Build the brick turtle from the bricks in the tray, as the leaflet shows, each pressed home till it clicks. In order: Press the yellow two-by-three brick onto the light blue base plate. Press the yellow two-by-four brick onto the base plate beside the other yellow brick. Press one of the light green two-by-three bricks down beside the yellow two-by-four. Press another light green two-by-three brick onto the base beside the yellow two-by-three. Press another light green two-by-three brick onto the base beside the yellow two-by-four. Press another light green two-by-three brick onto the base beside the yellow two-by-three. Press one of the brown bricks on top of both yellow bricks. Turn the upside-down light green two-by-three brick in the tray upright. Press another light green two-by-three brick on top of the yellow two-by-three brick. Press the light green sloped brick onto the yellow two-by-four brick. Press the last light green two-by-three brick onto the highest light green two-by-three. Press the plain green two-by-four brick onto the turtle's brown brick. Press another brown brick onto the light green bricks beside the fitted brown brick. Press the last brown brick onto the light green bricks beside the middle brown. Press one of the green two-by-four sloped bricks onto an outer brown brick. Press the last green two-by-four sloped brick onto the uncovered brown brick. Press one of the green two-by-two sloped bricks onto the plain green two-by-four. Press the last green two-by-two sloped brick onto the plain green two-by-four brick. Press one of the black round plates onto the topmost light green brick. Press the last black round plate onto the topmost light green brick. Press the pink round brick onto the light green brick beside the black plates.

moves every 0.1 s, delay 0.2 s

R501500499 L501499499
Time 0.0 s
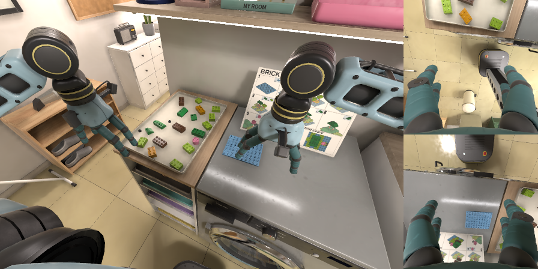C547 R540581311500600500406500533112t519434631i519566631m481566631r481434631e601536265 L437579322500600500594500467112t519566631i519434631m481434631r481566631e381553279 E519546

hold
L501500499500499500500
R500499498 L501502500500498499500
L501504501500497498500
L501505503499496497500
Re500499500 L502507504499495497500e501505502
L503509506498493497500e501506502
L504511507498492496500e503508503
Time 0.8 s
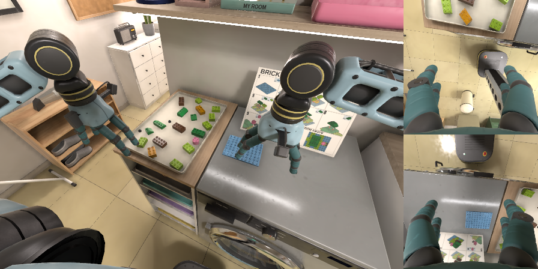C547 R539581311500600500406500533112t519434631i519566631m481566631r481434631e600536265 L437580323502600499595498469112t519566631i519434631m481434631r481566631e381553278 E519546

L505513509498491495500e502507503
L507515510498491494500e502509503
L508517510498490494500e503509504
L509519511497490494500e503511505
L511520511497490495500e504511507
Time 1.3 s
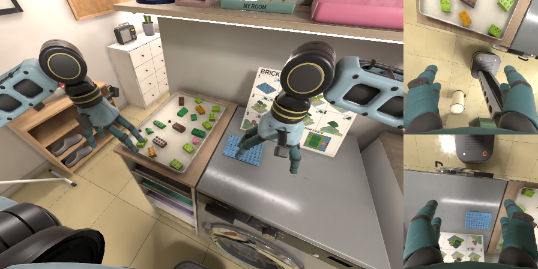C547 R540581311500600500406500533112t519434631i519566631m481566631r481434631e600536265 L439585326509600496598491481112t519566631i519434631m481434631r481566631e381556279 E519546

L513522512497490495500e506511510
L515523512497490496500e506510511
L516524513497489496500e507509512
L517524513497490497500e508510513
L517524513498491497500e509508514
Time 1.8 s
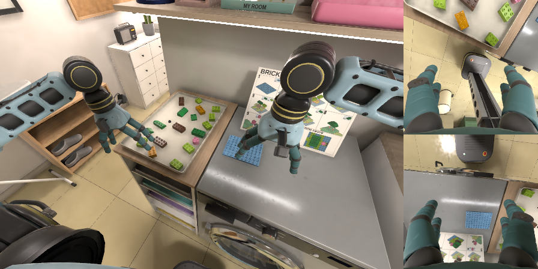C547 R540581311500600500406500533112t519434631i519566631m481566631r481434631e600536265 L444594332517598493598483496112t519566631i519434631m481434631r481566631e383560283 E519546

L518525513498491499500e509506515
L517525513498492500500e509501516
L515524512499492502500e510501516
L512523512500492503500e509497515
L510522512501492504500e509494515
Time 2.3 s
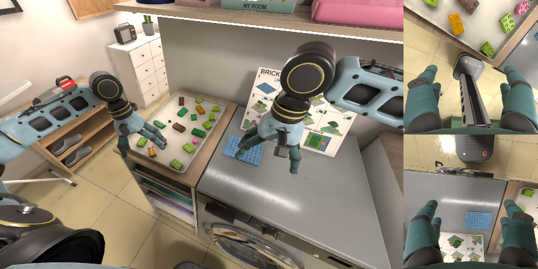C547 R539581311500600500406500533112t519434631i519566631m481566631r481434631e600536265 L451605338520597490597481511112t519566631i519434631m481434631r481566631e387563289 E519546

L507520512501493505500e508492514
L503518512502493505500e508491513
L499517512502493506500e507492511
L496516512503493507500e506490510
L494514511503494507500e506488510
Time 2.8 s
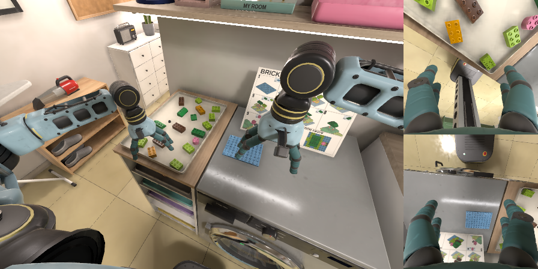C547 R539581311500600500406500533112t519434631i519566631m481566631r481434631e600536265 L454615343515598492597487522112t519566631i519434631m481434631r481566631e390561295 E519546

L492511511503494507500e505489508
L490509510503495506500e504491506
L489507509503495506500e504491506
L489506508503496505500e503490505
L491504506503496505500e503492504
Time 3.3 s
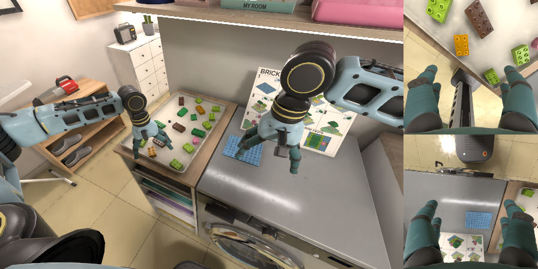C547 R539581310500600500406500533112t519434631i519566631m481566631r481434631e600536265 L451621349506600496595495530112t519566631i519434631m481434631r481566631e393557298 E519546

L493502504e502495503
L495501503501498502500e502496503
L498500501501499501500e502498502
hold
hold
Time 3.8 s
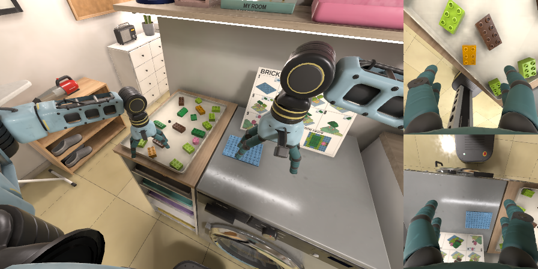C547 R539581310500600500406500533112t519434631i519566631m481566631r481434631e600536265 L447623352501600499594500535112t519566631i519434631m481434631r481566631e393553299 E519546

hold
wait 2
L500499498
L501498497
hold
hold
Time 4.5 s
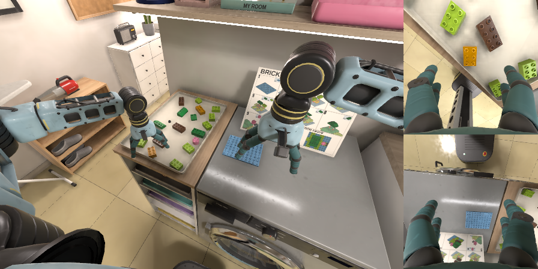C547 R539581310500600500406500533112t519434631i519566631m481566631r481434631e600536265 L447623352500600500594500535112t519566631i519434631m481434631r481566631e393553299 E519546

hold
L500500499t500499500i500501500m500501500r500499500
L500505499t500488500i500512500m500512500r500488500
L500509499
L500508499t500489500i500511500m500511500r500489500
Lt500489500i500511500m500511500r500489500
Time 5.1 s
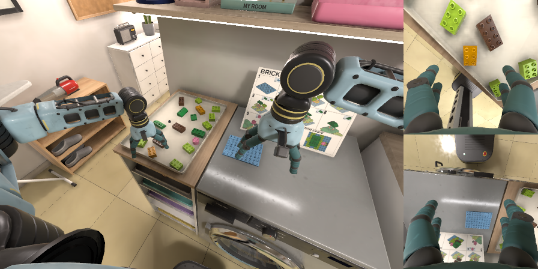C547 R539581310500600500406500533112t519434631i519566631m481566631r481434631e600536265 L447624352500600500594500535104t519560632i519439632m481439632r481561632e393553299 E519546

Lt500489500i500511500m500511500r500489500
Lt500489500i500511500m500511500r500489500
Lt500489500i500511500m500511500r500489500
Lt500489500i500511500m500511500r500489500
Lt500489500i500511500m500511500r500489500
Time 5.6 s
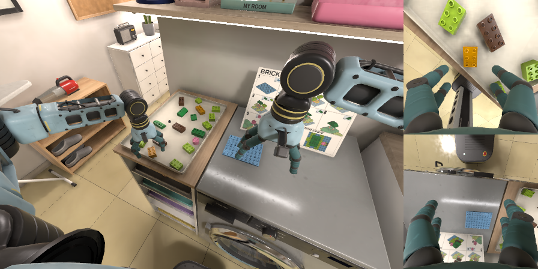C547 R539581310500600500406500533112t519434631i519566631m481566631r481434631e600536265 L447626352500600500594500535072t519543631i519455631m481455631r481545631e394554300 E519546

Lt500488500i500511500m500511500r500489500
Lt500488500i500512500m500512500r500488500
Lt500488500i500512500m500512500r500488500
Lt500494499i500512499m500512499r500488499
Lt500496499i500506499m500506499r500494499
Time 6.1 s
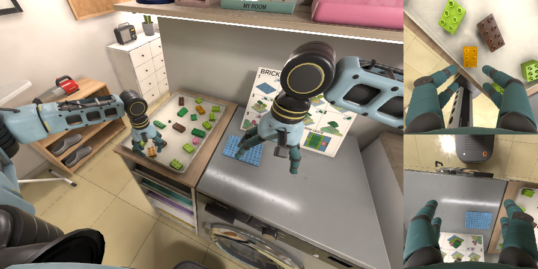C547 R539581310500600500406500533112t519434631i519566631m481566631r481434631e600536265 L447626352500600500594500535039t519526632i519471632m481471632r481529632e394554300 E519546

Lt500497499
Lt500494499i500507498m500507498r500493498
Lt500499500i500502500m500502500r500498500
Lt500496499i500509498m500509498r500491498
Lt500503501i500499501m500499501r500501501
hold
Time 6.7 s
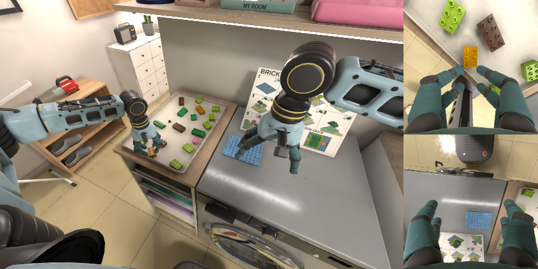C547 R539581310500600500406500533112t519434631i519566631m481566631r481434631e600536265 L447626352500600500594500535019t519517630i519482630m481482630r481518630e394554300 E519546

Lt500503501
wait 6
L500504499
L500509500
L499515500500500501500
L500517500
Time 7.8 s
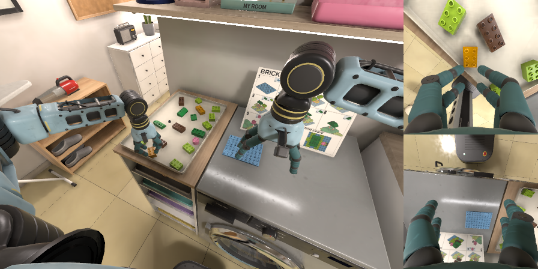C547 R539581310500600500406500533112t519434631i519566631m481566631r481434631e600536265 L447627352500600500594500535022t519519631i519481631m481481631r481519631e394554300 E519546

L500516499
L500513499
L500508498
hold
L501501498
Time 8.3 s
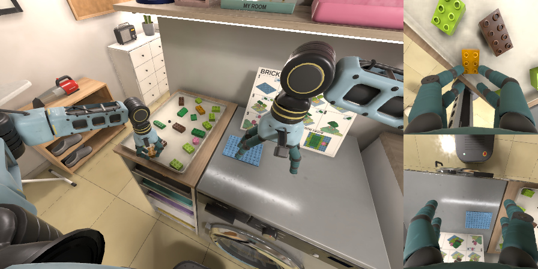C547 R539581310500600500406500533112t519434631i519566631m481566631r481434631e600536265 L447633353499600500593501535022t519519631i519481631m481481631r481519631e395556301 E519546

L501500499
Lt500495500i500504500m500504500r500496500
Lt500493498i500510497m500510497r500490497
Lt500496500i500504500m500504500r500496500
Lt500492497i500512496m500512496r500488496
Lt500502501i500498501m500498501r500502501
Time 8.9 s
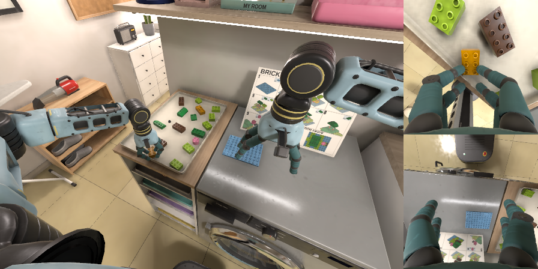C547 R539581310500600500406500533112t519434631i519566631m481566631r481434631e600536265 L447634353499600500594501535016t519516631i519484631m481484631r481516631e395556301 E519546

Lt500497499i500504499m500504499r500496499
Lt500499500
L503499498t500499500i500502500m500502500r500499500
L507499498r500499500
L514499498
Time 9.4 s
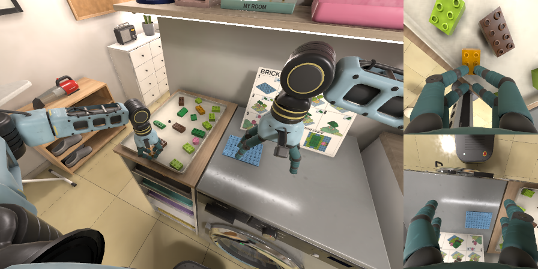C547 R539581310500600500406500533112t519434631i519566631m481566631r481434631e600536265 L447634353499600500594501535007t519512630i519489630m481490629r481510629e395556301 E519546

L519499498m500499500r500501500
L524499497i500501500
L527499497i500499501m500498501r500502501
L527499497t500501501
L525499497m500498501r500502501
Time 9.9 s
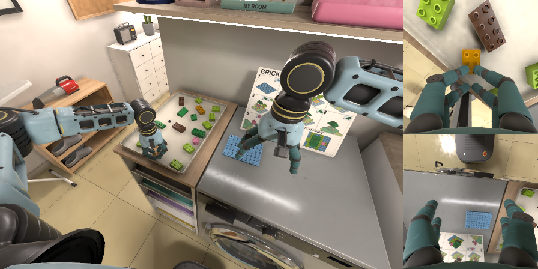C547 R539581310500600500406500533112t519434631i519566631m481566631r481434631e600536265 L452634352499600500594501535006t519512630i519489630m481490629r481510629e398556304 E519546

L519499497i500499500
L514499497
L508500498t500502500i500497500m500497501r500503501
L505500498i500497500
Li500497500
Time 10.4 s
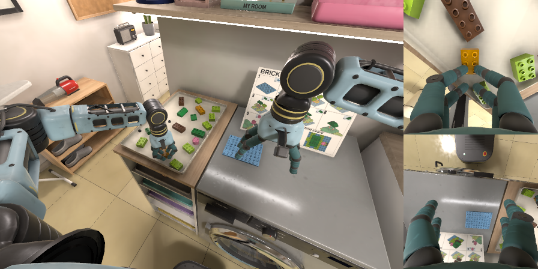C547 R539581310500600500406500533112t519434631i519566631m481566631r481434631e600536265 L462634351499600500594501535009t519513631i519488631m481489630r481512630e402557308 E519546

Lt500505500i500493500m500494500r500506500
Li500493500
Li500493501
Li500497500
L500498499t500506500i500495500m500493500r500506500
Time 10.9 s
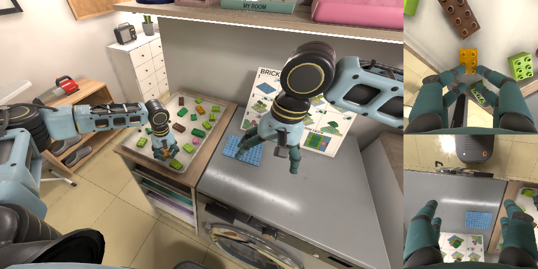C547 R539581310500600500406500533112t519434631i519566631m481566631r481434631e600536265 L463634351499600500594501535020t519518631i519482631m481483631r481517631e403557308 E519546

L499494499t500510500i500492500m500489500r500510500
L498490501
L495485511m500494500
L492483521r500503500e503493503
R501500499 L493486520e506493505
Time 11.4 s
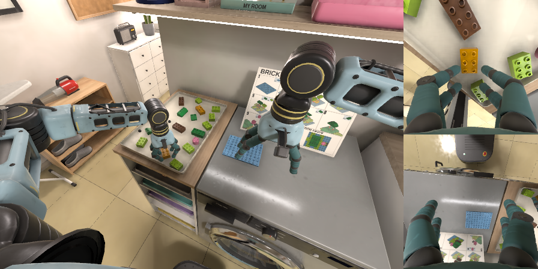C547 R539581310500600500406500533112t519434631i519566631m481566631r481434631e600536265 L462633351499600500593501535038t519527631i519473631m481473631r481526631e403557308 E519546

hold
hold
L500499499
hold
hold
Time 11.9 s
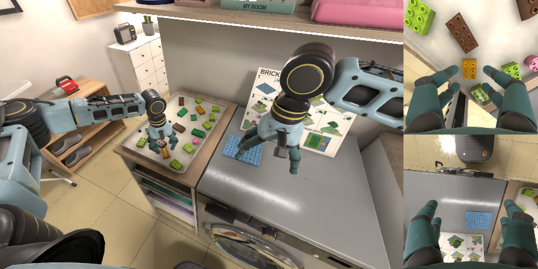C547 R539582310500600500406500533112t519434631i519566631m481566631r481434631e600536265 L460629357500600500594501535041t519529631i519471631m481471631r481529631e404555309 E519546

hold
L499507499500499500500
L498514499501498499500
L498520499
L499520499
L500516498500499500500
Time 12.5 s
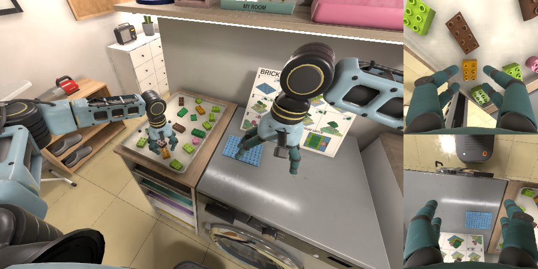C547 R539581311500600500406500533112t519434631i519566631m481566631r481434631e600536265 L460631358500600500593500536042t519529631i519471631m481471631r481529631e404556309 E519546

L501510498
L501505498
hold
hold
L500499499t500494500i500506500m500506500r500494500
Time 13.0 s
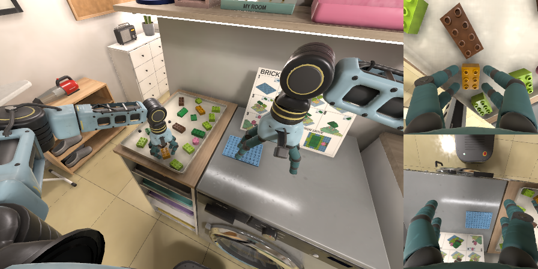C547 R539581310500600500406500533112t519434631i519566631m481566631r481434631e600536265 L459637357500600500593500538042t519529631i519471631m481471631r481529631e404558309 E519546

Lt500488500i500512500m500512500r500488500
Lt500491500i500509500m500509500r500491500
Lt500493498i500511497m500511497r500489497
Lt500485494i500524490m500524490r500476490
Lt500477488i500537480m500536480r500464480
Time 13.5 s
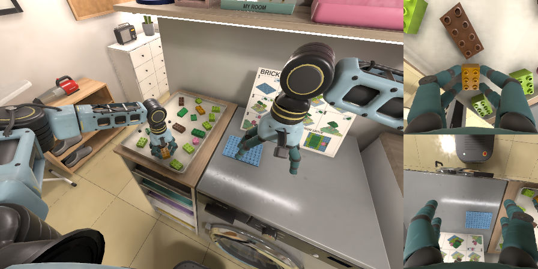C547 R539581310500600500406500533112t519434631i519566631m481566631r481434631e600536265 L459638358500600500593500538028t519522631i519477632m481478632r481522631e404558309 E519546

Lt500476488i500537479m500537479r500463479
Lt500477489r500464480
hold
hold
L501492499500506500500t500478490
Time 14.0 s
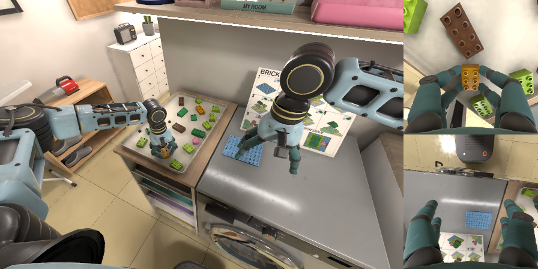C547 R539581310500600500406500533112t519434631i519566631m481566631r481434631e600536265 L459638358500600500593500538025t519520630i519479631m481479631r481520630e404558309 E519546

L501485499500510500500
L502475499500511500500
L505471499500510500500
L513471502500513500500
L522476504500520501500
L529482506500530501500
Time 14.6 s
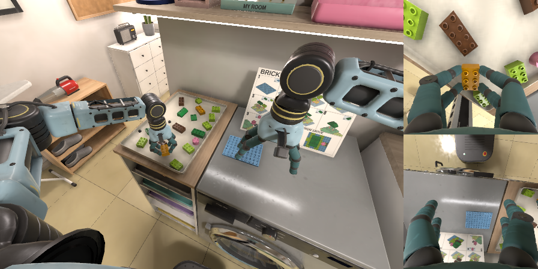C547 R539581310500600500406500533112t519434631i519566631m481566631r481434631e600536265 L460631358500600500596500527025t519520630i519479631m481479631r481520630e403556309 E519546

L532486506500539500500e524493516
L533488506500545500500
L533490506500549500500
L534491506501550500500
L534494506501551500500
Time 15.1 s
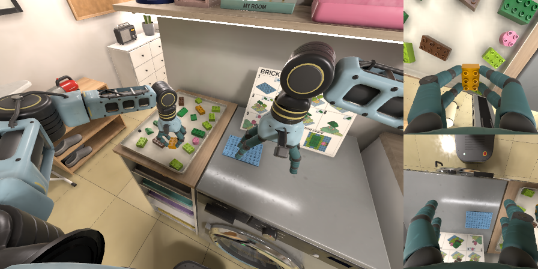C547 R539581310500600500406500533112t519434631i519566631m481566631r481434631e600536265 L471623360500600500598500483025t519520630i519479631m481479631r481520630e411553314 E519546

L534497506501551500500
L533500506500549500500
L526505505500540500500e528502509
L518509503500529499500
L509508501501516499500
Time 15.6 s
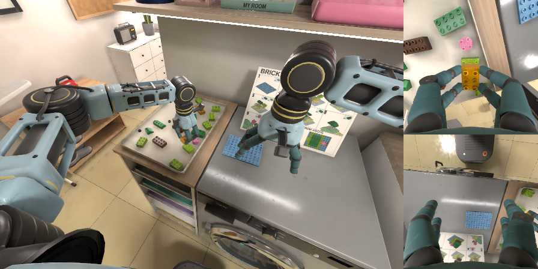C547 R539581310500600500406500533112t519434631i519566631m481566631r481434631e600535265 L485620364500600500560500420025t519520630i519479631m481479631r481520630e423554319 E519546

hold
L500500499501502500500
hold
hold
hold
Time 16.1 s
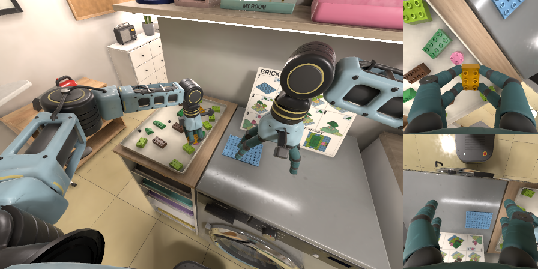C547 R539581310500600500406500533112t519434631i519566631m481566631r481434631e600536265 L490624365500600500537500407025t519520630i519479631m481479631r481520630e428555321 E519546

B500503494
B500509484
B500515471
B501521460
L499500499 B501527450
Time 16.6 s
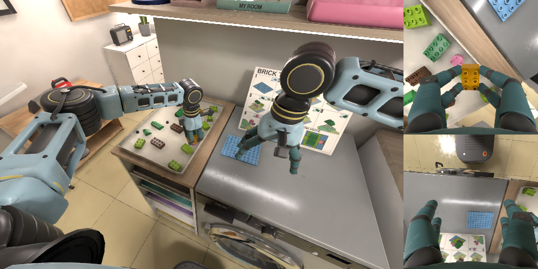C547 R539581310500600500406500533112t519434631i519566631m481566631r481434631e600536266 L489623365500600501537501407025t519520630i519479631m481479631r481520630e427555320 E519546

B501533440
L499500499 B502536432
Lt500478491i500537479m500537479 B503539426
B503542421
B502544418
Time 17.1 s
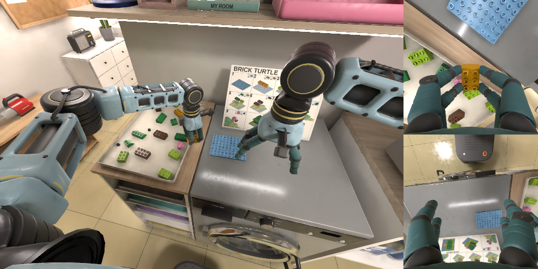C547 R539581311500600500406500533112t519434631i519566631m481566631r481434631e601536267 L490623365500600500537500407025t519520630i519479631m481479631r481520630e427555318 E519546

B503544417
B503543419
B503542421
B502539426
B502536432
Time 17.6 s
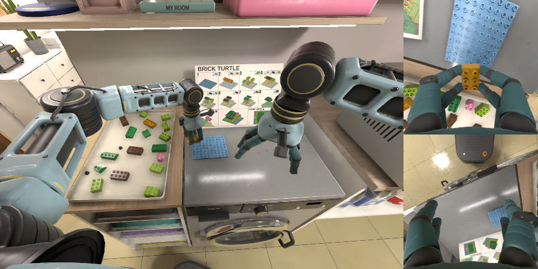C547 R540581311500600500406500533112t519434631i519566631m481566631r481434631e601536267 L490624365500600500537500407025t519520630i519479631m481479631r481520630e428555318 E519546

B501532441
B501527450
B501521460
B500515472
B500508484
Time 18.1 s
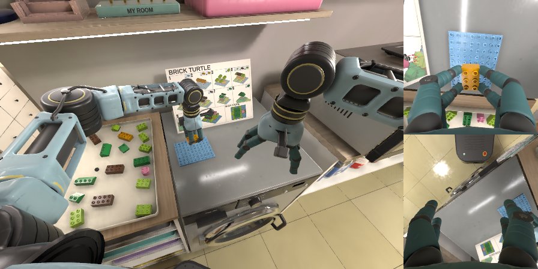C547 R540581310500600500406500533112t519434631i519566631m481566631r481434631e601536266 L490624365500600500537500407025t519520630i519479631m481479631r481520630e428555319 E519546

hold
hold
hold
hold
hold
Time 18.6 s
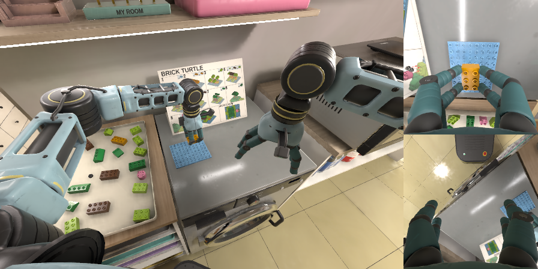C547 R539581310500600500406500533112t519434631i519566631m481566631r481434631e600536265 L490623365500600500537500407025t519520630i519479631m481479631r481520630e428555321 E519546

E507501
E529505
E557510
E578514
Lt500479491m500537478 E577513
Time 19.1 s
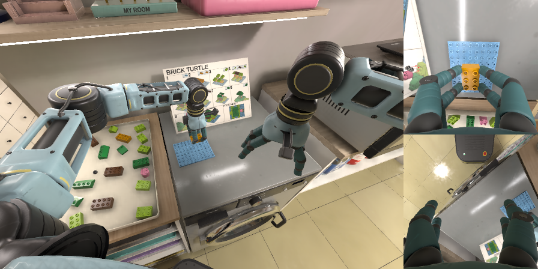C547 R544581308500600500408500539112t519434631i519566631m481566631r481434631e602535259 L497623365500600500532500405025t519520630i519479631m481479631r481520630e433555324 E522547

E554509
hold
hold
hold
hold
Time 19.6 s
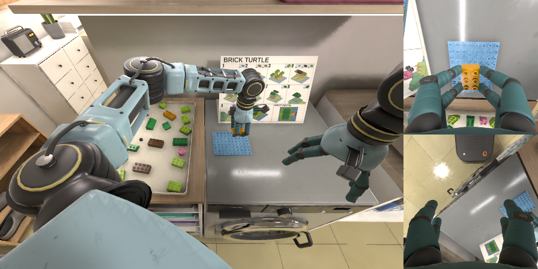C550 R565580292500600500423500564112t519434631i519566631m481566631r481434631e606535228 L537622360500600500502500400025t519520630i519479631m481479631r481520630e464554341 E540550

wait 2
L501503498
L502509497
L503516496501500501500
L503520496
L503517496
L502511497501500500500
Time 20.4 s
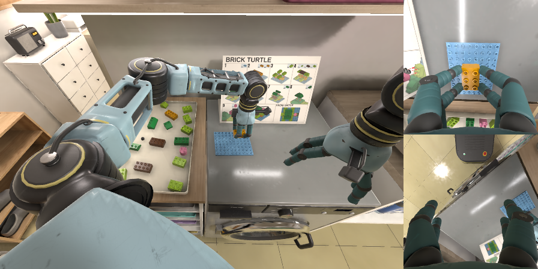C550 R565580292500600500424500565112t519434631i519566631m481566631r481434631e606534227 L539625359500600500502500400025t519520630i519479631m481479631r481520630e466555341 E540550

L501506498
L500505499
L500504499
hold
hold
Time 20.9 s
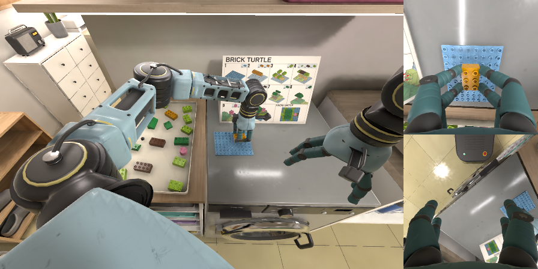C550 R565580292500600500424500565112t519434631i519566631m481566631r481434631e606534227 L540630359499600502502502400025t519520630i519479631m481479631r481520630e467557340 E540550

hold
L499505497501501500500t500479492i500537478
L498509497501502500500
L498510497
L499506498
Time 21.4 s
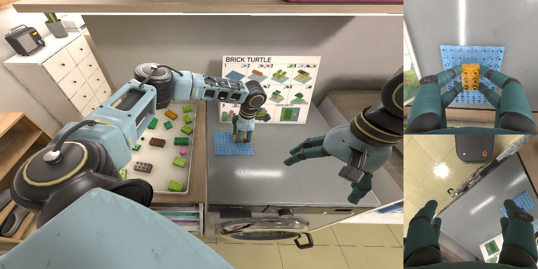C550 R565580292500600500424500565112t519434631i519566631m481566631r481434631e606535227 L540632359499600502501502400025t519520630i519479630m481479631r481520630e468558340 E540550

L500504499
L500504499
L500507499
L500510498
L499512498
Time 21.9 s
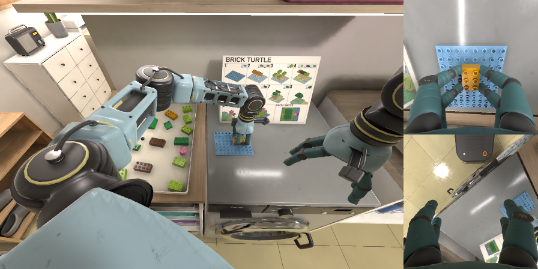C550 R565580292500600500424500565112t519434631i519566631m481566631r481434631e606535227 L540635358499600502500502400025t519520630i519479630m481480630r481520630e468559340 E540550

L499512499
Lt500477489i500536480m500536480
hold
hold
L499504499t500488496i500520492m500520492r500481492
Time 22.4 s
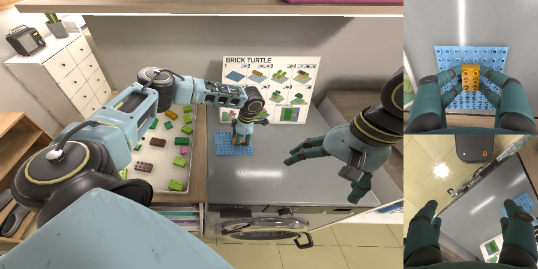C550 R565580292500600500424500565112t519434631i519566631m481566631r481434631e606535228 L540636359500600503500503400025t519520630i519479630m481479630r481520630e469560341 E540550

L499499499t500500501i500501500m500501500r500501500
L499498499t500503501i500498500m500498500r500503500
Lt500504500i500497500m500497500r500504500
Lt500504500i500497500m500497500r500503500
hold
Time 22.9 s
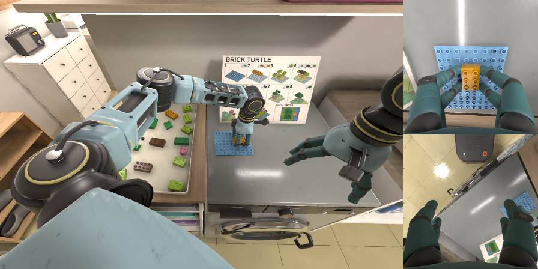C550 R565580292500600500424500565112t519434631i519566631m481566631r481434631e606535227 L540636358499600502500502400029t519522630i519477631m481477631r481523630e468560340 E540550

Li500498500m500497500r500503500
L500498499t500502500i500498500
L500492499t500502501r500503501
L499484499t500503501i500497501m500497501r500503501
L493477499500501500500e494487503
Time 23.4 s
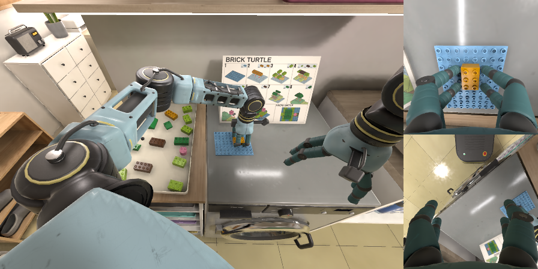C550 R565580292500600500424500565112t519434631i519566631m481566631r481434631e606534227 L539636358499600502500502400036t519526630i519474631m481473631r481526630e468560340 E540550

L484474499500502500500i500498500m500498500
L467477500500504500500t500501500i500499500
L452482501499507500500
L440488505499510501500
L435492508499512501500
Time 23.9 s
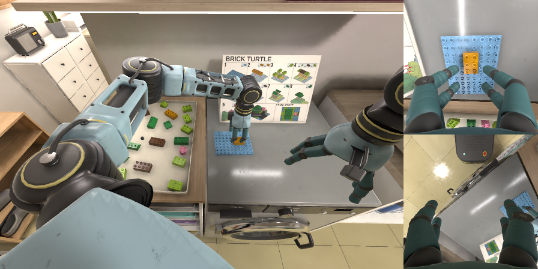C550 R565579292500600500424500565112t519434631i519566631m481566631r481434631e605534227 L533626358500600503497503400041t519529631i519471631m481471631r481529631e462554341 E540550

L433495512499514501500
L434496515499514501500e447496487
L435497520499515501500e453496485
L436497524499514501500e458495484
L438497529499514501500
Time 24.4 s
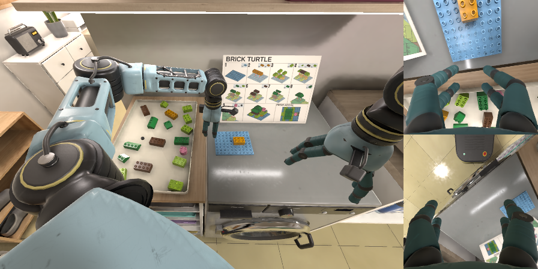C550 R565580292500600500424500565112t519434631i519566631m481566631r481434631e606535227 L506623363500600502478502402041t519529631i519471631m481471631r481529631e437553338 E540550

L441496533499514501500
L444497537499515501500
L447497541500515501500
L450498544500514501500
L453499546500514501500
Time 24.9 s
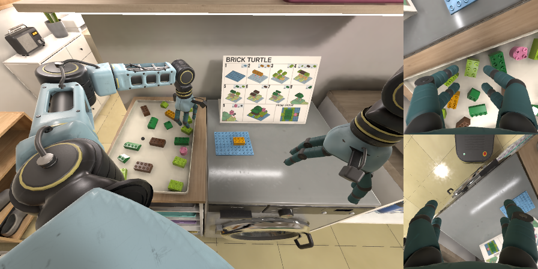C550 R565580292500600500424500565112t519434631i519566631m481566631r481434631e606535227 L481622377500600500458500409041t519529631i519471631m481471631r481529631e422552332 E540550

L459502544500513501500
L466505540501512500500
L477509530501509500500
L485510520501506501500
L494508509501503501500
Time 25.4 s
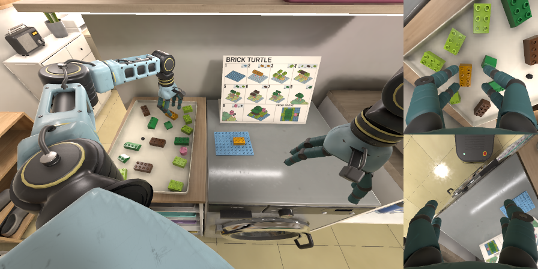C550 R565580292500600500424500565112t519434631i519566631m481566631r481434631e606535227 L463623396501600499441500419041t519529631i519471631m481471631r481529631e422553332 E540550

L498503503
hold
L500499499
hold
L500500499
L501503500
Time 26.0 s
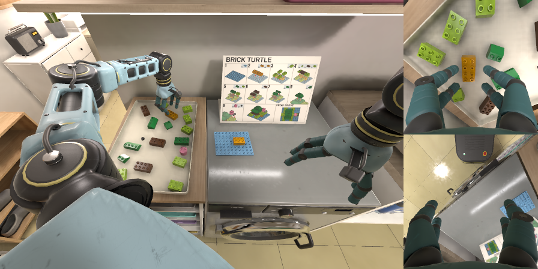C550 R565580292500600500424500565112t519434631i519566631m481566631r481434631e606535227 L460626400500600500438500422041t519529631i519471631m481471631r481529631e425554334 E540550

L502506501
L502511501
L502515501
L501519500
L500519499
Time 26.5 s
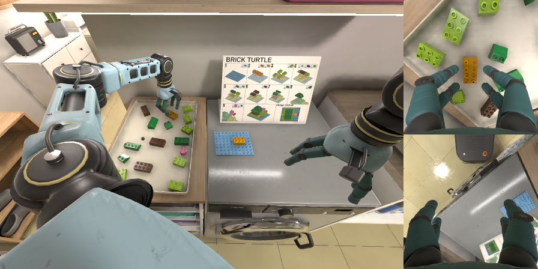C550 R565580292500600500424500565112t519434631i519566631m481566631r481434631e606535227 L461629401500600500438500422041t519529631i519471631m481471631r481529631e427555334 E540550

L500515499e508502504
L500510498
hold
hold
hold
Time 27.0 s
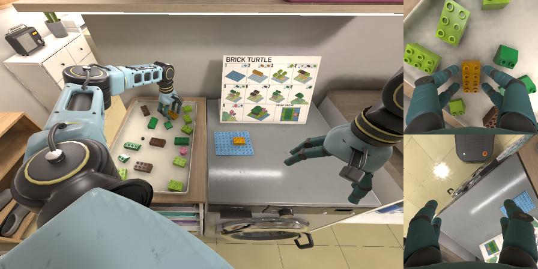C550 R565580292500600500424500565112t519434631i519566631m481566631r481434631e606534227 L461636401500600500438500422041t519529631i519471631m481471631r481529631e429556335 E540550

Lt500494500i500506500m500505500r500494500
Lt500488500i500512500m500512500r500488500
hold
Lt500496499i500506499m500506499r500494499
Lt500489495i500520492m500518493r500481492
Lt500479490i500533483m500532484r500468483
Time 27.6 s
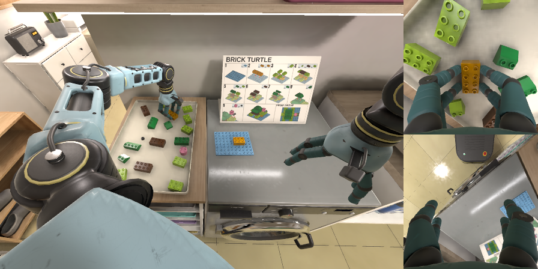C550 R565580292500600500424500565112t519434631i519566631m481566631r481434631e606534227 L461636401500600500438500422028t519522632i519478632m481477631r481522632e429556335 E540550

Lt500476488i500537479m500536480r500464479
Lm500536480
Lt500477490i500537479
Lr500465481
hold
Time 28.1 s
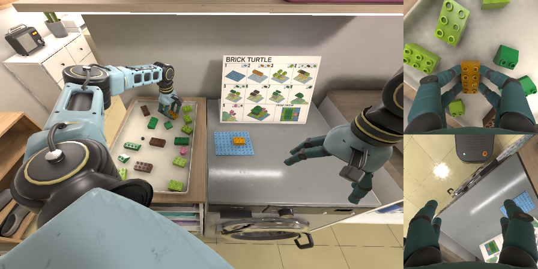C550 R565580292500600500424500565112t519434631i519566631m481566631r481434631e606534227 L461636401500600500438500422025t519520630i519479631m481479631r481520630e429556335 E540550

hold
L500491499
L501483498
L503474495500501500500
L507471489500504500500
L515474478500513500500
L524481468500524500500
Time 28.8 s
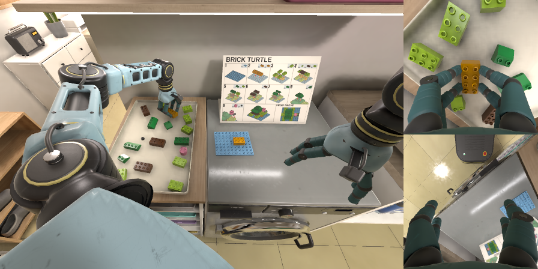C550 R565580292500600500424500565112t519434631i519566631m481566631r481434631e606534227 L461632401500600500438500422025t519520630i519479631m481479631r481520630e428555335 E540550

L531488462500537500500
L535492460500546500500
L538496460500552500500
L539498461499555500500
L542498463499556499500
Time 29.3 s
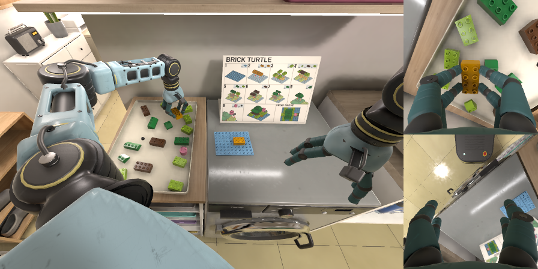C550 R565580292500600500424500565112t519434631i519566631m481566631r481434631e606535227 L471624389500600501413501450025t519520630i519479631m481479631r481520630e422553332 E540550

L543498465499556499500e513498508
L544499467499556499500e518497510
L545499469500556499500
L546499471500555499500
L547498473500555499500
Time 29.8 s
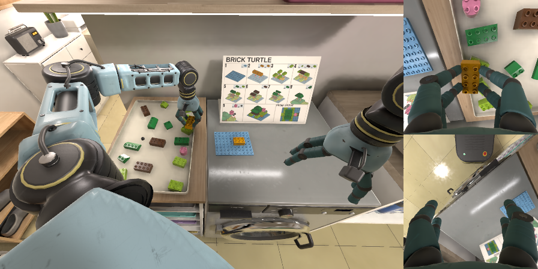C550 R565580292500600500424500565112t519434631i519566631m481566631r481434631e606535227 L488624374501600500404501530025t519520630i519479631m481479631r481520630e425552333 E540550

L548499476499555500500
L549500478499554500500
L550503480499549500500e544500512
L549506482500542499500t500478491i500537478m500536479
L541512486500530499500
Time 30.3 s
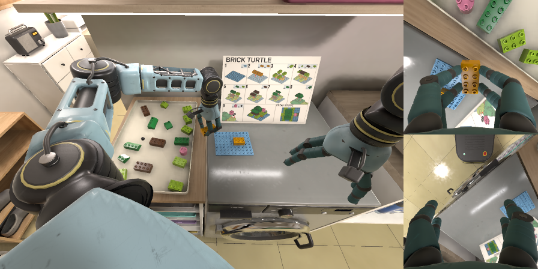C550 R565580292500600500424500565112t519434631i519566631m481566631r481434631e606535227 L508624364501600499457502590025t519520630i519479631m481479631r481520630e437553338 E540550

L530519490500518499500
L517521494500509499500
L507519497501503499500
L502513499
L500508499
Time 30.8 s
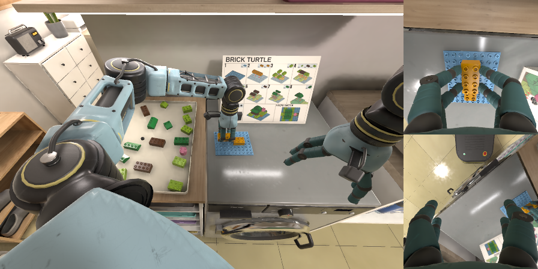C550 R565580292500600500424500565112t519434631i519566631m481566631r481434631e605534227 L524629358500600497498503600025t518520630i519479631m481479631r481520630e452555341 E540550

hold
hold
hold
L499499499
hold
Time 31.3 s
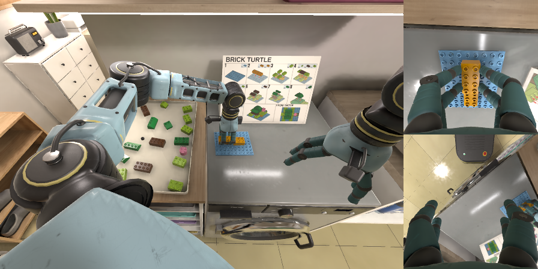C550 R565580292500600500424500565112t519434631i519566631m481566631r481434631e606534227 L525633358501600498499502600025t518520630i519479631m481479631r481520630e453557341 E540550

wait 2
L500500499
L501501499500500501500
L501502499
L501502499
L500503499
L500504499
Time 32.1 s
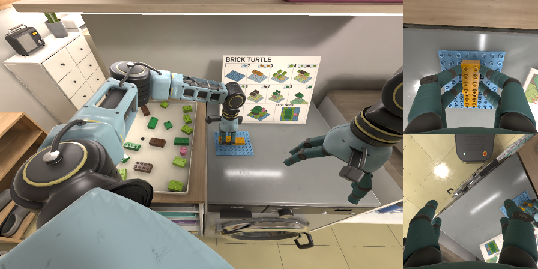C550 R565580292500600500424500565112t519434631i519566631m481566631r481434631e606534227 L525634358500600498499502600025t518520630i519479631m481479631r481520630e454557341 E540550

L499508499
L499512499
L499514499
L499515499t500477490i500536480m500535481r500465480
hold
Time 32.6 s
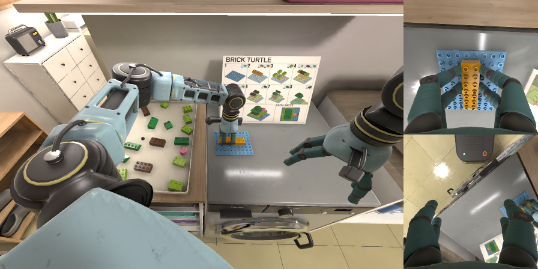C550 R565580292500600500424500565112t519434631i519566631m481566631r481434631e606535228 L525635359501600498499502600025t518520630i519479631m481479630r481520630e454558341 E540550

hold
L499505499t500482493i500528487m500528487r500472487
L499499499t500494498i500510497m500510497r500490497
L499498499t500501500i500499500m500499500r500501500
Lt500503500i500497500m500497500r500503500
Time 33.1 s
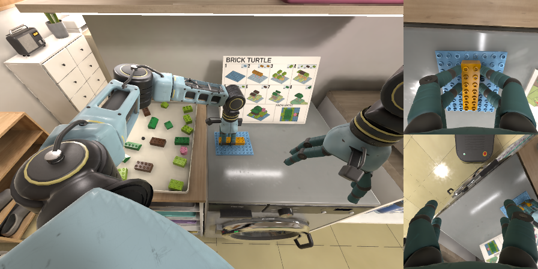C550 R566580292500600500424500565112t519434631i519566631m481566631r481434631e606535229 L526636359501600498499502600025t518520630i519479630m481479630r481520630e455558342 E540550

Lt500504500i500497500m500497500r500504500
hold
Lm500498500
L500498499t500502500i500497500m500498500r500503500
L500492499t500502501m500498500
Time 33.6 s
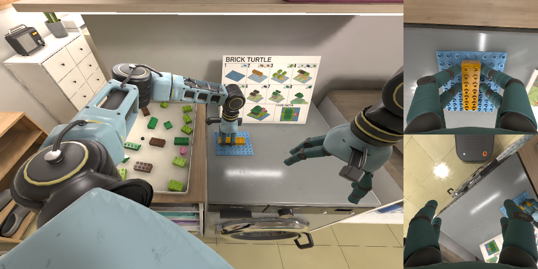C550 R565580292500600500424500565112t519434631i519566631m481566631r481434631e606534227 L525636358500600498499502600033t518525630i519475631m481475630r481524630e454558341 E540550

L499485499i500498500
L494477500500497500500
L487474502500493500500m500500501r500500501
L472476507500481500500r500500501e474488498
L460481512500469500500e464489495
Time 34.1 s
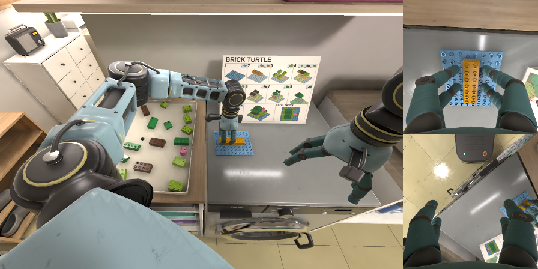C550 R565580292500600500424500565112t519434631i519566631m481566631r481434631e606534227 L524631359500600498497502600038t518527631i519473631m481473630r481527630e452556341 E540550

L452487518500457500500e461491493
L449491522500451501500
L450494527500447501500
L452494531500446501500
L455496534500445501500
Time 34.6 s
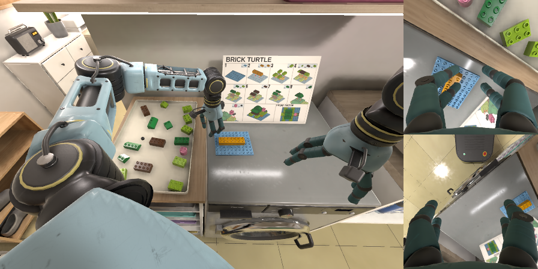C550 R565580292500600500424500565112t519434631i519566631m481566631r481434631e606534227 L507624366502600499447502585038t518527631i519473631m481473631r481527631e438552339 E540550

L458496537500445501500
L461497540500446501500
L464498543500446501500
L469501543501448501500e509499505
L475505541501451502500
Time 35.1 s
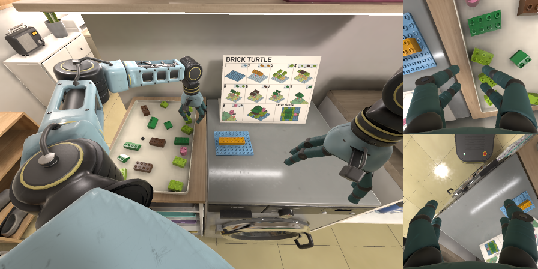C550 R565580292500600500424500565112t519434631i519566631m481566631r481434631e606534227 L488622382501600499402501520038t518527631i519473631m481473631r481527631e429552335 E540550

L483508532501461501500
L489510521501472501500
L495507510501485501500
hold
L500500499
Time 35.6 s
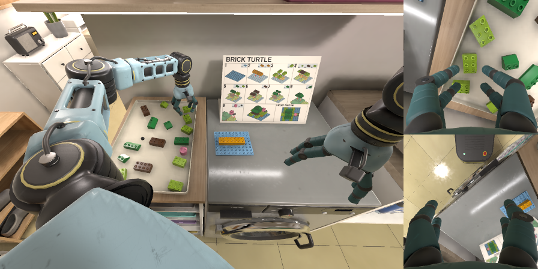C550 R565580292500600500424500565112t519434631i519566631m481566631r481434631e606534227 L479625396500600499408500460038t518527631i519473631m481473631r481527631e433553337 E540550

L500499498501500500500
hold
hold
L501507499500501500500
L501516500500502499500
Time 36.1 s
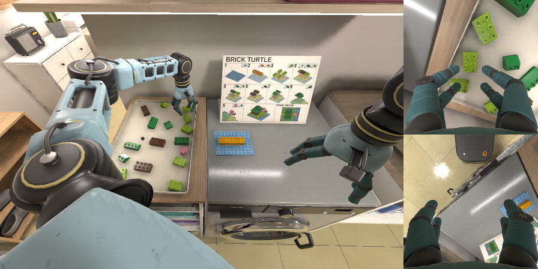C550 R565580292500600500424500565112t519434631i519566631m481566631r481434631e606534227 L479626397500600500410500457038t518527631i519473631m481473631r481527631e434553337 E540550

L501523500
L501524500
L501519499
L500512499
L500506498
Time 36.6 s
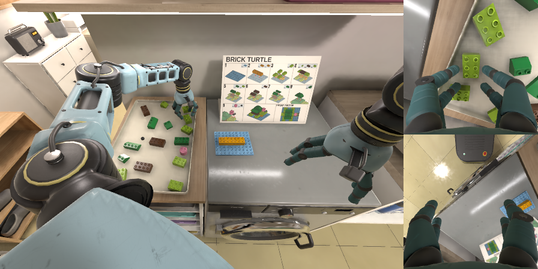C550 R565580292500600500424500565112t519434631i519566631m481566631r481434631e606534227 L479634398501600500409500459038t518527631i519473631m481473631r481527631e436556338 E540550

hold
hold
Lt500495501i500505501m500507500r500494500
Lt500489501i500511501m500512500r500488500
Lt500488500i500511500r500488500
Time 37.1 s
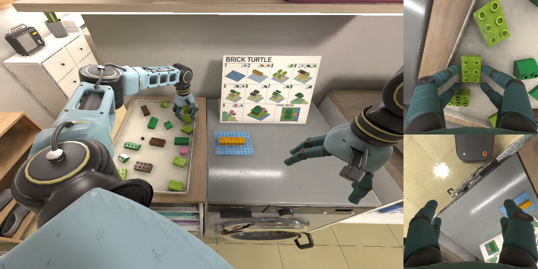C550 R565580292500600500424500565112t519434631i519566631m481566631r481434631e606534227 L480636398501600500409501459038t518527631i519473631m481473631r481527631e437557338 E540550

Lt500496498i500506498m500506498r500494498
Lt500488495i500520492m500516493r500484493
Lt500480490i500533483m500527484r500473485
Lt500476489i500537479m500530482r500471482
Lt500476488i500537479m500521486r500479486
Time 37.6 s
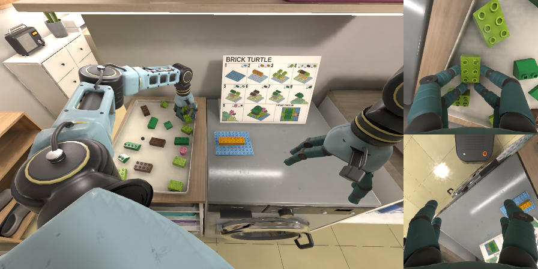C550 R565580292500600500424500565112t519434631i519566631m481566631r481434631e606534227 L480636398501600500409501459026t518521631i519478631m481490628r481511628e437557338 E540550

Lt500474488i500540477m500522486r500478486
hold
hold
L500491499
L501483498
L502474495500501500500
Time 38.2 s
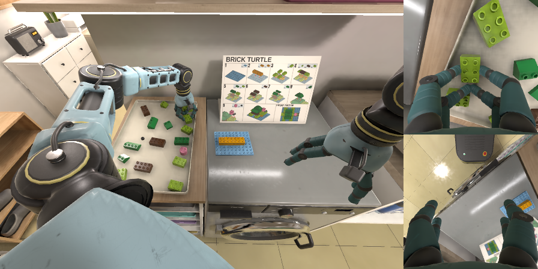C550 R565580292500600500424500565112t519434631i519566631m481566631r481434631e606534227 L479636398501600500409501459025t518519630i519479631m481495626r481505626e436557338 E540550

L506471488500503500500
L515474475500506500500
L526479463500510500500e490489497
L538487455500514500500
L547492454500516500500
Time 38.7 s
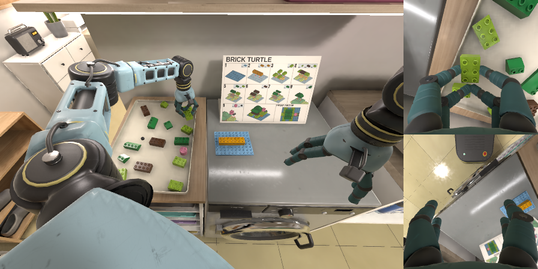C550 R565580292500600500424500565112t519434631i519566631m481566631r481434631e606534227 L481627394501600500408501462025t518519630i519479631m481495626r481505626e433554337 E540550

L556496459499517499500
L561498466499516499500
L564502475499516499500
L561506484499515499500
L549513491500512499500
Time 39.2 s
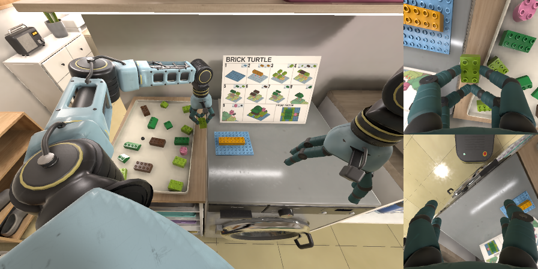C550 R565580292500600500424500565112t519434631i519566631m481566631r481434631e606534227 L501624378501600500401501483025t518519630i519479631m481495626r481505626e437552338 E540550

L534519495500508499500
L518521497e521507501
L506519499e512505500
L501513499
L499508499
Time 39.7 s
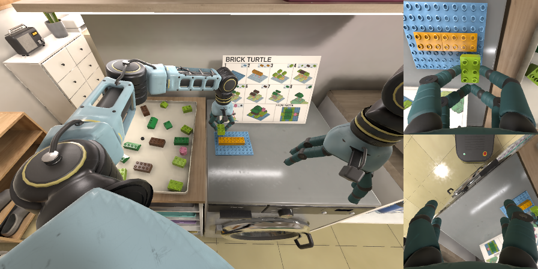C550 R565580292500600500424500565112t519434631i519566631m481566631r481434631e605534227 L520630373501600499400501499025t518519630i519479631m481495626r481505626e452556341 E540550

L500504499
hold
hold
hold
L500499497
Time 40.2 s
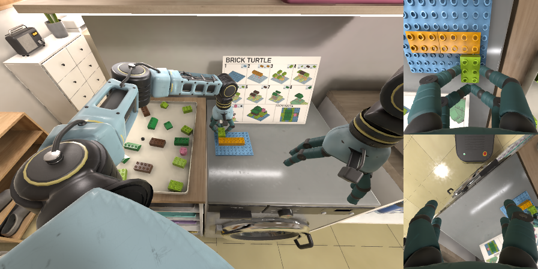C550 R565581292500600500424500565112t519434631i519566631m481566631r481434631e606535227 L521634374502600499400502499025t518519630i519479631m481495626r481505626e454557341 E540550

L500500496500500499500
L500501496t500475490
L500502497
L500503498
L500504498
L500508498
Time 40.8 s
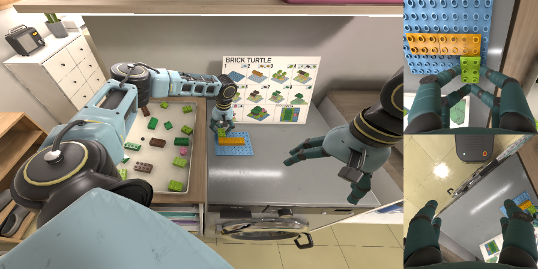C550 R565580292500600500424500565112t519434631i519566631m481566631r481434631e606535227 L521635373503600499400503499025t518520630i519479631m481495626r481505626e453557341 E540550

L500512498
L500513499
L499513499
Lt500474488i500539478
hold
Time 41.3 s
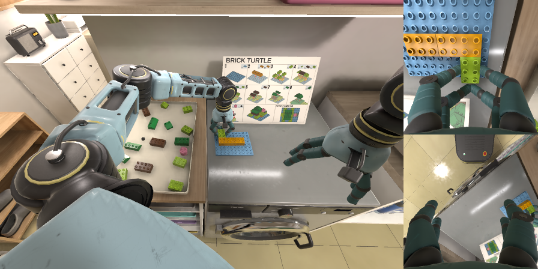C550 R565580292500600500424500565112t519434631i519566631m481566631r481434631e606535228 L521637373503600499400503499024t518520630i519479631m481495626r481505626e454559342 E540550

hold
hold
L500504499t500480492i500531485m500517490r500483490
L500499499t500493498i500511497m500506497r500494497
L500498499t500501500i500499500m500499500r500501500
Lt500503500i500497500m500497500r500503500
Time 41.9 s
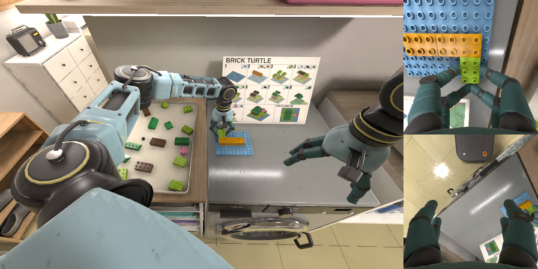C550 R566581292500600500424500565112t519434631i519566631m481566631r481434631e606535228 L521637374503600499400503499025t518519630i519479631m481495626r481505626e455559342 E540550

L499498498t500505500i500495500m500495500r500505500
Lt500508501i500492500m500485503r500515503
Lt500507501m500483504r500517504
Lt500503501i500498500m500485504r500515504
L500498499i500501500m500490502r500510502
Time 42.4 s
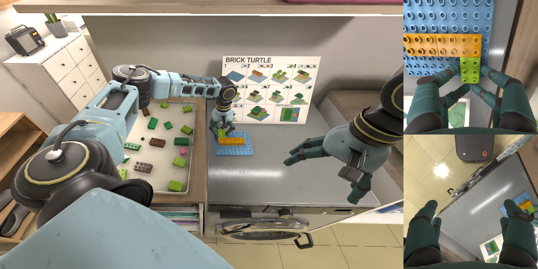C550 R565580292500600500424500565112t519434631i519566631m481566631r481434631e606535227 L521636373503600499400503499036t518525630i519473631m481489627r481511627e453558341 E540550

L500493499m500494501
L499485499t500501500i500501500m500495501r500504501
L495477499500498500500t500501500
L489473500500495500500
L474474502500486501500
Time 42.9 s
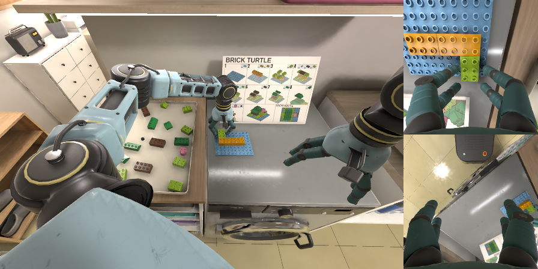C550 R565580292500600500424500565112t519434631i519566631m481566631r481434631e606535227 L521635373503600499400503499041t518528631i519471631m481473631r481527631e453558341 E540550

L459478503500477501500r500501500
L446484504500469501500
L439489505500465501500
L437493506499464501500
L437496506499463501500
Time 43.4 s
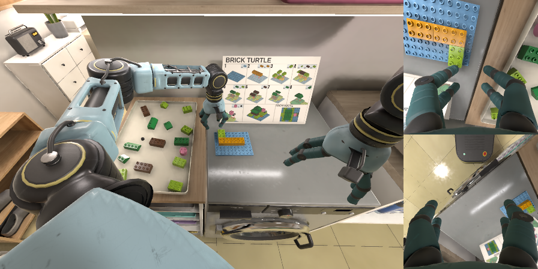C550 R565580292500600500424500565112t519434631i519566631m481566631r481434631e606535227 L509625374502600501403502477042t518529631i519471631m481471631r481529631e441554339 E540550

L442500505499463502500
L450504504499464502500
L464508502499470502500
L477510501499478501500
L489508500500487501500
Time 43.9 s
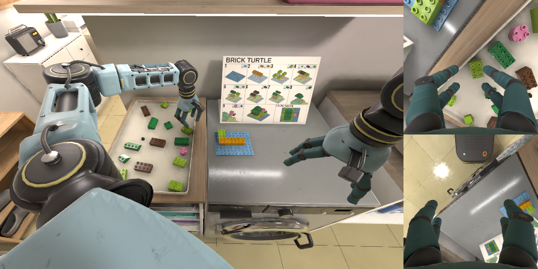C550 R565580292500600500424500565112t519434631i519566631m481566631r481434631e606535227 L484624377501600501429501430042t518529631i519471631m481471631r481529631e423553332 E540550

hold
hold
L500499498500500500500
hold
L500500499
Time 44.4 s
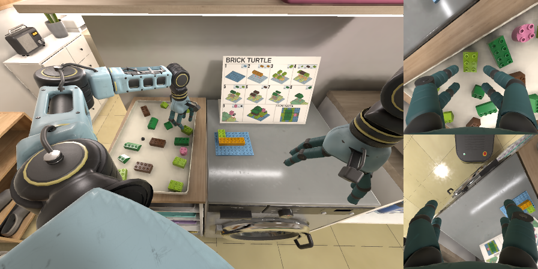C550 R565580292500600500424500565112t519434631i519566631m481566631r481434631e606535227 L478627378500600500445500417042t518529631i519471631m481471631r481529631e420554331 E540550

L500507500500501500500
L501515501500502500500
L501522500e506502504
L501523499e507502504
L500518499
L500512498
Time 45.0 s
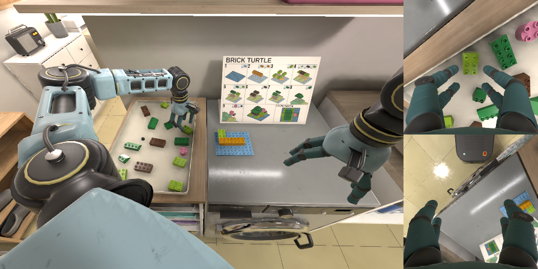C550 R565580292500600500424500565112t519434631i519566631m481566631r481434631e606535227 L478631378500600499443499418042t518529631i519471631m481471631r481529631e421554331 E540550

hold
hold
hold
L500499499t500494500i500506500m500506500r500494500
Lt500488500i500512500m500512500r500487500
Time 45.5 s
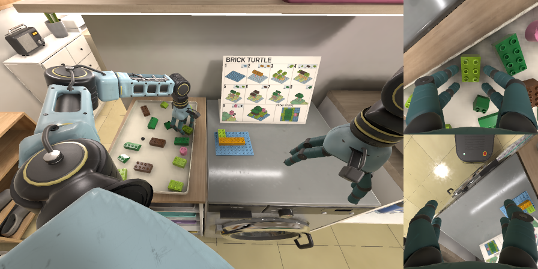C550 R565580292500600500424500565112t519434631i519566631m481566631r481434631e606535227 L478636378500600500443500418042t518529631i519471631m481471631r481529631e423555332 E540550

Lt500488500i500512500m500512500
Lt500497499i500504499m500505499r500495499
Lt500489495i500518493m500516493r500485493
Lt500480490i500532484m500527485r500473485
Lt500475488i500538479m500532481r500468481
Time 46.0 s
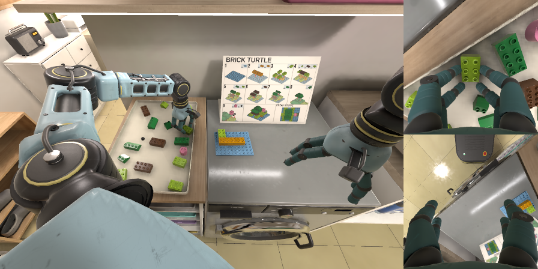C550 R565580292500600500424500565112t519434631i519566631m481566631r481434631e606535227 L478636378500600500443500418028t518522632i519477632m481482631r481518631e423555332 E540550

Lm500522486r500478486
Lt500475489i500539478m500520488r500479488
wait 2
L500492499
L501484499
L504475497500501499500
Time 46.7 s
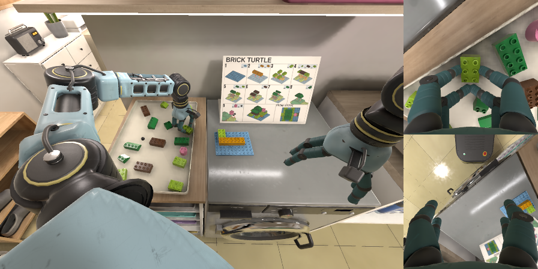C550 R565580292500600500424500565112t519434631i519566631m481566631r481434631e606535227 L478636378500600500443500418025t518520630i519479631m481494626r481505626e423555332 E540550

L510471495500504499500
L525474491500511500500
L541480488501518500500
L555487486500525500500
L562492486500529500500e542498519
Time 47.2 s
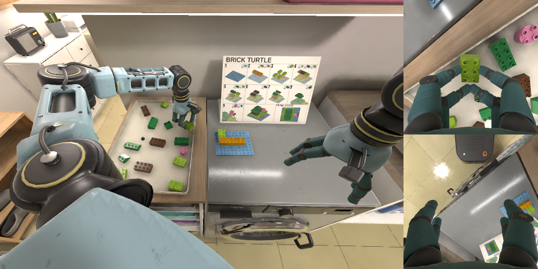C550 R565580292500600500424500565112t519434631i519566631m481566631r481434631e606535227 L481627377501600500439501420025t518520630i519479631m481494626r481505626e422553332 E540550

L565495488500532499500i500540477m500521487e549498519
L566497491501532499500
L567498494501532499500
L567499497501532499500
L565502500500531499500
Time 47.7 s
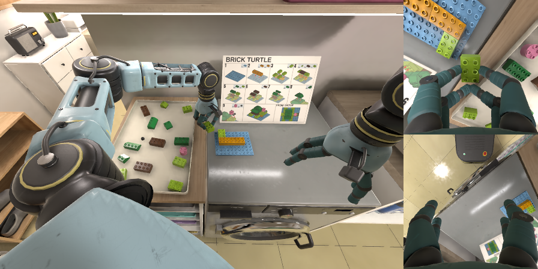C550 R565580292500600500424500565112t519434631i519566631m481566631r481434631e606534227 L506624372501600500412500452025t518520630i519479631m481495626r481505626e439552339 E540550

L560506502500528499500
L547513503501521498500
L532519502501514498500
L516521501501507499500
L506519500
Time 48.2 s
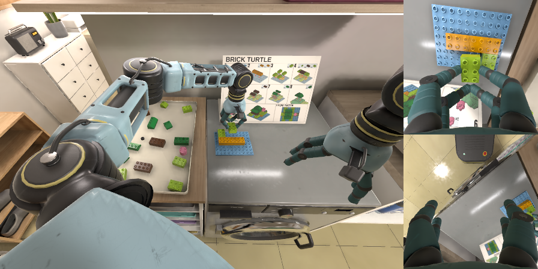C550 R565580292500600500424500565112t519434631i519566631m481566631r481434631e605534227 L533625373501600499400501493025t518520630i519479631m481495626r481505626e464555341 E540550

L500513500
L499508500
hold
hold
hold
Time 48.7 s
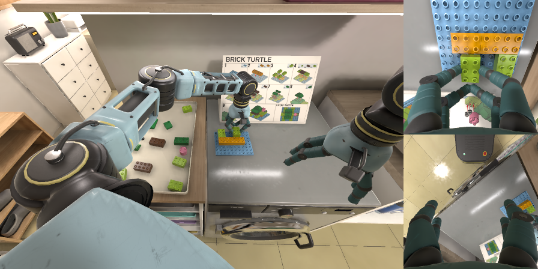C550 R565580292500600500424500565112t519434631i519566631m481566631r481434631e606534227 L537633373502600499400502499025t518520630i519479631m481495626r481505626e470559339 E540550

hold
L499500497501500499500
L498501496e500497501
L498502496
L499502497
L499503498
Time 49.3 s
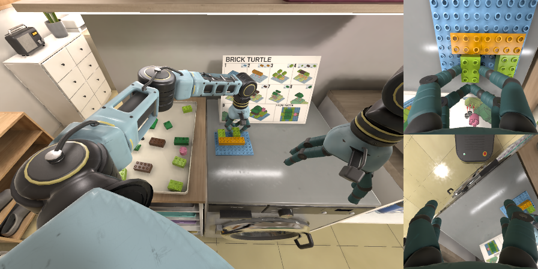C550 R565580292500600500424500565112t519434631i519566631m481566631r481434631e606534227 L537633373503600500400503499025t518520630i519479631m481495626r481505626e469559340 E540550

L500504498
L499508499t500476490i500540476r500480486
L499512498
L499513498
L499513499
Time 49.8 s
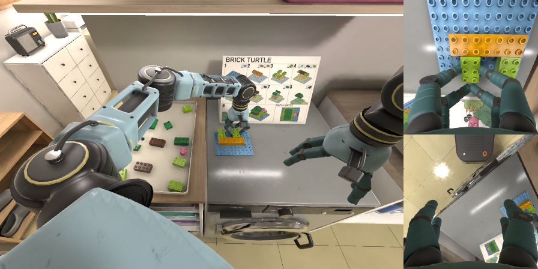C550 R565580292500600500424500565112t519434631i519566631m481566631r481434631e606535227 L537635373503600500400503499025t518520630i519479631m481495626r481505626e469559340 E540550

L500511499
Lt501474489i500539479
L499510499
hold
hold
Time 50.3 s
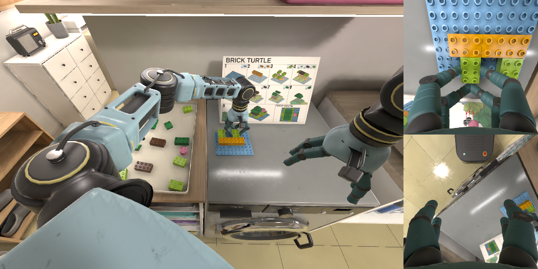C550 R566580292500600500424500565112t519434631i519566631m481566631r481434631e606535228 L538637374503600499400503499024t518520630i519479630m481495626r481505626e471561340 E540550

L499504499t500480492i500531485m500516490r500484490
L499499499t500493498i500511497m500506497r500494497
L499498499t500501500i500499500m500499500r500501500
Lt500503500i500497500m500497500r500503500
Lt500505500i500496500m500495500r500505500
L500499498t500509501i500493500m500486503r500515503
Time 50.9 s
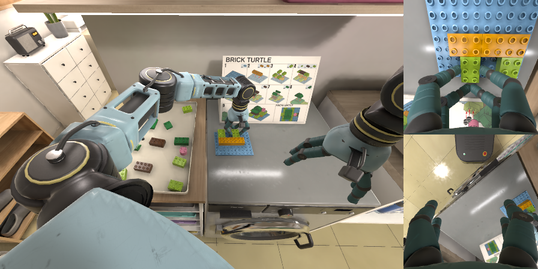C550 R565580292500600500424500565112t519434631i519566631m481566631r481434631e606535227 L537636373503600499400503499028t519521630i519477631m481493626r481506626e470560339 E540550

Lm500484504r500517504
Lt500503501i500498500m500485504r500516504
L500498499m500490502r500510502
L499491499m500494501r500506501
L498483499i500500501m500495501r500504501
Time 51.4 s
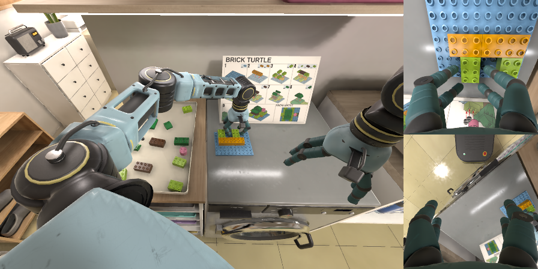C550 R565580292500600500424500565112t519434631i519566631m481566631r481434631e606535227 L537636373503600500400503499042t519529631i519471631m481477630r481523630e469560339 E540550

L492475498t500501500i500499500
L482472497r500502500
L465475495500501501500
L449481494500502501500r500501500
L436487495499503501500e442490499
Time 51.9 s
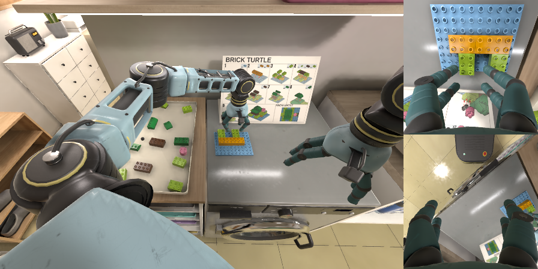C550 R565580292500600500424500565112t519434631i519566631m481566631r481434631e605535227 L534628372503600500400503499042t519529631i519471631m481471631r481528631e465557340 E540550

L430491496499504501500e439491494
L428494497499504501500
L428495498499504501500
L428495499499504502500
L429495501499504502500
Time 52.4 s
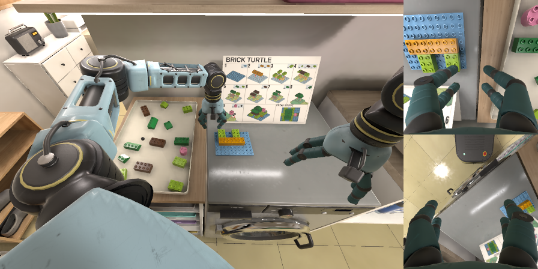C550 R565580292500600500424500565112t519434631i519566631m481566631r481434631e606535227 L507623371503600501400503504043t519529631i519471631m481471631r481529631e440552339 E540550

L429495503499505502500
L429496505499504501500
L428496507500504501500
L430497508500504502500
L434500509500504502500
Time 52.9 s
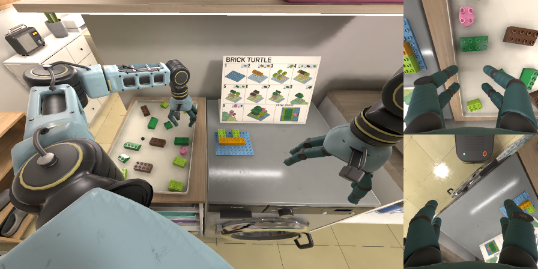C550 R565580292500600500424500565112t519434631i519566631m481566631r481434631e606535227 L477621373502600500401502510043t519529631i519471631m481471631r481529631e417552329 E540550

L442505509500504502500
L457509507
L472511504500502501500
L487508501
L495504500
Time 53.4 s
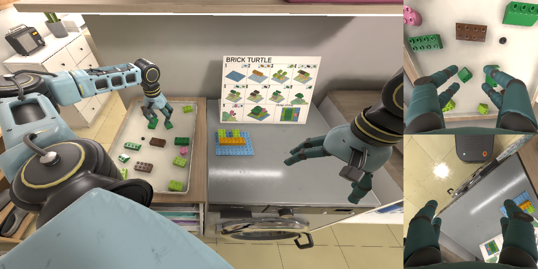C550 R566580292500600500424500565112t519434631i519566631m481566631r481434631e606535227 L453623377501600500401501516043t519529631i519471631m481471631r481529631e406552318 E540550

hold
hold
hold
B501497502
B503489508
B506477518
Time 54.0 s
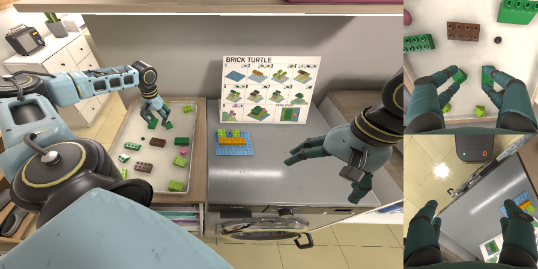C550 R566580292500600500424500565112t519434631i519566631m481566631r481434631e606535227 L450625378500600500401500516043t519529631i519471631m481471631r481529631e405552318 E540550

B509465527
B513454535
B516445541
B518439546
B519436549
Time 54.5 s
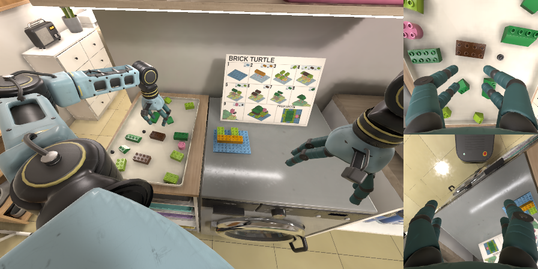C550 R566580291500600500424500565112t519434631i519566631m481566631r481434631e605535226 L451624377500600500401500516043t519529631i519471631m481471631r481529631e405552320 E540550

B519435550
B518437549
B517442545
B515449540
B512457533
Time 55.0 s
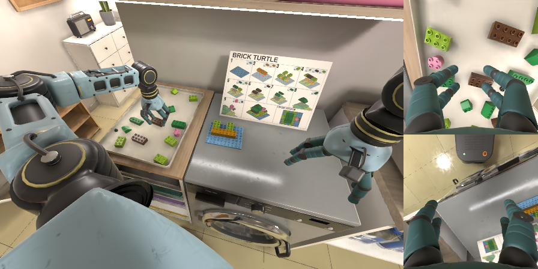C550 R566580292500600500424500565112t519434631i519566631m481566631r481434631e603535227 L450624378500600500401500516043t519529631i519471631m481471631r481529631e404552321 E540550

B508468524
B505481514
hold
hold
hold
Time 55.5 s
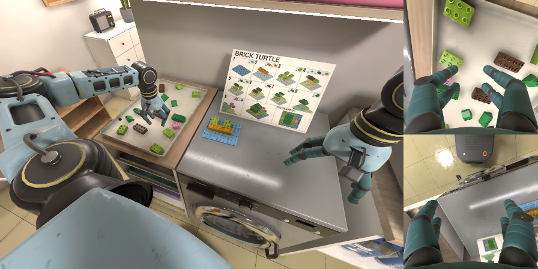C550 R565580292500600500424500565112t519434631i519566631m481566631r481434631e604535228 L449624378500600500401500516043t519529631i519471631m481471631r481529631e404552319 E540550

hold
hold
L502498497
hold
hold
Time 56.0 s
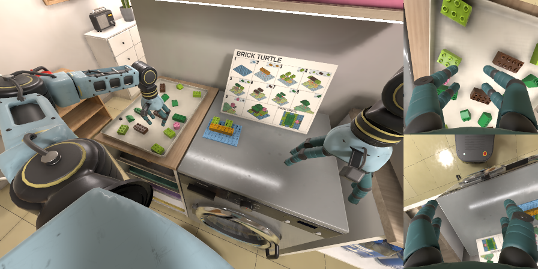C550 R566580292500600500424500565112t519434631i519566631m481566631r481434631e606535227 L450625378500600500401500516043t519529631i519471631m481471631r481529631e405552318 E540550

hold
hold
hold
L504496497500489500500t500498500i500502500m500502500r500498500
L508494495500478500500i500504499m500504499r500496499
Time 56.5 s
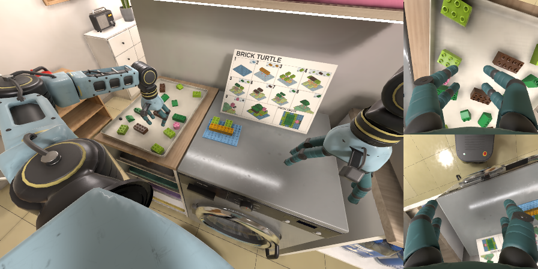C550 R566580292500600500424500565112t519434631i519566631m481566631r481434631e606535227 L450625378500600500401500516043t519529631i519471631m481471631r481529631e405552318 E540550

L512494493500464500500t500493499i500511498m500512498r500489498
L515497492500455500500t500497499i500504499m500504499r500496499
L516500491500449500500t500501500i500499501m500498501r500502501
L517503491500448500500t500503501r500505501
L514506492500453500500t500502501
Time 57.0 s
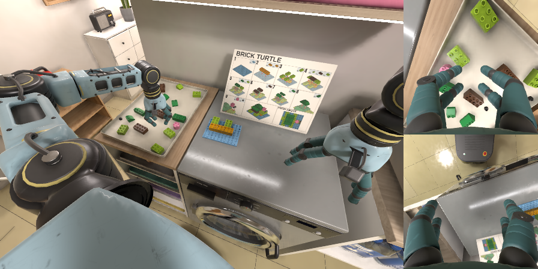C550 R566580292500600500424500565112t519434631i519566631m481566631r481434631e606535227 L454623376500600500403500474031t519524630i519477630m481478630r481522630e406552318 E540550

L511507493501462500500m500498500
L507506495501476500500
L503503497500488500500
hold
hold
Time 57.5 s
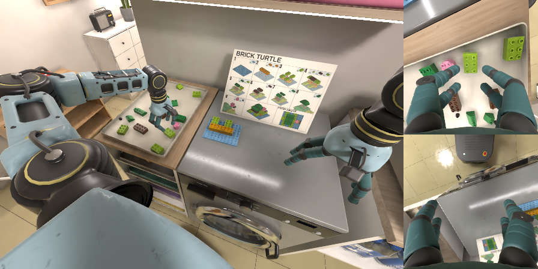C550 R566580292500600500424500565112t519434631i519566631m481566631r481434631e606535227 L459626373499600500433500426037t519527631i519473631m481473631r481527631e407552320 E540550

hold
L500507499
L499515499501500499500
L499522499
L499524499
L500519499
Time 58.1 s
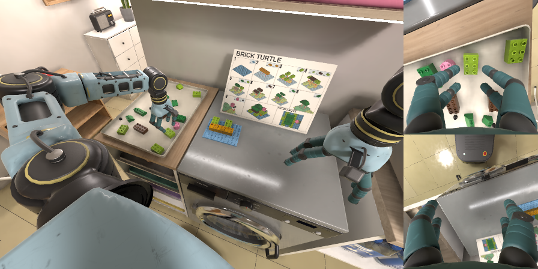C550 R566580292500600500424500565112t519434631i519566631m481566631r481434631e606535227 L459628374500600500435500424037t519527631i519473631m481473631r481527631e408552321 E540550

L500512498
L500505498
hold
hold
Lt500494500i500506500m500506500r500494500
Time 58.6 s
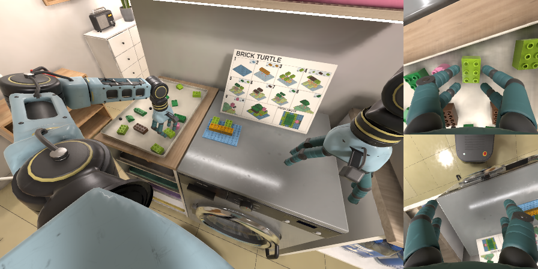C550 R566580292500600500424500565112t519434631i519566631m481566631r481434631e606535227 L459636373500600500435500424037t519527631i519473631m481473631r481527631e409553322 E540550

Lt500488500i500512500m500512500r500488500
Lt500488500m500512500
Lt500495498i500508497m500507498r500493498
Lt500486494i500523490m500518492r500482492
Lt500478488i500536480m500528483r500472483
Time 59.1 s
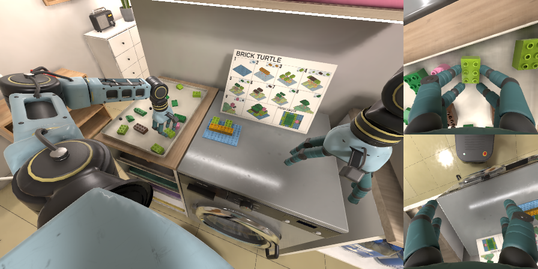C550 R566580292500600500424500565112t519434631i519566631m481566631r481434631e606535227 L459636373500600500435501424027t519521632i519478632m481483631r481517631e409553322 E540550

Lt500476488i500537479m500527483r500473483
Lt500473487i500540477m500521486r500479486
Lm500521488r500479488
Lt500474489
hold
hold
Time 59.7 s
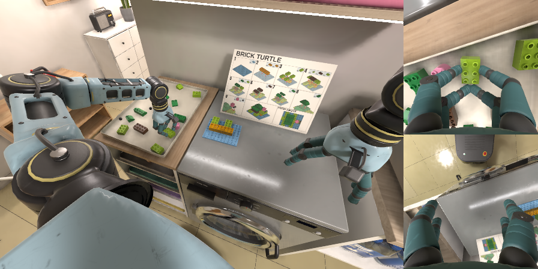C550 R566580292500600500424500565112t519434631i519566631m481566631r481434631e606535227 L459636373500600500435501424025t519520630i519479631m481495625r481505625e409553322 E540550

L500492499
L501484499
L504474498500498500500
L509470497500495500500
L520474496500485500500
L532481494500473500500
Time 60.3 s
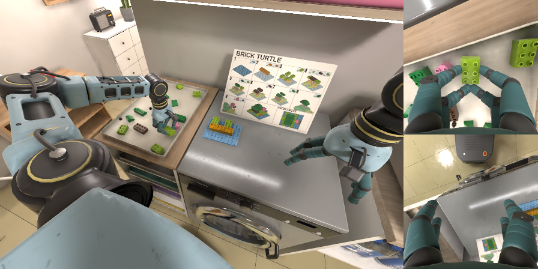C550 R566580292500600500424500565112t519434631i519566631m481566631r481434631e606535227 L459632373501600500435501424025t519520630i519479631m481495626r481505626e408552321 E540550

L540488493500461500500
L544491493500453500500
L544494493500448500500e524501521
L545496493501446500500e526500520
L544497492501445500500e529499520
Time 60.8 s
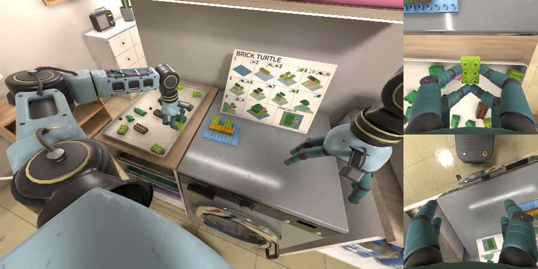C550 R566580292500600500424500565112t519434631i519566631m481566631r481434631e606535227 L472624372500600501470501404025t519520630i519479631m481495626r481505626e413553325 E540550

L544498492501445500500
L544498492501445500500
L545500493501446500500
L544503492501447500500
L542505493501450500500
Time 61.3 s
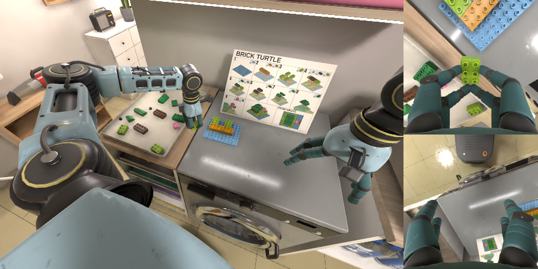C550 R565580292500600500424500565112t519434631i519566631m481566631r481434631e606535227 L491623369499600501549501413025t519520630i519479631m481495626r481505626e425553333 E540550

L533506493501460499500e529502510
L522505495501472499500
L511505497501485499500
L504505498
L501504498
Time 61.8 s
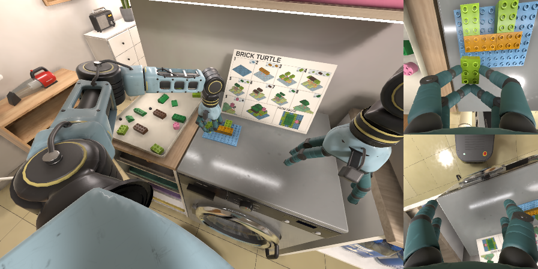C550 R565580292500600500424500565112t519434631i519566631m481566631r481434631e606535227 L507625367498600501592502461025t519520630i519479631m481495626r481505626e438555339 E540550

L500503499
hold
hold
hold
L500505498i500541476m500521486r500479486
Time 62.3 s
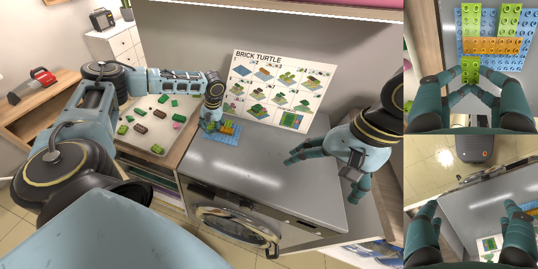C550 R565580292500600500424500565112t519434631i519566631m481566631r481434631e606535227 L508627367498600501594502466025t519520630i519479631m481495626r481505626e439555339 E540550

L499511498
L499514498
L499513498
L500509498
L500506498
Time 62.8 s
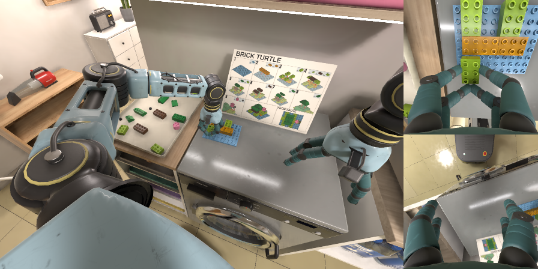C550 R565580292500600500424500565112t519434631i519566631m481566631r481434631e606535227 L508631366498600501594502466025t519520630i519479631m481495626r481505626e439556339 E540550

hold
hold
hold
L500501500
L500502500
L500503500
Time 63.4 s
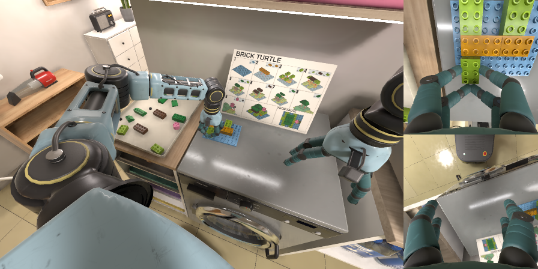C550 R565580292500600500424500565112t519434631i519566631m481566631r481434631e606535227 L508633366498600501594502466025t519520630i519479631m481495626r481505626e440557339 E540550

L500502500
L500503499
L500504499
L500508498
L500512498
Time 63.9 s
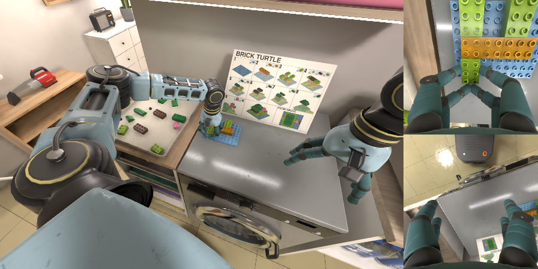C550 R565580292500600500424500565112t519434631i519566631m481566631r481434631e606535227 L508635367498600501594502466025t519520630i519479631m481495626r481505626e440558339 E540550

L500513498
L500513498
L500511499t500474488i500540477
hold
hold
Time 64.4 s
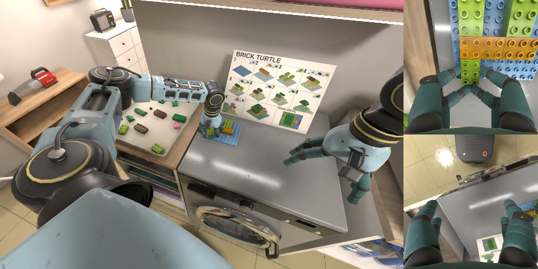C550 R566580292500600500424500565112t519434631i519566631m481566631r481434631e606535229 L508637368499600502594502466024t519519630i519479631m481495626r481505626e441559340 E540550

hold
hold
L499504499498500501500t500487496i500523492m500511494r500489494
L499499499t500501500i500501500m500499500r500499500
L499498499t500502500i500498500m500498500r500502500
Lt500504500i500496500m500496500r500504500
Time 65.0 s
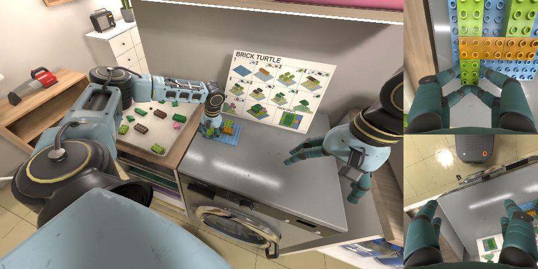C550 R566580292500600500424500565112t519434631i519566631m481566631r481434631e606535229 L508637368498600503594503466025t519519629i519478631m481495626r481505626e441559340 E540550

Lt500508501i500493500m500487502r500514502
Lt500510501i500493500m500484503r500517503
Lt500506501i500498500m500484503r500516503
L500497498t500501501m500489503r500511503
L500492499m500493502r500507502
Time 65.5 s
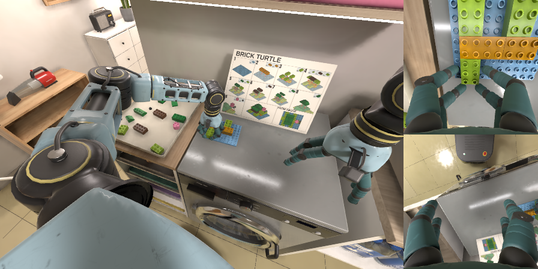C550 R565580292500600500424500565112t519434631i519566631m481566631r481434631e606535227 L508636367498600501594502466042t519529630i519470631m481482629r481519629e441559339 E540550

L499485499t500499500m500495501r500505501
L495477499
L487472499500499500500t500501500
L471475500
L456480501500498500500
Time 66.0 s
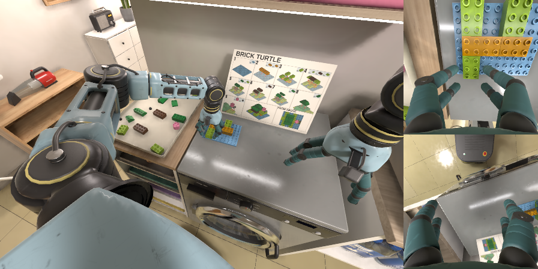C550 R565580292500600500424500565112t519434631i519566631m481566631r481434631e606535227 L507631367498600501594502466041t519528631i519471631m481472631r481528631e439557339 E540550

L443488501
L437492502499497500500
L434495501499497500500
L433497501499497500500
L433497501500497500500
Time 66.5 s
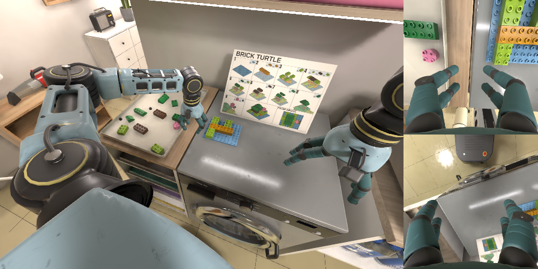C550 R565580292500600500424500565112t519434631i519566631m481566631r481434631e606535227 L487624368499600501595502469042t519529631i519471631m481471631r481529631e423554332 E540550

L433497502500497500500
L434497502499497501500
Re500500500 L433497502499497501500e472498467
L434497501499497500500
L434497501500496500500
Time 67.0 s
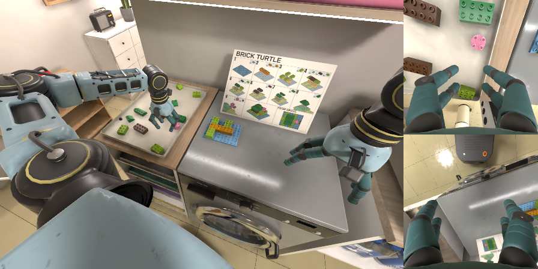C550 R566580292500600500424500565112t519434631i519566631m481566631r481434631e606535227 L458623369499600500596501473042t519529631i519471631m481471631r481529631e406551318 E540550

L434497501
L434497502500497501500
L434498502500497500500
L435500501500496500500e490500480
L440502501e493502485
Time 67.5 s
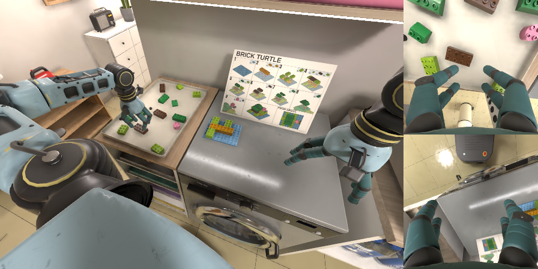C550 R566580292500600500424500565112t519434631i519566631m481566631r481434631e606535227 L430622371500600500597500478042t519529631i519471631m481471631r481529631e396550305 E540550

L448505500500497501500e495503491
L462509500
L476511500
L488508499
L496504499
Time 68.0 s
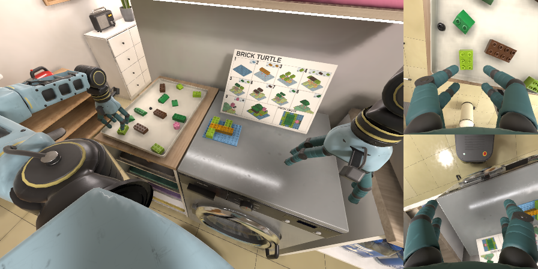C550 R566580292500600500424500565112t519434631i519566631m481566631r481434631e606535227 L408624371500600500598500482042t519529631i519471631m481471631r481529631e394551298 E540550

hold
hold
hold
L501507499500499499500t500497500i500504500m500504500r500497500
L502515500t500494499i500510498m500510498r500491498
L502522500501499499500t500497499i500504499m500504499r500496499
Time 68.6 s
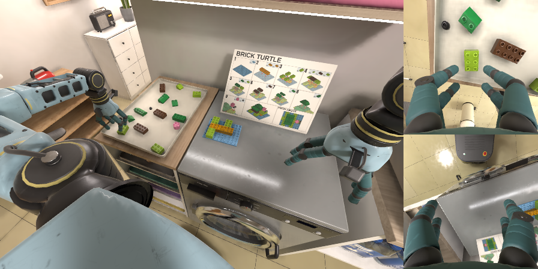C550 R566580292500600500424500565112t519434631i519566631m481566631r481434631e606535227 L406626372500600500598500482041t519529631i519471631m481471631r481529631e393551299 E540550

L501524499t500501500i500499500m500499500r500501500
L500519498t500502501
L500512498i500496501r500503501
L500505499
hold
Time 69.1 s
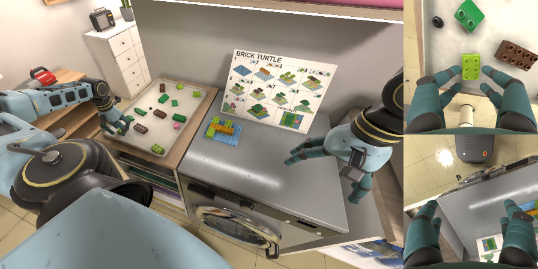C550 R566580292500600500424500565112t519434631i519566631m481566631r481434631e606535227 L406635372501600500599499483036t519527631i519474631m481474631r481526630e395551301 E540550

hold
Lt500493500i500506500m500505500r500495500
Lt500487500i500512500m500511500r500488500
Li500512500m500511500
Lt500498499i500501499m500504500r500496500
Lt500490495i500516493m500511495r500490495
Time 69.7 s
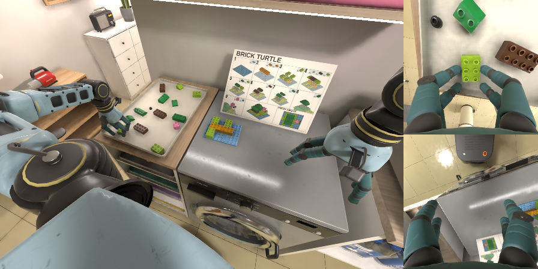C550 R566580292500600500424500565112t519434631i519566631m481566631r481434631e606535227 L406636372501600500599499483029t519522632i519477631m481477631r481523631e395551301 E540550

Lt500481490i500530485m500522488r500478488
Lt500475488i500539479m500530482r500470482
Lt500475488i500538479m500523486r500476486
Lt500474488i500540477m500519488
hold
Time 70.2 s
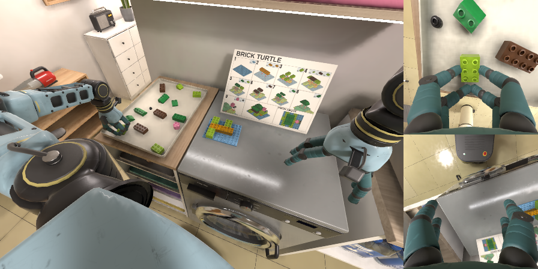C550 R566580292500600500424500565112t519434631i519566631m481566631r481434631e606535227 L406636372501600500599499483025t519519630i519478631m481495625r481506625e395551301 E540550

hold
L500492498r500481488
L501484498
L505475498
L511470498
L526473496
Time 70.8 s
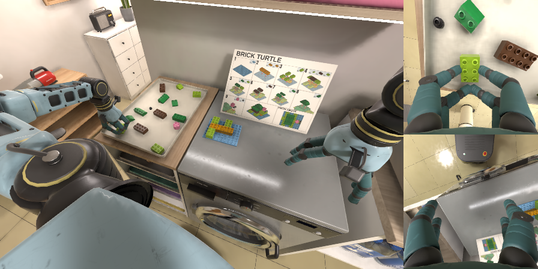C550 R566580292500600500424500565112t519434631i519566631m481566631r481434631e606535227 L406633372501600500599499483025t519519630i519478631m481495625r481505625e394551300 E540550

L542480495500501500500e501500504
L556488494499502500500e504503510
L563493493500503500500
L566496492500503500500
L567497492500503500500
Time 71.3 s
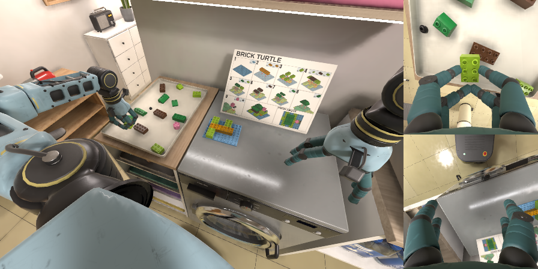C550 R566580292500600500424500565112t519434631i519566631m481566631r481434631e606534228 L421624371500600500598500482025t519519630i519478631m481495625r481505625e394550300 E540550

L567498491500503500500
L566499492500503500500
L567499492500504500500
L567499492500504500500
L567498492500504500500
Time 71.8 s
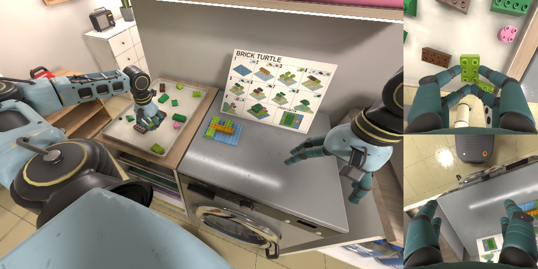C550 R566580292500600500424500565112t519434631i519566631m481566631r481434631e606534227 L449623368499600501597501477025t519519630i519478631m481495625r481505625e399551310 E540550

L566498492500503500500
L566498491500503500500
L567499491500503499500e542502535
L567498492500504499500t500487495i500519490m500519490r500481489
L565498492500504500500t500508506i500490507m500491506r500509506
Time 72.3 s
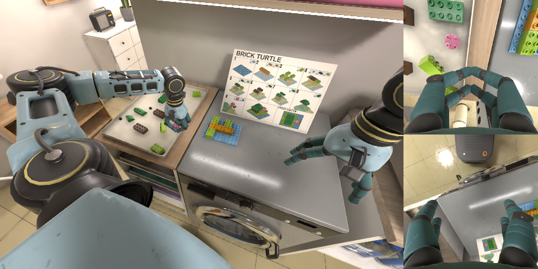C550 R566580292500600500424500565112t519434631i519566631m481566631r481434631e606534227 L478623365498600500596502472000t519506625i519496624m481495625r481505625e412553325 E540550

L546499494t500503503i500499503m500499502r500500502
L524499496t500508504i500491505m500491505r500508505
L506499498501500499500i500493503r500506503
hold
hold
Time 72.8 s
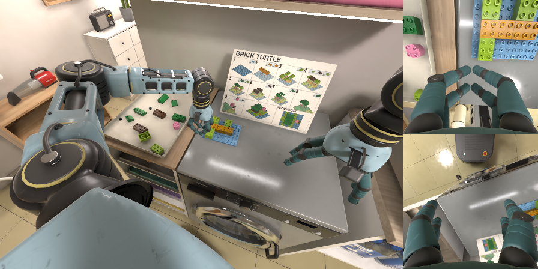C550 R565580292500600500424500565112t519434631i519566631m481566631r481434631e605534227 L498623362497600500595502468004t519512630i519491629m481490629r481509629e428553335 E540550

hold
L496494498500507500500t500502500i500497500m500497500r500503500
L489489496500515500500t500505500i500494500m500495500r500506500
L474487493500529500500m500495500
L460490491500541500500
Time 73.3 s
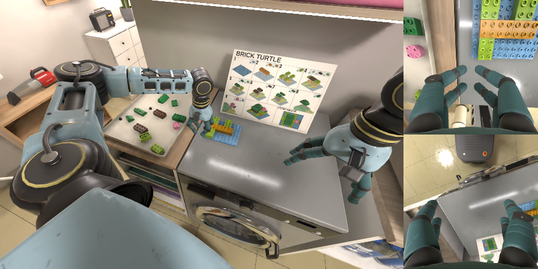C550 R565580292500600500424500565112t519434631i519566631m481566631r481434631e606534227 L497622362498600501594502465014t519515631i519485631m481485631r481515631e428553335 E540550

L450494489500550500500
L445497488499554500500
L443500487499556500500
L443501487499556500500
L443503487499556501500
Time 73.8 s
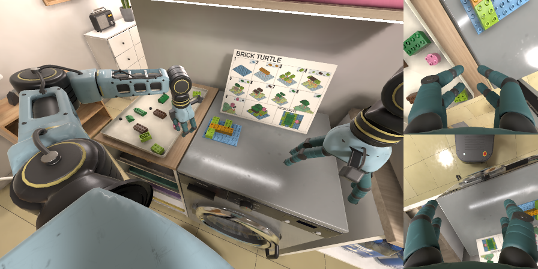C550 R565580292500600500424500565112t519434631i519566631m481566631r481434631e606534227 L479619359500600502554501416023t519519631i519480631m481481631r481519631e414552326 E540550

Re500500500 L443505487499556501500e469498458
L445508488499555501500e473499459
L450511488499553501500
L462513490499543501500
L475513493500531501500
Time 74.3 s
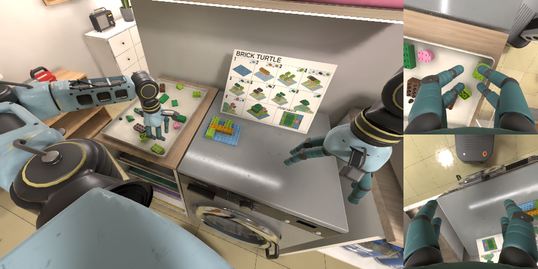C550 R566580292500600500424500565112t519434631i519566631m481566631r481434631e606534227 L455621354501600501475501403023t519519631i519480631m481481631r481520631e398551308 E540550

L488509496500517501500
hold
L499501499
hold
hold
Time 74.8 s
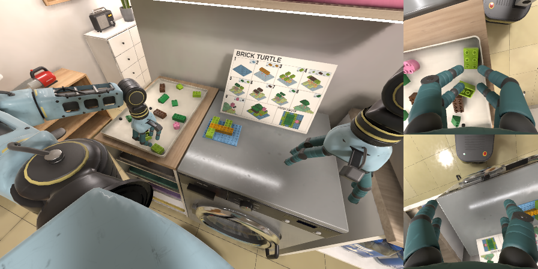C550 R566580292500600500424500565112t519434631i519566631m481566631r481434631e606534227 L447626352500600500442500418023t519519631i519480631m481481631r481520631e394549300 E540550

L500503499t500502500i500498500m500498500r500502500
L500508499
L500513499
L500516499500499500500
L499515498
L499512498
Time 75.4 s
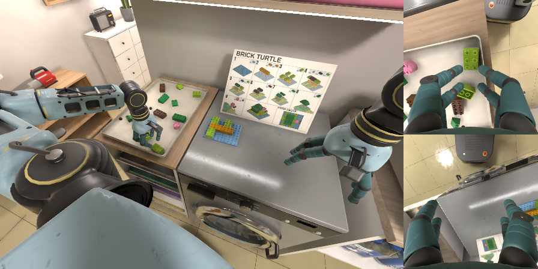C550 R566580292500600500424500565112t519434631i519566631m481566631r481434631e606534228 L447628352500600500442500418026t519521631i519479631m481479631r481521631e395549301 E540550

L500507498
L500504499
hold
L500500499
hold
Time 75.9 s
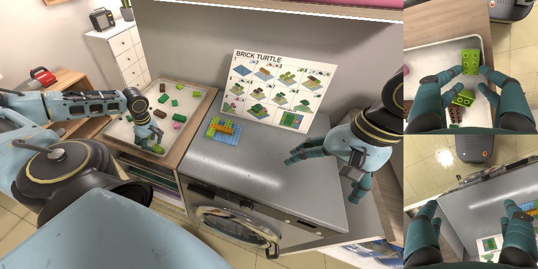C550 R566580292500600500424500565112t519434631i519566631m481566631r481434631e606534227 L447633352500600500443500418027t519521631i519478631m481479631r481521631e395549303 E540550

Lt500497499i500504499m500504499r500496499
Lt500489496i500516494m500516494r500484494
Lt500497499i500505499m500504499r500496499
Lt500489496i500517494m500516494r500484494
Lt500502502i500496503m500496503r500504503
Lt500496499i500507498m500507498r500493498
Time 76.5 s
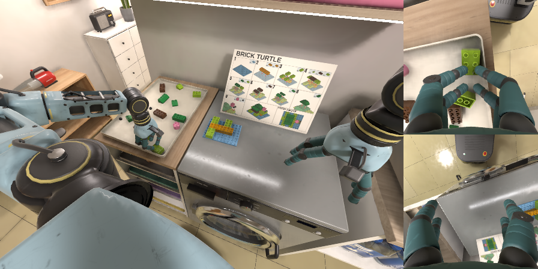C550 R566580292500600500424500565112t519434631i519566631m481566631r481434631e606534227 L447633352500600500443500418011t519515629i519487628m481487628r481513628e395549303 E540550

hold
Li500505499m500505499r500495499
Lt500500501i500501500m500499501r500501501
Lt500501501i500499501m500496502r500504502
L501499500
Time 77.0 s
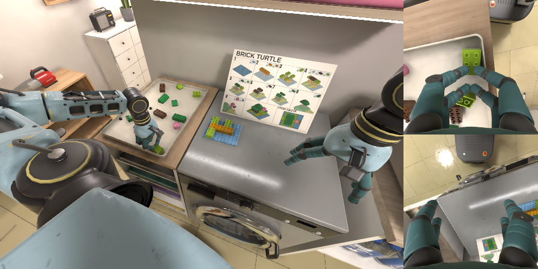C550 R566580292500600500424500565112t519434631i519566631m481566631r481434631e606534227 L447633352500600500443500418006t519512629i519490629m481493628r481507628e395549303 E540550

L503499503
L505500507i500498501m500497501r500503501
L508500512t500500501i500499501m500499501r500502501
L508500513t500503502i500495502m500495502r500505502
L508500512t500502501i500495501
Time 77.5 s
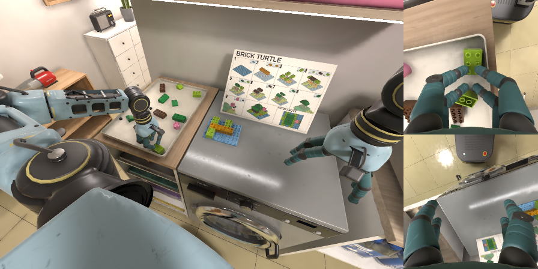C550 R566580292500600500424500565112t519434631i519566631m481566631r481434631e606534228 L448633354500600500443500418010t519515630i519489630m481489629r481511629e396550305 E540550

L506500509m500496501
L504501506t500497499
Lt500495499
Lt500493499r500501500
Lt500497498i500495500m500495500r500505500
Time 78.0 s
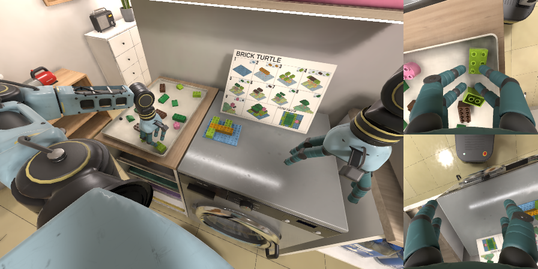C550 R566580292500600500424500565112t519434631i519566631m481566631r481434631e606534228 L450633358500600499443499418022t519522632i519484631m481484631r481515631e399550309 E540550

hold
Li500496500
hold
L499498499t499508500i500491500m500491500r500509500
L499493498t499510500r500509500
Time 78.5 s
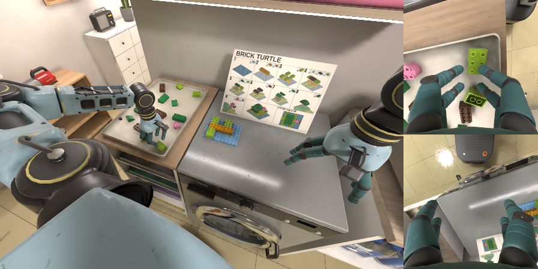C550 R566580292500600500424500565112t519434631i519566631m481566631r481434631e606534228 L450633358500600499443500418025t519521631i519479631m481480631r481520631e399550309 E540550

L501487497t499511500
L505482495t500505500
L506483494t501500501
hold
hold
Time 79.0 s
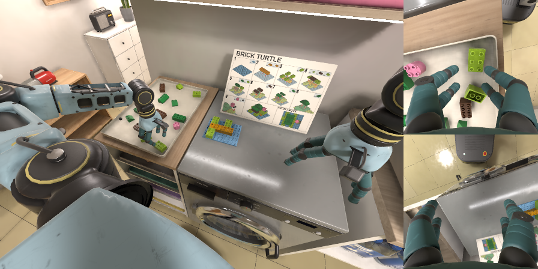C550 R566580292500600500424500565112t519434631i519566631m481566631r481434631e606534227 L451629358500600500443500418044t518531631i519471631m481471631r481529631e398550308 E540550

Lt500499500
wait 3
L500500497500501500500t500497499i500504499m500504499r500496499
L499501496500502500500t500494498i500509498m500509498r500491498
L498503494500503500500t500498499i500503499m500504499r500496499e498503498
L498505494500504500500t500501501i500499501m500499501r500501501
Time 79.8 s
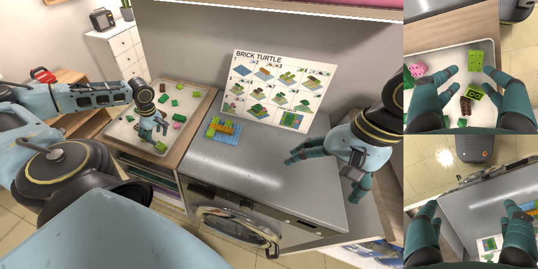C550 R566580292500600500424500565112t519434631i519566631m481566631r481434631e606534227 L452627357500600500443500418041t519528631i519471631m481472631r481529631e398550307 E540550

L499509494500504500500m500496501
L499512495r500503501
L499515496500502500500
L500516498
L500513498
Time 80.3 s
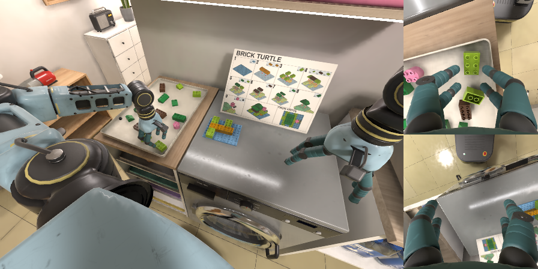C550 R566579292500600500424500565112t519434631i519566631m481566631r481434631e606534227 L451630355500600500439500421038t519527631i519473631m481474631r481526631e397550307 E540550

L500509498
hold
hold
L500499499
Lt500493500i500506500m500506500r500494500
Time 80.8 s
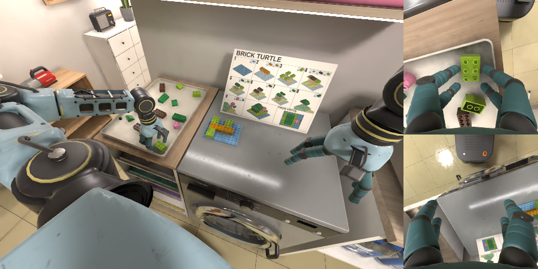C550 R566580292500600500424500565112t519434631i519566631m481566631r481434631e606534227 L451635355500600500438500421039t519527631i519473631m481473631r481527631e398550308 E540550

Lt500487500i500513500m500512500r500488500
Lm500512500r500488500
Lt500497498i500506498m500505498r500495498
Lt500488494i500520491m500515493r500484493
Lt500479490i500533483m500525486r500474485
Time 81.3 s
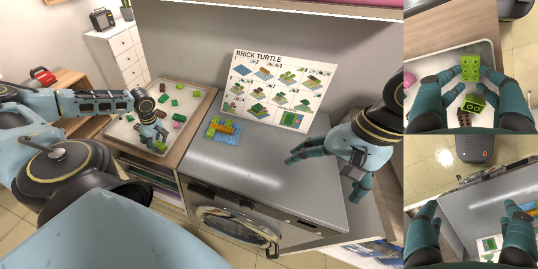C550 R566580292500600500424500565112t519434631i519566631m481566631r481434631e606534228 L451635355500600500438500421027t519521633i519477633m481483631r481517631e398550308 E540550

Lt500476489i500537480m500528484r500471483
Lt500476489i500537480m500520488r500480488
Lt500473488i500539478m500521488r500480488
Li500540477r500480487
Lt500474488
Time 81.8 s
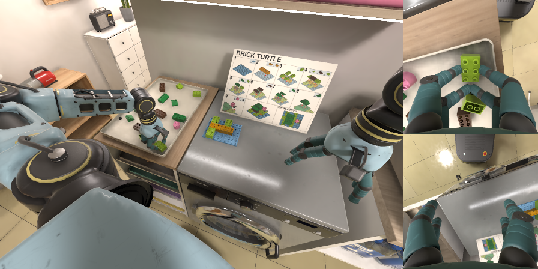C550 R566580292500600500424500565112t519434631i519566631m481566631r481434631e606534227 L451635355500600500438500421025t519520630i519479631m481495625r481505625e398550308 E540550

Lm500520487
L500498499
L500492499
L501483499
L505475499500498500500
L512471499500494500500
L529474501500484500500
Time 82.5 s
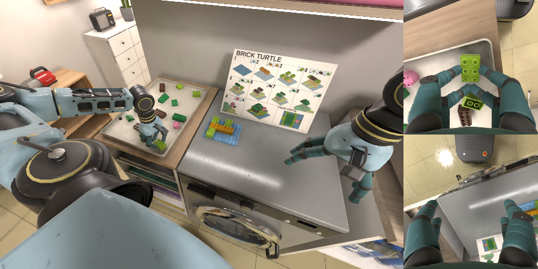C550 R566580292500600500424500565112t519434631i519566631m481566631r481434631e606534227 L451632355500600500438500421025t519520630i519479631m481495626r481505626e398550307 E540550

L545480502500473500500
L559488503500462500500
L566492504501454499500
L569495504501450499500
L569496503501448499500e548503544
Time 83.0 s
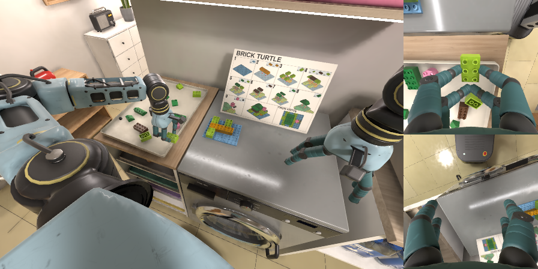C550 R566580292500600500424500565112t519434631i519566631m481566631r481434631e606534228 L467624356500600500468500405025t519520630i519479631m481495626r481505626e402551314 E540550

L569497503501448500500e553501541
L570497503502448500500e558500537
L570498504502448500500e561501532
L569499503502448500500
L564503503502449500500
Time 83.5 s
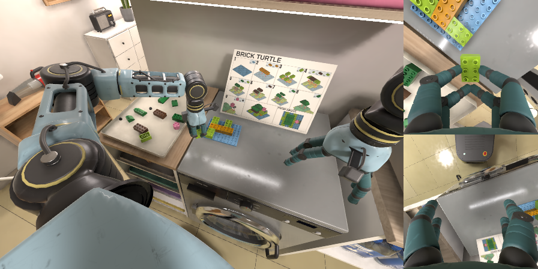C550 R565580292500600500424500565112t519434631i519566631m481566631r481434631e606534227 L496623358499600501542501409025t519520630i519479631m481495626r481505626e423553332 E540550

L556506502502452500500
L541507501502462499500
L527506501501473499500
L513506500501485499500
L505505500
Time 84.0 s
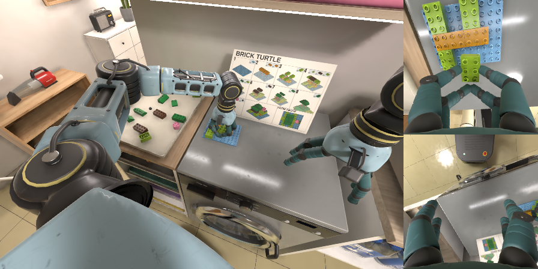C550 R565580292500600500424500565112t519434631i519566631m481566631r481434631e605534227 L520625359497600501590503456025t519520630i519479631m481495626r481505626e447555340 E540550

L500504499
L499503499
hold
hold
hold
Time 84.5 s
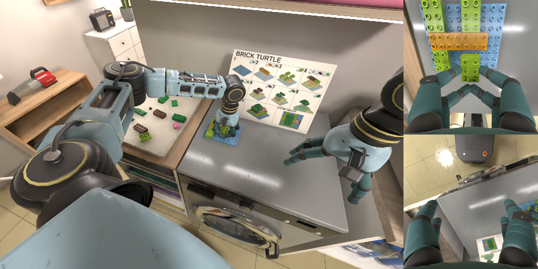C550 R565580292500600500424500565112t519434631i519566631m481566631r481434631e606534227 L522627360498600501594502465025t519520630i519479631m481495626r481505626e450556341 E540550

L500506499
L500512500
L500515500
L500514500
L500510499e503501500
L500506499
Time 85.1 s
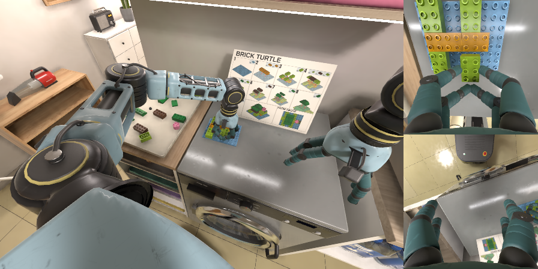C550 R565580292500600500424500565112t519434631i519566631m481566631r481434631e606534227 L522630360498600501594502465025t519520630i519479631m481495626r481505626e451558341 E540550

hold
L500500499
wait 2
L500500499500499500500
L501501500t500475489i500540476
L501502500
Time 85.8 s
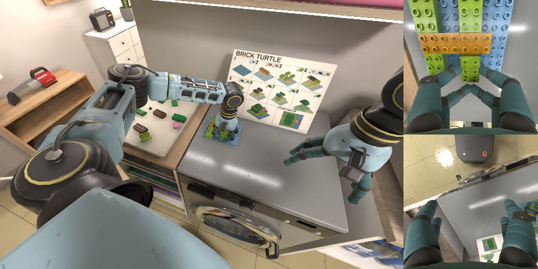C550 R565580292500600500424500565112t519434631i519566631m481566631r481434631e606534227 L522633360498600501594502465025t519520630i519479631m481495626r481505626e452558341 E540550

L500503500
L500503499
L500504499
L500508499
L499512499
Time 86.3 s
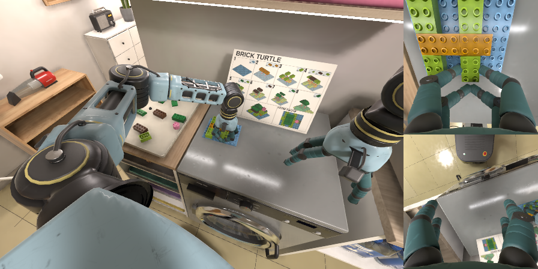C550 R565580292500600500424500565112t519434631i519566631m481566631r481434631e606534227 L522635361498600501594502465025t519520630i519479631m481495626r481505626e452559341 E540550

L499514499
L499514499
L500511499499500500500t500474488i500539478
L499511499
hold
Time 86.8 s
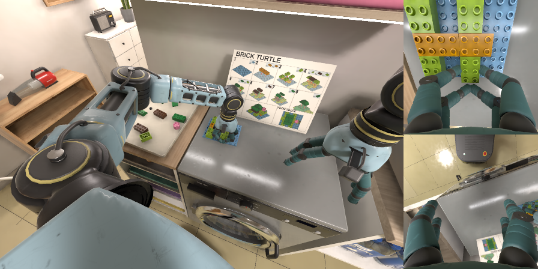C550 R565580292500600500424500565112t519434631i519566631m481566631r481434631e606535229 L523636362498600502594502466024t519519630i519479631m481495626r481505626e453560342 E540550

hold
L499504500t500487496i500522492m500511494r500489494
L498499500t500501500i500501500m500501500r500501500
L498498500t500502500i500498500m500498500r500502500
L498499499t500504500i500496500m500496500r500504500
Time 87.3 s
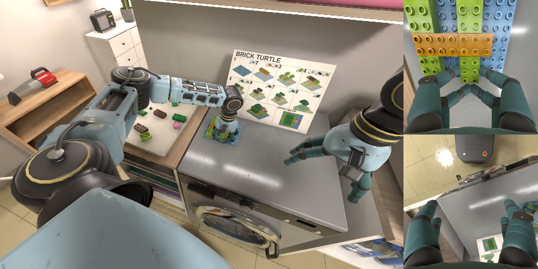C550 R566580292500600500424500565112t519434631i519566631m481566631r481434631e606535229 L523636362499600503594502466025t519519630i519477631m481495626r481505626e453560342 E540550

L499499498t500507500i500493500m500486502r500512502
Lt500509501i500493500m500484504r500515504
Lt500506501i500497500m500484504r500515504
L500498498t500501501i500501500m500489503r500511503
L500492499m500493501r500507501
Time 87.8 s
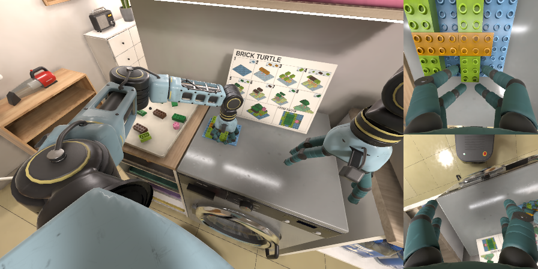C550 R565580292500600500424500565112t519434631i519566631m481566631r481434631e606534227 L522636361498600501594502466041t519528630i519470631m481482629r481518629e452559341 E540550

L499484499t500500501i500501500m500495501r500506501
L493475500500502500500t500501500
L485472501500504500500
L468475505500511500500m500498500
L452481507500518500500m500499500e459488493
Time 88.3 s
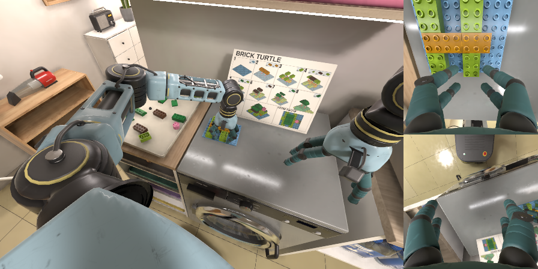C550 R565580292500600500424500565112t519434631i519566631m481566631r481434631e606534227 L521631361498600501593502464041t519529631i519472631m481472631r481528631e451558341 E540550

L440488510500526500500
L434492510500532500500
L431495511499536501500
L431496511499538501500
L431497511499539501500
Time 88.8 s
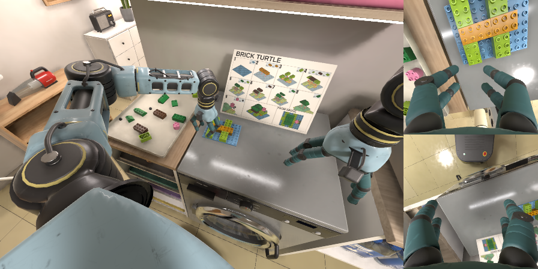C550 R565580292500600500424500565112t519434631i519566631m481566631r481434631e606534227 L500624365500600502577501437041t519529631i519472631m481471631r481529631e432554337 E540550

L431497511499539501500
L431497511499539501500
L431497511500539501500
L431497511500539501500
L431496511500538501500
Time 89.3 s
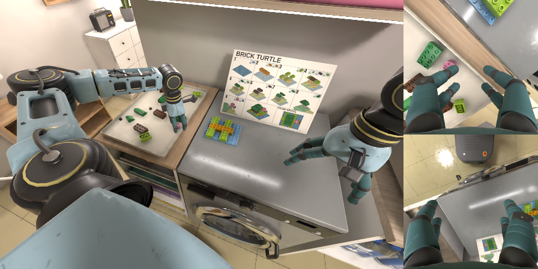C550 R565580292500600500424500565112t519434631i519566631m481566631r481434631e606534227 L471623370500600501530501405041t519529631i519472631m481471631r481529631e412552325 E540550

L431497511499538501500e479499474
L432498511499538501500e483500478
Re500502501 L437502510500536501500e487502482
L445505508500532501500
L460509505500525501500
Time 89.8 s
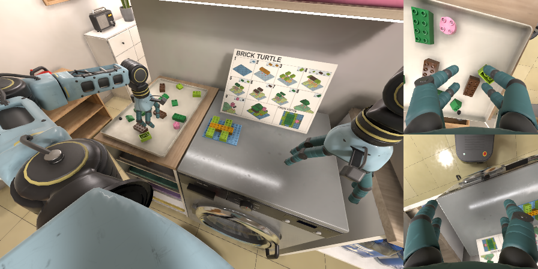C550 R566580292500600500424500565112t519434631i519566631m481566631r481434631e606534227 L441621376501600500474500403041t519529631i519472631m481471631r481529631e401550313 E540550

L474511503500517501500
L487509501
hold
hold
hold
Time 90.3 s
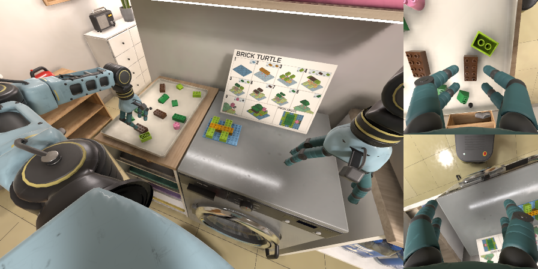C550 R566580292500600500424500565112t519434631i519566631m481566631r481434631e606535227 L427626378500600500447500415041t519529631i519472631m481471631r481529631e399551309 E540550

hold
L501507498
L501515498500501500500
L501523498
L500524499
L500519499501500500500
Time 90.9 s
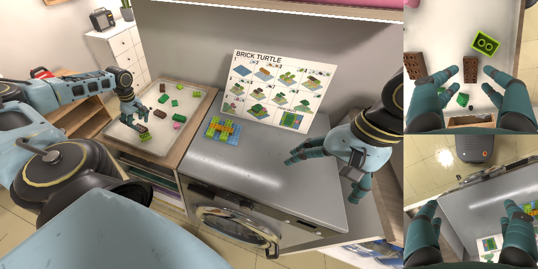C550 R566580292500600500424500565112t519434631i519566631m481566631r481434631e606535227 L427629378500600500447500415041t519529631i519472631m481471631r481529631e399551310 E540550

L500512499
hold
hold
hold
Lt500494500i500506500m500506500r500494500
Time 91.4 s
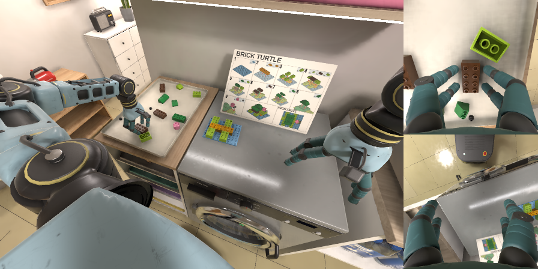C550 R566580292500600500424500565112t519434631i519566631m481566631r481434631e606535227 L427636378500600500447500415041t519529631i519472631m481471631r481529631e401552312 E540550

Lt500488500i500512500m500512500r500488500
hold
Lt500494499i500510498m500510498r500490498
Lt500486494i500523490m500523490r500477490
Lt500477489i500536481m500535481r500465481
Lt500476488i500536479m500536479r500464479
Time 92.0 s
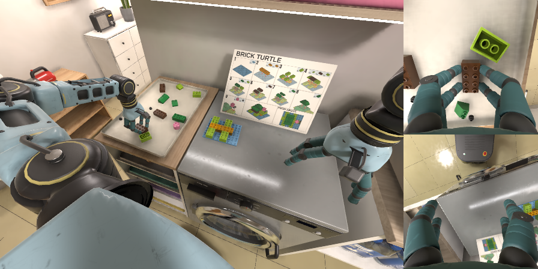C550 R566580292500600500424500565112t519434631i519566631m481566631r481434631e606535227 L427636378500600500447500415028t519522632i519478632m481478632r481522632e401552312 E540550

Lt500477489m500536479r500464479
Li500536479
hold
Li500536480
hold
L500498499
L500492499
L501484499
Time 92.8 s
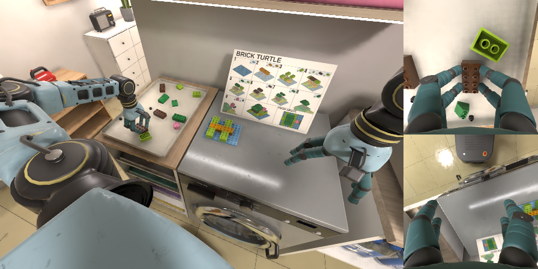C550 R566580292500600500424500565112t519434631i519566631m481566631r481434631e606535227 L427636378500600500447500415025t519520630i519479631m481479631r481520631e401552312 E540550

L504475498
L511471498
L527474498500499500500
L544480499500498500500
L558488499500497500500
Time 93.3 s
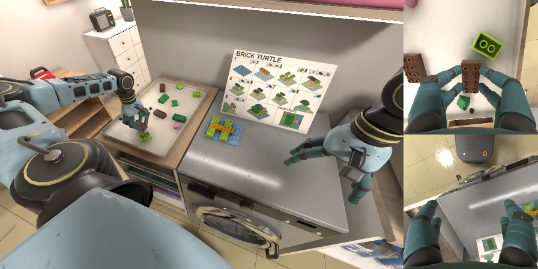C550 R566580292500600500424500565112t519434631i519566631m481566631r481434631e606535227 L429629378500600501447500415025t519520630i519479631m481479631r481520631e400551310 E540550

L565493499500496500500
L568496499500495499500
L568497498500495499500
L568498498501495499500
L568498498501495500500
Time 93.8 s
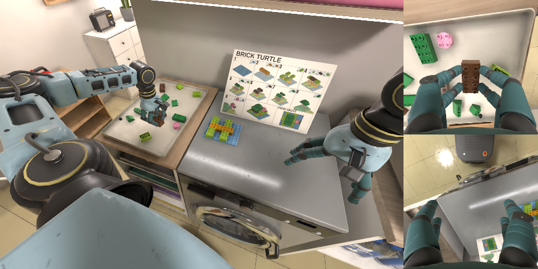C550 R566580292500600500424500565112t519434631i519566631m481566631r481434631e606535227 L451624378499600500451500413025t519520630i519479631m481479631r481520631e406552318 E540550

L569498498501495500500e540502531
L569498498501496499500e543499529
L569498498501496499500e548500527
L568498498501496499500e550501524
L568499498501495499500
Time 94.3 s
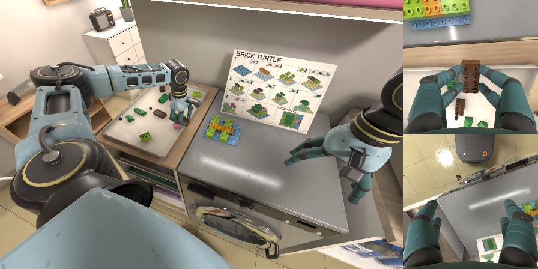C550 R565580292500600500424500565112t519434631i519566631m481566631r481434631e606535227 L481624378500600501458501409025t519520630i519479631m481479631r481520631e421553331 E540550

L567500498501495499500
L562504498501496500500
L554507498501497500500
L539508498501498499500
L524507498501498499500
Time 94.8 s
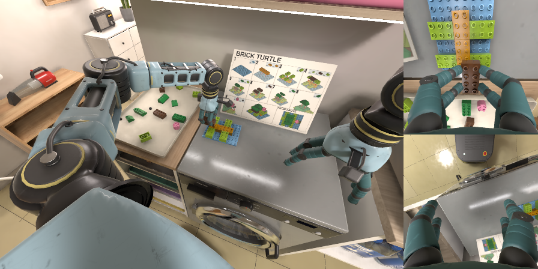C550 R565580292500600500424500565112t519434631i519566631m481566631r481434631e606535227 L509624378499600501464501407025t519520630i519479631m481479631r481520631e444554340 E540550

L510506499t500478491i500536479
L503505499
L500505499
hold
L500502499
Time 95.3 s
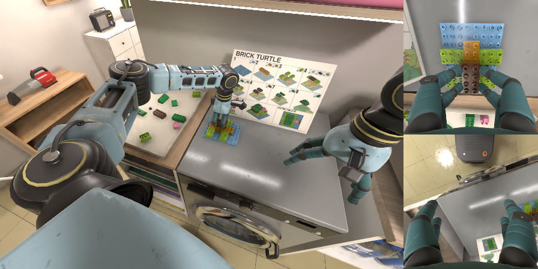C550 R565580292500600500424500565112t519434631i519566631m481566631r481434631e606535227 L520627377500600502466502406025t519520630i519479631m481479631r481520631e454556341 E540550

L500500499
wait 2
L500500498
L500501498
hold
L500502499
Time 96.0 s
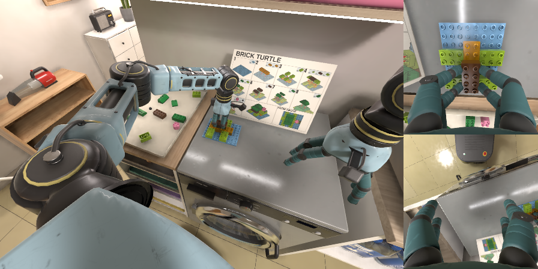C550 R565580292500600500424500565112t519434631i519566631m481566631r481434631e606535227 L520628377500600502466502406025t519520630i519479631m481479631r481520631e454557341 E540550

L500502499
L500504499
L499508498
L499512498
L499514498
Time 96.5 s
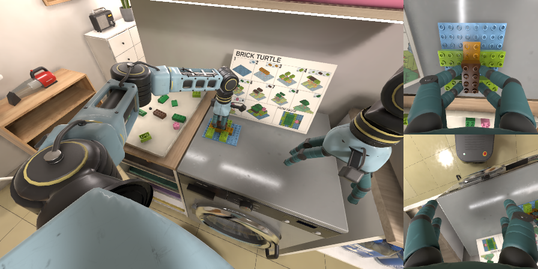C550 R565580292500600500424500565112t519434631i519566631m481566631r481434631e606535227 L520630377500600502466502406025t519520630i519479631m481479631r481520631e454557341 E540550

L499515499t500477490i500536480
L499515499
hold
hold
L499505499
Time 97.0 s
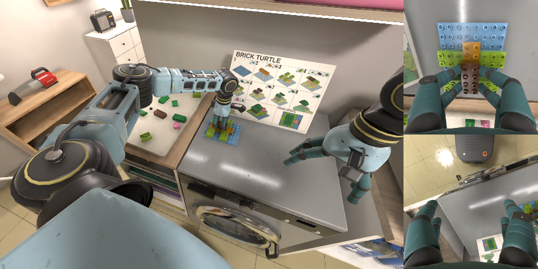C550 R566580292500600500424500565112t519434631i519566631m481566631r481434631e606535229 L521631379500600503466503406025t519519629i519479630m481479630r481519630e455558342 E540550

L499497499e498495500
L499494499
L499493499
hold
L499496497
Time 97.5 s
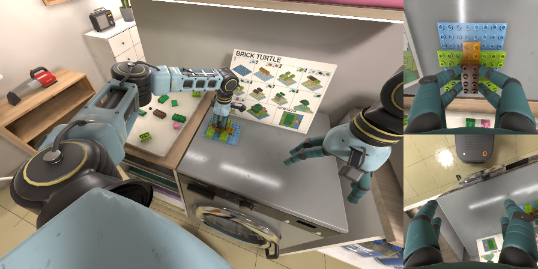C550 R565580292500600500424500565112t519434631i519566631m481566631r481434631e606535227 L520630377500600502466502406025t519520629i519479630m481479630r481519630e454557341 E540550

hold
hold
hold
hold
hold
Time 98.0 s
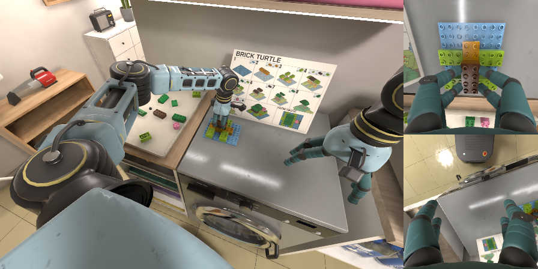C550 R565580292500600500424500565112t519434631i519566631m481566631r481434631e606535227 L520629377500600502466502406025t519520629i519479630m481479630r481519630e454556341 E540550

L500500498500501499500
hold
L500501498
L500501499
L499502499
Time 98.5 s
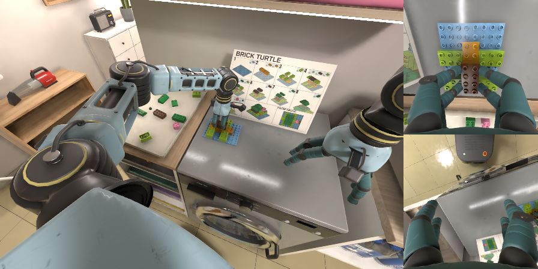C550 R565580292500600500424500565112t519434631i519566631m481566631r481434631e606535227 L520629377501600502465502406025t519520629i519479630m481479630r481519630e454556341 E540550

L500504499
L500508498
L500512498
L500513498
L500514499
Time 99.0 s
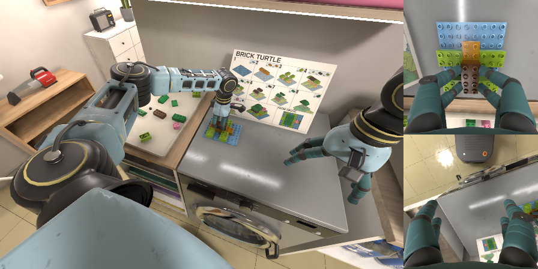C550 R565580292500600500424500565112t519434631i519566631m481566631r481434631e606535228 L520631377501600502465502406025t519519629i519479630m481479630r481519630e454557341 E540550

L500513499
hold
hold
L499505499t500483494i500529487m500529487r500473488
L499499499t500494498i500510497m500510497r500490497
L499498499t500501500i500499500m500499500r500501500
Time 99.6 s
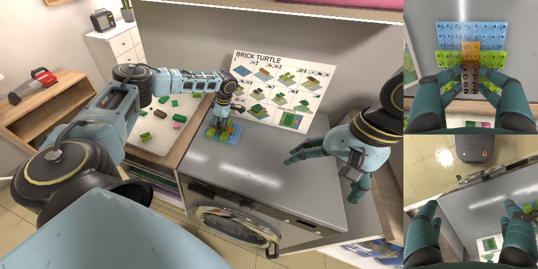C550 R566580292500600500424500565112t519434631i519566631m481566631r481434631e606535229 L521632378501600503466503406025t519519629i519479630m481479630r481519630e455558342 E540550

Lt500503500i500497500m500497500r500503500
Lt500503500i500496500m500496500r500503500
hold
hold
Lt500502500r500503500
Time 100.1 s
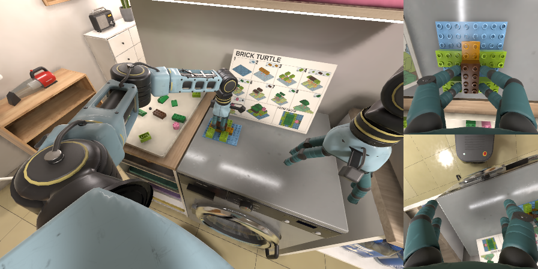C550 R565580292500600500424500565112t519434631i519566631m481566631r481434631e606535227 L520631377501600502465502406031t519523630i519475631m481475631r481523630e454557341 E540550

Lt500503501i500499500m500499500
L500495499t500503501i500498500m500498500r500503500
L500488498t500503501r500503501
L497480498500499500500t500513501i500488501m500488501r500513501
L491475497500497500500
L479475497500490500500i500490500
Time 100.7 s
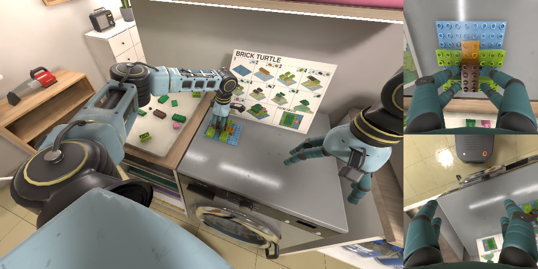C550 R565580292500600500424500565112t519434631i519566631m481566631r481434631e606535227 L520630377501600502465502406038t519527631i519473631m481473631r481527630e453557341 E540550

L464479495500481500500m500495500
L450485494499469500500e455490492
L441490493499459500500
L438494492499451500500
L437496492499447500500
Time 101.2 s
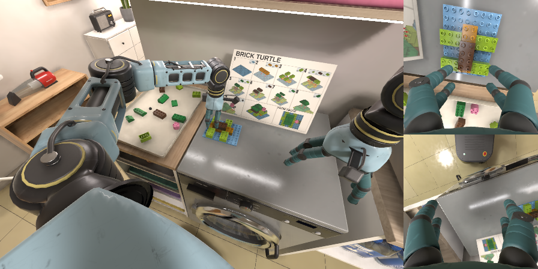C550 R565580292500600500424500565112t519434631i519566631m481566631r481434631e606535227 L510621376501600503484503401061t519539631i519461631m481462631r481538631e442553340 E540550

L437497492499446500500
L437498493498446501500
L437498492498446501500
L437498492499446500500
L437497492499446500500
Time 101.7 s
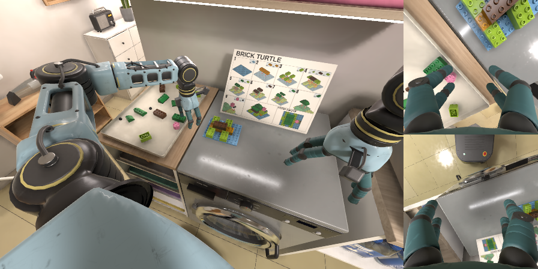C550 R565580292500600500424500565112t519434631i519566631m481566631r481434631e606535227 L484619374500600502555501417062t519539631i519461631m481461631r481539631e420552331 E540550

L437497492499446500500
L437498492499446500500
Re500501501 L437500492500446501500e473501465
L440501493500449501500
L446505493500453500500
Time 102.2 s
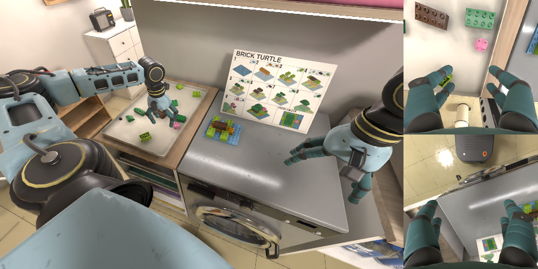C550 R566580292500600500424500565112t519434631i519566631m481566631r481434631e606535227 L457618371500600500598500482062t519539631i519461631m481461631r481539631e404551316 E540550

L456508494500461500500
L470511495500472500500
L483510497500483501500
L493506498
hold
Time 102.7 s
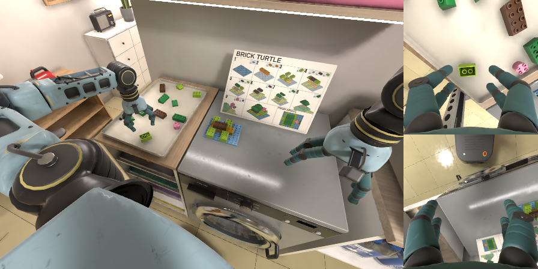C550 R566580292500600500424500565112t519434631i519566631m481566631r481434631e607535228 L435621369501600500589499546062t519539631i519461631m481461631r481539631e396552304 E540550

hold
L500499498500500500500
hold
L500500499498500499500
L500503499495500497500
L500507500492500495500
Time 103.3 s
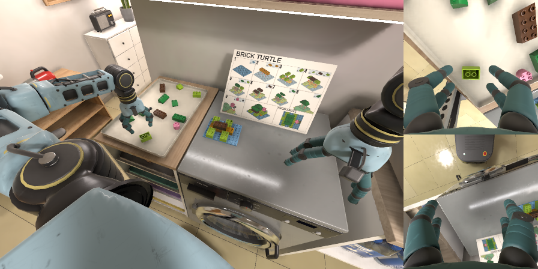C550 R566580292500600500424500565112t519434631i519566631m481566631r481434631e606535228 L433622369500600500585500552062t519539631i519461631m481461631r481539631e396551303 E540550

L499512500491500494500
L499516500492500495500
L499521499495500497500
L500523499497500498500
L500524499
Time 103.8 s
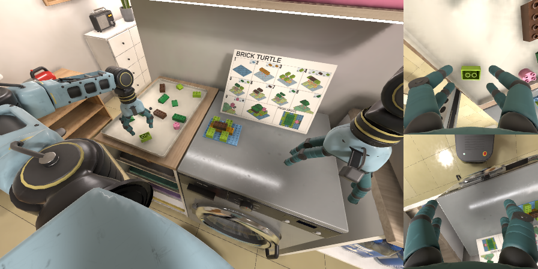C550 R566580292500600500424500565112t519434631i519566631m481566631r481434631e606535228 L433626369506599490585500552062t519539631i519461631m481461631r481539631e398552307 E540550

L500521498
L500515498
L500508499
L500503499
hold
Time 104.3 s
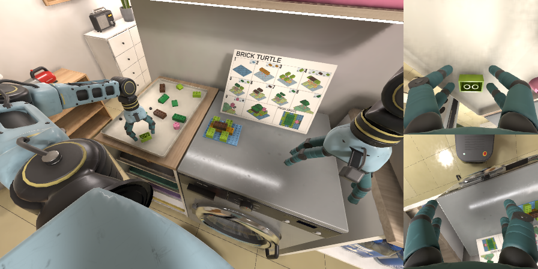C550 R566580292500600500424500565112t519434631i519566631m481566631r481434631e606535227 L433636369508599487585500552062t519539631i519461631m481461631r481539631e400552311 E540550

hold
Lt500488500i500512500m500512500r500488500
hold
Lt500488500i500512500m500512500r500488500
Lt500488500i500512500m500513500r500488500
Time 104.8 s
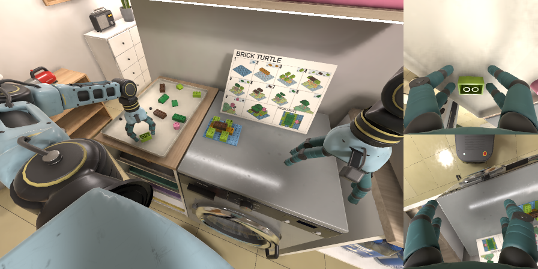C550 R566580292500600500424500565112t519434631i519566631m481566631r481434631e606535227 L433637369508599487585500552052t519534631i519465631m481465632r481535631e400552311 E540550

Lt500498499i500503499m500505499r500496499
Lt500492497i500513496m500518495r500483495
Lt500485493i500524490m500531488r500469488
Lt500478490i500533483m500541480r500459480
Li500526487r500459481
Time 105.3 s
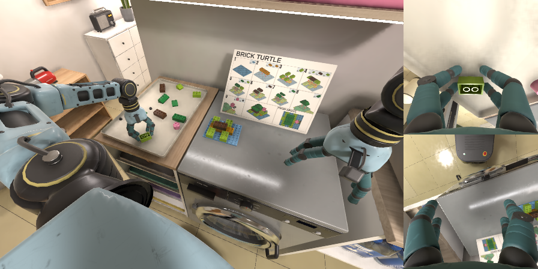C550 R566580292500600500424500565112t519434631i519566631m481566631r481434631e606535228 L433637369508599487585500552025t519521630i519480629m481471632r481530631e400552311 E540550

Lt500493497i500512494
Lt500500501i500502500m500532487r500467487
Lt500506503i500493504m500523493r500477493
Lt500512504i500484506m500513497r500487497
Lt500515505i500478507m500505499r500495499
Lt500503501i500495502m500519495r500481495
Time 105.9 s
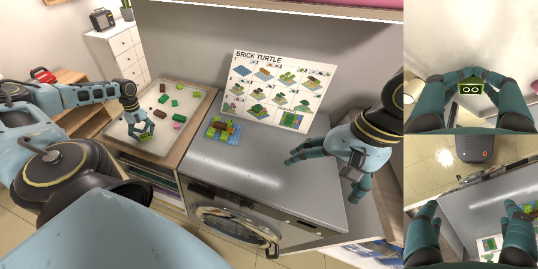C550 R566580292500600500424500565112t519434631i519566631m481566631r481434631e606535227 L433637369508599487585500552000t519511627i519495624m481471631r481529631e400552311 E540550

Lt500488495i500516492m500534487r500466487
Lt500479491i500529485m500541481r500459481
Lt500484493i500523487
Lt500493497i500511494
Lt500500501i500501500m500533487r500467487
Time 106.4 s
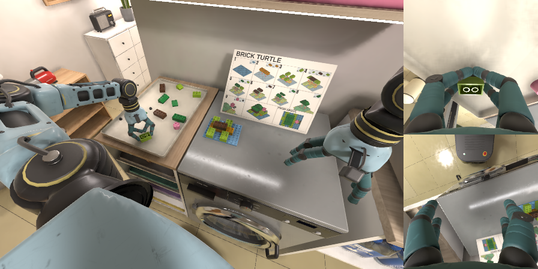C550 R566580292500600500424500565112t519434631i519566631m481566631r481434631e606535227 L433637369508599487585500552000t519509625i519498622m481472631r481529631e400552311 E540550

Lt500506503i500492504m500523493r500477493
Lt500512504i500483506m500513497r500487497
Lt500515504i500478507m500505499r500495499
Lt500503501i500495502m500519495r500481495
Lt500488495i500517492m500534487r500466487
Lt500480491i500529485m500541481r500459481
Li500524487
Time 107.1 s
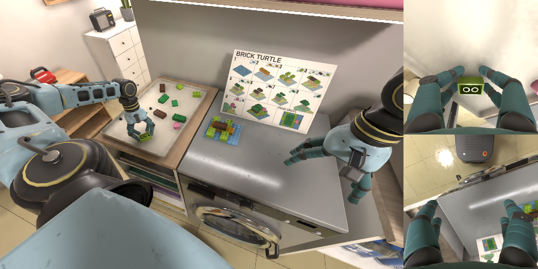C550 R566580292500600500424500565112t519434631i519566631m481566631r481434631e606535227 L433637369508599487585500552025t519522630i519481629m481470631r481530631e400552311 E540550

Lt500493497i500511494
Lt500500501i500501500m500533487r500468487
Lt500506503i500492504m500523493r500477493
Lt500512504i500483506m500513496r500487497
Lt500515504i500477507m500505499r500495499
Lt500503501i500495502m500520495r500481495
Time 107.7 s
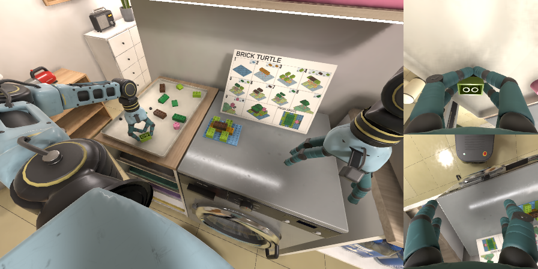C550 R566580292500600500424500565112t519434631i519566631m481566631r481434631e606535227 L433637369508599487585500552001t519512627i519495624m481471631r481529631e400552311 E540550

Lt500487495i500517492m500535487r500467487
Lt500479491i500529485m500541481r500459481
Lt500484493i500524487
Lt500493497i500511494m500540481
Lt500500501i500501500m500532487r500467487
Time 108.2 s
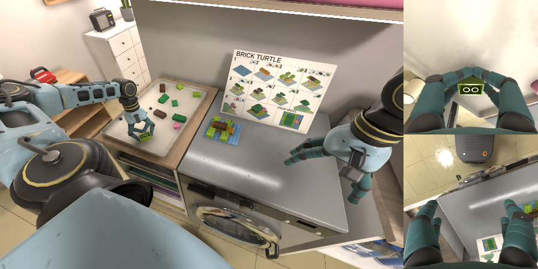C550 R566580292500600500424500565112t519434631i519566631m481566631r481434631e606535227 L433637369508599487585500552000t519508625i519497622m481472631r481529631e400552311 E540550

Lt500506503i500492504m500523493r500477493
Lt500512504i500483506m500513497r500487497
Lt500516504i500478507m500505499r500495499
Lt500503501i500495502m500519495r500480495
Lt500488495i500517492m500534487r500466487
Lt500479491i500529485m500541481r500459481
Lt500484493i500524488
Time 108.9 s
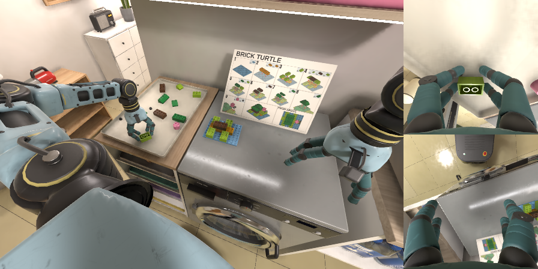C550 R566580292500600500424500565112t519434631i519566631m481566631r481434631e606535227 L433637369508599487585500552025t519522629i519481629m481471631r481530631e400552311 E540550

Lt500493497i500511495
Lt500500501i500500501m500533488r500468488
Lt500506503i500492504m500523493r500477493
Lt500512504i500483506m500513497r500487497
Lt500515504i500477507m500505499r500495499
Lt500503501i500495502m500520495r500481495
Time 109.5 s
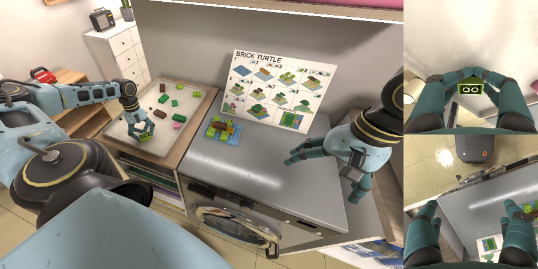C550 R566580292500600500424500565112t519434631i519566631m481566631r481434631e606535227 L433637369508599487585500552001t519512627i519495624m481471631r481529631e400552311 E540550

Lt500487495i500517492m500534487r500466487
Lt500479491i500529485m500541481r500459481
Lt500484493i500524487
Lt500493497i500511494
Lt500500501i500501500m500533487r500468487
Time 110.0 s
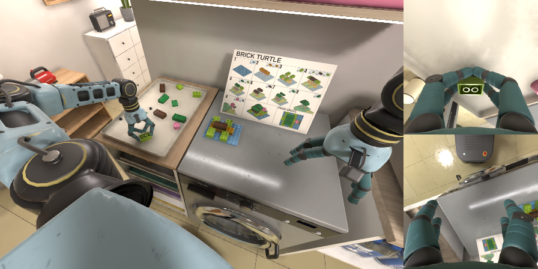C550 R566580292500600500424500565112t519434631i519566631m481566631r481434631e606535227 L433637369508599487585500552000t519509624i519497622m481471631r481529631e400552311 E540550

Lt500506503i500492504m500523493r500477493
Lt500512504i500483506m500513497r500487497
L500497499500501500500t500516505i500478507m500505499r500495499
L500494499t500502500i500497501m500521494r500479494
L500492499500503500500t500487494i500518491m500535486r500465486
L500491500500505500500t500479491i500529485m500541481r500459481
L500492501500508500500i500522488
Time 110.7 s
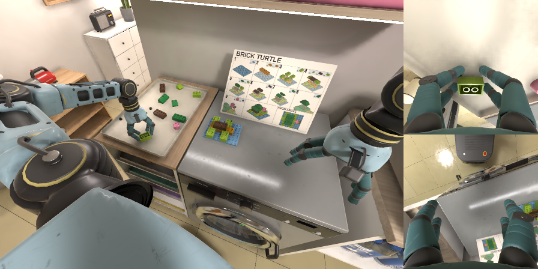C550 R566580292500600500424500565112t519434631i519566631m481566631r481434631e606535227 L433636369508599487586500551025t519522630i519481629m481470631r481529631e400552311 E540550

L501495502500510500500t500494498i500509496
L501497502501512500500t500501501i500499501m500532488r500469488
L501499502501514500500t500507503i500491504m500522493r500478493
L500499503502516501500t500513505i500482507m500512498r500488498
L500498503503518501500t500515505i500478507m500505499r500495499
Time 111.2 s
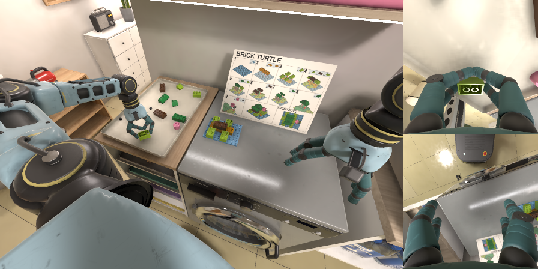C550 R566580292500600500424500565112t519434631i519566631m481566631r481434631e606535227 L433634370506599486591500541000t519509625i519497623m481471631r481529631e400552312 E540550

L501498503505519502500t500501500i500497501m500521494r500479494
L501497503507519501500t500486494i500519491m500536486r500465486
L501497502509518501500t500479491i500529485m500541481r500459481e496502492
L500496502511518501500t500485493i500522488
L500497501513518501500t500494498i500510495
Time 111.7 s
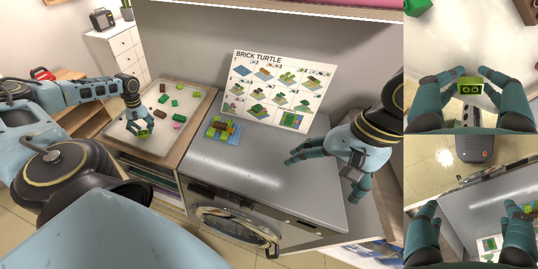C550 R566580292500600500424500565112t519434631i519566631m481566631r481434631e606535227 L433634372501600490599500516014t519517628i519486627m481471631r481529631e401552312 E540550

L500497501514519500500t500501501i500500501m500532488r500468488
L500497500515519499500t500507503i500491504m500522493r500478493
L499496500515518498500t500513504i500482506m500512497r500488497
L499496500515518496500t500515505i500478507m500505499r500495499
L498497500515518496500t500501500i500497501m500521494r500479494
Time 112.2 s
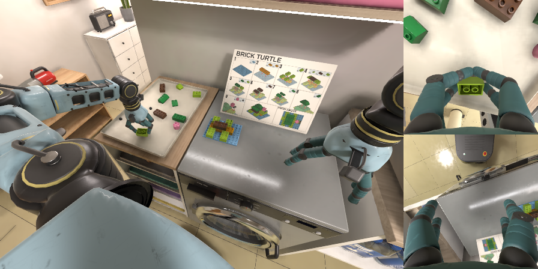C550 R566580292500600500424500565112t519434631i519566631m481566631r481434631e606535228 L433633373500600508599501489000t519511626i519496623m481471631r481529631e397552306 E540550

L498497500515518495500t500486494i500519491m500535486r500465486e491504475
L498497499514518495500t500479491i500529485m500541481r500459481
L498497499514518493500t500486493i500522488
L497497499514519493500t500495498i500510495r500460482
L497498500514519492500t500501501i500500501m500532488r500468488
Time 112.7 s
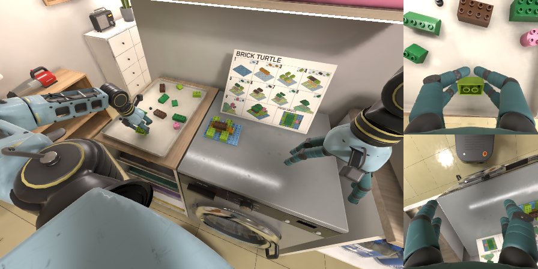C550 R566580292500600500424500565112t519434631i519566631m481566631r481434631e606535228 L433631374511595529593500463000t519509625i519496623m481471631r481529631e392552295 E540550

L497497500513518492500t500507504i500491505m500522494r500478494
L496498500512518491500t500513505i500482507m500512498r500488498
L496498500512518490500t500515505i500478507m500505499r500495499
L495498500511519490500t500501500i500497501m500521494r500479494
L495498500511519489500t500486494i500519491m500535486r500465486e502533485
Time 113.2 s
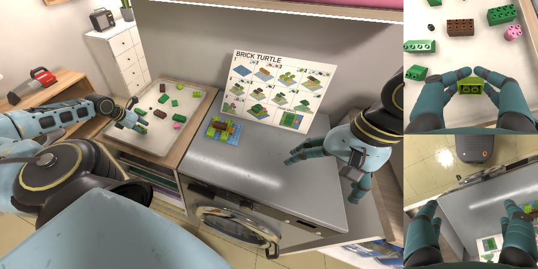C550 R566580292500600500424500565112t519434631i519566631m481566631r481434631e606535228 L432631375531586540579500439007t519515628i519491626m481471631r481529631e390554286 E540550

L495498500511518489500t500479491i500529485m500541481r500459481
L495499501510517488500t500485493i500523487
L495499501509515487500t500494497i500510494
L495499501509514487500t500501501i500500501m500532488r500469488
L495498501509511487500t500507503i500491504m500522493r500478493
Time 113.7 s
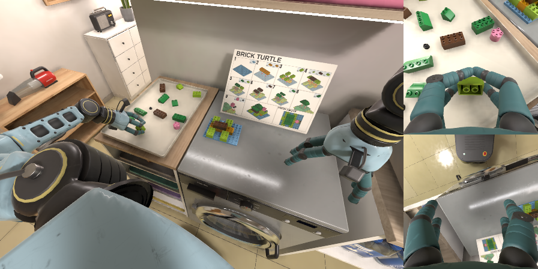C550 R566580292500600500424500565112t519434631i519566631m481566631r481434631e606535228 L431630376555573541560500420000t519508625i519498622m481471631r481528631e391566280 E540550

L495499501509509487500t500513505i500482507m500512498r500488498
L494499501508506487500t500515505i500478507m500505499r500495499
L495499501507504487500t500501500i500497501m500521494r500479494
L495499501506502488500t500486494i500519491m500536486r500465486
L496500501505500490500t500479491i500529485m500541481r500459481
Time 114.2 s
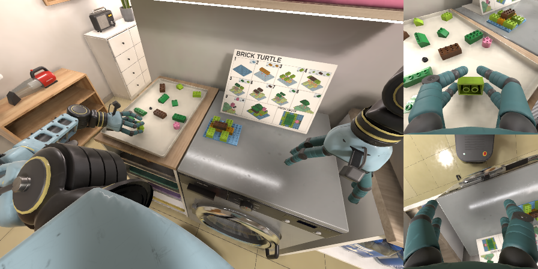C550 R566580292500600500424500565112t519434631i519566631m481566631r481434631e606535228 L429629377574555539546500411020t519520629i519484628m481470631r481529631e395578282 E540550

L496502500504500491500t500486493i500522488
L497504500504500493500t500494497i500510494
L498506499503500495500t500501501i500500501m500532488r500468488
L499507499502500497500t500507503i500491504m500522493r500478493
L500506499t500513505i500482507m500512497r500488497
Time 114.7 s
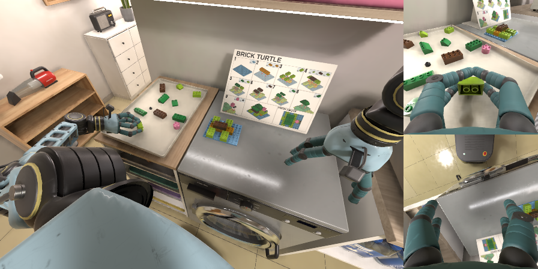C550 R566580292500600500424500565112t519434631i519566631m481566631r481434631e606535228 L427630377582539541545500411000t519509624i519498622m481472631r481529631e398585284 E540550

L500503499t500515505i500478507m500505499r500495499
Lt500501500i500497501m500521494r500479494
Lt500486494i500519491m500535486r500465486
Lt500479491i500529485m500541481r500459481
Lt500486494i500522488
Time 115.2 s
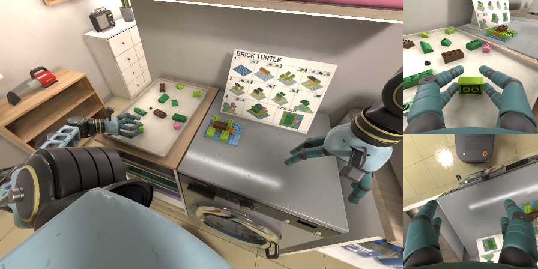C550 R566580292500600500424500565112t519434631i519566631m481566631r481434631e606535228 L427632378583537542545500411026t519522630i519480629m481471631r481530631e400587285 E540550

Lt500494498i500510495r500460482
Lt500501501i500500501m500532488r500468488
Lt500507503i500491504m500522493r500478493
Lt500513504i500482506m500512497r500488497
Lt500514505i500479507m500507499r500494499
Lt500501500i500499500m500522493r500478493
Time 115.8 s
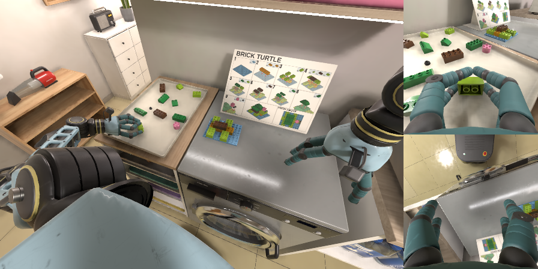C550 R566580292500600500424500565112t519434631i519566631m481566631r481434631e606535228 L427632378583537542545500411002t519512627i519494624m481471631r481529631e400587285 E540550

Lt500485494i500520490m500536485r500463485
Lt500480491i500529485m500541481r500459482
Lt500486494i500521489
Lt500495498i500509496
Lt500500501i500500501m500533488r500468488
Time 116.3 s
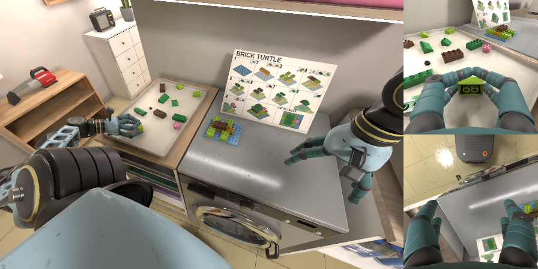C550 R566580292500600500424500565112t519434631i519566631m481566631r481434631e606535228 L427632378583537542545500411000t519509625i519498622m481471631r481528631e400587285 E540550

Lt500506503i500491504m500523493r500477493
Lt500512504i500483506m500513497r500487497
Lt500516504i500477507m500505499r500495499
Lt500504501i500494502m500518496r500482496
Lt500488495i500516493m500533488r500468488
Lt500479491i500529485m500541481r500459481
Li500524487
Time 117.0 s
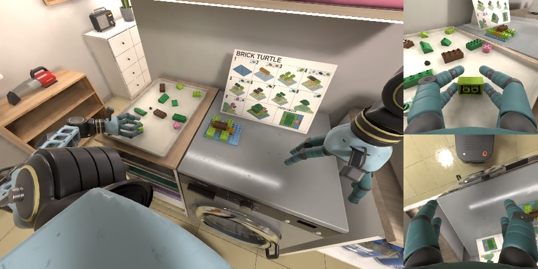C550 R566580292500600500424500565112t519434631i519566631m481566631r481434631e606535228 L427632378583537542545500411027t519523630i519480629m481470631r481529631e400587285 E540550

Lt500493497i500512494r500460482
Lt500500501i500501500m500533487r500467487
Lt500506503i500493504m500524493r500476493
Lt500512505i500484507m500514497r500486497
Lt500516505i500477507m500505499r500495499
Lt500504501i500493502m500518495r500482495
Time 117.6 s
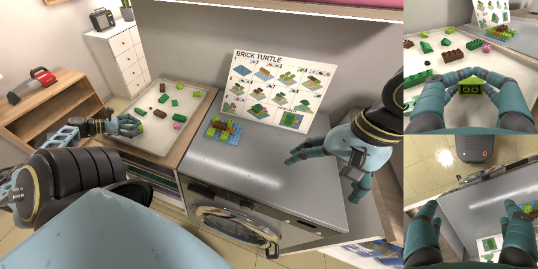C550 R566580292500600500424500565112t519434631i519566631m481566631r481434631e606535228 L427632378583537542545500411000t519510626i519496623m481471631r481529631e400587285 E540550

Lt500488495i500515493m500533488r500467488
Lt500479491i500529485m500541481r500459481
Li500524488
Lt500493497i500512494
Lt500500501i500501500m500533487r500467487
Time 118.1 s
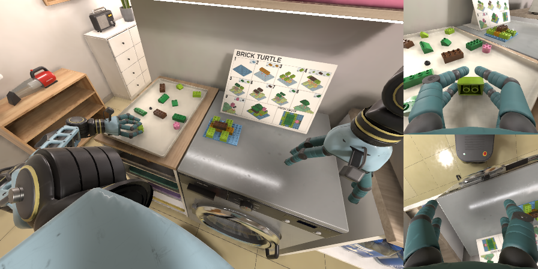C550 R566580292500600500424500565112t519434631i519566631m481566631r481434631e606535228 L427632378583537542545500411000t519510625i519495624m481471631r481529631e400587285 E540550

Lt500506503i500493504m500524493r500476493
Lt500512504i500484506m500514497r500486497
Lt500516504i500477507m500505499r500495499
Lt500504501i500493502m500518495r500482495
Lt500489496i500513494m500531489r500469489
Lt500489497i500515495m500527491r500473491
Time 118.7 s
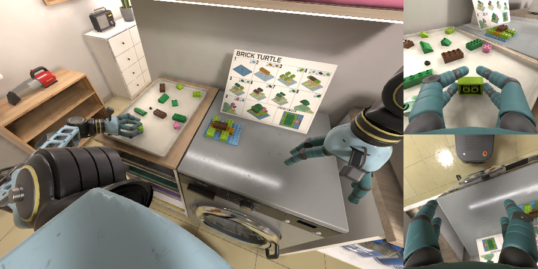C550 R566580292500600500424500565112t519434631i519566631m481566631r481434631e606535228 L427632378583537542545500411017t519519629i519486628m481471631r481529631e400587285 E540550

Lt500505501i500497501m500512497r500488497
Lt500522505i500475506m500496500r500504500
Lt500525504i500469506m500491500r500509500
Lm500490500r500510500
hold
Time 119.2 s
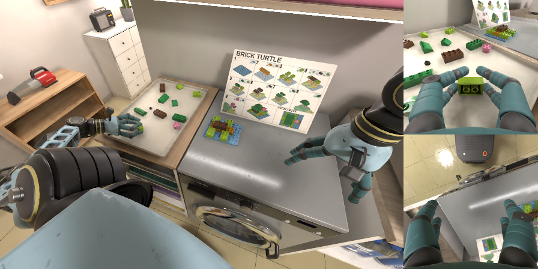C550 R566580292500600500424500565112t519434631i519566631m481566631r481434631e606535228 L427632378583537542545500411020t519521629i519485628m481470631r481530631e400587285 E540550

Li500495500m500497500r500503500
hold
hold
L501499499499500502500
L502499499497500506500
L502498500495500510500
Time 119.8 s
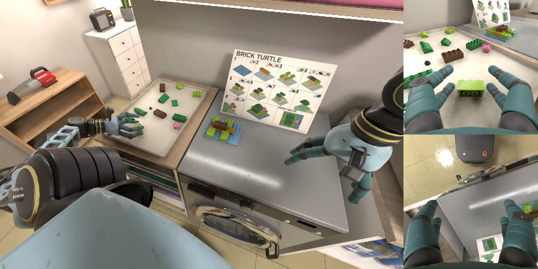C550 R566580292500600500424500565112t519434631i519566631m481566631r481434631e606535228 L427632378583537542545500411059t519538631i519462631m481461631r481538631e400587285 E540550

L503498500493500515500
L503498501491500518500
L504499501490500521500
L505499501489500522500
L505499501489500522500
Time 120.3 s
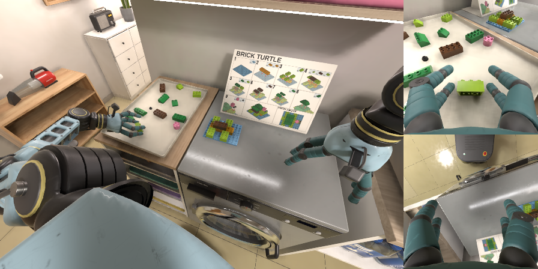C550 R566580292500600500424500565112t519434631i519566631m481566631r481434631e606535228 L428632378575555537545500411060t519538631i519462631m481461631r481538631e396580285 E540550

L506500501489500522500
L505500501489500522500
L505501501489500523500
L505501501489500523500
L505501501489500522500
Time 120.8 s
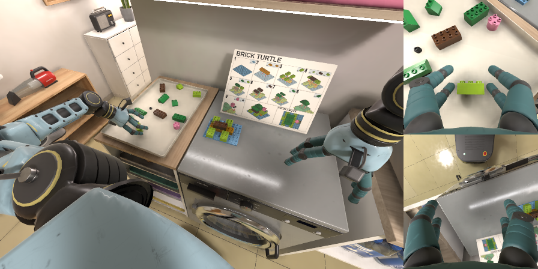C550 R566580292500600500424500565112t519434631i519566631m481566631r481434631e606535228 L429633379552581526545500411060t519538631i519462631m481461631r481538631e393566291 E540550

L505501501489500522500
L505501501489500522500
L504502501489500523500
L503502501489500523500
L503503500490500521500
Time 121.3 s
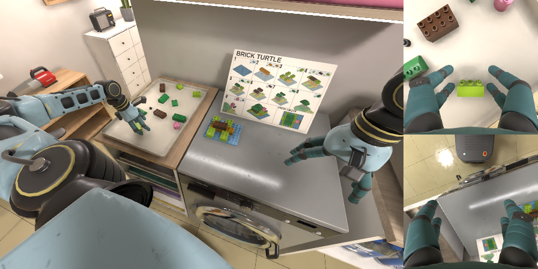C550 R566580292500600500424500565112t519434631i519566631m481566631r481434631e606535228 L430635379522597511545500411060t519538631i519462631m481461631r481538631e396556303 E540550

L503502500491500518500
L502502499493500515500
L502500500495500510500
L501500499497500506500
hold
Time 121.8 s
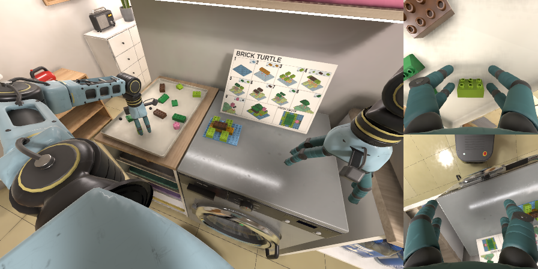C550 R566580292500600500424500565112t519434631i519566631m481566631r481434631e606535227 L430636379495600498545500411060t519538631i519462631m481461631r481538631e403553315 E540550

hold
hold
Lt500493500i500507500m500507500r500493500
Lt500488500i500512500m500512500r500488500
Lt500488500i500512500m500512500r500488500
Lt500488500i500512500m500512500r500488500
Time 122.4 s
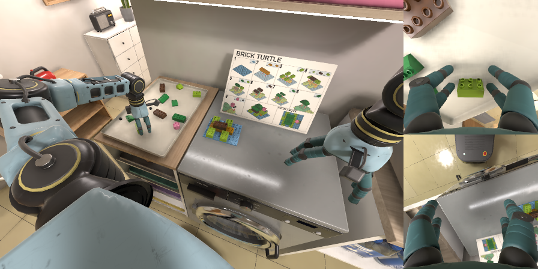C550 R566580292500600500424500565112t519434631i519566631m481566631r481434631e606535227 L431636379491600495545500411058t519537631i519463631m481462631r481538631e405553317 E540550

Lt500495500i500505500m500501500r500499500
Lt500496498i500509497m500512497r500488497
L500499499t500489495i500520492m500526491r500474491
Lt500480491i500532484m500539483r500461483
Lt500482492i500528485m500540482r500460482
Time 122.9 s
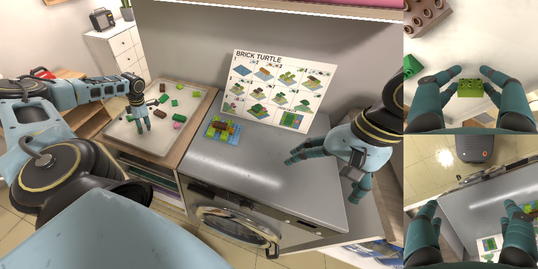C550 R566580292500600500424500565112t519434631i519566631m481566631r481434631e606535227 L431636380492600495545500411029t519523631i519477631m481470632r481530631e405553317 E540550

Lt500490496i500516491
Lt500497499i500504498m500535485r500465485
Lt500504502i500495503m500526491r500474491
Lt500510504i500487506m500516496r500484496
Lt500516505i500478508m500506499r500494499
Lt500509503i500487505m500512497r500488497
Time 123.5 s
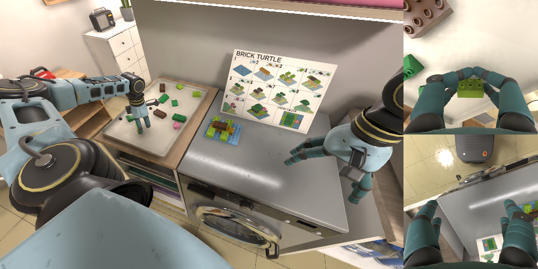C550 R566580292500600500424500565112t519434631i519566631m481566631r481434631e606535227 L431636380492600495545500411000t519511626i519496623m481471631r481529631e405553317 E540550

Lt500493497i500508496m500528491r500473491
Lt500480491i500528485m500541482r500460482
Lt500481492m500540482
Lt500490496i500516492
Lt500498499i500503498m500535485r500465485
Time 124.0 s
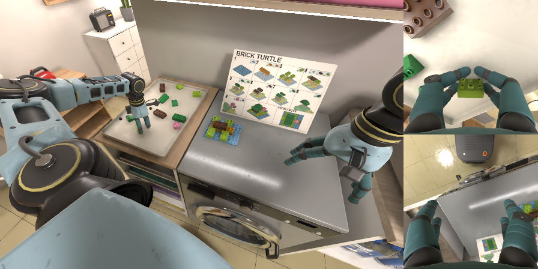C550 R566580292500600500424500565112t519434631i519566631m481566631r481434631e606535227 L431636380492600495545500411000t519509625i519497622m481472631r481529631e405553317 E540550

Lt500504502i500495503m500526491r500474491
Lt500510504i500486506m500516496r500483496
Lt500516505i500478507m500505499r500494499
Lt500509503i500487504m500512497r500488497
Lt500493498i500508496m500528491r500472491
Lt500480492i500527486m500540482r500460482
Lm500540482
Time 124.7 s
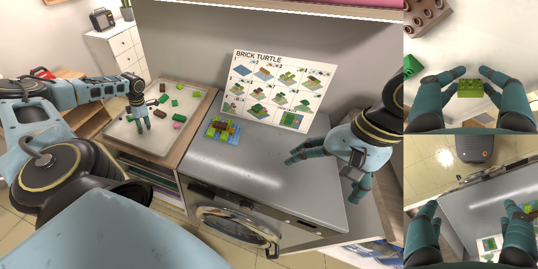C550 R566580292500600500424500565112t519434631i519566631m481566631r481434631e606535227 L431636380492600495545500411025t519523630i519482628m481470631r481530631e405553317 E540550

Li500516492
Lt500498499i500503499m500535485r500465485
Lt500504502i500495503m500526491r500474491
Lt500511504i500486506m500516496r500484496
Lt500516505i500478508m500506499r500494499
Lt500509503i500487505m500512497r500488497
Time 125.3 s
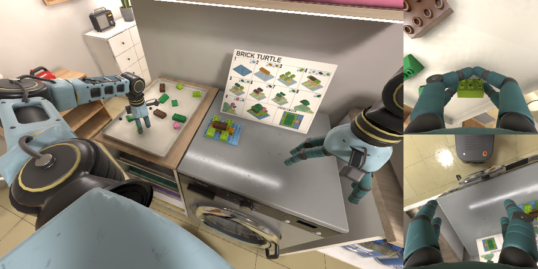C550 R566580292500600500424500565112t519434631i519566631m481566631r481434631e606535227 L431636380492600495545500411000t519511626i519496623m481471631r481529631e405553317 E540550

Lt500493497i500508496m500528491r500472491
Lt500479491i500528485m500540482r500460482
Li500526486m500540482
Lt500490496i500515492
Lt500498500i500503499m500535485r500465485
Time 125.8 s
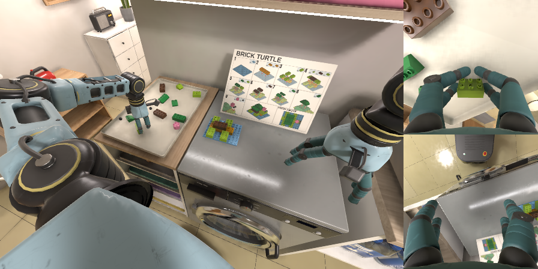C550 R566580292500600500424500565112t519434631i519566631m481566631r481434631e606535227 L431636380492600495545500411000t519509625i519497622m481471631r481528631e405553317 E540550

Lt500505502i500495503m500526491r500474491
Lt500511504i500486506m500516496r500484496
Lt500516505i500478507m500506499r500494499
Lt500509503i500487505m500512498r500488498
Lt500493497i500508496m500528491r500472491
Lt500479491i500528485m500540481r500460481
Lm500540482r500460482
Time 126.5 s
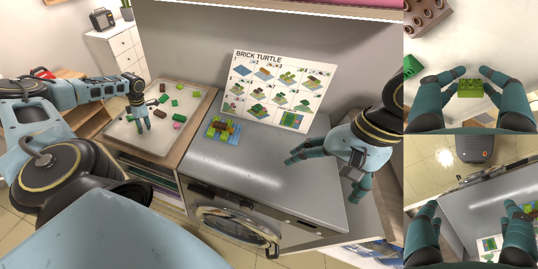C550 R566580292500600500424500565112t519434631i519566631m481566631r481434631e606535227 L431636380492600495545500411025t519523630i519482629m481470631r481530631e405553317 E540550

Lt500490496i500516492
Lt500498500i500503499m500535485r500465485
Lt500505502i500495503m500526491r500474491
Lt500510504i500486506m500516496r500484496
Lt500516505i500478508m500506499r500494499
Lt500509503i500487505m500512497r500488497
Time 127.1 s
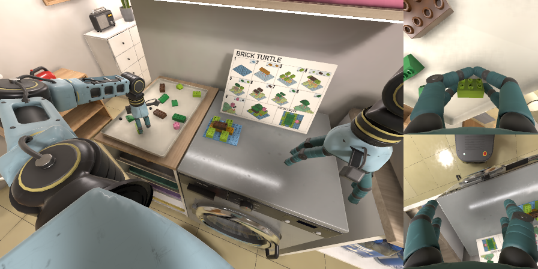C550 R566580292500600500424500565112t519434631i519566631m481566631r481434631e606535227 L431636380492600495545500411000t519512626i519496623m481471631r481529631e405553317 E540550

Lt500493497i500508496m500528491r500472491
Lt500479491i500528485m500540482r500460482
Lt500481492m500540482
Lt500490496i500516492
Lt500498500i500503499m500535485r500465485
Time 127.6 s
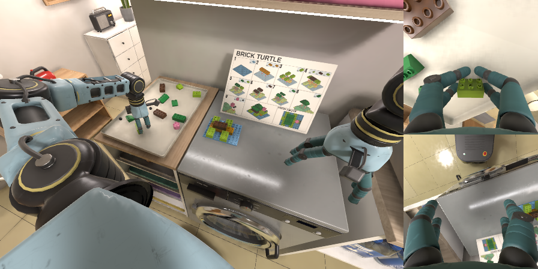C550 R566580292500600500424500565112t519434631i519566631m481566631r481434631e606535227 L431636380492600495545500411000t519509625i519497622m481471631r481529631e405553317 E540550

Lt500504502i500495503m500526491r500474491
Lt500510504i500486506m500516496r500484496
Lt500516505i500478507m500506499r500494499
L500496498501500499500t500506502i500491503m500517496r500483496
L500493498502500497500t500491496i500512494m500532488r500468488
L499492498504500494500t500480492i500527486m500540482r500460482
L498494498505500490500t500484493
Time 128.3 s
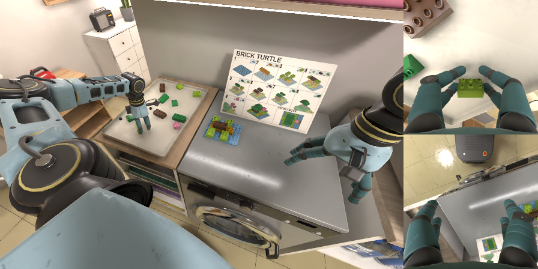C550 R566580292500600500424500565112t519434631i519566631m481566631r481434631e606535227 L431636380492600496545500411024t519522630i519482629m481470631r481529631e405553317 E540550

L497496498507500485500t500492497i500512494
L497496497509500482500t499500500i500501500m500533487r500467487e483506473
L497496497510500480500t500506503i500492504m500523493r500477493e483509471
L497496497511500480500t500512504i500484506m500513497r500487497
L497497497511500479500t500516504i500477507m500504499r500496499
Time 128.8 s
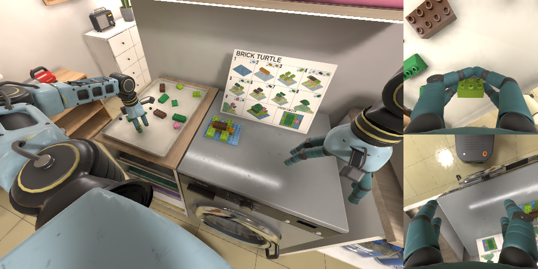C550 R566580292500600500424500565112t519434631i519566631m481566631r481434631e606535227 L430634379507600504545500411000t519510625i519498622m481471631r481529631e399554310 E540550

L496497497511500479500t500504501i500493503m500517496r500483496
L496497497510500479500t500489495i500514493m500532488r500468488
L496497496510500479500t500479492i500529485m500540482r500460482
L496498496510500479500t500484493i500524487
L496498496511500479500t500492497i500512494
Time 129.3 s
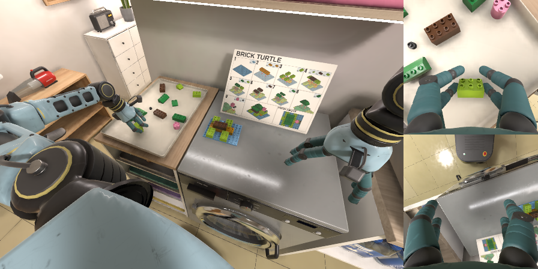C550 R566580292500600500424500565112t519434631i519566631m481566631r481434631e606535228 L430633379537591519545500411018t518519628i519485628m481471631r481529631e394559298 E540550

L495499497511499479500t500500501i500501500m500533487r500467487
L495499497511500479500t500506503i500492504m500523493r500477493
L496499497510500480500t500512504i500484506m500513497r500487497
L496499496510500480500t500516505i500477508m500504500r500496500
L497499496509500482500t500504502i500493503m500517496r500483496
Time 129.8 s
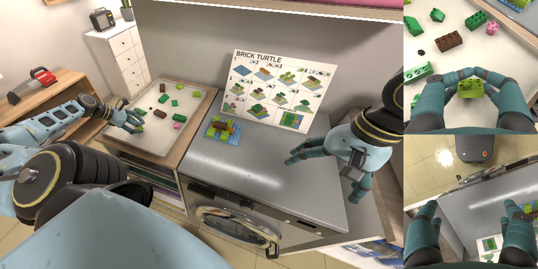C550 R566580292500600500424500565112t519434631i519566631m481566631r481434631e606535228 L428632379562572531545500411000t518511626i519497623m481471631r481529631e393568288 E540550

L497500497509500484500t500489495i500515493m500532488r500468488
L499503497507500488500t500479491i500529485m500540482r500460482
L499505498504500492500
L500504498502500495500t500492497i500512494
Lt500498500i500504499m500536485r500464485
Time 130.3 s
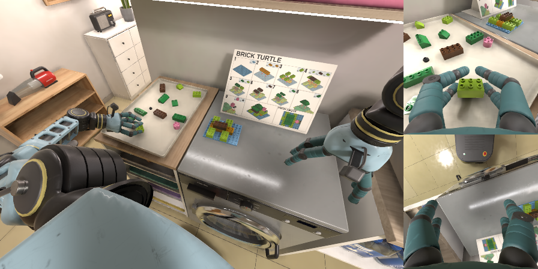C550 R566580292500600500424500565112t519434631i519566631m481566631r481434631e607535228 L427632378578549539545500411000t518511625i519495623m481471631r481529631e396580285 E540550

Lt500504502i500496502m500528490r500472490
Lt500518505i500478507m500509498r500491498
L501501499t500527505i500465508m500493500r500507500
Lt500525504i500467507m500490500r500510500
Lm500489500r500510500
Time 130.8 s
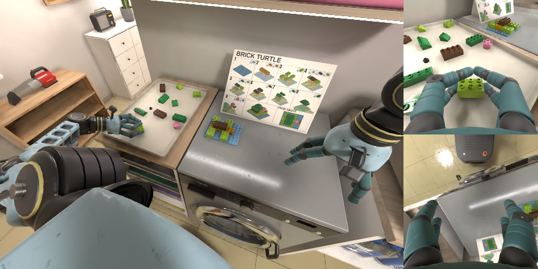C550 R566580292500600500424500565112t519434631i519566631m481566631r481434631e606535228 L427632378580545540545500411004t518514627i519494624m481471631r481529631e397582285 E540550

Lm500493500r500507500
Lt500501500m500498500r500502500
Li500499500
hold
hold
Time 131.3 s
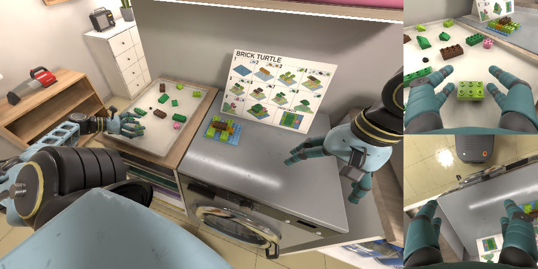C550 R566580292500600500424500565112t519434631i519566631m481566631r481434631e606535228 L427633378580545540545500411061t518539631i519462631m481461631r481539631e397582285 E540550

L500492499
L500485499
L500479498
L500478498t500495500i500505500m500505500r500495500
L499483499499503502500
L499490499498507505500t500495500i500505500m500505500r500495500
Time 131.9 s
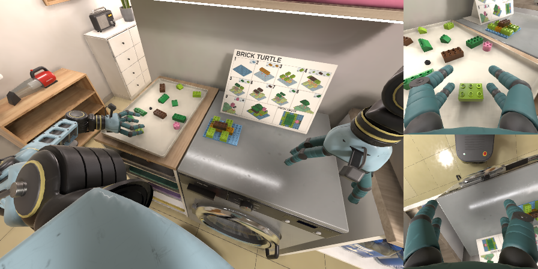C550 R566580292500600500424500565112t519434631i519566631m481566631r481434631e606535228 L427629378580545540545500411061t518539631i519462631m481461631r481539631e396580284 E540550

L499495500496517511500t500495500i500505500m500505500r500495500
L499497501495526517500t500495500i500505500m500505500r500495500
L500497502495535524500t500498500
L501497502496539528500t500490498i500516497m500516497r500484497
L501497501499541530500t500496499i500506499m500505499r500495499
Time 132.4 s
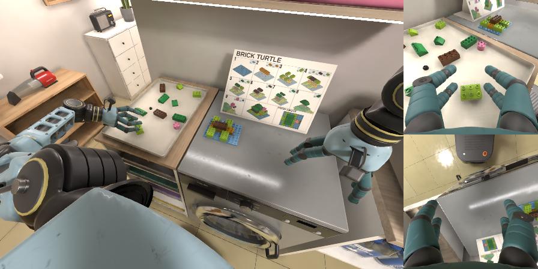C550 R566580292500600500424500565112t519434631i519566631m481566631r481434631e607535228 L427625378580555525530500405047t518531631i519468631m481468631r481532631e395574291 E540550

L501497500503542530500t500500501i500499500m500499500r500501500
L500497499507542530500t500504501r500506501e515470533
L501498498510543529500
L502499498513543528500
L502499497516542525500
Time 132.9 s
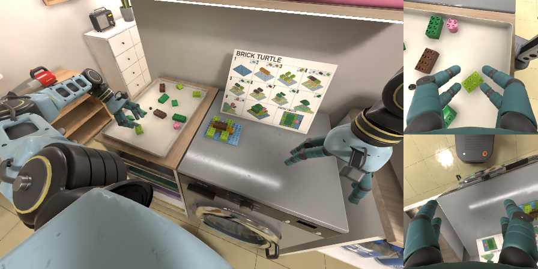C550 R566580292500600500424500565112t519434631i519566631m481566631r481434631e606535227 L426625377552584486471501404038t518528631i519474631m481473630r481527630e401560311 E540550

L502498498519541522500
L501499497520538519500
L501499497517530514500
L500500497512521509500
L500500498507511504500
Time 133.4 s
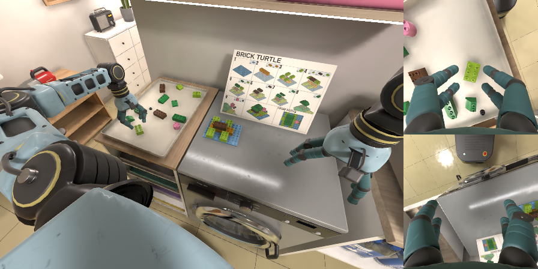C550 R566581292500600500424500565112t519434631i519566631m481566631r481434631e606535227 L426626377509599489421501439042t518529631i519471631m481471631r481529631e400558310 E540550

hold
hold
hold
hold
L500507497
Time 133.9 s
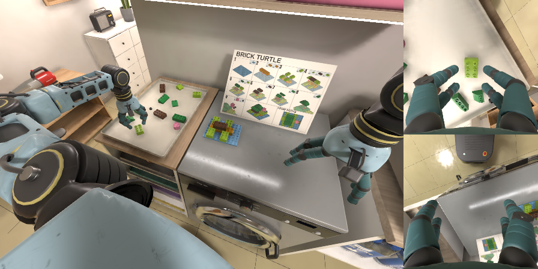C550 R566581292500600500424500565112t519434631i519566631m481566631r481434631e606535227 L425627377500600500411500455042t518529631i519471631m481471631r481529631e398558307 E540550

L500515497
L500523497
L500524498
L500519498
L500512498
hold
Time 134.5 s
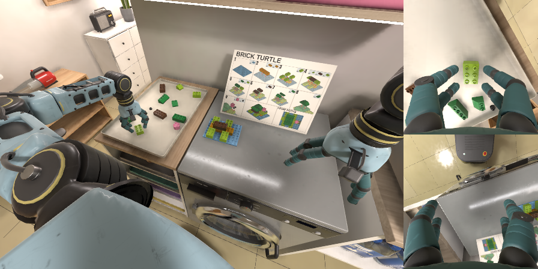C550 R566581292500600500424500565112t519434631i519566631m481566631r481434631e606535228 L425633377500600500411500455042t518529631i519471631m481471631r481529631e398558308 E540550

hold
L500499499
Lt500494500i500506500m500505500r500495500
Lt500488500i500512500m500511500r500489500
Lm500511500r500489500
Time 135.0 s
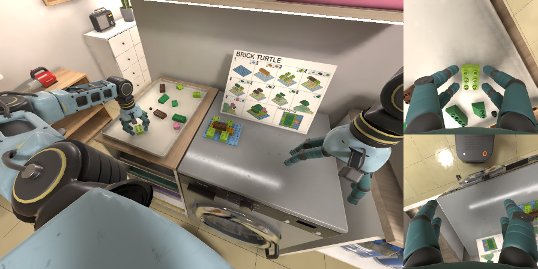C550 R566581292500600500424500565112t519434631i519566631m481566631r481434631e606535227 L425637377500600500411500455042t518529631i519471631m481471631r481529631e399558308 E540550

Lt500497499i500505499m500505499r500495499
Lt500489495i500518493m500517494r500483494
Lt500480490i500532483m500530485r500470485
Lt500475488i500537479m500536480r500464480
Lm500535481r500465481
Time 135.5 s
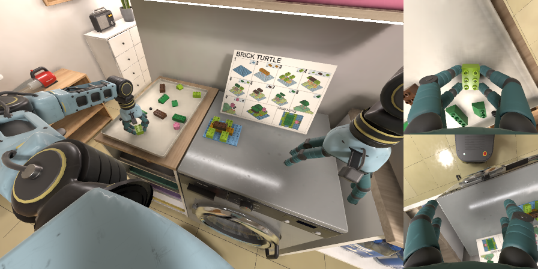C550 R566581292500600500424500565112t519434631i519566631m481566631r481434631e606535228 L425637377500600500411500455026t518521630i519479631m481478631r481521631e399558308 E540550

Lt500477490
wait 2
L500492499e499503498
L501484499e498504496
L505474498
L512469498
L527472497500497500500
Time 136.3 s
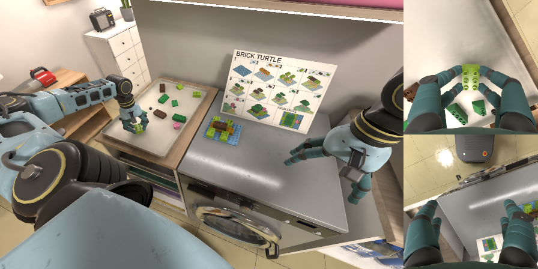C550 R566580292500600500424500565112t519434631i519566631m481566631r481434631e606535227 L425634377500600500411500455025t518520630i519479631m481479630r481520630e398558308 E540550

L543478497500494500500
L558486497500491500500
L565490497500488500500
L568493496500486499500
L568494495500485499500
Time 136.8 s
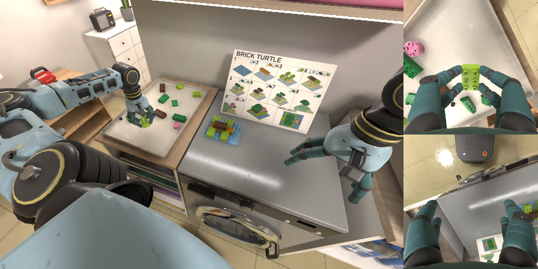C550 R566580292500600500424500565112t519434631i519566631m481566631r481434631e606535228 L438624376500600500414500450025t518520630i519479631m481479630r481520630e400557311 E540550

L568495495500485499500
L568496495500485499500
L569496496501485499500e540485532
L569495496501485499500e544483531
L569495496501485499500
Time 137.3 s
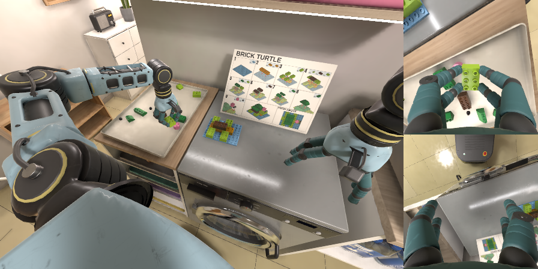C550 R566580292500600500424500565112t519434631i519566631m481566631r481434631e606535228 L467622375499600500426500432025t518520630i519479631m481479630r481520630e411551324 E540550

L569495496501485499500
L569495496501485499500
L569495496501485499500
L569495496501485498500
L569497496501485498500e561496511
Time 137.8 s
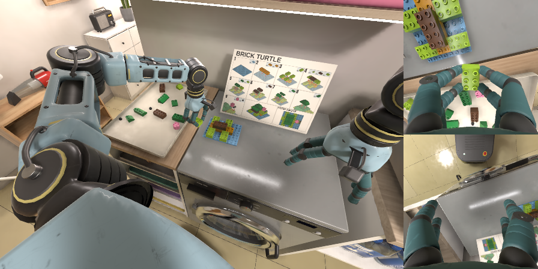C550 R565580292500600500424500565112t519434631i519566631m481566631r481434631e606535227 L496620374499600501443500418025t518520630i519479631m481479630r481520630e432545336 E540550

L567499496501487499500e565498507
L564503497501489499500e563501502
L551511497501492499500
L536518497
L519520498
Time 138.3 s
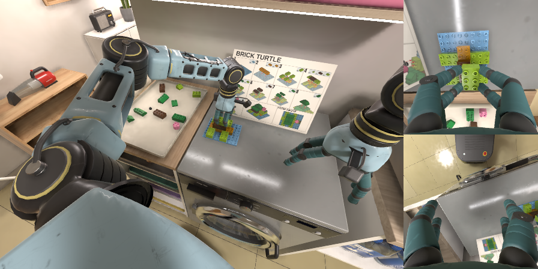C550 R565580292500600500424500565112t519434631i519566631m481566631r481434631e606535227 L525620373499600501461501408025t518520630i519479631m481479630r481520630e458544341 E540550

L508518500
L501513500
L500508499
hold
L500501499
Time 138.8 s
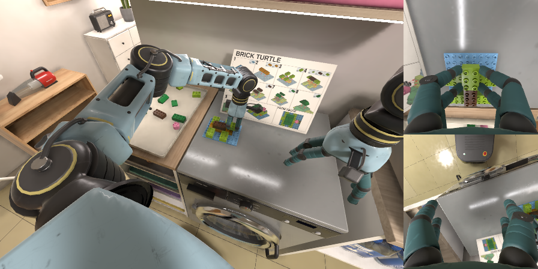C550 R565580291500600500424500565112t519434631i519566631m481566631r481434631e606535227 L534628372500600502465501406025t518520630i519479631m481479630r481520630e468548340 E540550

hold
hold
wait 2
L498499500
L497500500501499500500
L497501500
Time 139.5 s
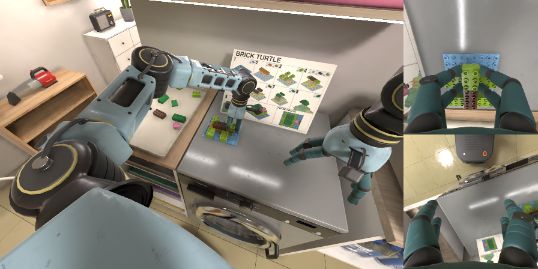C550 R565580292500600500424500565112t519434631i519566631m481566631r481434631e606535227 L534629372500600502465502406025t518520630i519479631m481479630r481520630e468549340 E540550

L498502499
L499503499500500500500
L499504499t500478491m500535481
L500506499
L500508499
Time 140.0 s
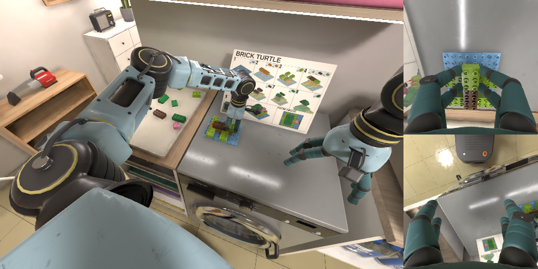C550 R565580292500600500424500565112t519434631i519566631m481566631r481434631e606535227 L534630373500600503465502406025t518520630i519479631m481479630r481520630e468549340 E540550

L500508499
L500509499
hold
hold
L499502499t500483494i500529486m500528487r500473488
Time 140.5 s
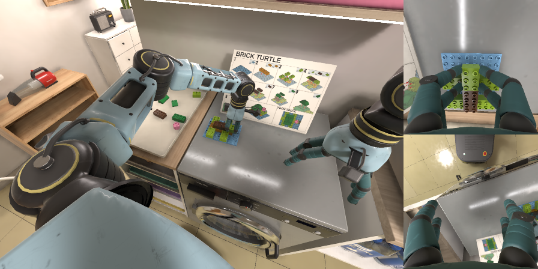C550 R565580292500600500424500565112t519434631i519566631m481566631r481434631e606535228 L534631373500600503465503406025t518520630i519479631m481479630r481520630e469550341 E540550

L499498499t500494499i500510497m500510497r500490497
Lt500501500i500499500m500499500r500501500
Lt500503500i500497500m500497500r500503500
L499498498t500504500i500496500m500496500r500504500
hold
hold
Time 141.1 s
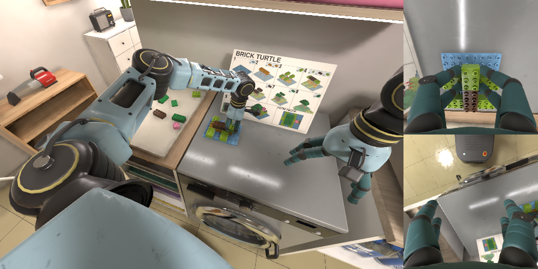C550 R565580292500600500424500565112t519434631i519566631m481566631r481434631e606535227 L533631373500600502465502406029t518522630i519477631m481477630r481522630e468550340 E540550

L500491499t500502500i500498500m500498500r500502500
L499483499t500503500i500497500m500497500r500503500
L491476500500503500500t500503501r500503501
L480474500500507500500t500503501r500503501e481485502
L464478503500517500500m500499501
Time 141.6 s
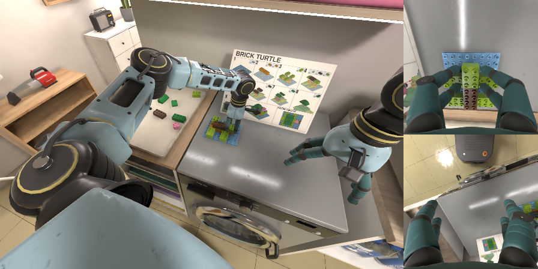C550 R565580292500600500424500565112t519434631i519566631m481566631r481434631e606535227 L533629373500600503465502406037t518526630i519473631m481473630r481526630e467549340 E540550

L450484504499528500500i500499500
L440491505499541501500
L436495506499549501500
L435497506499554501500
L436498506499556501500e450503487
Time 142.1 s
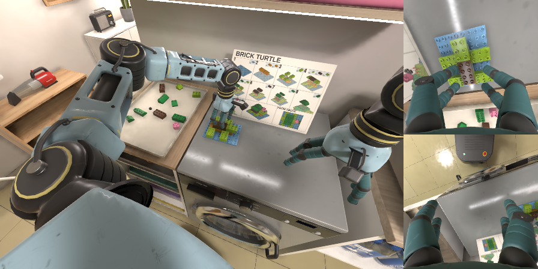C550 R565580292500600500424500565112t519434631i519566631m481566631r481434631e606535227 L518621374501600502440503420041t518529631i519471631m481471631r481529631e451544341 E540550

L436499506499557501500
L436499505500557501500
L435499505500557502500
L435499505500557502500
L435500506500557502500
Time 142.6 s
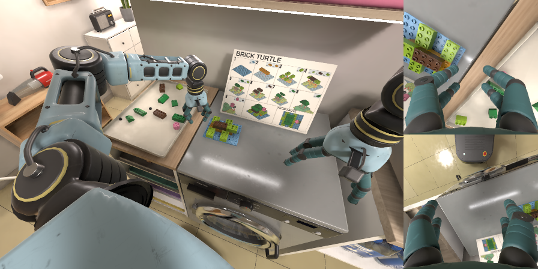C550 R565580292500600500424500565112t519434631i519566631m481566631r481434631e606535227 L491620377503600501401503489042t518529631i519471631m481471631r481529631e428546335 E540550

L435500506500557502500
L435500506500557502500
L436501505500556502500
L439504505501552501500
L444507504501547501500
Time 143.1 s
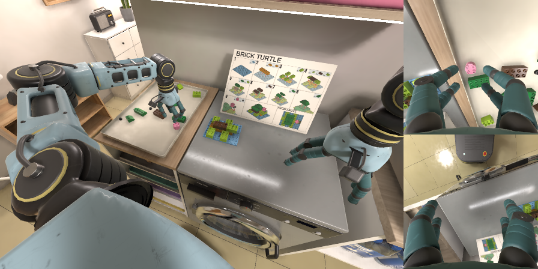C550 R565580292500600500424500565112t519434631i519566631m481566631r481434631e606535227 L464620380501600500426501567042t518529631i519471631m481471631r481529631e412551325 E540550

L457511503501536501500
L472512502500524501500
L487509500500513501500
L495504500
hold
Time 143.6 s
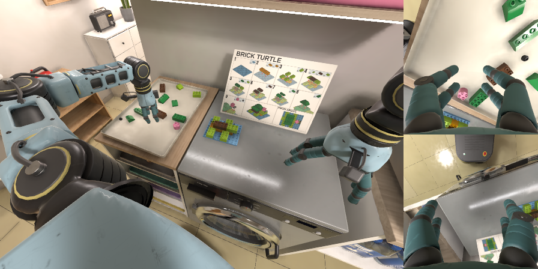C550 R566580292500600500424500565112t519434631i519566631m481566631r481434631e607535228 L443623383501600500480501598042t518529631i519471631m481471631r481529631e405553318 E540550

hold
L500499498
hold
B498504495
B494511486
B489520475
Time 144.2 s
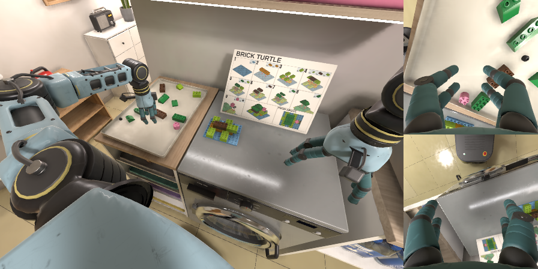C550 R566580292500600500424500565112t519434631i519566631m481566631r481434631e606535227 L442625383500600500484500599042t518529631i519471631m481471631r481529631e405553317 E540550

B485528465
B481536456
B478543448
B475549440
B473555433
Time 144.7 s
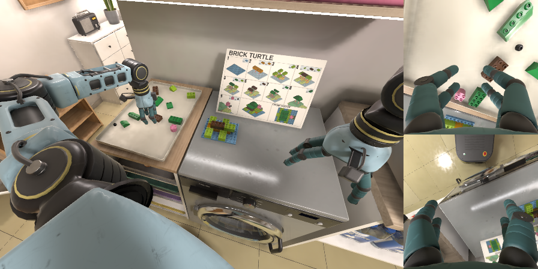C550 R565580292500600500424500565112t519434631i519566631m481566631r481434631e606535228 L441624383500600500484500599042t518529631i519471631m481471631r481529631e404553317 E540550

B471559427
B470563423
B469565421
B468566420
B468566420
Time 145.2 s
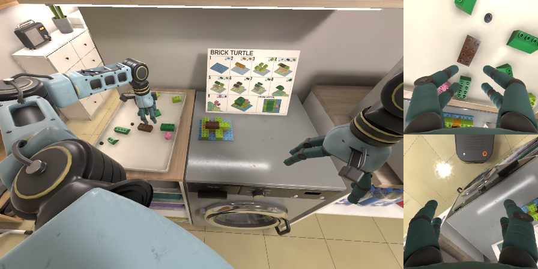C550 R565580292500600500424500565112t519434631i519566631m481566631r481434631e606535228 L441624383500600500484500599042t518529631i519471631m481471631r481529631e405553318 E540550

B469565421
B470562424
B471558429
B473553435
B476548442
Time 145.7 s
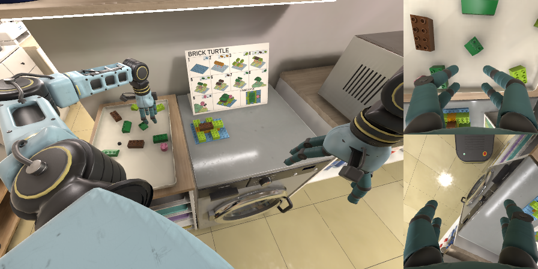C550 R566580292500600500424500565112t519434631i519566631m481566631r481434631e607535228 L442625383500600500484500599042t518529631i519471631m481471631r481529631e406553318 E540550

B479541449
B483534458
B487526468
B491518478
B495509488
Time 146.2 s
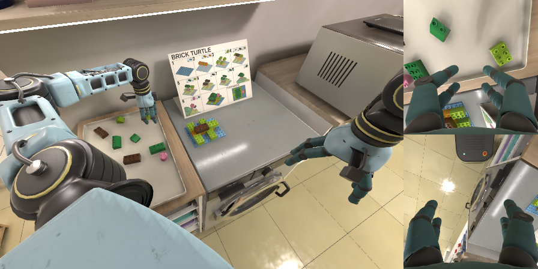C550 R566580292500600500424500565112t519434631i519566631m481566631r481434631e607535227 L442625383500600500484500599042t518529631i519471631m481471631r481529631e406553318 E540550

hold
hold
hold
hold
hold
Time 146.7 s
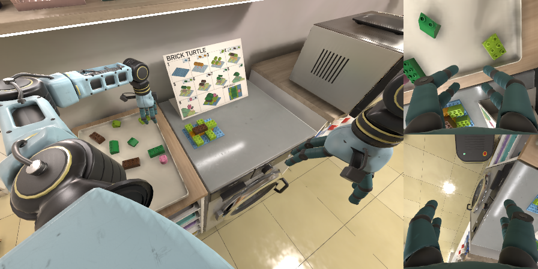C550 R566580292500600500424500565112t519434631i519566631m481566631r481434631e607535227 L442624383500600500484500599042t518529631i519471631m481471631r481529631e405553317 E540550

hold
hold
hold
L496494499t500495500i500505500m500506500r500495500
L489489499
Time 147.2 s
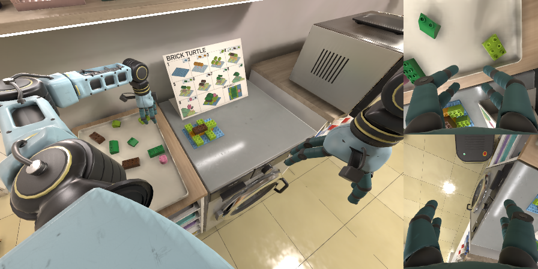C550 R566580292500600500424500565112t519434631i519566631m481566631r481434631e607535227 L442625383500600500484500599042t518529631i519471631m481471631r481529631e405553317 E540550

L474487500t500495500r500495500
L461488500i500503499m500504499r500496499
L447492501t500492498i500511498m500512497r500488497
L439496502t500499500i500502500m500501500r500499500
L434500502500499500500i500500501m500498501
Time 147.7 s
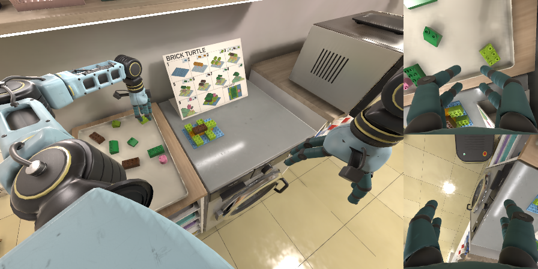C550 R566580292500600500424500565112t519434631i519566631m481566631r481434631e606535227 L434621383500600500484500599032t518524631i519476631m481477631r481524631e402554314 E540550

L434502502500498501500m500495501
L439506502501498501500
L447509502501498501500
L462512501501500501500m500499500
L475512500501501501500
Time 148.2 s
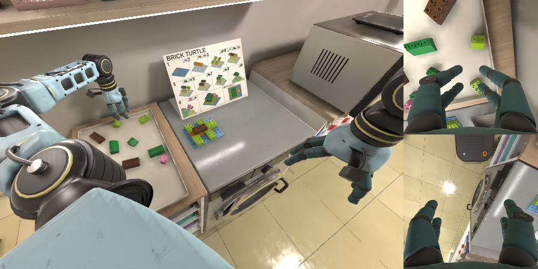C550 R566580292500600500424500565112t519434631i519566631m481566631r481434631e607535227 L408621385501600499483501599028t518522631i519478631m481478631r481522631e399554310 E540550

L488509499
hold
hold
hold
L502503500500501501500
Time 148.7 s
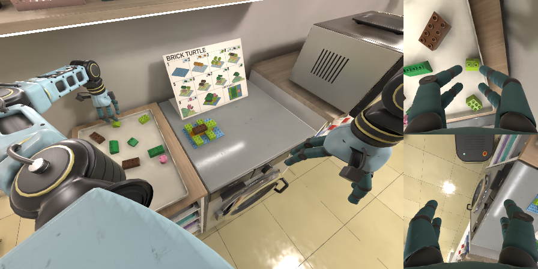C550 R566580292500600500424500565112t519434631i519566631m481566631r481434631e607535227 L397626385501600500483500599029t518523631i519478631m481477631r481522631e400554310 E540550

L504508502500502501500
L505513502
L504515501500502500500
L501514500
L500511499
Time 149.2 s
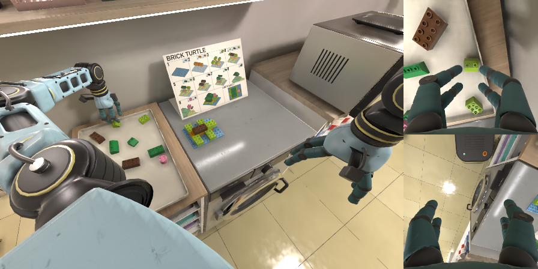C550 R566580292500600500424500565112t519434631i519566631m481566631r481434631e606535227 L398629386500600500485500599029t518523631i519478631m481477631r481522631e401554312 E540550

L500507498
L501504498
hold
hold
hold
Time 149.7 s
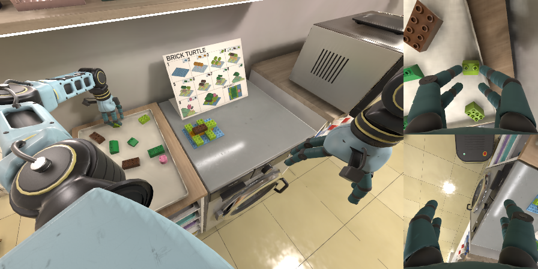C550 R566580292500600500424500565112t519434631i519566631m481566631r481434631e607535227 L398633386500600500486500599029t518523631i519478631m481477631r481522631e402554313 E540550

Lt500497499i500504499m500504499r500496499
Lt500489497i500517495m500517495r500484495
Lt500496499i500506498m500506498r500494498
Lt500488496i500519493m500518493r500482493
Lt500492497i500512495m500511496r500489496
L500499499t500491497i500512495m500511496r500489496
Lt500494498i500510496m500504499r500495499
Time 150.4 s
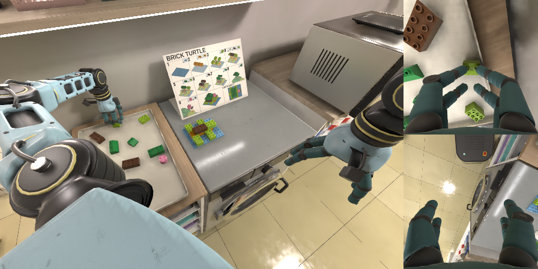C550 R566580292500600500424500565112t519434631i519566631m481566631r481434631e606535227 L398633387500600500486500599012t518516629i519487628m481488628r481512628e402554313 E540550

Lt500497500i500506499m500500501r500500501
L500500496t500499501i500503500m500497502r500503502e499504498
L501500492t500501501i500500501m500495502r500505502
L501500486t500502500i500498500m500494502r500506502
L501501479t500502500i500496501m500494502r500506502
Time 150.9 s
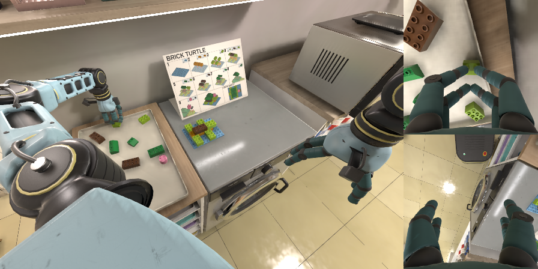C550 R566580292500600500424500565112t519434631i519566631m481566631r481434631e606535228 L398633387500600500486500599008t518513629i519489629m481492627r481507627e402555313 E540550

L502501475t500501501i500493502m500493503r500508503
L502500478r500506502
L501500483
L500502489
L500502492t500495500m500499500
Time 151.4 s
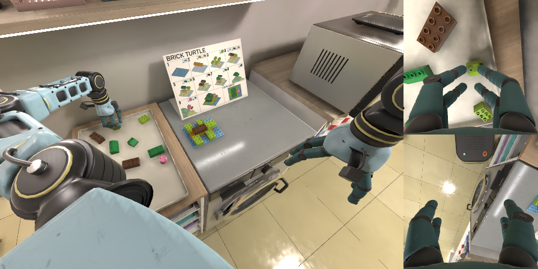C550 R566580292500600500424500565112t519434631i519566631m481566631r481434631e606535228 L399633380499600501486499599021t519521631i519484630m481484631r481516631e397556306 E540550

Lt500493499
Lt500497499i500495500m500495500r500505500
Lt500496498
Lt500495498
Lt500494498
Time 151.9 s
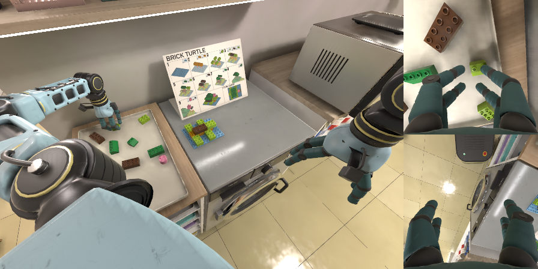C550 R566580292500600500424500565112t519434631i519566631m481566631r481434631e606535228 L399633378499600501486498599027t519525633i519482631m481482631r481518631e396556303 E540550

L500499497t500500499i500493500m500492500r500508500
L500494498t500501499i500493500r500507500
L500488498t500502499
L501483499t500503500
L501485499
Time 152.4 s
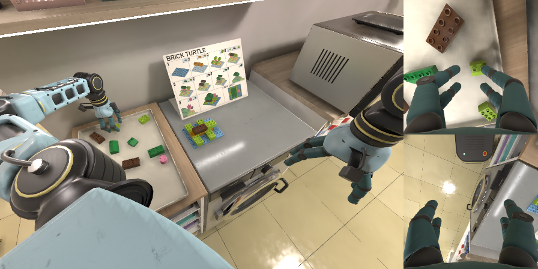C550 R566580292500600500424500565112t519434631i519566631m481566631r481434631e606535227 L399632377500600500486500599037t518526631i519473631m481473631r481527631e396556303 E540550

Lt500502501
L500496499
Lt500501500
hold
hold
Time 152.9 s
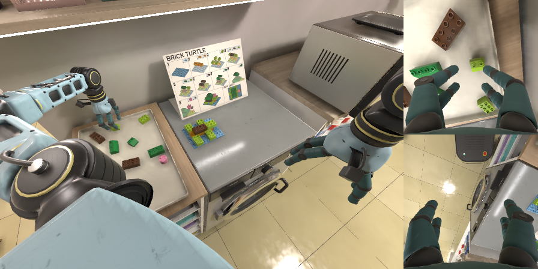C550 R566580292500600500424500565112t519434631i519566631m481566631r481434631e606535227 L399628378500600500486500599042t518529631i519471631m481471631r481529631e396556303 E540550

L500496503500493500500t500497499i500504499m500504499r500497499
L500493507500487500500t500493499i500510498m500511498r500490498
L500493511500482500500t500498500i500504500m500505499r500496500
L500496512500482500500t500494499i500510498m500511498r500490498
L500498508500487500500t500503501i500496501m500495501r500504501
L500499504501493500500m500495501
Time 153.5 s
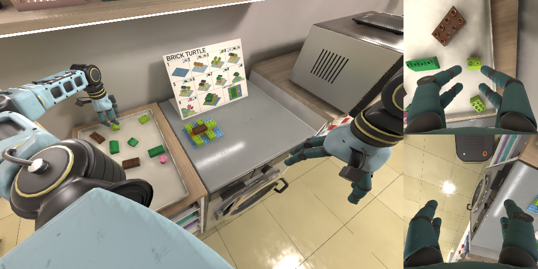C550 R566580292500600500424500565112t519434631i519566631m481566631r481434631e607535228 L399626381500600500472500596032t518525630i519477630m481478630r481523630e397555305 E540550

hold
hold
hold
L500507498500499500500
L500516498
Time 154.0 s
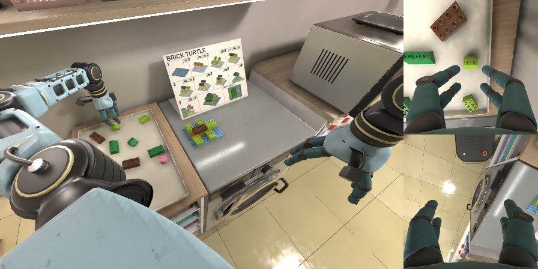C550 R566580292500600500424500565112t519434631i519566631m481566631r481434631e607535227 L399626382500600500463500593037t518527631i519474631m481474631r481527631e398555307 E540550

L500523498500498500500
L500524498
L500518498
L500512498
hold
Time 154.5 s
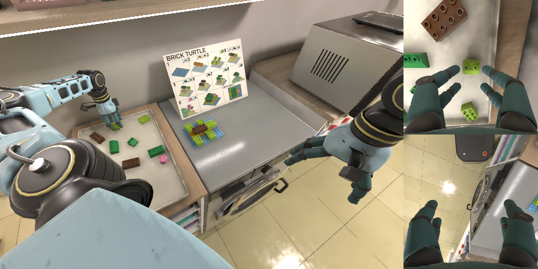C550 R566580292500600500424500565112t519434631i519566631m481566631r481434631e607535227 L399634382500600500461500592038t518527631i519473631m481473631r481527631e399555309 E540550

hold
hold
Lt500494500i500506500m500506500r500495500
Lt500488500i500512500m500512500r500489500
Lt500488500r500489500
Lt500497499i500504499m500504499r500496499
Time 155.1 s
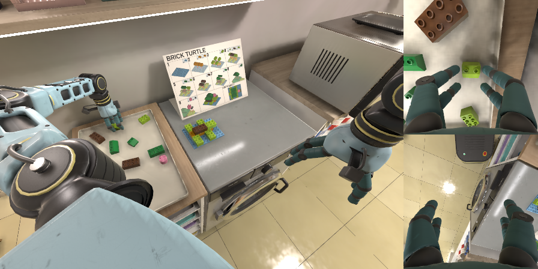C550 R566580292500600500424500565112t519434631i519566631m481566631r481434631e607535227 L399636382500600500461500592036t518526631i519474631m481474631r481526631e399555310 E540550

Lt500489495i500519493m500514494r500486494
Lt500479489i500532483m500526485r500474485
Lt500475488i500537479m500530482r500470482
Lt500474488i500539477m500523485r500477486
Li500540477m500521487
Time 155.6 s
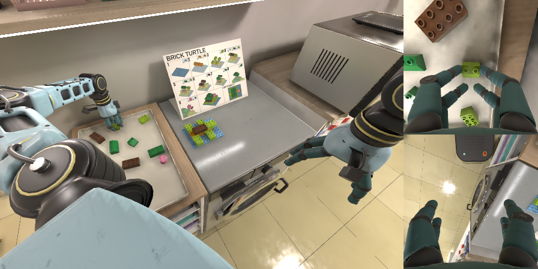C550 R566580292500600500424500565112t519434631i519566631m481566631r481434631e606535227 L399636382500600500461500592026t518520631i519479631m481493627r481508626e399555310 E540550

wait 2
L500491499
L501483498e497503495
L505473498500499500500
L510470496500497500500
L521473494500491500500
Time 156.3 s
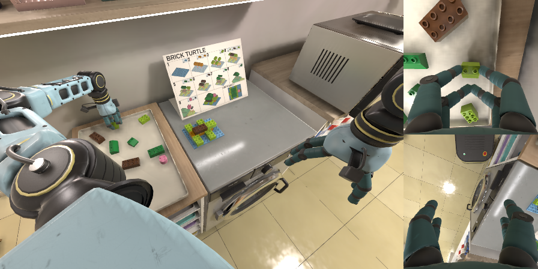C550 R566580292500600500424500565112t519434631i519566631m481566631r481434631e606535227 L399633382500600500461500592025t518520630i519479631m481496626r481506625e399555309 E540550

L531479491500483500500
L539486490499472500500
L542490489499462500500
L543493489499454499500e501502501
L543495489500448499500
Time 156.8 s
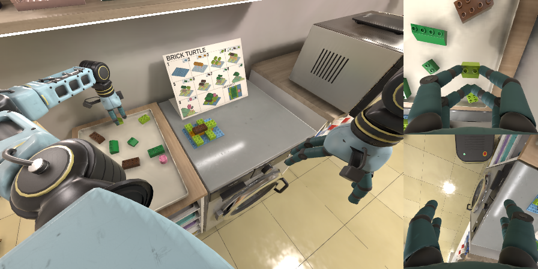C550 R566580292500600500424500565112t519434631i519566631m481566631r481434631e606535228 L410623380499600500441499581025t518520630i519479631m481496626r481506625e397555305 E540550

L544496489500446499500
L544496489499445499500
L544496489499445499500
L543496489500444499500
L543496489500444499500e506499510
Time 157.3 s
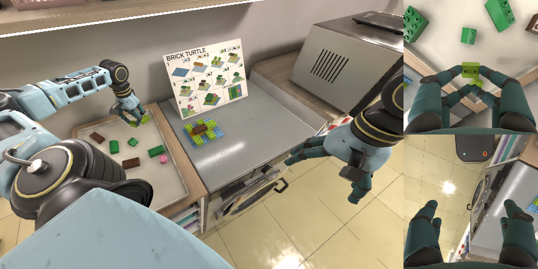C550 R566580292500600500424500565112t519434631i519566631m481566631r481434631e606535228 L428622376500600500402500518025t518520630i519479631m481496626r481506625e397555306 E540550

L543496489500444499500e507501511
L543496489500445499500
L543496489500445499500
L543496489500444499500
L543496489500444499500
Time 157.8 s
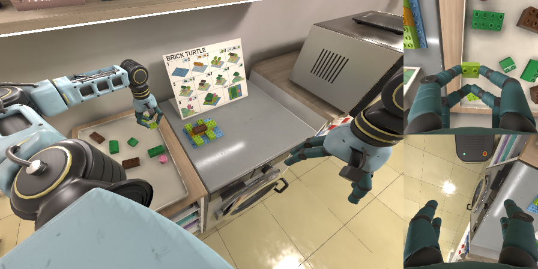C550 R566580292500600500424500565112t519434631i519566631m481566631r481434631e606535228 L447620372500600500420500440025t518520630i519479631m481496626r481506625e400555310 E540550

L543496489500444499500
L542496489501445499500
L542497488501446499500
L543498489501448499500
L543501489500453499500
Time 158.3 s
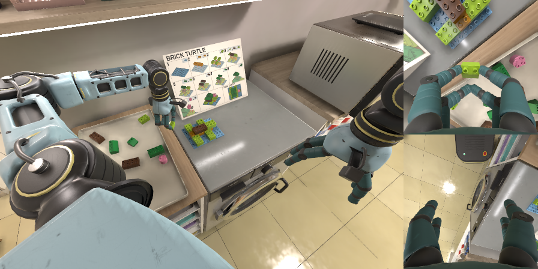C550 R566580292500600500424500565112t519434631i519566631m481566631r481434631e606535228 L465619367500600501489501401025t518520630i519479631m481496626r481506625e405553318 E540550

L541503489500461499500
L532505491500472499500
L523505493500481500500e515496512
L512505496500490500500e510497508
L505504497e506498505
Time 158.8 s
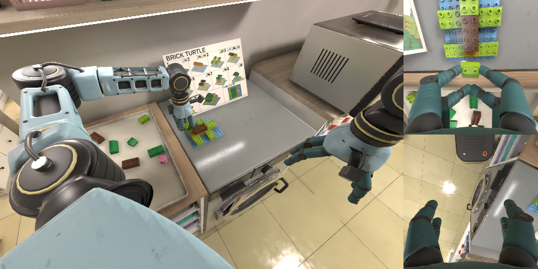C550 R565580292500600500424500565112t519434631i519566631m481566631r481434631e606535227 L481620363500600501547501412025t518520630i519479631m481496626r481506625e414551327 E540550

L501504498e502500502
Lt500475490i500540476e500501501
L500501499
hold
hold
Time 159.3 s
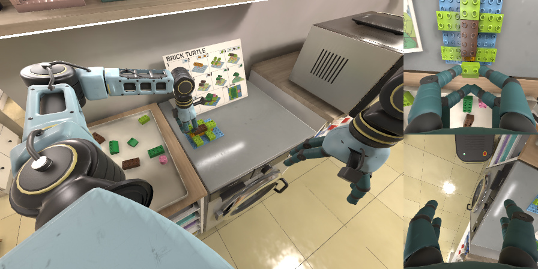C550 R565581292500600500424500565112t519434631i519566631m481566631r481434631e606535228 L484623363499600501552501415025t518520630i519479631m481496626r481506625e417551329 E540550

hold
L500505500
L500511502501501500500
L500513503
L500510504
L500507502500501500500
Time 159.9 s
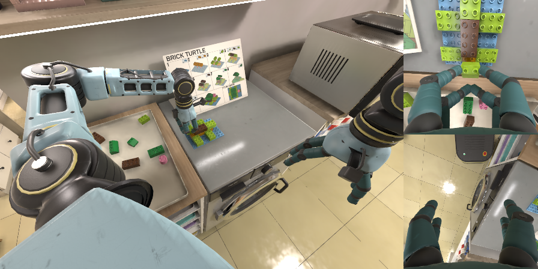C550 R565580292500600500424500565112t519434631i519566631m481566631r481434631e606535228 L483624363499600501552501415025t518520630i519479631m481496626r481506625e417551329 E540550

L500506500
L500505499
L500503498
hold
hold
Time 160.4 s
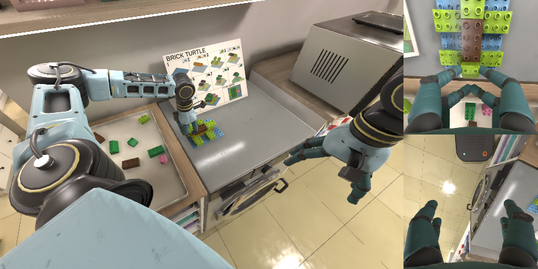C550 R565580292500600500424500565112t519434631i519566631m481566631r481434631e606535227 L483628365499600501551501414025t518520630i519479631m481496626r481506625e419552330 E540550

Li500541475
L500499499
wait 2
L501500499
L502501500501500499500
L502502500
L501502499
L500503499
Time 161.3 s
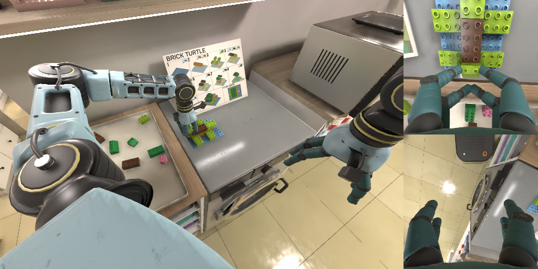C550 R565580292500600500424500565112t519434631i519566631m481566631r481434631e606535228 L484629365500600501551501414025t518520630i519479631m481496626r481506625e419552330 E540550

L500503499
L500505499
L500507498
L500507498
L500506498
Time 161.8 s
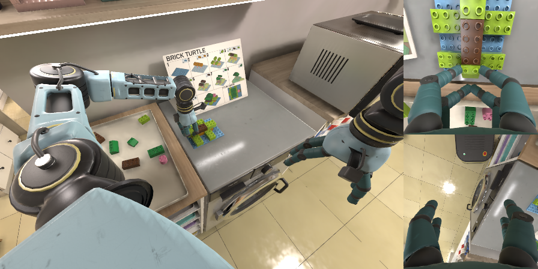C550 R565580292500600500424500565112t519434631i519566631m481566631r481434631e606535228 L484631365500600502551502414025t518520630i519479631m481496626r481506625e419552330 E540550

hold
hold
L500501499t500481493i500532483m500516490r500484491
L500498499499501501500t500493498i500512496m500506497r500494497
Lt500501500i500499500m500499500r500501500
Lt500503500i500497500m500497500r500503500
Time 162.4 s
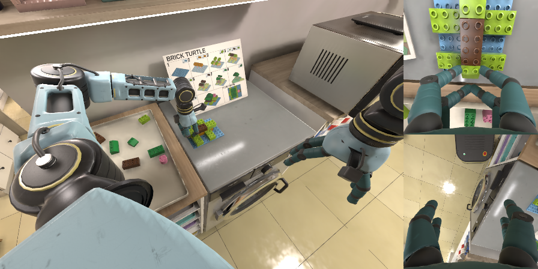C550 R565581292500600500424500565112t519434631i519566631m481566631r481434631e606535228 L484632366501600503551502414025t518520630i519479631m481496626r481506625e419553330 E540550

Lt500505500i500495500m500495500r500505500
Lt500508500i500492500m500485503r500514503
L500499498i500494500m500483504r500516504
Lt500502500i500498500m500484504r500515504
L500498498m500489503r500510503
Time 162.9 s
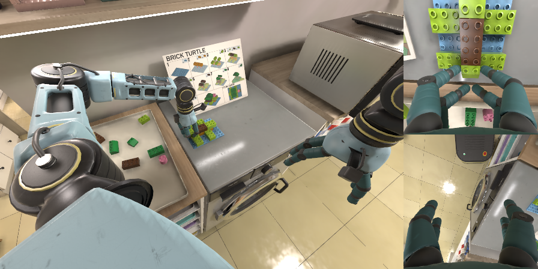C550 R565580292500600500424500565112t519434631i519566631m481566631r481434631e606535228 L484631365500600502550501414036t518526631i519474631m481490626r481512626e419552330 E540550

L500492499
L499484499t500501500i500499500m500496501r500504501
L495477498500499500500t500501500i500499500m500497500
L487475498m500498500
L472479498500497500500
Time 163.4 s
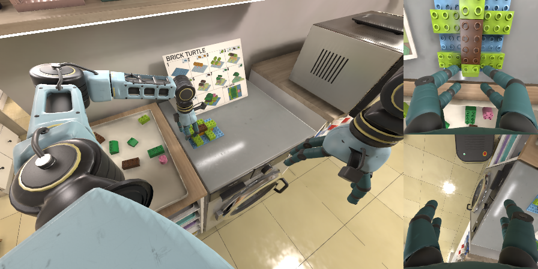C550 R565580292500600500424500565112t519434631i519566631m481566631r481434631e606535227 L484629365500600502550502414040t518528631i519472631m481473631r481527631e419552330 E540550

L457484500500495500500r500501500
L444491502499493500500
L438495506499492500500e471507468
L437498511499492501500e476509470
L437499515499492501500
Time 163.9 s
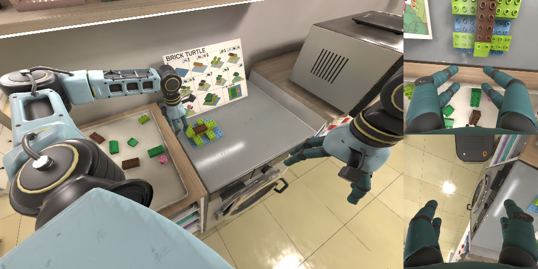C550 R565580292500600500424500565112t519434631i519566631m481566631r481434631e606535228 L471621365501600502555501416042t518529631i519471631m481471631r481528631e408552321 E540550

L439500520499492501500
L440500525499491501500
L442502530500491501500
L445503533500491501500
L452506533500492501500
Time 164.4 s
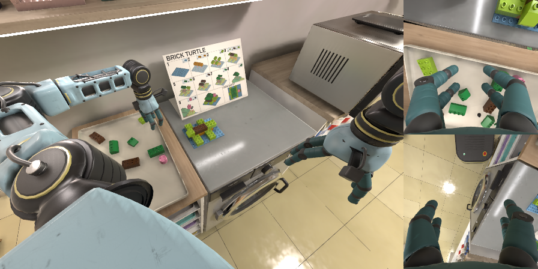C550 R566580292500600500424500565112t519434631i519566631m481566631r481434631e606535228 L445621373501600500564500424042t518529631i519471631m481471631r481529631e400554311 E540550

L460508531500493501500
L472510523501494501500
L482511515501496501500
L492508508
L497504502501499501500
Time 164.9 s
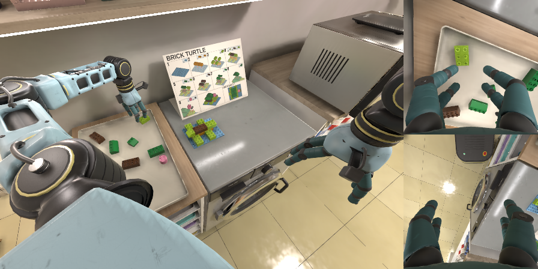C550 R566580292500600500424500565112t519434631i519566631m481566631r481434631e606535227 L425624386501600498573498432042t518529631i519471631m481471631r481529631e403553314 E540550

L500500500
hold
hold
L501507500
L501515501501499500500
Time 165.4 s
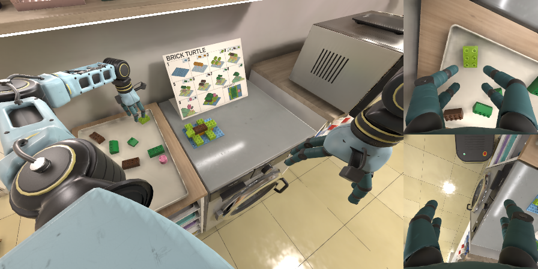C550 R566580292500600500424500565112t519434631i519566631m481566631r481434631e606535227 L423626388500600500574500433042t518529631i519471631m481471631r481529631e404553316 E540550

L501522501
L501524500
L501519499
L500512498
L500505498
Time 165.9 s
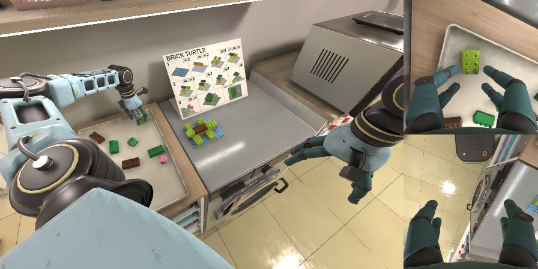C550 R566580292500600500424500565112t519434631i519566631m481566631r481434631e606535227 L423634389500600500575500434042t518529631i519471631m481471631r481529631e406553318 E540550

hold
hold
Lt500495500i500506500m500506500r500494500
Lt500489500i500512500m500512500r500488500
Lt500489500i500512500m500512500
Lt500492500m500508500
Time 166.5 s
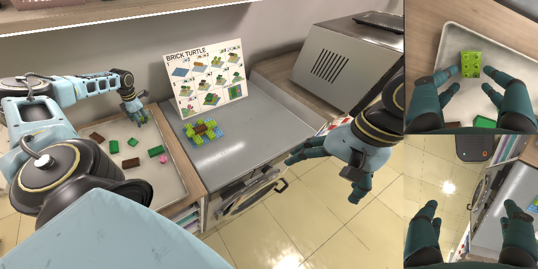C550 R566580292500600500424500565112t519434631i519566631m481566631r481434631e606535227 L423636389500600500575500434041t518528631i519471631m481472631r481528631e406553319 E540550

Lt500495498i500511496m500508497r500492497
Lt500485493i500525488m500521490r500479490
Lt500476488i500538478m500531480r500469481
Lm500526483
Lt500473488i500538478m500521487r500479487
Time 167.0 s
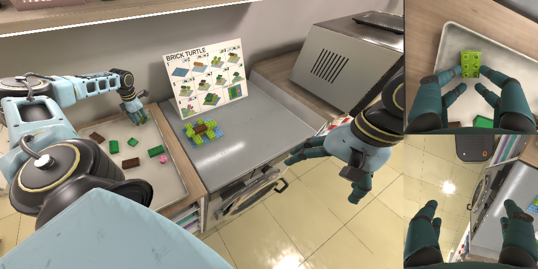C550 R566580292500600500424500565112t519434631i519566631m481566631r481434631e606535227 L423636389500600500575500434026t518521631i519479631m481488629r481512628e406553319 E540550

hold
Li500539478
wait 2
L501491499
L501483498
L504474495
L508471490
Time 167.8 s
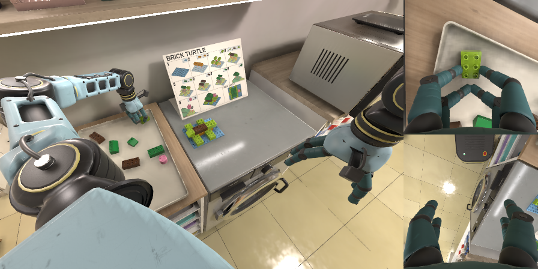C550 R566580292500600500424500565112t519434631i519566631m481566631r481434631e606535227 L423636389500600500575500434025t518520630i519479631m481495626r481505626e406553319 E540550

L519473480500502500500e489504484
L531479470500503500500
L543485463500505500500
L551489460500506500500
L557492462499507500500
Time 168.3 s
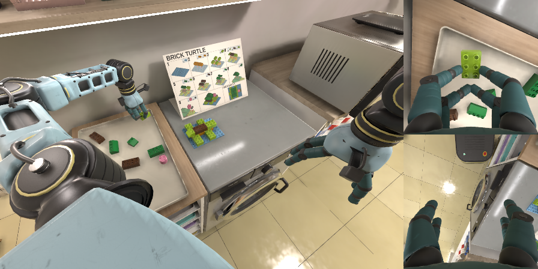C550 R566580292500600500424500565112t519434631i519566631m481566631r481434631e606535227 L429625384500600501574501433025t518520630i519479631m481495626r481505626e402554313 E540550

L561494466499507500500
L564495472499507500500
L566495478499507500500
L568495486499508499500
L569495493500508499500
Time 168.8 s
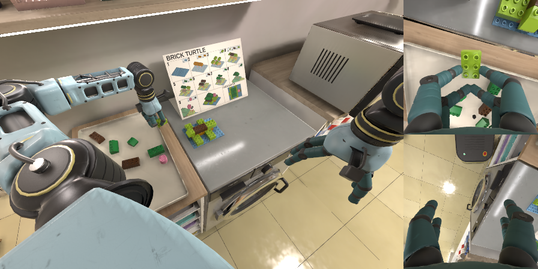C550 R566580292500600500424500565112t519434631i519566631m481566631r481434631e606535228 L452621370499600502567502426025t518520630i519479631m481495626r481505626e401553313 E540550

L569495501500507499500e543491540
Re499498501 L568496508500507500500e551488540
L567497515500507500500e557488538
L564498520501507500500e560491533
L558501523501506499500e558494526
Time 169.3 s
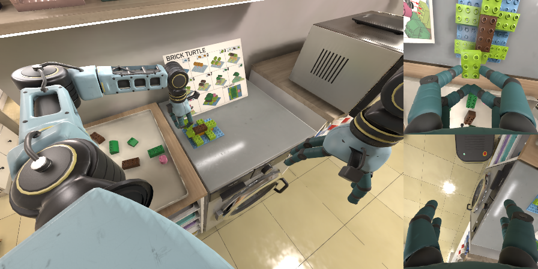C550 R566580292500600500424500565112t519434631i519566631m481566631r481434631e606535228 L481620367499600501559501419025t518520630i519479631m481495626r481505626e417551328 E540550

L550505522501506499500e553496519
L536506517e540499512
L522506511e527501507
L510505505501501499500e513502503
L503505502e507504502
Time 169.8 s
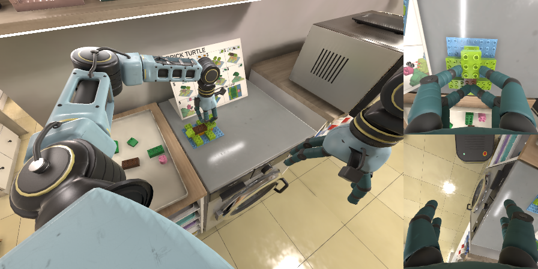C550 R565580292500600500424500565112t519434631i519566631m481566631r481434631e606535227 L504621376499600501551502414025t518520630i519479631m481495626r481505626e440548339 E540550

L501504500
L500503499
hold
hold
hold
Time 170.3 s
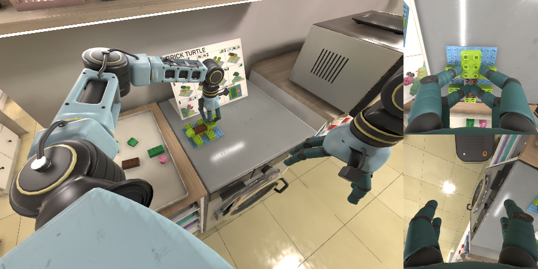C550 R565580292500600500424500565112t519434631i519566631m481566631r481434631e606535227 L507623378499600501551502414025t518520630i519479631m481495626r481505626e443549340 E540550

L500500499501500500500
L500501499
L500502499t501475489
L500502498
L500503498
L500504498
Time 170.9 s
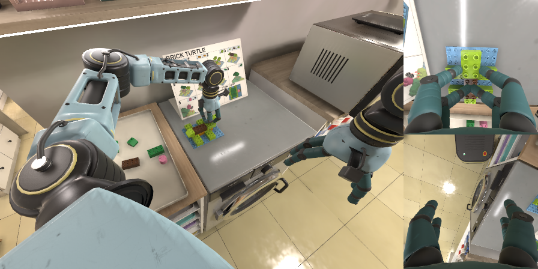C550 R565580292500600500424500565112t519434631i519566631m481566631r481434631e606535227 L507624378499600502551502414025t518520630i519479631m481495626r481505626e443549340 E540550

L499507499
L499509499
L499510499
L499510499
L499508499
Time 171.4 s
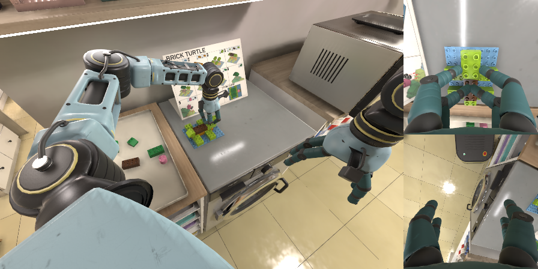C550 R565580292500600500424500565112t519434631i519566631m481566631r481434631e606535228 L507626379500600503550502414025t519520630i519479631m481495626r481505626e443550340 E540550

hold
hold
L499503499t500487496i500522491m500511494r500489494
L498499499t500501500i500501500m500501500r500501500
L499498499t500502500i500498500m500498500r500502500
Lt500504500i500496500m500496500r500504500
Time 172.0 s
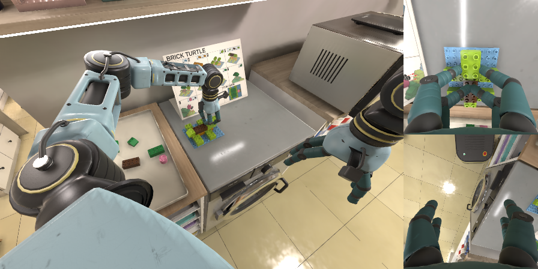C550 R566580292500600500424500565112t519434631i519566631m481566631r481434631e606535228 L507627379500600503550503414025t519520630i519479631m481495626r481505626e443550341 E540550

L499499498t500507500i500493500m500486502r500512502
Lt500508501i500493500m500484504r500515504
Lt500505501i500497500m500484504r500515504
Lt500500501m500489503r500511503
Re500502501 Lm500493501r500507501e500510500
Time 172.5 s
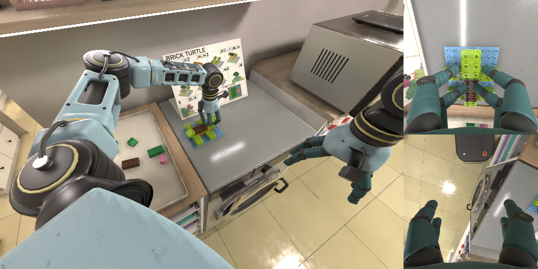C550 R565580292500600500424500565112t519434631i519566631m481566631r481434631e606535227 L507626378500600502551502414039t519528630i519473631m481485628r481515628e443550340 E540550

Lm500496501r500505501e498520499
Le497530498
Le498532497
Lm500499500e498533495
Le501532495
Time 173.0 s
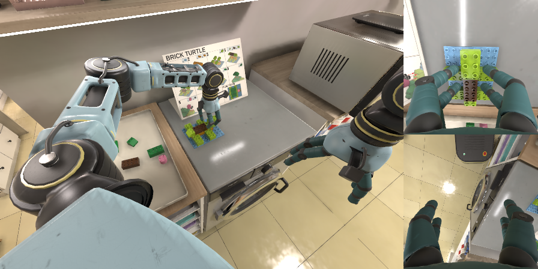C550 R565580292500600500424500565112t519434631i519566631m481566631r481434631e606535227 L507626378499600502550502414040t519528631i519472631m481473631r481527631e442555340 E540550

Le503533494
Le505534492
Le508536491
L500499499e511537489
Le514538487
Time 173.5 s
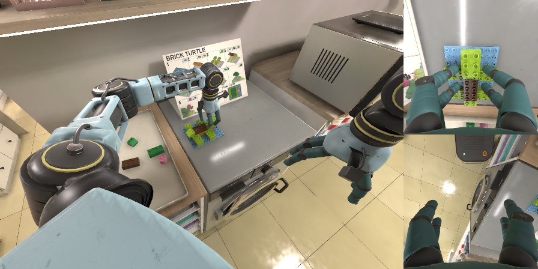C550 R565580292500600500424500565112t519434631i519566631m481566631r481434631e606535227 L507626378499600502550502414040t519528631i519472631m481472631r481528631e441569337 E540550

Le518538485
Le522538484
Le526537482
Le530534480
Le529527482
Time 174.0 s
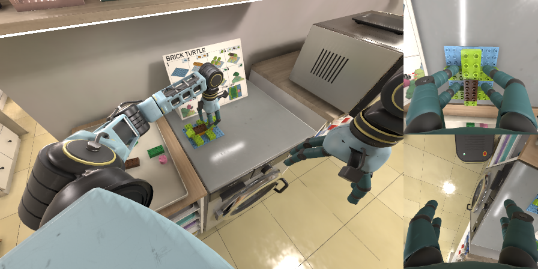C550 R565580292500600500424500565112t519434631i519566631m481566631r481434631e606535227 L507626378500600502551502414040t519528631i519472631m481472631r481528631e446585331 E540550

L501499498
hold
hold
hold
L500491499
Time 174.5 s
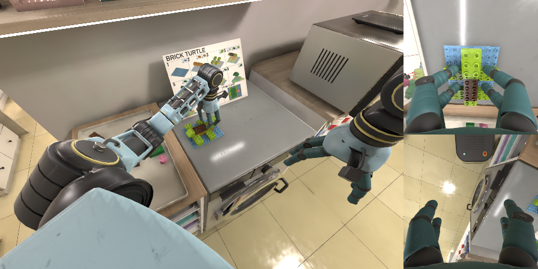C550 R565580292500600500424500565112t519434631i519566631m481566631r481434631e606535228 L506626378500600502551502414040t519528631i519472631m481472631r481528631e455595325 E540550

L499484498t500501500i500499500m500499500r500501500e497491507
L495476496e489487510
L488474492e480485510
L473479484e461486505
L459487476499501500500e442483499
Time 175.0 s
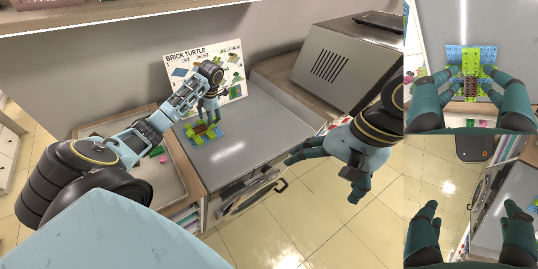C550 R565580292500600500424500565112t519434631i519566631m481566631r481434631e606535227 L506622378499600503551503414041t519528631i519472631m481472631r481528631e454593327 E540550

L447495469e425475493
L443499467e419461488
L445502467498501500500e424452484
L450503469e435450480
L455503470497502500500e450471473
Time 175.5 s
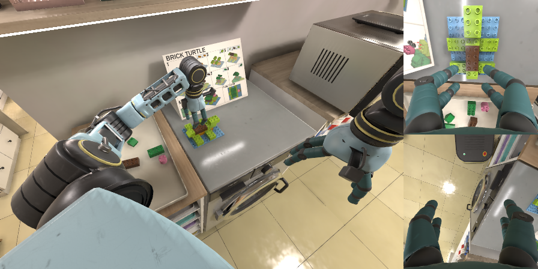C550 R565580292500600500424500565112t519434631i519566631m481566631r481434631e606535227 L490617369500600503550503413041t519529631i519471631m481471631r481529631e429584326 E540550

L454503469e462499462
L448504467498502500500e469524449
L442506466e470526440
L440507466499501501500e474521437
L444510468e481514441
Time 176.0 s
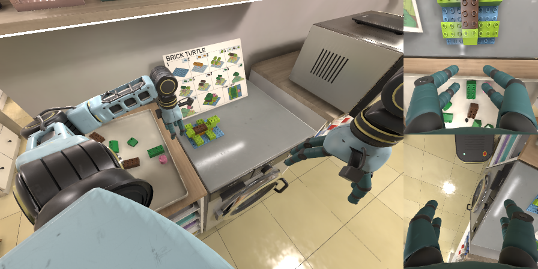C550 R565580292500600500424500565112t519434631i519566631m481566631r481434631e606535227 L469619356501600501548501412041t519529631i519471631m481471631r481529631e407576312 E540550

L453512473499501502500
L467514480
L480514488499501502500
hold
L496504497
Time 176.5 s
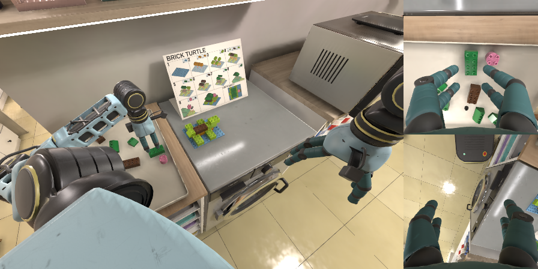C550 R566580292500600500424500565112t519434631i519566631m481566631r481434631e606535228 L448623345501600501547500411041t519529631i519471631m481471631r481529631e399584287 E540550

hold
hold
hold
L500508499
L500516499
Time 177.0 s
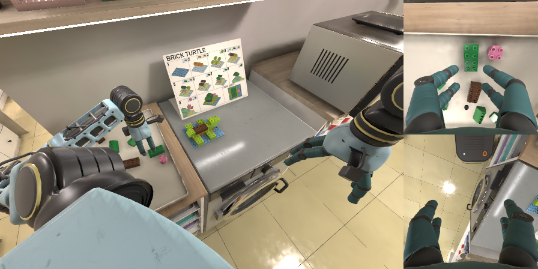C550 R566580292500600500424500565112t519434631i519566631m481566631r481434631e606535228 L445626343500600500546500411041t519529631i519471631m481471631r481529631e398584284 E540550

L500524498
L500524498
L500519498
L500512499
L500506499
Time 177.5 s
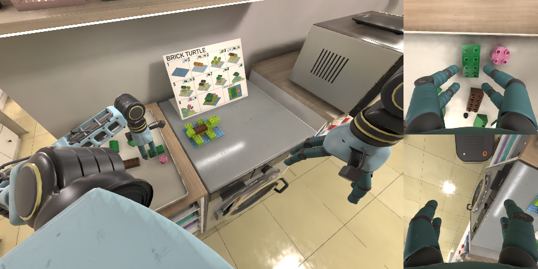C550 R566580292500600500424500565112t519434631i519566631m481566631r481434631e606535228 L445634343500600500546500411041t519529631i519471631m481471631r481529631e398585283 E540550

hold
hold
Lt500494500i500506500m500506500r500494500
Lt500488500i500512500m500512500r500488500
Lt500488500i500512500r500488500
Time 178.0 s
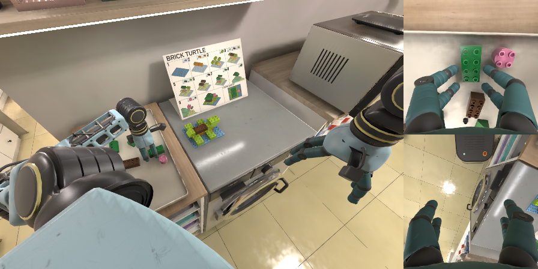C550 R566580292500600500424500565112t519434631i519566631m481566631r481434631e606535228 L445636343500600500546500411041t519529631i519471631m481471631r481529631e399585283 E540550

Lt500495500i500505500m500505500r500495500
Lt499491496i500515494m500512495r500488495
Lt499482491i500529486m500524488r500476488
Lt500475487i500538478m500532480r500468480
Li500537479m500524485r500476485
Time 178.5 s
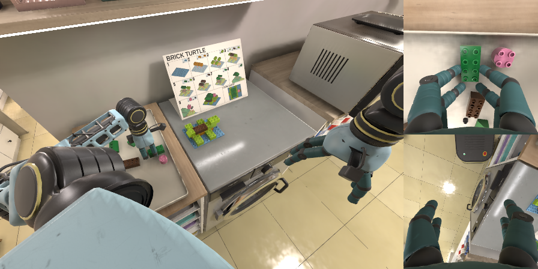C550 R566580292500600500424500565112t519434631i519566631m481566631r481434631e606535228 L445636343500600500546500411027t519521631i519478631m481485629r481514629e399585283 E540550

Lt500474489i500539478m500521488r500480488
Lm500520488
Lr500480488
hold
L500498499
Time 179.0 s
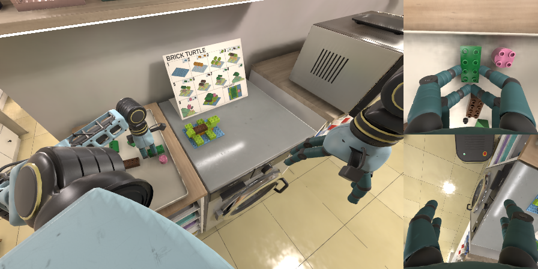C550 R566580292500600500424500565112t519434631i519566631m481566631r481434631e606535228 L445636343500600500546500411025t518519630i519479631m481495625r481505626e399585283 E540550

L500492499
L501484499
L503476500
L507471502e500495514
L519472509500499500500e503492529
L533476517500498500500e507489545
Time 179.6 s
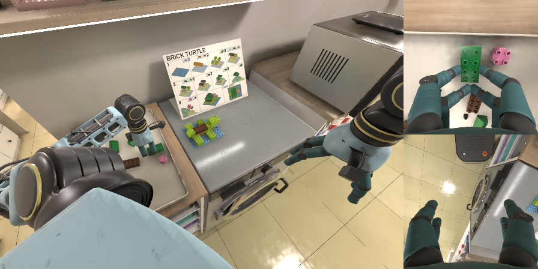C550 R566580292500600500424500565112t519434631i519566631m481566631r481434631e606535228 L446632343500600500546500411025t518519630i519479631m481495625r481505626e399585283 E540550

L546482525e512483559
L553486529501498499500e516473565
L555489530501498499500e520460567
L555491528e523442565
L545493524501498499500e525449552
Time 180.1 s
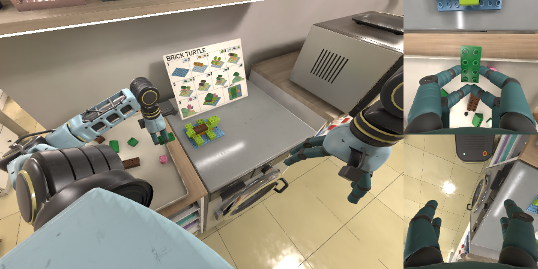C550 R566580292500600500424500565112t519434631i519566631m481566631r481434631e606535228 L460623351499600500548500412025t518519630i519479631m481495625r481505626e402579302 E540550

L532494520502497499500e523480532
L525496517i499539477e524517517
L525497514i499540477
L528499515501499499500i499540477
L534502517i499539477
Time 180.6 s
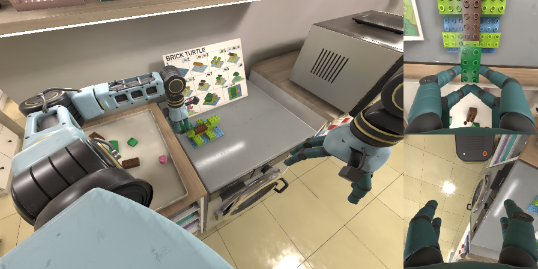C550 R565580292500600500424500565112t519434631i519566631m481566631r481434631e606535228 L477620361499600501551501414025t518519630i519479631m481495625r481505626e411566322 E540550

L534505517501499500500i499539477
L527506512i499540477
L515506506i498540477
L506505501i498540477
L501505499i498540477
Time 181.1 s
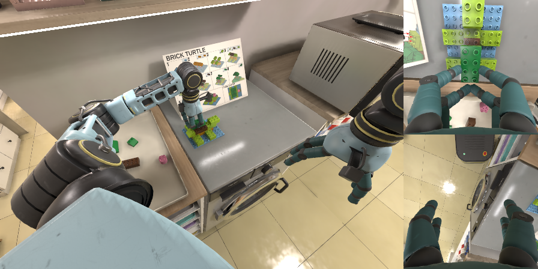C550 R565580292500600500424500565112t519434631i519566631m481566631r481434631e606535227 L490621368499600501552501414025t518519630i519479631m481495625r481505626e426579327 E540550

L500504498t501475489i498540477
L500503499i498540477
Li498540477
Li498540477
Li498540477
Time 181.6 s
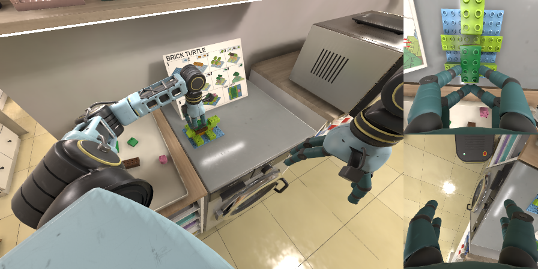C550 R565580292500600500424500565112t519434631i519566631m481566631r481434631e606535228 L492624369500600502552502414025t519519630i519479631m481495625r481505626e428580327 E540550

L500499498i498540477
Li498540477
Li498540477
L500500498501501501500i498540477
L500501499501502501500i498540477
L500501499i498540477
L500502499i498540477
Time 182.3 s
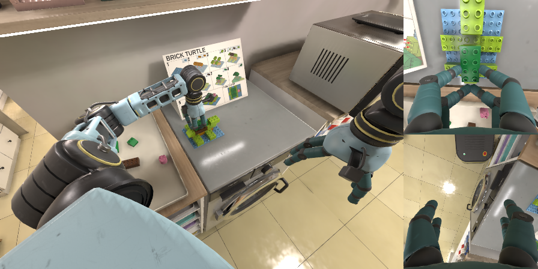C550 R565580292500600500424500565112t519434631i519566631m481566631r481434631e606535227 L492624369499600502551502414025t519519630i519479631m481495625r481505626e428581327 E540550

L500502498i498540477
L500506498i498540477
L500511498i498540477
L500515499i498540477
L500516499i498540477
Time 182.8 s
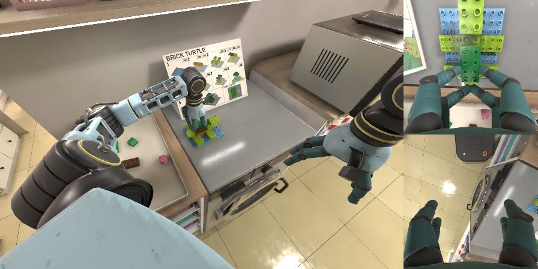C550 R565580292500600500424500565112t519434631i519566631m481566631r481434631e606535228 L492626369499600503550503414025t519519630i519479631m481495625r481505626e428581327 E540550

L500515499t499474488i500539478
hold
hold
hold
hold
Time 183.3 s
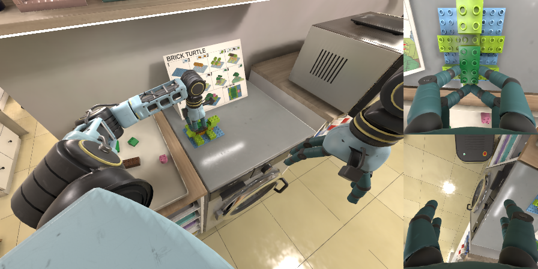C550 R566580292500600500424500565112t519434631i519566631m481566631r481434631e606535229 L492627371500600504550504414024t519518629i519477631m481495625r481505626e428582328 E540550

L498505500t500486495i500524491m500512494r500488494
L498499500t500499500i500502500m500501500r500499500
L498498500t500502500i500498500m500498500r500502500
Lt500504500i500496500m500496500r500504500
Lt500507501i500493500m500488502r500512502
Lt500509501i500493500m500484503r500515503
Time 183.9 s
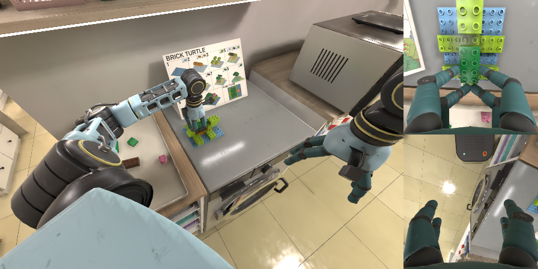C550 R566580292500600500424500565112t519434631i519566631m481566631r481434631e606535228 L492627369499600503550503414029t519520629i519475631m481493626r481507626e428581327 E540550

L500498498t500507501i500497500m500484504r500516504
Lt500502501i500501500m500488503r500512503
L501498499
L500492499m500496501r500504501
L499485498t500506500i500495500m500491500r500509500
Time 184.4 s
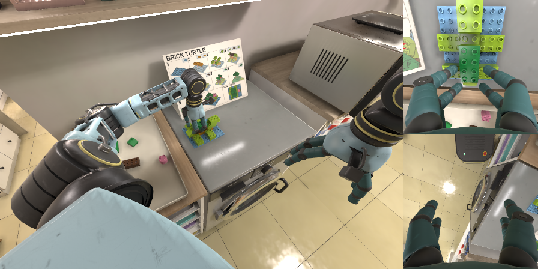C550 R565580292500600500424500565112t519434631i519566631m481566631r481434631e606535228 L492627369499600502550503414042t519528631i519470631m481476630r481524630e428581327 E540550

L495477497t500515500i500486500m500483500r500517500
L488474496500499500500
L472477493499498500500
L458484491499497500500m500495500r500505500
L454492490499496500500e454454485
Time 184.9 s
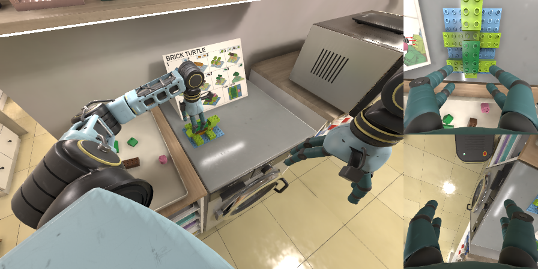C550 R565580292500600500424500565112t519434631i519566631m481566631r481434631e606535227 L489619369499600503551503414065t519541631i519460631m481460631r481540631e427579327 E540550

L457496491500496500500e459433487
Re500500500 L464498491500497500500e473403491
L465499491499496500500
L455500490499494500500
L442500491499491499500
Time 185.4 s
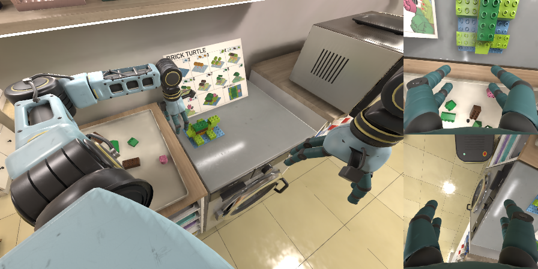C550 R566580292500600500424500565112t519434631i519566631m481566631r481434631e607535227 L472617366499600503555503416069t519543631i519457631m481457631r481543631e410556323 E540550

L432501491500490499500
L430501491500490499500
L431502491499491500500
L433502492499491501500
L434502493499491501500
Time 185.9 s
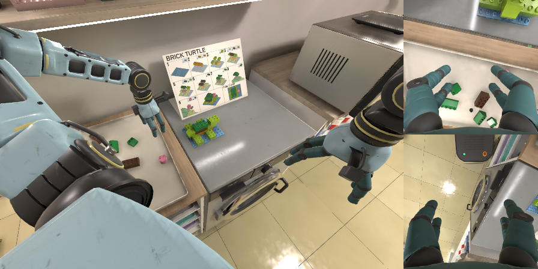C550 R565580292500600500424500565112t519434631i519566631m481566631r481434631e606535228 L447618362500600502564501423069t519543631i519457631m481457631r481543631e408522312 E540550

L434502494499491501500
L434503494499491500500
L433503495500491500500
L433503496500491501500
L433503498500492501500
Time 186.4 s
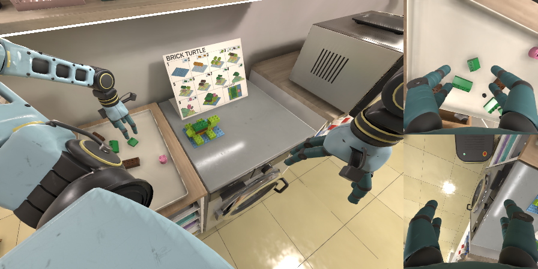C550 R566580292500600500424500565112t519434631i519566631m481566631r481434631e606535228 L419619360500600500574500433069t519543631i519457631m481457631r481543631e404517301 E540550

L434504499500492501500
L436505499500492501500
L442508499500492501500
L451511500500494501500
L466513500500496501500
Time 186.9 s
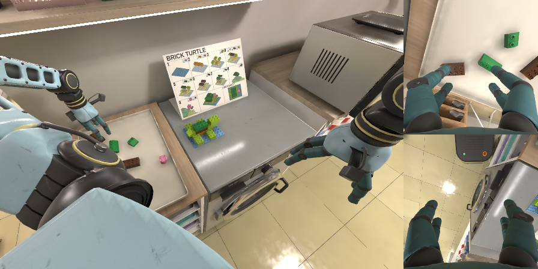C550 R566580292500600500424500565112t519434631i519566631m481566631r481434631e606535228 L391621360501600500582500443069t519543631i519457631m481457631r481543631e400521298 E540550

L480512500500498501500
L492508500
L497503499
hold
hold
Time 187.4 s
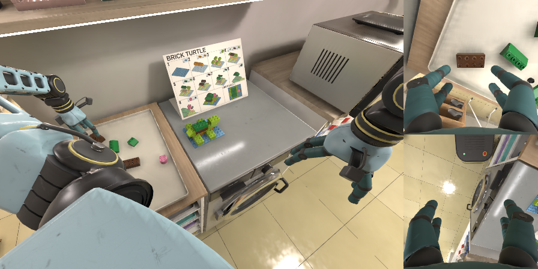C550 R566580292500600500424500565112t519434631i519566631m481566631r481434631e607535227 L379626360500600500585499447069t519543631i519457631m481457631r481543631e399527300 E540550

hold
L501507500500499500500
L502516500
L502523500
L501524500
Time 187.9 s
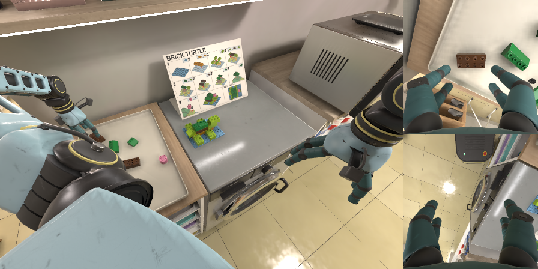C550 R566580292500600500424500565112t519434631i519566631m481566631r481434631e606535228 L379627360500600500585500447069t519543631i519457631m481457631r481543631e398528300 E540550

L500519499
L500512498
L500505498
hold
hold
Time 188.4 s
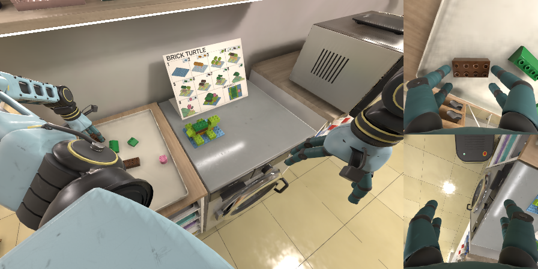C550 R566580292500600500424500565112t519434631i519566631m481566631r481434631e607535227 L379636360500600500585500447069t519543631i519457631m481457631r481543631e399533303 E540550

Lt500494500i500506500m500507500r500494500
Lt500488500i500512500m500513500r500488500
Lt500488500i500512500r500488500
L500499499t500499500i500500501m500512500r500488500
Lt500502500m500511500r500488500
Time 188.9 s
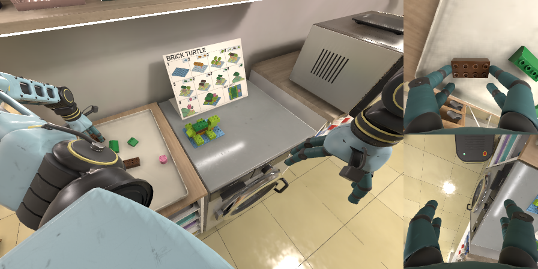C550 R566580292500600500424500565112t519434631i519566631m481566631r481434631e606535227 L379636360500600500585500447060t519537631i519461631m481464631r481536631e399533304 E540550

Lt500490499i500516498m500513498r500487498
Lt500478495i500533492m500525491r500475491
Lt500470491i500544484m500533484r500467484
Li500543485m500526487r500474487
Lt500468490i500547482m500517491r500483491
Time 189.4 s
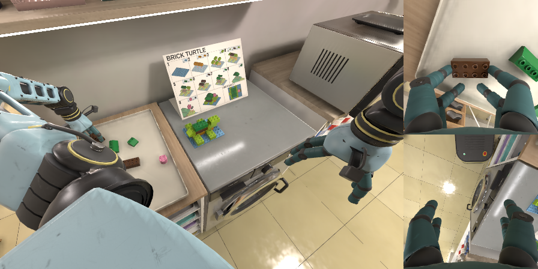C550 R566580292500600500424500565112t519434631i519566631m481566631r481434631e607535227 L379636360500600500585500447057t519535631i519462631m481486627r481514627e399533304 E540550

Lt500469491m500513493r500487493
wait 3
Le496505494
Le491512489
Le488518485
Le489519485
Le490520485
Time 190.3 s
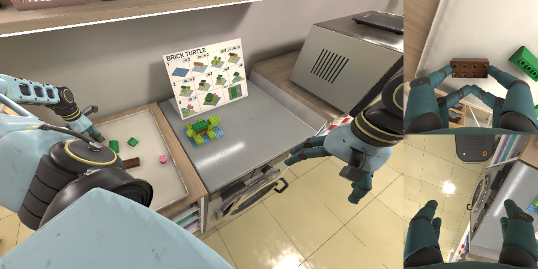C550 R566580292500600500424500565112t519434631i519566631m481566631r481434631e606535227 L379636360500600500585500447056t519534630i519462631m481495624r481506624e397534302 E540550

Le491520484
Le491524484
Le493523486
hold
hold
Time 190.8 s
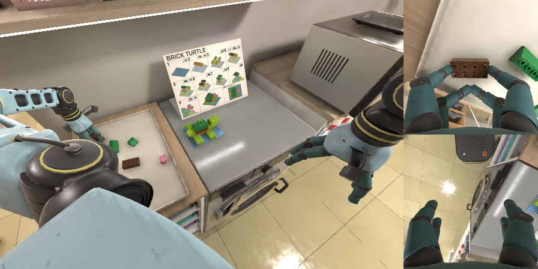C550 R566580292500600500424500565112t519434631i519566631m481566631r481434631e607535227 L379636360500600500585500447056t519534630i519462631m481495624r481506624e393543295 E540550

Le499506498
hold
hold
hold
L500491499
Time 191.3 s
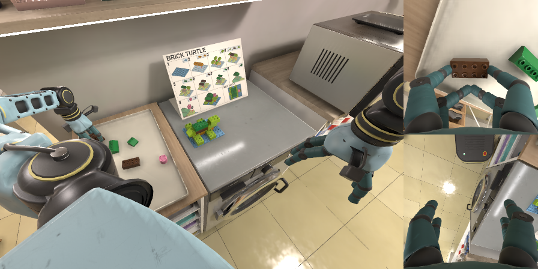C550 R566580292500600500424500565112t519434631i519566631m481566631r481434631e606535228 L379636360500600500585500447056t519534630i519462631m481495624r481506624e391547292 E540550

L501483499
L505474499
L510470498500502500500
L520473499500506500500
L528479499500512500500
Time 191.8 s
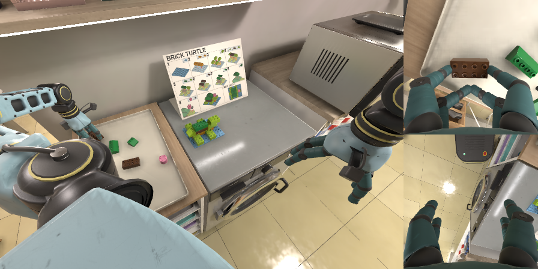C550 R566580292500600500424500565112t519434631i519566631m481566631r481434631e607535227 L380632360500600500585500447056t519534630i519462631m481495624r481506624e391546291 E540550

L534487499500519500500
L537491499500525500500
L538493500500532499500
L538494499500538499500
L538495499500545499500
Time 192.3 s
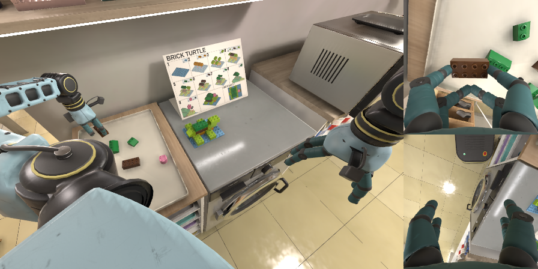C550 R566580292500600500424500565112t519434631i519566631m481566631r481434631e606535228 L391623361499600500573501432056t519534630i519462631m481495624r481506624e391543288 E540550

L538496499500550500500
L538496500500553500500e501503506
L538496500500554500500e502505510
L538496499500555500500e502504509
L538496499500555500500e503505512
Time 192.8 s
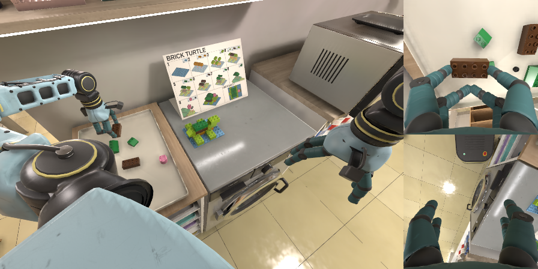C550 R566580292500600500424500565112t519434631i519566631m481566631r481434631e606535228 L407622361499600501516501401056t519534630i519462631m481495624r481506624e391542289 E540550

L538496499500555500500
L539495499500555499500
L539496499499555499500
L538496499500555499500
L538496499500555500500
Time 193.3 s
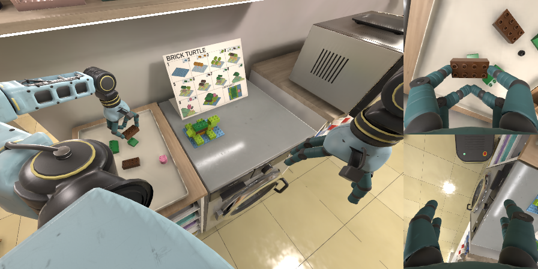C550 R566580292500600500424500565112t519434631i519566631m481566631r481434631e606535228 L423620361500600501439500421056t519534630i519462631m481495624r481506624e392544294 E540550

L538496499500555500500
L538496499500555500500e508507520
L538496499500555499500e508509519
L538496499500555499500
L538496499500555499500
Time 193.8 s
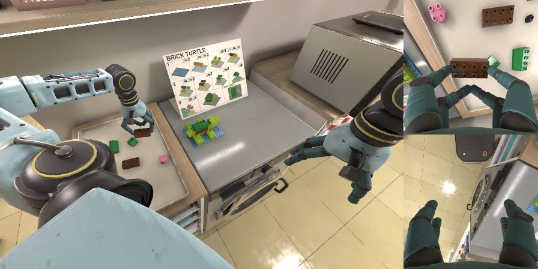C550 R566580292500600500424500565112t519434631i519566631m481566631r481434631e606535228 L440619361500600500400500491056t519534630i519462631m481495624r481506624e395545302 E540550

L538496499500555500500
L538496499500555500500
L538496499500555500500
L538496500501555499500
L538496499500555499500
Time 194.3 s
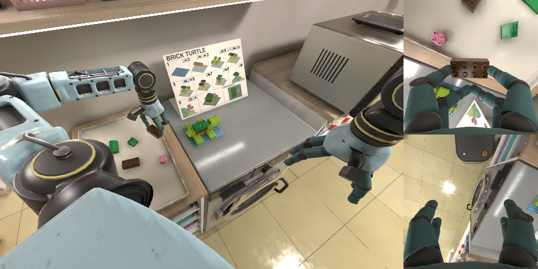C550 R566580292500600500424500565112t519434631i519566631m481566631r481434631e606535228 L456618361500600499426501567056t519534630i519462631m481495624r481506624e400548311 E540550

L538496499500555499500
L538496499500555499500
L538496499500555499500
L538496499501554499500
L538496499501552500500
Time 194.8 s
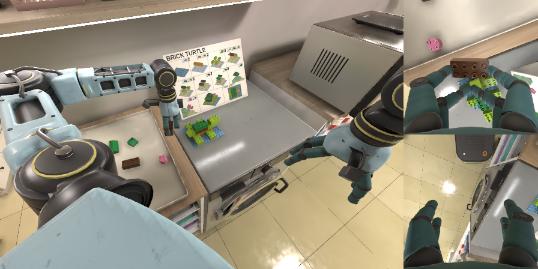C550 R566580292500600500424500565112t519434631i519566631m481566631r481434631e606535227 L472616362500600498498502600056t519534630i519462631m481495624r481506624e408551321 E540550

L538496499501546500500e528505522
L538497499500540500500
L538498499500531500500
L538500499500524499500
L537504499501516499500
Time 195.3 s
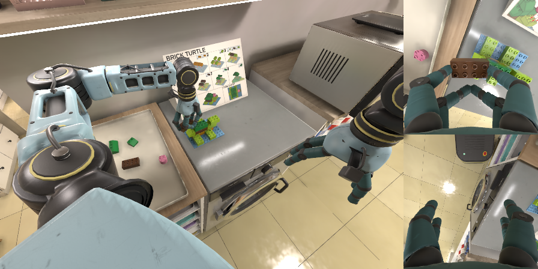C550 R565580292500600500424500565112t519434631i519566631m481566631r481434631e606535227 L488615362499600498566502575056t519534630i519462631m481495624r481506624e419554330 E540550

L534509499501510499500
L525521498501506500500
L514530498501504500500
L505528498500505500500
L500520499500506499500
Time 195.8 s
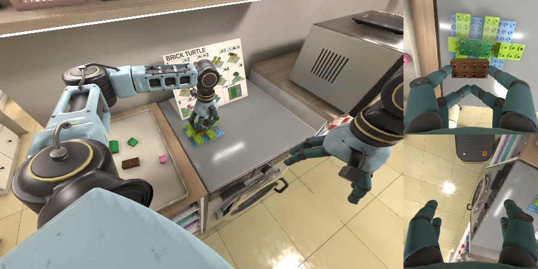C550 R565580292500600500424500565112t519434631i519566631m481566631r481434631e606535227 L503618362499600498583502556056t519534630i519462631m481495624r481506624e432557336 E540550

L499512499500505499500
L499508499
L500506498501501500500
L500504498
hold
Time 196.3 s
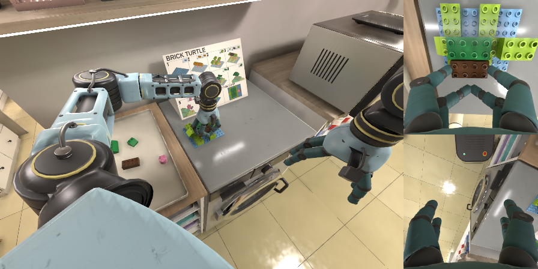C550 R565580292500600500424500565112t519434631i519566631m481566631r481434631e606535227 L504627362499600498586501550056t519534630i519462631m481495624r481506624e434559337 E540550

L500500499
hold
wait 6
L498500500
L497500501
L497501501
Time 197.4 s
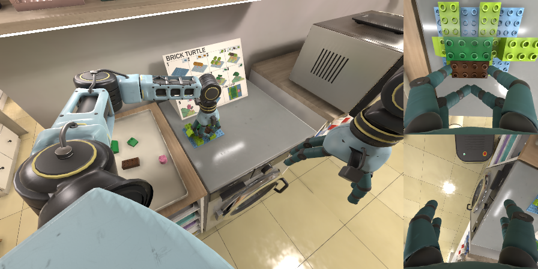C550 R565580292500600500424500565112t519434631i519566631m481566631r481434631e606535227 L504628362499600499587501550056t519534630i519462631m481495624r481506624e434560337 E540550

hold
L499501499
L500502498
L500503498t500470492i500546481
L500504498
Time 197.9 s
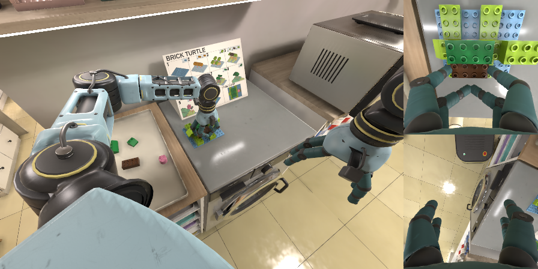C550 R565580292500600500424500565112t519434631i519566631m481566631r481434631e606535227 L504629363499600499587501550056t519534630i519462631m481495624r481506624e433560337 E540550

L500506499
L500508499
L500509499
L500509499
hold
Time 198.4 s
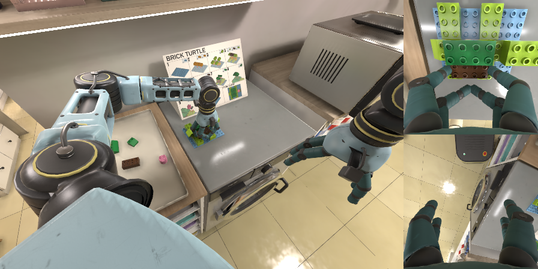C550 R565580292500600500424500565112t519434631i519566631m481566631r481434631e606535228 L504631363499600499587501550056t519534630i519462631m481495624r481506624e434561337 E540550

hold
L500502499t500477495i500537489m500510495r500490495
L500499499t500492499i500513498m500503498r500497498
L500498499t500501500i500499500m500499500r500501500
L499498498499501500500t500503500i500497500m500497500r500503500
Lt500505500i500496500m500495500r500504500
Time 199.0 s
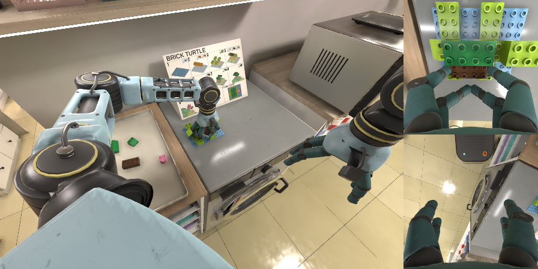C550 R565580292500600500424500565112t519434631i519566631m481566631r481434631e606535228 L504631363499600500587501550058t518534630i519460630m481494624r481506624e434561337 E540550

L499499498t500515500i500487500m500471505r500528505
L500499498t500515500i500489500m500468506r500531506
Lt500507500i500495500m500471505r500529505
Lt500497500i500504500m500483502r500518502
L500498499500499500500i500507500m500491501
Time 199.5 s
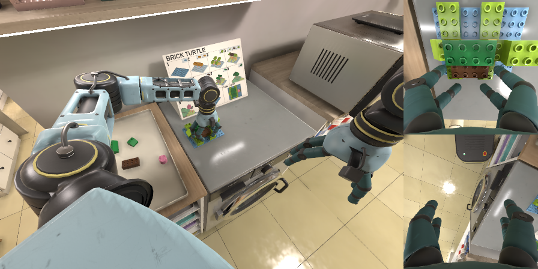C550 R565580292500600500424500565112t519434631i519566631m481566631r481434631e606535228 L504631362499600499587501549084t518549630i519449631m481469629r481530630e433561337 E540550

L500492499500496500500
L500483499500493500500t500499500i500503500m500496500r500504500
L500472498500494500500m500497500
L498465498500495500500
L488468494500494500500
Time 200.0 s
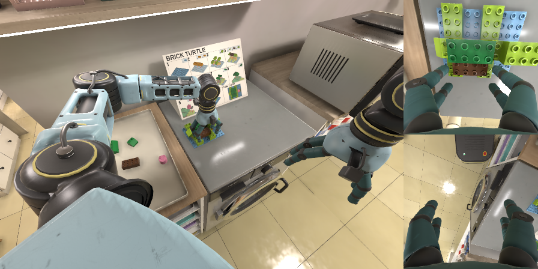C550 R565580292500600500424500565112t519434631i519566631m481566631r481434631e606535227 L504628362499600498584501554074t518545631i519455631m481457631r481543631e433560336 E540550

L476476490500489500500
L463485487500477501500
L455491487500464500500
L451497490500453500500
L449500494500447500500
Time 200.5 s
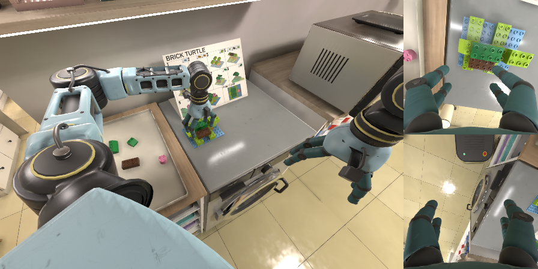C550 R565580292500600500424500565112t519434631i519566631m481566631r481434631e606535227 L495617360500600499573501568073t518545631i519455631m481455631r481545631e425556334 E540550

L449502501499444501500
L450502507499443501500
L452503515500443501500
L455504521500443501500
L458505527500443501500
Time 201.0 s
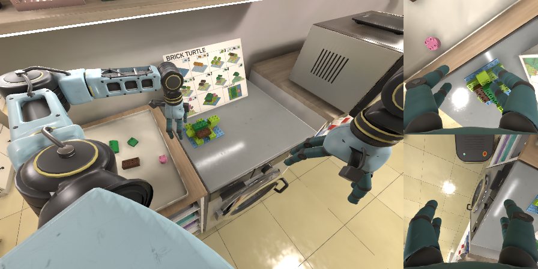C550 R565580292500600500424500565112t519434631i519566631m481566631r481434631e606535228 L474617360501600499503501600073t518545631i519455631m481455631r481545631e409552322 E540550

L462506531500443501500
L467508535501445501500
L472510535501449501500
L479512528501460501500
L486512519501472501500
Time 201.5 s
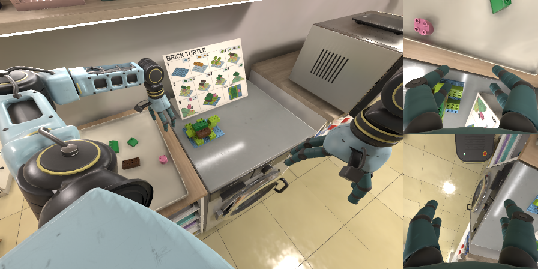C550 R566580292500600500424500565112t519434631i519566631m481566631r481434631e606535227 L457620373500600499427501568073t518545631i519455631m481455631r481545631e405550318 E540550

L493509509501485501500
hold
hold
hold
hold
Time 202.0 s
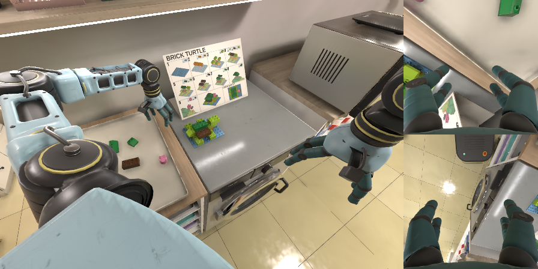C550 R566580292500600500424500565112t519434631i519566631m481566631r481434631e606535227 L452624380500600500409500541073t518545631i519455631m481455631r481545631e407551320 E540550

B503496506
B508490517
B513482531
B519474542
B524468553
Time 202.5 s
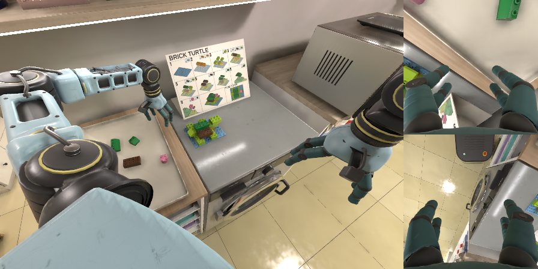C550 R566580292500600500424500565112t519434631i519566631m481566631r481434631e607535226 L453624380500600500409500541073t518545631i519455631m481455631r481545631e409551321 E540550

B529463562
B532459570
B536455576
B538453580
B538452581
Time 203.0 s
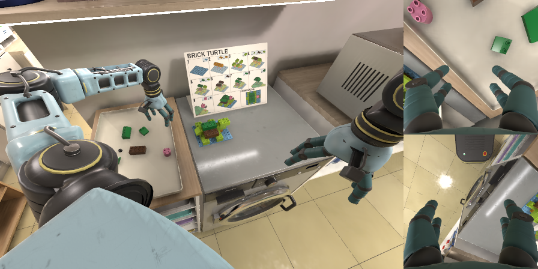C550 R566580292500600500424500565112t519434631i519566631m481566631r481434631e604535225 L453624380500600500409500541073t518545631i519455631m481455631r481545631e408551323 E540550

B537453580
B537455578
B535458573
B531461566
B526466557
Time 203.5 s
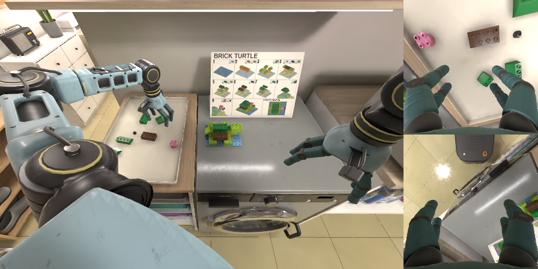C550 R565580292500600500424500565112t519434631i519566631m481566631r481434631e603535225 L452624380499600500409499541073t518545631i519455631m481455631r481545631e407551323 E540550

B521472548
B516479536
B510486523
B505493510
hold
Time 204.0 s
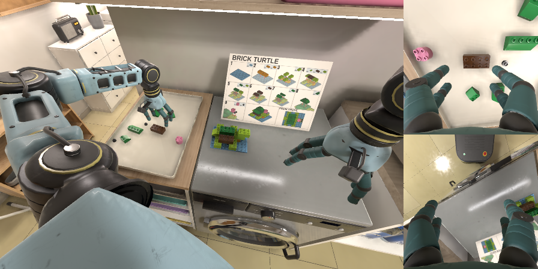C550 R565580292500600500424500565112t519434631i519566631m481566631r481434631e604535227 L452624380499600500409499541073t518545631i519455631m481455631r481545631e406551321 E540550

hold
hold
L501499499
hold
hold
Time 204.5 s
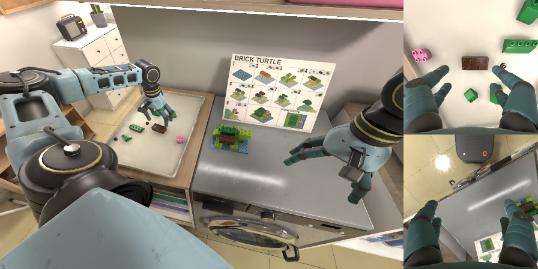C550 R565580292500600500424500565112t519434631i519566631m481566631r481434631e607535227 L452624380500600500409500541073t518545631i519455631m481455631r481545631e408551320 E540550

hold
hold
L499499503
L498500508500501500500
L497503511500502500500
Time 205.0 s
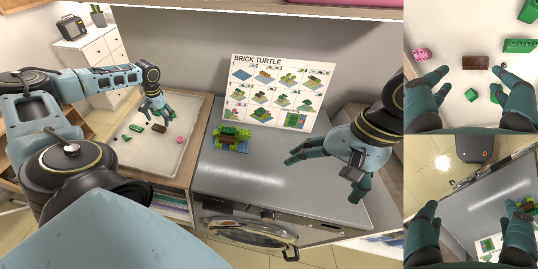C550 R566580292500600500424500565112t519434631i519566631m481566631r481434631e606535227 L452624380500600500409500541073t518545631i519455631m481455631r481545631e407551320 E540550

L497506510
L498505506
L499502502
hold
hold
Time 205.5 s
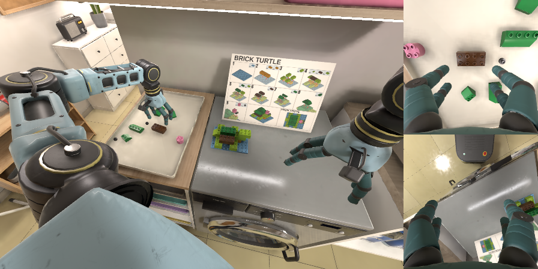C550 R566580292500600500424500565112t519434631i519566631m481566631r481434631e606535227 L451626384500600499410500543073t518545631i519455631m481455631r481545631e409552322 E540550

L499502497501500499500
L498506495
L498512494
L498516494500499500500
L499519495
L500519497
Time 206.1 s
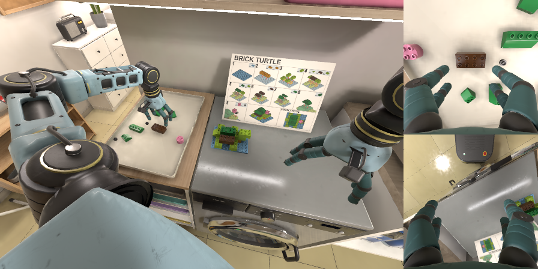C550 R566580292500600500424500565112t519434631i519566631m481566631r481434631e606535227 L451628383500600500410500543073t518545631i519455631m481455631r481545631e409552322 E540550

L500516498
L500510499
hold
L500501498
hold
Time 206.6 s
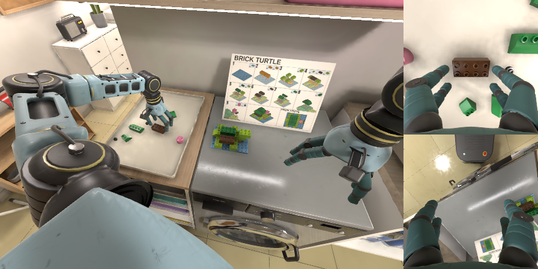C550 R566580292500600500424500565112t519434631i519566631m481566631r481434631e606535227 L451636382500600500409500542073t518545631i519455631m481455631r481545631e410554323 E540550

Lt500487500i500513500m500513500r500487500
hold
Lt500487500i500513500m500512500r500487500
Lt500501500i500499500m500512500r500488500
Lm500512500r500488500
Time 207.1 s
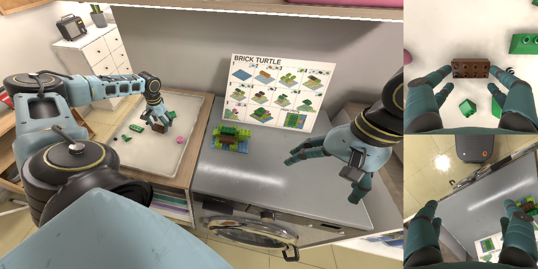C550 R566580292500600500424500565112t519434631i519566631m481566631r481434631e606535227 L451636382500600500409500542060t518537631i519461631m481463631r481537631e410554323 E540550

Lt500490498i500517498m500513497r500487497
Lt500478495i500533492m500525491r500476491
Lt500470491i500544485m500532484r500468484
Lt500471492m500526487r500475487
Lt500468491i500547483m500516492r500483492
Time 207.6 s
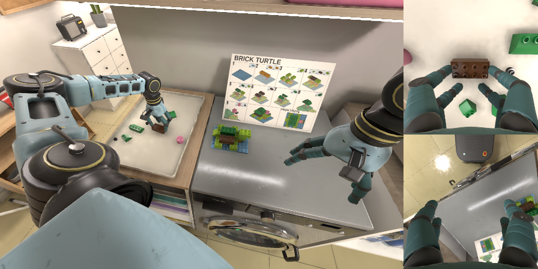C550 R566580292500600500424500565112t519434631i519566631m481566631r481434631e606535227 L451636382500600500409500542058t518536630i519461631m481481629r481519629e410554323 E540550

Lr500487494
Lt500469491
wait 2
L500491499
L501483499
L504474498
L510470498
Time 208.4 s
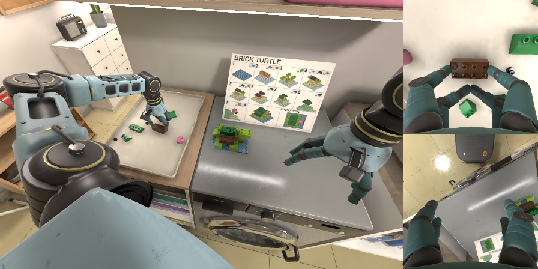C550 R566580292500600500424500565112t519434631i519566631m481566631r481434631e606535227 L451636382500600500409500542056t518534630i519461631m481494624r481505624e410554323 E540550

L526471497500499500500
L541475497500497500500
L556480497500496500500
L562484496500495500500
L566487496500495499500
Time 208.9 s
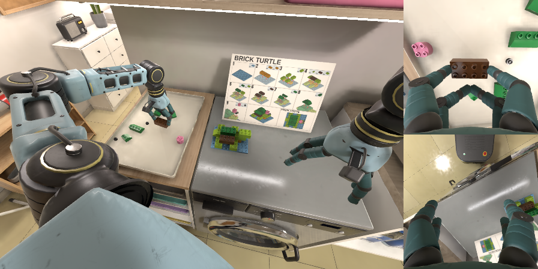C550 R566580292500600500424500565112t519434631i519566631m481566631r481434631e606535228 L458625382500600501409500541056t518534630i519461631m481494624r481505624e411553323 E540550

L566488495500495499500
L567489495500495499500e542509523
L567489495500495499500e546507522
L566490495500495499500
L566489496500495499500
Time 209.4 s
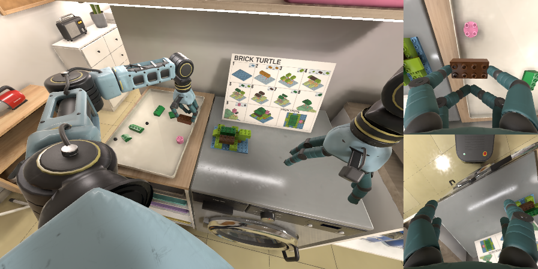C550 R565580292500600500424500565112t519434631i519566631m481566631r481434631e606535227 L485619381501600500406501534056t518534630i519461631m481494624r481505624e425558333 E540550

L566490495501494499500
L566492495501494499500
L562495495501495499500
L554499496501496500500
L539502496501497500500
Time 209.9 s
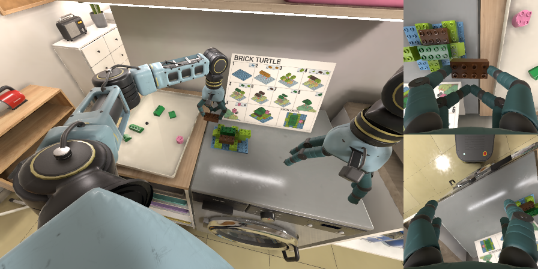C550 R565580292500600500424500565112t519434631i519566631m481566631r481434631e606535227 L513615379501600500403501526056t518534630i519461631m481494624r481505624e447560340 E540550

L525504497501497499500
L511505498
L504505499
L500504499
hold
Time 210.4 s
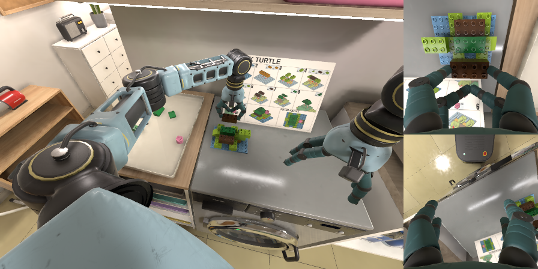C550 R565580292500600500424500565112t519434631i519566631m481566631r481434631e605535227 L529616378501600500402501521056t518534630i519461631m481494624r481505624e461561340 E540550

L500501499
hold
hold
hold
L499505498
L498511497
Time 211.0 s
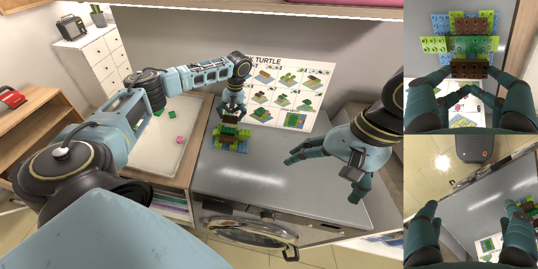C550 R565580292500600500424500565112t519434631i519566631m481566631r481434631e606535227 L530617379502600500402502521056t518534630i519461631m481494624r481505624e462562340 E540550

L498520496
L497524496
L498521496500499500500e502505499
L498514497
L499508498
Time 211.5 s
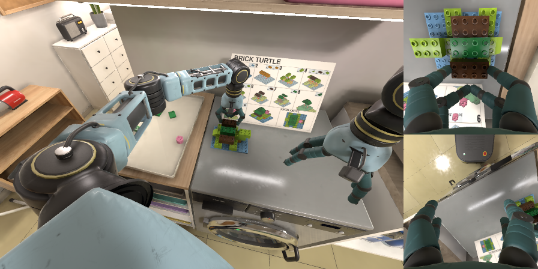C550 R565580292500600500424500565112t519434631i519566631m481566631r481434631e606535227 L529624378502600500402502521056t518534630i519461631m481494624r481505624e461564340 E540550

L499505498
L500504498
L500503499
hold
hold
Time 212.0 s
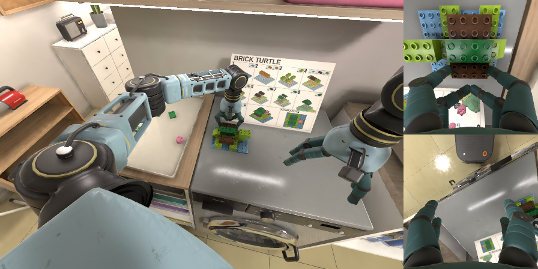C550 R565580292500600500424500565112t519434631i519566631m481566631r481434631e606535227 L529628377502600500402502520056t518534630i519461631m481494624r481505624e461565340 E540550

hold
L499499497
L499500497
L499501497500500501500
L500502498
L500503498
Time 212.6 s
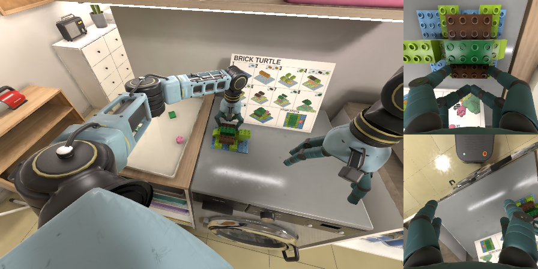C550 R565580292500600500424500565112t519434631i519566631m481566631r481434631e606535227 L529629377502600500402502520056t518534630i519461631m481494624r481505624e461566340 E540550

L500504498
L500506498
L499508498
L499509498
L500509499
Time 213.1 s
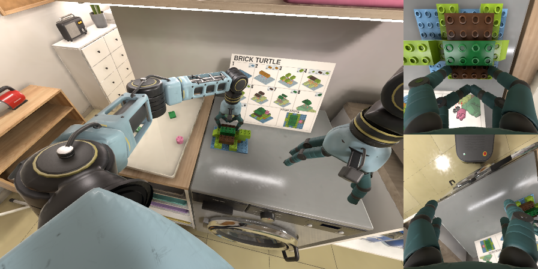C550 R565580292500600500424500565112t519434631i519566631m481566631r481434631e606535227 L529630377501600500402501520056t518534630i519461631m481494624r481505624e462566339 E540550

Lt500470492
hold
hold
L500502499t500484498i500525495m500507497r500493497
L499498499t500499500i500499500m500501500r500501500
L499498499501500500500t500502500i500498500m500498500r500502500
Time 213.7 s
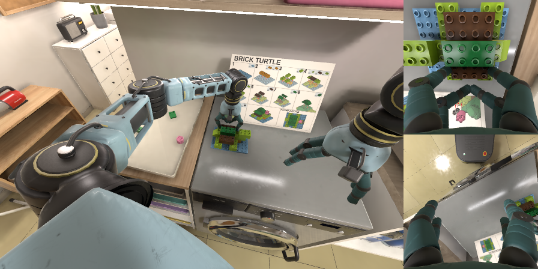C550 R565580292500600500424500565112t519434631i519566631m481566631r481434631e606535228 L529631378501600500402501520056t518534630i519461631m481494624r481505624e463567340 E540550

Lt500504500i500496500m500496500r500504500
Lt500510500i500491500m500482503r500517503
Lt500515501i500486500m500469506r500530506
L500498498t500508501i500491500m500470506r500530506
Lt500500501i500499500m500477503r500523503
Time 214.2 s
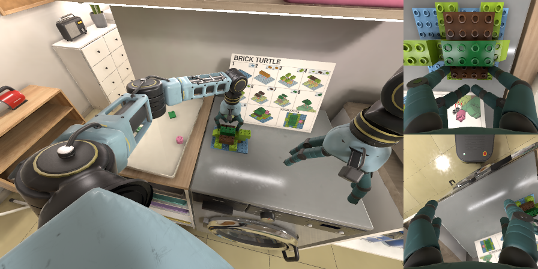C550 R565580292500600500424500565112t519434631i519566631m481566631r481434631e606535227 L529631377501600500402501520066t518539630i519457631m481489625r481511625e461567339 E540550

Lt500496500i500506500r500513501
L500496499i500508500m500493500r500507500
L500489499
L499479499i500502500m500497500r500503500
L499468498t500501500
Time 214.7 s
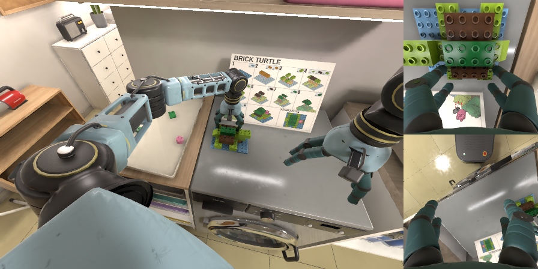C550 R565580292500600500424500565112t519434631i519566631m481566631r481434631e606535227 L529631377501600500402501520076t518545631i519453631m481458631r481542631e461566339 E540550

L493466499
L481470499
L465479500500501500500r500501500
L450488501500502500500
L440495502500503501500
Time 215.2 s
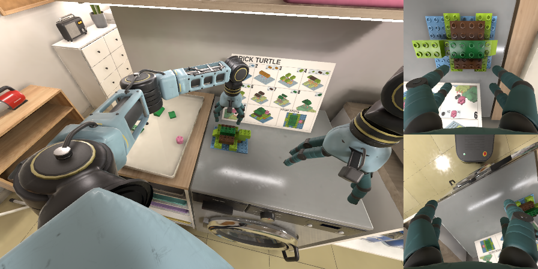C550 R565580292500600500424500565112t519434631i519566631m481566631r481434631e606535227 L527620377502600501402501520074t518545631i519455631m481456631r481544631e458563340 E540550

L435499502499504501500
L434502501499504501500
L433503501499505501500
L433504501499505501500
L433503502499504501500
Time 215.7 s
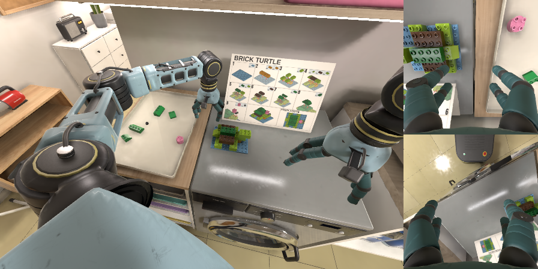C550 R565580292500600500424500565112t519434631i519566631m481566631r481434631e606535227 L503617378502600501403501524074t518545631i519455631m481456631r481545631e437560338 E540550

L433503501499504501500
L434503501500504501500
L434503501500505501500
L434502502500504501500
L434502501500504501500
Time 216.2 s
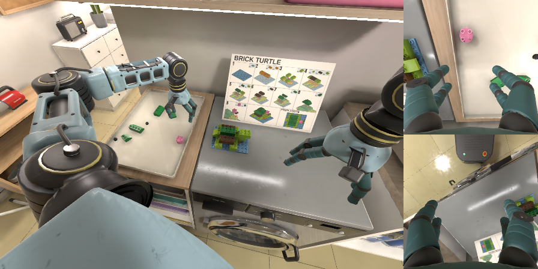C550 R565580292500600500424500565112t519434631i519566631m481566631r481434631e606535227 L475619379501600500405501531074t518545631i519455631m481456631r481545631e417555328 E540550

L434502501500504501500
L434504501500505501500e479490479
L435504502500504501500
L439507502500504500500
L444509501500503501500
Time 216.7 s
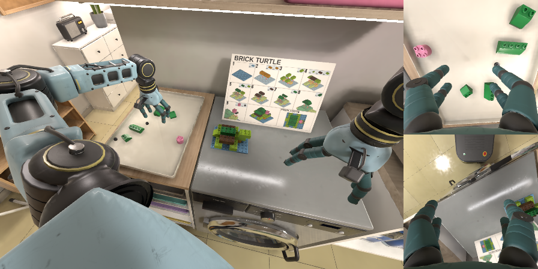C550 R566580292500600500424500565112t519434631i519566631m481566631r481434631e606535227 L446620381501600500407500537074t518545631i519455631m481456631r481545631e405549318 E540550

L456511500500503501500
L470513499
L484511499
L493506499
hold
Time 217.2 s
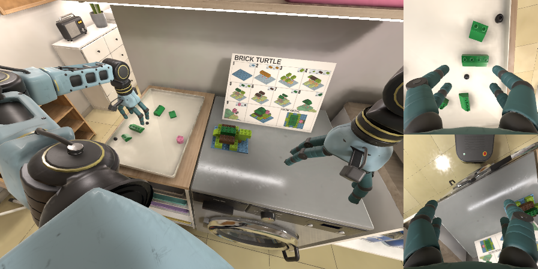C550 R566580292500600500424500565112t519434631i519566631m481566631r481434631e606535227 L425624382500600500409500542074t518545631i519455631m481456631r481545631e401546312 E540550

hold
hold
L501508499
L502516499
L502524499
L501524498
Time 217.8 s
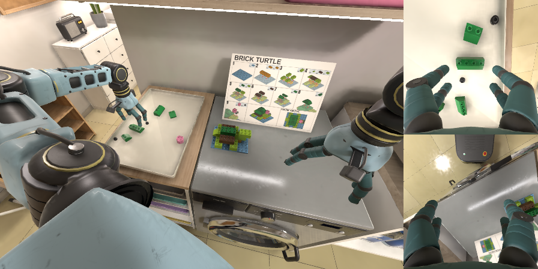C550 R566580292500600500424500565112t519434631i519566631m481566631r481434631e606535227 L423626382500600500409500542074t518545631i519455631m481456631r481545631e401546312 E540550

L501519498
L500512498
hold
L500502499
hold
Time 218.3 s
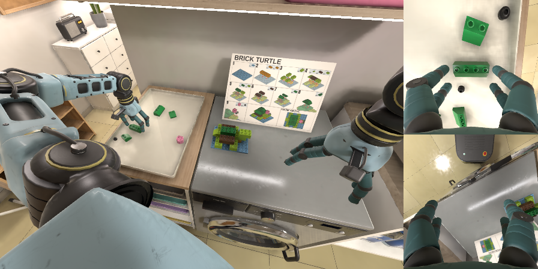C550 R566580292500600500424500565112t519434631i519566631m481566631r481434631e606535227 L423636382500600500409500542074t518545631i519455631m481456631r481545631e403548315 E540550

Lt500494500i500506500m500507500r500494500
Lt500488500i500512500m500513500r500487500
Lt500488500i500512500
Lt500488500i500512500m500512500r500488500
Lt500501500i500499500m500512500r500488500
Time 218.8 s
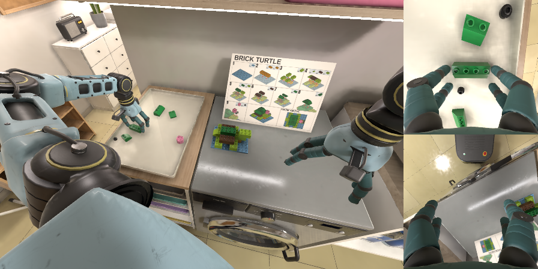C550 R566580292500600500424500565112t519434631i519566631m481566631r481434631e606535227 L423636382500600500409500542065t518540631i519459631m481460631r481541631e403549315 E540550

Lt500496499i500507499m500506499r500494499
Lt500486497i500525496m500519495r500481495
Lt500474493i500540488m500530487r500470487
Lt500471492i500544485m500532485r500468485
Lt500469491i500547483m500524488r500476488
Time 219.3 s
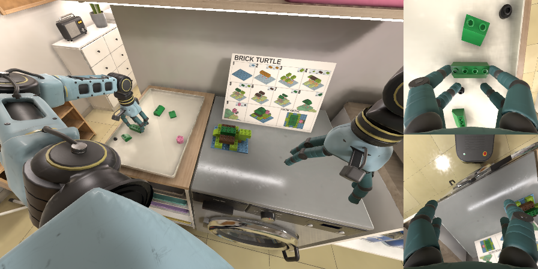C550 R566580292500600500424500565112t519434631i519566631m481566631r481434631e606535227 L423636382500600500409500542059t518536631i519461631m481476630r481525630e403549315 E540550

Lt500469491i500547482m500513494r500487494
hold
Lr500487493
hold
L500497498
L500491498
L501484499
L505475499
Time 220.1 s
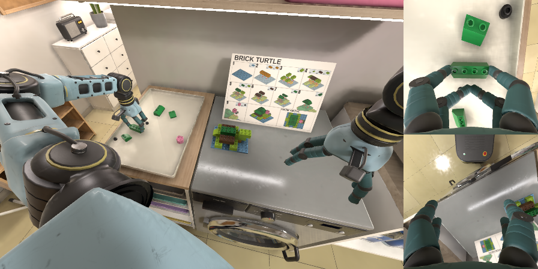C550 R566580292500600500424500565112t519434631i519566631m481566631r481434631e606535227 L423636382500600500409500542057t518534630i519462631m481495624r481506624e403548315 E540550

L511469498
L526470497500499499500
L542476496500498499500
L556483496500497500500
L563487496500497500500
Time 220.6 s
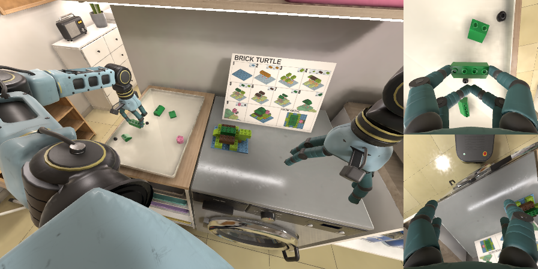C550 R566580292500600500424500565112t519434631i519566631m481566631r481434631e606535227 L427627382500600500409500542057t518534630i519462631m481495624r481506624e402546313 E540550

L566490495500496500500
L567491495500496499500
L567492494499495499500
L567492495500495499500
L567492495500495499500e533512528
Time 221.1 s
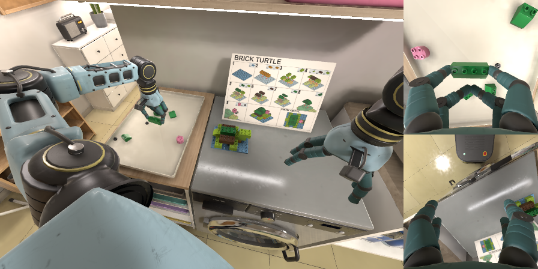C550 R566580292500600500424500565112t519434631i519566631m481566631r481434631e606535227 L452621380500600500407500537057t518534630i519462631m481495624r481506624e407550320 E540550

L568493494500496499500
L568492495500496499500
L567492494500496499500
L567492495500495499500
L567492494500495499500
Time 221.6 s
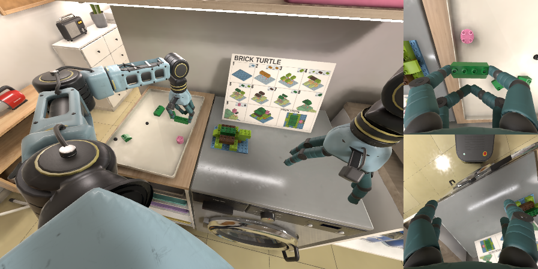C550 R565580292500600500424500565112t519434631i519566631m481566631r481434631e606535227 L481618378500600500405501530057t518534630i519462631m481495624r481506624e421556331 E540550

L567493494500495500500
L567494494501496499500
L565496495501496499500
L560501495501497499500
L547510496
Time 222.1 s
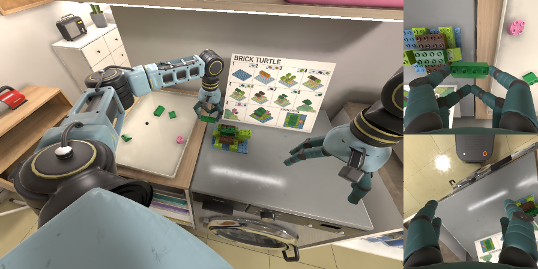C550 R565580292500600500424500565112t519434631i519566631m481566631r481434631e606535227 L510616377501600499403501523057t518534630i519462631m481495624r481506624e443560339 E540550

L532518496
L516521497e518505499
L505519498
L500513499
L499508499
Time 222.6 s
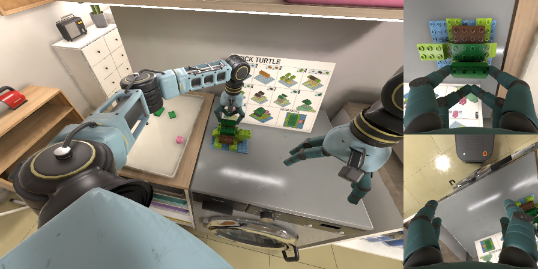C550 R565580292500600500424500565112t519434631i519566631m481566631r481434631e605535227 L528620375501600499402501521057t518534630i519462631m481495624r481506624e460563340 E540550

hold
hold
L499499499500499500500
L499499499
hold
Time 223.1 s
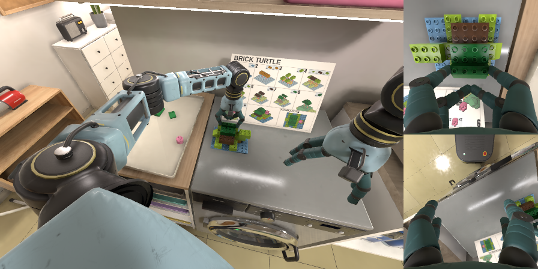C550 R565580292500600500424500565112t519434631i519566631m481566631r481434631e606535227 L529624375501600500402502521057t518534630i519462631m481495624r481506624e460564340 E540550

hold
L500500498
L500501497
L500502497
L499502498
L499503498
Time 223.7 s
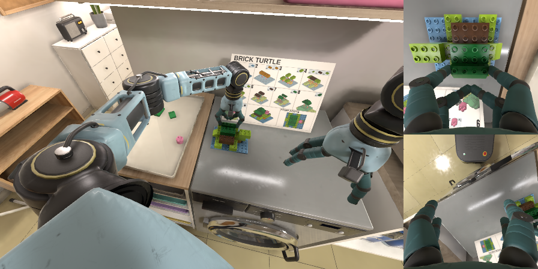C550 R565580292500600500424500565112t519434631i519566631m481566631r481434631e606535227 L529625375501600499402502520057t518534630i519462631m481495624r481506624e460564340 E540550

L499504499
L500508499
L500512500
L500514500
L500514501
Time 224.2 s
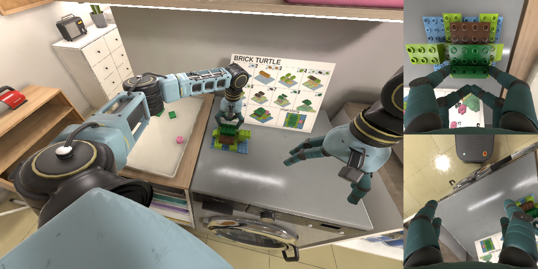C550 R565580292500600500424500565112t519434631i519566631m481566631r481434631e606535227 L529626375502600499402502520056t518534630i519462631m481495624r481506624e460565340 E540550

L501513501
hold
hold
L500511501
hold
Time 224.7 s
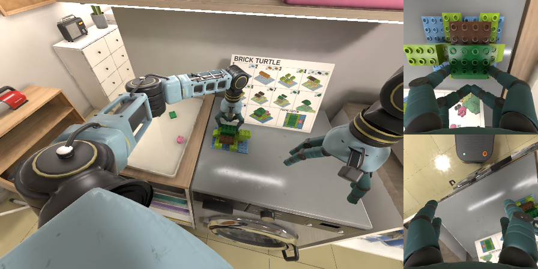C550 R566580292500600500424500565112t519434631i519566631m481566631r481434631e606535229 L529628377502600499402502520056t518535630i519462631m481495624r481506624e462566341 E540550

L500510501t500476494i500536490m500510494r500490494
L500505501t500492499i500513499m500503498r500496498
L500499501t500501500i500499500m500499500r500501500
L500498501t500503500i500497500m500497500r500503500
Lt500505500i500495500m500496500r500505500
Lt500514501i500486500m500471506r500529506
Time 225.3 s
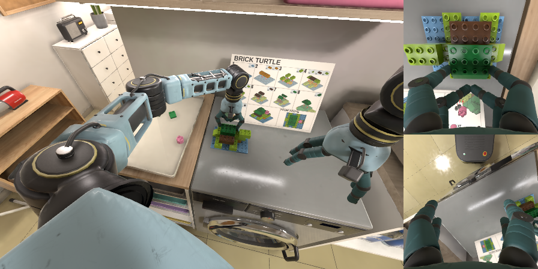C550 R566580292500600500424500565112t519434631i519566631m481566631r481434631e606535228 L529627376501600499402501520060t518536630i519460631m481493625r481507625e462565340 E540550

Lm500468506r500531506
Lt500505501i500494500m500470505r500529505
Lt500497500i500503500r500517501
Lt500495500i500508500m500491500
Lm500495500r500505500
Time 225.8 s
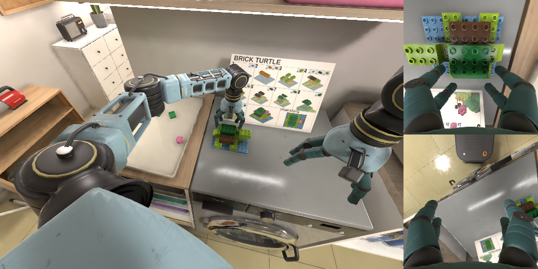C550 R565580292500600500424500565112t519434631i519566631m481566631r481434631e606535228 L529627376502600499402502520084t518549631i519449631m481463631r481537631e461565340 E540550

hold
L499499499
hold
hold
hold
hold
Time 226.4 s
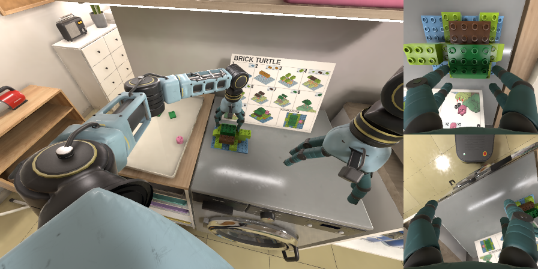C550 R565580292500600500424500565112t519434631i519566631m481566631r481434631e606535227 L529627376501600499402502520073t518545631i519456631m481457631r481544631e461565340 E540550

Le503509498
Le504517496
Le506523494
Le508526492
Le509527490
L500500498e511527489
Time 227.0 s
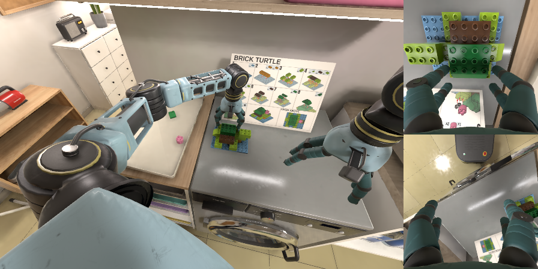C550 R565580292500600500424500565112t519434631i519566631m481566631r481434631e606535227 L529627376501600499402502520072t518545631i519456631m481456631r481544631e461569339 E540550

Le510522490
hold
hold
hold
hold
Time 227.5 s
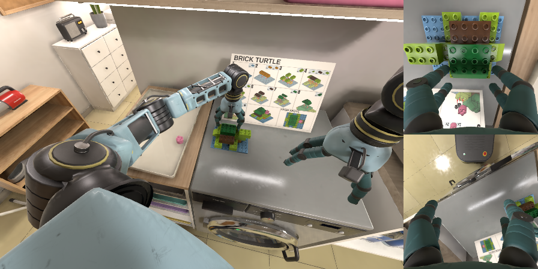C550 R565580292500600500424500565112t519434631i519566631m481566631r481434631e606535227 L529627376502600499402502520072t518545631i519456631m481456631r481544631e464579335 E540550

L499492499
L499484499t500501500i500499500m500499500r500501500
L495477499500499500500
L491475499500497500500
L483479500500493500500m500499500
L476485500500487500500
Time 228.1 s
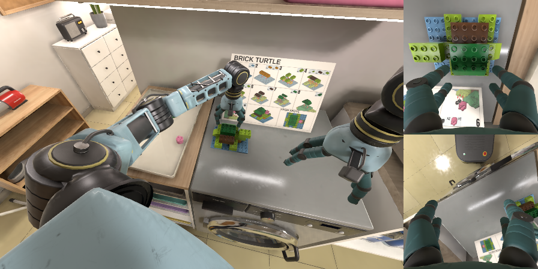C550 R565580292500600500424500565112t519434631i519566631m481566631r481434631e606535227 L528623376501600499402502520073t518545631i519456631m481456631r481544631e463578335 E540550

L471492501500479500500
L469496502499472500500
L469498503499464501500
L469499503499458501500
L469500504500452501500
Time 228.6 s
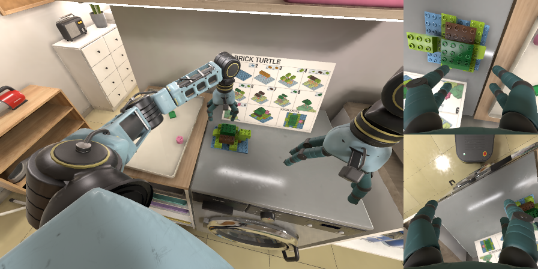C550 R565580292500600500424500565112t519434631i519566631m481566631r481434631e606535227 L519617377502600500400502498074t518545631i519455631m481455631r481544631e455578336 E540550

L469500504500448500500
L469501505500446500500
L469501505500445500500
L470501506500445501500e483501496
L470501507500445501500e482496497
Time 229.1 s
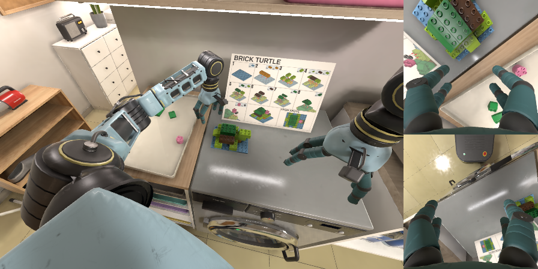C550 R565580292500600500424500565112t519434631i519566631m481566631r481434631e606535227 L506617379502600501425502434074t518545631i519455631m481455631r481544631e445580334 E540550

L471501508500445501500e483495497
L470501508500445500500
L471501508500445500500
L471501508500445500500
L471502509500446500500
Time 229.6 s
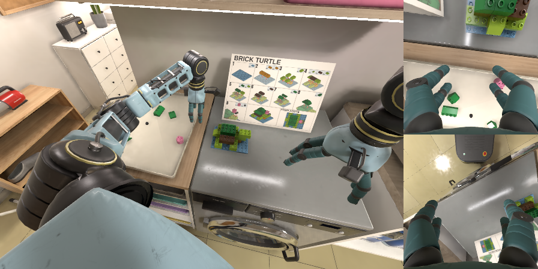C550 R565580292500600500424500565112t519434631i519566631m481566631r481434631e606535227 L493618383500600501498501400074t518545631i519455631m481455631r481544631e437580332 E540550

L471502510500446500500
L471501511500446500500
L472501511500445501500
L472501512500445501500
L473501512500445501500
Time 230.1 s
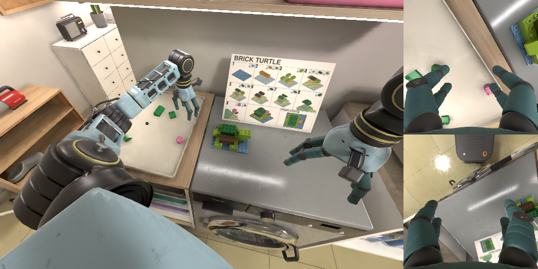C550 R565580292500600500424500565112t519434631i519566631m481566631r481434631e606535227 L481619388500600501571500429074t518545631i519455631m481455631r481544631e433581329 E540550

L473501513500446500500
L473502513500446500500e500500500
L474502514500447500500e501499502
L474502515500448501500
L474501515501452501500
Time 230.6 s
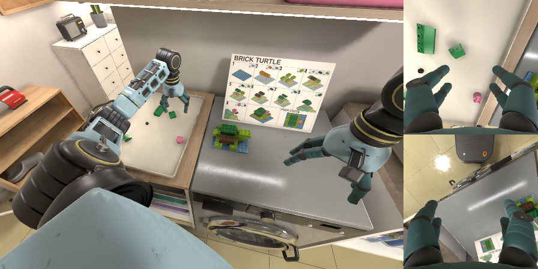C550 R565580292500600500424500565112t519434631i519566631m481566631r481434631e606535227 L469620393500600499600500503074t518545631i519455631m481455631r481544631e432582328 E540550

L474502515501456501500
L475503516501461501500
L476504516501465501500
L477506517500468501500
L478508516501470500500
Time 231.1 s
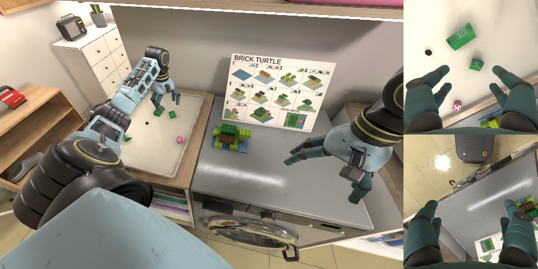C550 R565580292500600500424500565112t519434631i519566631m481566631r481434631e606535227 L457621401500600499574500567074t518545631i519455631m481455631r481544631e433581329 E540550

L482510513501472500500
L487511509501476501500
L493508504501484501500
L497504501
hold
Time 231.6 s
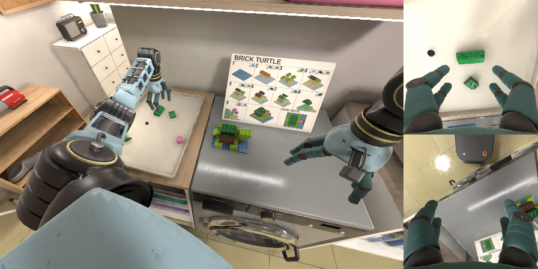C550 R565580292500600500424500565112t519434631i519566631m481566631r481434631e606535227 L449625407501600499537500593074t518545631i519455631m481455631r481544631e437578332 E540550

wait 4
L500498498
hold
hold
hold
L500507497
L499515497
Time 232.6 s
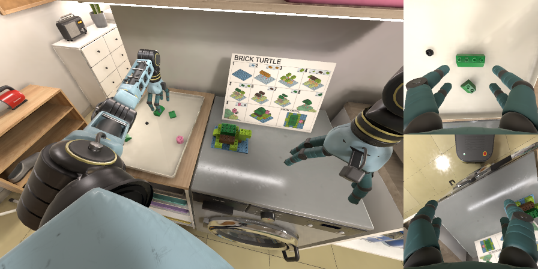C550 R565580292500600500424500565112t519434631i519566631m481566631r481434631e606535227 L448626408500600500531500595074t518545631i519455631m481455631r481544631e438579332 E540550

L499522497
L499523498
L500518498
L500512498
hold
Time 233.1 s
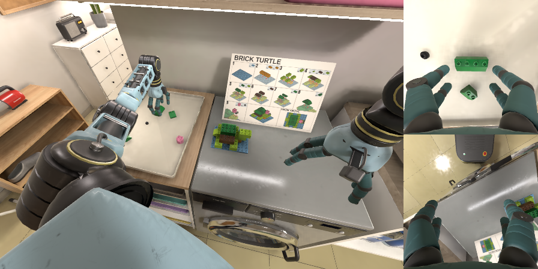C550 R565580292500600500424500565112t519434631i519566631m481566631r481434631e606535227 L448633408500600500531500595074t518545631i519455631m481455631r481544631e438580332 E540550

hold
hold
L500499498t500494500i500506500m500506500r500493500
Lt500488500i500512500m500512500r500487500
Lt500488500i500512500m500512500
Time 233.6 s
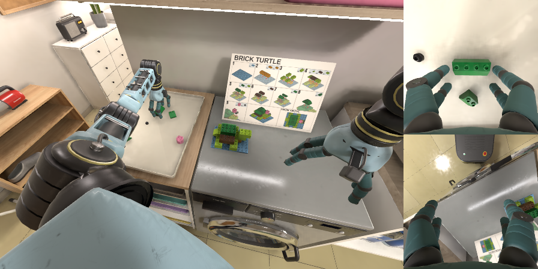C550 R565580292500600500424500565112t519434631i519566631m481566631r481434631e606535227 L448636408500600500531500595074t518545631i519455631m481455631r481544631e439581331 E540550

Lt500488500i500512500m500512500r500488500
Lt500501500i500499500m500512500r500488500
Lt500499500i500502500m500502500r500499500
Lt500489498i500519497m500513497r500487497
Lt500477495i500535491m500526490r500474490
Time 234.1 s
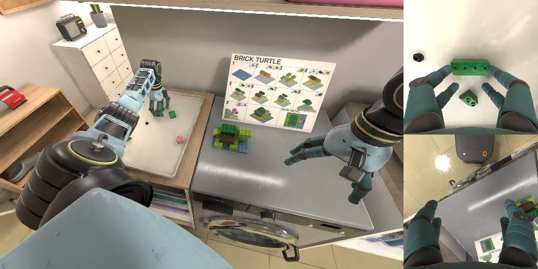C550 R565580292500600500424500565112t519434631i519566631m481566631r481434631e606535227 L448636408500600500531500595061t518537631i519460631m481471631r481528631e439581331 E540550

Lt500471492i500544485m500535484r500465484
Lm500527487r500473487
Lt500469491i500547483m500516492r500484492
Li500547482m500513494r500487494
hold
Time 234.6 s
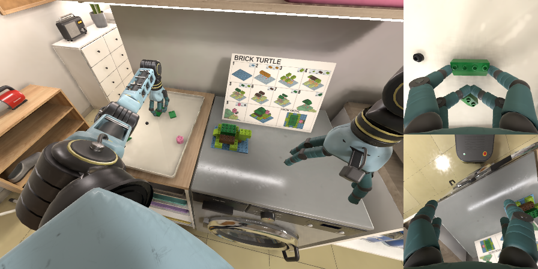C550 R565580292500600500424500565112t519434631i519566631m481566631r481434631e606535227 L448636408500600500531500595057t518535630i519462631m481494624r481505624e439581331 E540550

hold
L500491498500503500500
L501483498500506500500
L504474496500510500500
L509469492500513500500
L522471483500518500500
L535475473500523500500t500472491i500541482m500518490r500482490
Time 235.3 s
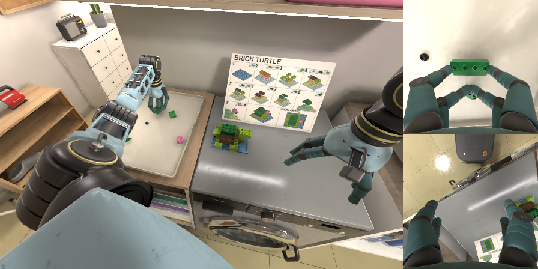C550 R565580292500600500424500565112t519434631i519566631m481566631r481434631e606535227 L448630408500600500538500592057t518535630i519462631m481494624r481505624e438580331 E540550

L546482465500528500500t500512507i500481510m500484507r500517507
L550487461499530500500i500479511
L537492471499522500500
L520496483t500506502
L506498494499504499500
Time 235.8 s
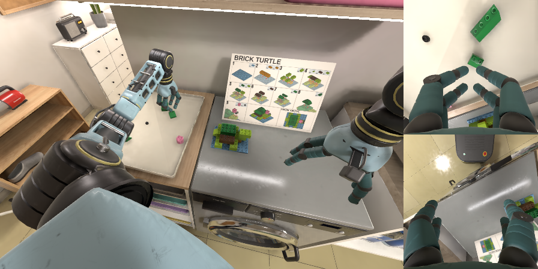C550 R565580292500600500424500565112t519434631i519566631m481566631r481434631e606535227 L464622396499600501569500573018t518519630i519485629m481484630r481516630e434585328 E540550

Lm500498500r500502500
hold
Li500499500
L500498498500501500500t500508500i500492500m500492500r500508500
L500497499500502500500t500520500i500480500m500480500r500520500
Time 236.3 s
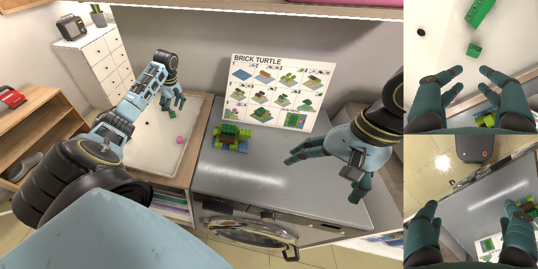C550 R565580292500600500424500565112t519434631i519566631m481566631r481434631e606535227 L467621394500600500573500568028t518522631i519478631m481478631r481522631e435586327 E540550

L499495500500506500500t500519500i500480500m500480500r500520500
L499494500500511500500
L498494501501516500500
L497495502501522500500
L497496503500529500500t500501500
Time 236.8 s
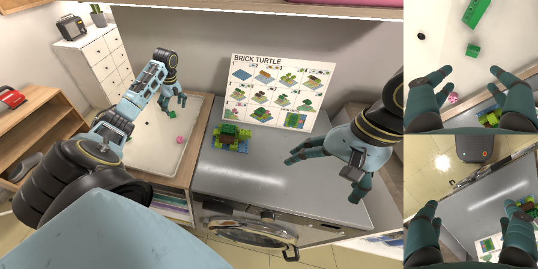C550 R565580292500600500424500565112t519434631i519566631m481566631r481434631e606535227 L467620394500600500579500562066t518542631i519459631m481459631r481541631e434585327 E540550

L497496503500536500500
L497497503500541500500
L497497503500546500500
L496498503500550500500
L496499503500552500500
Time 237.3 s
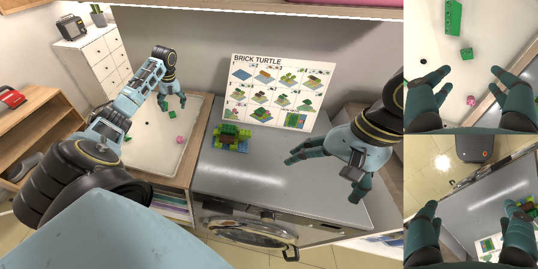C550 R565580292500600500424500565112t519434631i519566631m481566631r481434631e606535227 L466619396500600500598500518069t518543631i519457631m481457631r481543631e433582329 E540550

L496499504501553499500
L496499503500553499500
L496499503500553500500
L496499503500553500500
L497499503500553500500
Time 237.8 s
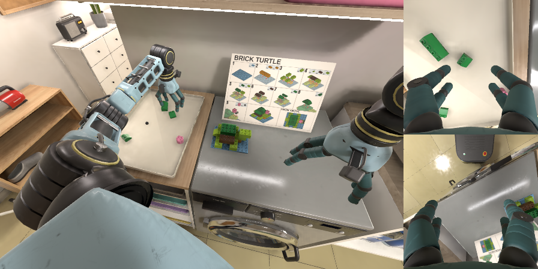C550 R565580292500600500424500565112t519434631i519566631m481566631r481434631e606535227 L464619398500600500583500444069t518543631i519457631m481457631r481543631e431578330 E540550

L497499503500554500500
L496499504500553500500
L496500504500553499500
L497500503500553499500
L497500503501554500500
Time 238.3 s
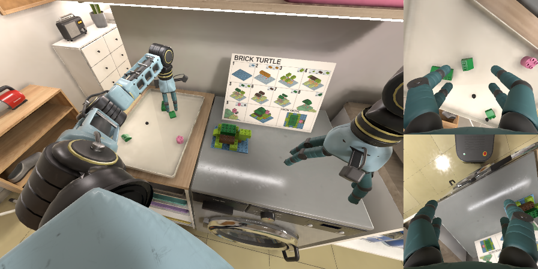C550 R565580292500600500424500565112t519434631i519566631m481566631r481434631e606535227 L462619400500600500518500402069t518543631i519457631m481457631r481543631e431575331 E540550

L497500503501554500500
L496500503501553500500
L496500503500553500500
L496500503500553500500
L497500503500553500500
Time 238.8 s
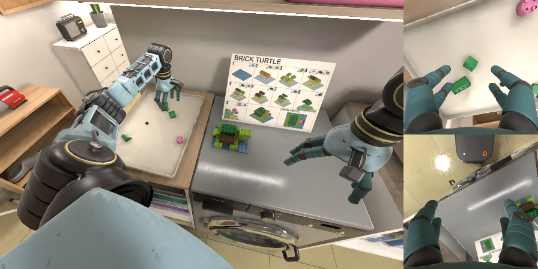C550 R565580292500600500424500565112t519434631i519566631m481566631r481434631e606535227 L461619402501600500443500418069t518543631i519457631m481457631r481543631e431573332 E540550

L497500503500553500500
L497500503501553500500
L497500503501553500500
L497500503501553500500
L497501503500553501500
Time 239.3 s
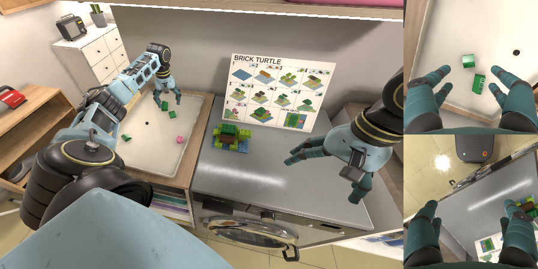C550 R565580292500600500424500565112t519434631i519566631m481566631r481434631e606535227 L459620404501600499401500483069t518543631i519457631m481457631r481543631e432571333 E540550

L497501503500553501500
L497501503500554500500
L497501503501553500500
L497502502501550500500
L496502502501545500500
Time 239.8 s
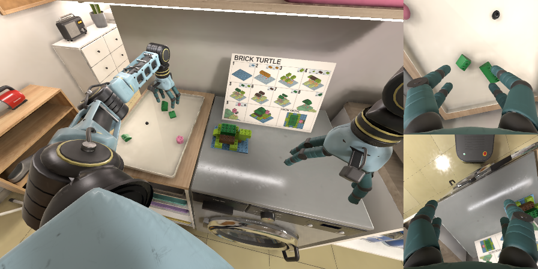C550 R565580292500600500424500565112t519434631i519566631m481566631r481434631e606535227 L458621406500600499419500558069t518543631i519457631m481457631r481543631e433570334 E540550

L497503502500540500500
L498503502500534500500
L498503501500528500500
L498504501501521500500
L498504500501515500500
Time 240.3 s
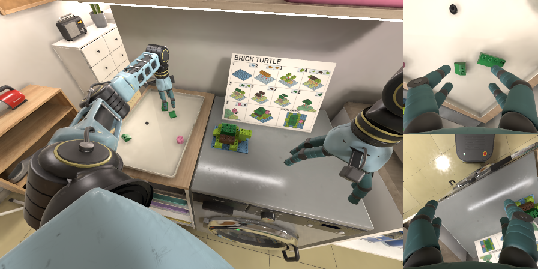C550 R565580292500600500424500565112t519434631i519566631m481566631r481434631e606535227 L457622408500600499468501595069t518543631i519457631m481457631r481543631e434569335 E540550

L499504500501509500500
hold
hold
hold
hold
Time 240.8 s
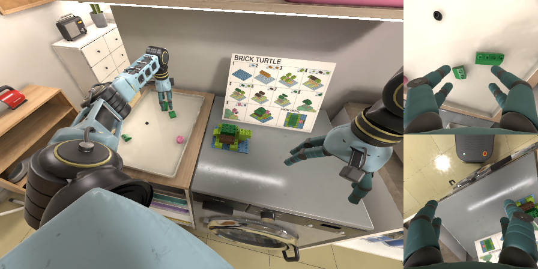C550 R565580292500600500424500565112t519434631i519566631m481566631r481434631e606535227 L456624409500600500485500599069t518543631i519457631m481457631r481543631e435569335 E540550

B501505498
B504516495
B507527492
B508529492
B505520495
hold
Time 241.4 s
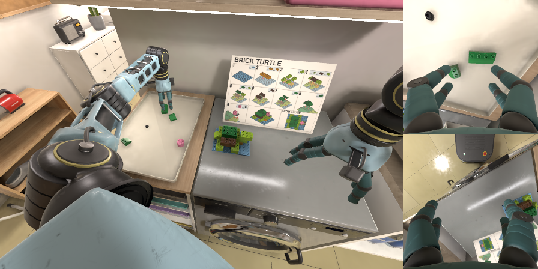C550 R565580292500600500424500565112t519434631i519566631m481566631r481434631e606535228 L456624410500600501485499599069t518543631i519457631m481457631r481543631e435570335 E540550

hold
hold
hold
hold
hold
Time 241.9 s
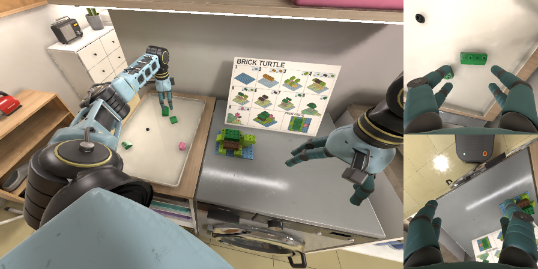C550 R566580291500600500424500565112t519434631i519566631m481566631r481434631e606535228 L456623409500600501485499599069t518543631i519457631m481457631r481543631e433570336 E540550

hold
hold
hold
hold
hold
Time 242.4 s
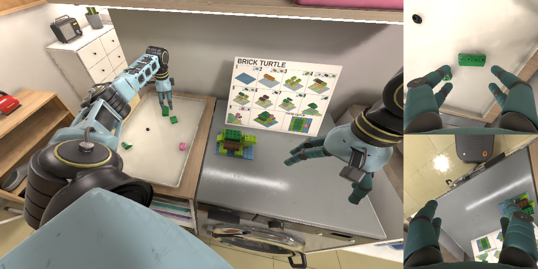C550 R566580291500600500424500565112t519434631i519566631m481566631r481434631e606535227 L456624409500600500485500599069t518543631i519457631m481457631r481543631e435569335 E540550

hold
L499503499500501500500
L499507499500502500500
L499514500
L499519500500502500500
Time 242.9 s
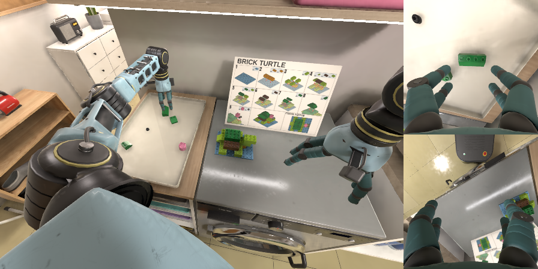C550 R565580291500600500424500565112t519434631i519566631m481566631r481434631e606535227 L456625409500600500486500599069t518543631i519457631m481457631r481543631e435569335 E540550

L499523500
L499523499
L500519499
L500512498
hold
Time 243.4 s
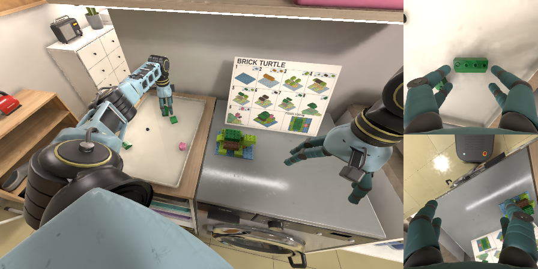C550 R565580292500600500424500565112t519434631i519566631m481566631r481434631e606535227 L456634410500600499488501599069t518543631i519457631m481457631r481543631e438572335 E540550

hold
L500500498
Lt500495500i500506500m500506500r500494500
L500499498t500489500i500512500m500512500r500488500
Lt500489500i500512500r500488500
Lt500496500i500503500m500512500r500488500
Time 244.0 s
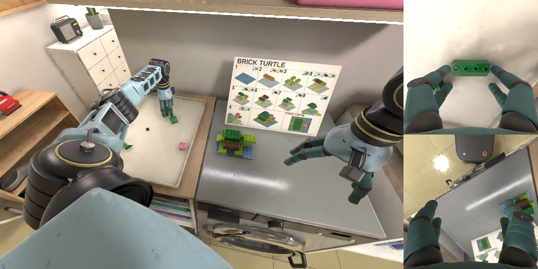C550 R565580292500600500424500565112t519434631i519566631m481566631r481434631e606535227 L456636410500600500488500599068t518542631i519458631m481458631r481542631e439573335 E540550

Lt500502500i500499500m500512500r500488500
Lt500490498i500516498m500513497r500487497
Lt500479495i500532492m500525491r500475491
Lt500470491i500544485m500533484r500467484
Lt500472492m500526487r500474487
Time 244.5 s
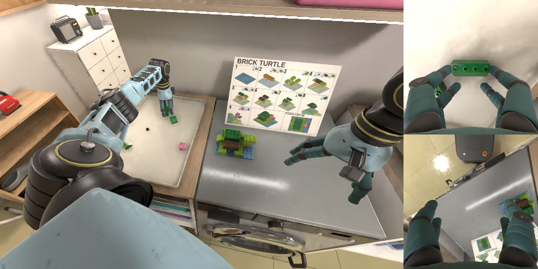C550 R565580292500600500424500565112t519434631i519566631m481566631r481434631e606535227 L456636410500600500488500599060t518538631i519461631m481475631r481525631e439573335 E540550

Lt500469491i500547482m500517491r500483491
Lm500513493r500487493
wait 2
L500491498
L501483498
L503473496500499500500
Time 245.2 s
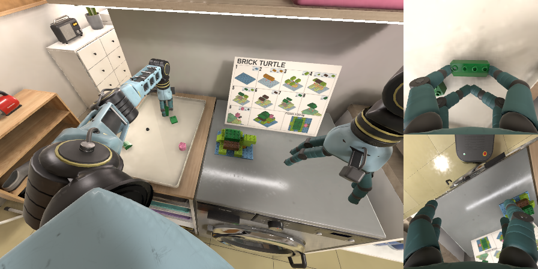C550 R565580292500600500424500565112t519434631i519566631m481566631r481434631e606535227 L456636410500600500488500599056t518535630i519462631m481494624r481505624e439573335 E540550

L507469492500498500500
L513472486500493500500
L520479480500487500500
L524486476500478500500
L526489475499470500500
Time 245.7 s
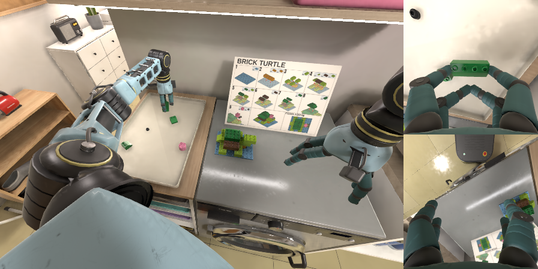C550 R565580292500600500424500565112t519434631i519566631m481566631r481434631e606535227 L459626407500600500483500599056t518535630i519462631m481494624r481505624e435571334 E540550

L527492474499461499500
L528493474499454499500
L528494474499448499500
L528494474499445499500
L528495474499444499500
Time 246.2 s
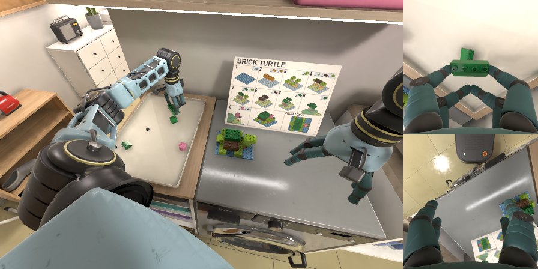C550 R565580292500600500424500565112t519434631i519566631m481566631r481434631e606535227 L470622397500600501437499578056t518535630i519462631m481494624r481505624e430572332 E540550

L528495474499444499500
L528496474499444499500e505508499
L528495474499443499500
L527496474500443500500
L528495474500443499500
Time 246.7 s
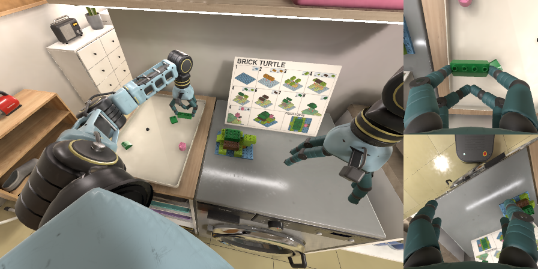C550 R565580292500600500424500565112t519434631i519566631m481566631r481434631e606535227 L482620387500600500400500507056t518535630i519462631m481494624r481505624e430576331 E540550

L528495474500444499500e511509500
L528495475500444499500e511505502
L527495475499444499500e510500504
L528495475500443499500e510499505
L528495474500443499500e511499505
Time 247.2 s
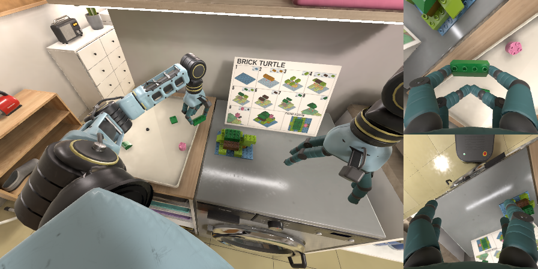C550 R565580292500600500424500565112t519434631i519566631m481566631r481434631e606535227 L493618377500600501428501431056t518535630i519462631m481494624r481505624e433580330 E540550

L528495474500443499500e512498505
L527495474500444499500e513495506
L527495475500444499500e514496506
L527495475500444499500e516495507
L528495474500444499500e518495507
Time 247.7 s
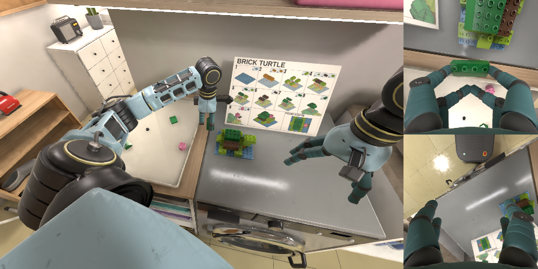C550 R565580292500600500424500565112t519434631i519566631m481566631r481434631e606535227 L505617366500600502503502400056t518535630i519462631m481494624r481505624e438579332 E540550

L527495475500444500500e519495507
L527495474500445500500e521496506
L527496474500448500500e523502503
L528497474500453499500e525508500
L528500475500461499500e527511498
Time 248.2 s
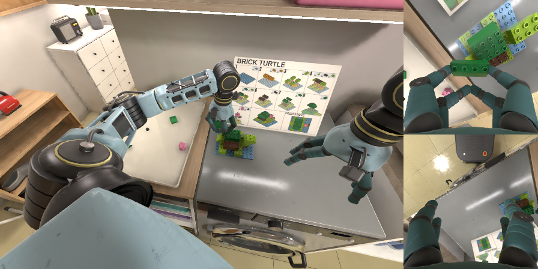C550 R565580292500600500424500565112t519434631i519566631m481566631r481434631e606535227 L517615356499600501576502435056t518535630i519462631m481494624r481505624e445577335 E540550

L527502476500470499500e526511497
L521504480500479500500e522508497
L515505485500486500500
L508505491
L503505495
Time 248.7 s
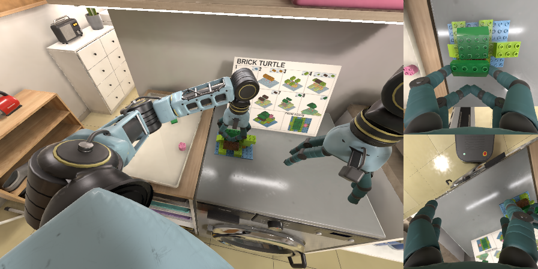C550 R565580292500600500424500565112t519434631i519566631m481566631r481434631e606535228 L528616347499600501598502479056t518535630i519462631m481494624r481505624e455580335 E540550

L501504498
L500503499
hold
hold
L500499499500499500500
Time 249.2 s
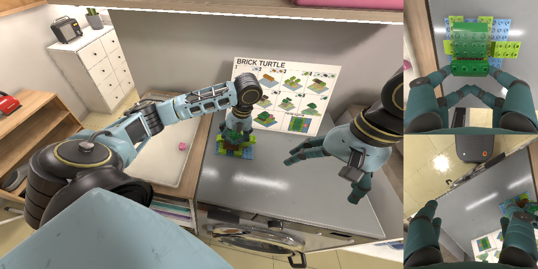C550 R565580292500600500424500565112t519434631i519566631m481566631r481434631e606535227 L529618345498600501598502483056t518535630i519462631m481494624r481505624e457582334 E540550

hold
hold
L499506498
L498512498
L498513497500501500500
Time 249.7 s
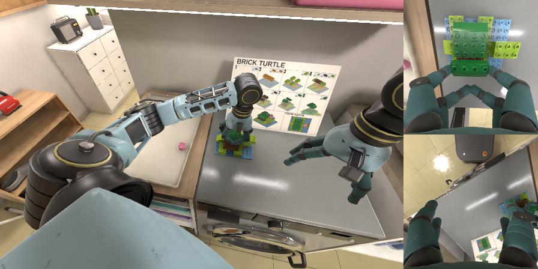C550 R565580292500600500424500565112t519434631i519566631m481566631r481434631e606535227 L529618345498600501599502484056t518535630i519462631m481494624r481505624e457582334 E540550

L498510498
L499507498
L499507498
L500506498
L500504499
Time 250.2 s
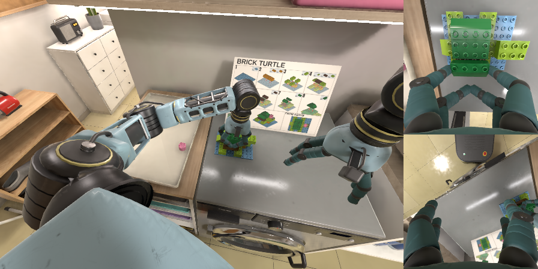C550 R565580292500600500424500565112t519434631i519566631m481566631r481434631e606535227 L529623345498600500598502483056t518535630i519462631m481494624r481505624e456583333 E540550

hold
hold
L499500499
hold
hold
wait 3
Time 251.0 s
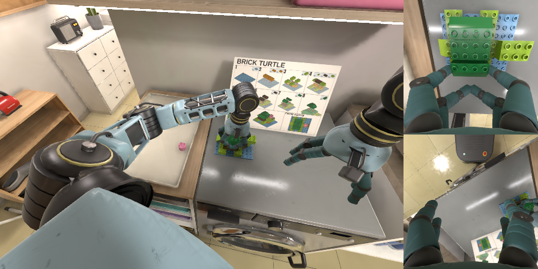C550 R565580292500600500424500565112t519434631i519566631m481566631r481434631e606535227 L529624345498600500598502483056t518535630i519462631m481494624r481505624e455584333 E540550

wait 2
L500500500
L500501501501501500500
L500502501
L500502501
L500503500
L500504499
L500509498
L499513498
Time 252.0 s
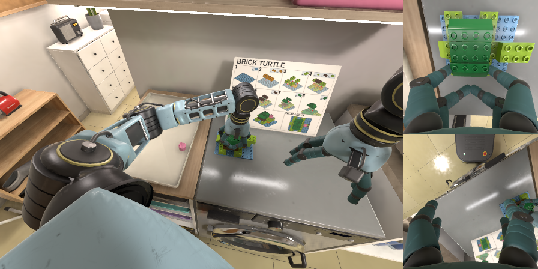C550 R565580292500600500424500565112t519434631i519566631m481566631r481434631e606535228 L529625346498600501598502482056t518535630i519462631m481494624r481505624e456584333 E540550

L499514498
L499514498
L499512498499500500500
hold
hold
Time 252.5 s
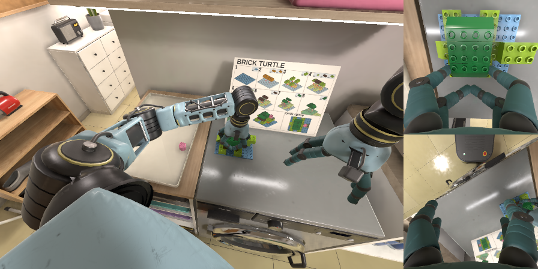C550 R565580292500600500424500565112t519434631i519566631m481566631r481434631e606535228 L529627346499600503598502482056t518534630i519461631m481494624r481505624e456585333 E540550

hold
L499505498t500484497i500526495m500507497r500493497
L499499498t500499500i500500501m500499500r500499500
Lt500502500i500498500m500498500r500502500
L498499498t500504500i500496500m500496500r500504500
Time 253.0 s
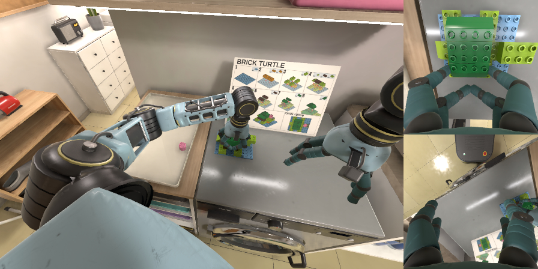C550 R566580292500600500424500565112t519434631i519566631m481566631r481434631e606535228 L529627346499600503598502482057t518534630i519460631m481494624r481506624e455585333 E540550

L498499498t500510501i500491500m500483504r500518504
Lt500515501i500487500m500470506r500531506
Lt500511501i500493500m500470506r500530506
Lt500501500i500501500m500477503r500523503
L500498500t500496500i500507500m500487501r500513501
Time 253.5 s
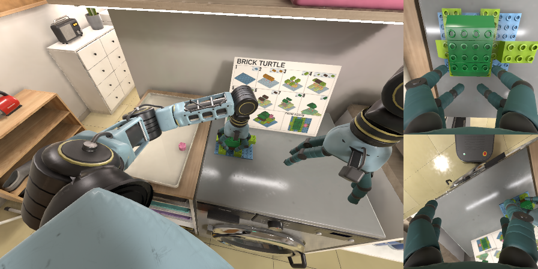C550 R565580292500600500424500565112t519434631i519566631m481566631r481434631e606535228 L529627345499600502598501482081t518547631i519450631m481475629r481525629e455585332 E540550

L500492499500503500500
L499485499500506500500t500495500i500505500m500507500r500493500
L495477502500506500500t500488500i500512500m500512500r500488500
L490474507500506500500t500488500i500512500m500512500r500488500
L478478516500511500500t500488500i500512500m500505500r500495500
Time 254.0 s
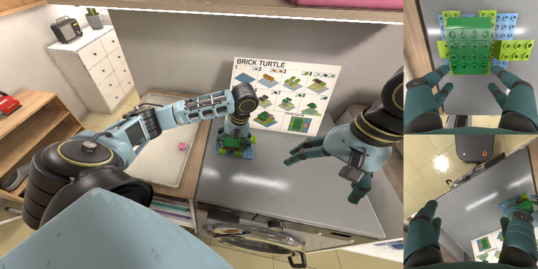C550 R565580292500600500424500565112t519434631i519566631m481566631r481434631e606535227 L529624345499600501598501478072t518543631i519455631m481461631r481539631e455584333 E540550

L467485525500520500500t500495500i500505500m500504500r500496500
L457493532500533500500t500496500i500505500
L453498535500543500500m500503500r500497500e459479502
L451501536500550500500t500493498i500510498m500510498r500490498
L451502536500553500500t500499500i500503500m500501500r500499500
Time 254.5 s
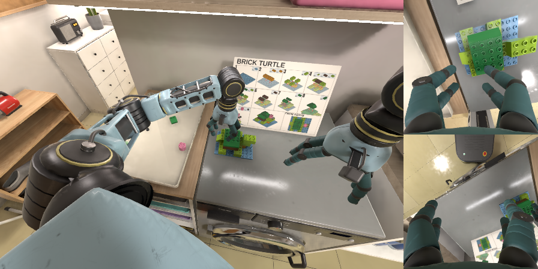C550 R565580292500600500424500565112t519434631i519566631m481566631r481434631e606535227 L517617354500600501587501452046t518530631i519468631m481470631r481530631e447579334 E540550

L451503536500555501500i500501500m500499500r500501500
L451503536500555501500t500503501
L452503536500556501500
L452503537500556501500
L452503536500556501500
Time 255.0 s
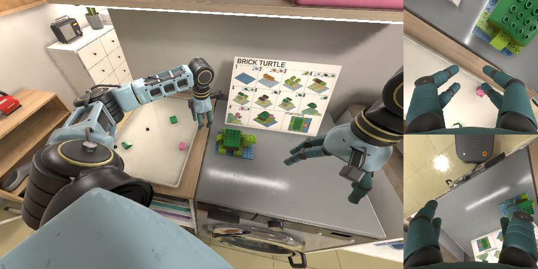C550 R565580292500600500424500565112t519434631i519566631m481566631r481434631e606535227 L497618370501600501527501404041t518529631i519472631m481472631r481528631e430570333 E540550

L452503536500555501500
L452504536500555500500
L453506535500555500500
L455508533501551500500
L460511529501546501500
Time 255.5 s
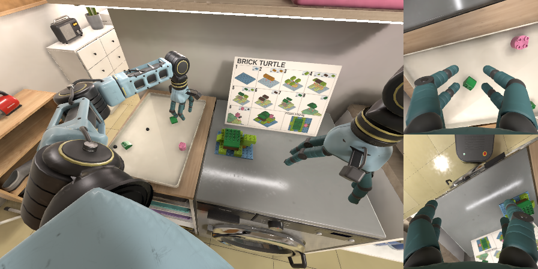C550 R565580292500600500424500565112t519434631i519566631m481566631r481434631e606535227 L476620387501600499448500414041t518529631i519471631m481471631r481529631e423565331 E540550

L471513521501535501500
L482513513501524501500
L492509505501513501500
hold
hold
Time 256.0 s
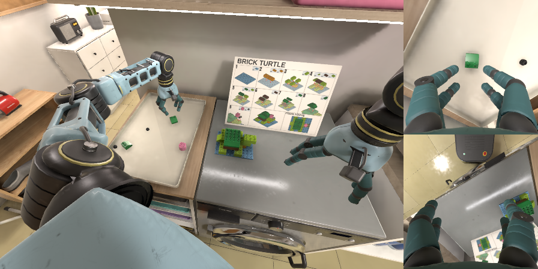C550 R565580292500600500424500565112t519434631i519566631m481566631r481434631e606535227 L462625397501600499411500455041t518529631i519471631m481471631r481529631e424565331 E540550

hold
hold
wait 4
L501507497500501500500
L502515497500502500500
L502523497
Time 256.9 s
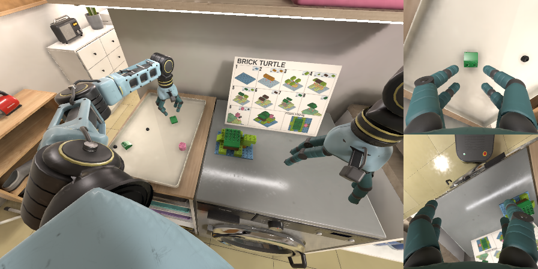C550 R565580292500600500424500565112t519434631i519566631m481566631r481434631e606535227 L462626397500600500410500457041t518529631i519471631m481471631r481529631e424565331 E540550

L501524498501502500500
L500519498
L500512499
hold
hold
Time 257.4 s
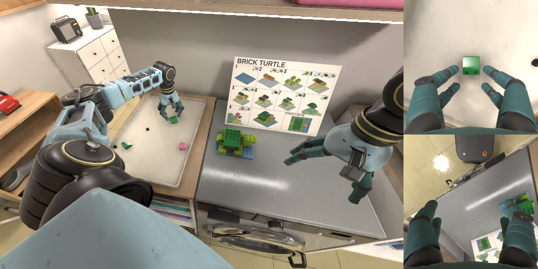C550 R565580292500600500424500565112t519434631i519566631m481566631r481434631e606535227 L462634397500600500409500460041t518529631i519471631m481471631r481529631e425568331 E540550

hold
L500499498t500494500i500506500m500506500r500494500
Lt500488500i500512500m500512500r500488500
Lt500488500i500512500
Lt500497500i500503500m500503500r500497500
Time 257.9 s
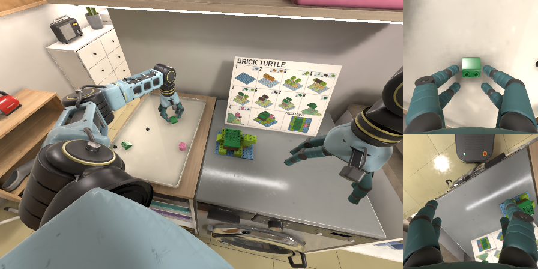C550 R565580292500600500424500565112t519434631i519566631m481566631r481434631e606535227 L463636397500600500408500460037t518526631i519473631m481473631r481526631e425569331 E540550

Lt500491496i500515494m500512495r500488495
Lt500481491i500530485m500525487r500475487
Lt500475487i500538478m500533480r500467480
Li500537479m500524485r500476485
Lt500474488i500539478m500520488r500480488
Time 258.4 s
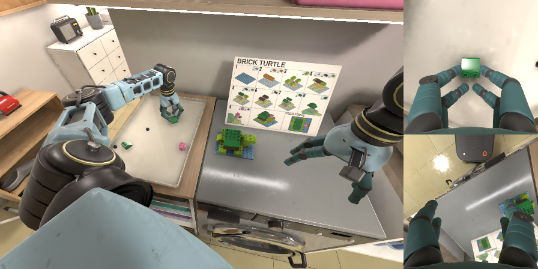C550 R565580292500600500424500565112t519434631i519566631m481566631r481434631e606535227 L463636397500600500408500460025t518520630i519479631m481494625r481506625e425569331 E540550

hold
hold
L500492499
L501483498
L503474495500502500500
L507469489500505500500e494486501
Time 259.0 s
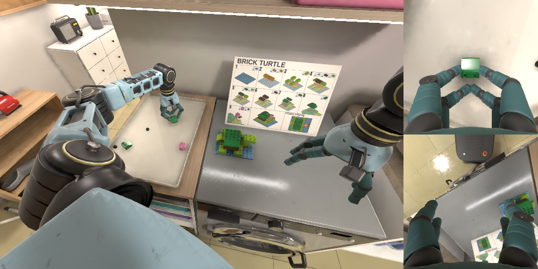C550 R565580292500600500424500565112t519434631i519566631m481566631r481434631e606535227 L463635397500600500408500460025t518520630i519479631m481495625r481505625e425569331 E540550

L518471478500514500500
L530475467500524499500
L541481458499537499500
L548485455499546499500
L552488456499552500500
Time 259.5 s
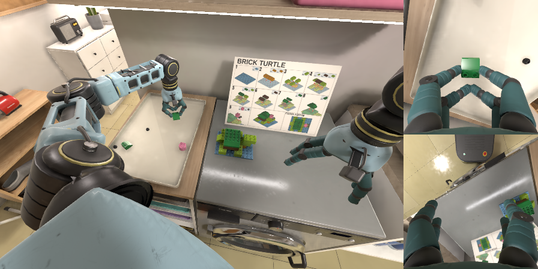C550 R565580292500600500424500565112t519434631i519566631m481566631r481434631e606535227 L469624390500600501403500477025t518520630i519479631m481495625r481505625e421563330 E540550

L554490458499554500500
L557490460499554500500
L559490463499554499500
L561490467499554499500
L562491470499554500500
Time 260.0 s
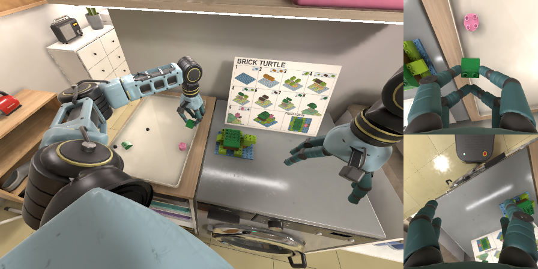C550 R565580292500600500424500565112t519434631i519566631m481566631r481434631e606535227 L492619372500600500414500551025t518520630i519479631m481495625r481505625e425566332 E540550

L564491473499553500500
L564493477500552500500
L560496481500550499500
L553500485500545499500
L539503489500535499500
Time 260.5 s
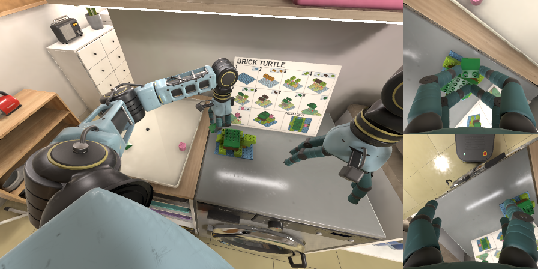C550 R565580292500600500424500565112t519434631i519566631m481566631r481434631e606535227 L518616361499600498475501597025t518520630i519479631m481495625r481505625e444572337 E540550

L525504493500523500500
L512505496501512500500
L504505498t500475489i500539477
L500504499
L499503499500500499500
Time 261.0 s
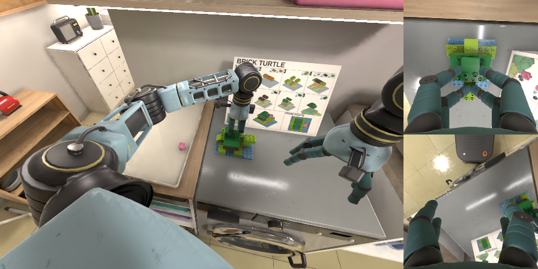C550 R565580292500600500424500565112t519434631i519566631m481566631r481434631e606535227 L532617357499600498517502599025t518520630i519479631m481495625r481505625e459573338 E540550

hold
hold
L500500499
hold
hold
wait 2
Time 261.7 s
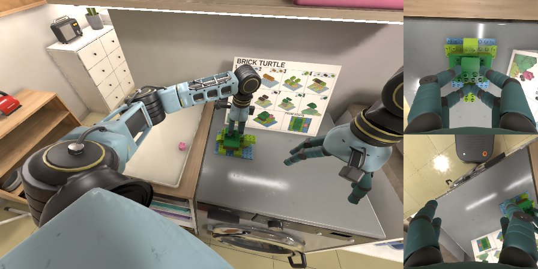C550 R565580292500600500424500565112t519434631i519566631m481566631r481434631e606535227 L532619358499600498517502598025t518520630i519479631m481495625r481505625e459573337 E540550

L499499499
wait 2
L499501498
L498502498500501500500
L498502498
L499502498
L499503498
L500504499
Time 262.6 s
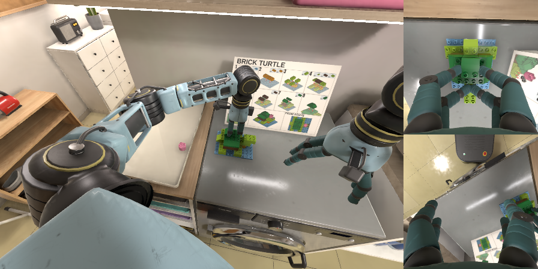C550 R565580292500600500424500565112t519434631i519566631m481566631r481434631e606535227 L531619357499600498518502598025t518520630i519479631m481495625r481505625e458573337 E540550

L500507499t500476490i500540476
L500510499e501500500
L499510498
L499511499
Lt500473488i500538479
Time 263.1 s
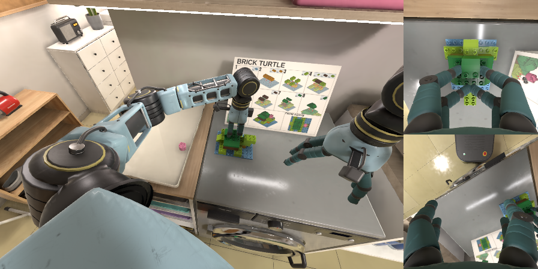C550 R565580292500600500424500565112t519434631i519566631m481566631r481434631e606535228 L532621358499600499518501598024t518520630i519480630m481495625r481505625e459574338 E540550

hold
hold
L499503499
L499496499
L499494499
L499493499
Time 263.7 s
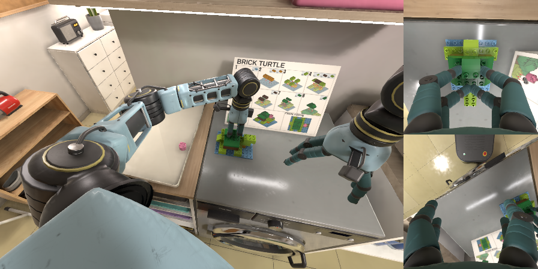C550 R566580292500600500424500565112t519434631i519566631m481566631r481434631e606535229 L532621358499600499518501598024t518520630i519480630m481495625r481505625e459573339 E540550

hold
L499497498
hold
hold
hold
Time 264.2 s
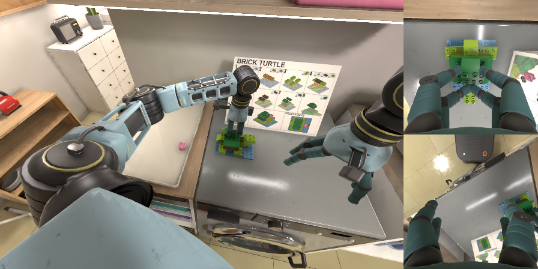C550 R565580292500600500424500565112t519434631i519566631m481566631r481434631e606535227 L531619357499600498518502598025t518520630i519479631m481495625r481505625e458573338 E540550

hold
hold
L500500498501501500500
L501500498
L501501498
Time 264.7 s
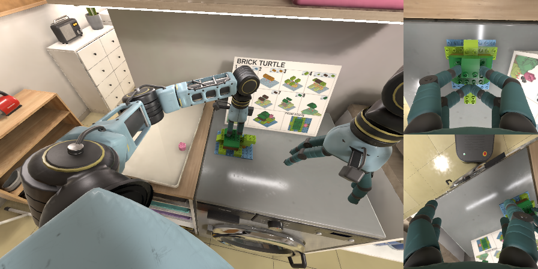C550 R565580292500600500424500565112t519434631i519566631m481566631r481434631e606535227 L531619357499600498518502598025t518520630i519479631m481495625r481505625e458573338 E540550

hold
L500502499
L500503499
L500507499
L499509498
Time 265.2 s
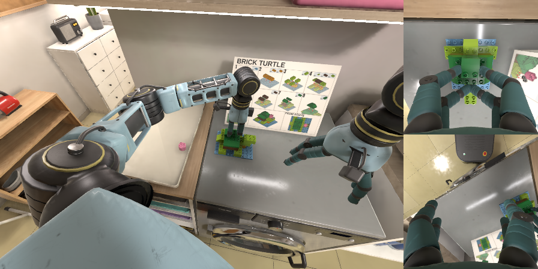C550 R565580292500600500424500565112t519434631i519566631m481566631r481434631e606535227 L531620357499600499519501598025t518520630i519479631m481495625r481505625e458573338 E540550

L499510498t501475489i500539478
L499511499
hold
hold
hold
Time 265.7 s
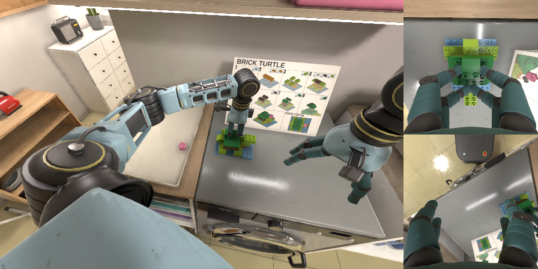C550 R565580292500600500424500565112t519434631i519566631m481566631r481434631e606535228 L532621358499600500519501598024t519520630i519480630m481495625r481505625e459573338 E540550

L499503499
L498496499
L499494499
L499493499
hold
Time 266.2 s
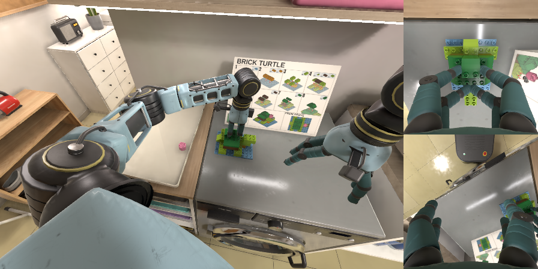C550 R565580292500600500424500565112t519434631i519566631m481566631r481434631e606535228 L532621357499600499519501598025t519520630i519479630m481495625r481505625e459573338 E540550

L499497498
hold
hold
hold
hold
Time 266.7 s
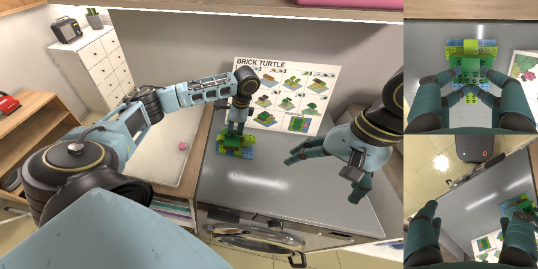C550 R565580292500600500424500565112t519434631i519566631m481566631r481434631e606535228 L531619357499600499519501598025t519520630i519479630m481495625r481505625e458573338 E540550

hold
L500500498500501500500
L501501498500502500500
hold
L500501498
L500502498
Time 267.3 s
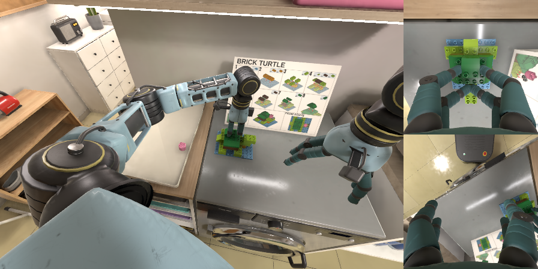C550 R565580292500600500424500565112t519434631i519566631m481566631r481434631e606535227 L532620357499600499520501598025t519520630i519479630m481495625r481505625e458573338 E540550

L499504498
L499507499
L499510499
L499511499
L499511499
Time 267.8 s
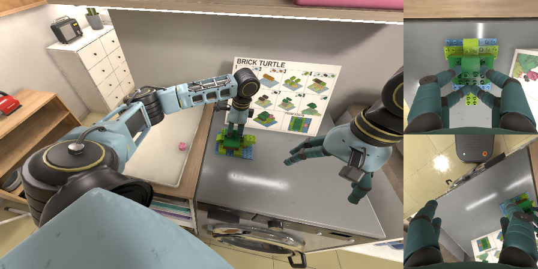C550 R565580292500600500424500565112t519434631i519566631m481566631r481434631e606535228 L532621357499600499521501598025t519520630i519479630m481495625r481505625e458573338 E540550

hold
L499511500499500500500
hold
hold
hold
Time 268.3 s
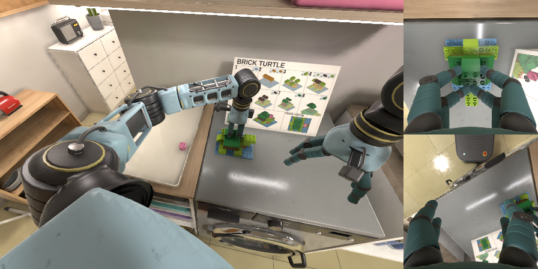C550 R566580292500600500424500565112t519434631i519566631m481566631r481434631e606535229 L532621358499600499521501598024t519520630i519480630m481495625r481505625e459574338 E540550

L499503500
L499497499
L499494499
L499494499
hold
L499497498
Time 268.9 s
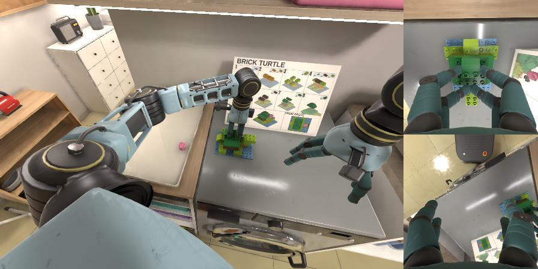C550 R565580292500600500424500565112t519434631i519566631m481566631r481434631e606535228 L532620357498600499521502598025t519520630i519479630m481495625r481505625e459573338 E540550

L499499498
hold
hold
hold
L500500499
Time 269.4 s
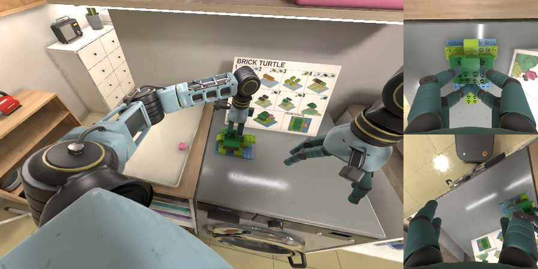C550 R565580292500600500424500565112t519434631i519566631m481566631r481434631e606535228 L531620357499600499521501598025t519520630i519479630m481495625r481505625e458573338 E540550

L501500499500501500500
L501501499
hold
L500502499
L499503499
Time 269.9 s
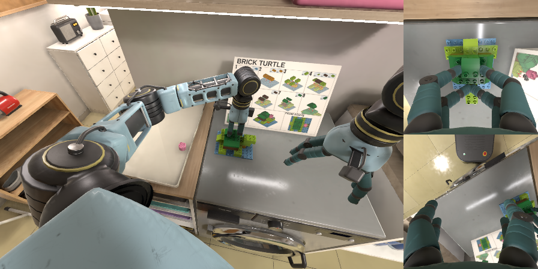C550 R565580292500600500424500565112t519434631i519566631m481566631r481434631e606535227 L532620357499600498522502598025t519520630i519479630m481495625r481505625e459573338 E540550

L499507499
L499510499
L499511499
L499511499
hold
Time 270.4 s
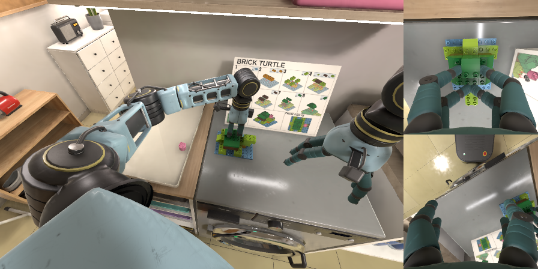C550 R565580292500600500424500565112t519434631i519566631m481566631r481434631e606535228 L532621358499600499522501598024t519520630i519479630m481495625r481505625e459574338 E540550

L499511500
hold
hold
L499503499
L499497499
L499495500
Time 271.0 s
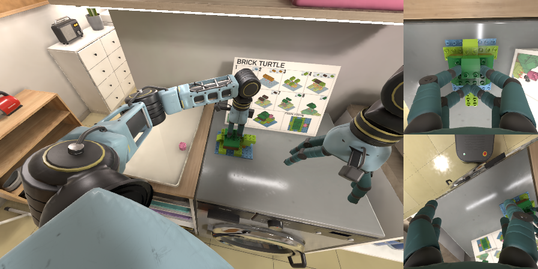C550 R566580292500600500424500565112t519434631i519566631m481566631r481434631e606535229 L532621358498600499522501598024t519520630i519479630m481495625r481505625e460574339 E540550

L499494499
hold
L499497497
hold
hold
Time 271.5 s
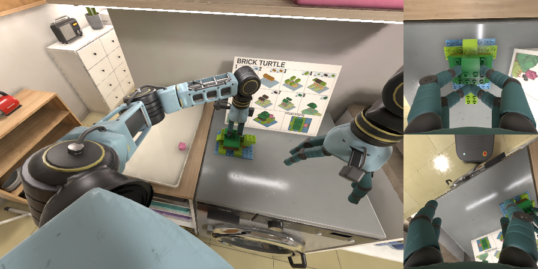C550 R565580292500600500424500565112t519434631i519566631m481566631r481434631e606535227 L531620357499600499522502598025t519520630i519479630m481495625r481505625e458573337 E540550

hold
hold
hold
L500500498
L501500498500500499500
L501501498
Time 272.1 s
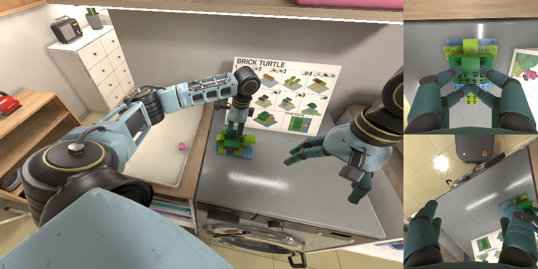C550 R565580292500600500424500565112t519434631i519566631m481566631r481434631e606535227 L531620357499600499522502598025t519520630i519479630m481495625r481505625e458573338 E540550

L500502499
L499504499
L499507499
L499510499
L499510499
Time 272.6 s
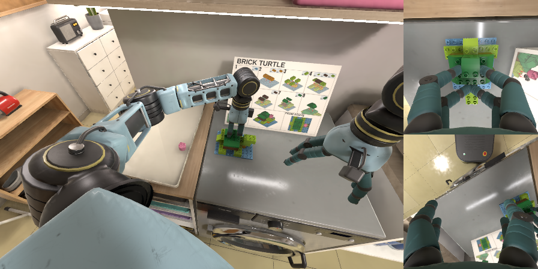C550 R565580292500600500424500565112t519434631i519566631m481566631r481434631e606535227 L532621357500600498522502598025t519520630i519479630m481495625r481505625e458573337 E540550

L499510499
hold
L499507499500500500500
hold
hold
L499503499t500480492i500530486m500516491r500485491
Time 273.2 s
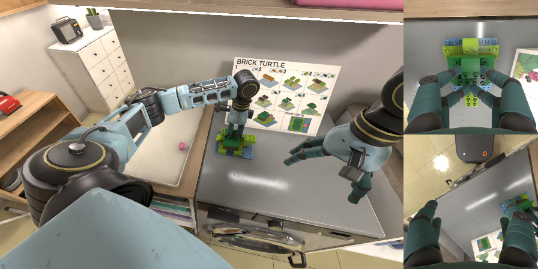C550 R565580292500600500424500565112t519434631i519566631m481566631r481434631e606535228 L532622358499600499522501598024t519520630i519479630m481495625r481505625e459574338 E540550

L499499499t500493498i500511497m500506497r500495497
L499498499t500501500i500499500m500499500r500501500
Lt500503500i500497500m500497500r500503500
Lt500505500i500496500m500495500r500504500
Lt500508500i500493500m500485503r500514503
Lt500507501m500484504r500517504
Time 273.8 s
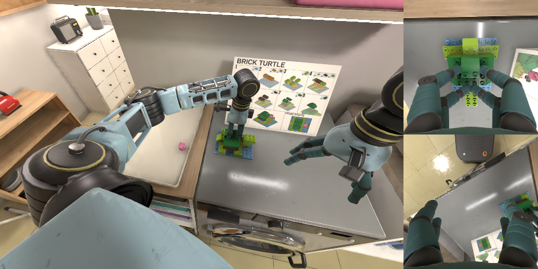C550 R565580292500600500424500565112t519434631i519566631m481566631r481434631e606535227 L532622357499600499522501598029t519522630i519477631m481493626r481507626e458574337 E540550

Lt499502501i500498500m500485504r500516504
L499498499m500490503r500511503
L499492499m500494502
L498484499t500501500i500499500m500495501r500504501
L492477499500499500500i500499500
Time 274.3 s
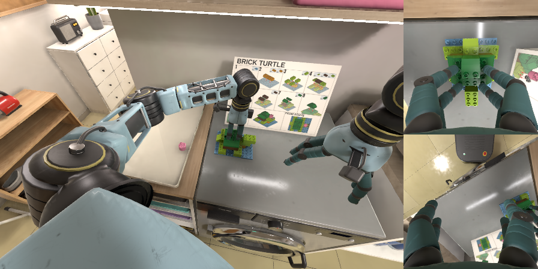C550 R565580292500600500424500565112t519434631i519566631m481566631r481434631e606535227 L532622357500600499522501598041t519528631i519471631m481476630r481524630e458574337 E540550

L482475499500497500500
L464480499500494500500
L448489499500491500500r500501500
L435497499500486500500
L429502499500483501500
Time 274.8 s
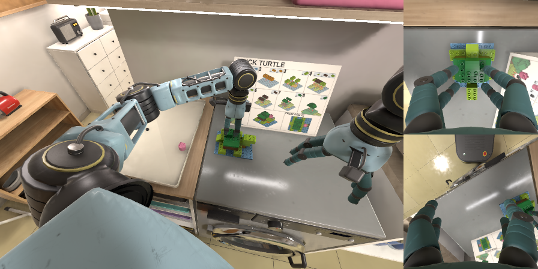C550 R565580292500600500424500565112t519434631i519566631m481566631r481434631e605535227 L526614357500600499519501598042t519529631i519471631m481471631r481528631e453571338 E540550

L428505498499480501500
L428506498499479501500
L429506499499479501500
L429506499500479501500
L428505499500479501500
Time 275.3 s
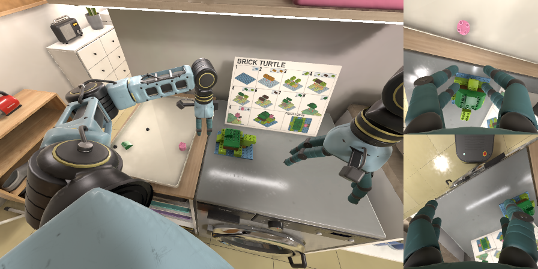C550 R565580292500600500424500565112t519434631i519566631m481566631r481434631e606535227 L498614357501600500494500600042t519529631i519471631m481471631r481529631e425565332 E540550

L428505498500479501500
L429505498499479500500e466453460
L429505499500479500500e474458460
L430505499500479500500
L429506499500479501500
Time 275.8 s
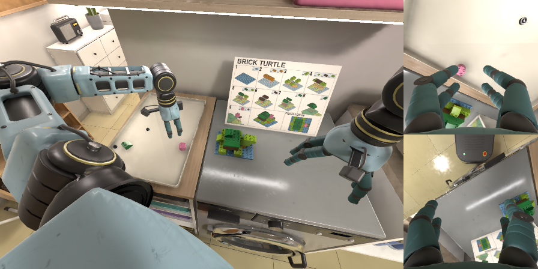C550 R565580292500600500424500565112t519434631i519566631m481566631r481434631e606535228 L468617357500600500464500593042t519529631i519471631m481471631r481529631e405544317 E540550

L429506498500479501500
L430507498500480501500
L435510498500482501500
L444512499500484501500
L458514499500488501500
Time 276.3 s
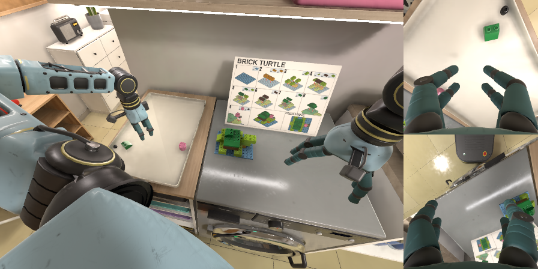C550 R566580292500600500424500565112t519434631i519566631m481566631r481434631e606535228 L437620357501600500437500578042t519529631i519471631m481471631r481529631e398530301 E540550

L474514499500492501500
L487510499
hold
hold
hold
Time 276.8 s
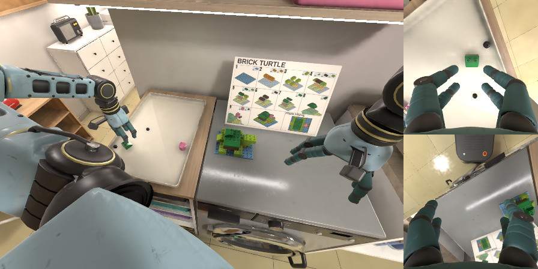C550 R566580292500600500424500565112t519434631i519566631m481566631r481434631e606535228 L421626357500600500425501566042t519529631i519471631m481471631r481529631e397528298 E540550

hold
hold
hold
L501499498
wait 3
L500507499501499500500
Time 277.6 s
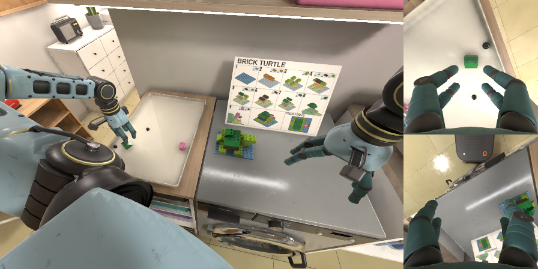C550 R566580292500600500424500565112t519434631i519566631m481566631r481434631e606535228 L420626357500600500425500566042t519529631i519471631m481471631r481529631e397528298 E540550

L501516500
L501523500
L501524500
L500518499
L500512499
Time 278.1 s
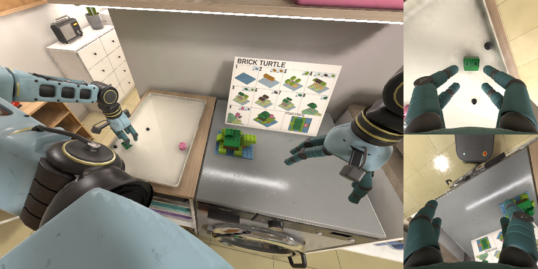C550 R566580292500600500424500565112t519434631i519566631m481566631r481434631e606535228 L421631358500600500424500566042t519529631i519471631m481471631r481529631e397530300 E540550

hold
hold
hold
Lt500494500i500505500m500506500r500495500
Lt500488500i500511500m500512500r500489500
Li500511500r500489500
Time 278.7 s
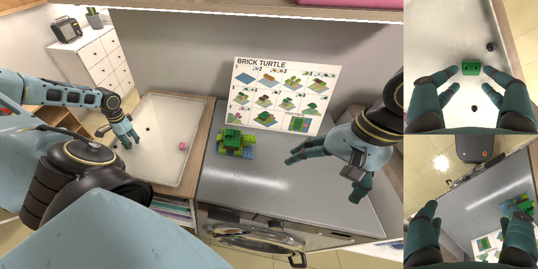C550 R566580292500600500424500565112t519434631i519566631m481566631r481434631e606535228 L421636358500600500425500566042t519529631i519471631m481471631r481529631e398532303 E540550

Lt500490500i500511500m500510500r500489500
Lt500495498i500509497m500507497r500493498
Lt500485493i500524490m500520490r500481491
Lt500477488i500536480m500530482r500471482
Lt500476488i500536479
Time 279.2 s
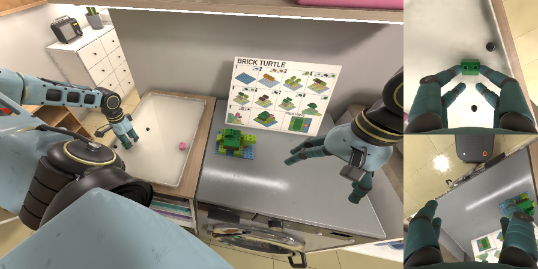C550 R566580292500600500424500565112t519434631i519566631m481566631r481434631e606535228 L421636358500600500425500566027t519521632i519477632m481484631r481516631e398532303 E540550

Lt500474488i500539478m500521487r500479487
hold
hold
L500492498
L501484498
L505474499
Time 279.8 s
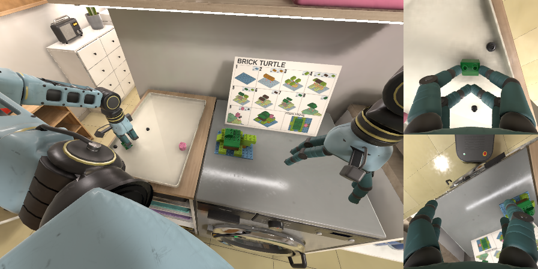C550 R566580292500600500424500565112t519434631i519566631m481566631r481434631e606535228 L421636358500600500424500566025t519519630i519478631m481496625r481506626e398532303 E540550

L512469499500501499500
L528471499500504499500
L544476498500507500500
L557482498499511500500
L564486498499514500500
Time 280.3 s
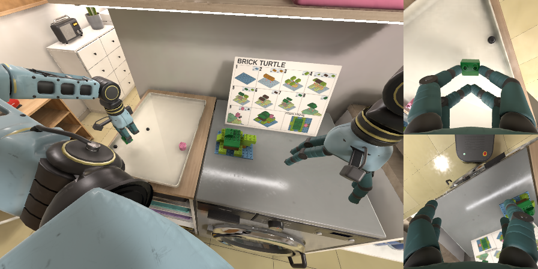C550 R566580292500600500424500565112t519434631i519566631m481566631r481434631e606535228 L426625358500600501426500567025t519519630i519478631m481496625r481506626e398529299 E540550

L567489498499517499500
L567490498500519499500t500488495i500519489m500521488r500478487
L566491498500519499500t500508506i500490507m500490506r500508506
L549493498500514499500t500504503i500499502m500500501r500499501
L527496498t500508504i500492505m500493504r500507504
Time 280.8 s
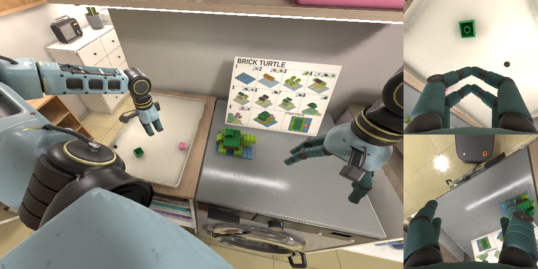C550 R566580292500600500424500565112t519434631i519566631m481566631r481434631e606535228 L453620357500600500443500582000t519506626i519496625m481496626r481506626e400535308 E540550

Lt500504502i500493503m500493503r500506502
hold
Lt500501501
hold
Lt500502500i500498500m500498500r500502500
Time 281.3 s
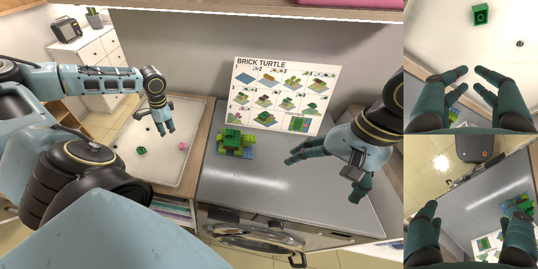C550 R565580292500600500424500565112t519434631i519566631m481566631r481434631e606535228 L463619357500600499451501587011t519514631i519487631m481487631r481513630e403541314 E540550

L498496498500499500500t500513500i500486500m500486500r500514500
L495491496500498500500t500516500i500484500m500484500r500516500
L485488491500496500500t500513500
L474489486500494500500
L464493481500492500500r500503500
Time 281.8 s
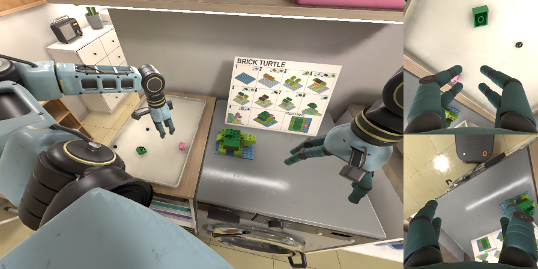C550 R566580292500600500424500565112t519434631i519566631m481566631r481434631e606535227 L462617357501600499450501587035t519527631i519475631m481475631r481525631e403540313 E540550

L459498478500491500500
L457502477500491501500
L457505478500491501500
L458507479500492501500
L460510480500492500500
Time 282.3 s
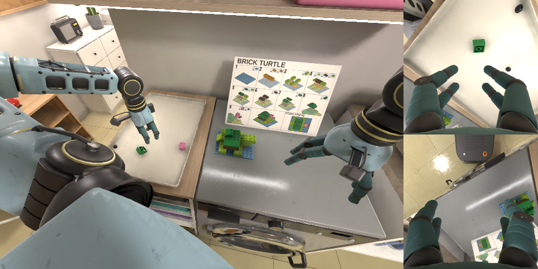C550 R566580292500600500424500565112t519434631i519566631m481566631r481434631e606535228 L446616349501600500440500580044t519530631i519470631m481470631r481530631e398529301 E540550

L468513483500493500500
L478515488500494500500
L488512493500496501500
hold
L499502498
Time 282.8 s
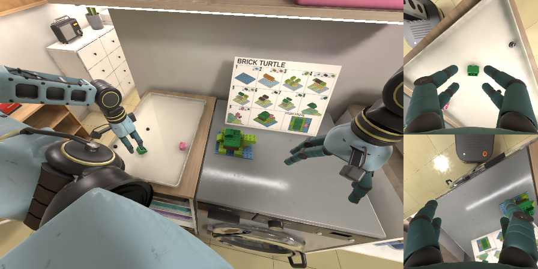C550 R566580292500600500424500565112t519434631i519566631m481566631r481434631e606535228 L432621343501600500432500573044t519530631i519470631m481470631r481530631e397522290 E540550

hold
hold
hold
L500501499502501497500
L499504500505502494500
L498509500507503492500
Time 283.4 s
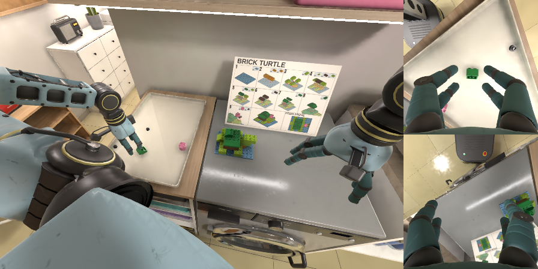C550 R566580292500600500424500565112t519434631i519566631m481566631r481434631e606535228 L432622342500600500431500572044t519530631i519470631m481470631r481530631e397522291 E540550

L498514500508503492500
L498519500506503494500
L499523500504502496500
L500524500
L501523499
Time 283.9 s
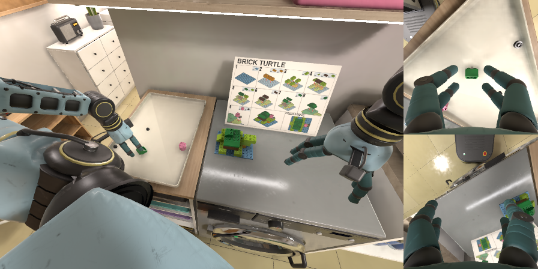C550 R566580292500600500424500565112t519434631i519566631m481566631r481434631e606535228 L431627343510599508434500575044t519530631i519470631m481470631r481530631e396523288 E540550

L500518498
L500512498
hold
hold
hold
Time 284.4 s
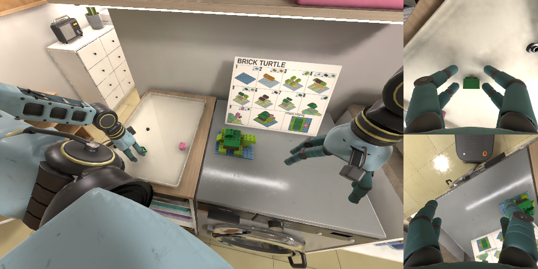C550 R566580292500600500424500565112t519434631i519566631m481566631r481434631e606535228 L431636343512599509434501575044t519530631i519470631m481470631r481530631e396526293 E540550

Lt500494500i500506500m500506500r500495500
Lt500488500i500512500m500512500r500488500
Lt500488500i500512500m500512500
Lt500489500i500511500m500512500r500489500
Lt500498499i500504499m500505499r500496499
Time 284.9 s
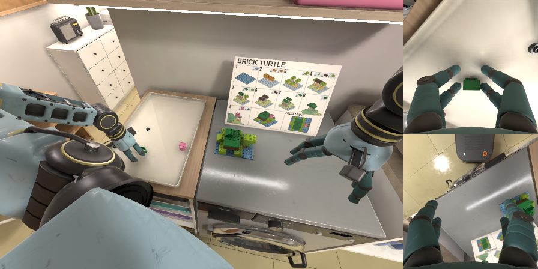C550 R566580292500600500424500565112t519434631i519566631m481566631r481434631e606535228 L431637343511599509434500576030t519523631i519477631m481476631r481524631e396527293 E540550

Lt500493496i500514494m500517493r500484494
L500500499t500486492i500524487m500529485r500471486
Lt500482490i500528483m500535480r500465481
Lt500486493m500536480r500464480
Lt500492496i500512492m500533482r500467482
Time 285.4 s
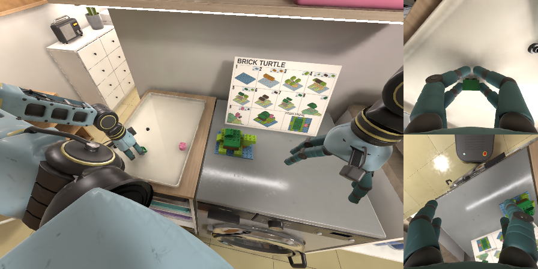C550 R566580292500600500424500565112t519434631i519566631m481566631r481434631e606535228 L431637343511599509434500576000t519509626i519496625m481480631r481521631e396527293 E540550

Lt500499500i500503498m500524489r500475489
Lt500505502i500494502m500515494r500485494
Lt500511504i500485505m500505498r500495498
Lt500511504i500484506m500503499r500497499
Lt500499500i500501500m500517494r500483494
Lt500485493i500520489m500531485r500469485
Lt500479489i500530482m500537479r500462479
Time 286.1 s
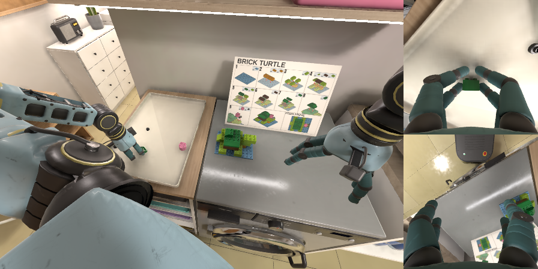C550 R566580292500600500424500565112t519434631i519566631m481566631r481434631e606535228 L431637343511599509434500576014t519517629i519487628m481479631r481523631e396527294 E540550

Lt500485492i500522486r500463480
Lt500493497i500511494m500533483r500467484
Lt500499500i500502499m500525489r500475490
Lt500506502i500494503m500515494r500484495
Lt500512504i500485506m500505499r500495499
Lt500512504i500483506m500503499r500497499
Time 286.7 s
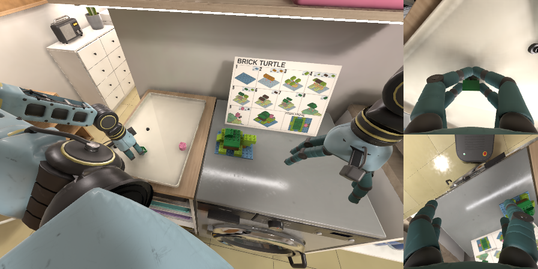C550 R566580292500600500424500565112t519434631i519566631m481566631r481434631e606535228 L431637343511599509434500576000t519509626i519497624m481480630r481521630e396527294 E540550

Lt500499500i500499500m500517494r500483494
Lt500485493i500520489m500531485r500469485
Lt500478490i500530483m500537480r500462480
Lt500485492i500523486r500463480
Lt500493497i500511494m500533483r500467483
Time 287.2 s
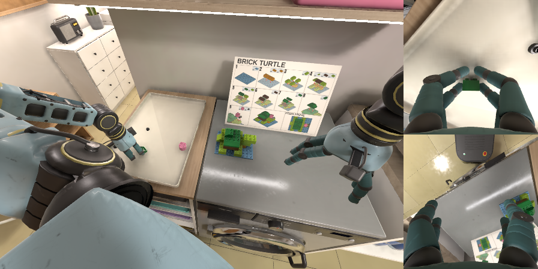C550 R566580292500600500424500565112t519434631i519566631m481566631r481434631e606535228 L431637343511599509434500576000t519509626i519495624m481480630r481521630e396527294 E540550

Lt500499500i500502499m500525489r500475489
Lt500506503i500493504m500515495r500485495
Lt500512504i500484506m500505498r500495498
Lt500512504i500483506m500503499r500497499
Lt500499500i500500499m500517494r500483495
Lt500485493i500521489m500531485r500469486
Lt500478489i500530482m500537479r500463480
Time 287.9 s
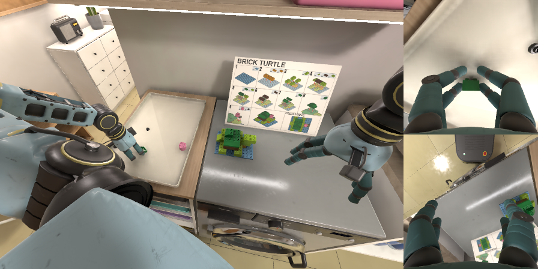C550 R566580292500600500424500565112t519434631i519566631m481566631r481434631e606535228 L431637343511599509434500576019t519519630i519484629m481478631r481523630e396527294 E540550

Lt500485492i500522487
Lt500493497i500510494m500533482r500467483
Lt500500501i500501500m500525490r500475490
Lt500506503i500493504m500515495r500485495
Lt500512505i500484507m500505499r500495499
Lt500512504i500483506m500503499r500497499
Lt500499499i500500499m500517494r500483494
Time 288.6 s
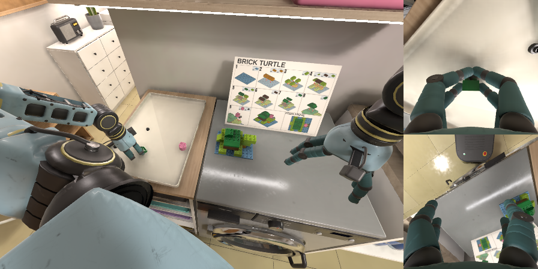C550 R566580292500600500424500565112t519434631i519566631m481566631r481434631e606535228 L431637343511599509434500576000t519510626i519496623m481479630r481521630e396527294 E540550

Lt500484493i500520489m500531485r500469486
Lt500478489i500530483m500537479r500463480
Lt500485492i500522487
Lt500493497i500511495m500533483r500467483
Lt500499500i500502499m500525489r500475489
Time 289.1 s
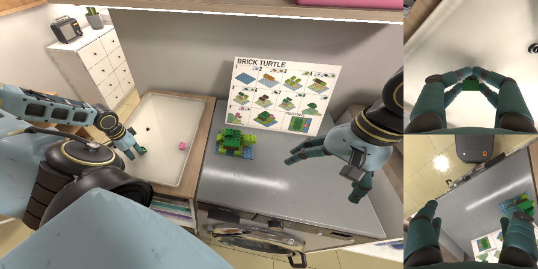C550 R566580292500600500424500565112t519434631i519566631m481566631r481434631e606535228 L431637343511599509434500576000t519508625i519497623m481480630r481521630e396527294 E540550

Lt500506503i500493504m500515495r500485495
Lt500512504i500484506m500505498r500495498
Lt500512504i500483506m500503499r500497499
Lt500499500i500499500m500517494r500483494
Lt500485493i500520489m500531485r500469485
Lt500478490i500530483m500537480r500463480
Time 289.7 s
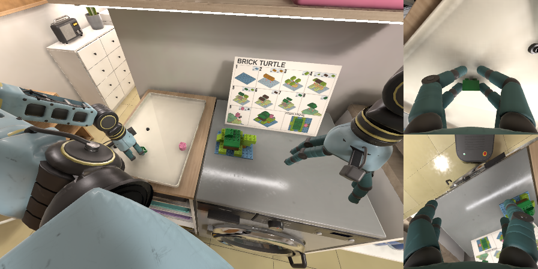C550 R566580292500600500424500565112t519434631i519566631m481566631r481434631e606535228 L431637343511599509434500576019t519519630i519484628m481478630r481522631e396527294 E540550

Lt500485492i500523486
Lt500493497i500510494m500533483r500467483
Lt500499500i500501500m500525489r500475490
Lt500506503i500493504m500515495r500485495
Lt500512505i500484507m500505499r500495499
Lt500512504i500483506m500503499r500497499
Lt500498499i500501499m500518493r500482493
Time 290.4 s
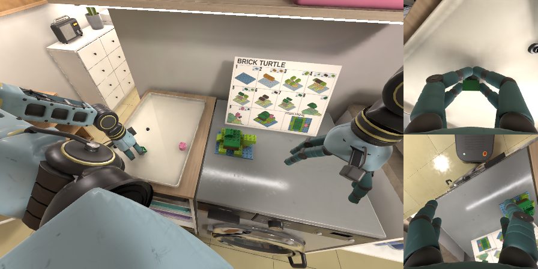C550 R566580292500600500424500565112t519434631i519566631m481566631r481434631e606535228 L431637343511599509434500576000t519511627i519495624m481480630r481522630e396527294 E540550

Lt500484492i500522488m500532484r500468485
L500497499t500478489i500530482m500537479r500463480
L501494499500498500500t500485493i500522487m500536480
L502491500500494500500t500493497i500511494m500534482r500466483e498499494
L504489500501490500500t500499500i500502499m500525489r500474489
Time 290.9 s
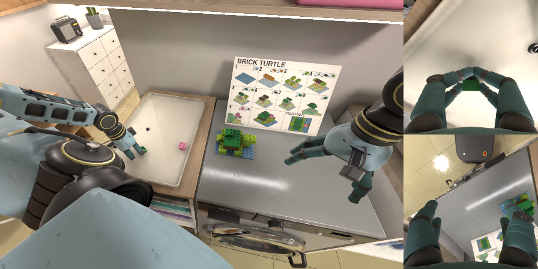C550 R566580292500600500424500565112t519434631i519566631m481566631r481434631e606535228 L431636343511599509434500575000t519508625i519498622m481480630r481521630e396527293 E540550

L506490502501486500500t500505502i500494503m500516494r500484494
L507492503500481500500t500511505i500485506m500506499r500494499
L509495505500476500500t500512505i500483507m500503500r500497500
L511498506500470500500t500501500i500498501m500515495r500485495
L513499508500467500500t500486493i500518490m500530486r500470486
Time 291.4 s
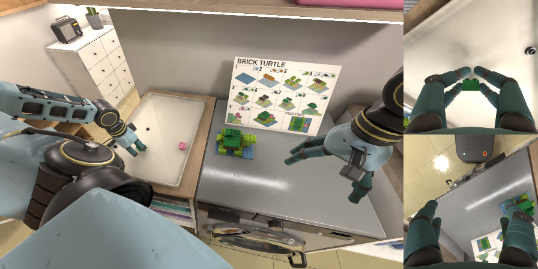C550 R566580292500600500424500565112t519434631i519566631m481566631r481434631e606535228 L433633344509599512421500562009t519515629i519490626m481479631r481522630e396526292 E540550

L515499510500464500500t500478489i500530482m500537479r500463480
L516498512500463500500t500484492i500524485
L517498514499462500500t500493497i500512494m500534482r500466483
L518497515497462500500t500499500i500503499m500526489r500474489e502522521
L518497516495462499500t500505502i500494503m500516494r500484494
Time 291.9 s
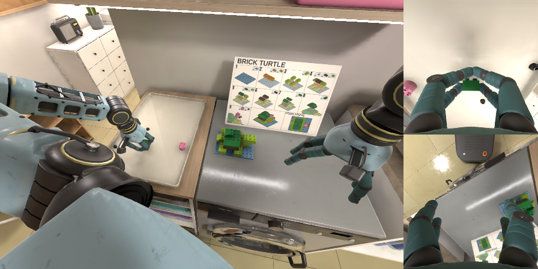C550 R566580292500600500424500565112t519434631i519566631m481566631r481434631e606535228 L439632349502599514401500516000t519508625i519498623m481480630r481521630e397529297 E540550

L517497517493462498500t500511504i500485505m500506498r500494498
L516497518491462497500t500512504i500482506m500503499r500497499
L516497518490463495500t500501501i500498501m500515495r500485495
L515496519489463494500t500486494i500518491m500530486r500470487
L514496519489463492500t500478490i500530483m500537479r500463480
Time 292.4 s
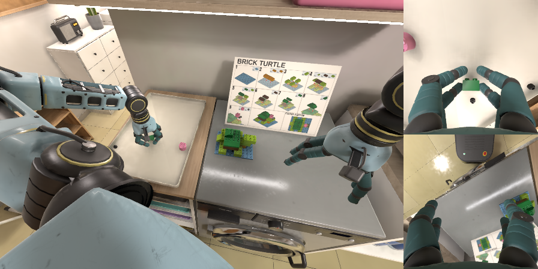C550 R566580292500600500424500565112t519434631i519566631m481566631r481434631e606535228 L446632356498600504408500460018t519519629i519484628m481479631r481522630e399538306 E540550

L513496520489463490500t500484492i500524486
L512496521490463488500t500493497i500512494m500534482r500466483
L512496521492463487500t500499500i500502499m500525489r500474489
L511496521493462486500t500505502i500494503m500516494r500484494
L510496520495462486500t500511504i500485505m500506498r500494498
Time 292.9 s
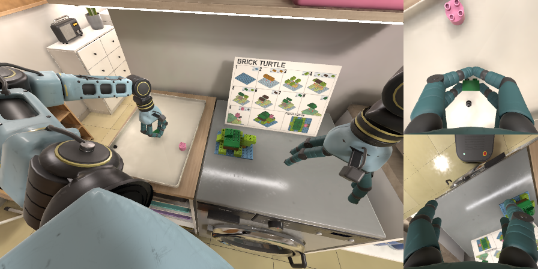C550 R566580292500600500424500565112t519434631i519566631m481566631r481434631e606535227 L452630365514598490443500418000t519508626i519498623m481480630r481521630e402545314 E540550

L508496520497462485500t500512504i500483506m500503499r500497499
L507496519499463485500t500501500i500498501m500515495r500485495
L507497518500463484500t500486494i500518491m500530487r500470487
L507497517502463484500t500479490i500529483m500537480r500463480
L507497517503462485500t500484492i500524486
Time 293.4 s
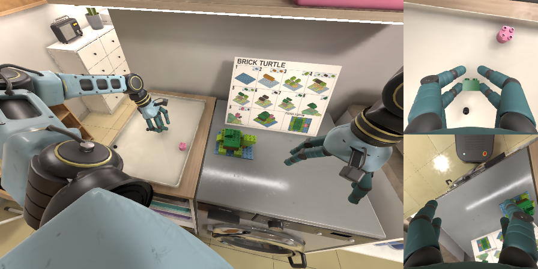C550 R566580292500600500424500565112t519434631i519566631m481566631r481434631e606535227 L457629374539592498496500400015t519517629i519486628m481479630r481522630e403546314 E540550

L506497516505462485500t500493496i500512493m500534482r500466482
L506497515507464486500t500499500i500503499m500525489r500474489
L506497515509466486500t500505502i500494503m500516494r500484494
L507498513510470487500t500511504i500485506m500506498r500494498
L507498513510475488500t500512505i500482507m500503500r500497500
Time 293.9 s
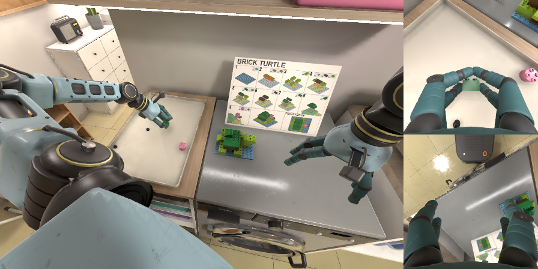C550 R566580292500600500424500565112t519434631i519566631m481566631r481434631e606535227 L460628383551581528549500413000t519509626i519497623m481480630r481521630e400543311 E540550

L508497512511480488500t500501501i500498501m500515495r500484495
L509497512512485489500t500486494i500518490m500529486r500470487e510494512
L509498511513490489500t500478489i500530482m500537479r500463480e509500512
L509498511513495490500t500484492i500524486e505509509
L508498511512498490500t500493496i500511493m500534482r500466482
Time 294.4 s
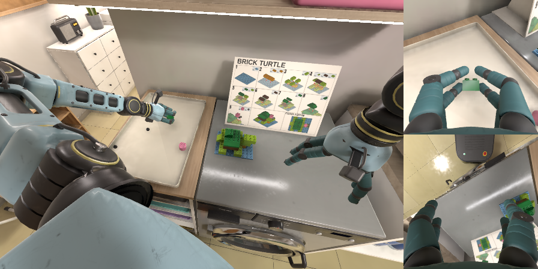C550 R566580292500600500424500565112t519434631i519566631m481566631r481434631e606535228 L463627390550566556575500434000t519510626i519494624m481480630r481521630e402539312 E540550

L507498510512499490500t500499500i500502499m500525489r500474489
L506499508511500491500t500505502i500494503m500516494r500484494
L506500506510500492500t500511504i500485506m500506498r500494498
L505502505509500494500t500512505i500483507m500503500r500497500
L504505504507500495500t500501501i500498501m500515495r500485495
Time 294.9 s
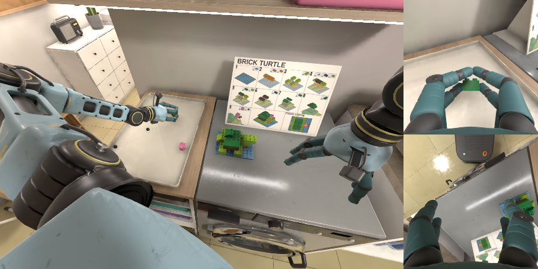C550 R566580292500600500424500565112t519434631i519566631m481566631r481434631e606535227 L466626395557547568577500436000t519511626i519495624m481479630r481522630e404544315 E540550

L503508503506500496500t500486494i500518491m500530487r500470487
L502510501504500497500t500478489i500529482m500537479r500463479
L501509500t500484492i500523486r500463480
Lt500493496i500512493m500534481r500466482
Lt500499500i500503500m500525489r500474489
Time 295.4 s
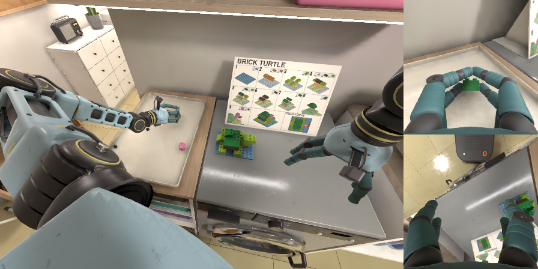C550 R566580292500600500424500565112t519434631i519566631m481566631r481434631e606535227 L468629397560537571577500436000t519508625i519497622m481480630r481521630e405550318 E540550

Lt500505502i500494503m500516494r500484494
Lt500511504i500485506m500506498r500494498
Lt500512504i500483506m500503499r500497499
Lt500500501i500499500m500517494r500483494
Lt500486494i500519490m500531486r500469486
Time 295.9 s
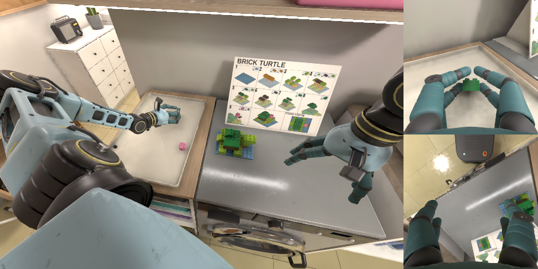C550 R566580292500600500424500565112t519434631i519566631m481566631r481434631e606535227 L468630397560537571577500436009t519515628i519490626m481479631r481522630e406551318 E540550

Lt500479490i500529483m500537480r500463480
Li500523487
Lt500492496i500513493m500535481r500464481
Lt500498499i500504498m500527487r500472488
Lt500504502i500495502m500518493r500481493
Lt500510504i500486506m500508498r500491498
Lt500513505i500482507m500502500r500497500
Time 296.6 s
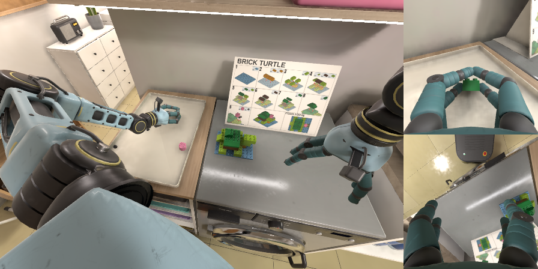C550 R566580292500600500424500565112t519434631i519566631m481566631r481434631e606535227 L468630398559537571577500436000t519509626i519498623m481480630r481521630e406551318 E540550

Lt500503501i500495502m500514495r500486496
Lt500488495i500516492m500528487r500471488
Lt500478489i500529482m500537479r500462479
Lt500483491i500525485
Lt500491496i500514492
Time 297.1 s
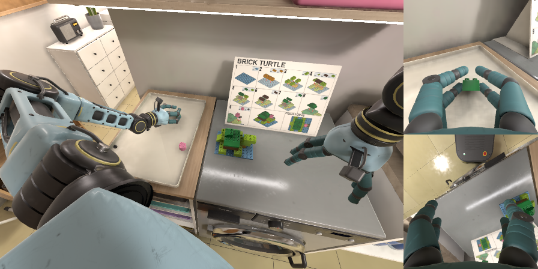C550 R566580292500600500424500565112t519434631i519566631m481566631r481434631e606535227 L468630398559537571577500436002t519511627i519493625m481480631r481521631e406551318 E540550

Lt500497499i500505498m500528487r500472487
Lt500504502i500496503m500519493r500481493
Lt500509503i500487505m500510497r500491497
Lt500513504i500482506m500503499r500498499
Lt500505502i500492503m500511497r500489497
Lt500491496i500512494m500525489r500474489
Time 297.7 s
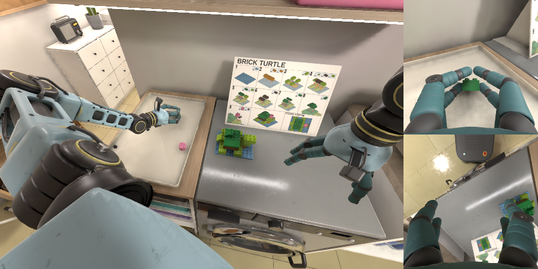C550 R566580292500600500424500565112t519434631i519566631m481566631r481434631e606535227 L468630398559537571577500436006t519514628i519492626m481479631r481522631e406551318 E540550

Lt500478489i500529483m500537479r500462479
Lt500481491i500526485r500463480
Lt500490495i500515491m500536480
Lt500497500i500505498m500528487r500472487
Lt500503502i500496502m500519493r500481493
Lt500509504i500488505m500509497r500490497
Lt500513504i500482506m500503499r500497499
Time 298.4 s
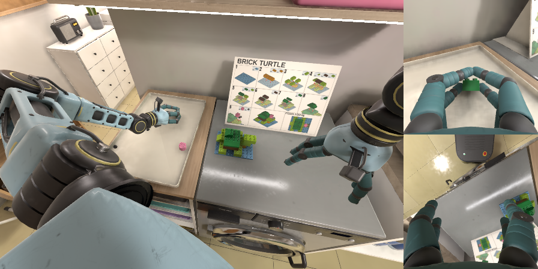C550 R566580292500600500424500565112t519434631i519566631m481566631r481434631e606535227 L468630398559537571577500436000t519509626i519497623m481480630r481521630e406551318 E540550

Lt500505502i500492504m500511497r500489497
Lt500491496i500512494m500526489r500475489
Lt500479490i500529483m500537479r500463480
Li500527484r500463480
Lt500490495i500515491m500536480
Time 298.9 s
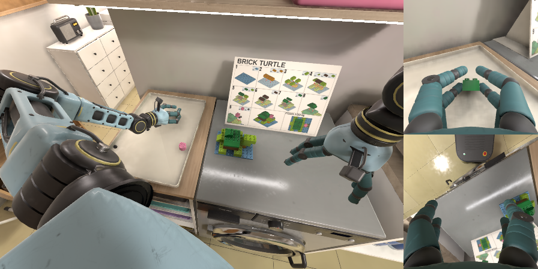C550 R566580292500600500424500565112t519434631i519566631m481566631r481434631e606535227 L468630398559537571577500436005t519512627i519491626m481480631r481522630e406551318 E540550

Lt500497499i500505498m500528487r500472487
Lt500503502i500496503m500519493r500481493
Lt500509504i500488505m500509497r500490497
Lt500513505i500482507m500502500r500497500
Lt500508503i500488505m500506499r500494499
Lt500493497i500508496m500522492r500478492
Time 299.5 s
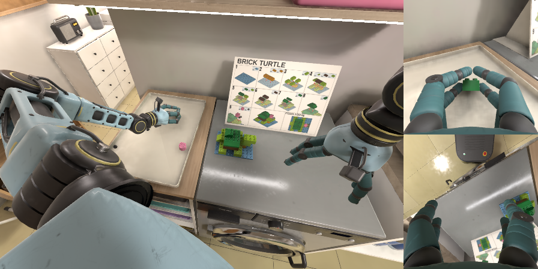C550 R566580292500600500424500565112t519434631i519566631m481566631r481434631e606535227 L468630398559537571577500436005t519513628i519492626m481479631r481522630e406551318 E540550

L499500497t500480490i500527485m500535482r500465482
L498502496t500479489i500529482m500537479r500463479
L496503495t500488494i500519489r500463480
L496503494t500496499i500507497m500529486r500471487
L496504494t500503502i500498502m500520492r500480493
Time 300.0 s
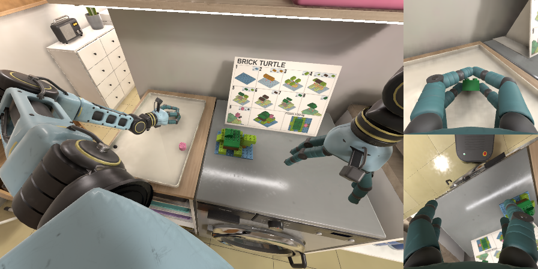C550 R566580292500600500424500565112t519434631i519566631m481566631r481434631e606535227 L468631397560537572577500436000t519508625i519497623m481480631r481521630e406551318 E540550

L496505494500500500500t500509504i500489505m500510497r500490497
L496506495t500513504i500483506m500503499r500497499
L497506495t500506502i500491503m500509497r500491497
Lt500492496i500510495m500524490r500476490
Lt500484493i500522489m500530486r500469486
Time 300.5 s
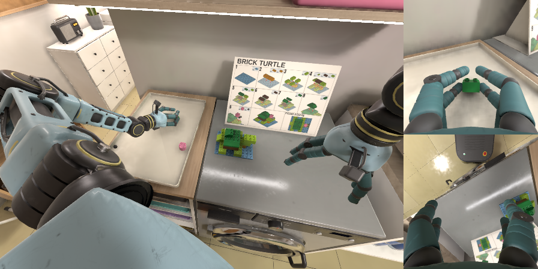C550 R566580292500600500424500565112t519434631i519566631m481566631r481434631e606535228 L466632395560536572577500436015t519518629i519487628m481479631r481523631e406551319 E540550

Lt500492497i500512495m500521491r500478491
Lt500511503i500488504m500503498r500496498
Lt500521506i500473508m500490501r500509501
Lt500520505i500474507m500489501r500511501
L500499499m500489501r500511501
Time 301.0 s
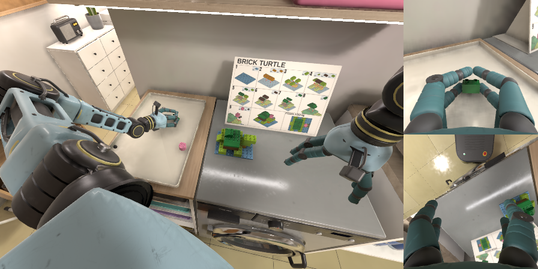C550 R566580292500600500424500565112t519434631i519566631m481566631r481434631e606535227 L466633395560537572577500436006t519514627i519492625m481480630r481521630e406551318 E540550

Lm500494501r500506501
Lt500501500i500497500m500498500r500502500
Lr500499500
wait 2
L500494499
L500489499
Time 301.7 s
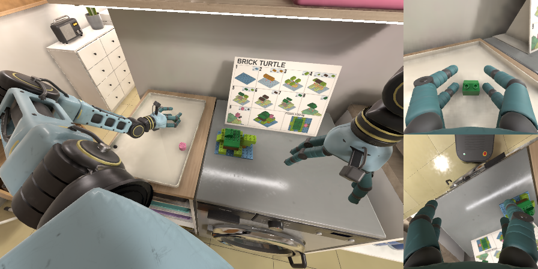C550 R566580292500600500424500565112t519434631i519566631m481566631r481434631e606535227 L466633395560537572577500436044t519530631i519470631m481470631r481530631e406551318 E540550

L500482499
L500479498
L501479498501502503500
L502481499501504507500t500498500i500501500m500502500r500498500
L504486500502508515500t500499500m500501500r500499500
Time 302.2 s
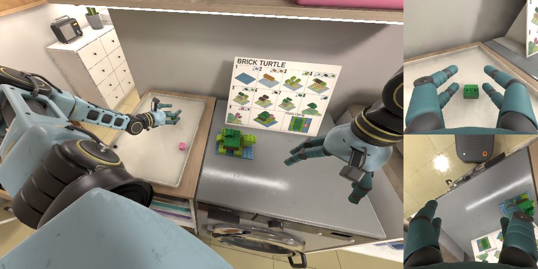C550 R566580292500600500424500565112t519434631i519566631m481566631r481434631e606535227 L466628395559537572577500436044t519530631i519470631m481470631r481530631e405548317 E540550

L506490500503513522500
L508493500505519531500
L508494500507523537500e497497498
L509496500508526539500e499502498
L509497499508527538500
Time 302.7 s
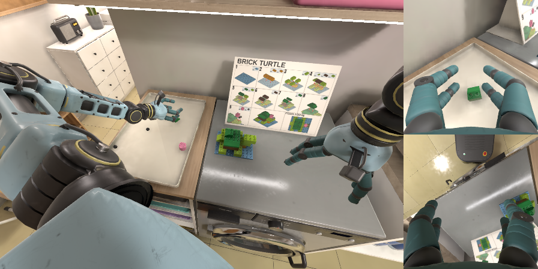C550 R566580292500600500424500565112t519434631i519566631m481566631r481434631e606535227 L468623395558551563561524425042t519529631i519471631m481471631r481529631e403543315 E540550

L509498498507529537500
L508499498506532538500
L507499498505535538500
L505499499503537538500
L504499499501538536500
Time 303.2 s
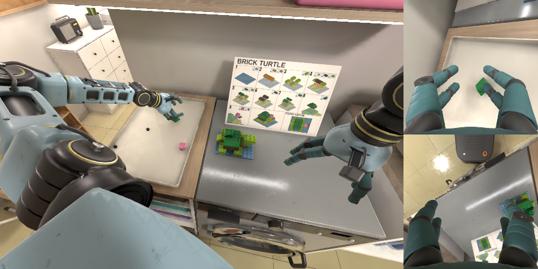C550 R566580292500600500424500565112t519434631i519566631m481566631r481434631e606535227 L471623395546575548502553415042t519529631i519471631m481471631r481529631e404544316 E540550

L502499499499539534500
L502499500496539532500
L501500500493540530500
L501499501490541527500
L500499501488542523500
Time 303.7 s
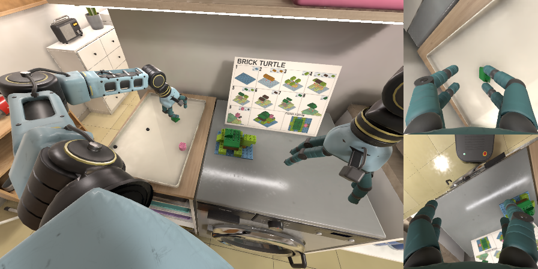C550 R566580292500600500424500565112t519434631i519566631m481566631r481434631e606535227 L472624395524593527433536435042t519529631i519471631m481471631r481529631e409552322 E540550

L499499501488542519500
L499499502490543515500
L498500502493544511500
L497501503496545507500
L497502503498544503500
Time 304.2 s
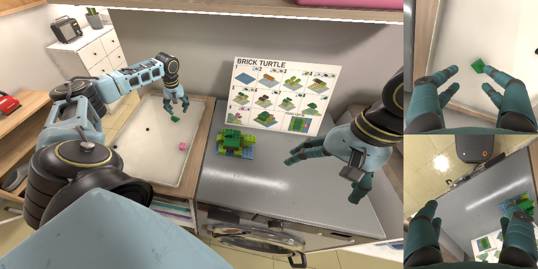C550 R565580292500600500424500565112t519434631i519566631m481566631r481434631e606535227 L471624396504600503401504487042t519529631i519471631m481471631r481529631e422563331 E540550

L496502504500543501500
L497502504501538501500
L498502504501532501500
L499503503500524500500
L499503501500516500500
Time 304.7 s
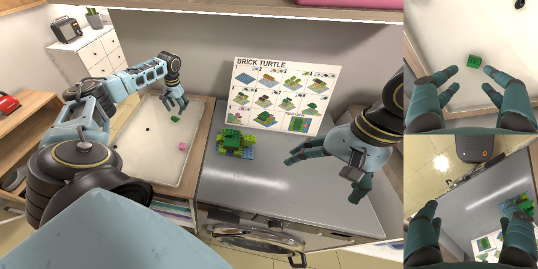C550 R565580292500600500424500565112t519434631i519566631m481566631r481434631e606535227 L469625398500600500412500547042t519529631i519471631m481471631r481529631e427565333 E540550

L499503500500509500500
L499501499501504500500
hold
hold
hold
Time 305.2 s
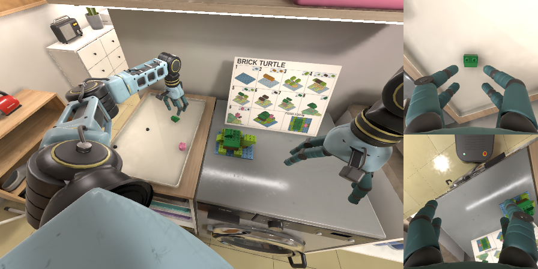C550 R565580292500600500424500565112t519434631i519566631m481566631r481434631e606535227 L469626399500600500423500564042t519529631i519471631m481471631r481529631e428566333 E540550

L501507498
L501515497500501501500
L501522497
L500523497
L500519498
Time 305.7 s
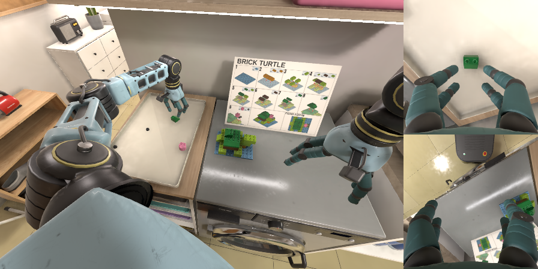C550 R565580292500600500424500565112t519434631i519566631m481566631r481434631e606535227 L469629398500600500423500564042t519529631i519471631m481471631r481529631e429566333 E540550

L500512498
L500506498
L500502498
hold
Lt500494500i500506500m500506500r500494500
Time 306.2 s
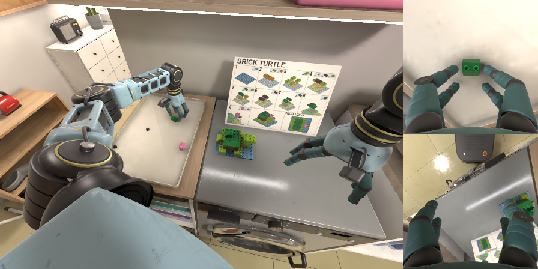C550 R565580292500600500424500565112t519434631i519566631m481566631r481434631e606535227 L469636398499600500424500565042t519529631i519471631m481471631r481529631e430569333 E540550

Lt500488500i500512500m500512500r500488500
Lt500487500i500512500m500512500r500488500
Lt500494500i500506500m500506500r500494500
Lt500491496i500515495m500513495r500487495
Lt500481491i500529486m500525487r500475487
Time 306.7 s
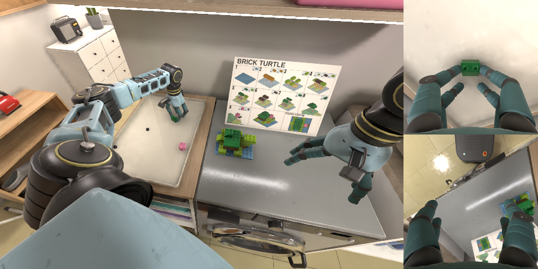C550 R565580292500600500424500565112t519434631i519566631m481566631r481434631e606535227 L469636398499600500424500565028t519521632i519477632m481481631r481519631e430569333 E540550

Lt500475487i500539478m500533480r500468480
Lm500524485r500476485
Lt500473488i500540477m500521487r500479487
Lt500474488
hold
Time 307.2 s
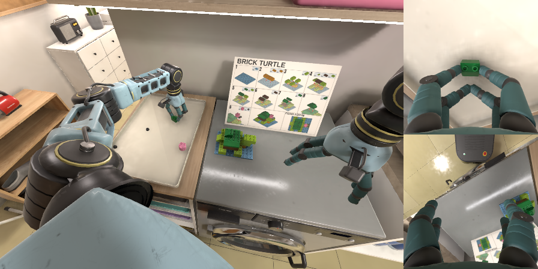C550 R565580292500600500424500565112t519434631i519566631m481566631r481434631e606535227 L469636398500600500424500565025t519519630i519478631m481495625r481505625e430569333 E540550

hold
L500491499
L501482498
L503472495
L507468490500502500500
L517469479500505500500
L527473469499510500500
L536479461499515500500e495493499
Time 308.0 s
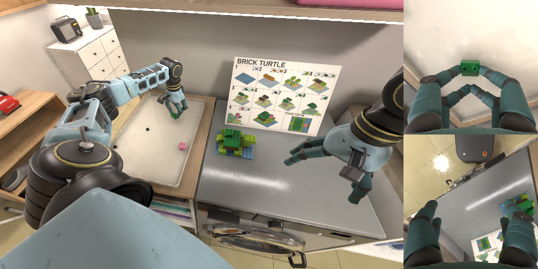C550 R565580292500600500424500565112t519434631i519566631m481566631r481434631e606535227 L470629397500600500424499565025t519519630i519478631m481495625r481505625e428566333 E540550

L541483459499519499500
L544485458499522499500
L545487460499523499500
L547487462499524500500
L549488464499524500500
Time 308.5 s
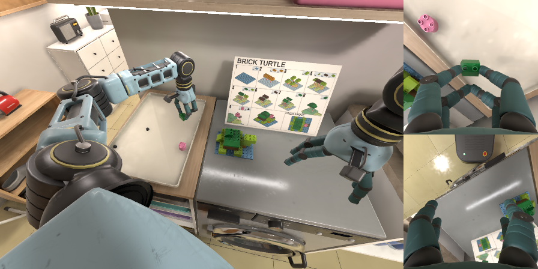C550 R565580292500600500424500565112t519434631i519566631m481566631r481434631e606535227 L484619383500600500439499579025t519519630i519478631m481495625r481505625e426563333 E540550

L551488467499524500500
L552488469499523500500
L553488471499523500500
L554488474499523499500
L555489476499523499500
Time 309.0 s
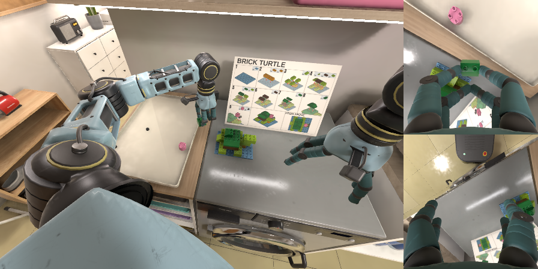C550 R565580292500600500424500565112t519434631i519566631m481566631r481434631e606535227 L505615368499600500471500596025t519519630i519478631m481495625r481505625e436567336 E540550

L555490478499523499500
L554493481500522500500e551498503
L551497484500519500500
L540501488500515500500
L527503492500510499500
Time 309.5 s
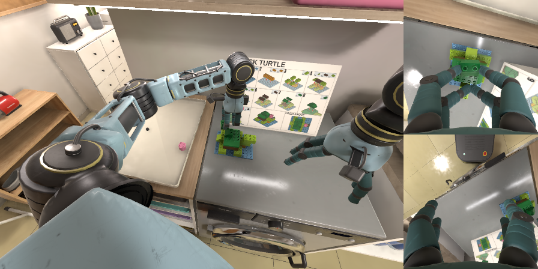C550 R565580292500600500424500565112t519434631i519566631m481566631r481434631e606535227 L528610359499600498504502600025t519519630i519478631m481495625r481505625e456569339 E540550

L513504496
L504504498501502499500t500475489i500541476
L500504499
hold
hold
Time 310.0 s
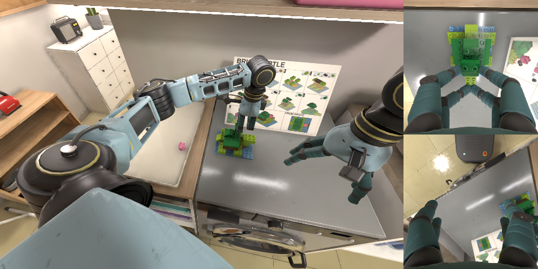C550 R565580292500600500424500565112t519434631i519566631m481566631r481434631e606535227 L539612356499600498519502598025t519519630i519478631m481495625r481505625e466568338 E540550

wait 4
L499500499
hold
hold
L499499498
hold
hold
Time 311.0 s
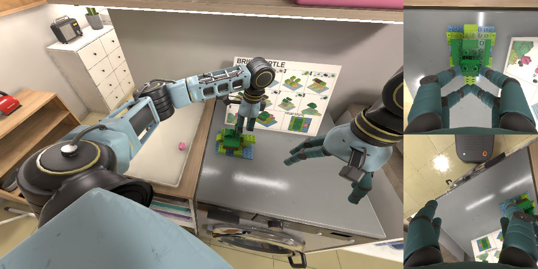C550 R565580292500600500424500565112t519434631i519566631m481566631r481434631e606535227 L539613356499600499519502598025t519519630i519478631m481495625r481505625e466569338 E540550

hold
L499506499
L499512499
L499516499
L499514499
L499510499
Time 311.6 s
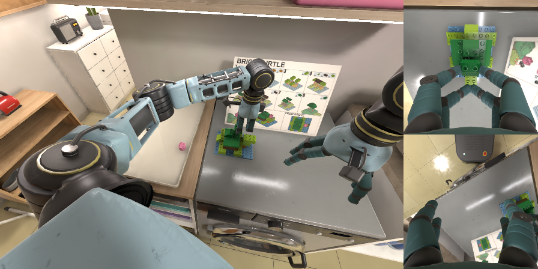C550 R565580292500600500424500565112t519434631i519566631m481566631r481434631e606535227 L539614356499600498519502598025t519519630i519478631m481495625r481505625e466570338 E540550

L499507499
hold
hold
hold
Lt500475490i500541475
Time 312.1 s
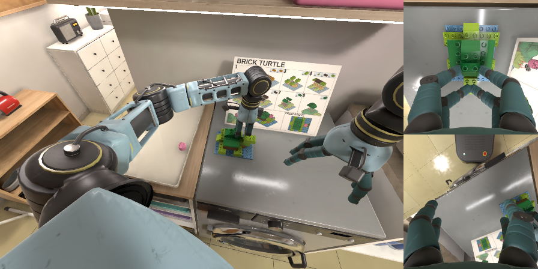C550 R565580292500600500424500565112t519434631i519566631m481566631r481434631e606535227 L539619356499600498519502598025t519519630i519479631m481495625r481505625e465571338 E540550

hold
hold
L499500499
L498501499
hold
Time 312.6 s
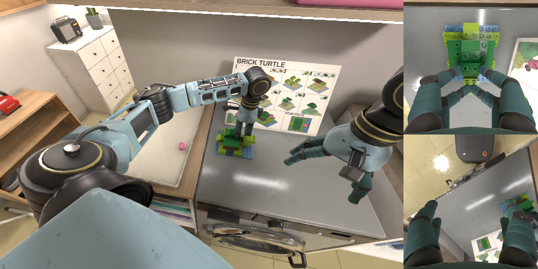C550 R565580292500600500424500565112t519434631i519566631m481566631r481434631e606535227 L539619356499600499519502598025t519520631i519479631m481495625r481505625e465571338 E540550

L499502499
L499502499
L500504499
L500507499
L500510499
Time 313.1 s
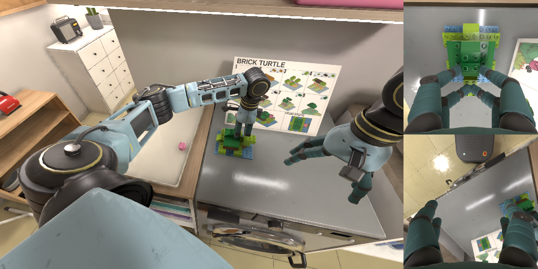C550 R565580292500600500424500565112t519434631i519566631m481566631r481434631e606535227 L538620356499600499519502598025t519520631i519479631m481495625r481505625e465572338 E540550

L500510498
L500510499
L500508499
hold
Lt500473487i500539478
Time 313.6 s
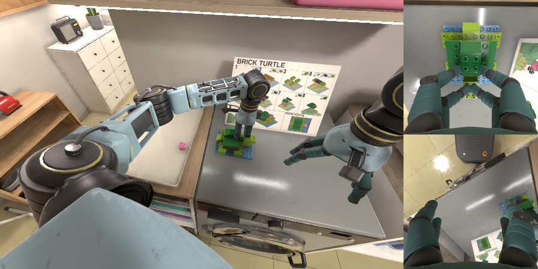C550 R565580292500600500424500565112t519434631i519566631m481566631r481434631e606535228 L539622356499600499519501598024t519520631i519479631m481495625r481505625e465572338 E540550

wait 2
L500503499t500486495i500522492m500511494r500489494
L500499499t500500501i500501500m500499500r500499500
L500498499t500502500i500498500m500498500r500502500
Lt500504500i500496500m500496500r500504500
Lt500508500i500493500m500488502r500513502
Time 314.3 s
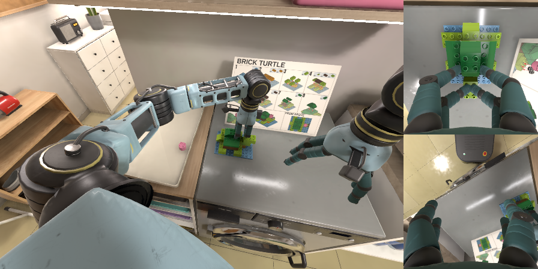C550 R565580292500600500424500565112t519434631i519566631m481566631r481434631e606535228 L539621356499600499519502598027t519521631i519477631m481493626r481506626e466572338 E540550

Lt500509501i500493500m500485504r500516504
Lt500504500i500496500m500484504r500516504
Li500499500m500489503r500512503
L499498499i500501500m500493502
L499493499m500496501r500504501
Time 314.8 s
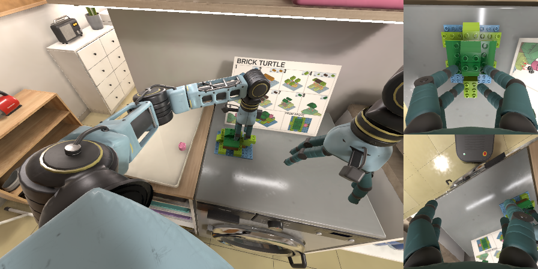C550 R565580292500600500424500565112t519434631i519566631m481566631r481434631e606535227 L539621356499600499519502598043t519529631i519470631m481478630r481522630e465572337 E540550

L500488498501500499500
L500484498i500501500m500498500
L500483498r500501500
L499488499501500500500
hold
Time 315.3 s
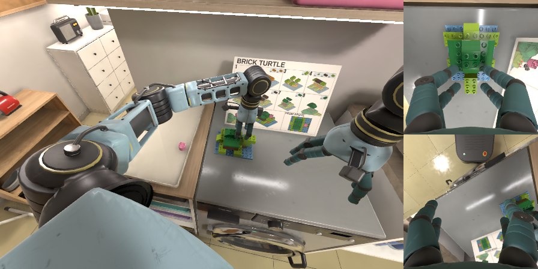C550 R565580292500600500424500565112t519434631i519566631m481566631r481434631e606535227 L539618356500600499519501598041t519528631i519471631m481473631r481527631e465571338 E540550

hold
L500499499
hold
Lr500501500
Lt500505502i500495502m500494502r500506502
Lt500518503i500482503m500482503r500518503
Lt500529502i500470502m500471502r500529502
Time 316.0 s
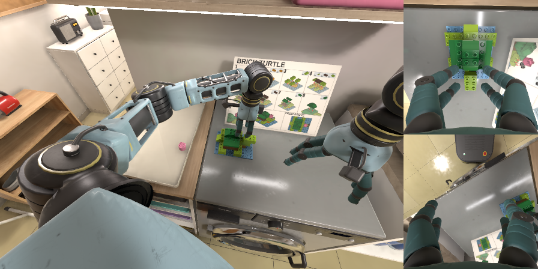C550 R565580292500600500424500565112t519434631i519566631m481566631r481434631e606535227 L539615356500600500519500598040t519528631i519472631m481472631r481528631e465570338 E540550

Lt500530499i500468499m500469499r500531499
Lt500521497i500476497m500476497r500524497
Lt500512497
Lt500505499
hold
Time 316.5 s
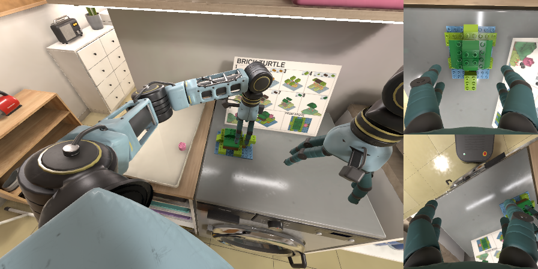C550 R565580292500600500424500565112t519434631i519566631m481566631r481434631e606535227 L539615356500600500519500598109t519563632i519438632m481439632r481561632e465570338 E540550

L498499499t500494500i500505499m500506500r500494500
L494495500500499500500t500488500i500511500m500512500r500488500
L488491502500498500500t500488500i500511500m500512500r500488500
L475490505500495500500t500489500i500511500m500511500r500489500
L462493508500493500500t500489500i500511500m500511500r500489500
L453498510500489500500t500489495i500511499m500511496r500489495
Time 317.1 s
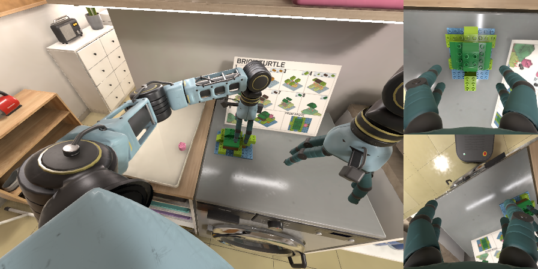C550 R565580292500600500424500565112t519434631i519566631m481566631r481434631e606535227 L537614356500600500518500598096t519556631i519443632m481444631r481556631e463570338 E540550

L449501512500487500500t500489490i500511494m500511491r500489491
L447504512500485500500t500484483i500511488m500514485r500485485
L447506512499484501500t500485484i500516482m500515483r500485484
L448507512499484501500t500488488i500514485m500513487r500487487
L448507512499484501500t500491493i500511488m500509490r500491490
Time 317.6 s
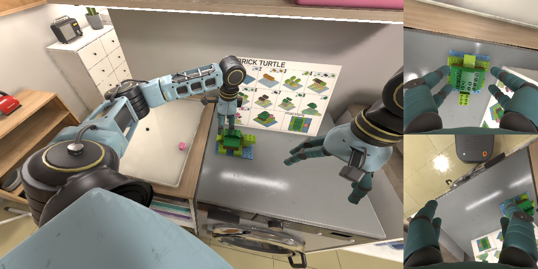C550 R565580292500600500424500565112t519434631i519566631m481566631r481434631e606535227 L519613361501600501503499600062t519538622i519459627m481461624r481539624e446569338 E540550

L448506512500484500500t500492496i500509492m500509494r500492494
L448506512500483500500t500497499i500508496m500508497r500492497
L448507511500483500500t500495500i500508498m500503499r500497499
L448507511500483501500t500497500i500504499m500504499r500496499
L448507511500484501500t500498499i500502499
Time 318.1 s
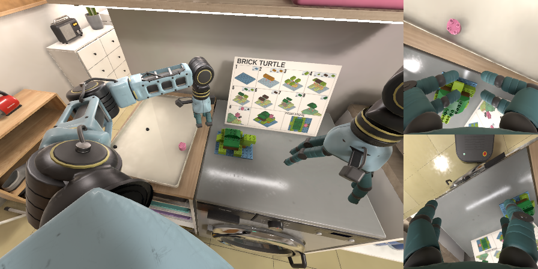C550 R565580292500600500424500565112t519434631i519566631m481566631r481434631e606535227 L496617367501600500479500598029t519522609i519476610m481477610r481523610e427565333 E540550

L448506512500484501500t500496497i500505496m500508496r500493496
L448506512500484500500t500499500i500501500m500502500r500498500
L448506512500483500500t500500501
L448506511500483500500
L448507512500484501500
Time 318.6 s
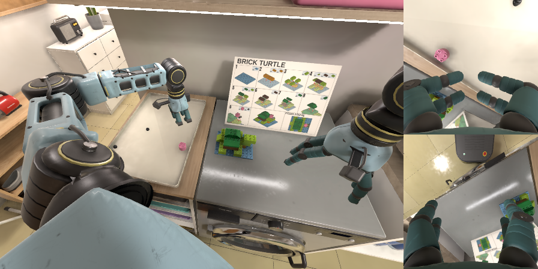C550 R565580292500600500424500565112t519434631i519566631m481566631r481434631e606535227 L474620372500600500455500589019t519517608i519482607m481483607r481517607e414556326 E540550

L448507511500484501500
L448509512501485501500
L450511511501486500500
L455514510501489500500
L466515507500492500500
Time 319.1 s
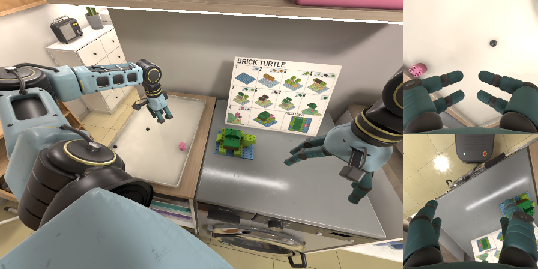C550 R566580292500600500424500565112t519434631i519566631m481566631r481434631e606535227 L452624378500600500435501576021t519518609i519481609m481482609r481518609e407548319 E540550

L478515504500495501500
L489510501
hold
hold
hold
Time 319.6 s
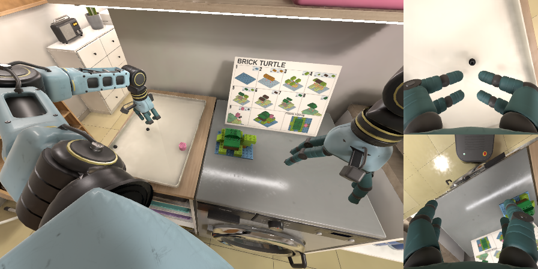C550 R566580292500600500424500565112t519434631i519566631m481566631r481434631e606535227 L438630381500600500427501568021t519518609i519481609m481482609r481518609e406546318 E540550

hold
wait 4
L501508499
L501518499
L500528499
L500529499
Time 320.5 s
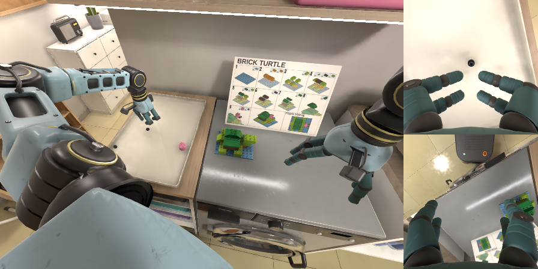C550 R566580292500600500424500565112t519434631i519566631m481566631r481434631e606535227 L438631381500600500427500568021t519518609i519481609m481482609r481518609e406547318 E540550

L500523499
L500515498501499500500
hold
hold
L500499499
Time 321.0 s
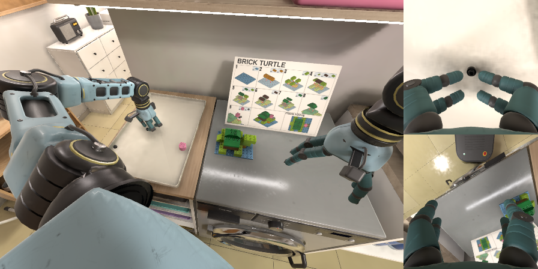C550 R566580292500600500424500565112t519434631i519566631m481566631r481434631e606535227 L438642381500600500426500568021t519518609i519481609m481482609r481518609e408551320 E540550

Lt500495500i500505500m500505500r500495500
hold
Lt500495500i500505500m500505500
Lt500495500i500505500m500505500r500495500
Lt500495500i500505500m500505500r500495500
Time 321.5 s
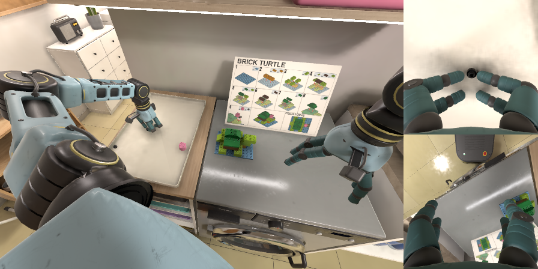C550 R566580292500600500424500565112t519434631i519566631m481566631r481434631e606535227 L438642381500600500426500567015t519515609i519484609m481485609r481515609e408551320 E540550

Lt500495500i500505500m500505500r500495500
Lt500499500i500505500m500505500r500495500
Li500500499m500505500r500495500
Lt500499499i500501499m500503500r500497500
Lt500497497i500503497m500501498r500499498
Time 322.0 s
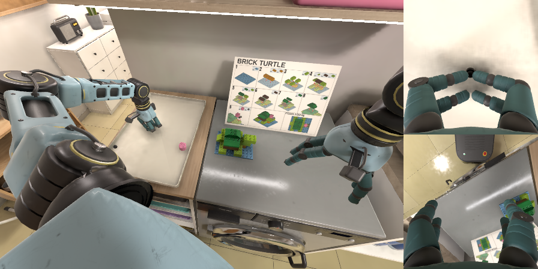C550 R566580292500600500424500565112t519434631i519566631m481566631r481434631e606535227 L438642382500600500426500567005t519510610i519489610m481491609r481509609e408551320 E540550

Lt500496497i500505497m500502497r500498497
Lt500496498
hold
hold
L500492499
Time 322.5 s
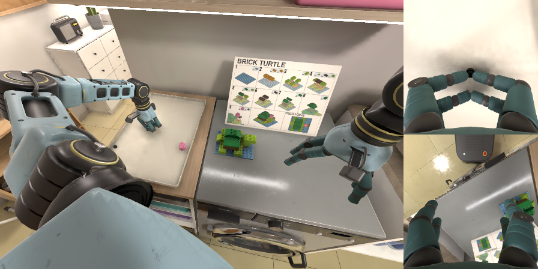C550 R566580292500600500424500565112t519434631i519566631m481566631r481434631e606535227 L438642381500600500426500567005t519510609i519489609m481494608r481507608e408551320 E540550

L500483498
L502468498
L506457496
L519454490500501500500e493489492
L535458483e496496495
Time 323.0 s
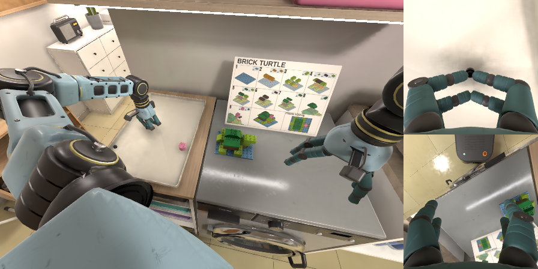C550 R566580292500600500424500565112t519434631i519566631m481566631r481434631e606535227 L438637381500600500426500567005t519510610i519488610m481494608r481507608e407549319 E540550

L550469478499503500500
L559479475499503500500
L564488475499504500500
L566493475500504499500
L566495477500505499500
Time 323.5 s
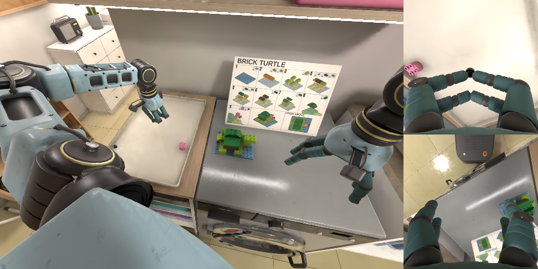C550 R566580292500600500424500565112t519434631i519566631m481566631r481434631e606535228 L453621375500600501428499569005t519510610i519488610m481494608r481507608e406547318 E540550

L566495478500505499500
L567495480499505500500
L568496481499504500500
L568496483500504500500e549528525
L568496485500504499500
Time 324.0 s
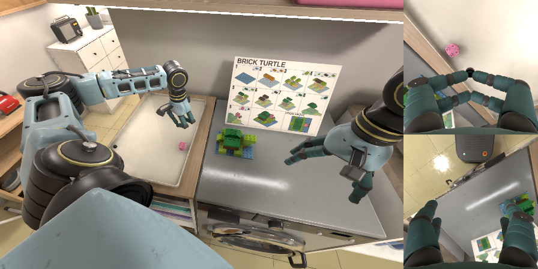C550 R566580292500600500424500565112t519434631i519566631m481566631r481434631e606535228 L481619366500600500432500574005t519510610i519488610m481494608r481507608e415558327 E540550

L568495486500505499500
L568495488500505499500
L569496489501505500500
L569496491501504500500
L569496493501504499500
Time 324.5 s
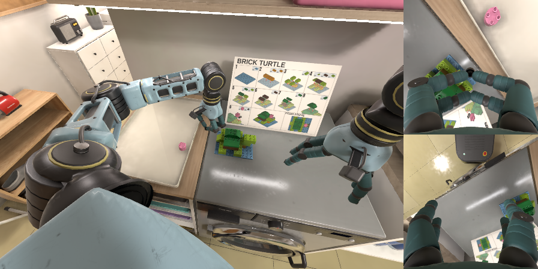C550 R565580292500600500424500565112t519434631i519566631m481566631r481434631e606535227 L510618360500600499437500578005t519510610i519488610m481494608r481507608e438569336 E540550

L569496494501504499500
L568498496501504499500
L566501498501503499500
L556508499501502499500
L542515500
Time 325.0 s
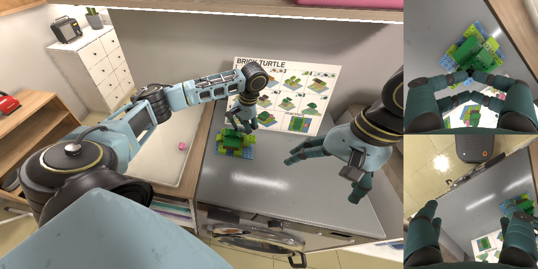C550 R565580292500600500424500565112t519434631i519566631m481566631r481434631e606535227 L539617358499600499442500582005t519510610i519488610m481494608r481507608e467571337 E540550

L524519500501501499500
L510518501
L501514501
L499509500
L499504499501500499500
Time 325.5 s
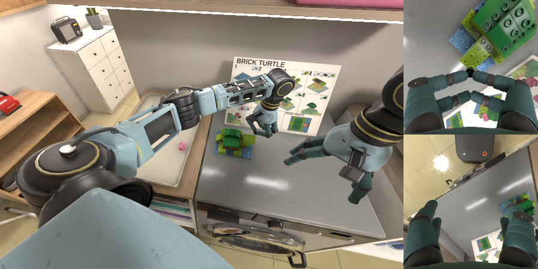C550 R565580292500600500424500565112t519434631i519566631m481566631r481434631e605535228 L556622358499600499444500583005t519510610i519488610m481494608r481507608e484571332 E540550

L499501499
hold
hold
Li500506496
hold
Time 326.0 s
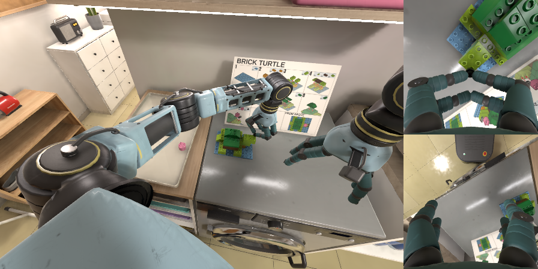C550 R565580292500600500424500565112t519434631i519566631m481566631r481434631e606535227 L557625358500600500444500583005t519510610i519488610m481494608r481507608e484572332 E540550

L498500499
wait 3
L498500500
L498501500
hold
L499502499
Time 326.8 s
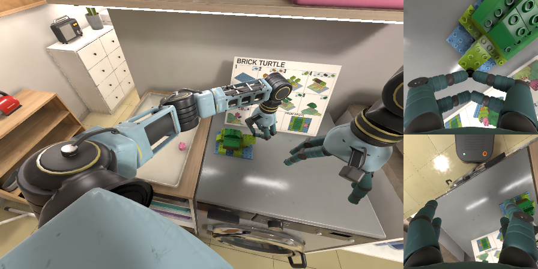C550 R565580292500600500424500565112t519434631i519566631m481566631r481434631e606535227 L556625358500600500444500583005t519510610i519488610m481494608r481507608e484572332 E540550

hold
L499502499500498500500
L499502500500493500500
L498502500500490500500
L499502499500496500500
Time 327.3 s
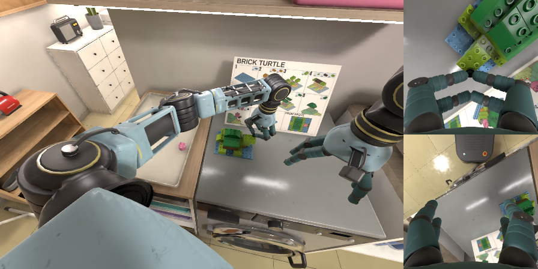C550 R565580292500600500424500565112t519434631i519566631m481566631r481434631e606535227 L556626358500600500444500583005t519510610i519488610m481494608r481507608e484572332 E540550

L500502498500506500500
L501502497500514500500
L501502497500516500500
L500501498500507500500
L499500499501496499500
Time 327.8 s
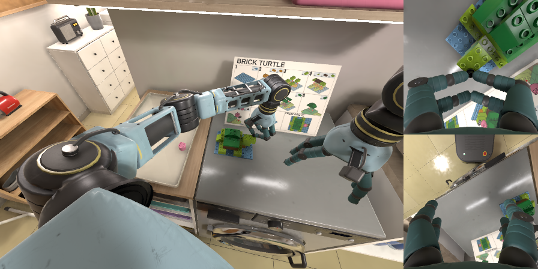C550 R565580292500600500424500565112t519434631i519566631m481566631r481434631e606535228 L556626358500600500443500582005t519510610i519489609m481494608r481507608e484572332 E540550

L499500500501492499500
hold
L499500499500498500500
hold
hold
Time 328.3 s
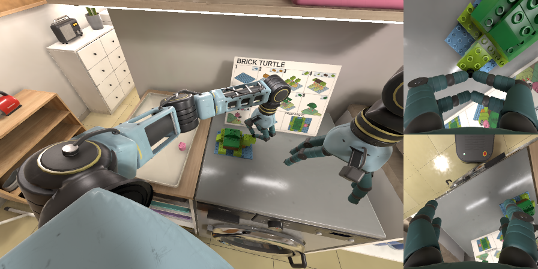C550 R565580292500600500424500565112t519434631i519566631m481566631r481434631e606535227 L556627358500600500444500583005t519510610i519489609m481494608r481507608e484573332 E540550

L498500500500492500500
L497501501500487500500
L498502500500494500500
L499502498500507500500e501497501
L500502497500518500500
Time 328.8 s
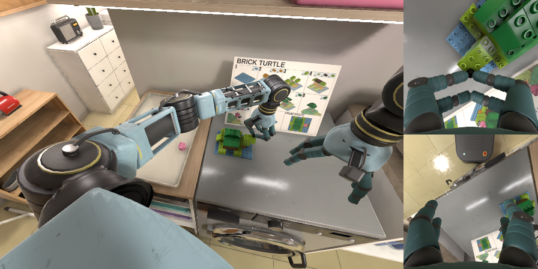C550 R565580292500600500424500565112t519434631i519566631m481566631r481434631e606535227 L556627358500600500438500579005t519510610i519489609m481494608r481507608e484573332 E540550

L500502497500520500500
L499501498500509500500
L498501500500494500500
L497501502500482500500
L496501502500480500500
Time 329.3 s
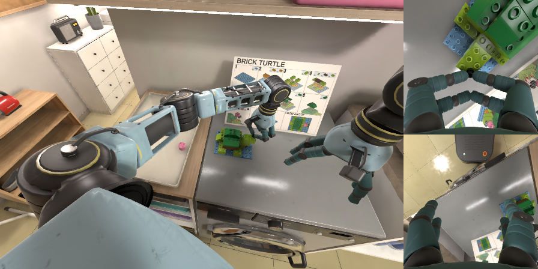C550 R565580292500600500424500565112t519434631i519566631m481566631r481434631e605535228 L556627358500600500451500587005t519510609i519488609m481494608r481507608e484572332 E540550

L498501500500492500500
L499501499500506499500
L500501498500511499500
hold
hold
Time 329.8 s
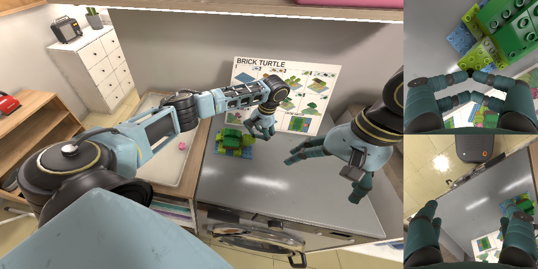C550 R565580292500600500424500565112t519434631i519566631m481566631r481434631e606535228 L556627358500600500438500579005t519510609i519488609m481494608r481507608e484572332 E540550

hold
L498501500501492500500
L497501501501487500500
L498501500500494500500
L500502498500507500500
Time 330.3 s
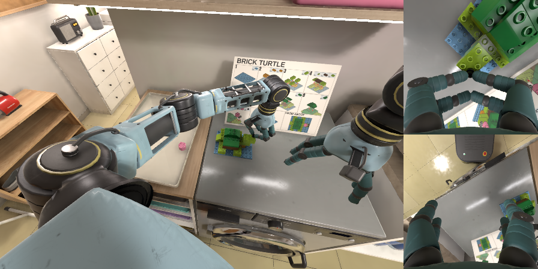C550 R565580292500600500424500565112t519434631i519566631m481566631r481434631e606535228 L556627358500600500442500582005t519510609i519488609m481494608r481507608e483572332 E540550

L501502497500518500500
L501502497500520500500
L500502498500509500500
L498502500500495500500
L498502501500490500500
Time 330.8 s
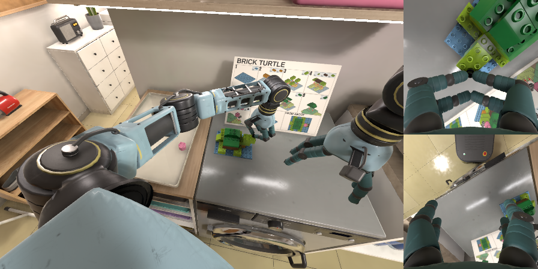C550 R565580292500600500424500565112t519434631i519566631m481566631r481434631e606535228 L556627358500600500449500586005t519510609i519488609m481494608r481507608e484572332 E540550

hold
hold
hold
L499500499t500498499i500505498r500499499
L499498499t500499500i500502500m500501500
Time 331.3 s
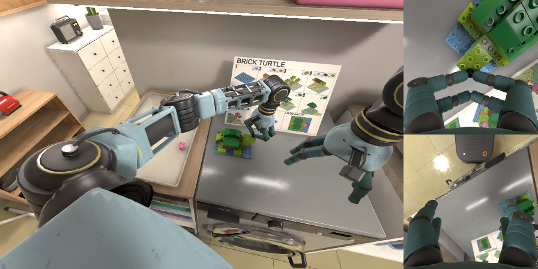C550 R565580292500600500424500565112t519434631i519566631m481566631r481434631e606535228 L556627358500600499444500583005t519510609i519488609m481494608r481507608e484572332 E540550

Lt500501500i500499500m500499500r500501500
Lt500503500i500496500m500496500r500503500
Lt500506500i500494500m500494500r500505500
Lt500506500i500493500m500492501r500508501
Li500498500m500493501r500507501
hold
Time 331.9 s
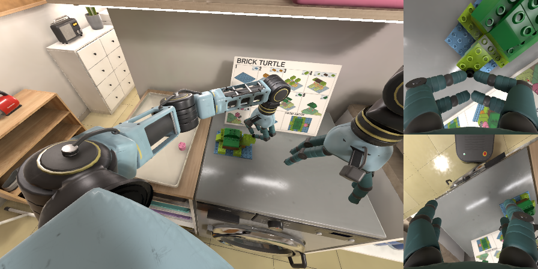C550 R565580292500600500424500565112t519434631i519566631m481566631r481434631e605534227 L556627358500600500444500583011t519512609i519486610m481491608r481509608e484572332 E540550

L499498499t500503499i500499499m500495500r500505500
L499492499
L497484499t500502500r500503500
L487480499501498500500m500499500
L473480498500496500500
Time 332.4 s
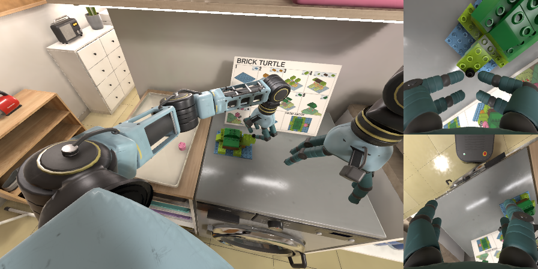C550 R565580292500600500424500565112t519434631i519566631m481566631r481434631e605534227 L556626358500600500444500583020t519518609i519482609m481482609r481517609e483572332 E540550

L456485498500491500500e455500514
L442491497499487500500
L434497497500481500500
L431501497499477501500
L431502497499472501500
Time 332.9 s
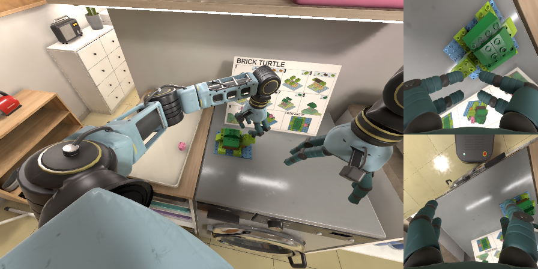C550 R565580292500600500424500565112t519434631i519566631m481566631r481434631e605535227 L544619358501600501437500578021t519519609i519481609m481481609r481519609e469572337 E540550

L431502497499469501500
L431502497499468501500
L431503497499467501500
L431503497499467501500
L431503496499467501500
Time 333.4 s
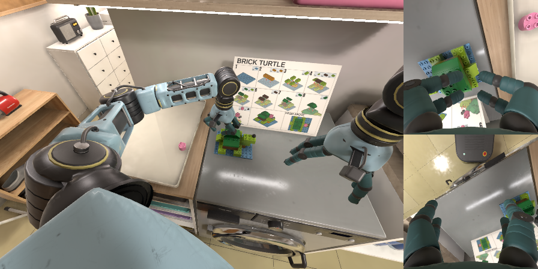C550 R565580292500600500424500565112t519434631i519566631m481566631r481434631e606535227 L515620357501600501412500547021t519519609i519481609m481481609r481519609e441572336 E540550

L431502496499467500500
L431502496499467500500
L431502497499467500500
L431502497499468501500
L432502497499468501500
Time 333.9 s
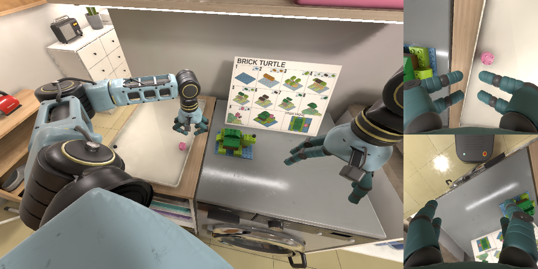C550 R565580292500600500424500565112t519434631i519566631m481566631r481434631e606535227 L486621356501600501400501500021t519519609i519481609m481481609r481519609e415559326 E540550

L432502496499467500500e476454464
L432502497499467500500e481459464
L432502497500467500500
L432502497500468501500
L432502496500468501500
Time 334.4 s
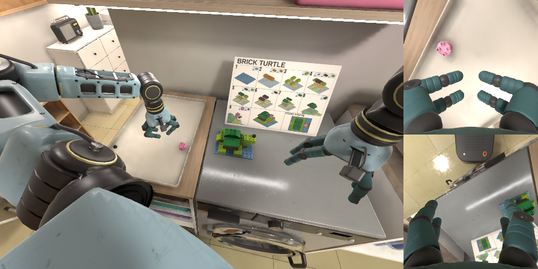C550 R566580292500600500424500565112t519434631i519566631m481566631r481434631e606535228 L457623356500600500411501454021t519519609i519481609m481481609r481519609e402537311 E540550

L432502497500468501500
L432502496500468500500
L432503497500469500500
L433504497500472500500
L439507497500476501500
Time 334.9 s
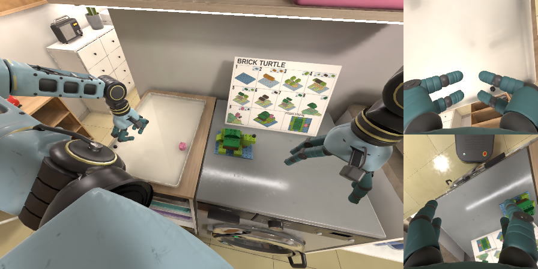C550 R566580292500600500424500565112t519434631i519566631m481566631r481434631e606535228 L428624355500600500443500418021t519519609i519481609m481481609r481519609e398526298 E540550

L447510497500481501500
L462512497500486501500
L476513498500491501500
L489509498
hold
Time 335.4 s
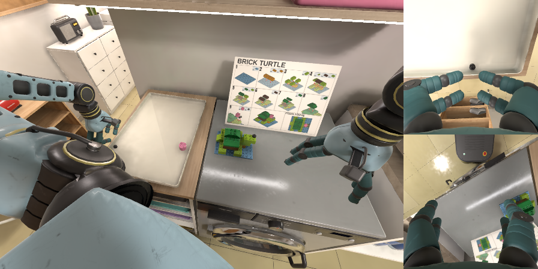C550 R566580292500600500424500565112t519434631i519566631m481566631r481434631e606535228 L403628354501600500474500403021t519519609i519481609m481481609r481519609e397525294 E540550

hold
hold
L500499499
hold
L500504499
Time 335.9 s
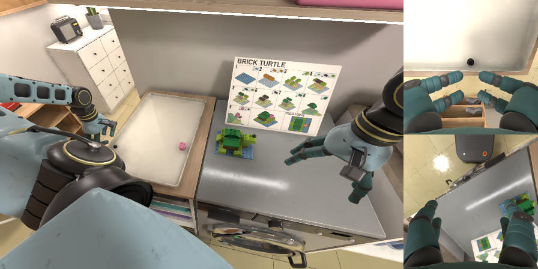C550 R566580292500600500424500565112t519434631i519566631m481566631r481434631e606535228 L400630354500600500478500402021t519519609i519481609m481481609r481519609e397526295 E540550

L501514499
L502523499500499500500
L502529499
L501526498
L500519498
L500510498
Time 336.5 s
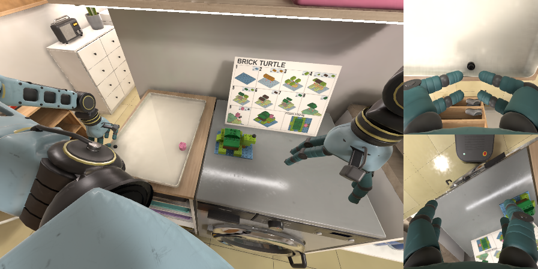C550 R566580292500600500424500565112t519434631i519566631m481566631r481434631e606535228 L401637354500600500478500402021t519519609i519481609m481481609r481519609e397529298 E540550

hold
hold
hold
Lt500495500i500505500m500505500r500495500
hold
Lt500495500
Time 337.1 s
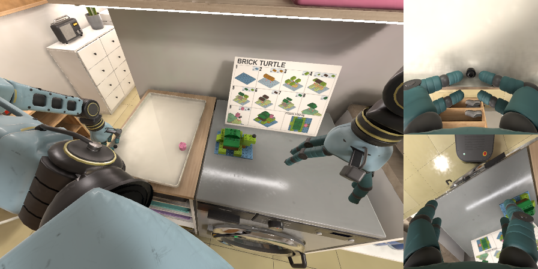C550 R566580292500600500424500565112t519434631i519566631m481566631r481434631e606535228 L401642354500600500479500402021t519519609i519481609m481481609r481519609e397532301 E540550

Lt500495500i500505500m500505500r500495500
Lt500495500i500505500m500505500r500495500
Lt500495500i500505500m500505500
Lt500495500i500505500m500505500r500495500
L500500499t500499500i500499500m500505500r500495500
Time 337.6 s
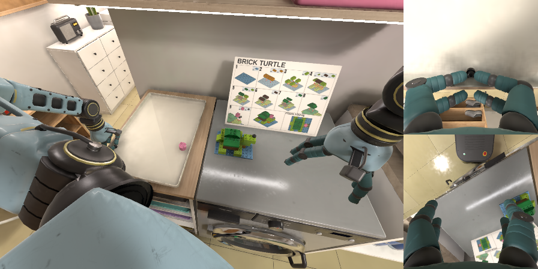C550 R566580292500600500424500565112t519434631i519566631m481566631r481434631e606535228 L401642354500600500479500402007t519511609i519488609m481488609r481512609e397532301 E540550

Lt500500499i500500499m500505500
Lt500498499i500502499m500499500r500499500
Lt500497498i500504498m500501498r500499498
Lt500496498i500505497m500502497r500497497
hold
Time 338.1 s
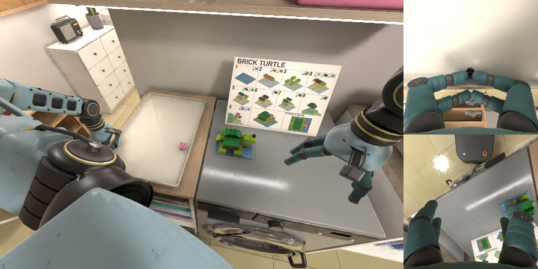C550 R566580292500600500424500565112t519434631i519566631m481566631r481434631e606535228 L401642354500600500479500402005t519510609i519488609m481493609r481507609e397532301 E540550

hold
L500493499r500498499
L500484499
L501472499
L506465498500501500500
L520466499500502500500
L537472499500503500500
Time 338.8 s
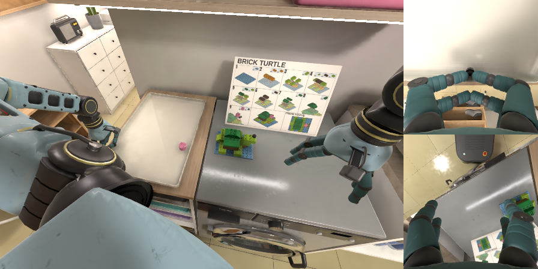C550 R566580292500600500424500565112t519434631i519566631m481566631r481434631e606535227 L401638354500600500479500402005t519510610i519488609m481493608r481506608e397529298 E540550

L553480500500506500500
L562485500500508500500
L566489500500511499500
L567491499500513499500
L567492499500515499500
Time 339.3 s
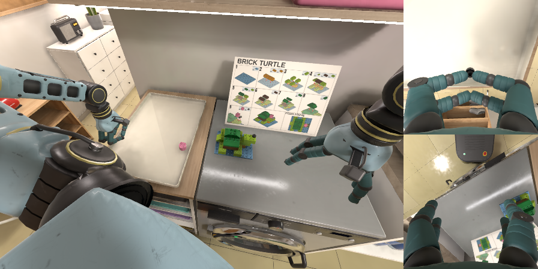C550 R566580292500600500424500565112t519434631i519566631m481566631r481434631e606535228 L416627354499600500473500404005t519510610i519488609m481493608r481506608e398524297 E540550

L568493499500515499500
L568493500500515499500
L568493499500515499500
L568492499500515499500
L568492499500516499500
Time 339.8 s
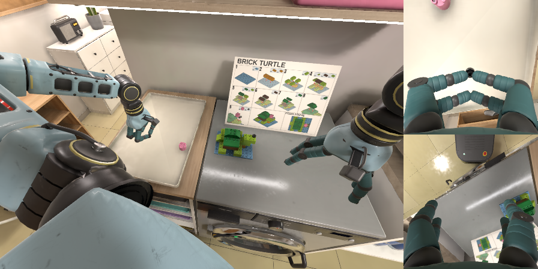C550 R566580292500600500424500565112t519434631i519566631m481566631r481434631e606535228 L445623355499600500453500412005t519510610i519488609m481493608r481506608e401529306 E540550

L568493500500516500500
L567493500500515500500
L567493500501515500500
L568492499501515499500e545556532
L568492499501515499500
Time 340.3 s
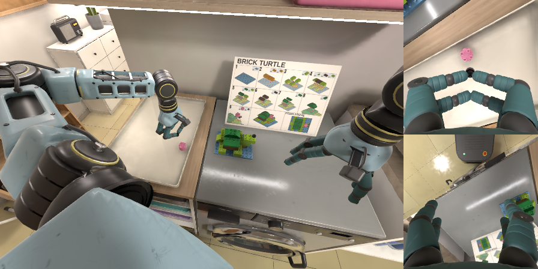C550 R566580292500600500424500565112t519434631i519566631m481566631r481434631e606535228 L474621355499600499434499425005t519510610i519488609m481493608r481506608e408549321 E540550

L568492498501516499500
L568492498501516500500
L568493499501516500500
L568493499501515500500
L568493499501515499500
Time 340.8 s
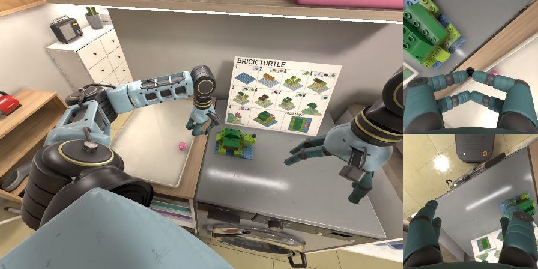C550 R565580292500600500424500565112t519434631i519566631m481566631r481434631e606535227 L503617355500600500419500442005t519510610i519488609m481493608r481506608e430570333 E540550

L568493499501514499500
L567495499501512499500
L564498499501510499500
L558504499501507499500
L543514499501505499500
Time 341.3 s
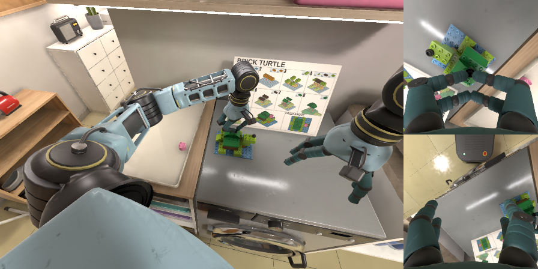C550 R565580292500600500424500565112t519434631i519566631m481566631r481434631e606535227 L532615355499600499408499460005t519510610i519488610m481493608r481506608e459575337 E540550

L527523499
L512525500
L503522500
L499515500
L499509500
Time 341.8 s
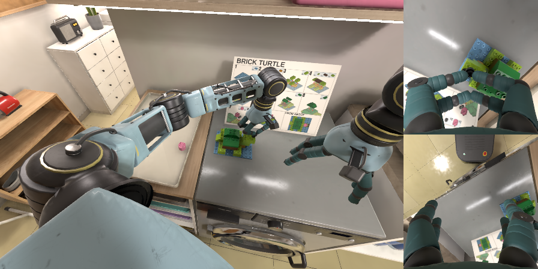C550 R565580292500600500424500565112t519434631i519566631m481566631r481434631e605535228 L549620355499600499406499467005t519510610i519488610m481493608r481506608e476575334 E540550

L499504499
hold
hold
hold
L500500500
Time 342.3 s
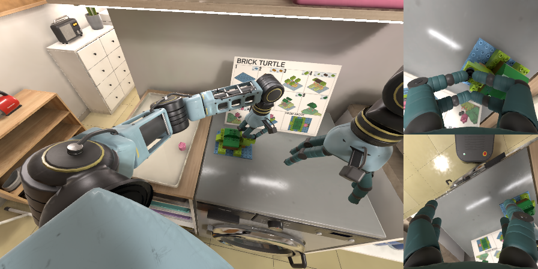C550 R565580292500600500424500565112t519434631i519566631m481566631r481434631e606535227 L549625355500600500406500467005t519510610i519488610m481493608r481506608e476576333 E540550

L500502500
hold
L500503499
hold
L500501500
hold
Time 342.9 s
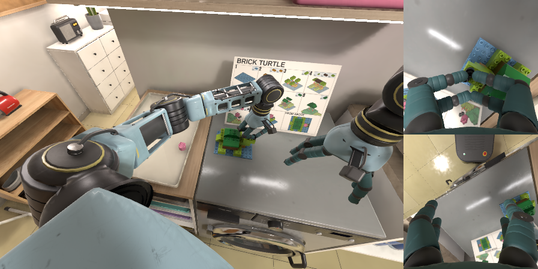C550 R565580292500600500424500565112t519434631i519566631m481566631r481434631e606535227 L550625355500600500406500467005t519510610i519488610m481493608r481506608e476577333 E540550

hold
L500500499
L499501499
L498501499500494500500
L498501498500490500500
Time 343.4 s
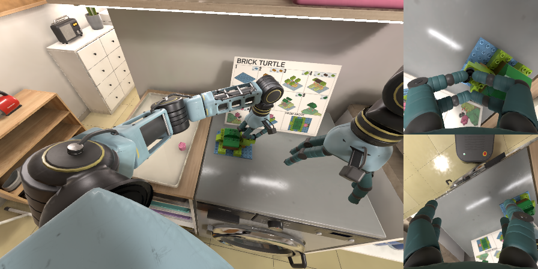C550 R565580292500600500424500565112t519434631i519566631m481566631r481434631e606535227 L550626356500600500406500467005t519510610i519488610m481493608r481506608e477577333 E540550

L499501499500496500500
L500501500500506500500
L501501500500515500500
L502501500500516500500
L500501499500506500500
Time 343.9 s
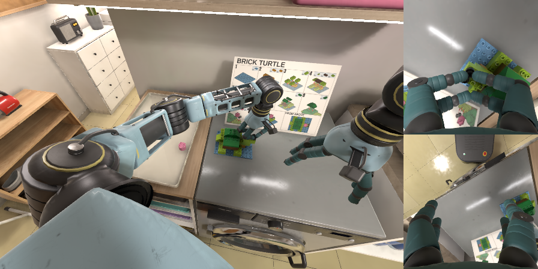C550 R565580292500600500424500565112t519434631i519566631m481566631r481434631e606535228 L550626356500600500407500463005t519510609i519488609m481493608r481506608e477577333 E540550

L499501499500496500500
L498501499500492500500
hold
L499500499
hold
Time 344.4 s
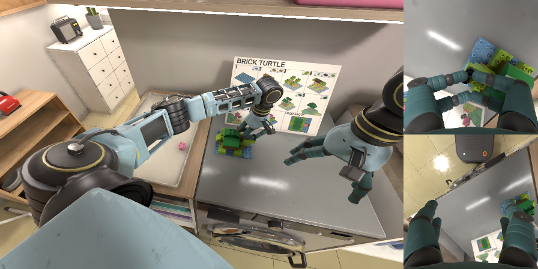C550 R565580292500600500424500565112t519434631i519566631m481566631r481434631e606535228 L550626356500600499405500469005t519510609i519488609m481493608r481506608e477577333 E540550

hold
L498501498501492500500e499498501
L497501498501487500500
L497502499500494500500
L499502500500507500500
L501502501500518500500
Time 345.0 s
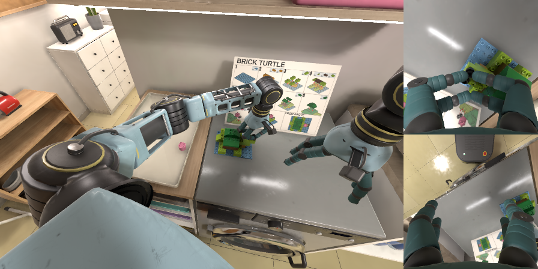C550 R565580292500600500424500565112t519434631i519566631m481566631r481434631e606535228 L550627356500600500408500461005t519510609i519488609m481493608r481506608e476577333 E540550

L502502500500520500500
L500501500500508500500
L498501499500494500500
L496501498500482500500
L496501498500480500500
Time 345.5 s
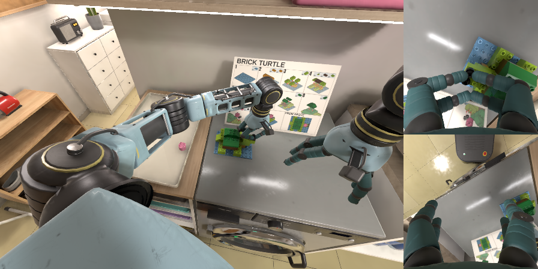C550 R565580292500600500424500565112t519434631i519566631m481566631r481434631e606535228 L550627356500600500403500476005t519509609i519488609m481493608r481506608e477576333 E540550

L497501499500492500500
L499501500501505500500
L500501500501510500500
hold
L499501500500503501500
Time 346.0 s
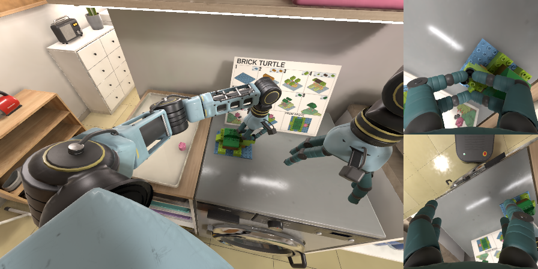C550 R565580292500600500424500565112t519434631i519566631m481566631r481434631e606535228 L549627356501600500408500461005t519509609i519488609m481493608r481506608e476577333 E540550

hold
L499501499
hold
L499501499500499500500
L498501499500492500500
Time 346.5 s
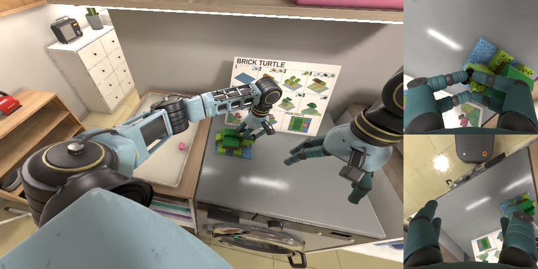C550 R565580292500600500424500565112t519434631i519566631m481566631r481434631e606535228 L550627356500600500406500467005t519509609i519488609m481493608r481506608e476577333 E540550

L497501498500487500500
L498502499500495500500
L500502500500508500500
L502502500500518500500
L502502500501520500500
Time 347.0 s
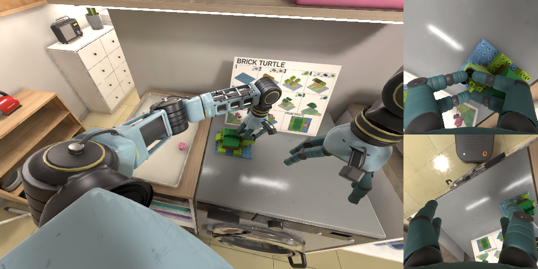C550 R565580292500600500424500565112t519434631i519566631m481566631r481434631e606535228 L549627356500600499409500459005t519509609i519488609m481493608r481506608e476577333 E540550

L501502500501508500500
L498502499501495500500
L498502499500490500500
L498502499
hold
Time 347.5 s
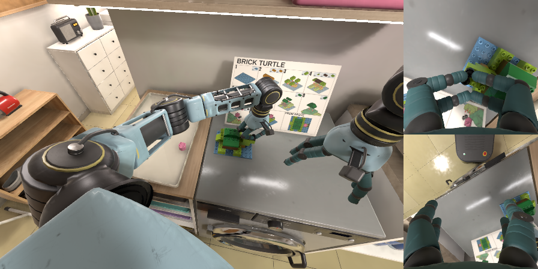C550 R565580292500600500424500565112t519434631i519566631m481566631r481434631e606535228 L550627356501600500404501471005t519509609i519488609m481493608r481506608e477577333 E540550

hold
L499500499t500498499i500505497m500502499r500499499
L499498499t500499500i500502499m500501500
Lt500501500i500499500m500499500r500501500
Lt500503500i500496500m500497500r500503500
Lt500506500i500494500m500494500r500505500
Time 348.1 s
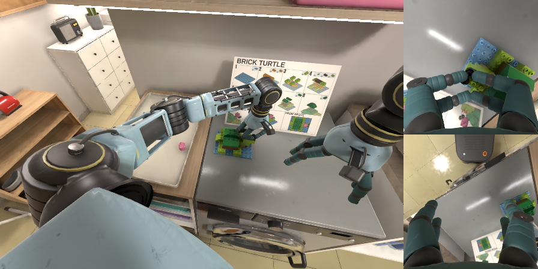C550 R565580292500600500424500565112t519434631i519566631m481566631r481434631e606535228 L550627356500600500405500467005t519509609i519488609m481493608r481507608e476577333 E540550

Lt500506500i500493500m500492501r500508501
Li500498500m500493501r500507501
hold
L499498499t500501500r500503500
L499494499i500501500
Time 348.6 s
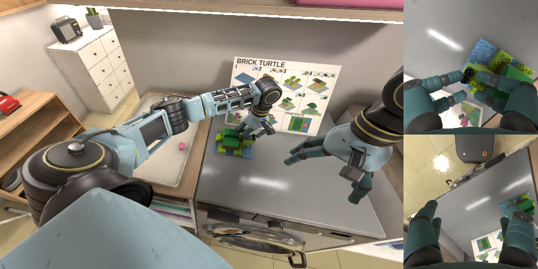C550 R565580292500600500424500565112t519434631i519566631m481566631r481434631e606535227 L550627356500600500405500467018t519516609i519482609m481485609r481514609e476577333 E540550

L499487499m500499500r500501500
L500479499
L500473499
L499474499e502488504
L499478499e503488504
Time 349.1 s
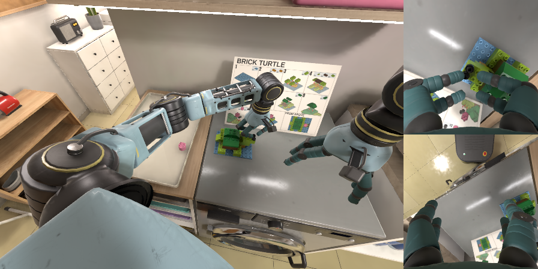C550 R565580292500600500424500565112t519434631i519566631m481566631r481434631e606535227 L550622356501600500405501467017t519516609i519483609m481484609r481516609e476576333 E540550

L499487499500500501500
hold
hold
hold
L499499499
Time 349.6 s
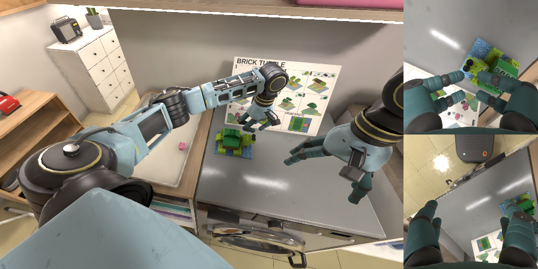C550 R565580292500600500424500565112t519434631i519566631m481566631r481434631e606535227 L550616356500600500405500467017t519516609i519483609m481483609r481516609e477572335 E540550

Lt500506507i500495507m500495507r500506507
Lt500520518i500480519m500479519r500521519
Lt500537522i500462522m500462522r500539522
Lt500541515i500460516m500460516r500540517
Li500467506m500467506r500533506
Lm500481500
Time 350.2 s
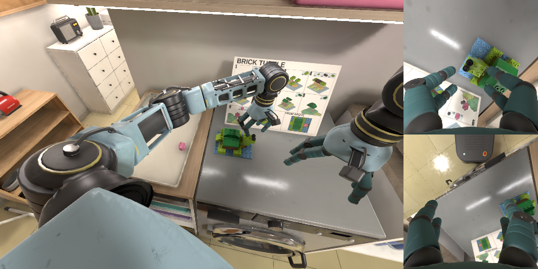C550 R565580292500600500424500565112t519434631i519566631m481566631r481434631e606535227 L549616356500600500405500467067t519543630i519460629m481460629r481540629e477572335 E540550

Lt500506499
hold
L499499499t500496500i500505500m500506500r500494500
L494495499500498500500t500489500i500511500m500512500r500488500
L487490499500496500500t500489500i500511500m500512500r500488500
L472490498500493500500t500490499i500510499m500511499r500489499
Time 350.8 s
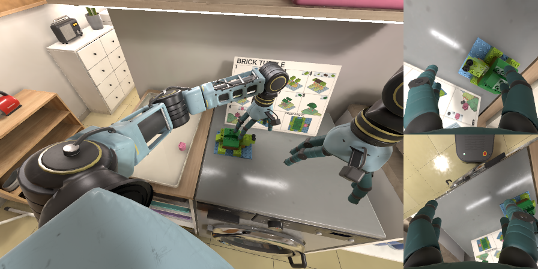C550 R565580292500600500424500565112t519434631i519566631m481566631r481434631e606535227 L549616356500600500405500467112t519565631i519435632m481435631r481565631e477572335 E540550

L458492497500490500500t500490499i500510499m500511499r500489499
L446497497500488500500t500489500i500510500m500512500r500489500
L440501497500486500500t500488500i500511500m500513500r500488500
L438505497500485500500t500488500i500512500m500513500r500487500
L438506497499484501500t500488500i500511500m500512500r500488500
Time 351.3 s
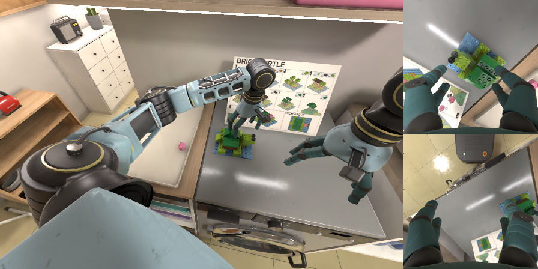C550 R565580292500600500424500565112t519434631i519566631m481566631r481434631e605535227 L537613355500600500409500458080t519547631i519451631m481453631r481547631e464574337 E540550

L438506497499484501500t500489500i500511500m500511500r500489500
L438506497499484501500t500495500i500510500m500505500r500495500
L438507497499484501500t500496500i500505500m500504500r500495500
L437507497499484501500t500499500i500501500m500501500r500499500
L438508497499484501500t500496499i500505499m500506499r500494499
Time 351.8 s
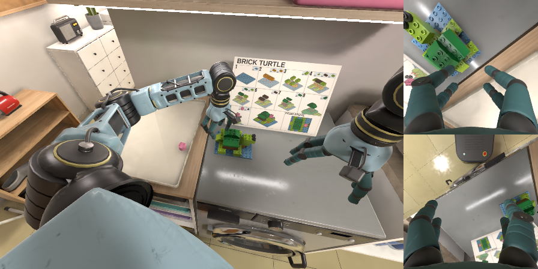C550 R565580292500600500424500565112t519434631i519566631m481566631r481434631e606535227 L511615355501600501421501438048t519531631i519466631m481469631r481532631e438573335 E540550

L439509497499485501500t500499500i500501500m500501500r500499500
L443513497500486500500i500502500m500501500
L448516497500487500500
L462518498500489500500
L476517498499493501500
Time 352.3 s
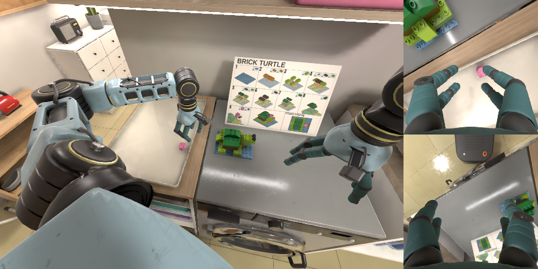C550 R565580292500600500424500565112t519434631i519566631m481566631r481434631e606535227 L486619354500600500437500422042t519529631i519470631m481472631r481528631e414559326 E540550

L489512499499496501500
hold
hold
hold
hold
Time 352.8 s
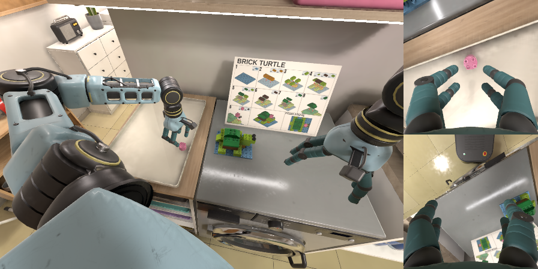C550 R566580292500600500424500565112t519434631i519566631m481566631r481434631e606535227 L475626354500600500446499416042t519529631i519471631m481471631r481529631e409551321 E540550

hold
hold
L502499499
L502499498
hold
hold
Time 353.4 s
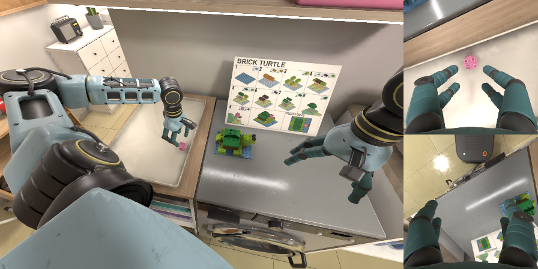C550 R565580292500600500424500565112t519434631i519566631m481566631r481434631e606535228 L475626354499600500446499416042t519529631i519471631m481471631r481529631e409551322 E540550

hold
L499507500501499499500
L498516500
L498523500
L498524499
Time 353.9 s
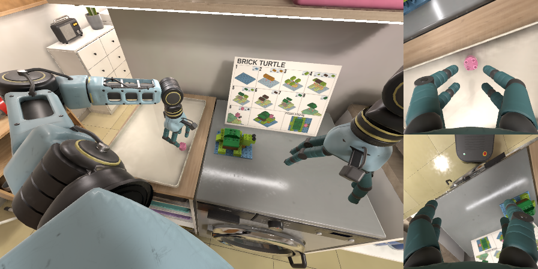C550 R565580292500600500424500565112t519434631i519566631m481566631r481434631e606535228 L475627354500600500446500416042t519529631i519471631m481471631r481529631e409551322 E540550

L499519499
L500512499
hold
hold
hold
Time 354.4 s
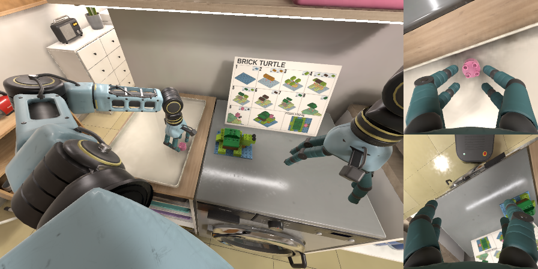C550 R565580292500600500424500565112t519434631i519566631m481566631r481434631e606535227 L475635354500600500447500415042t519529631i519471631m481471631r481529631e410554322 E540550

Lt500494500i500506500m500506500r500494500
Lt500488500i500512500m500512500r500488500
Lt500488500i500512500r500488500
Lt500497500i500503500m500503500r500497500
Lt500491496i500516494m500513495r500487495
L500500499t500481491i500530485m500525487r500475487
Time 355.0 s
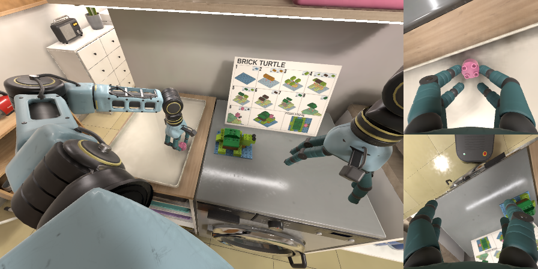C550 R565580292500600500424500565112t519434631i519566631m481566631r481434631e606535228 L475636354500600500447500415028t519521632i519477632m481481631r481519631e410554322 E540550

Lt500475487i500539478m500533480r500466480
Li500537479m500524485r500475485
Lt500474488i500539478m500520488r500479488
hold
hold
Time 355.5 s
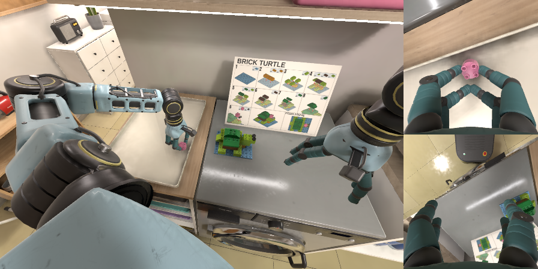C550 R565580292500600500424500565112t519434631i519566631m481566631r481434631e606535227 L475636354500600500447501415025t519519630i519479631m481495625r481505625e410555322 E540550

L500492498
L500483498
L502471499500501500500
L505464499500504500500
L514463499500511500500
L522466498500520500500
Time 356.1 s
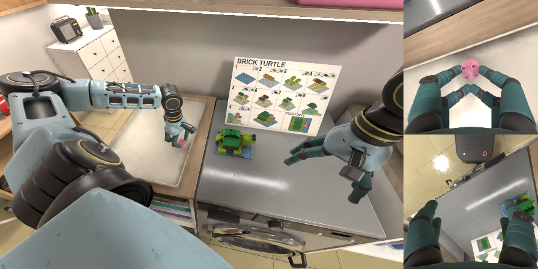C550 R565580292500600500424500565112t519434631i519566631m481566631r481434631e606535227 L475630354501600501446501416024t519519630i519479631m481495626r481505626e409552322 E540550

L531473498500532500500
L537480498500542500500
L541485498500550500500e530534519
L542488498500554500500e536530520
L542491498500555500500
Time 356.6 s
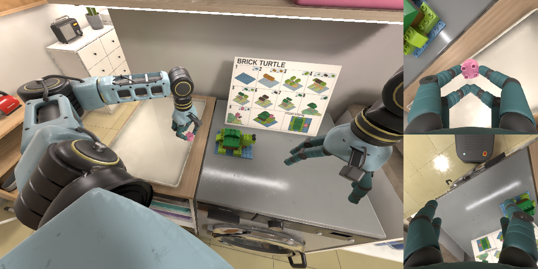C550 R565580292500600500424500565112t519434631i519566631m481566631r481434631e606535228 L486618354501600500417501444024t519519630i519479631m481495626r481505626e413558325 E540550

L543493498501556499500
L543494498501556499500
L543494498500557499500
L543494497500557500500
L543494497500557499500
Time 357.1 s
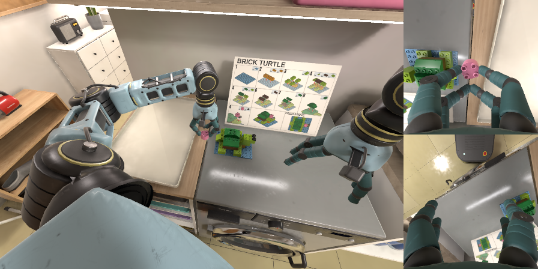C550 R565580292500600500424500565112t519434631i519566631m481566631r481434631e606535227 L504614354501600499403502522024t519519630i519479631m481495626r481505626e429569333 E540550

L543494497501556499500
L543494498501556499500
L543494498500556499500t500475489i500540477m500521487r500480486
L543494498500556499500
L543495498500555499500
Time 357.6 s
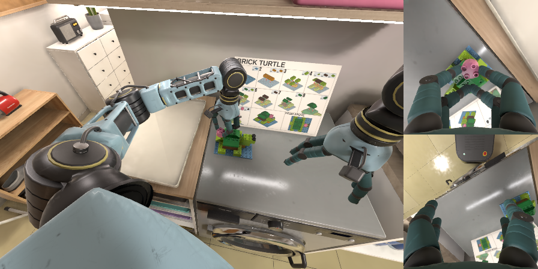C550 R565580292500600500424500565112t519434631i519566631m481566631r481434631e606535227 L522612353500600498452502588024t519519630i519479631m481495626r481505626e447573337 E540550

L543496498501553499500
L542498497501546499500
L541501498501538499500
L535509498501526499500
L527516499501516499500
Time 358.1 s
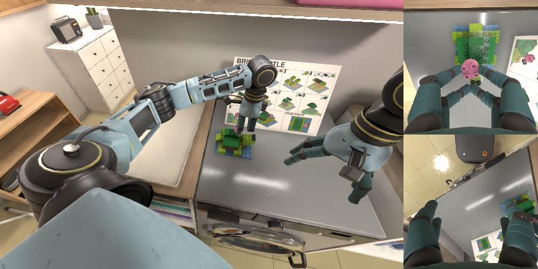C550 R565580292500600500424500565112t519434631i519566631m481566631r481434631e606535227 L541610353498600497526503596024t519519630i519479631m481495626r481505626e466571338 E540550

L515520498
L506519499
L501514499
L499509500
hold
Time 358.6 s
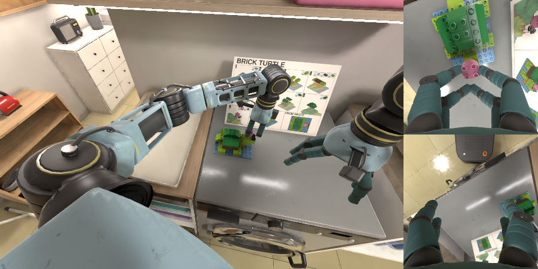C550 R565580292500600500424500565112t519434631i519566631m481566631r481434631e605535227 L550617353498600498545503589024t519519630i519479631m481495626r481505626e477571335 E540550

L499501499
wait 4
L499500499
hold
hold
L499499499
hold
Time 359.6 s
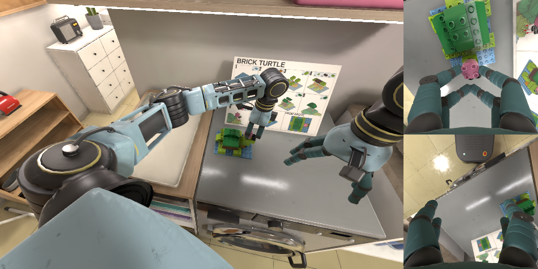C550 R565580292500600500424500565112t519434631i519566631m481566631r481434631e606535227 L550619353499600498544502590024t519519630i519479631m481495626r481505626e476572335 E540550

hold
L499500499
L499501500500499501500
hold
L500501500
L500502499
L499503499
L499507499
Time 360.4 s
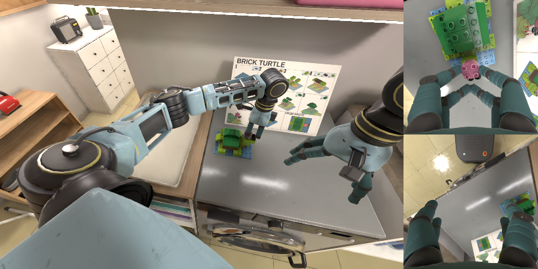C550 R565580292500600500424500565112t519434631i519566631m481566631r481434631e606535227 L550619353498600498543503590024t519519630i519479631m481495626r481505626e477572335 E540550

L498509499t500475490i500540476
L498510499
L498509499
L498509499
Lt500474488i500539478
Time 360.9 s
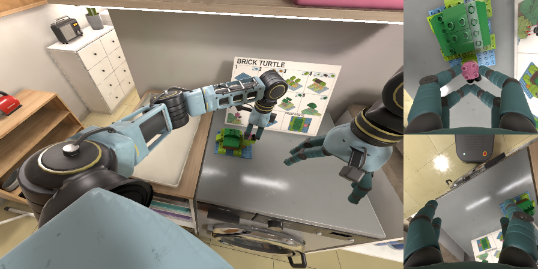C550 R565580292500600500424500565112t519434631i519566631m481566631r481434631e606535228 L550621354498600498543502590024t519519630i519479631m481495626r481505626e477573335 E540550

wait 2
L498503499t500486496i500522492m500511494r500489494
L498499499t500501500i500501500m500501500r500501500
L498498499t500502500i500498500m500498500r500502500
Lt500504500i500496500m500496500r500504500
Lt500508501i500493500m500487502r500513502
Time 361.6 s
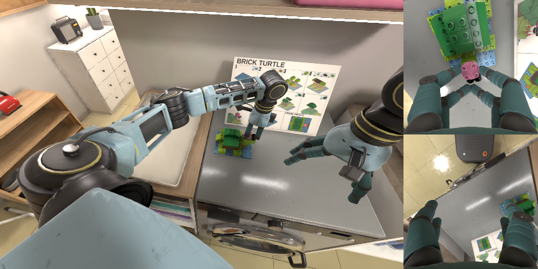C550 R565580292500600500424500565112t519434631i519566631m481566631r481434631e606535228 L549621354497600499543502590026t518520630i519478631m481494626r481506626e477572335 E540550

Lt500509501i500493500m500484504r500516504
Lt500504501i500497500m500484504r500516504
L500498499m500489503r500511503
L500492499i500501500m500493501r500507501
L500485499m500496501
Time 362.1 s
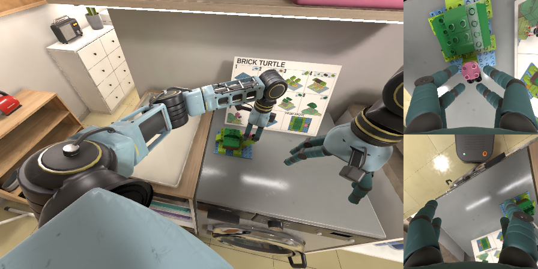C550 R565580292500600500424500565112t519434631i519566631m481566631r481434631e606535227 L549620353498600498543503590043t518529631i519471631m481480629r481520630e476572335 E540550

L501481498i500501500
L502482497
L502488497m500499500r500501500
hold
hold
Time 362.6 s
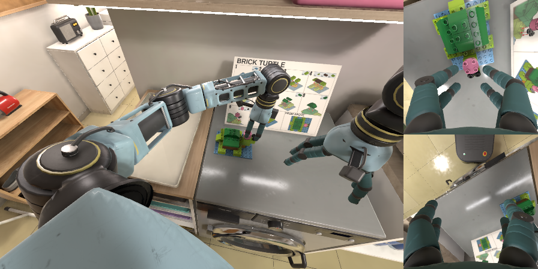C550 R565580292500600500424500565112t519434631i519566631m481566631r481434631e606535227 L550615353498600498543503590040t518528631i519471631m481473631r481527631e477571335 E540550

Lt500495500i500505500m500505500r500496500
hold
Lt500495500i500505500
Lt500495500i500505500m500505500r500496500
Lt500495500i500505500m500505500r500496500
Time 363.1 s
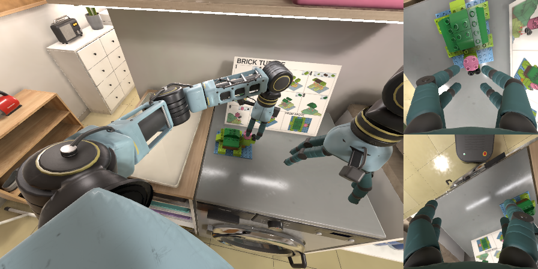C550 R565580292500600500424500565112t519434631i519566631m481566631r481434631e606535227 L550614353498600498543503590034t518525631i519475631m481475631r481525631e477570335 E540550

Lt500495500i500505500m500505500r500496500
Lt500495500i500505500m500505500r500496500
Lt500495500i500505500m500505500r500496500
Lt500495500i500505500m500505500r500496500
Lt500495500i500505500m500505500r500496500
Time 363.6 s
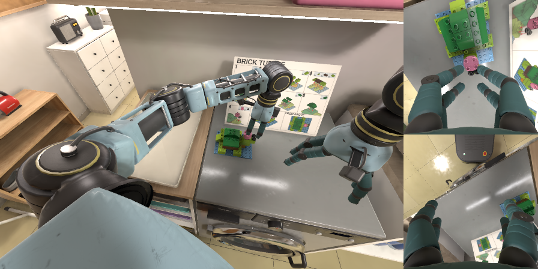C550 R565580292500600500424500565112t519434631i519566631m481566631r481434631e606535227 L550614353498600498543503590020t518518631i519481631m481482631r481520631e477570335 E540550

Lt500495500i500505500m500505500r500496500
Lt500497500i500505500m500504500r500496500
Lr500496500
Li500502500r500496500
Lt500499500m500501500r500499500
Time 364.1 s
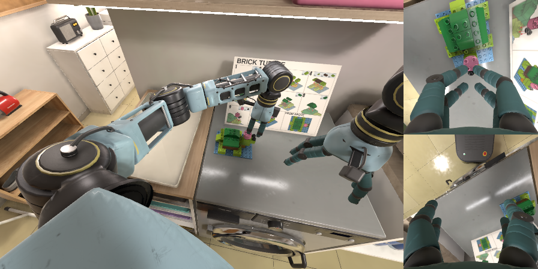C550 R565580292500600500424500565112t519434631i519566631m481566631r481434631e606535227 L550614353498600498543503590006t518510631i519488631m481488631r481515631e477570335 E540550

L499502499t500499500r500498500
L499505499t501500500
L499508499t500501500
L499509499
L499508499
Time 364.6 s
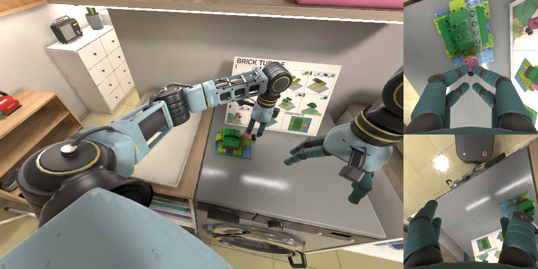C550 R565580292500600500424500565112t519434631i519566631m481566631r481434631e606535227 L550615353498600498543503590004t519510631i519490631m481490631r481511631e477570335 E540550

L498507499
L498507499t500501501
hold
hold
L499503498
L500499498t501502502
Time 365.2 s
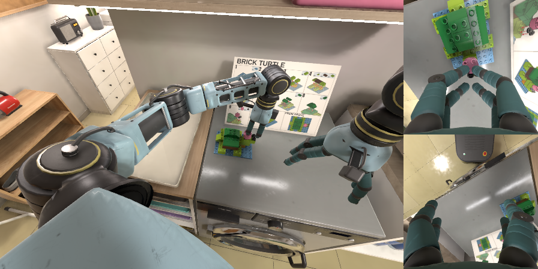C550 R565580292500600500424500565112t519434631i519566631m481566631r481434631e606535228 L550617353498600499543502590003t518509630i519490631m481490631r481511631e477571336 E540550

L500495498
L500491498e501492502
Lt500501501e501493502
L499494499t499500500
hold
Lt500499499
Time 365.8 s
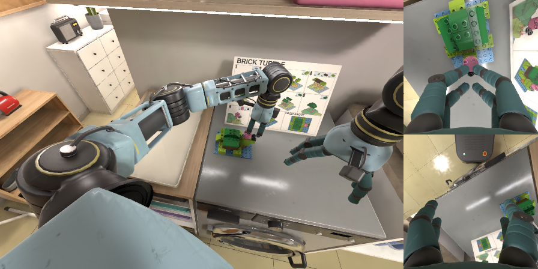C550 R565580292500600500424500565112t519434631i519566631m481566631r481434631e605535227 L550614353498600498543503590005t519511632i519490631m481490631r481511631e477569335 E540550

hold
L500499499500499500500
L501499499500492499500
L502499500501485499500
L503500501502480498500
L504500501502480498500
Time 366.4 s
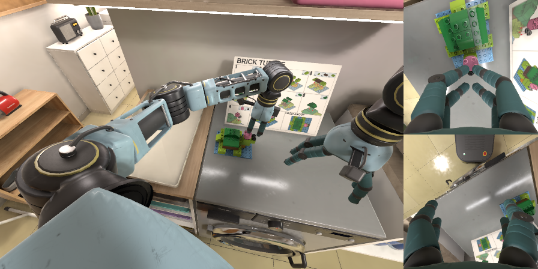C550 R565580292500600500424500565112t519434631i519566631m481566631r481434631e606535227 L550614353498600498541503591004t519510631i519490631m481490631r481511631e477569336 E540550

L503502501502485499500
L501503500
L499505499
L499506499
L499506499
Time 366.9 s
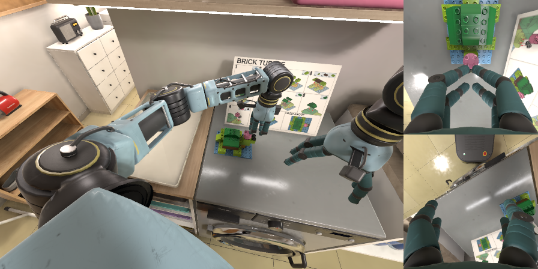C550 R565580292500600500424500565112t519434631i519566631m481566631r481434631e606535227 L551614354500600500518500598004t519510631i519490631m481490631r481511631e478570335 E540550

L500506499
hold
hold
hold
L500505500499497499500
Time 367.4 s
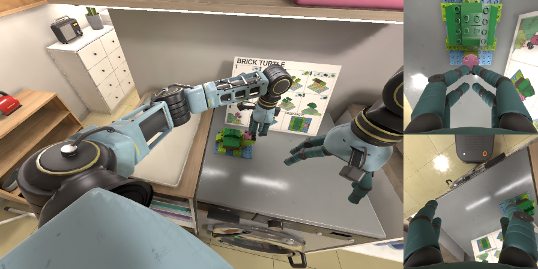C550 R565580292500600500424500565112t519434631i519566631m481566631r481434631e606535228 L552616354500600500518500598004t519510631i519490631m481490631r481511631e478571335 E540550

L499506501499495499500
L499506500500497499500
L499507499500503500500
L499507498500508500500t500500501
L498508497499509500500
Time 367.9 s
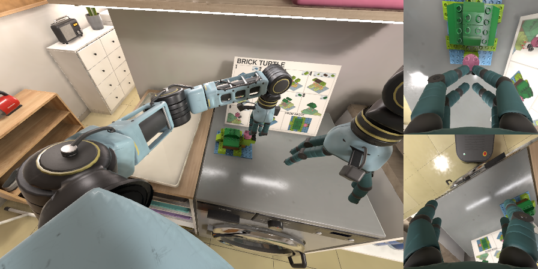C550 R565580292500600500424500565112t519434631i519566631m481566631r481434631e606535228 L552616354500600500514500599004t518510631i519490631m481490631r481511631e478571335 E540550

L498508498499504500500
L499508499499497500500i500499501
L499508500499492500500
L499508501499491499500
L499508500499497499500
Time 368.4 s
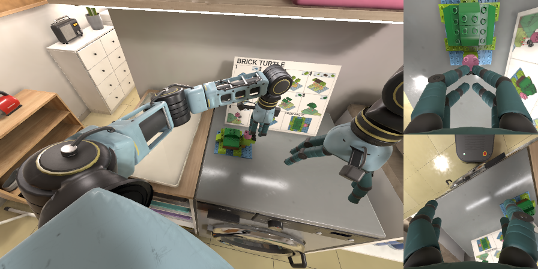C550 R565580292500600500424500565112t519434631i519566631m481566631r481434631e606535228 L552616354500600501521500598003t518510631i519490631m481490631r481511631e478571335 E540550

L499508499499502499500
L499508498499505500500t501501501
hold
Li500499502
hold
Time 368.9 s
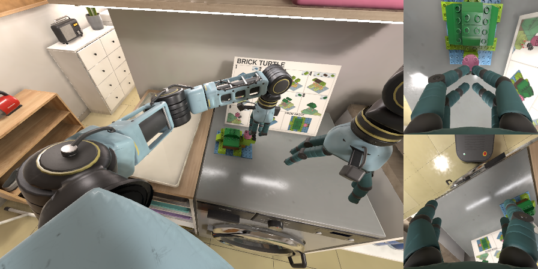C550 R565580292500600500424500565112t519434631i519566631m481566631r481434631e606535228 L552616354500600500517500599003t518509631i519490631m481490631r481511631e478571336 E540550

hold
L498508499t500501501
L497508500i500497501
L496508500
hold
L495508500
hold
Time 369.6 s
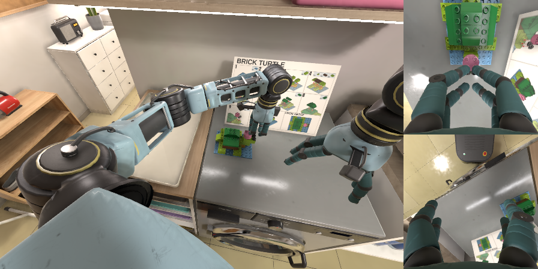C550 R565580292500600500424500565112t519434631i519566631m481566631r481434631e606535228 L551616354500600500518500598003t518510631i519491631m481490631r481511631e478571336 E540550

Lt501502501i500497502
Li500496502
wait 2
L498503499t502503501
L499499499i500495502
L499496499
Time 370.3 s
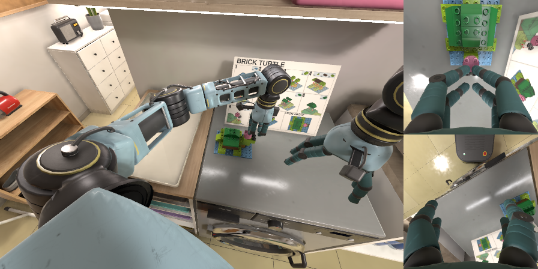C550 R565580292500600500424500565112t519434631i519566631m481566631r481434631e606535228 L551616354500600500518500598002t518509631i519491631m481490631r481511631e477571336 E540550

L498494499500500499500t500509501i500488501m500494500r500505500
L496492499499500494500t499520499i500478499m500482500r500517500
L494493499499500491500t499517499i500483498m500482500r500518500
L495495499499500491500t499511499i500490499m500486500
Lr500507500
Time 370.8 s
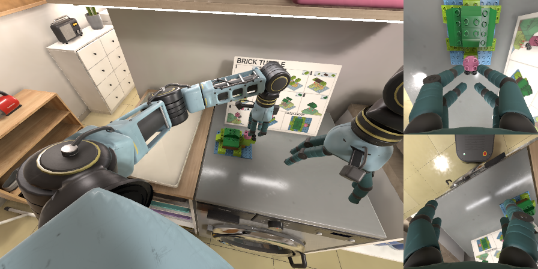C550 R565580292500600500424500565112t519434631i519566631m481566631r481434631e605534227 L550614354503600499518500598030t519523632i519477632m481481631r481519631e476571335 E540550

hold
hold
hold
hold
hold
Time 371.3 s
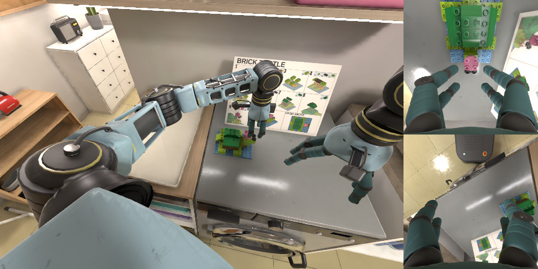C550 R565580292500600500424500565112t519434631i519566631m481566631r481434631e606534227 L550613354509600499518500598042t519529631i519471631m481471631r481529631e471572336 E540550

L499505499500500502500
L499511499500500504500
L499515499
L500515499
L499511499
L499507499
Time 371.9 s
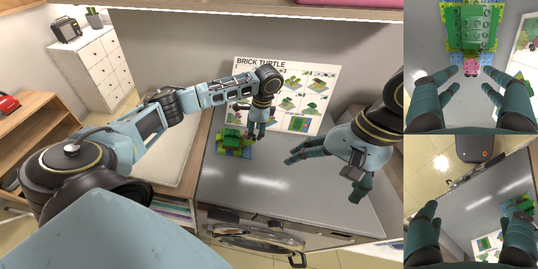C550 R565580292500600500424500565112t519434631i519566631m481566631r481434631e606535227 L549617354506600498518501598042t519529631i519471631m481471631r481529631e472572336 E540550

hold
hold
hold
L500500499t500488500i500512500m500512500r500489500
hold
Lt500488500i500513500m500512500r500488500
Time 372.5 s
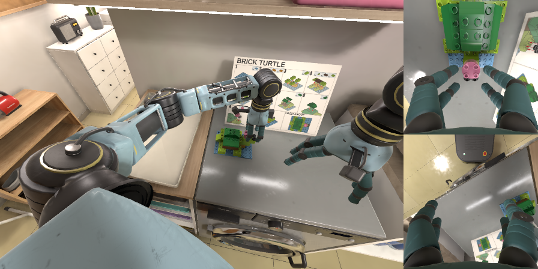C550 R565580292500600500424500565112t519434631i519566631m481566631r481434631e606535227 L549620354506600499518500598042t519529631i519471631m481471631r481529631e472574335 E540550

Lt500497499i500507498m500506498r500494499
Lt500487494i500522490m500518491r500483492
Lt500478489i500535481m500529483r500472484
Lt500475488i500537478m500529482r500471482
Lt500473488i500539478m500521487r500478487
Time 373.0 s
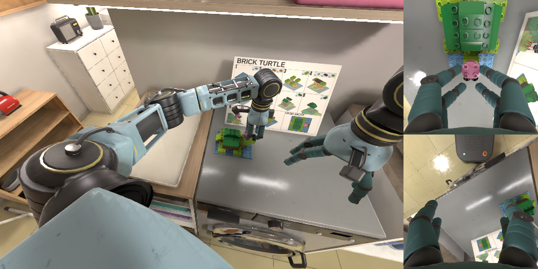C550 R565580292500600500424500565112t519434631i519566631m481566631r481434631e606535227 L550620354506600499518500598027t519521631i519479632m481486629r481515630e473574335 E540550

Li500539477
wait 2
L499498499
L499496499
L499493499
L500491498
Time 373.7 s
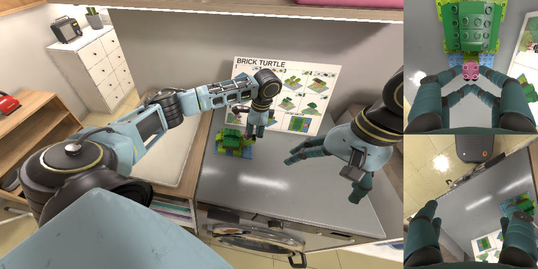C550 R565580292500600500424500565112t519434631i519566631m481566631r481434631e606535227 L549620354506600498518500598024t519520630i519479631m481495625r481505626e472574335 E540550

L500492498
L500493499
hold
hold
hold
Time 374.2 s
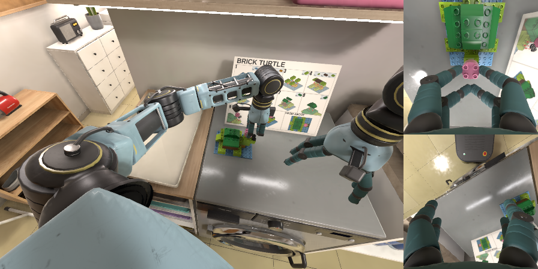C550 R565580292500600500424500565112t519434631i519566631m481566631r481434631e606535227 L549617354506600498518500598024t519520630i519479631m481495625r481505626e473573336 E540550

hold
L500501498500499505500
L502502498500499509500
L503505498501499512500
L504507498501499512500
L502506499
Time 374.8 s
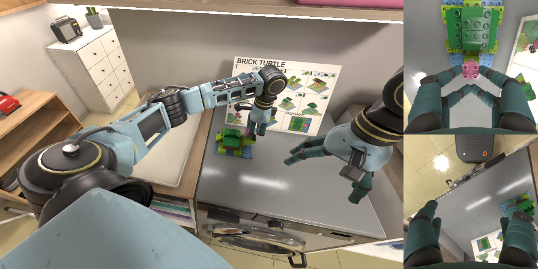C550 R565580292500600500424500565112t519434631i519566631m481566631r481434631e606535227 L550617354500600498517502598024t519520630i519479631m481495625r481505626e475572335 E540550

L500503499
L499500499501500501500
hold
L499499499
hold
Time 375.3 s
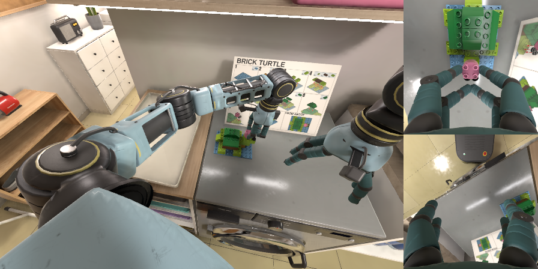C550 R565580292500600500424500565112t519434631i519566631m481566631r481434631e606535227 L550619354490600499516502599024t519520630i519479631m481495625r481505626e482571333 E540550

hold
L500500499
L500500499499500500500
L500501499
hold
L500501499
L499501499
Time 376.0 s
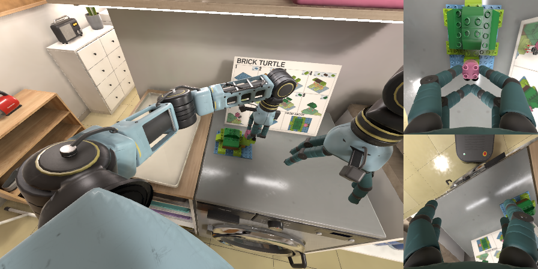C550 R565580292500600500424500565112t519434631i519566631m481566631r481434631e606535227 L551619354490600498517503599024t519520630i519479631m481495625r481505626e482571333 E540550

L499502499
L499503499
L499506499
L499509499
L498510499
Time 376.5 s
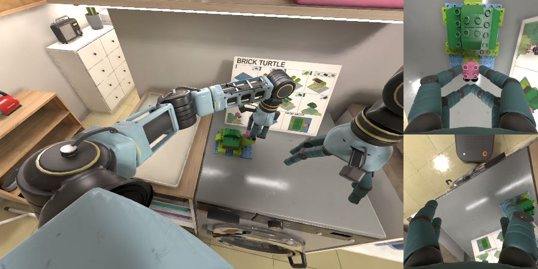C550 R565580292500600500424500565112t519434631i519566631m481566631r481434631e606535227 L551620354490600498517503599024t519520630i519479631m481495625r481505626e482571333 E540550

L498510499
hold
hold
L497507499
L496507500499500498500
L495507500499500497500
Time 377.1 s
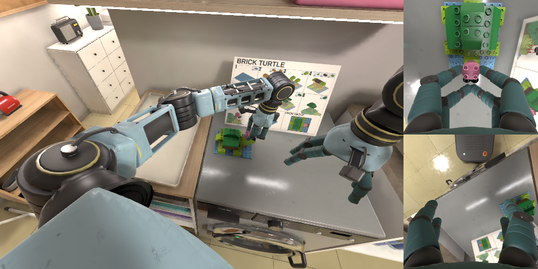C550 R565580292500600500424500565112t519434631i519566631m481566631r481434631e606535228 L551622354490599499517503599024t519520630i519480631m481495625r481505626e483571333 E540550

L494507500499500496500
L494508500499499496500
L494508500
L495508500499500498500
hold
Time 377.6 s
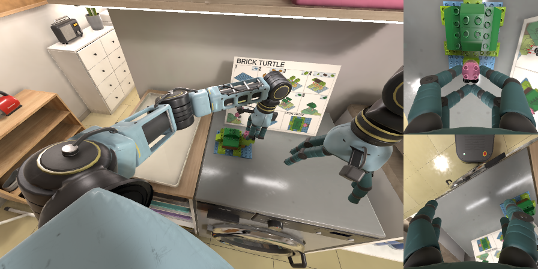C550 R565580292500600500424500565112t519434631i519566631m481566631r481434631e606535228 L550622355493600499517502599024t518520630i519480631m481495625r481505626e480572334 E540550

L496508500499500499500
hold
hold
L498503500t500486495i500521492m500511494r500489494
L499499499t500501500i500501500m500499500r500499500
L499498499t500502500i500498500m500498500r500502500
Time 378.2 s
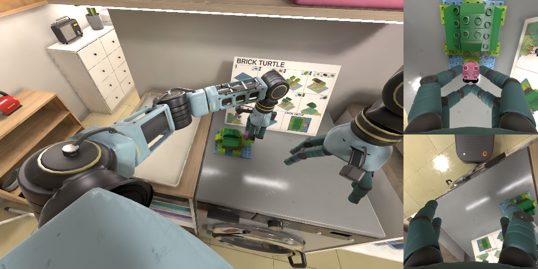C550 R565580292500600500424500565112t519434631i519566631m481566631r481434631e606535228 L549622355495600498517503599024t518520630i519480631m481495625r481505626e479573335 E540550

L499499499t500504500i500496500m500496500r500504500
Lt500507500i500493500m500488502r500513502
Lt500508501i500493500m500484504r500516504
Lt500503501i500496500m500484504r500516504
L500498499i500499500m500488503r500511503
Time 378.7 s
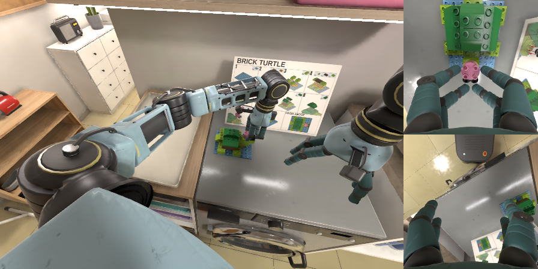C550 R565580292500600500424500565112t519434631i519566631m481566631r481434631e606534227 L549621354495600498516503599036t518526630i519474631m481488627r481513627e479572334 E540550

L500493499t500499500r500507501
L499485499t500505500i500495500m500490501r500509501
L498474498t500517500i500483500m500480501r500520500
L496466496t500529500i500472500m500470501r500530500
L487462488t500530501i500471501m500470501r500531501e488484508
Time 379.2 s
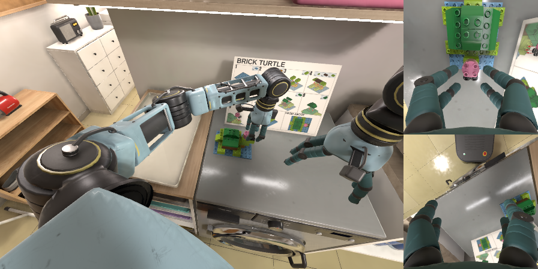C550 R565580292500600500424500565112t519434631i519566631m481566631r481434631e605534227 L549618354495600498516503599045t518530631i519470631m481471631r481529631e478572334 E540550

L477463479t500520500i500476500m500476500r500524500e475477513
L465467470t500512499i500485499m500485499r500515499e462474515
L459473465e458475513
L458480464e460478509
L463488468e464482506
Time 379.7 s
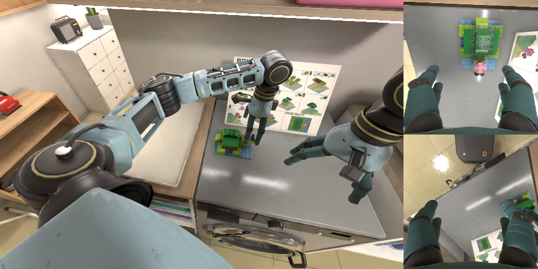C550 R565580292500600500424500565112t519434631i519566631m481566631r481434631e605535227 L541604347496600499516502599112t518564632i519436632m481436632r481564632e471565338 E540550

L473498476e477493502
L483506484e486501500
L492507491e493502500
Le498501500
hold
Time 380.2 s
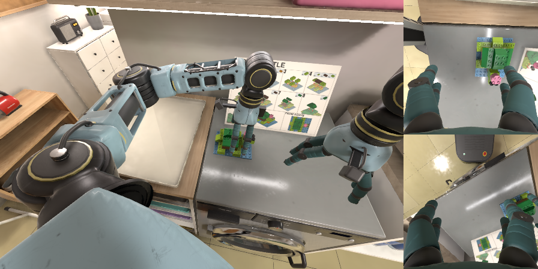C550 R565580292500600500424500565112t519434631i519566631m481566631r481434631e606535228 L529601336496600498517502599112t518566631i519434631m481434631r481566631e457559341 E540550

hold
hold
hold
hold
hold
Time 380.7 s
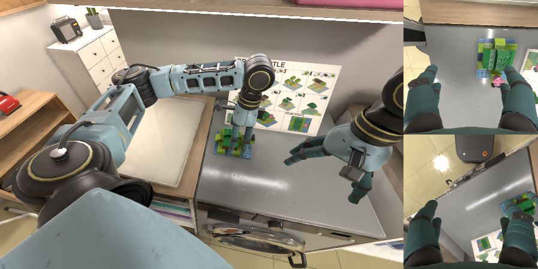C550 R565580292500600500424500565112t519434631i519566631m481566631r481434631e606535228 L529602336495600498516503599112t518566631i519434631m481434631r481566631e456559341 E540550

hold
L499499499
hold
hold
hold
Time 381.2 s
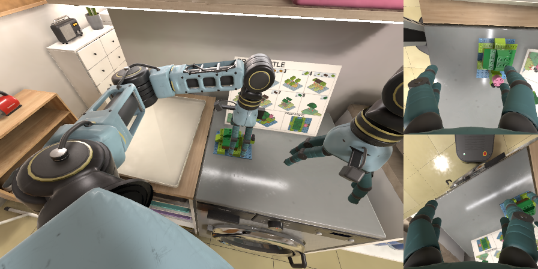C550 R565580292500600500424500565112t519434631i519566631m481566631r481434631e606535227 L529602336495600497516503599112t518566631i519434631m481434631r481566631e456559341 E540550

done
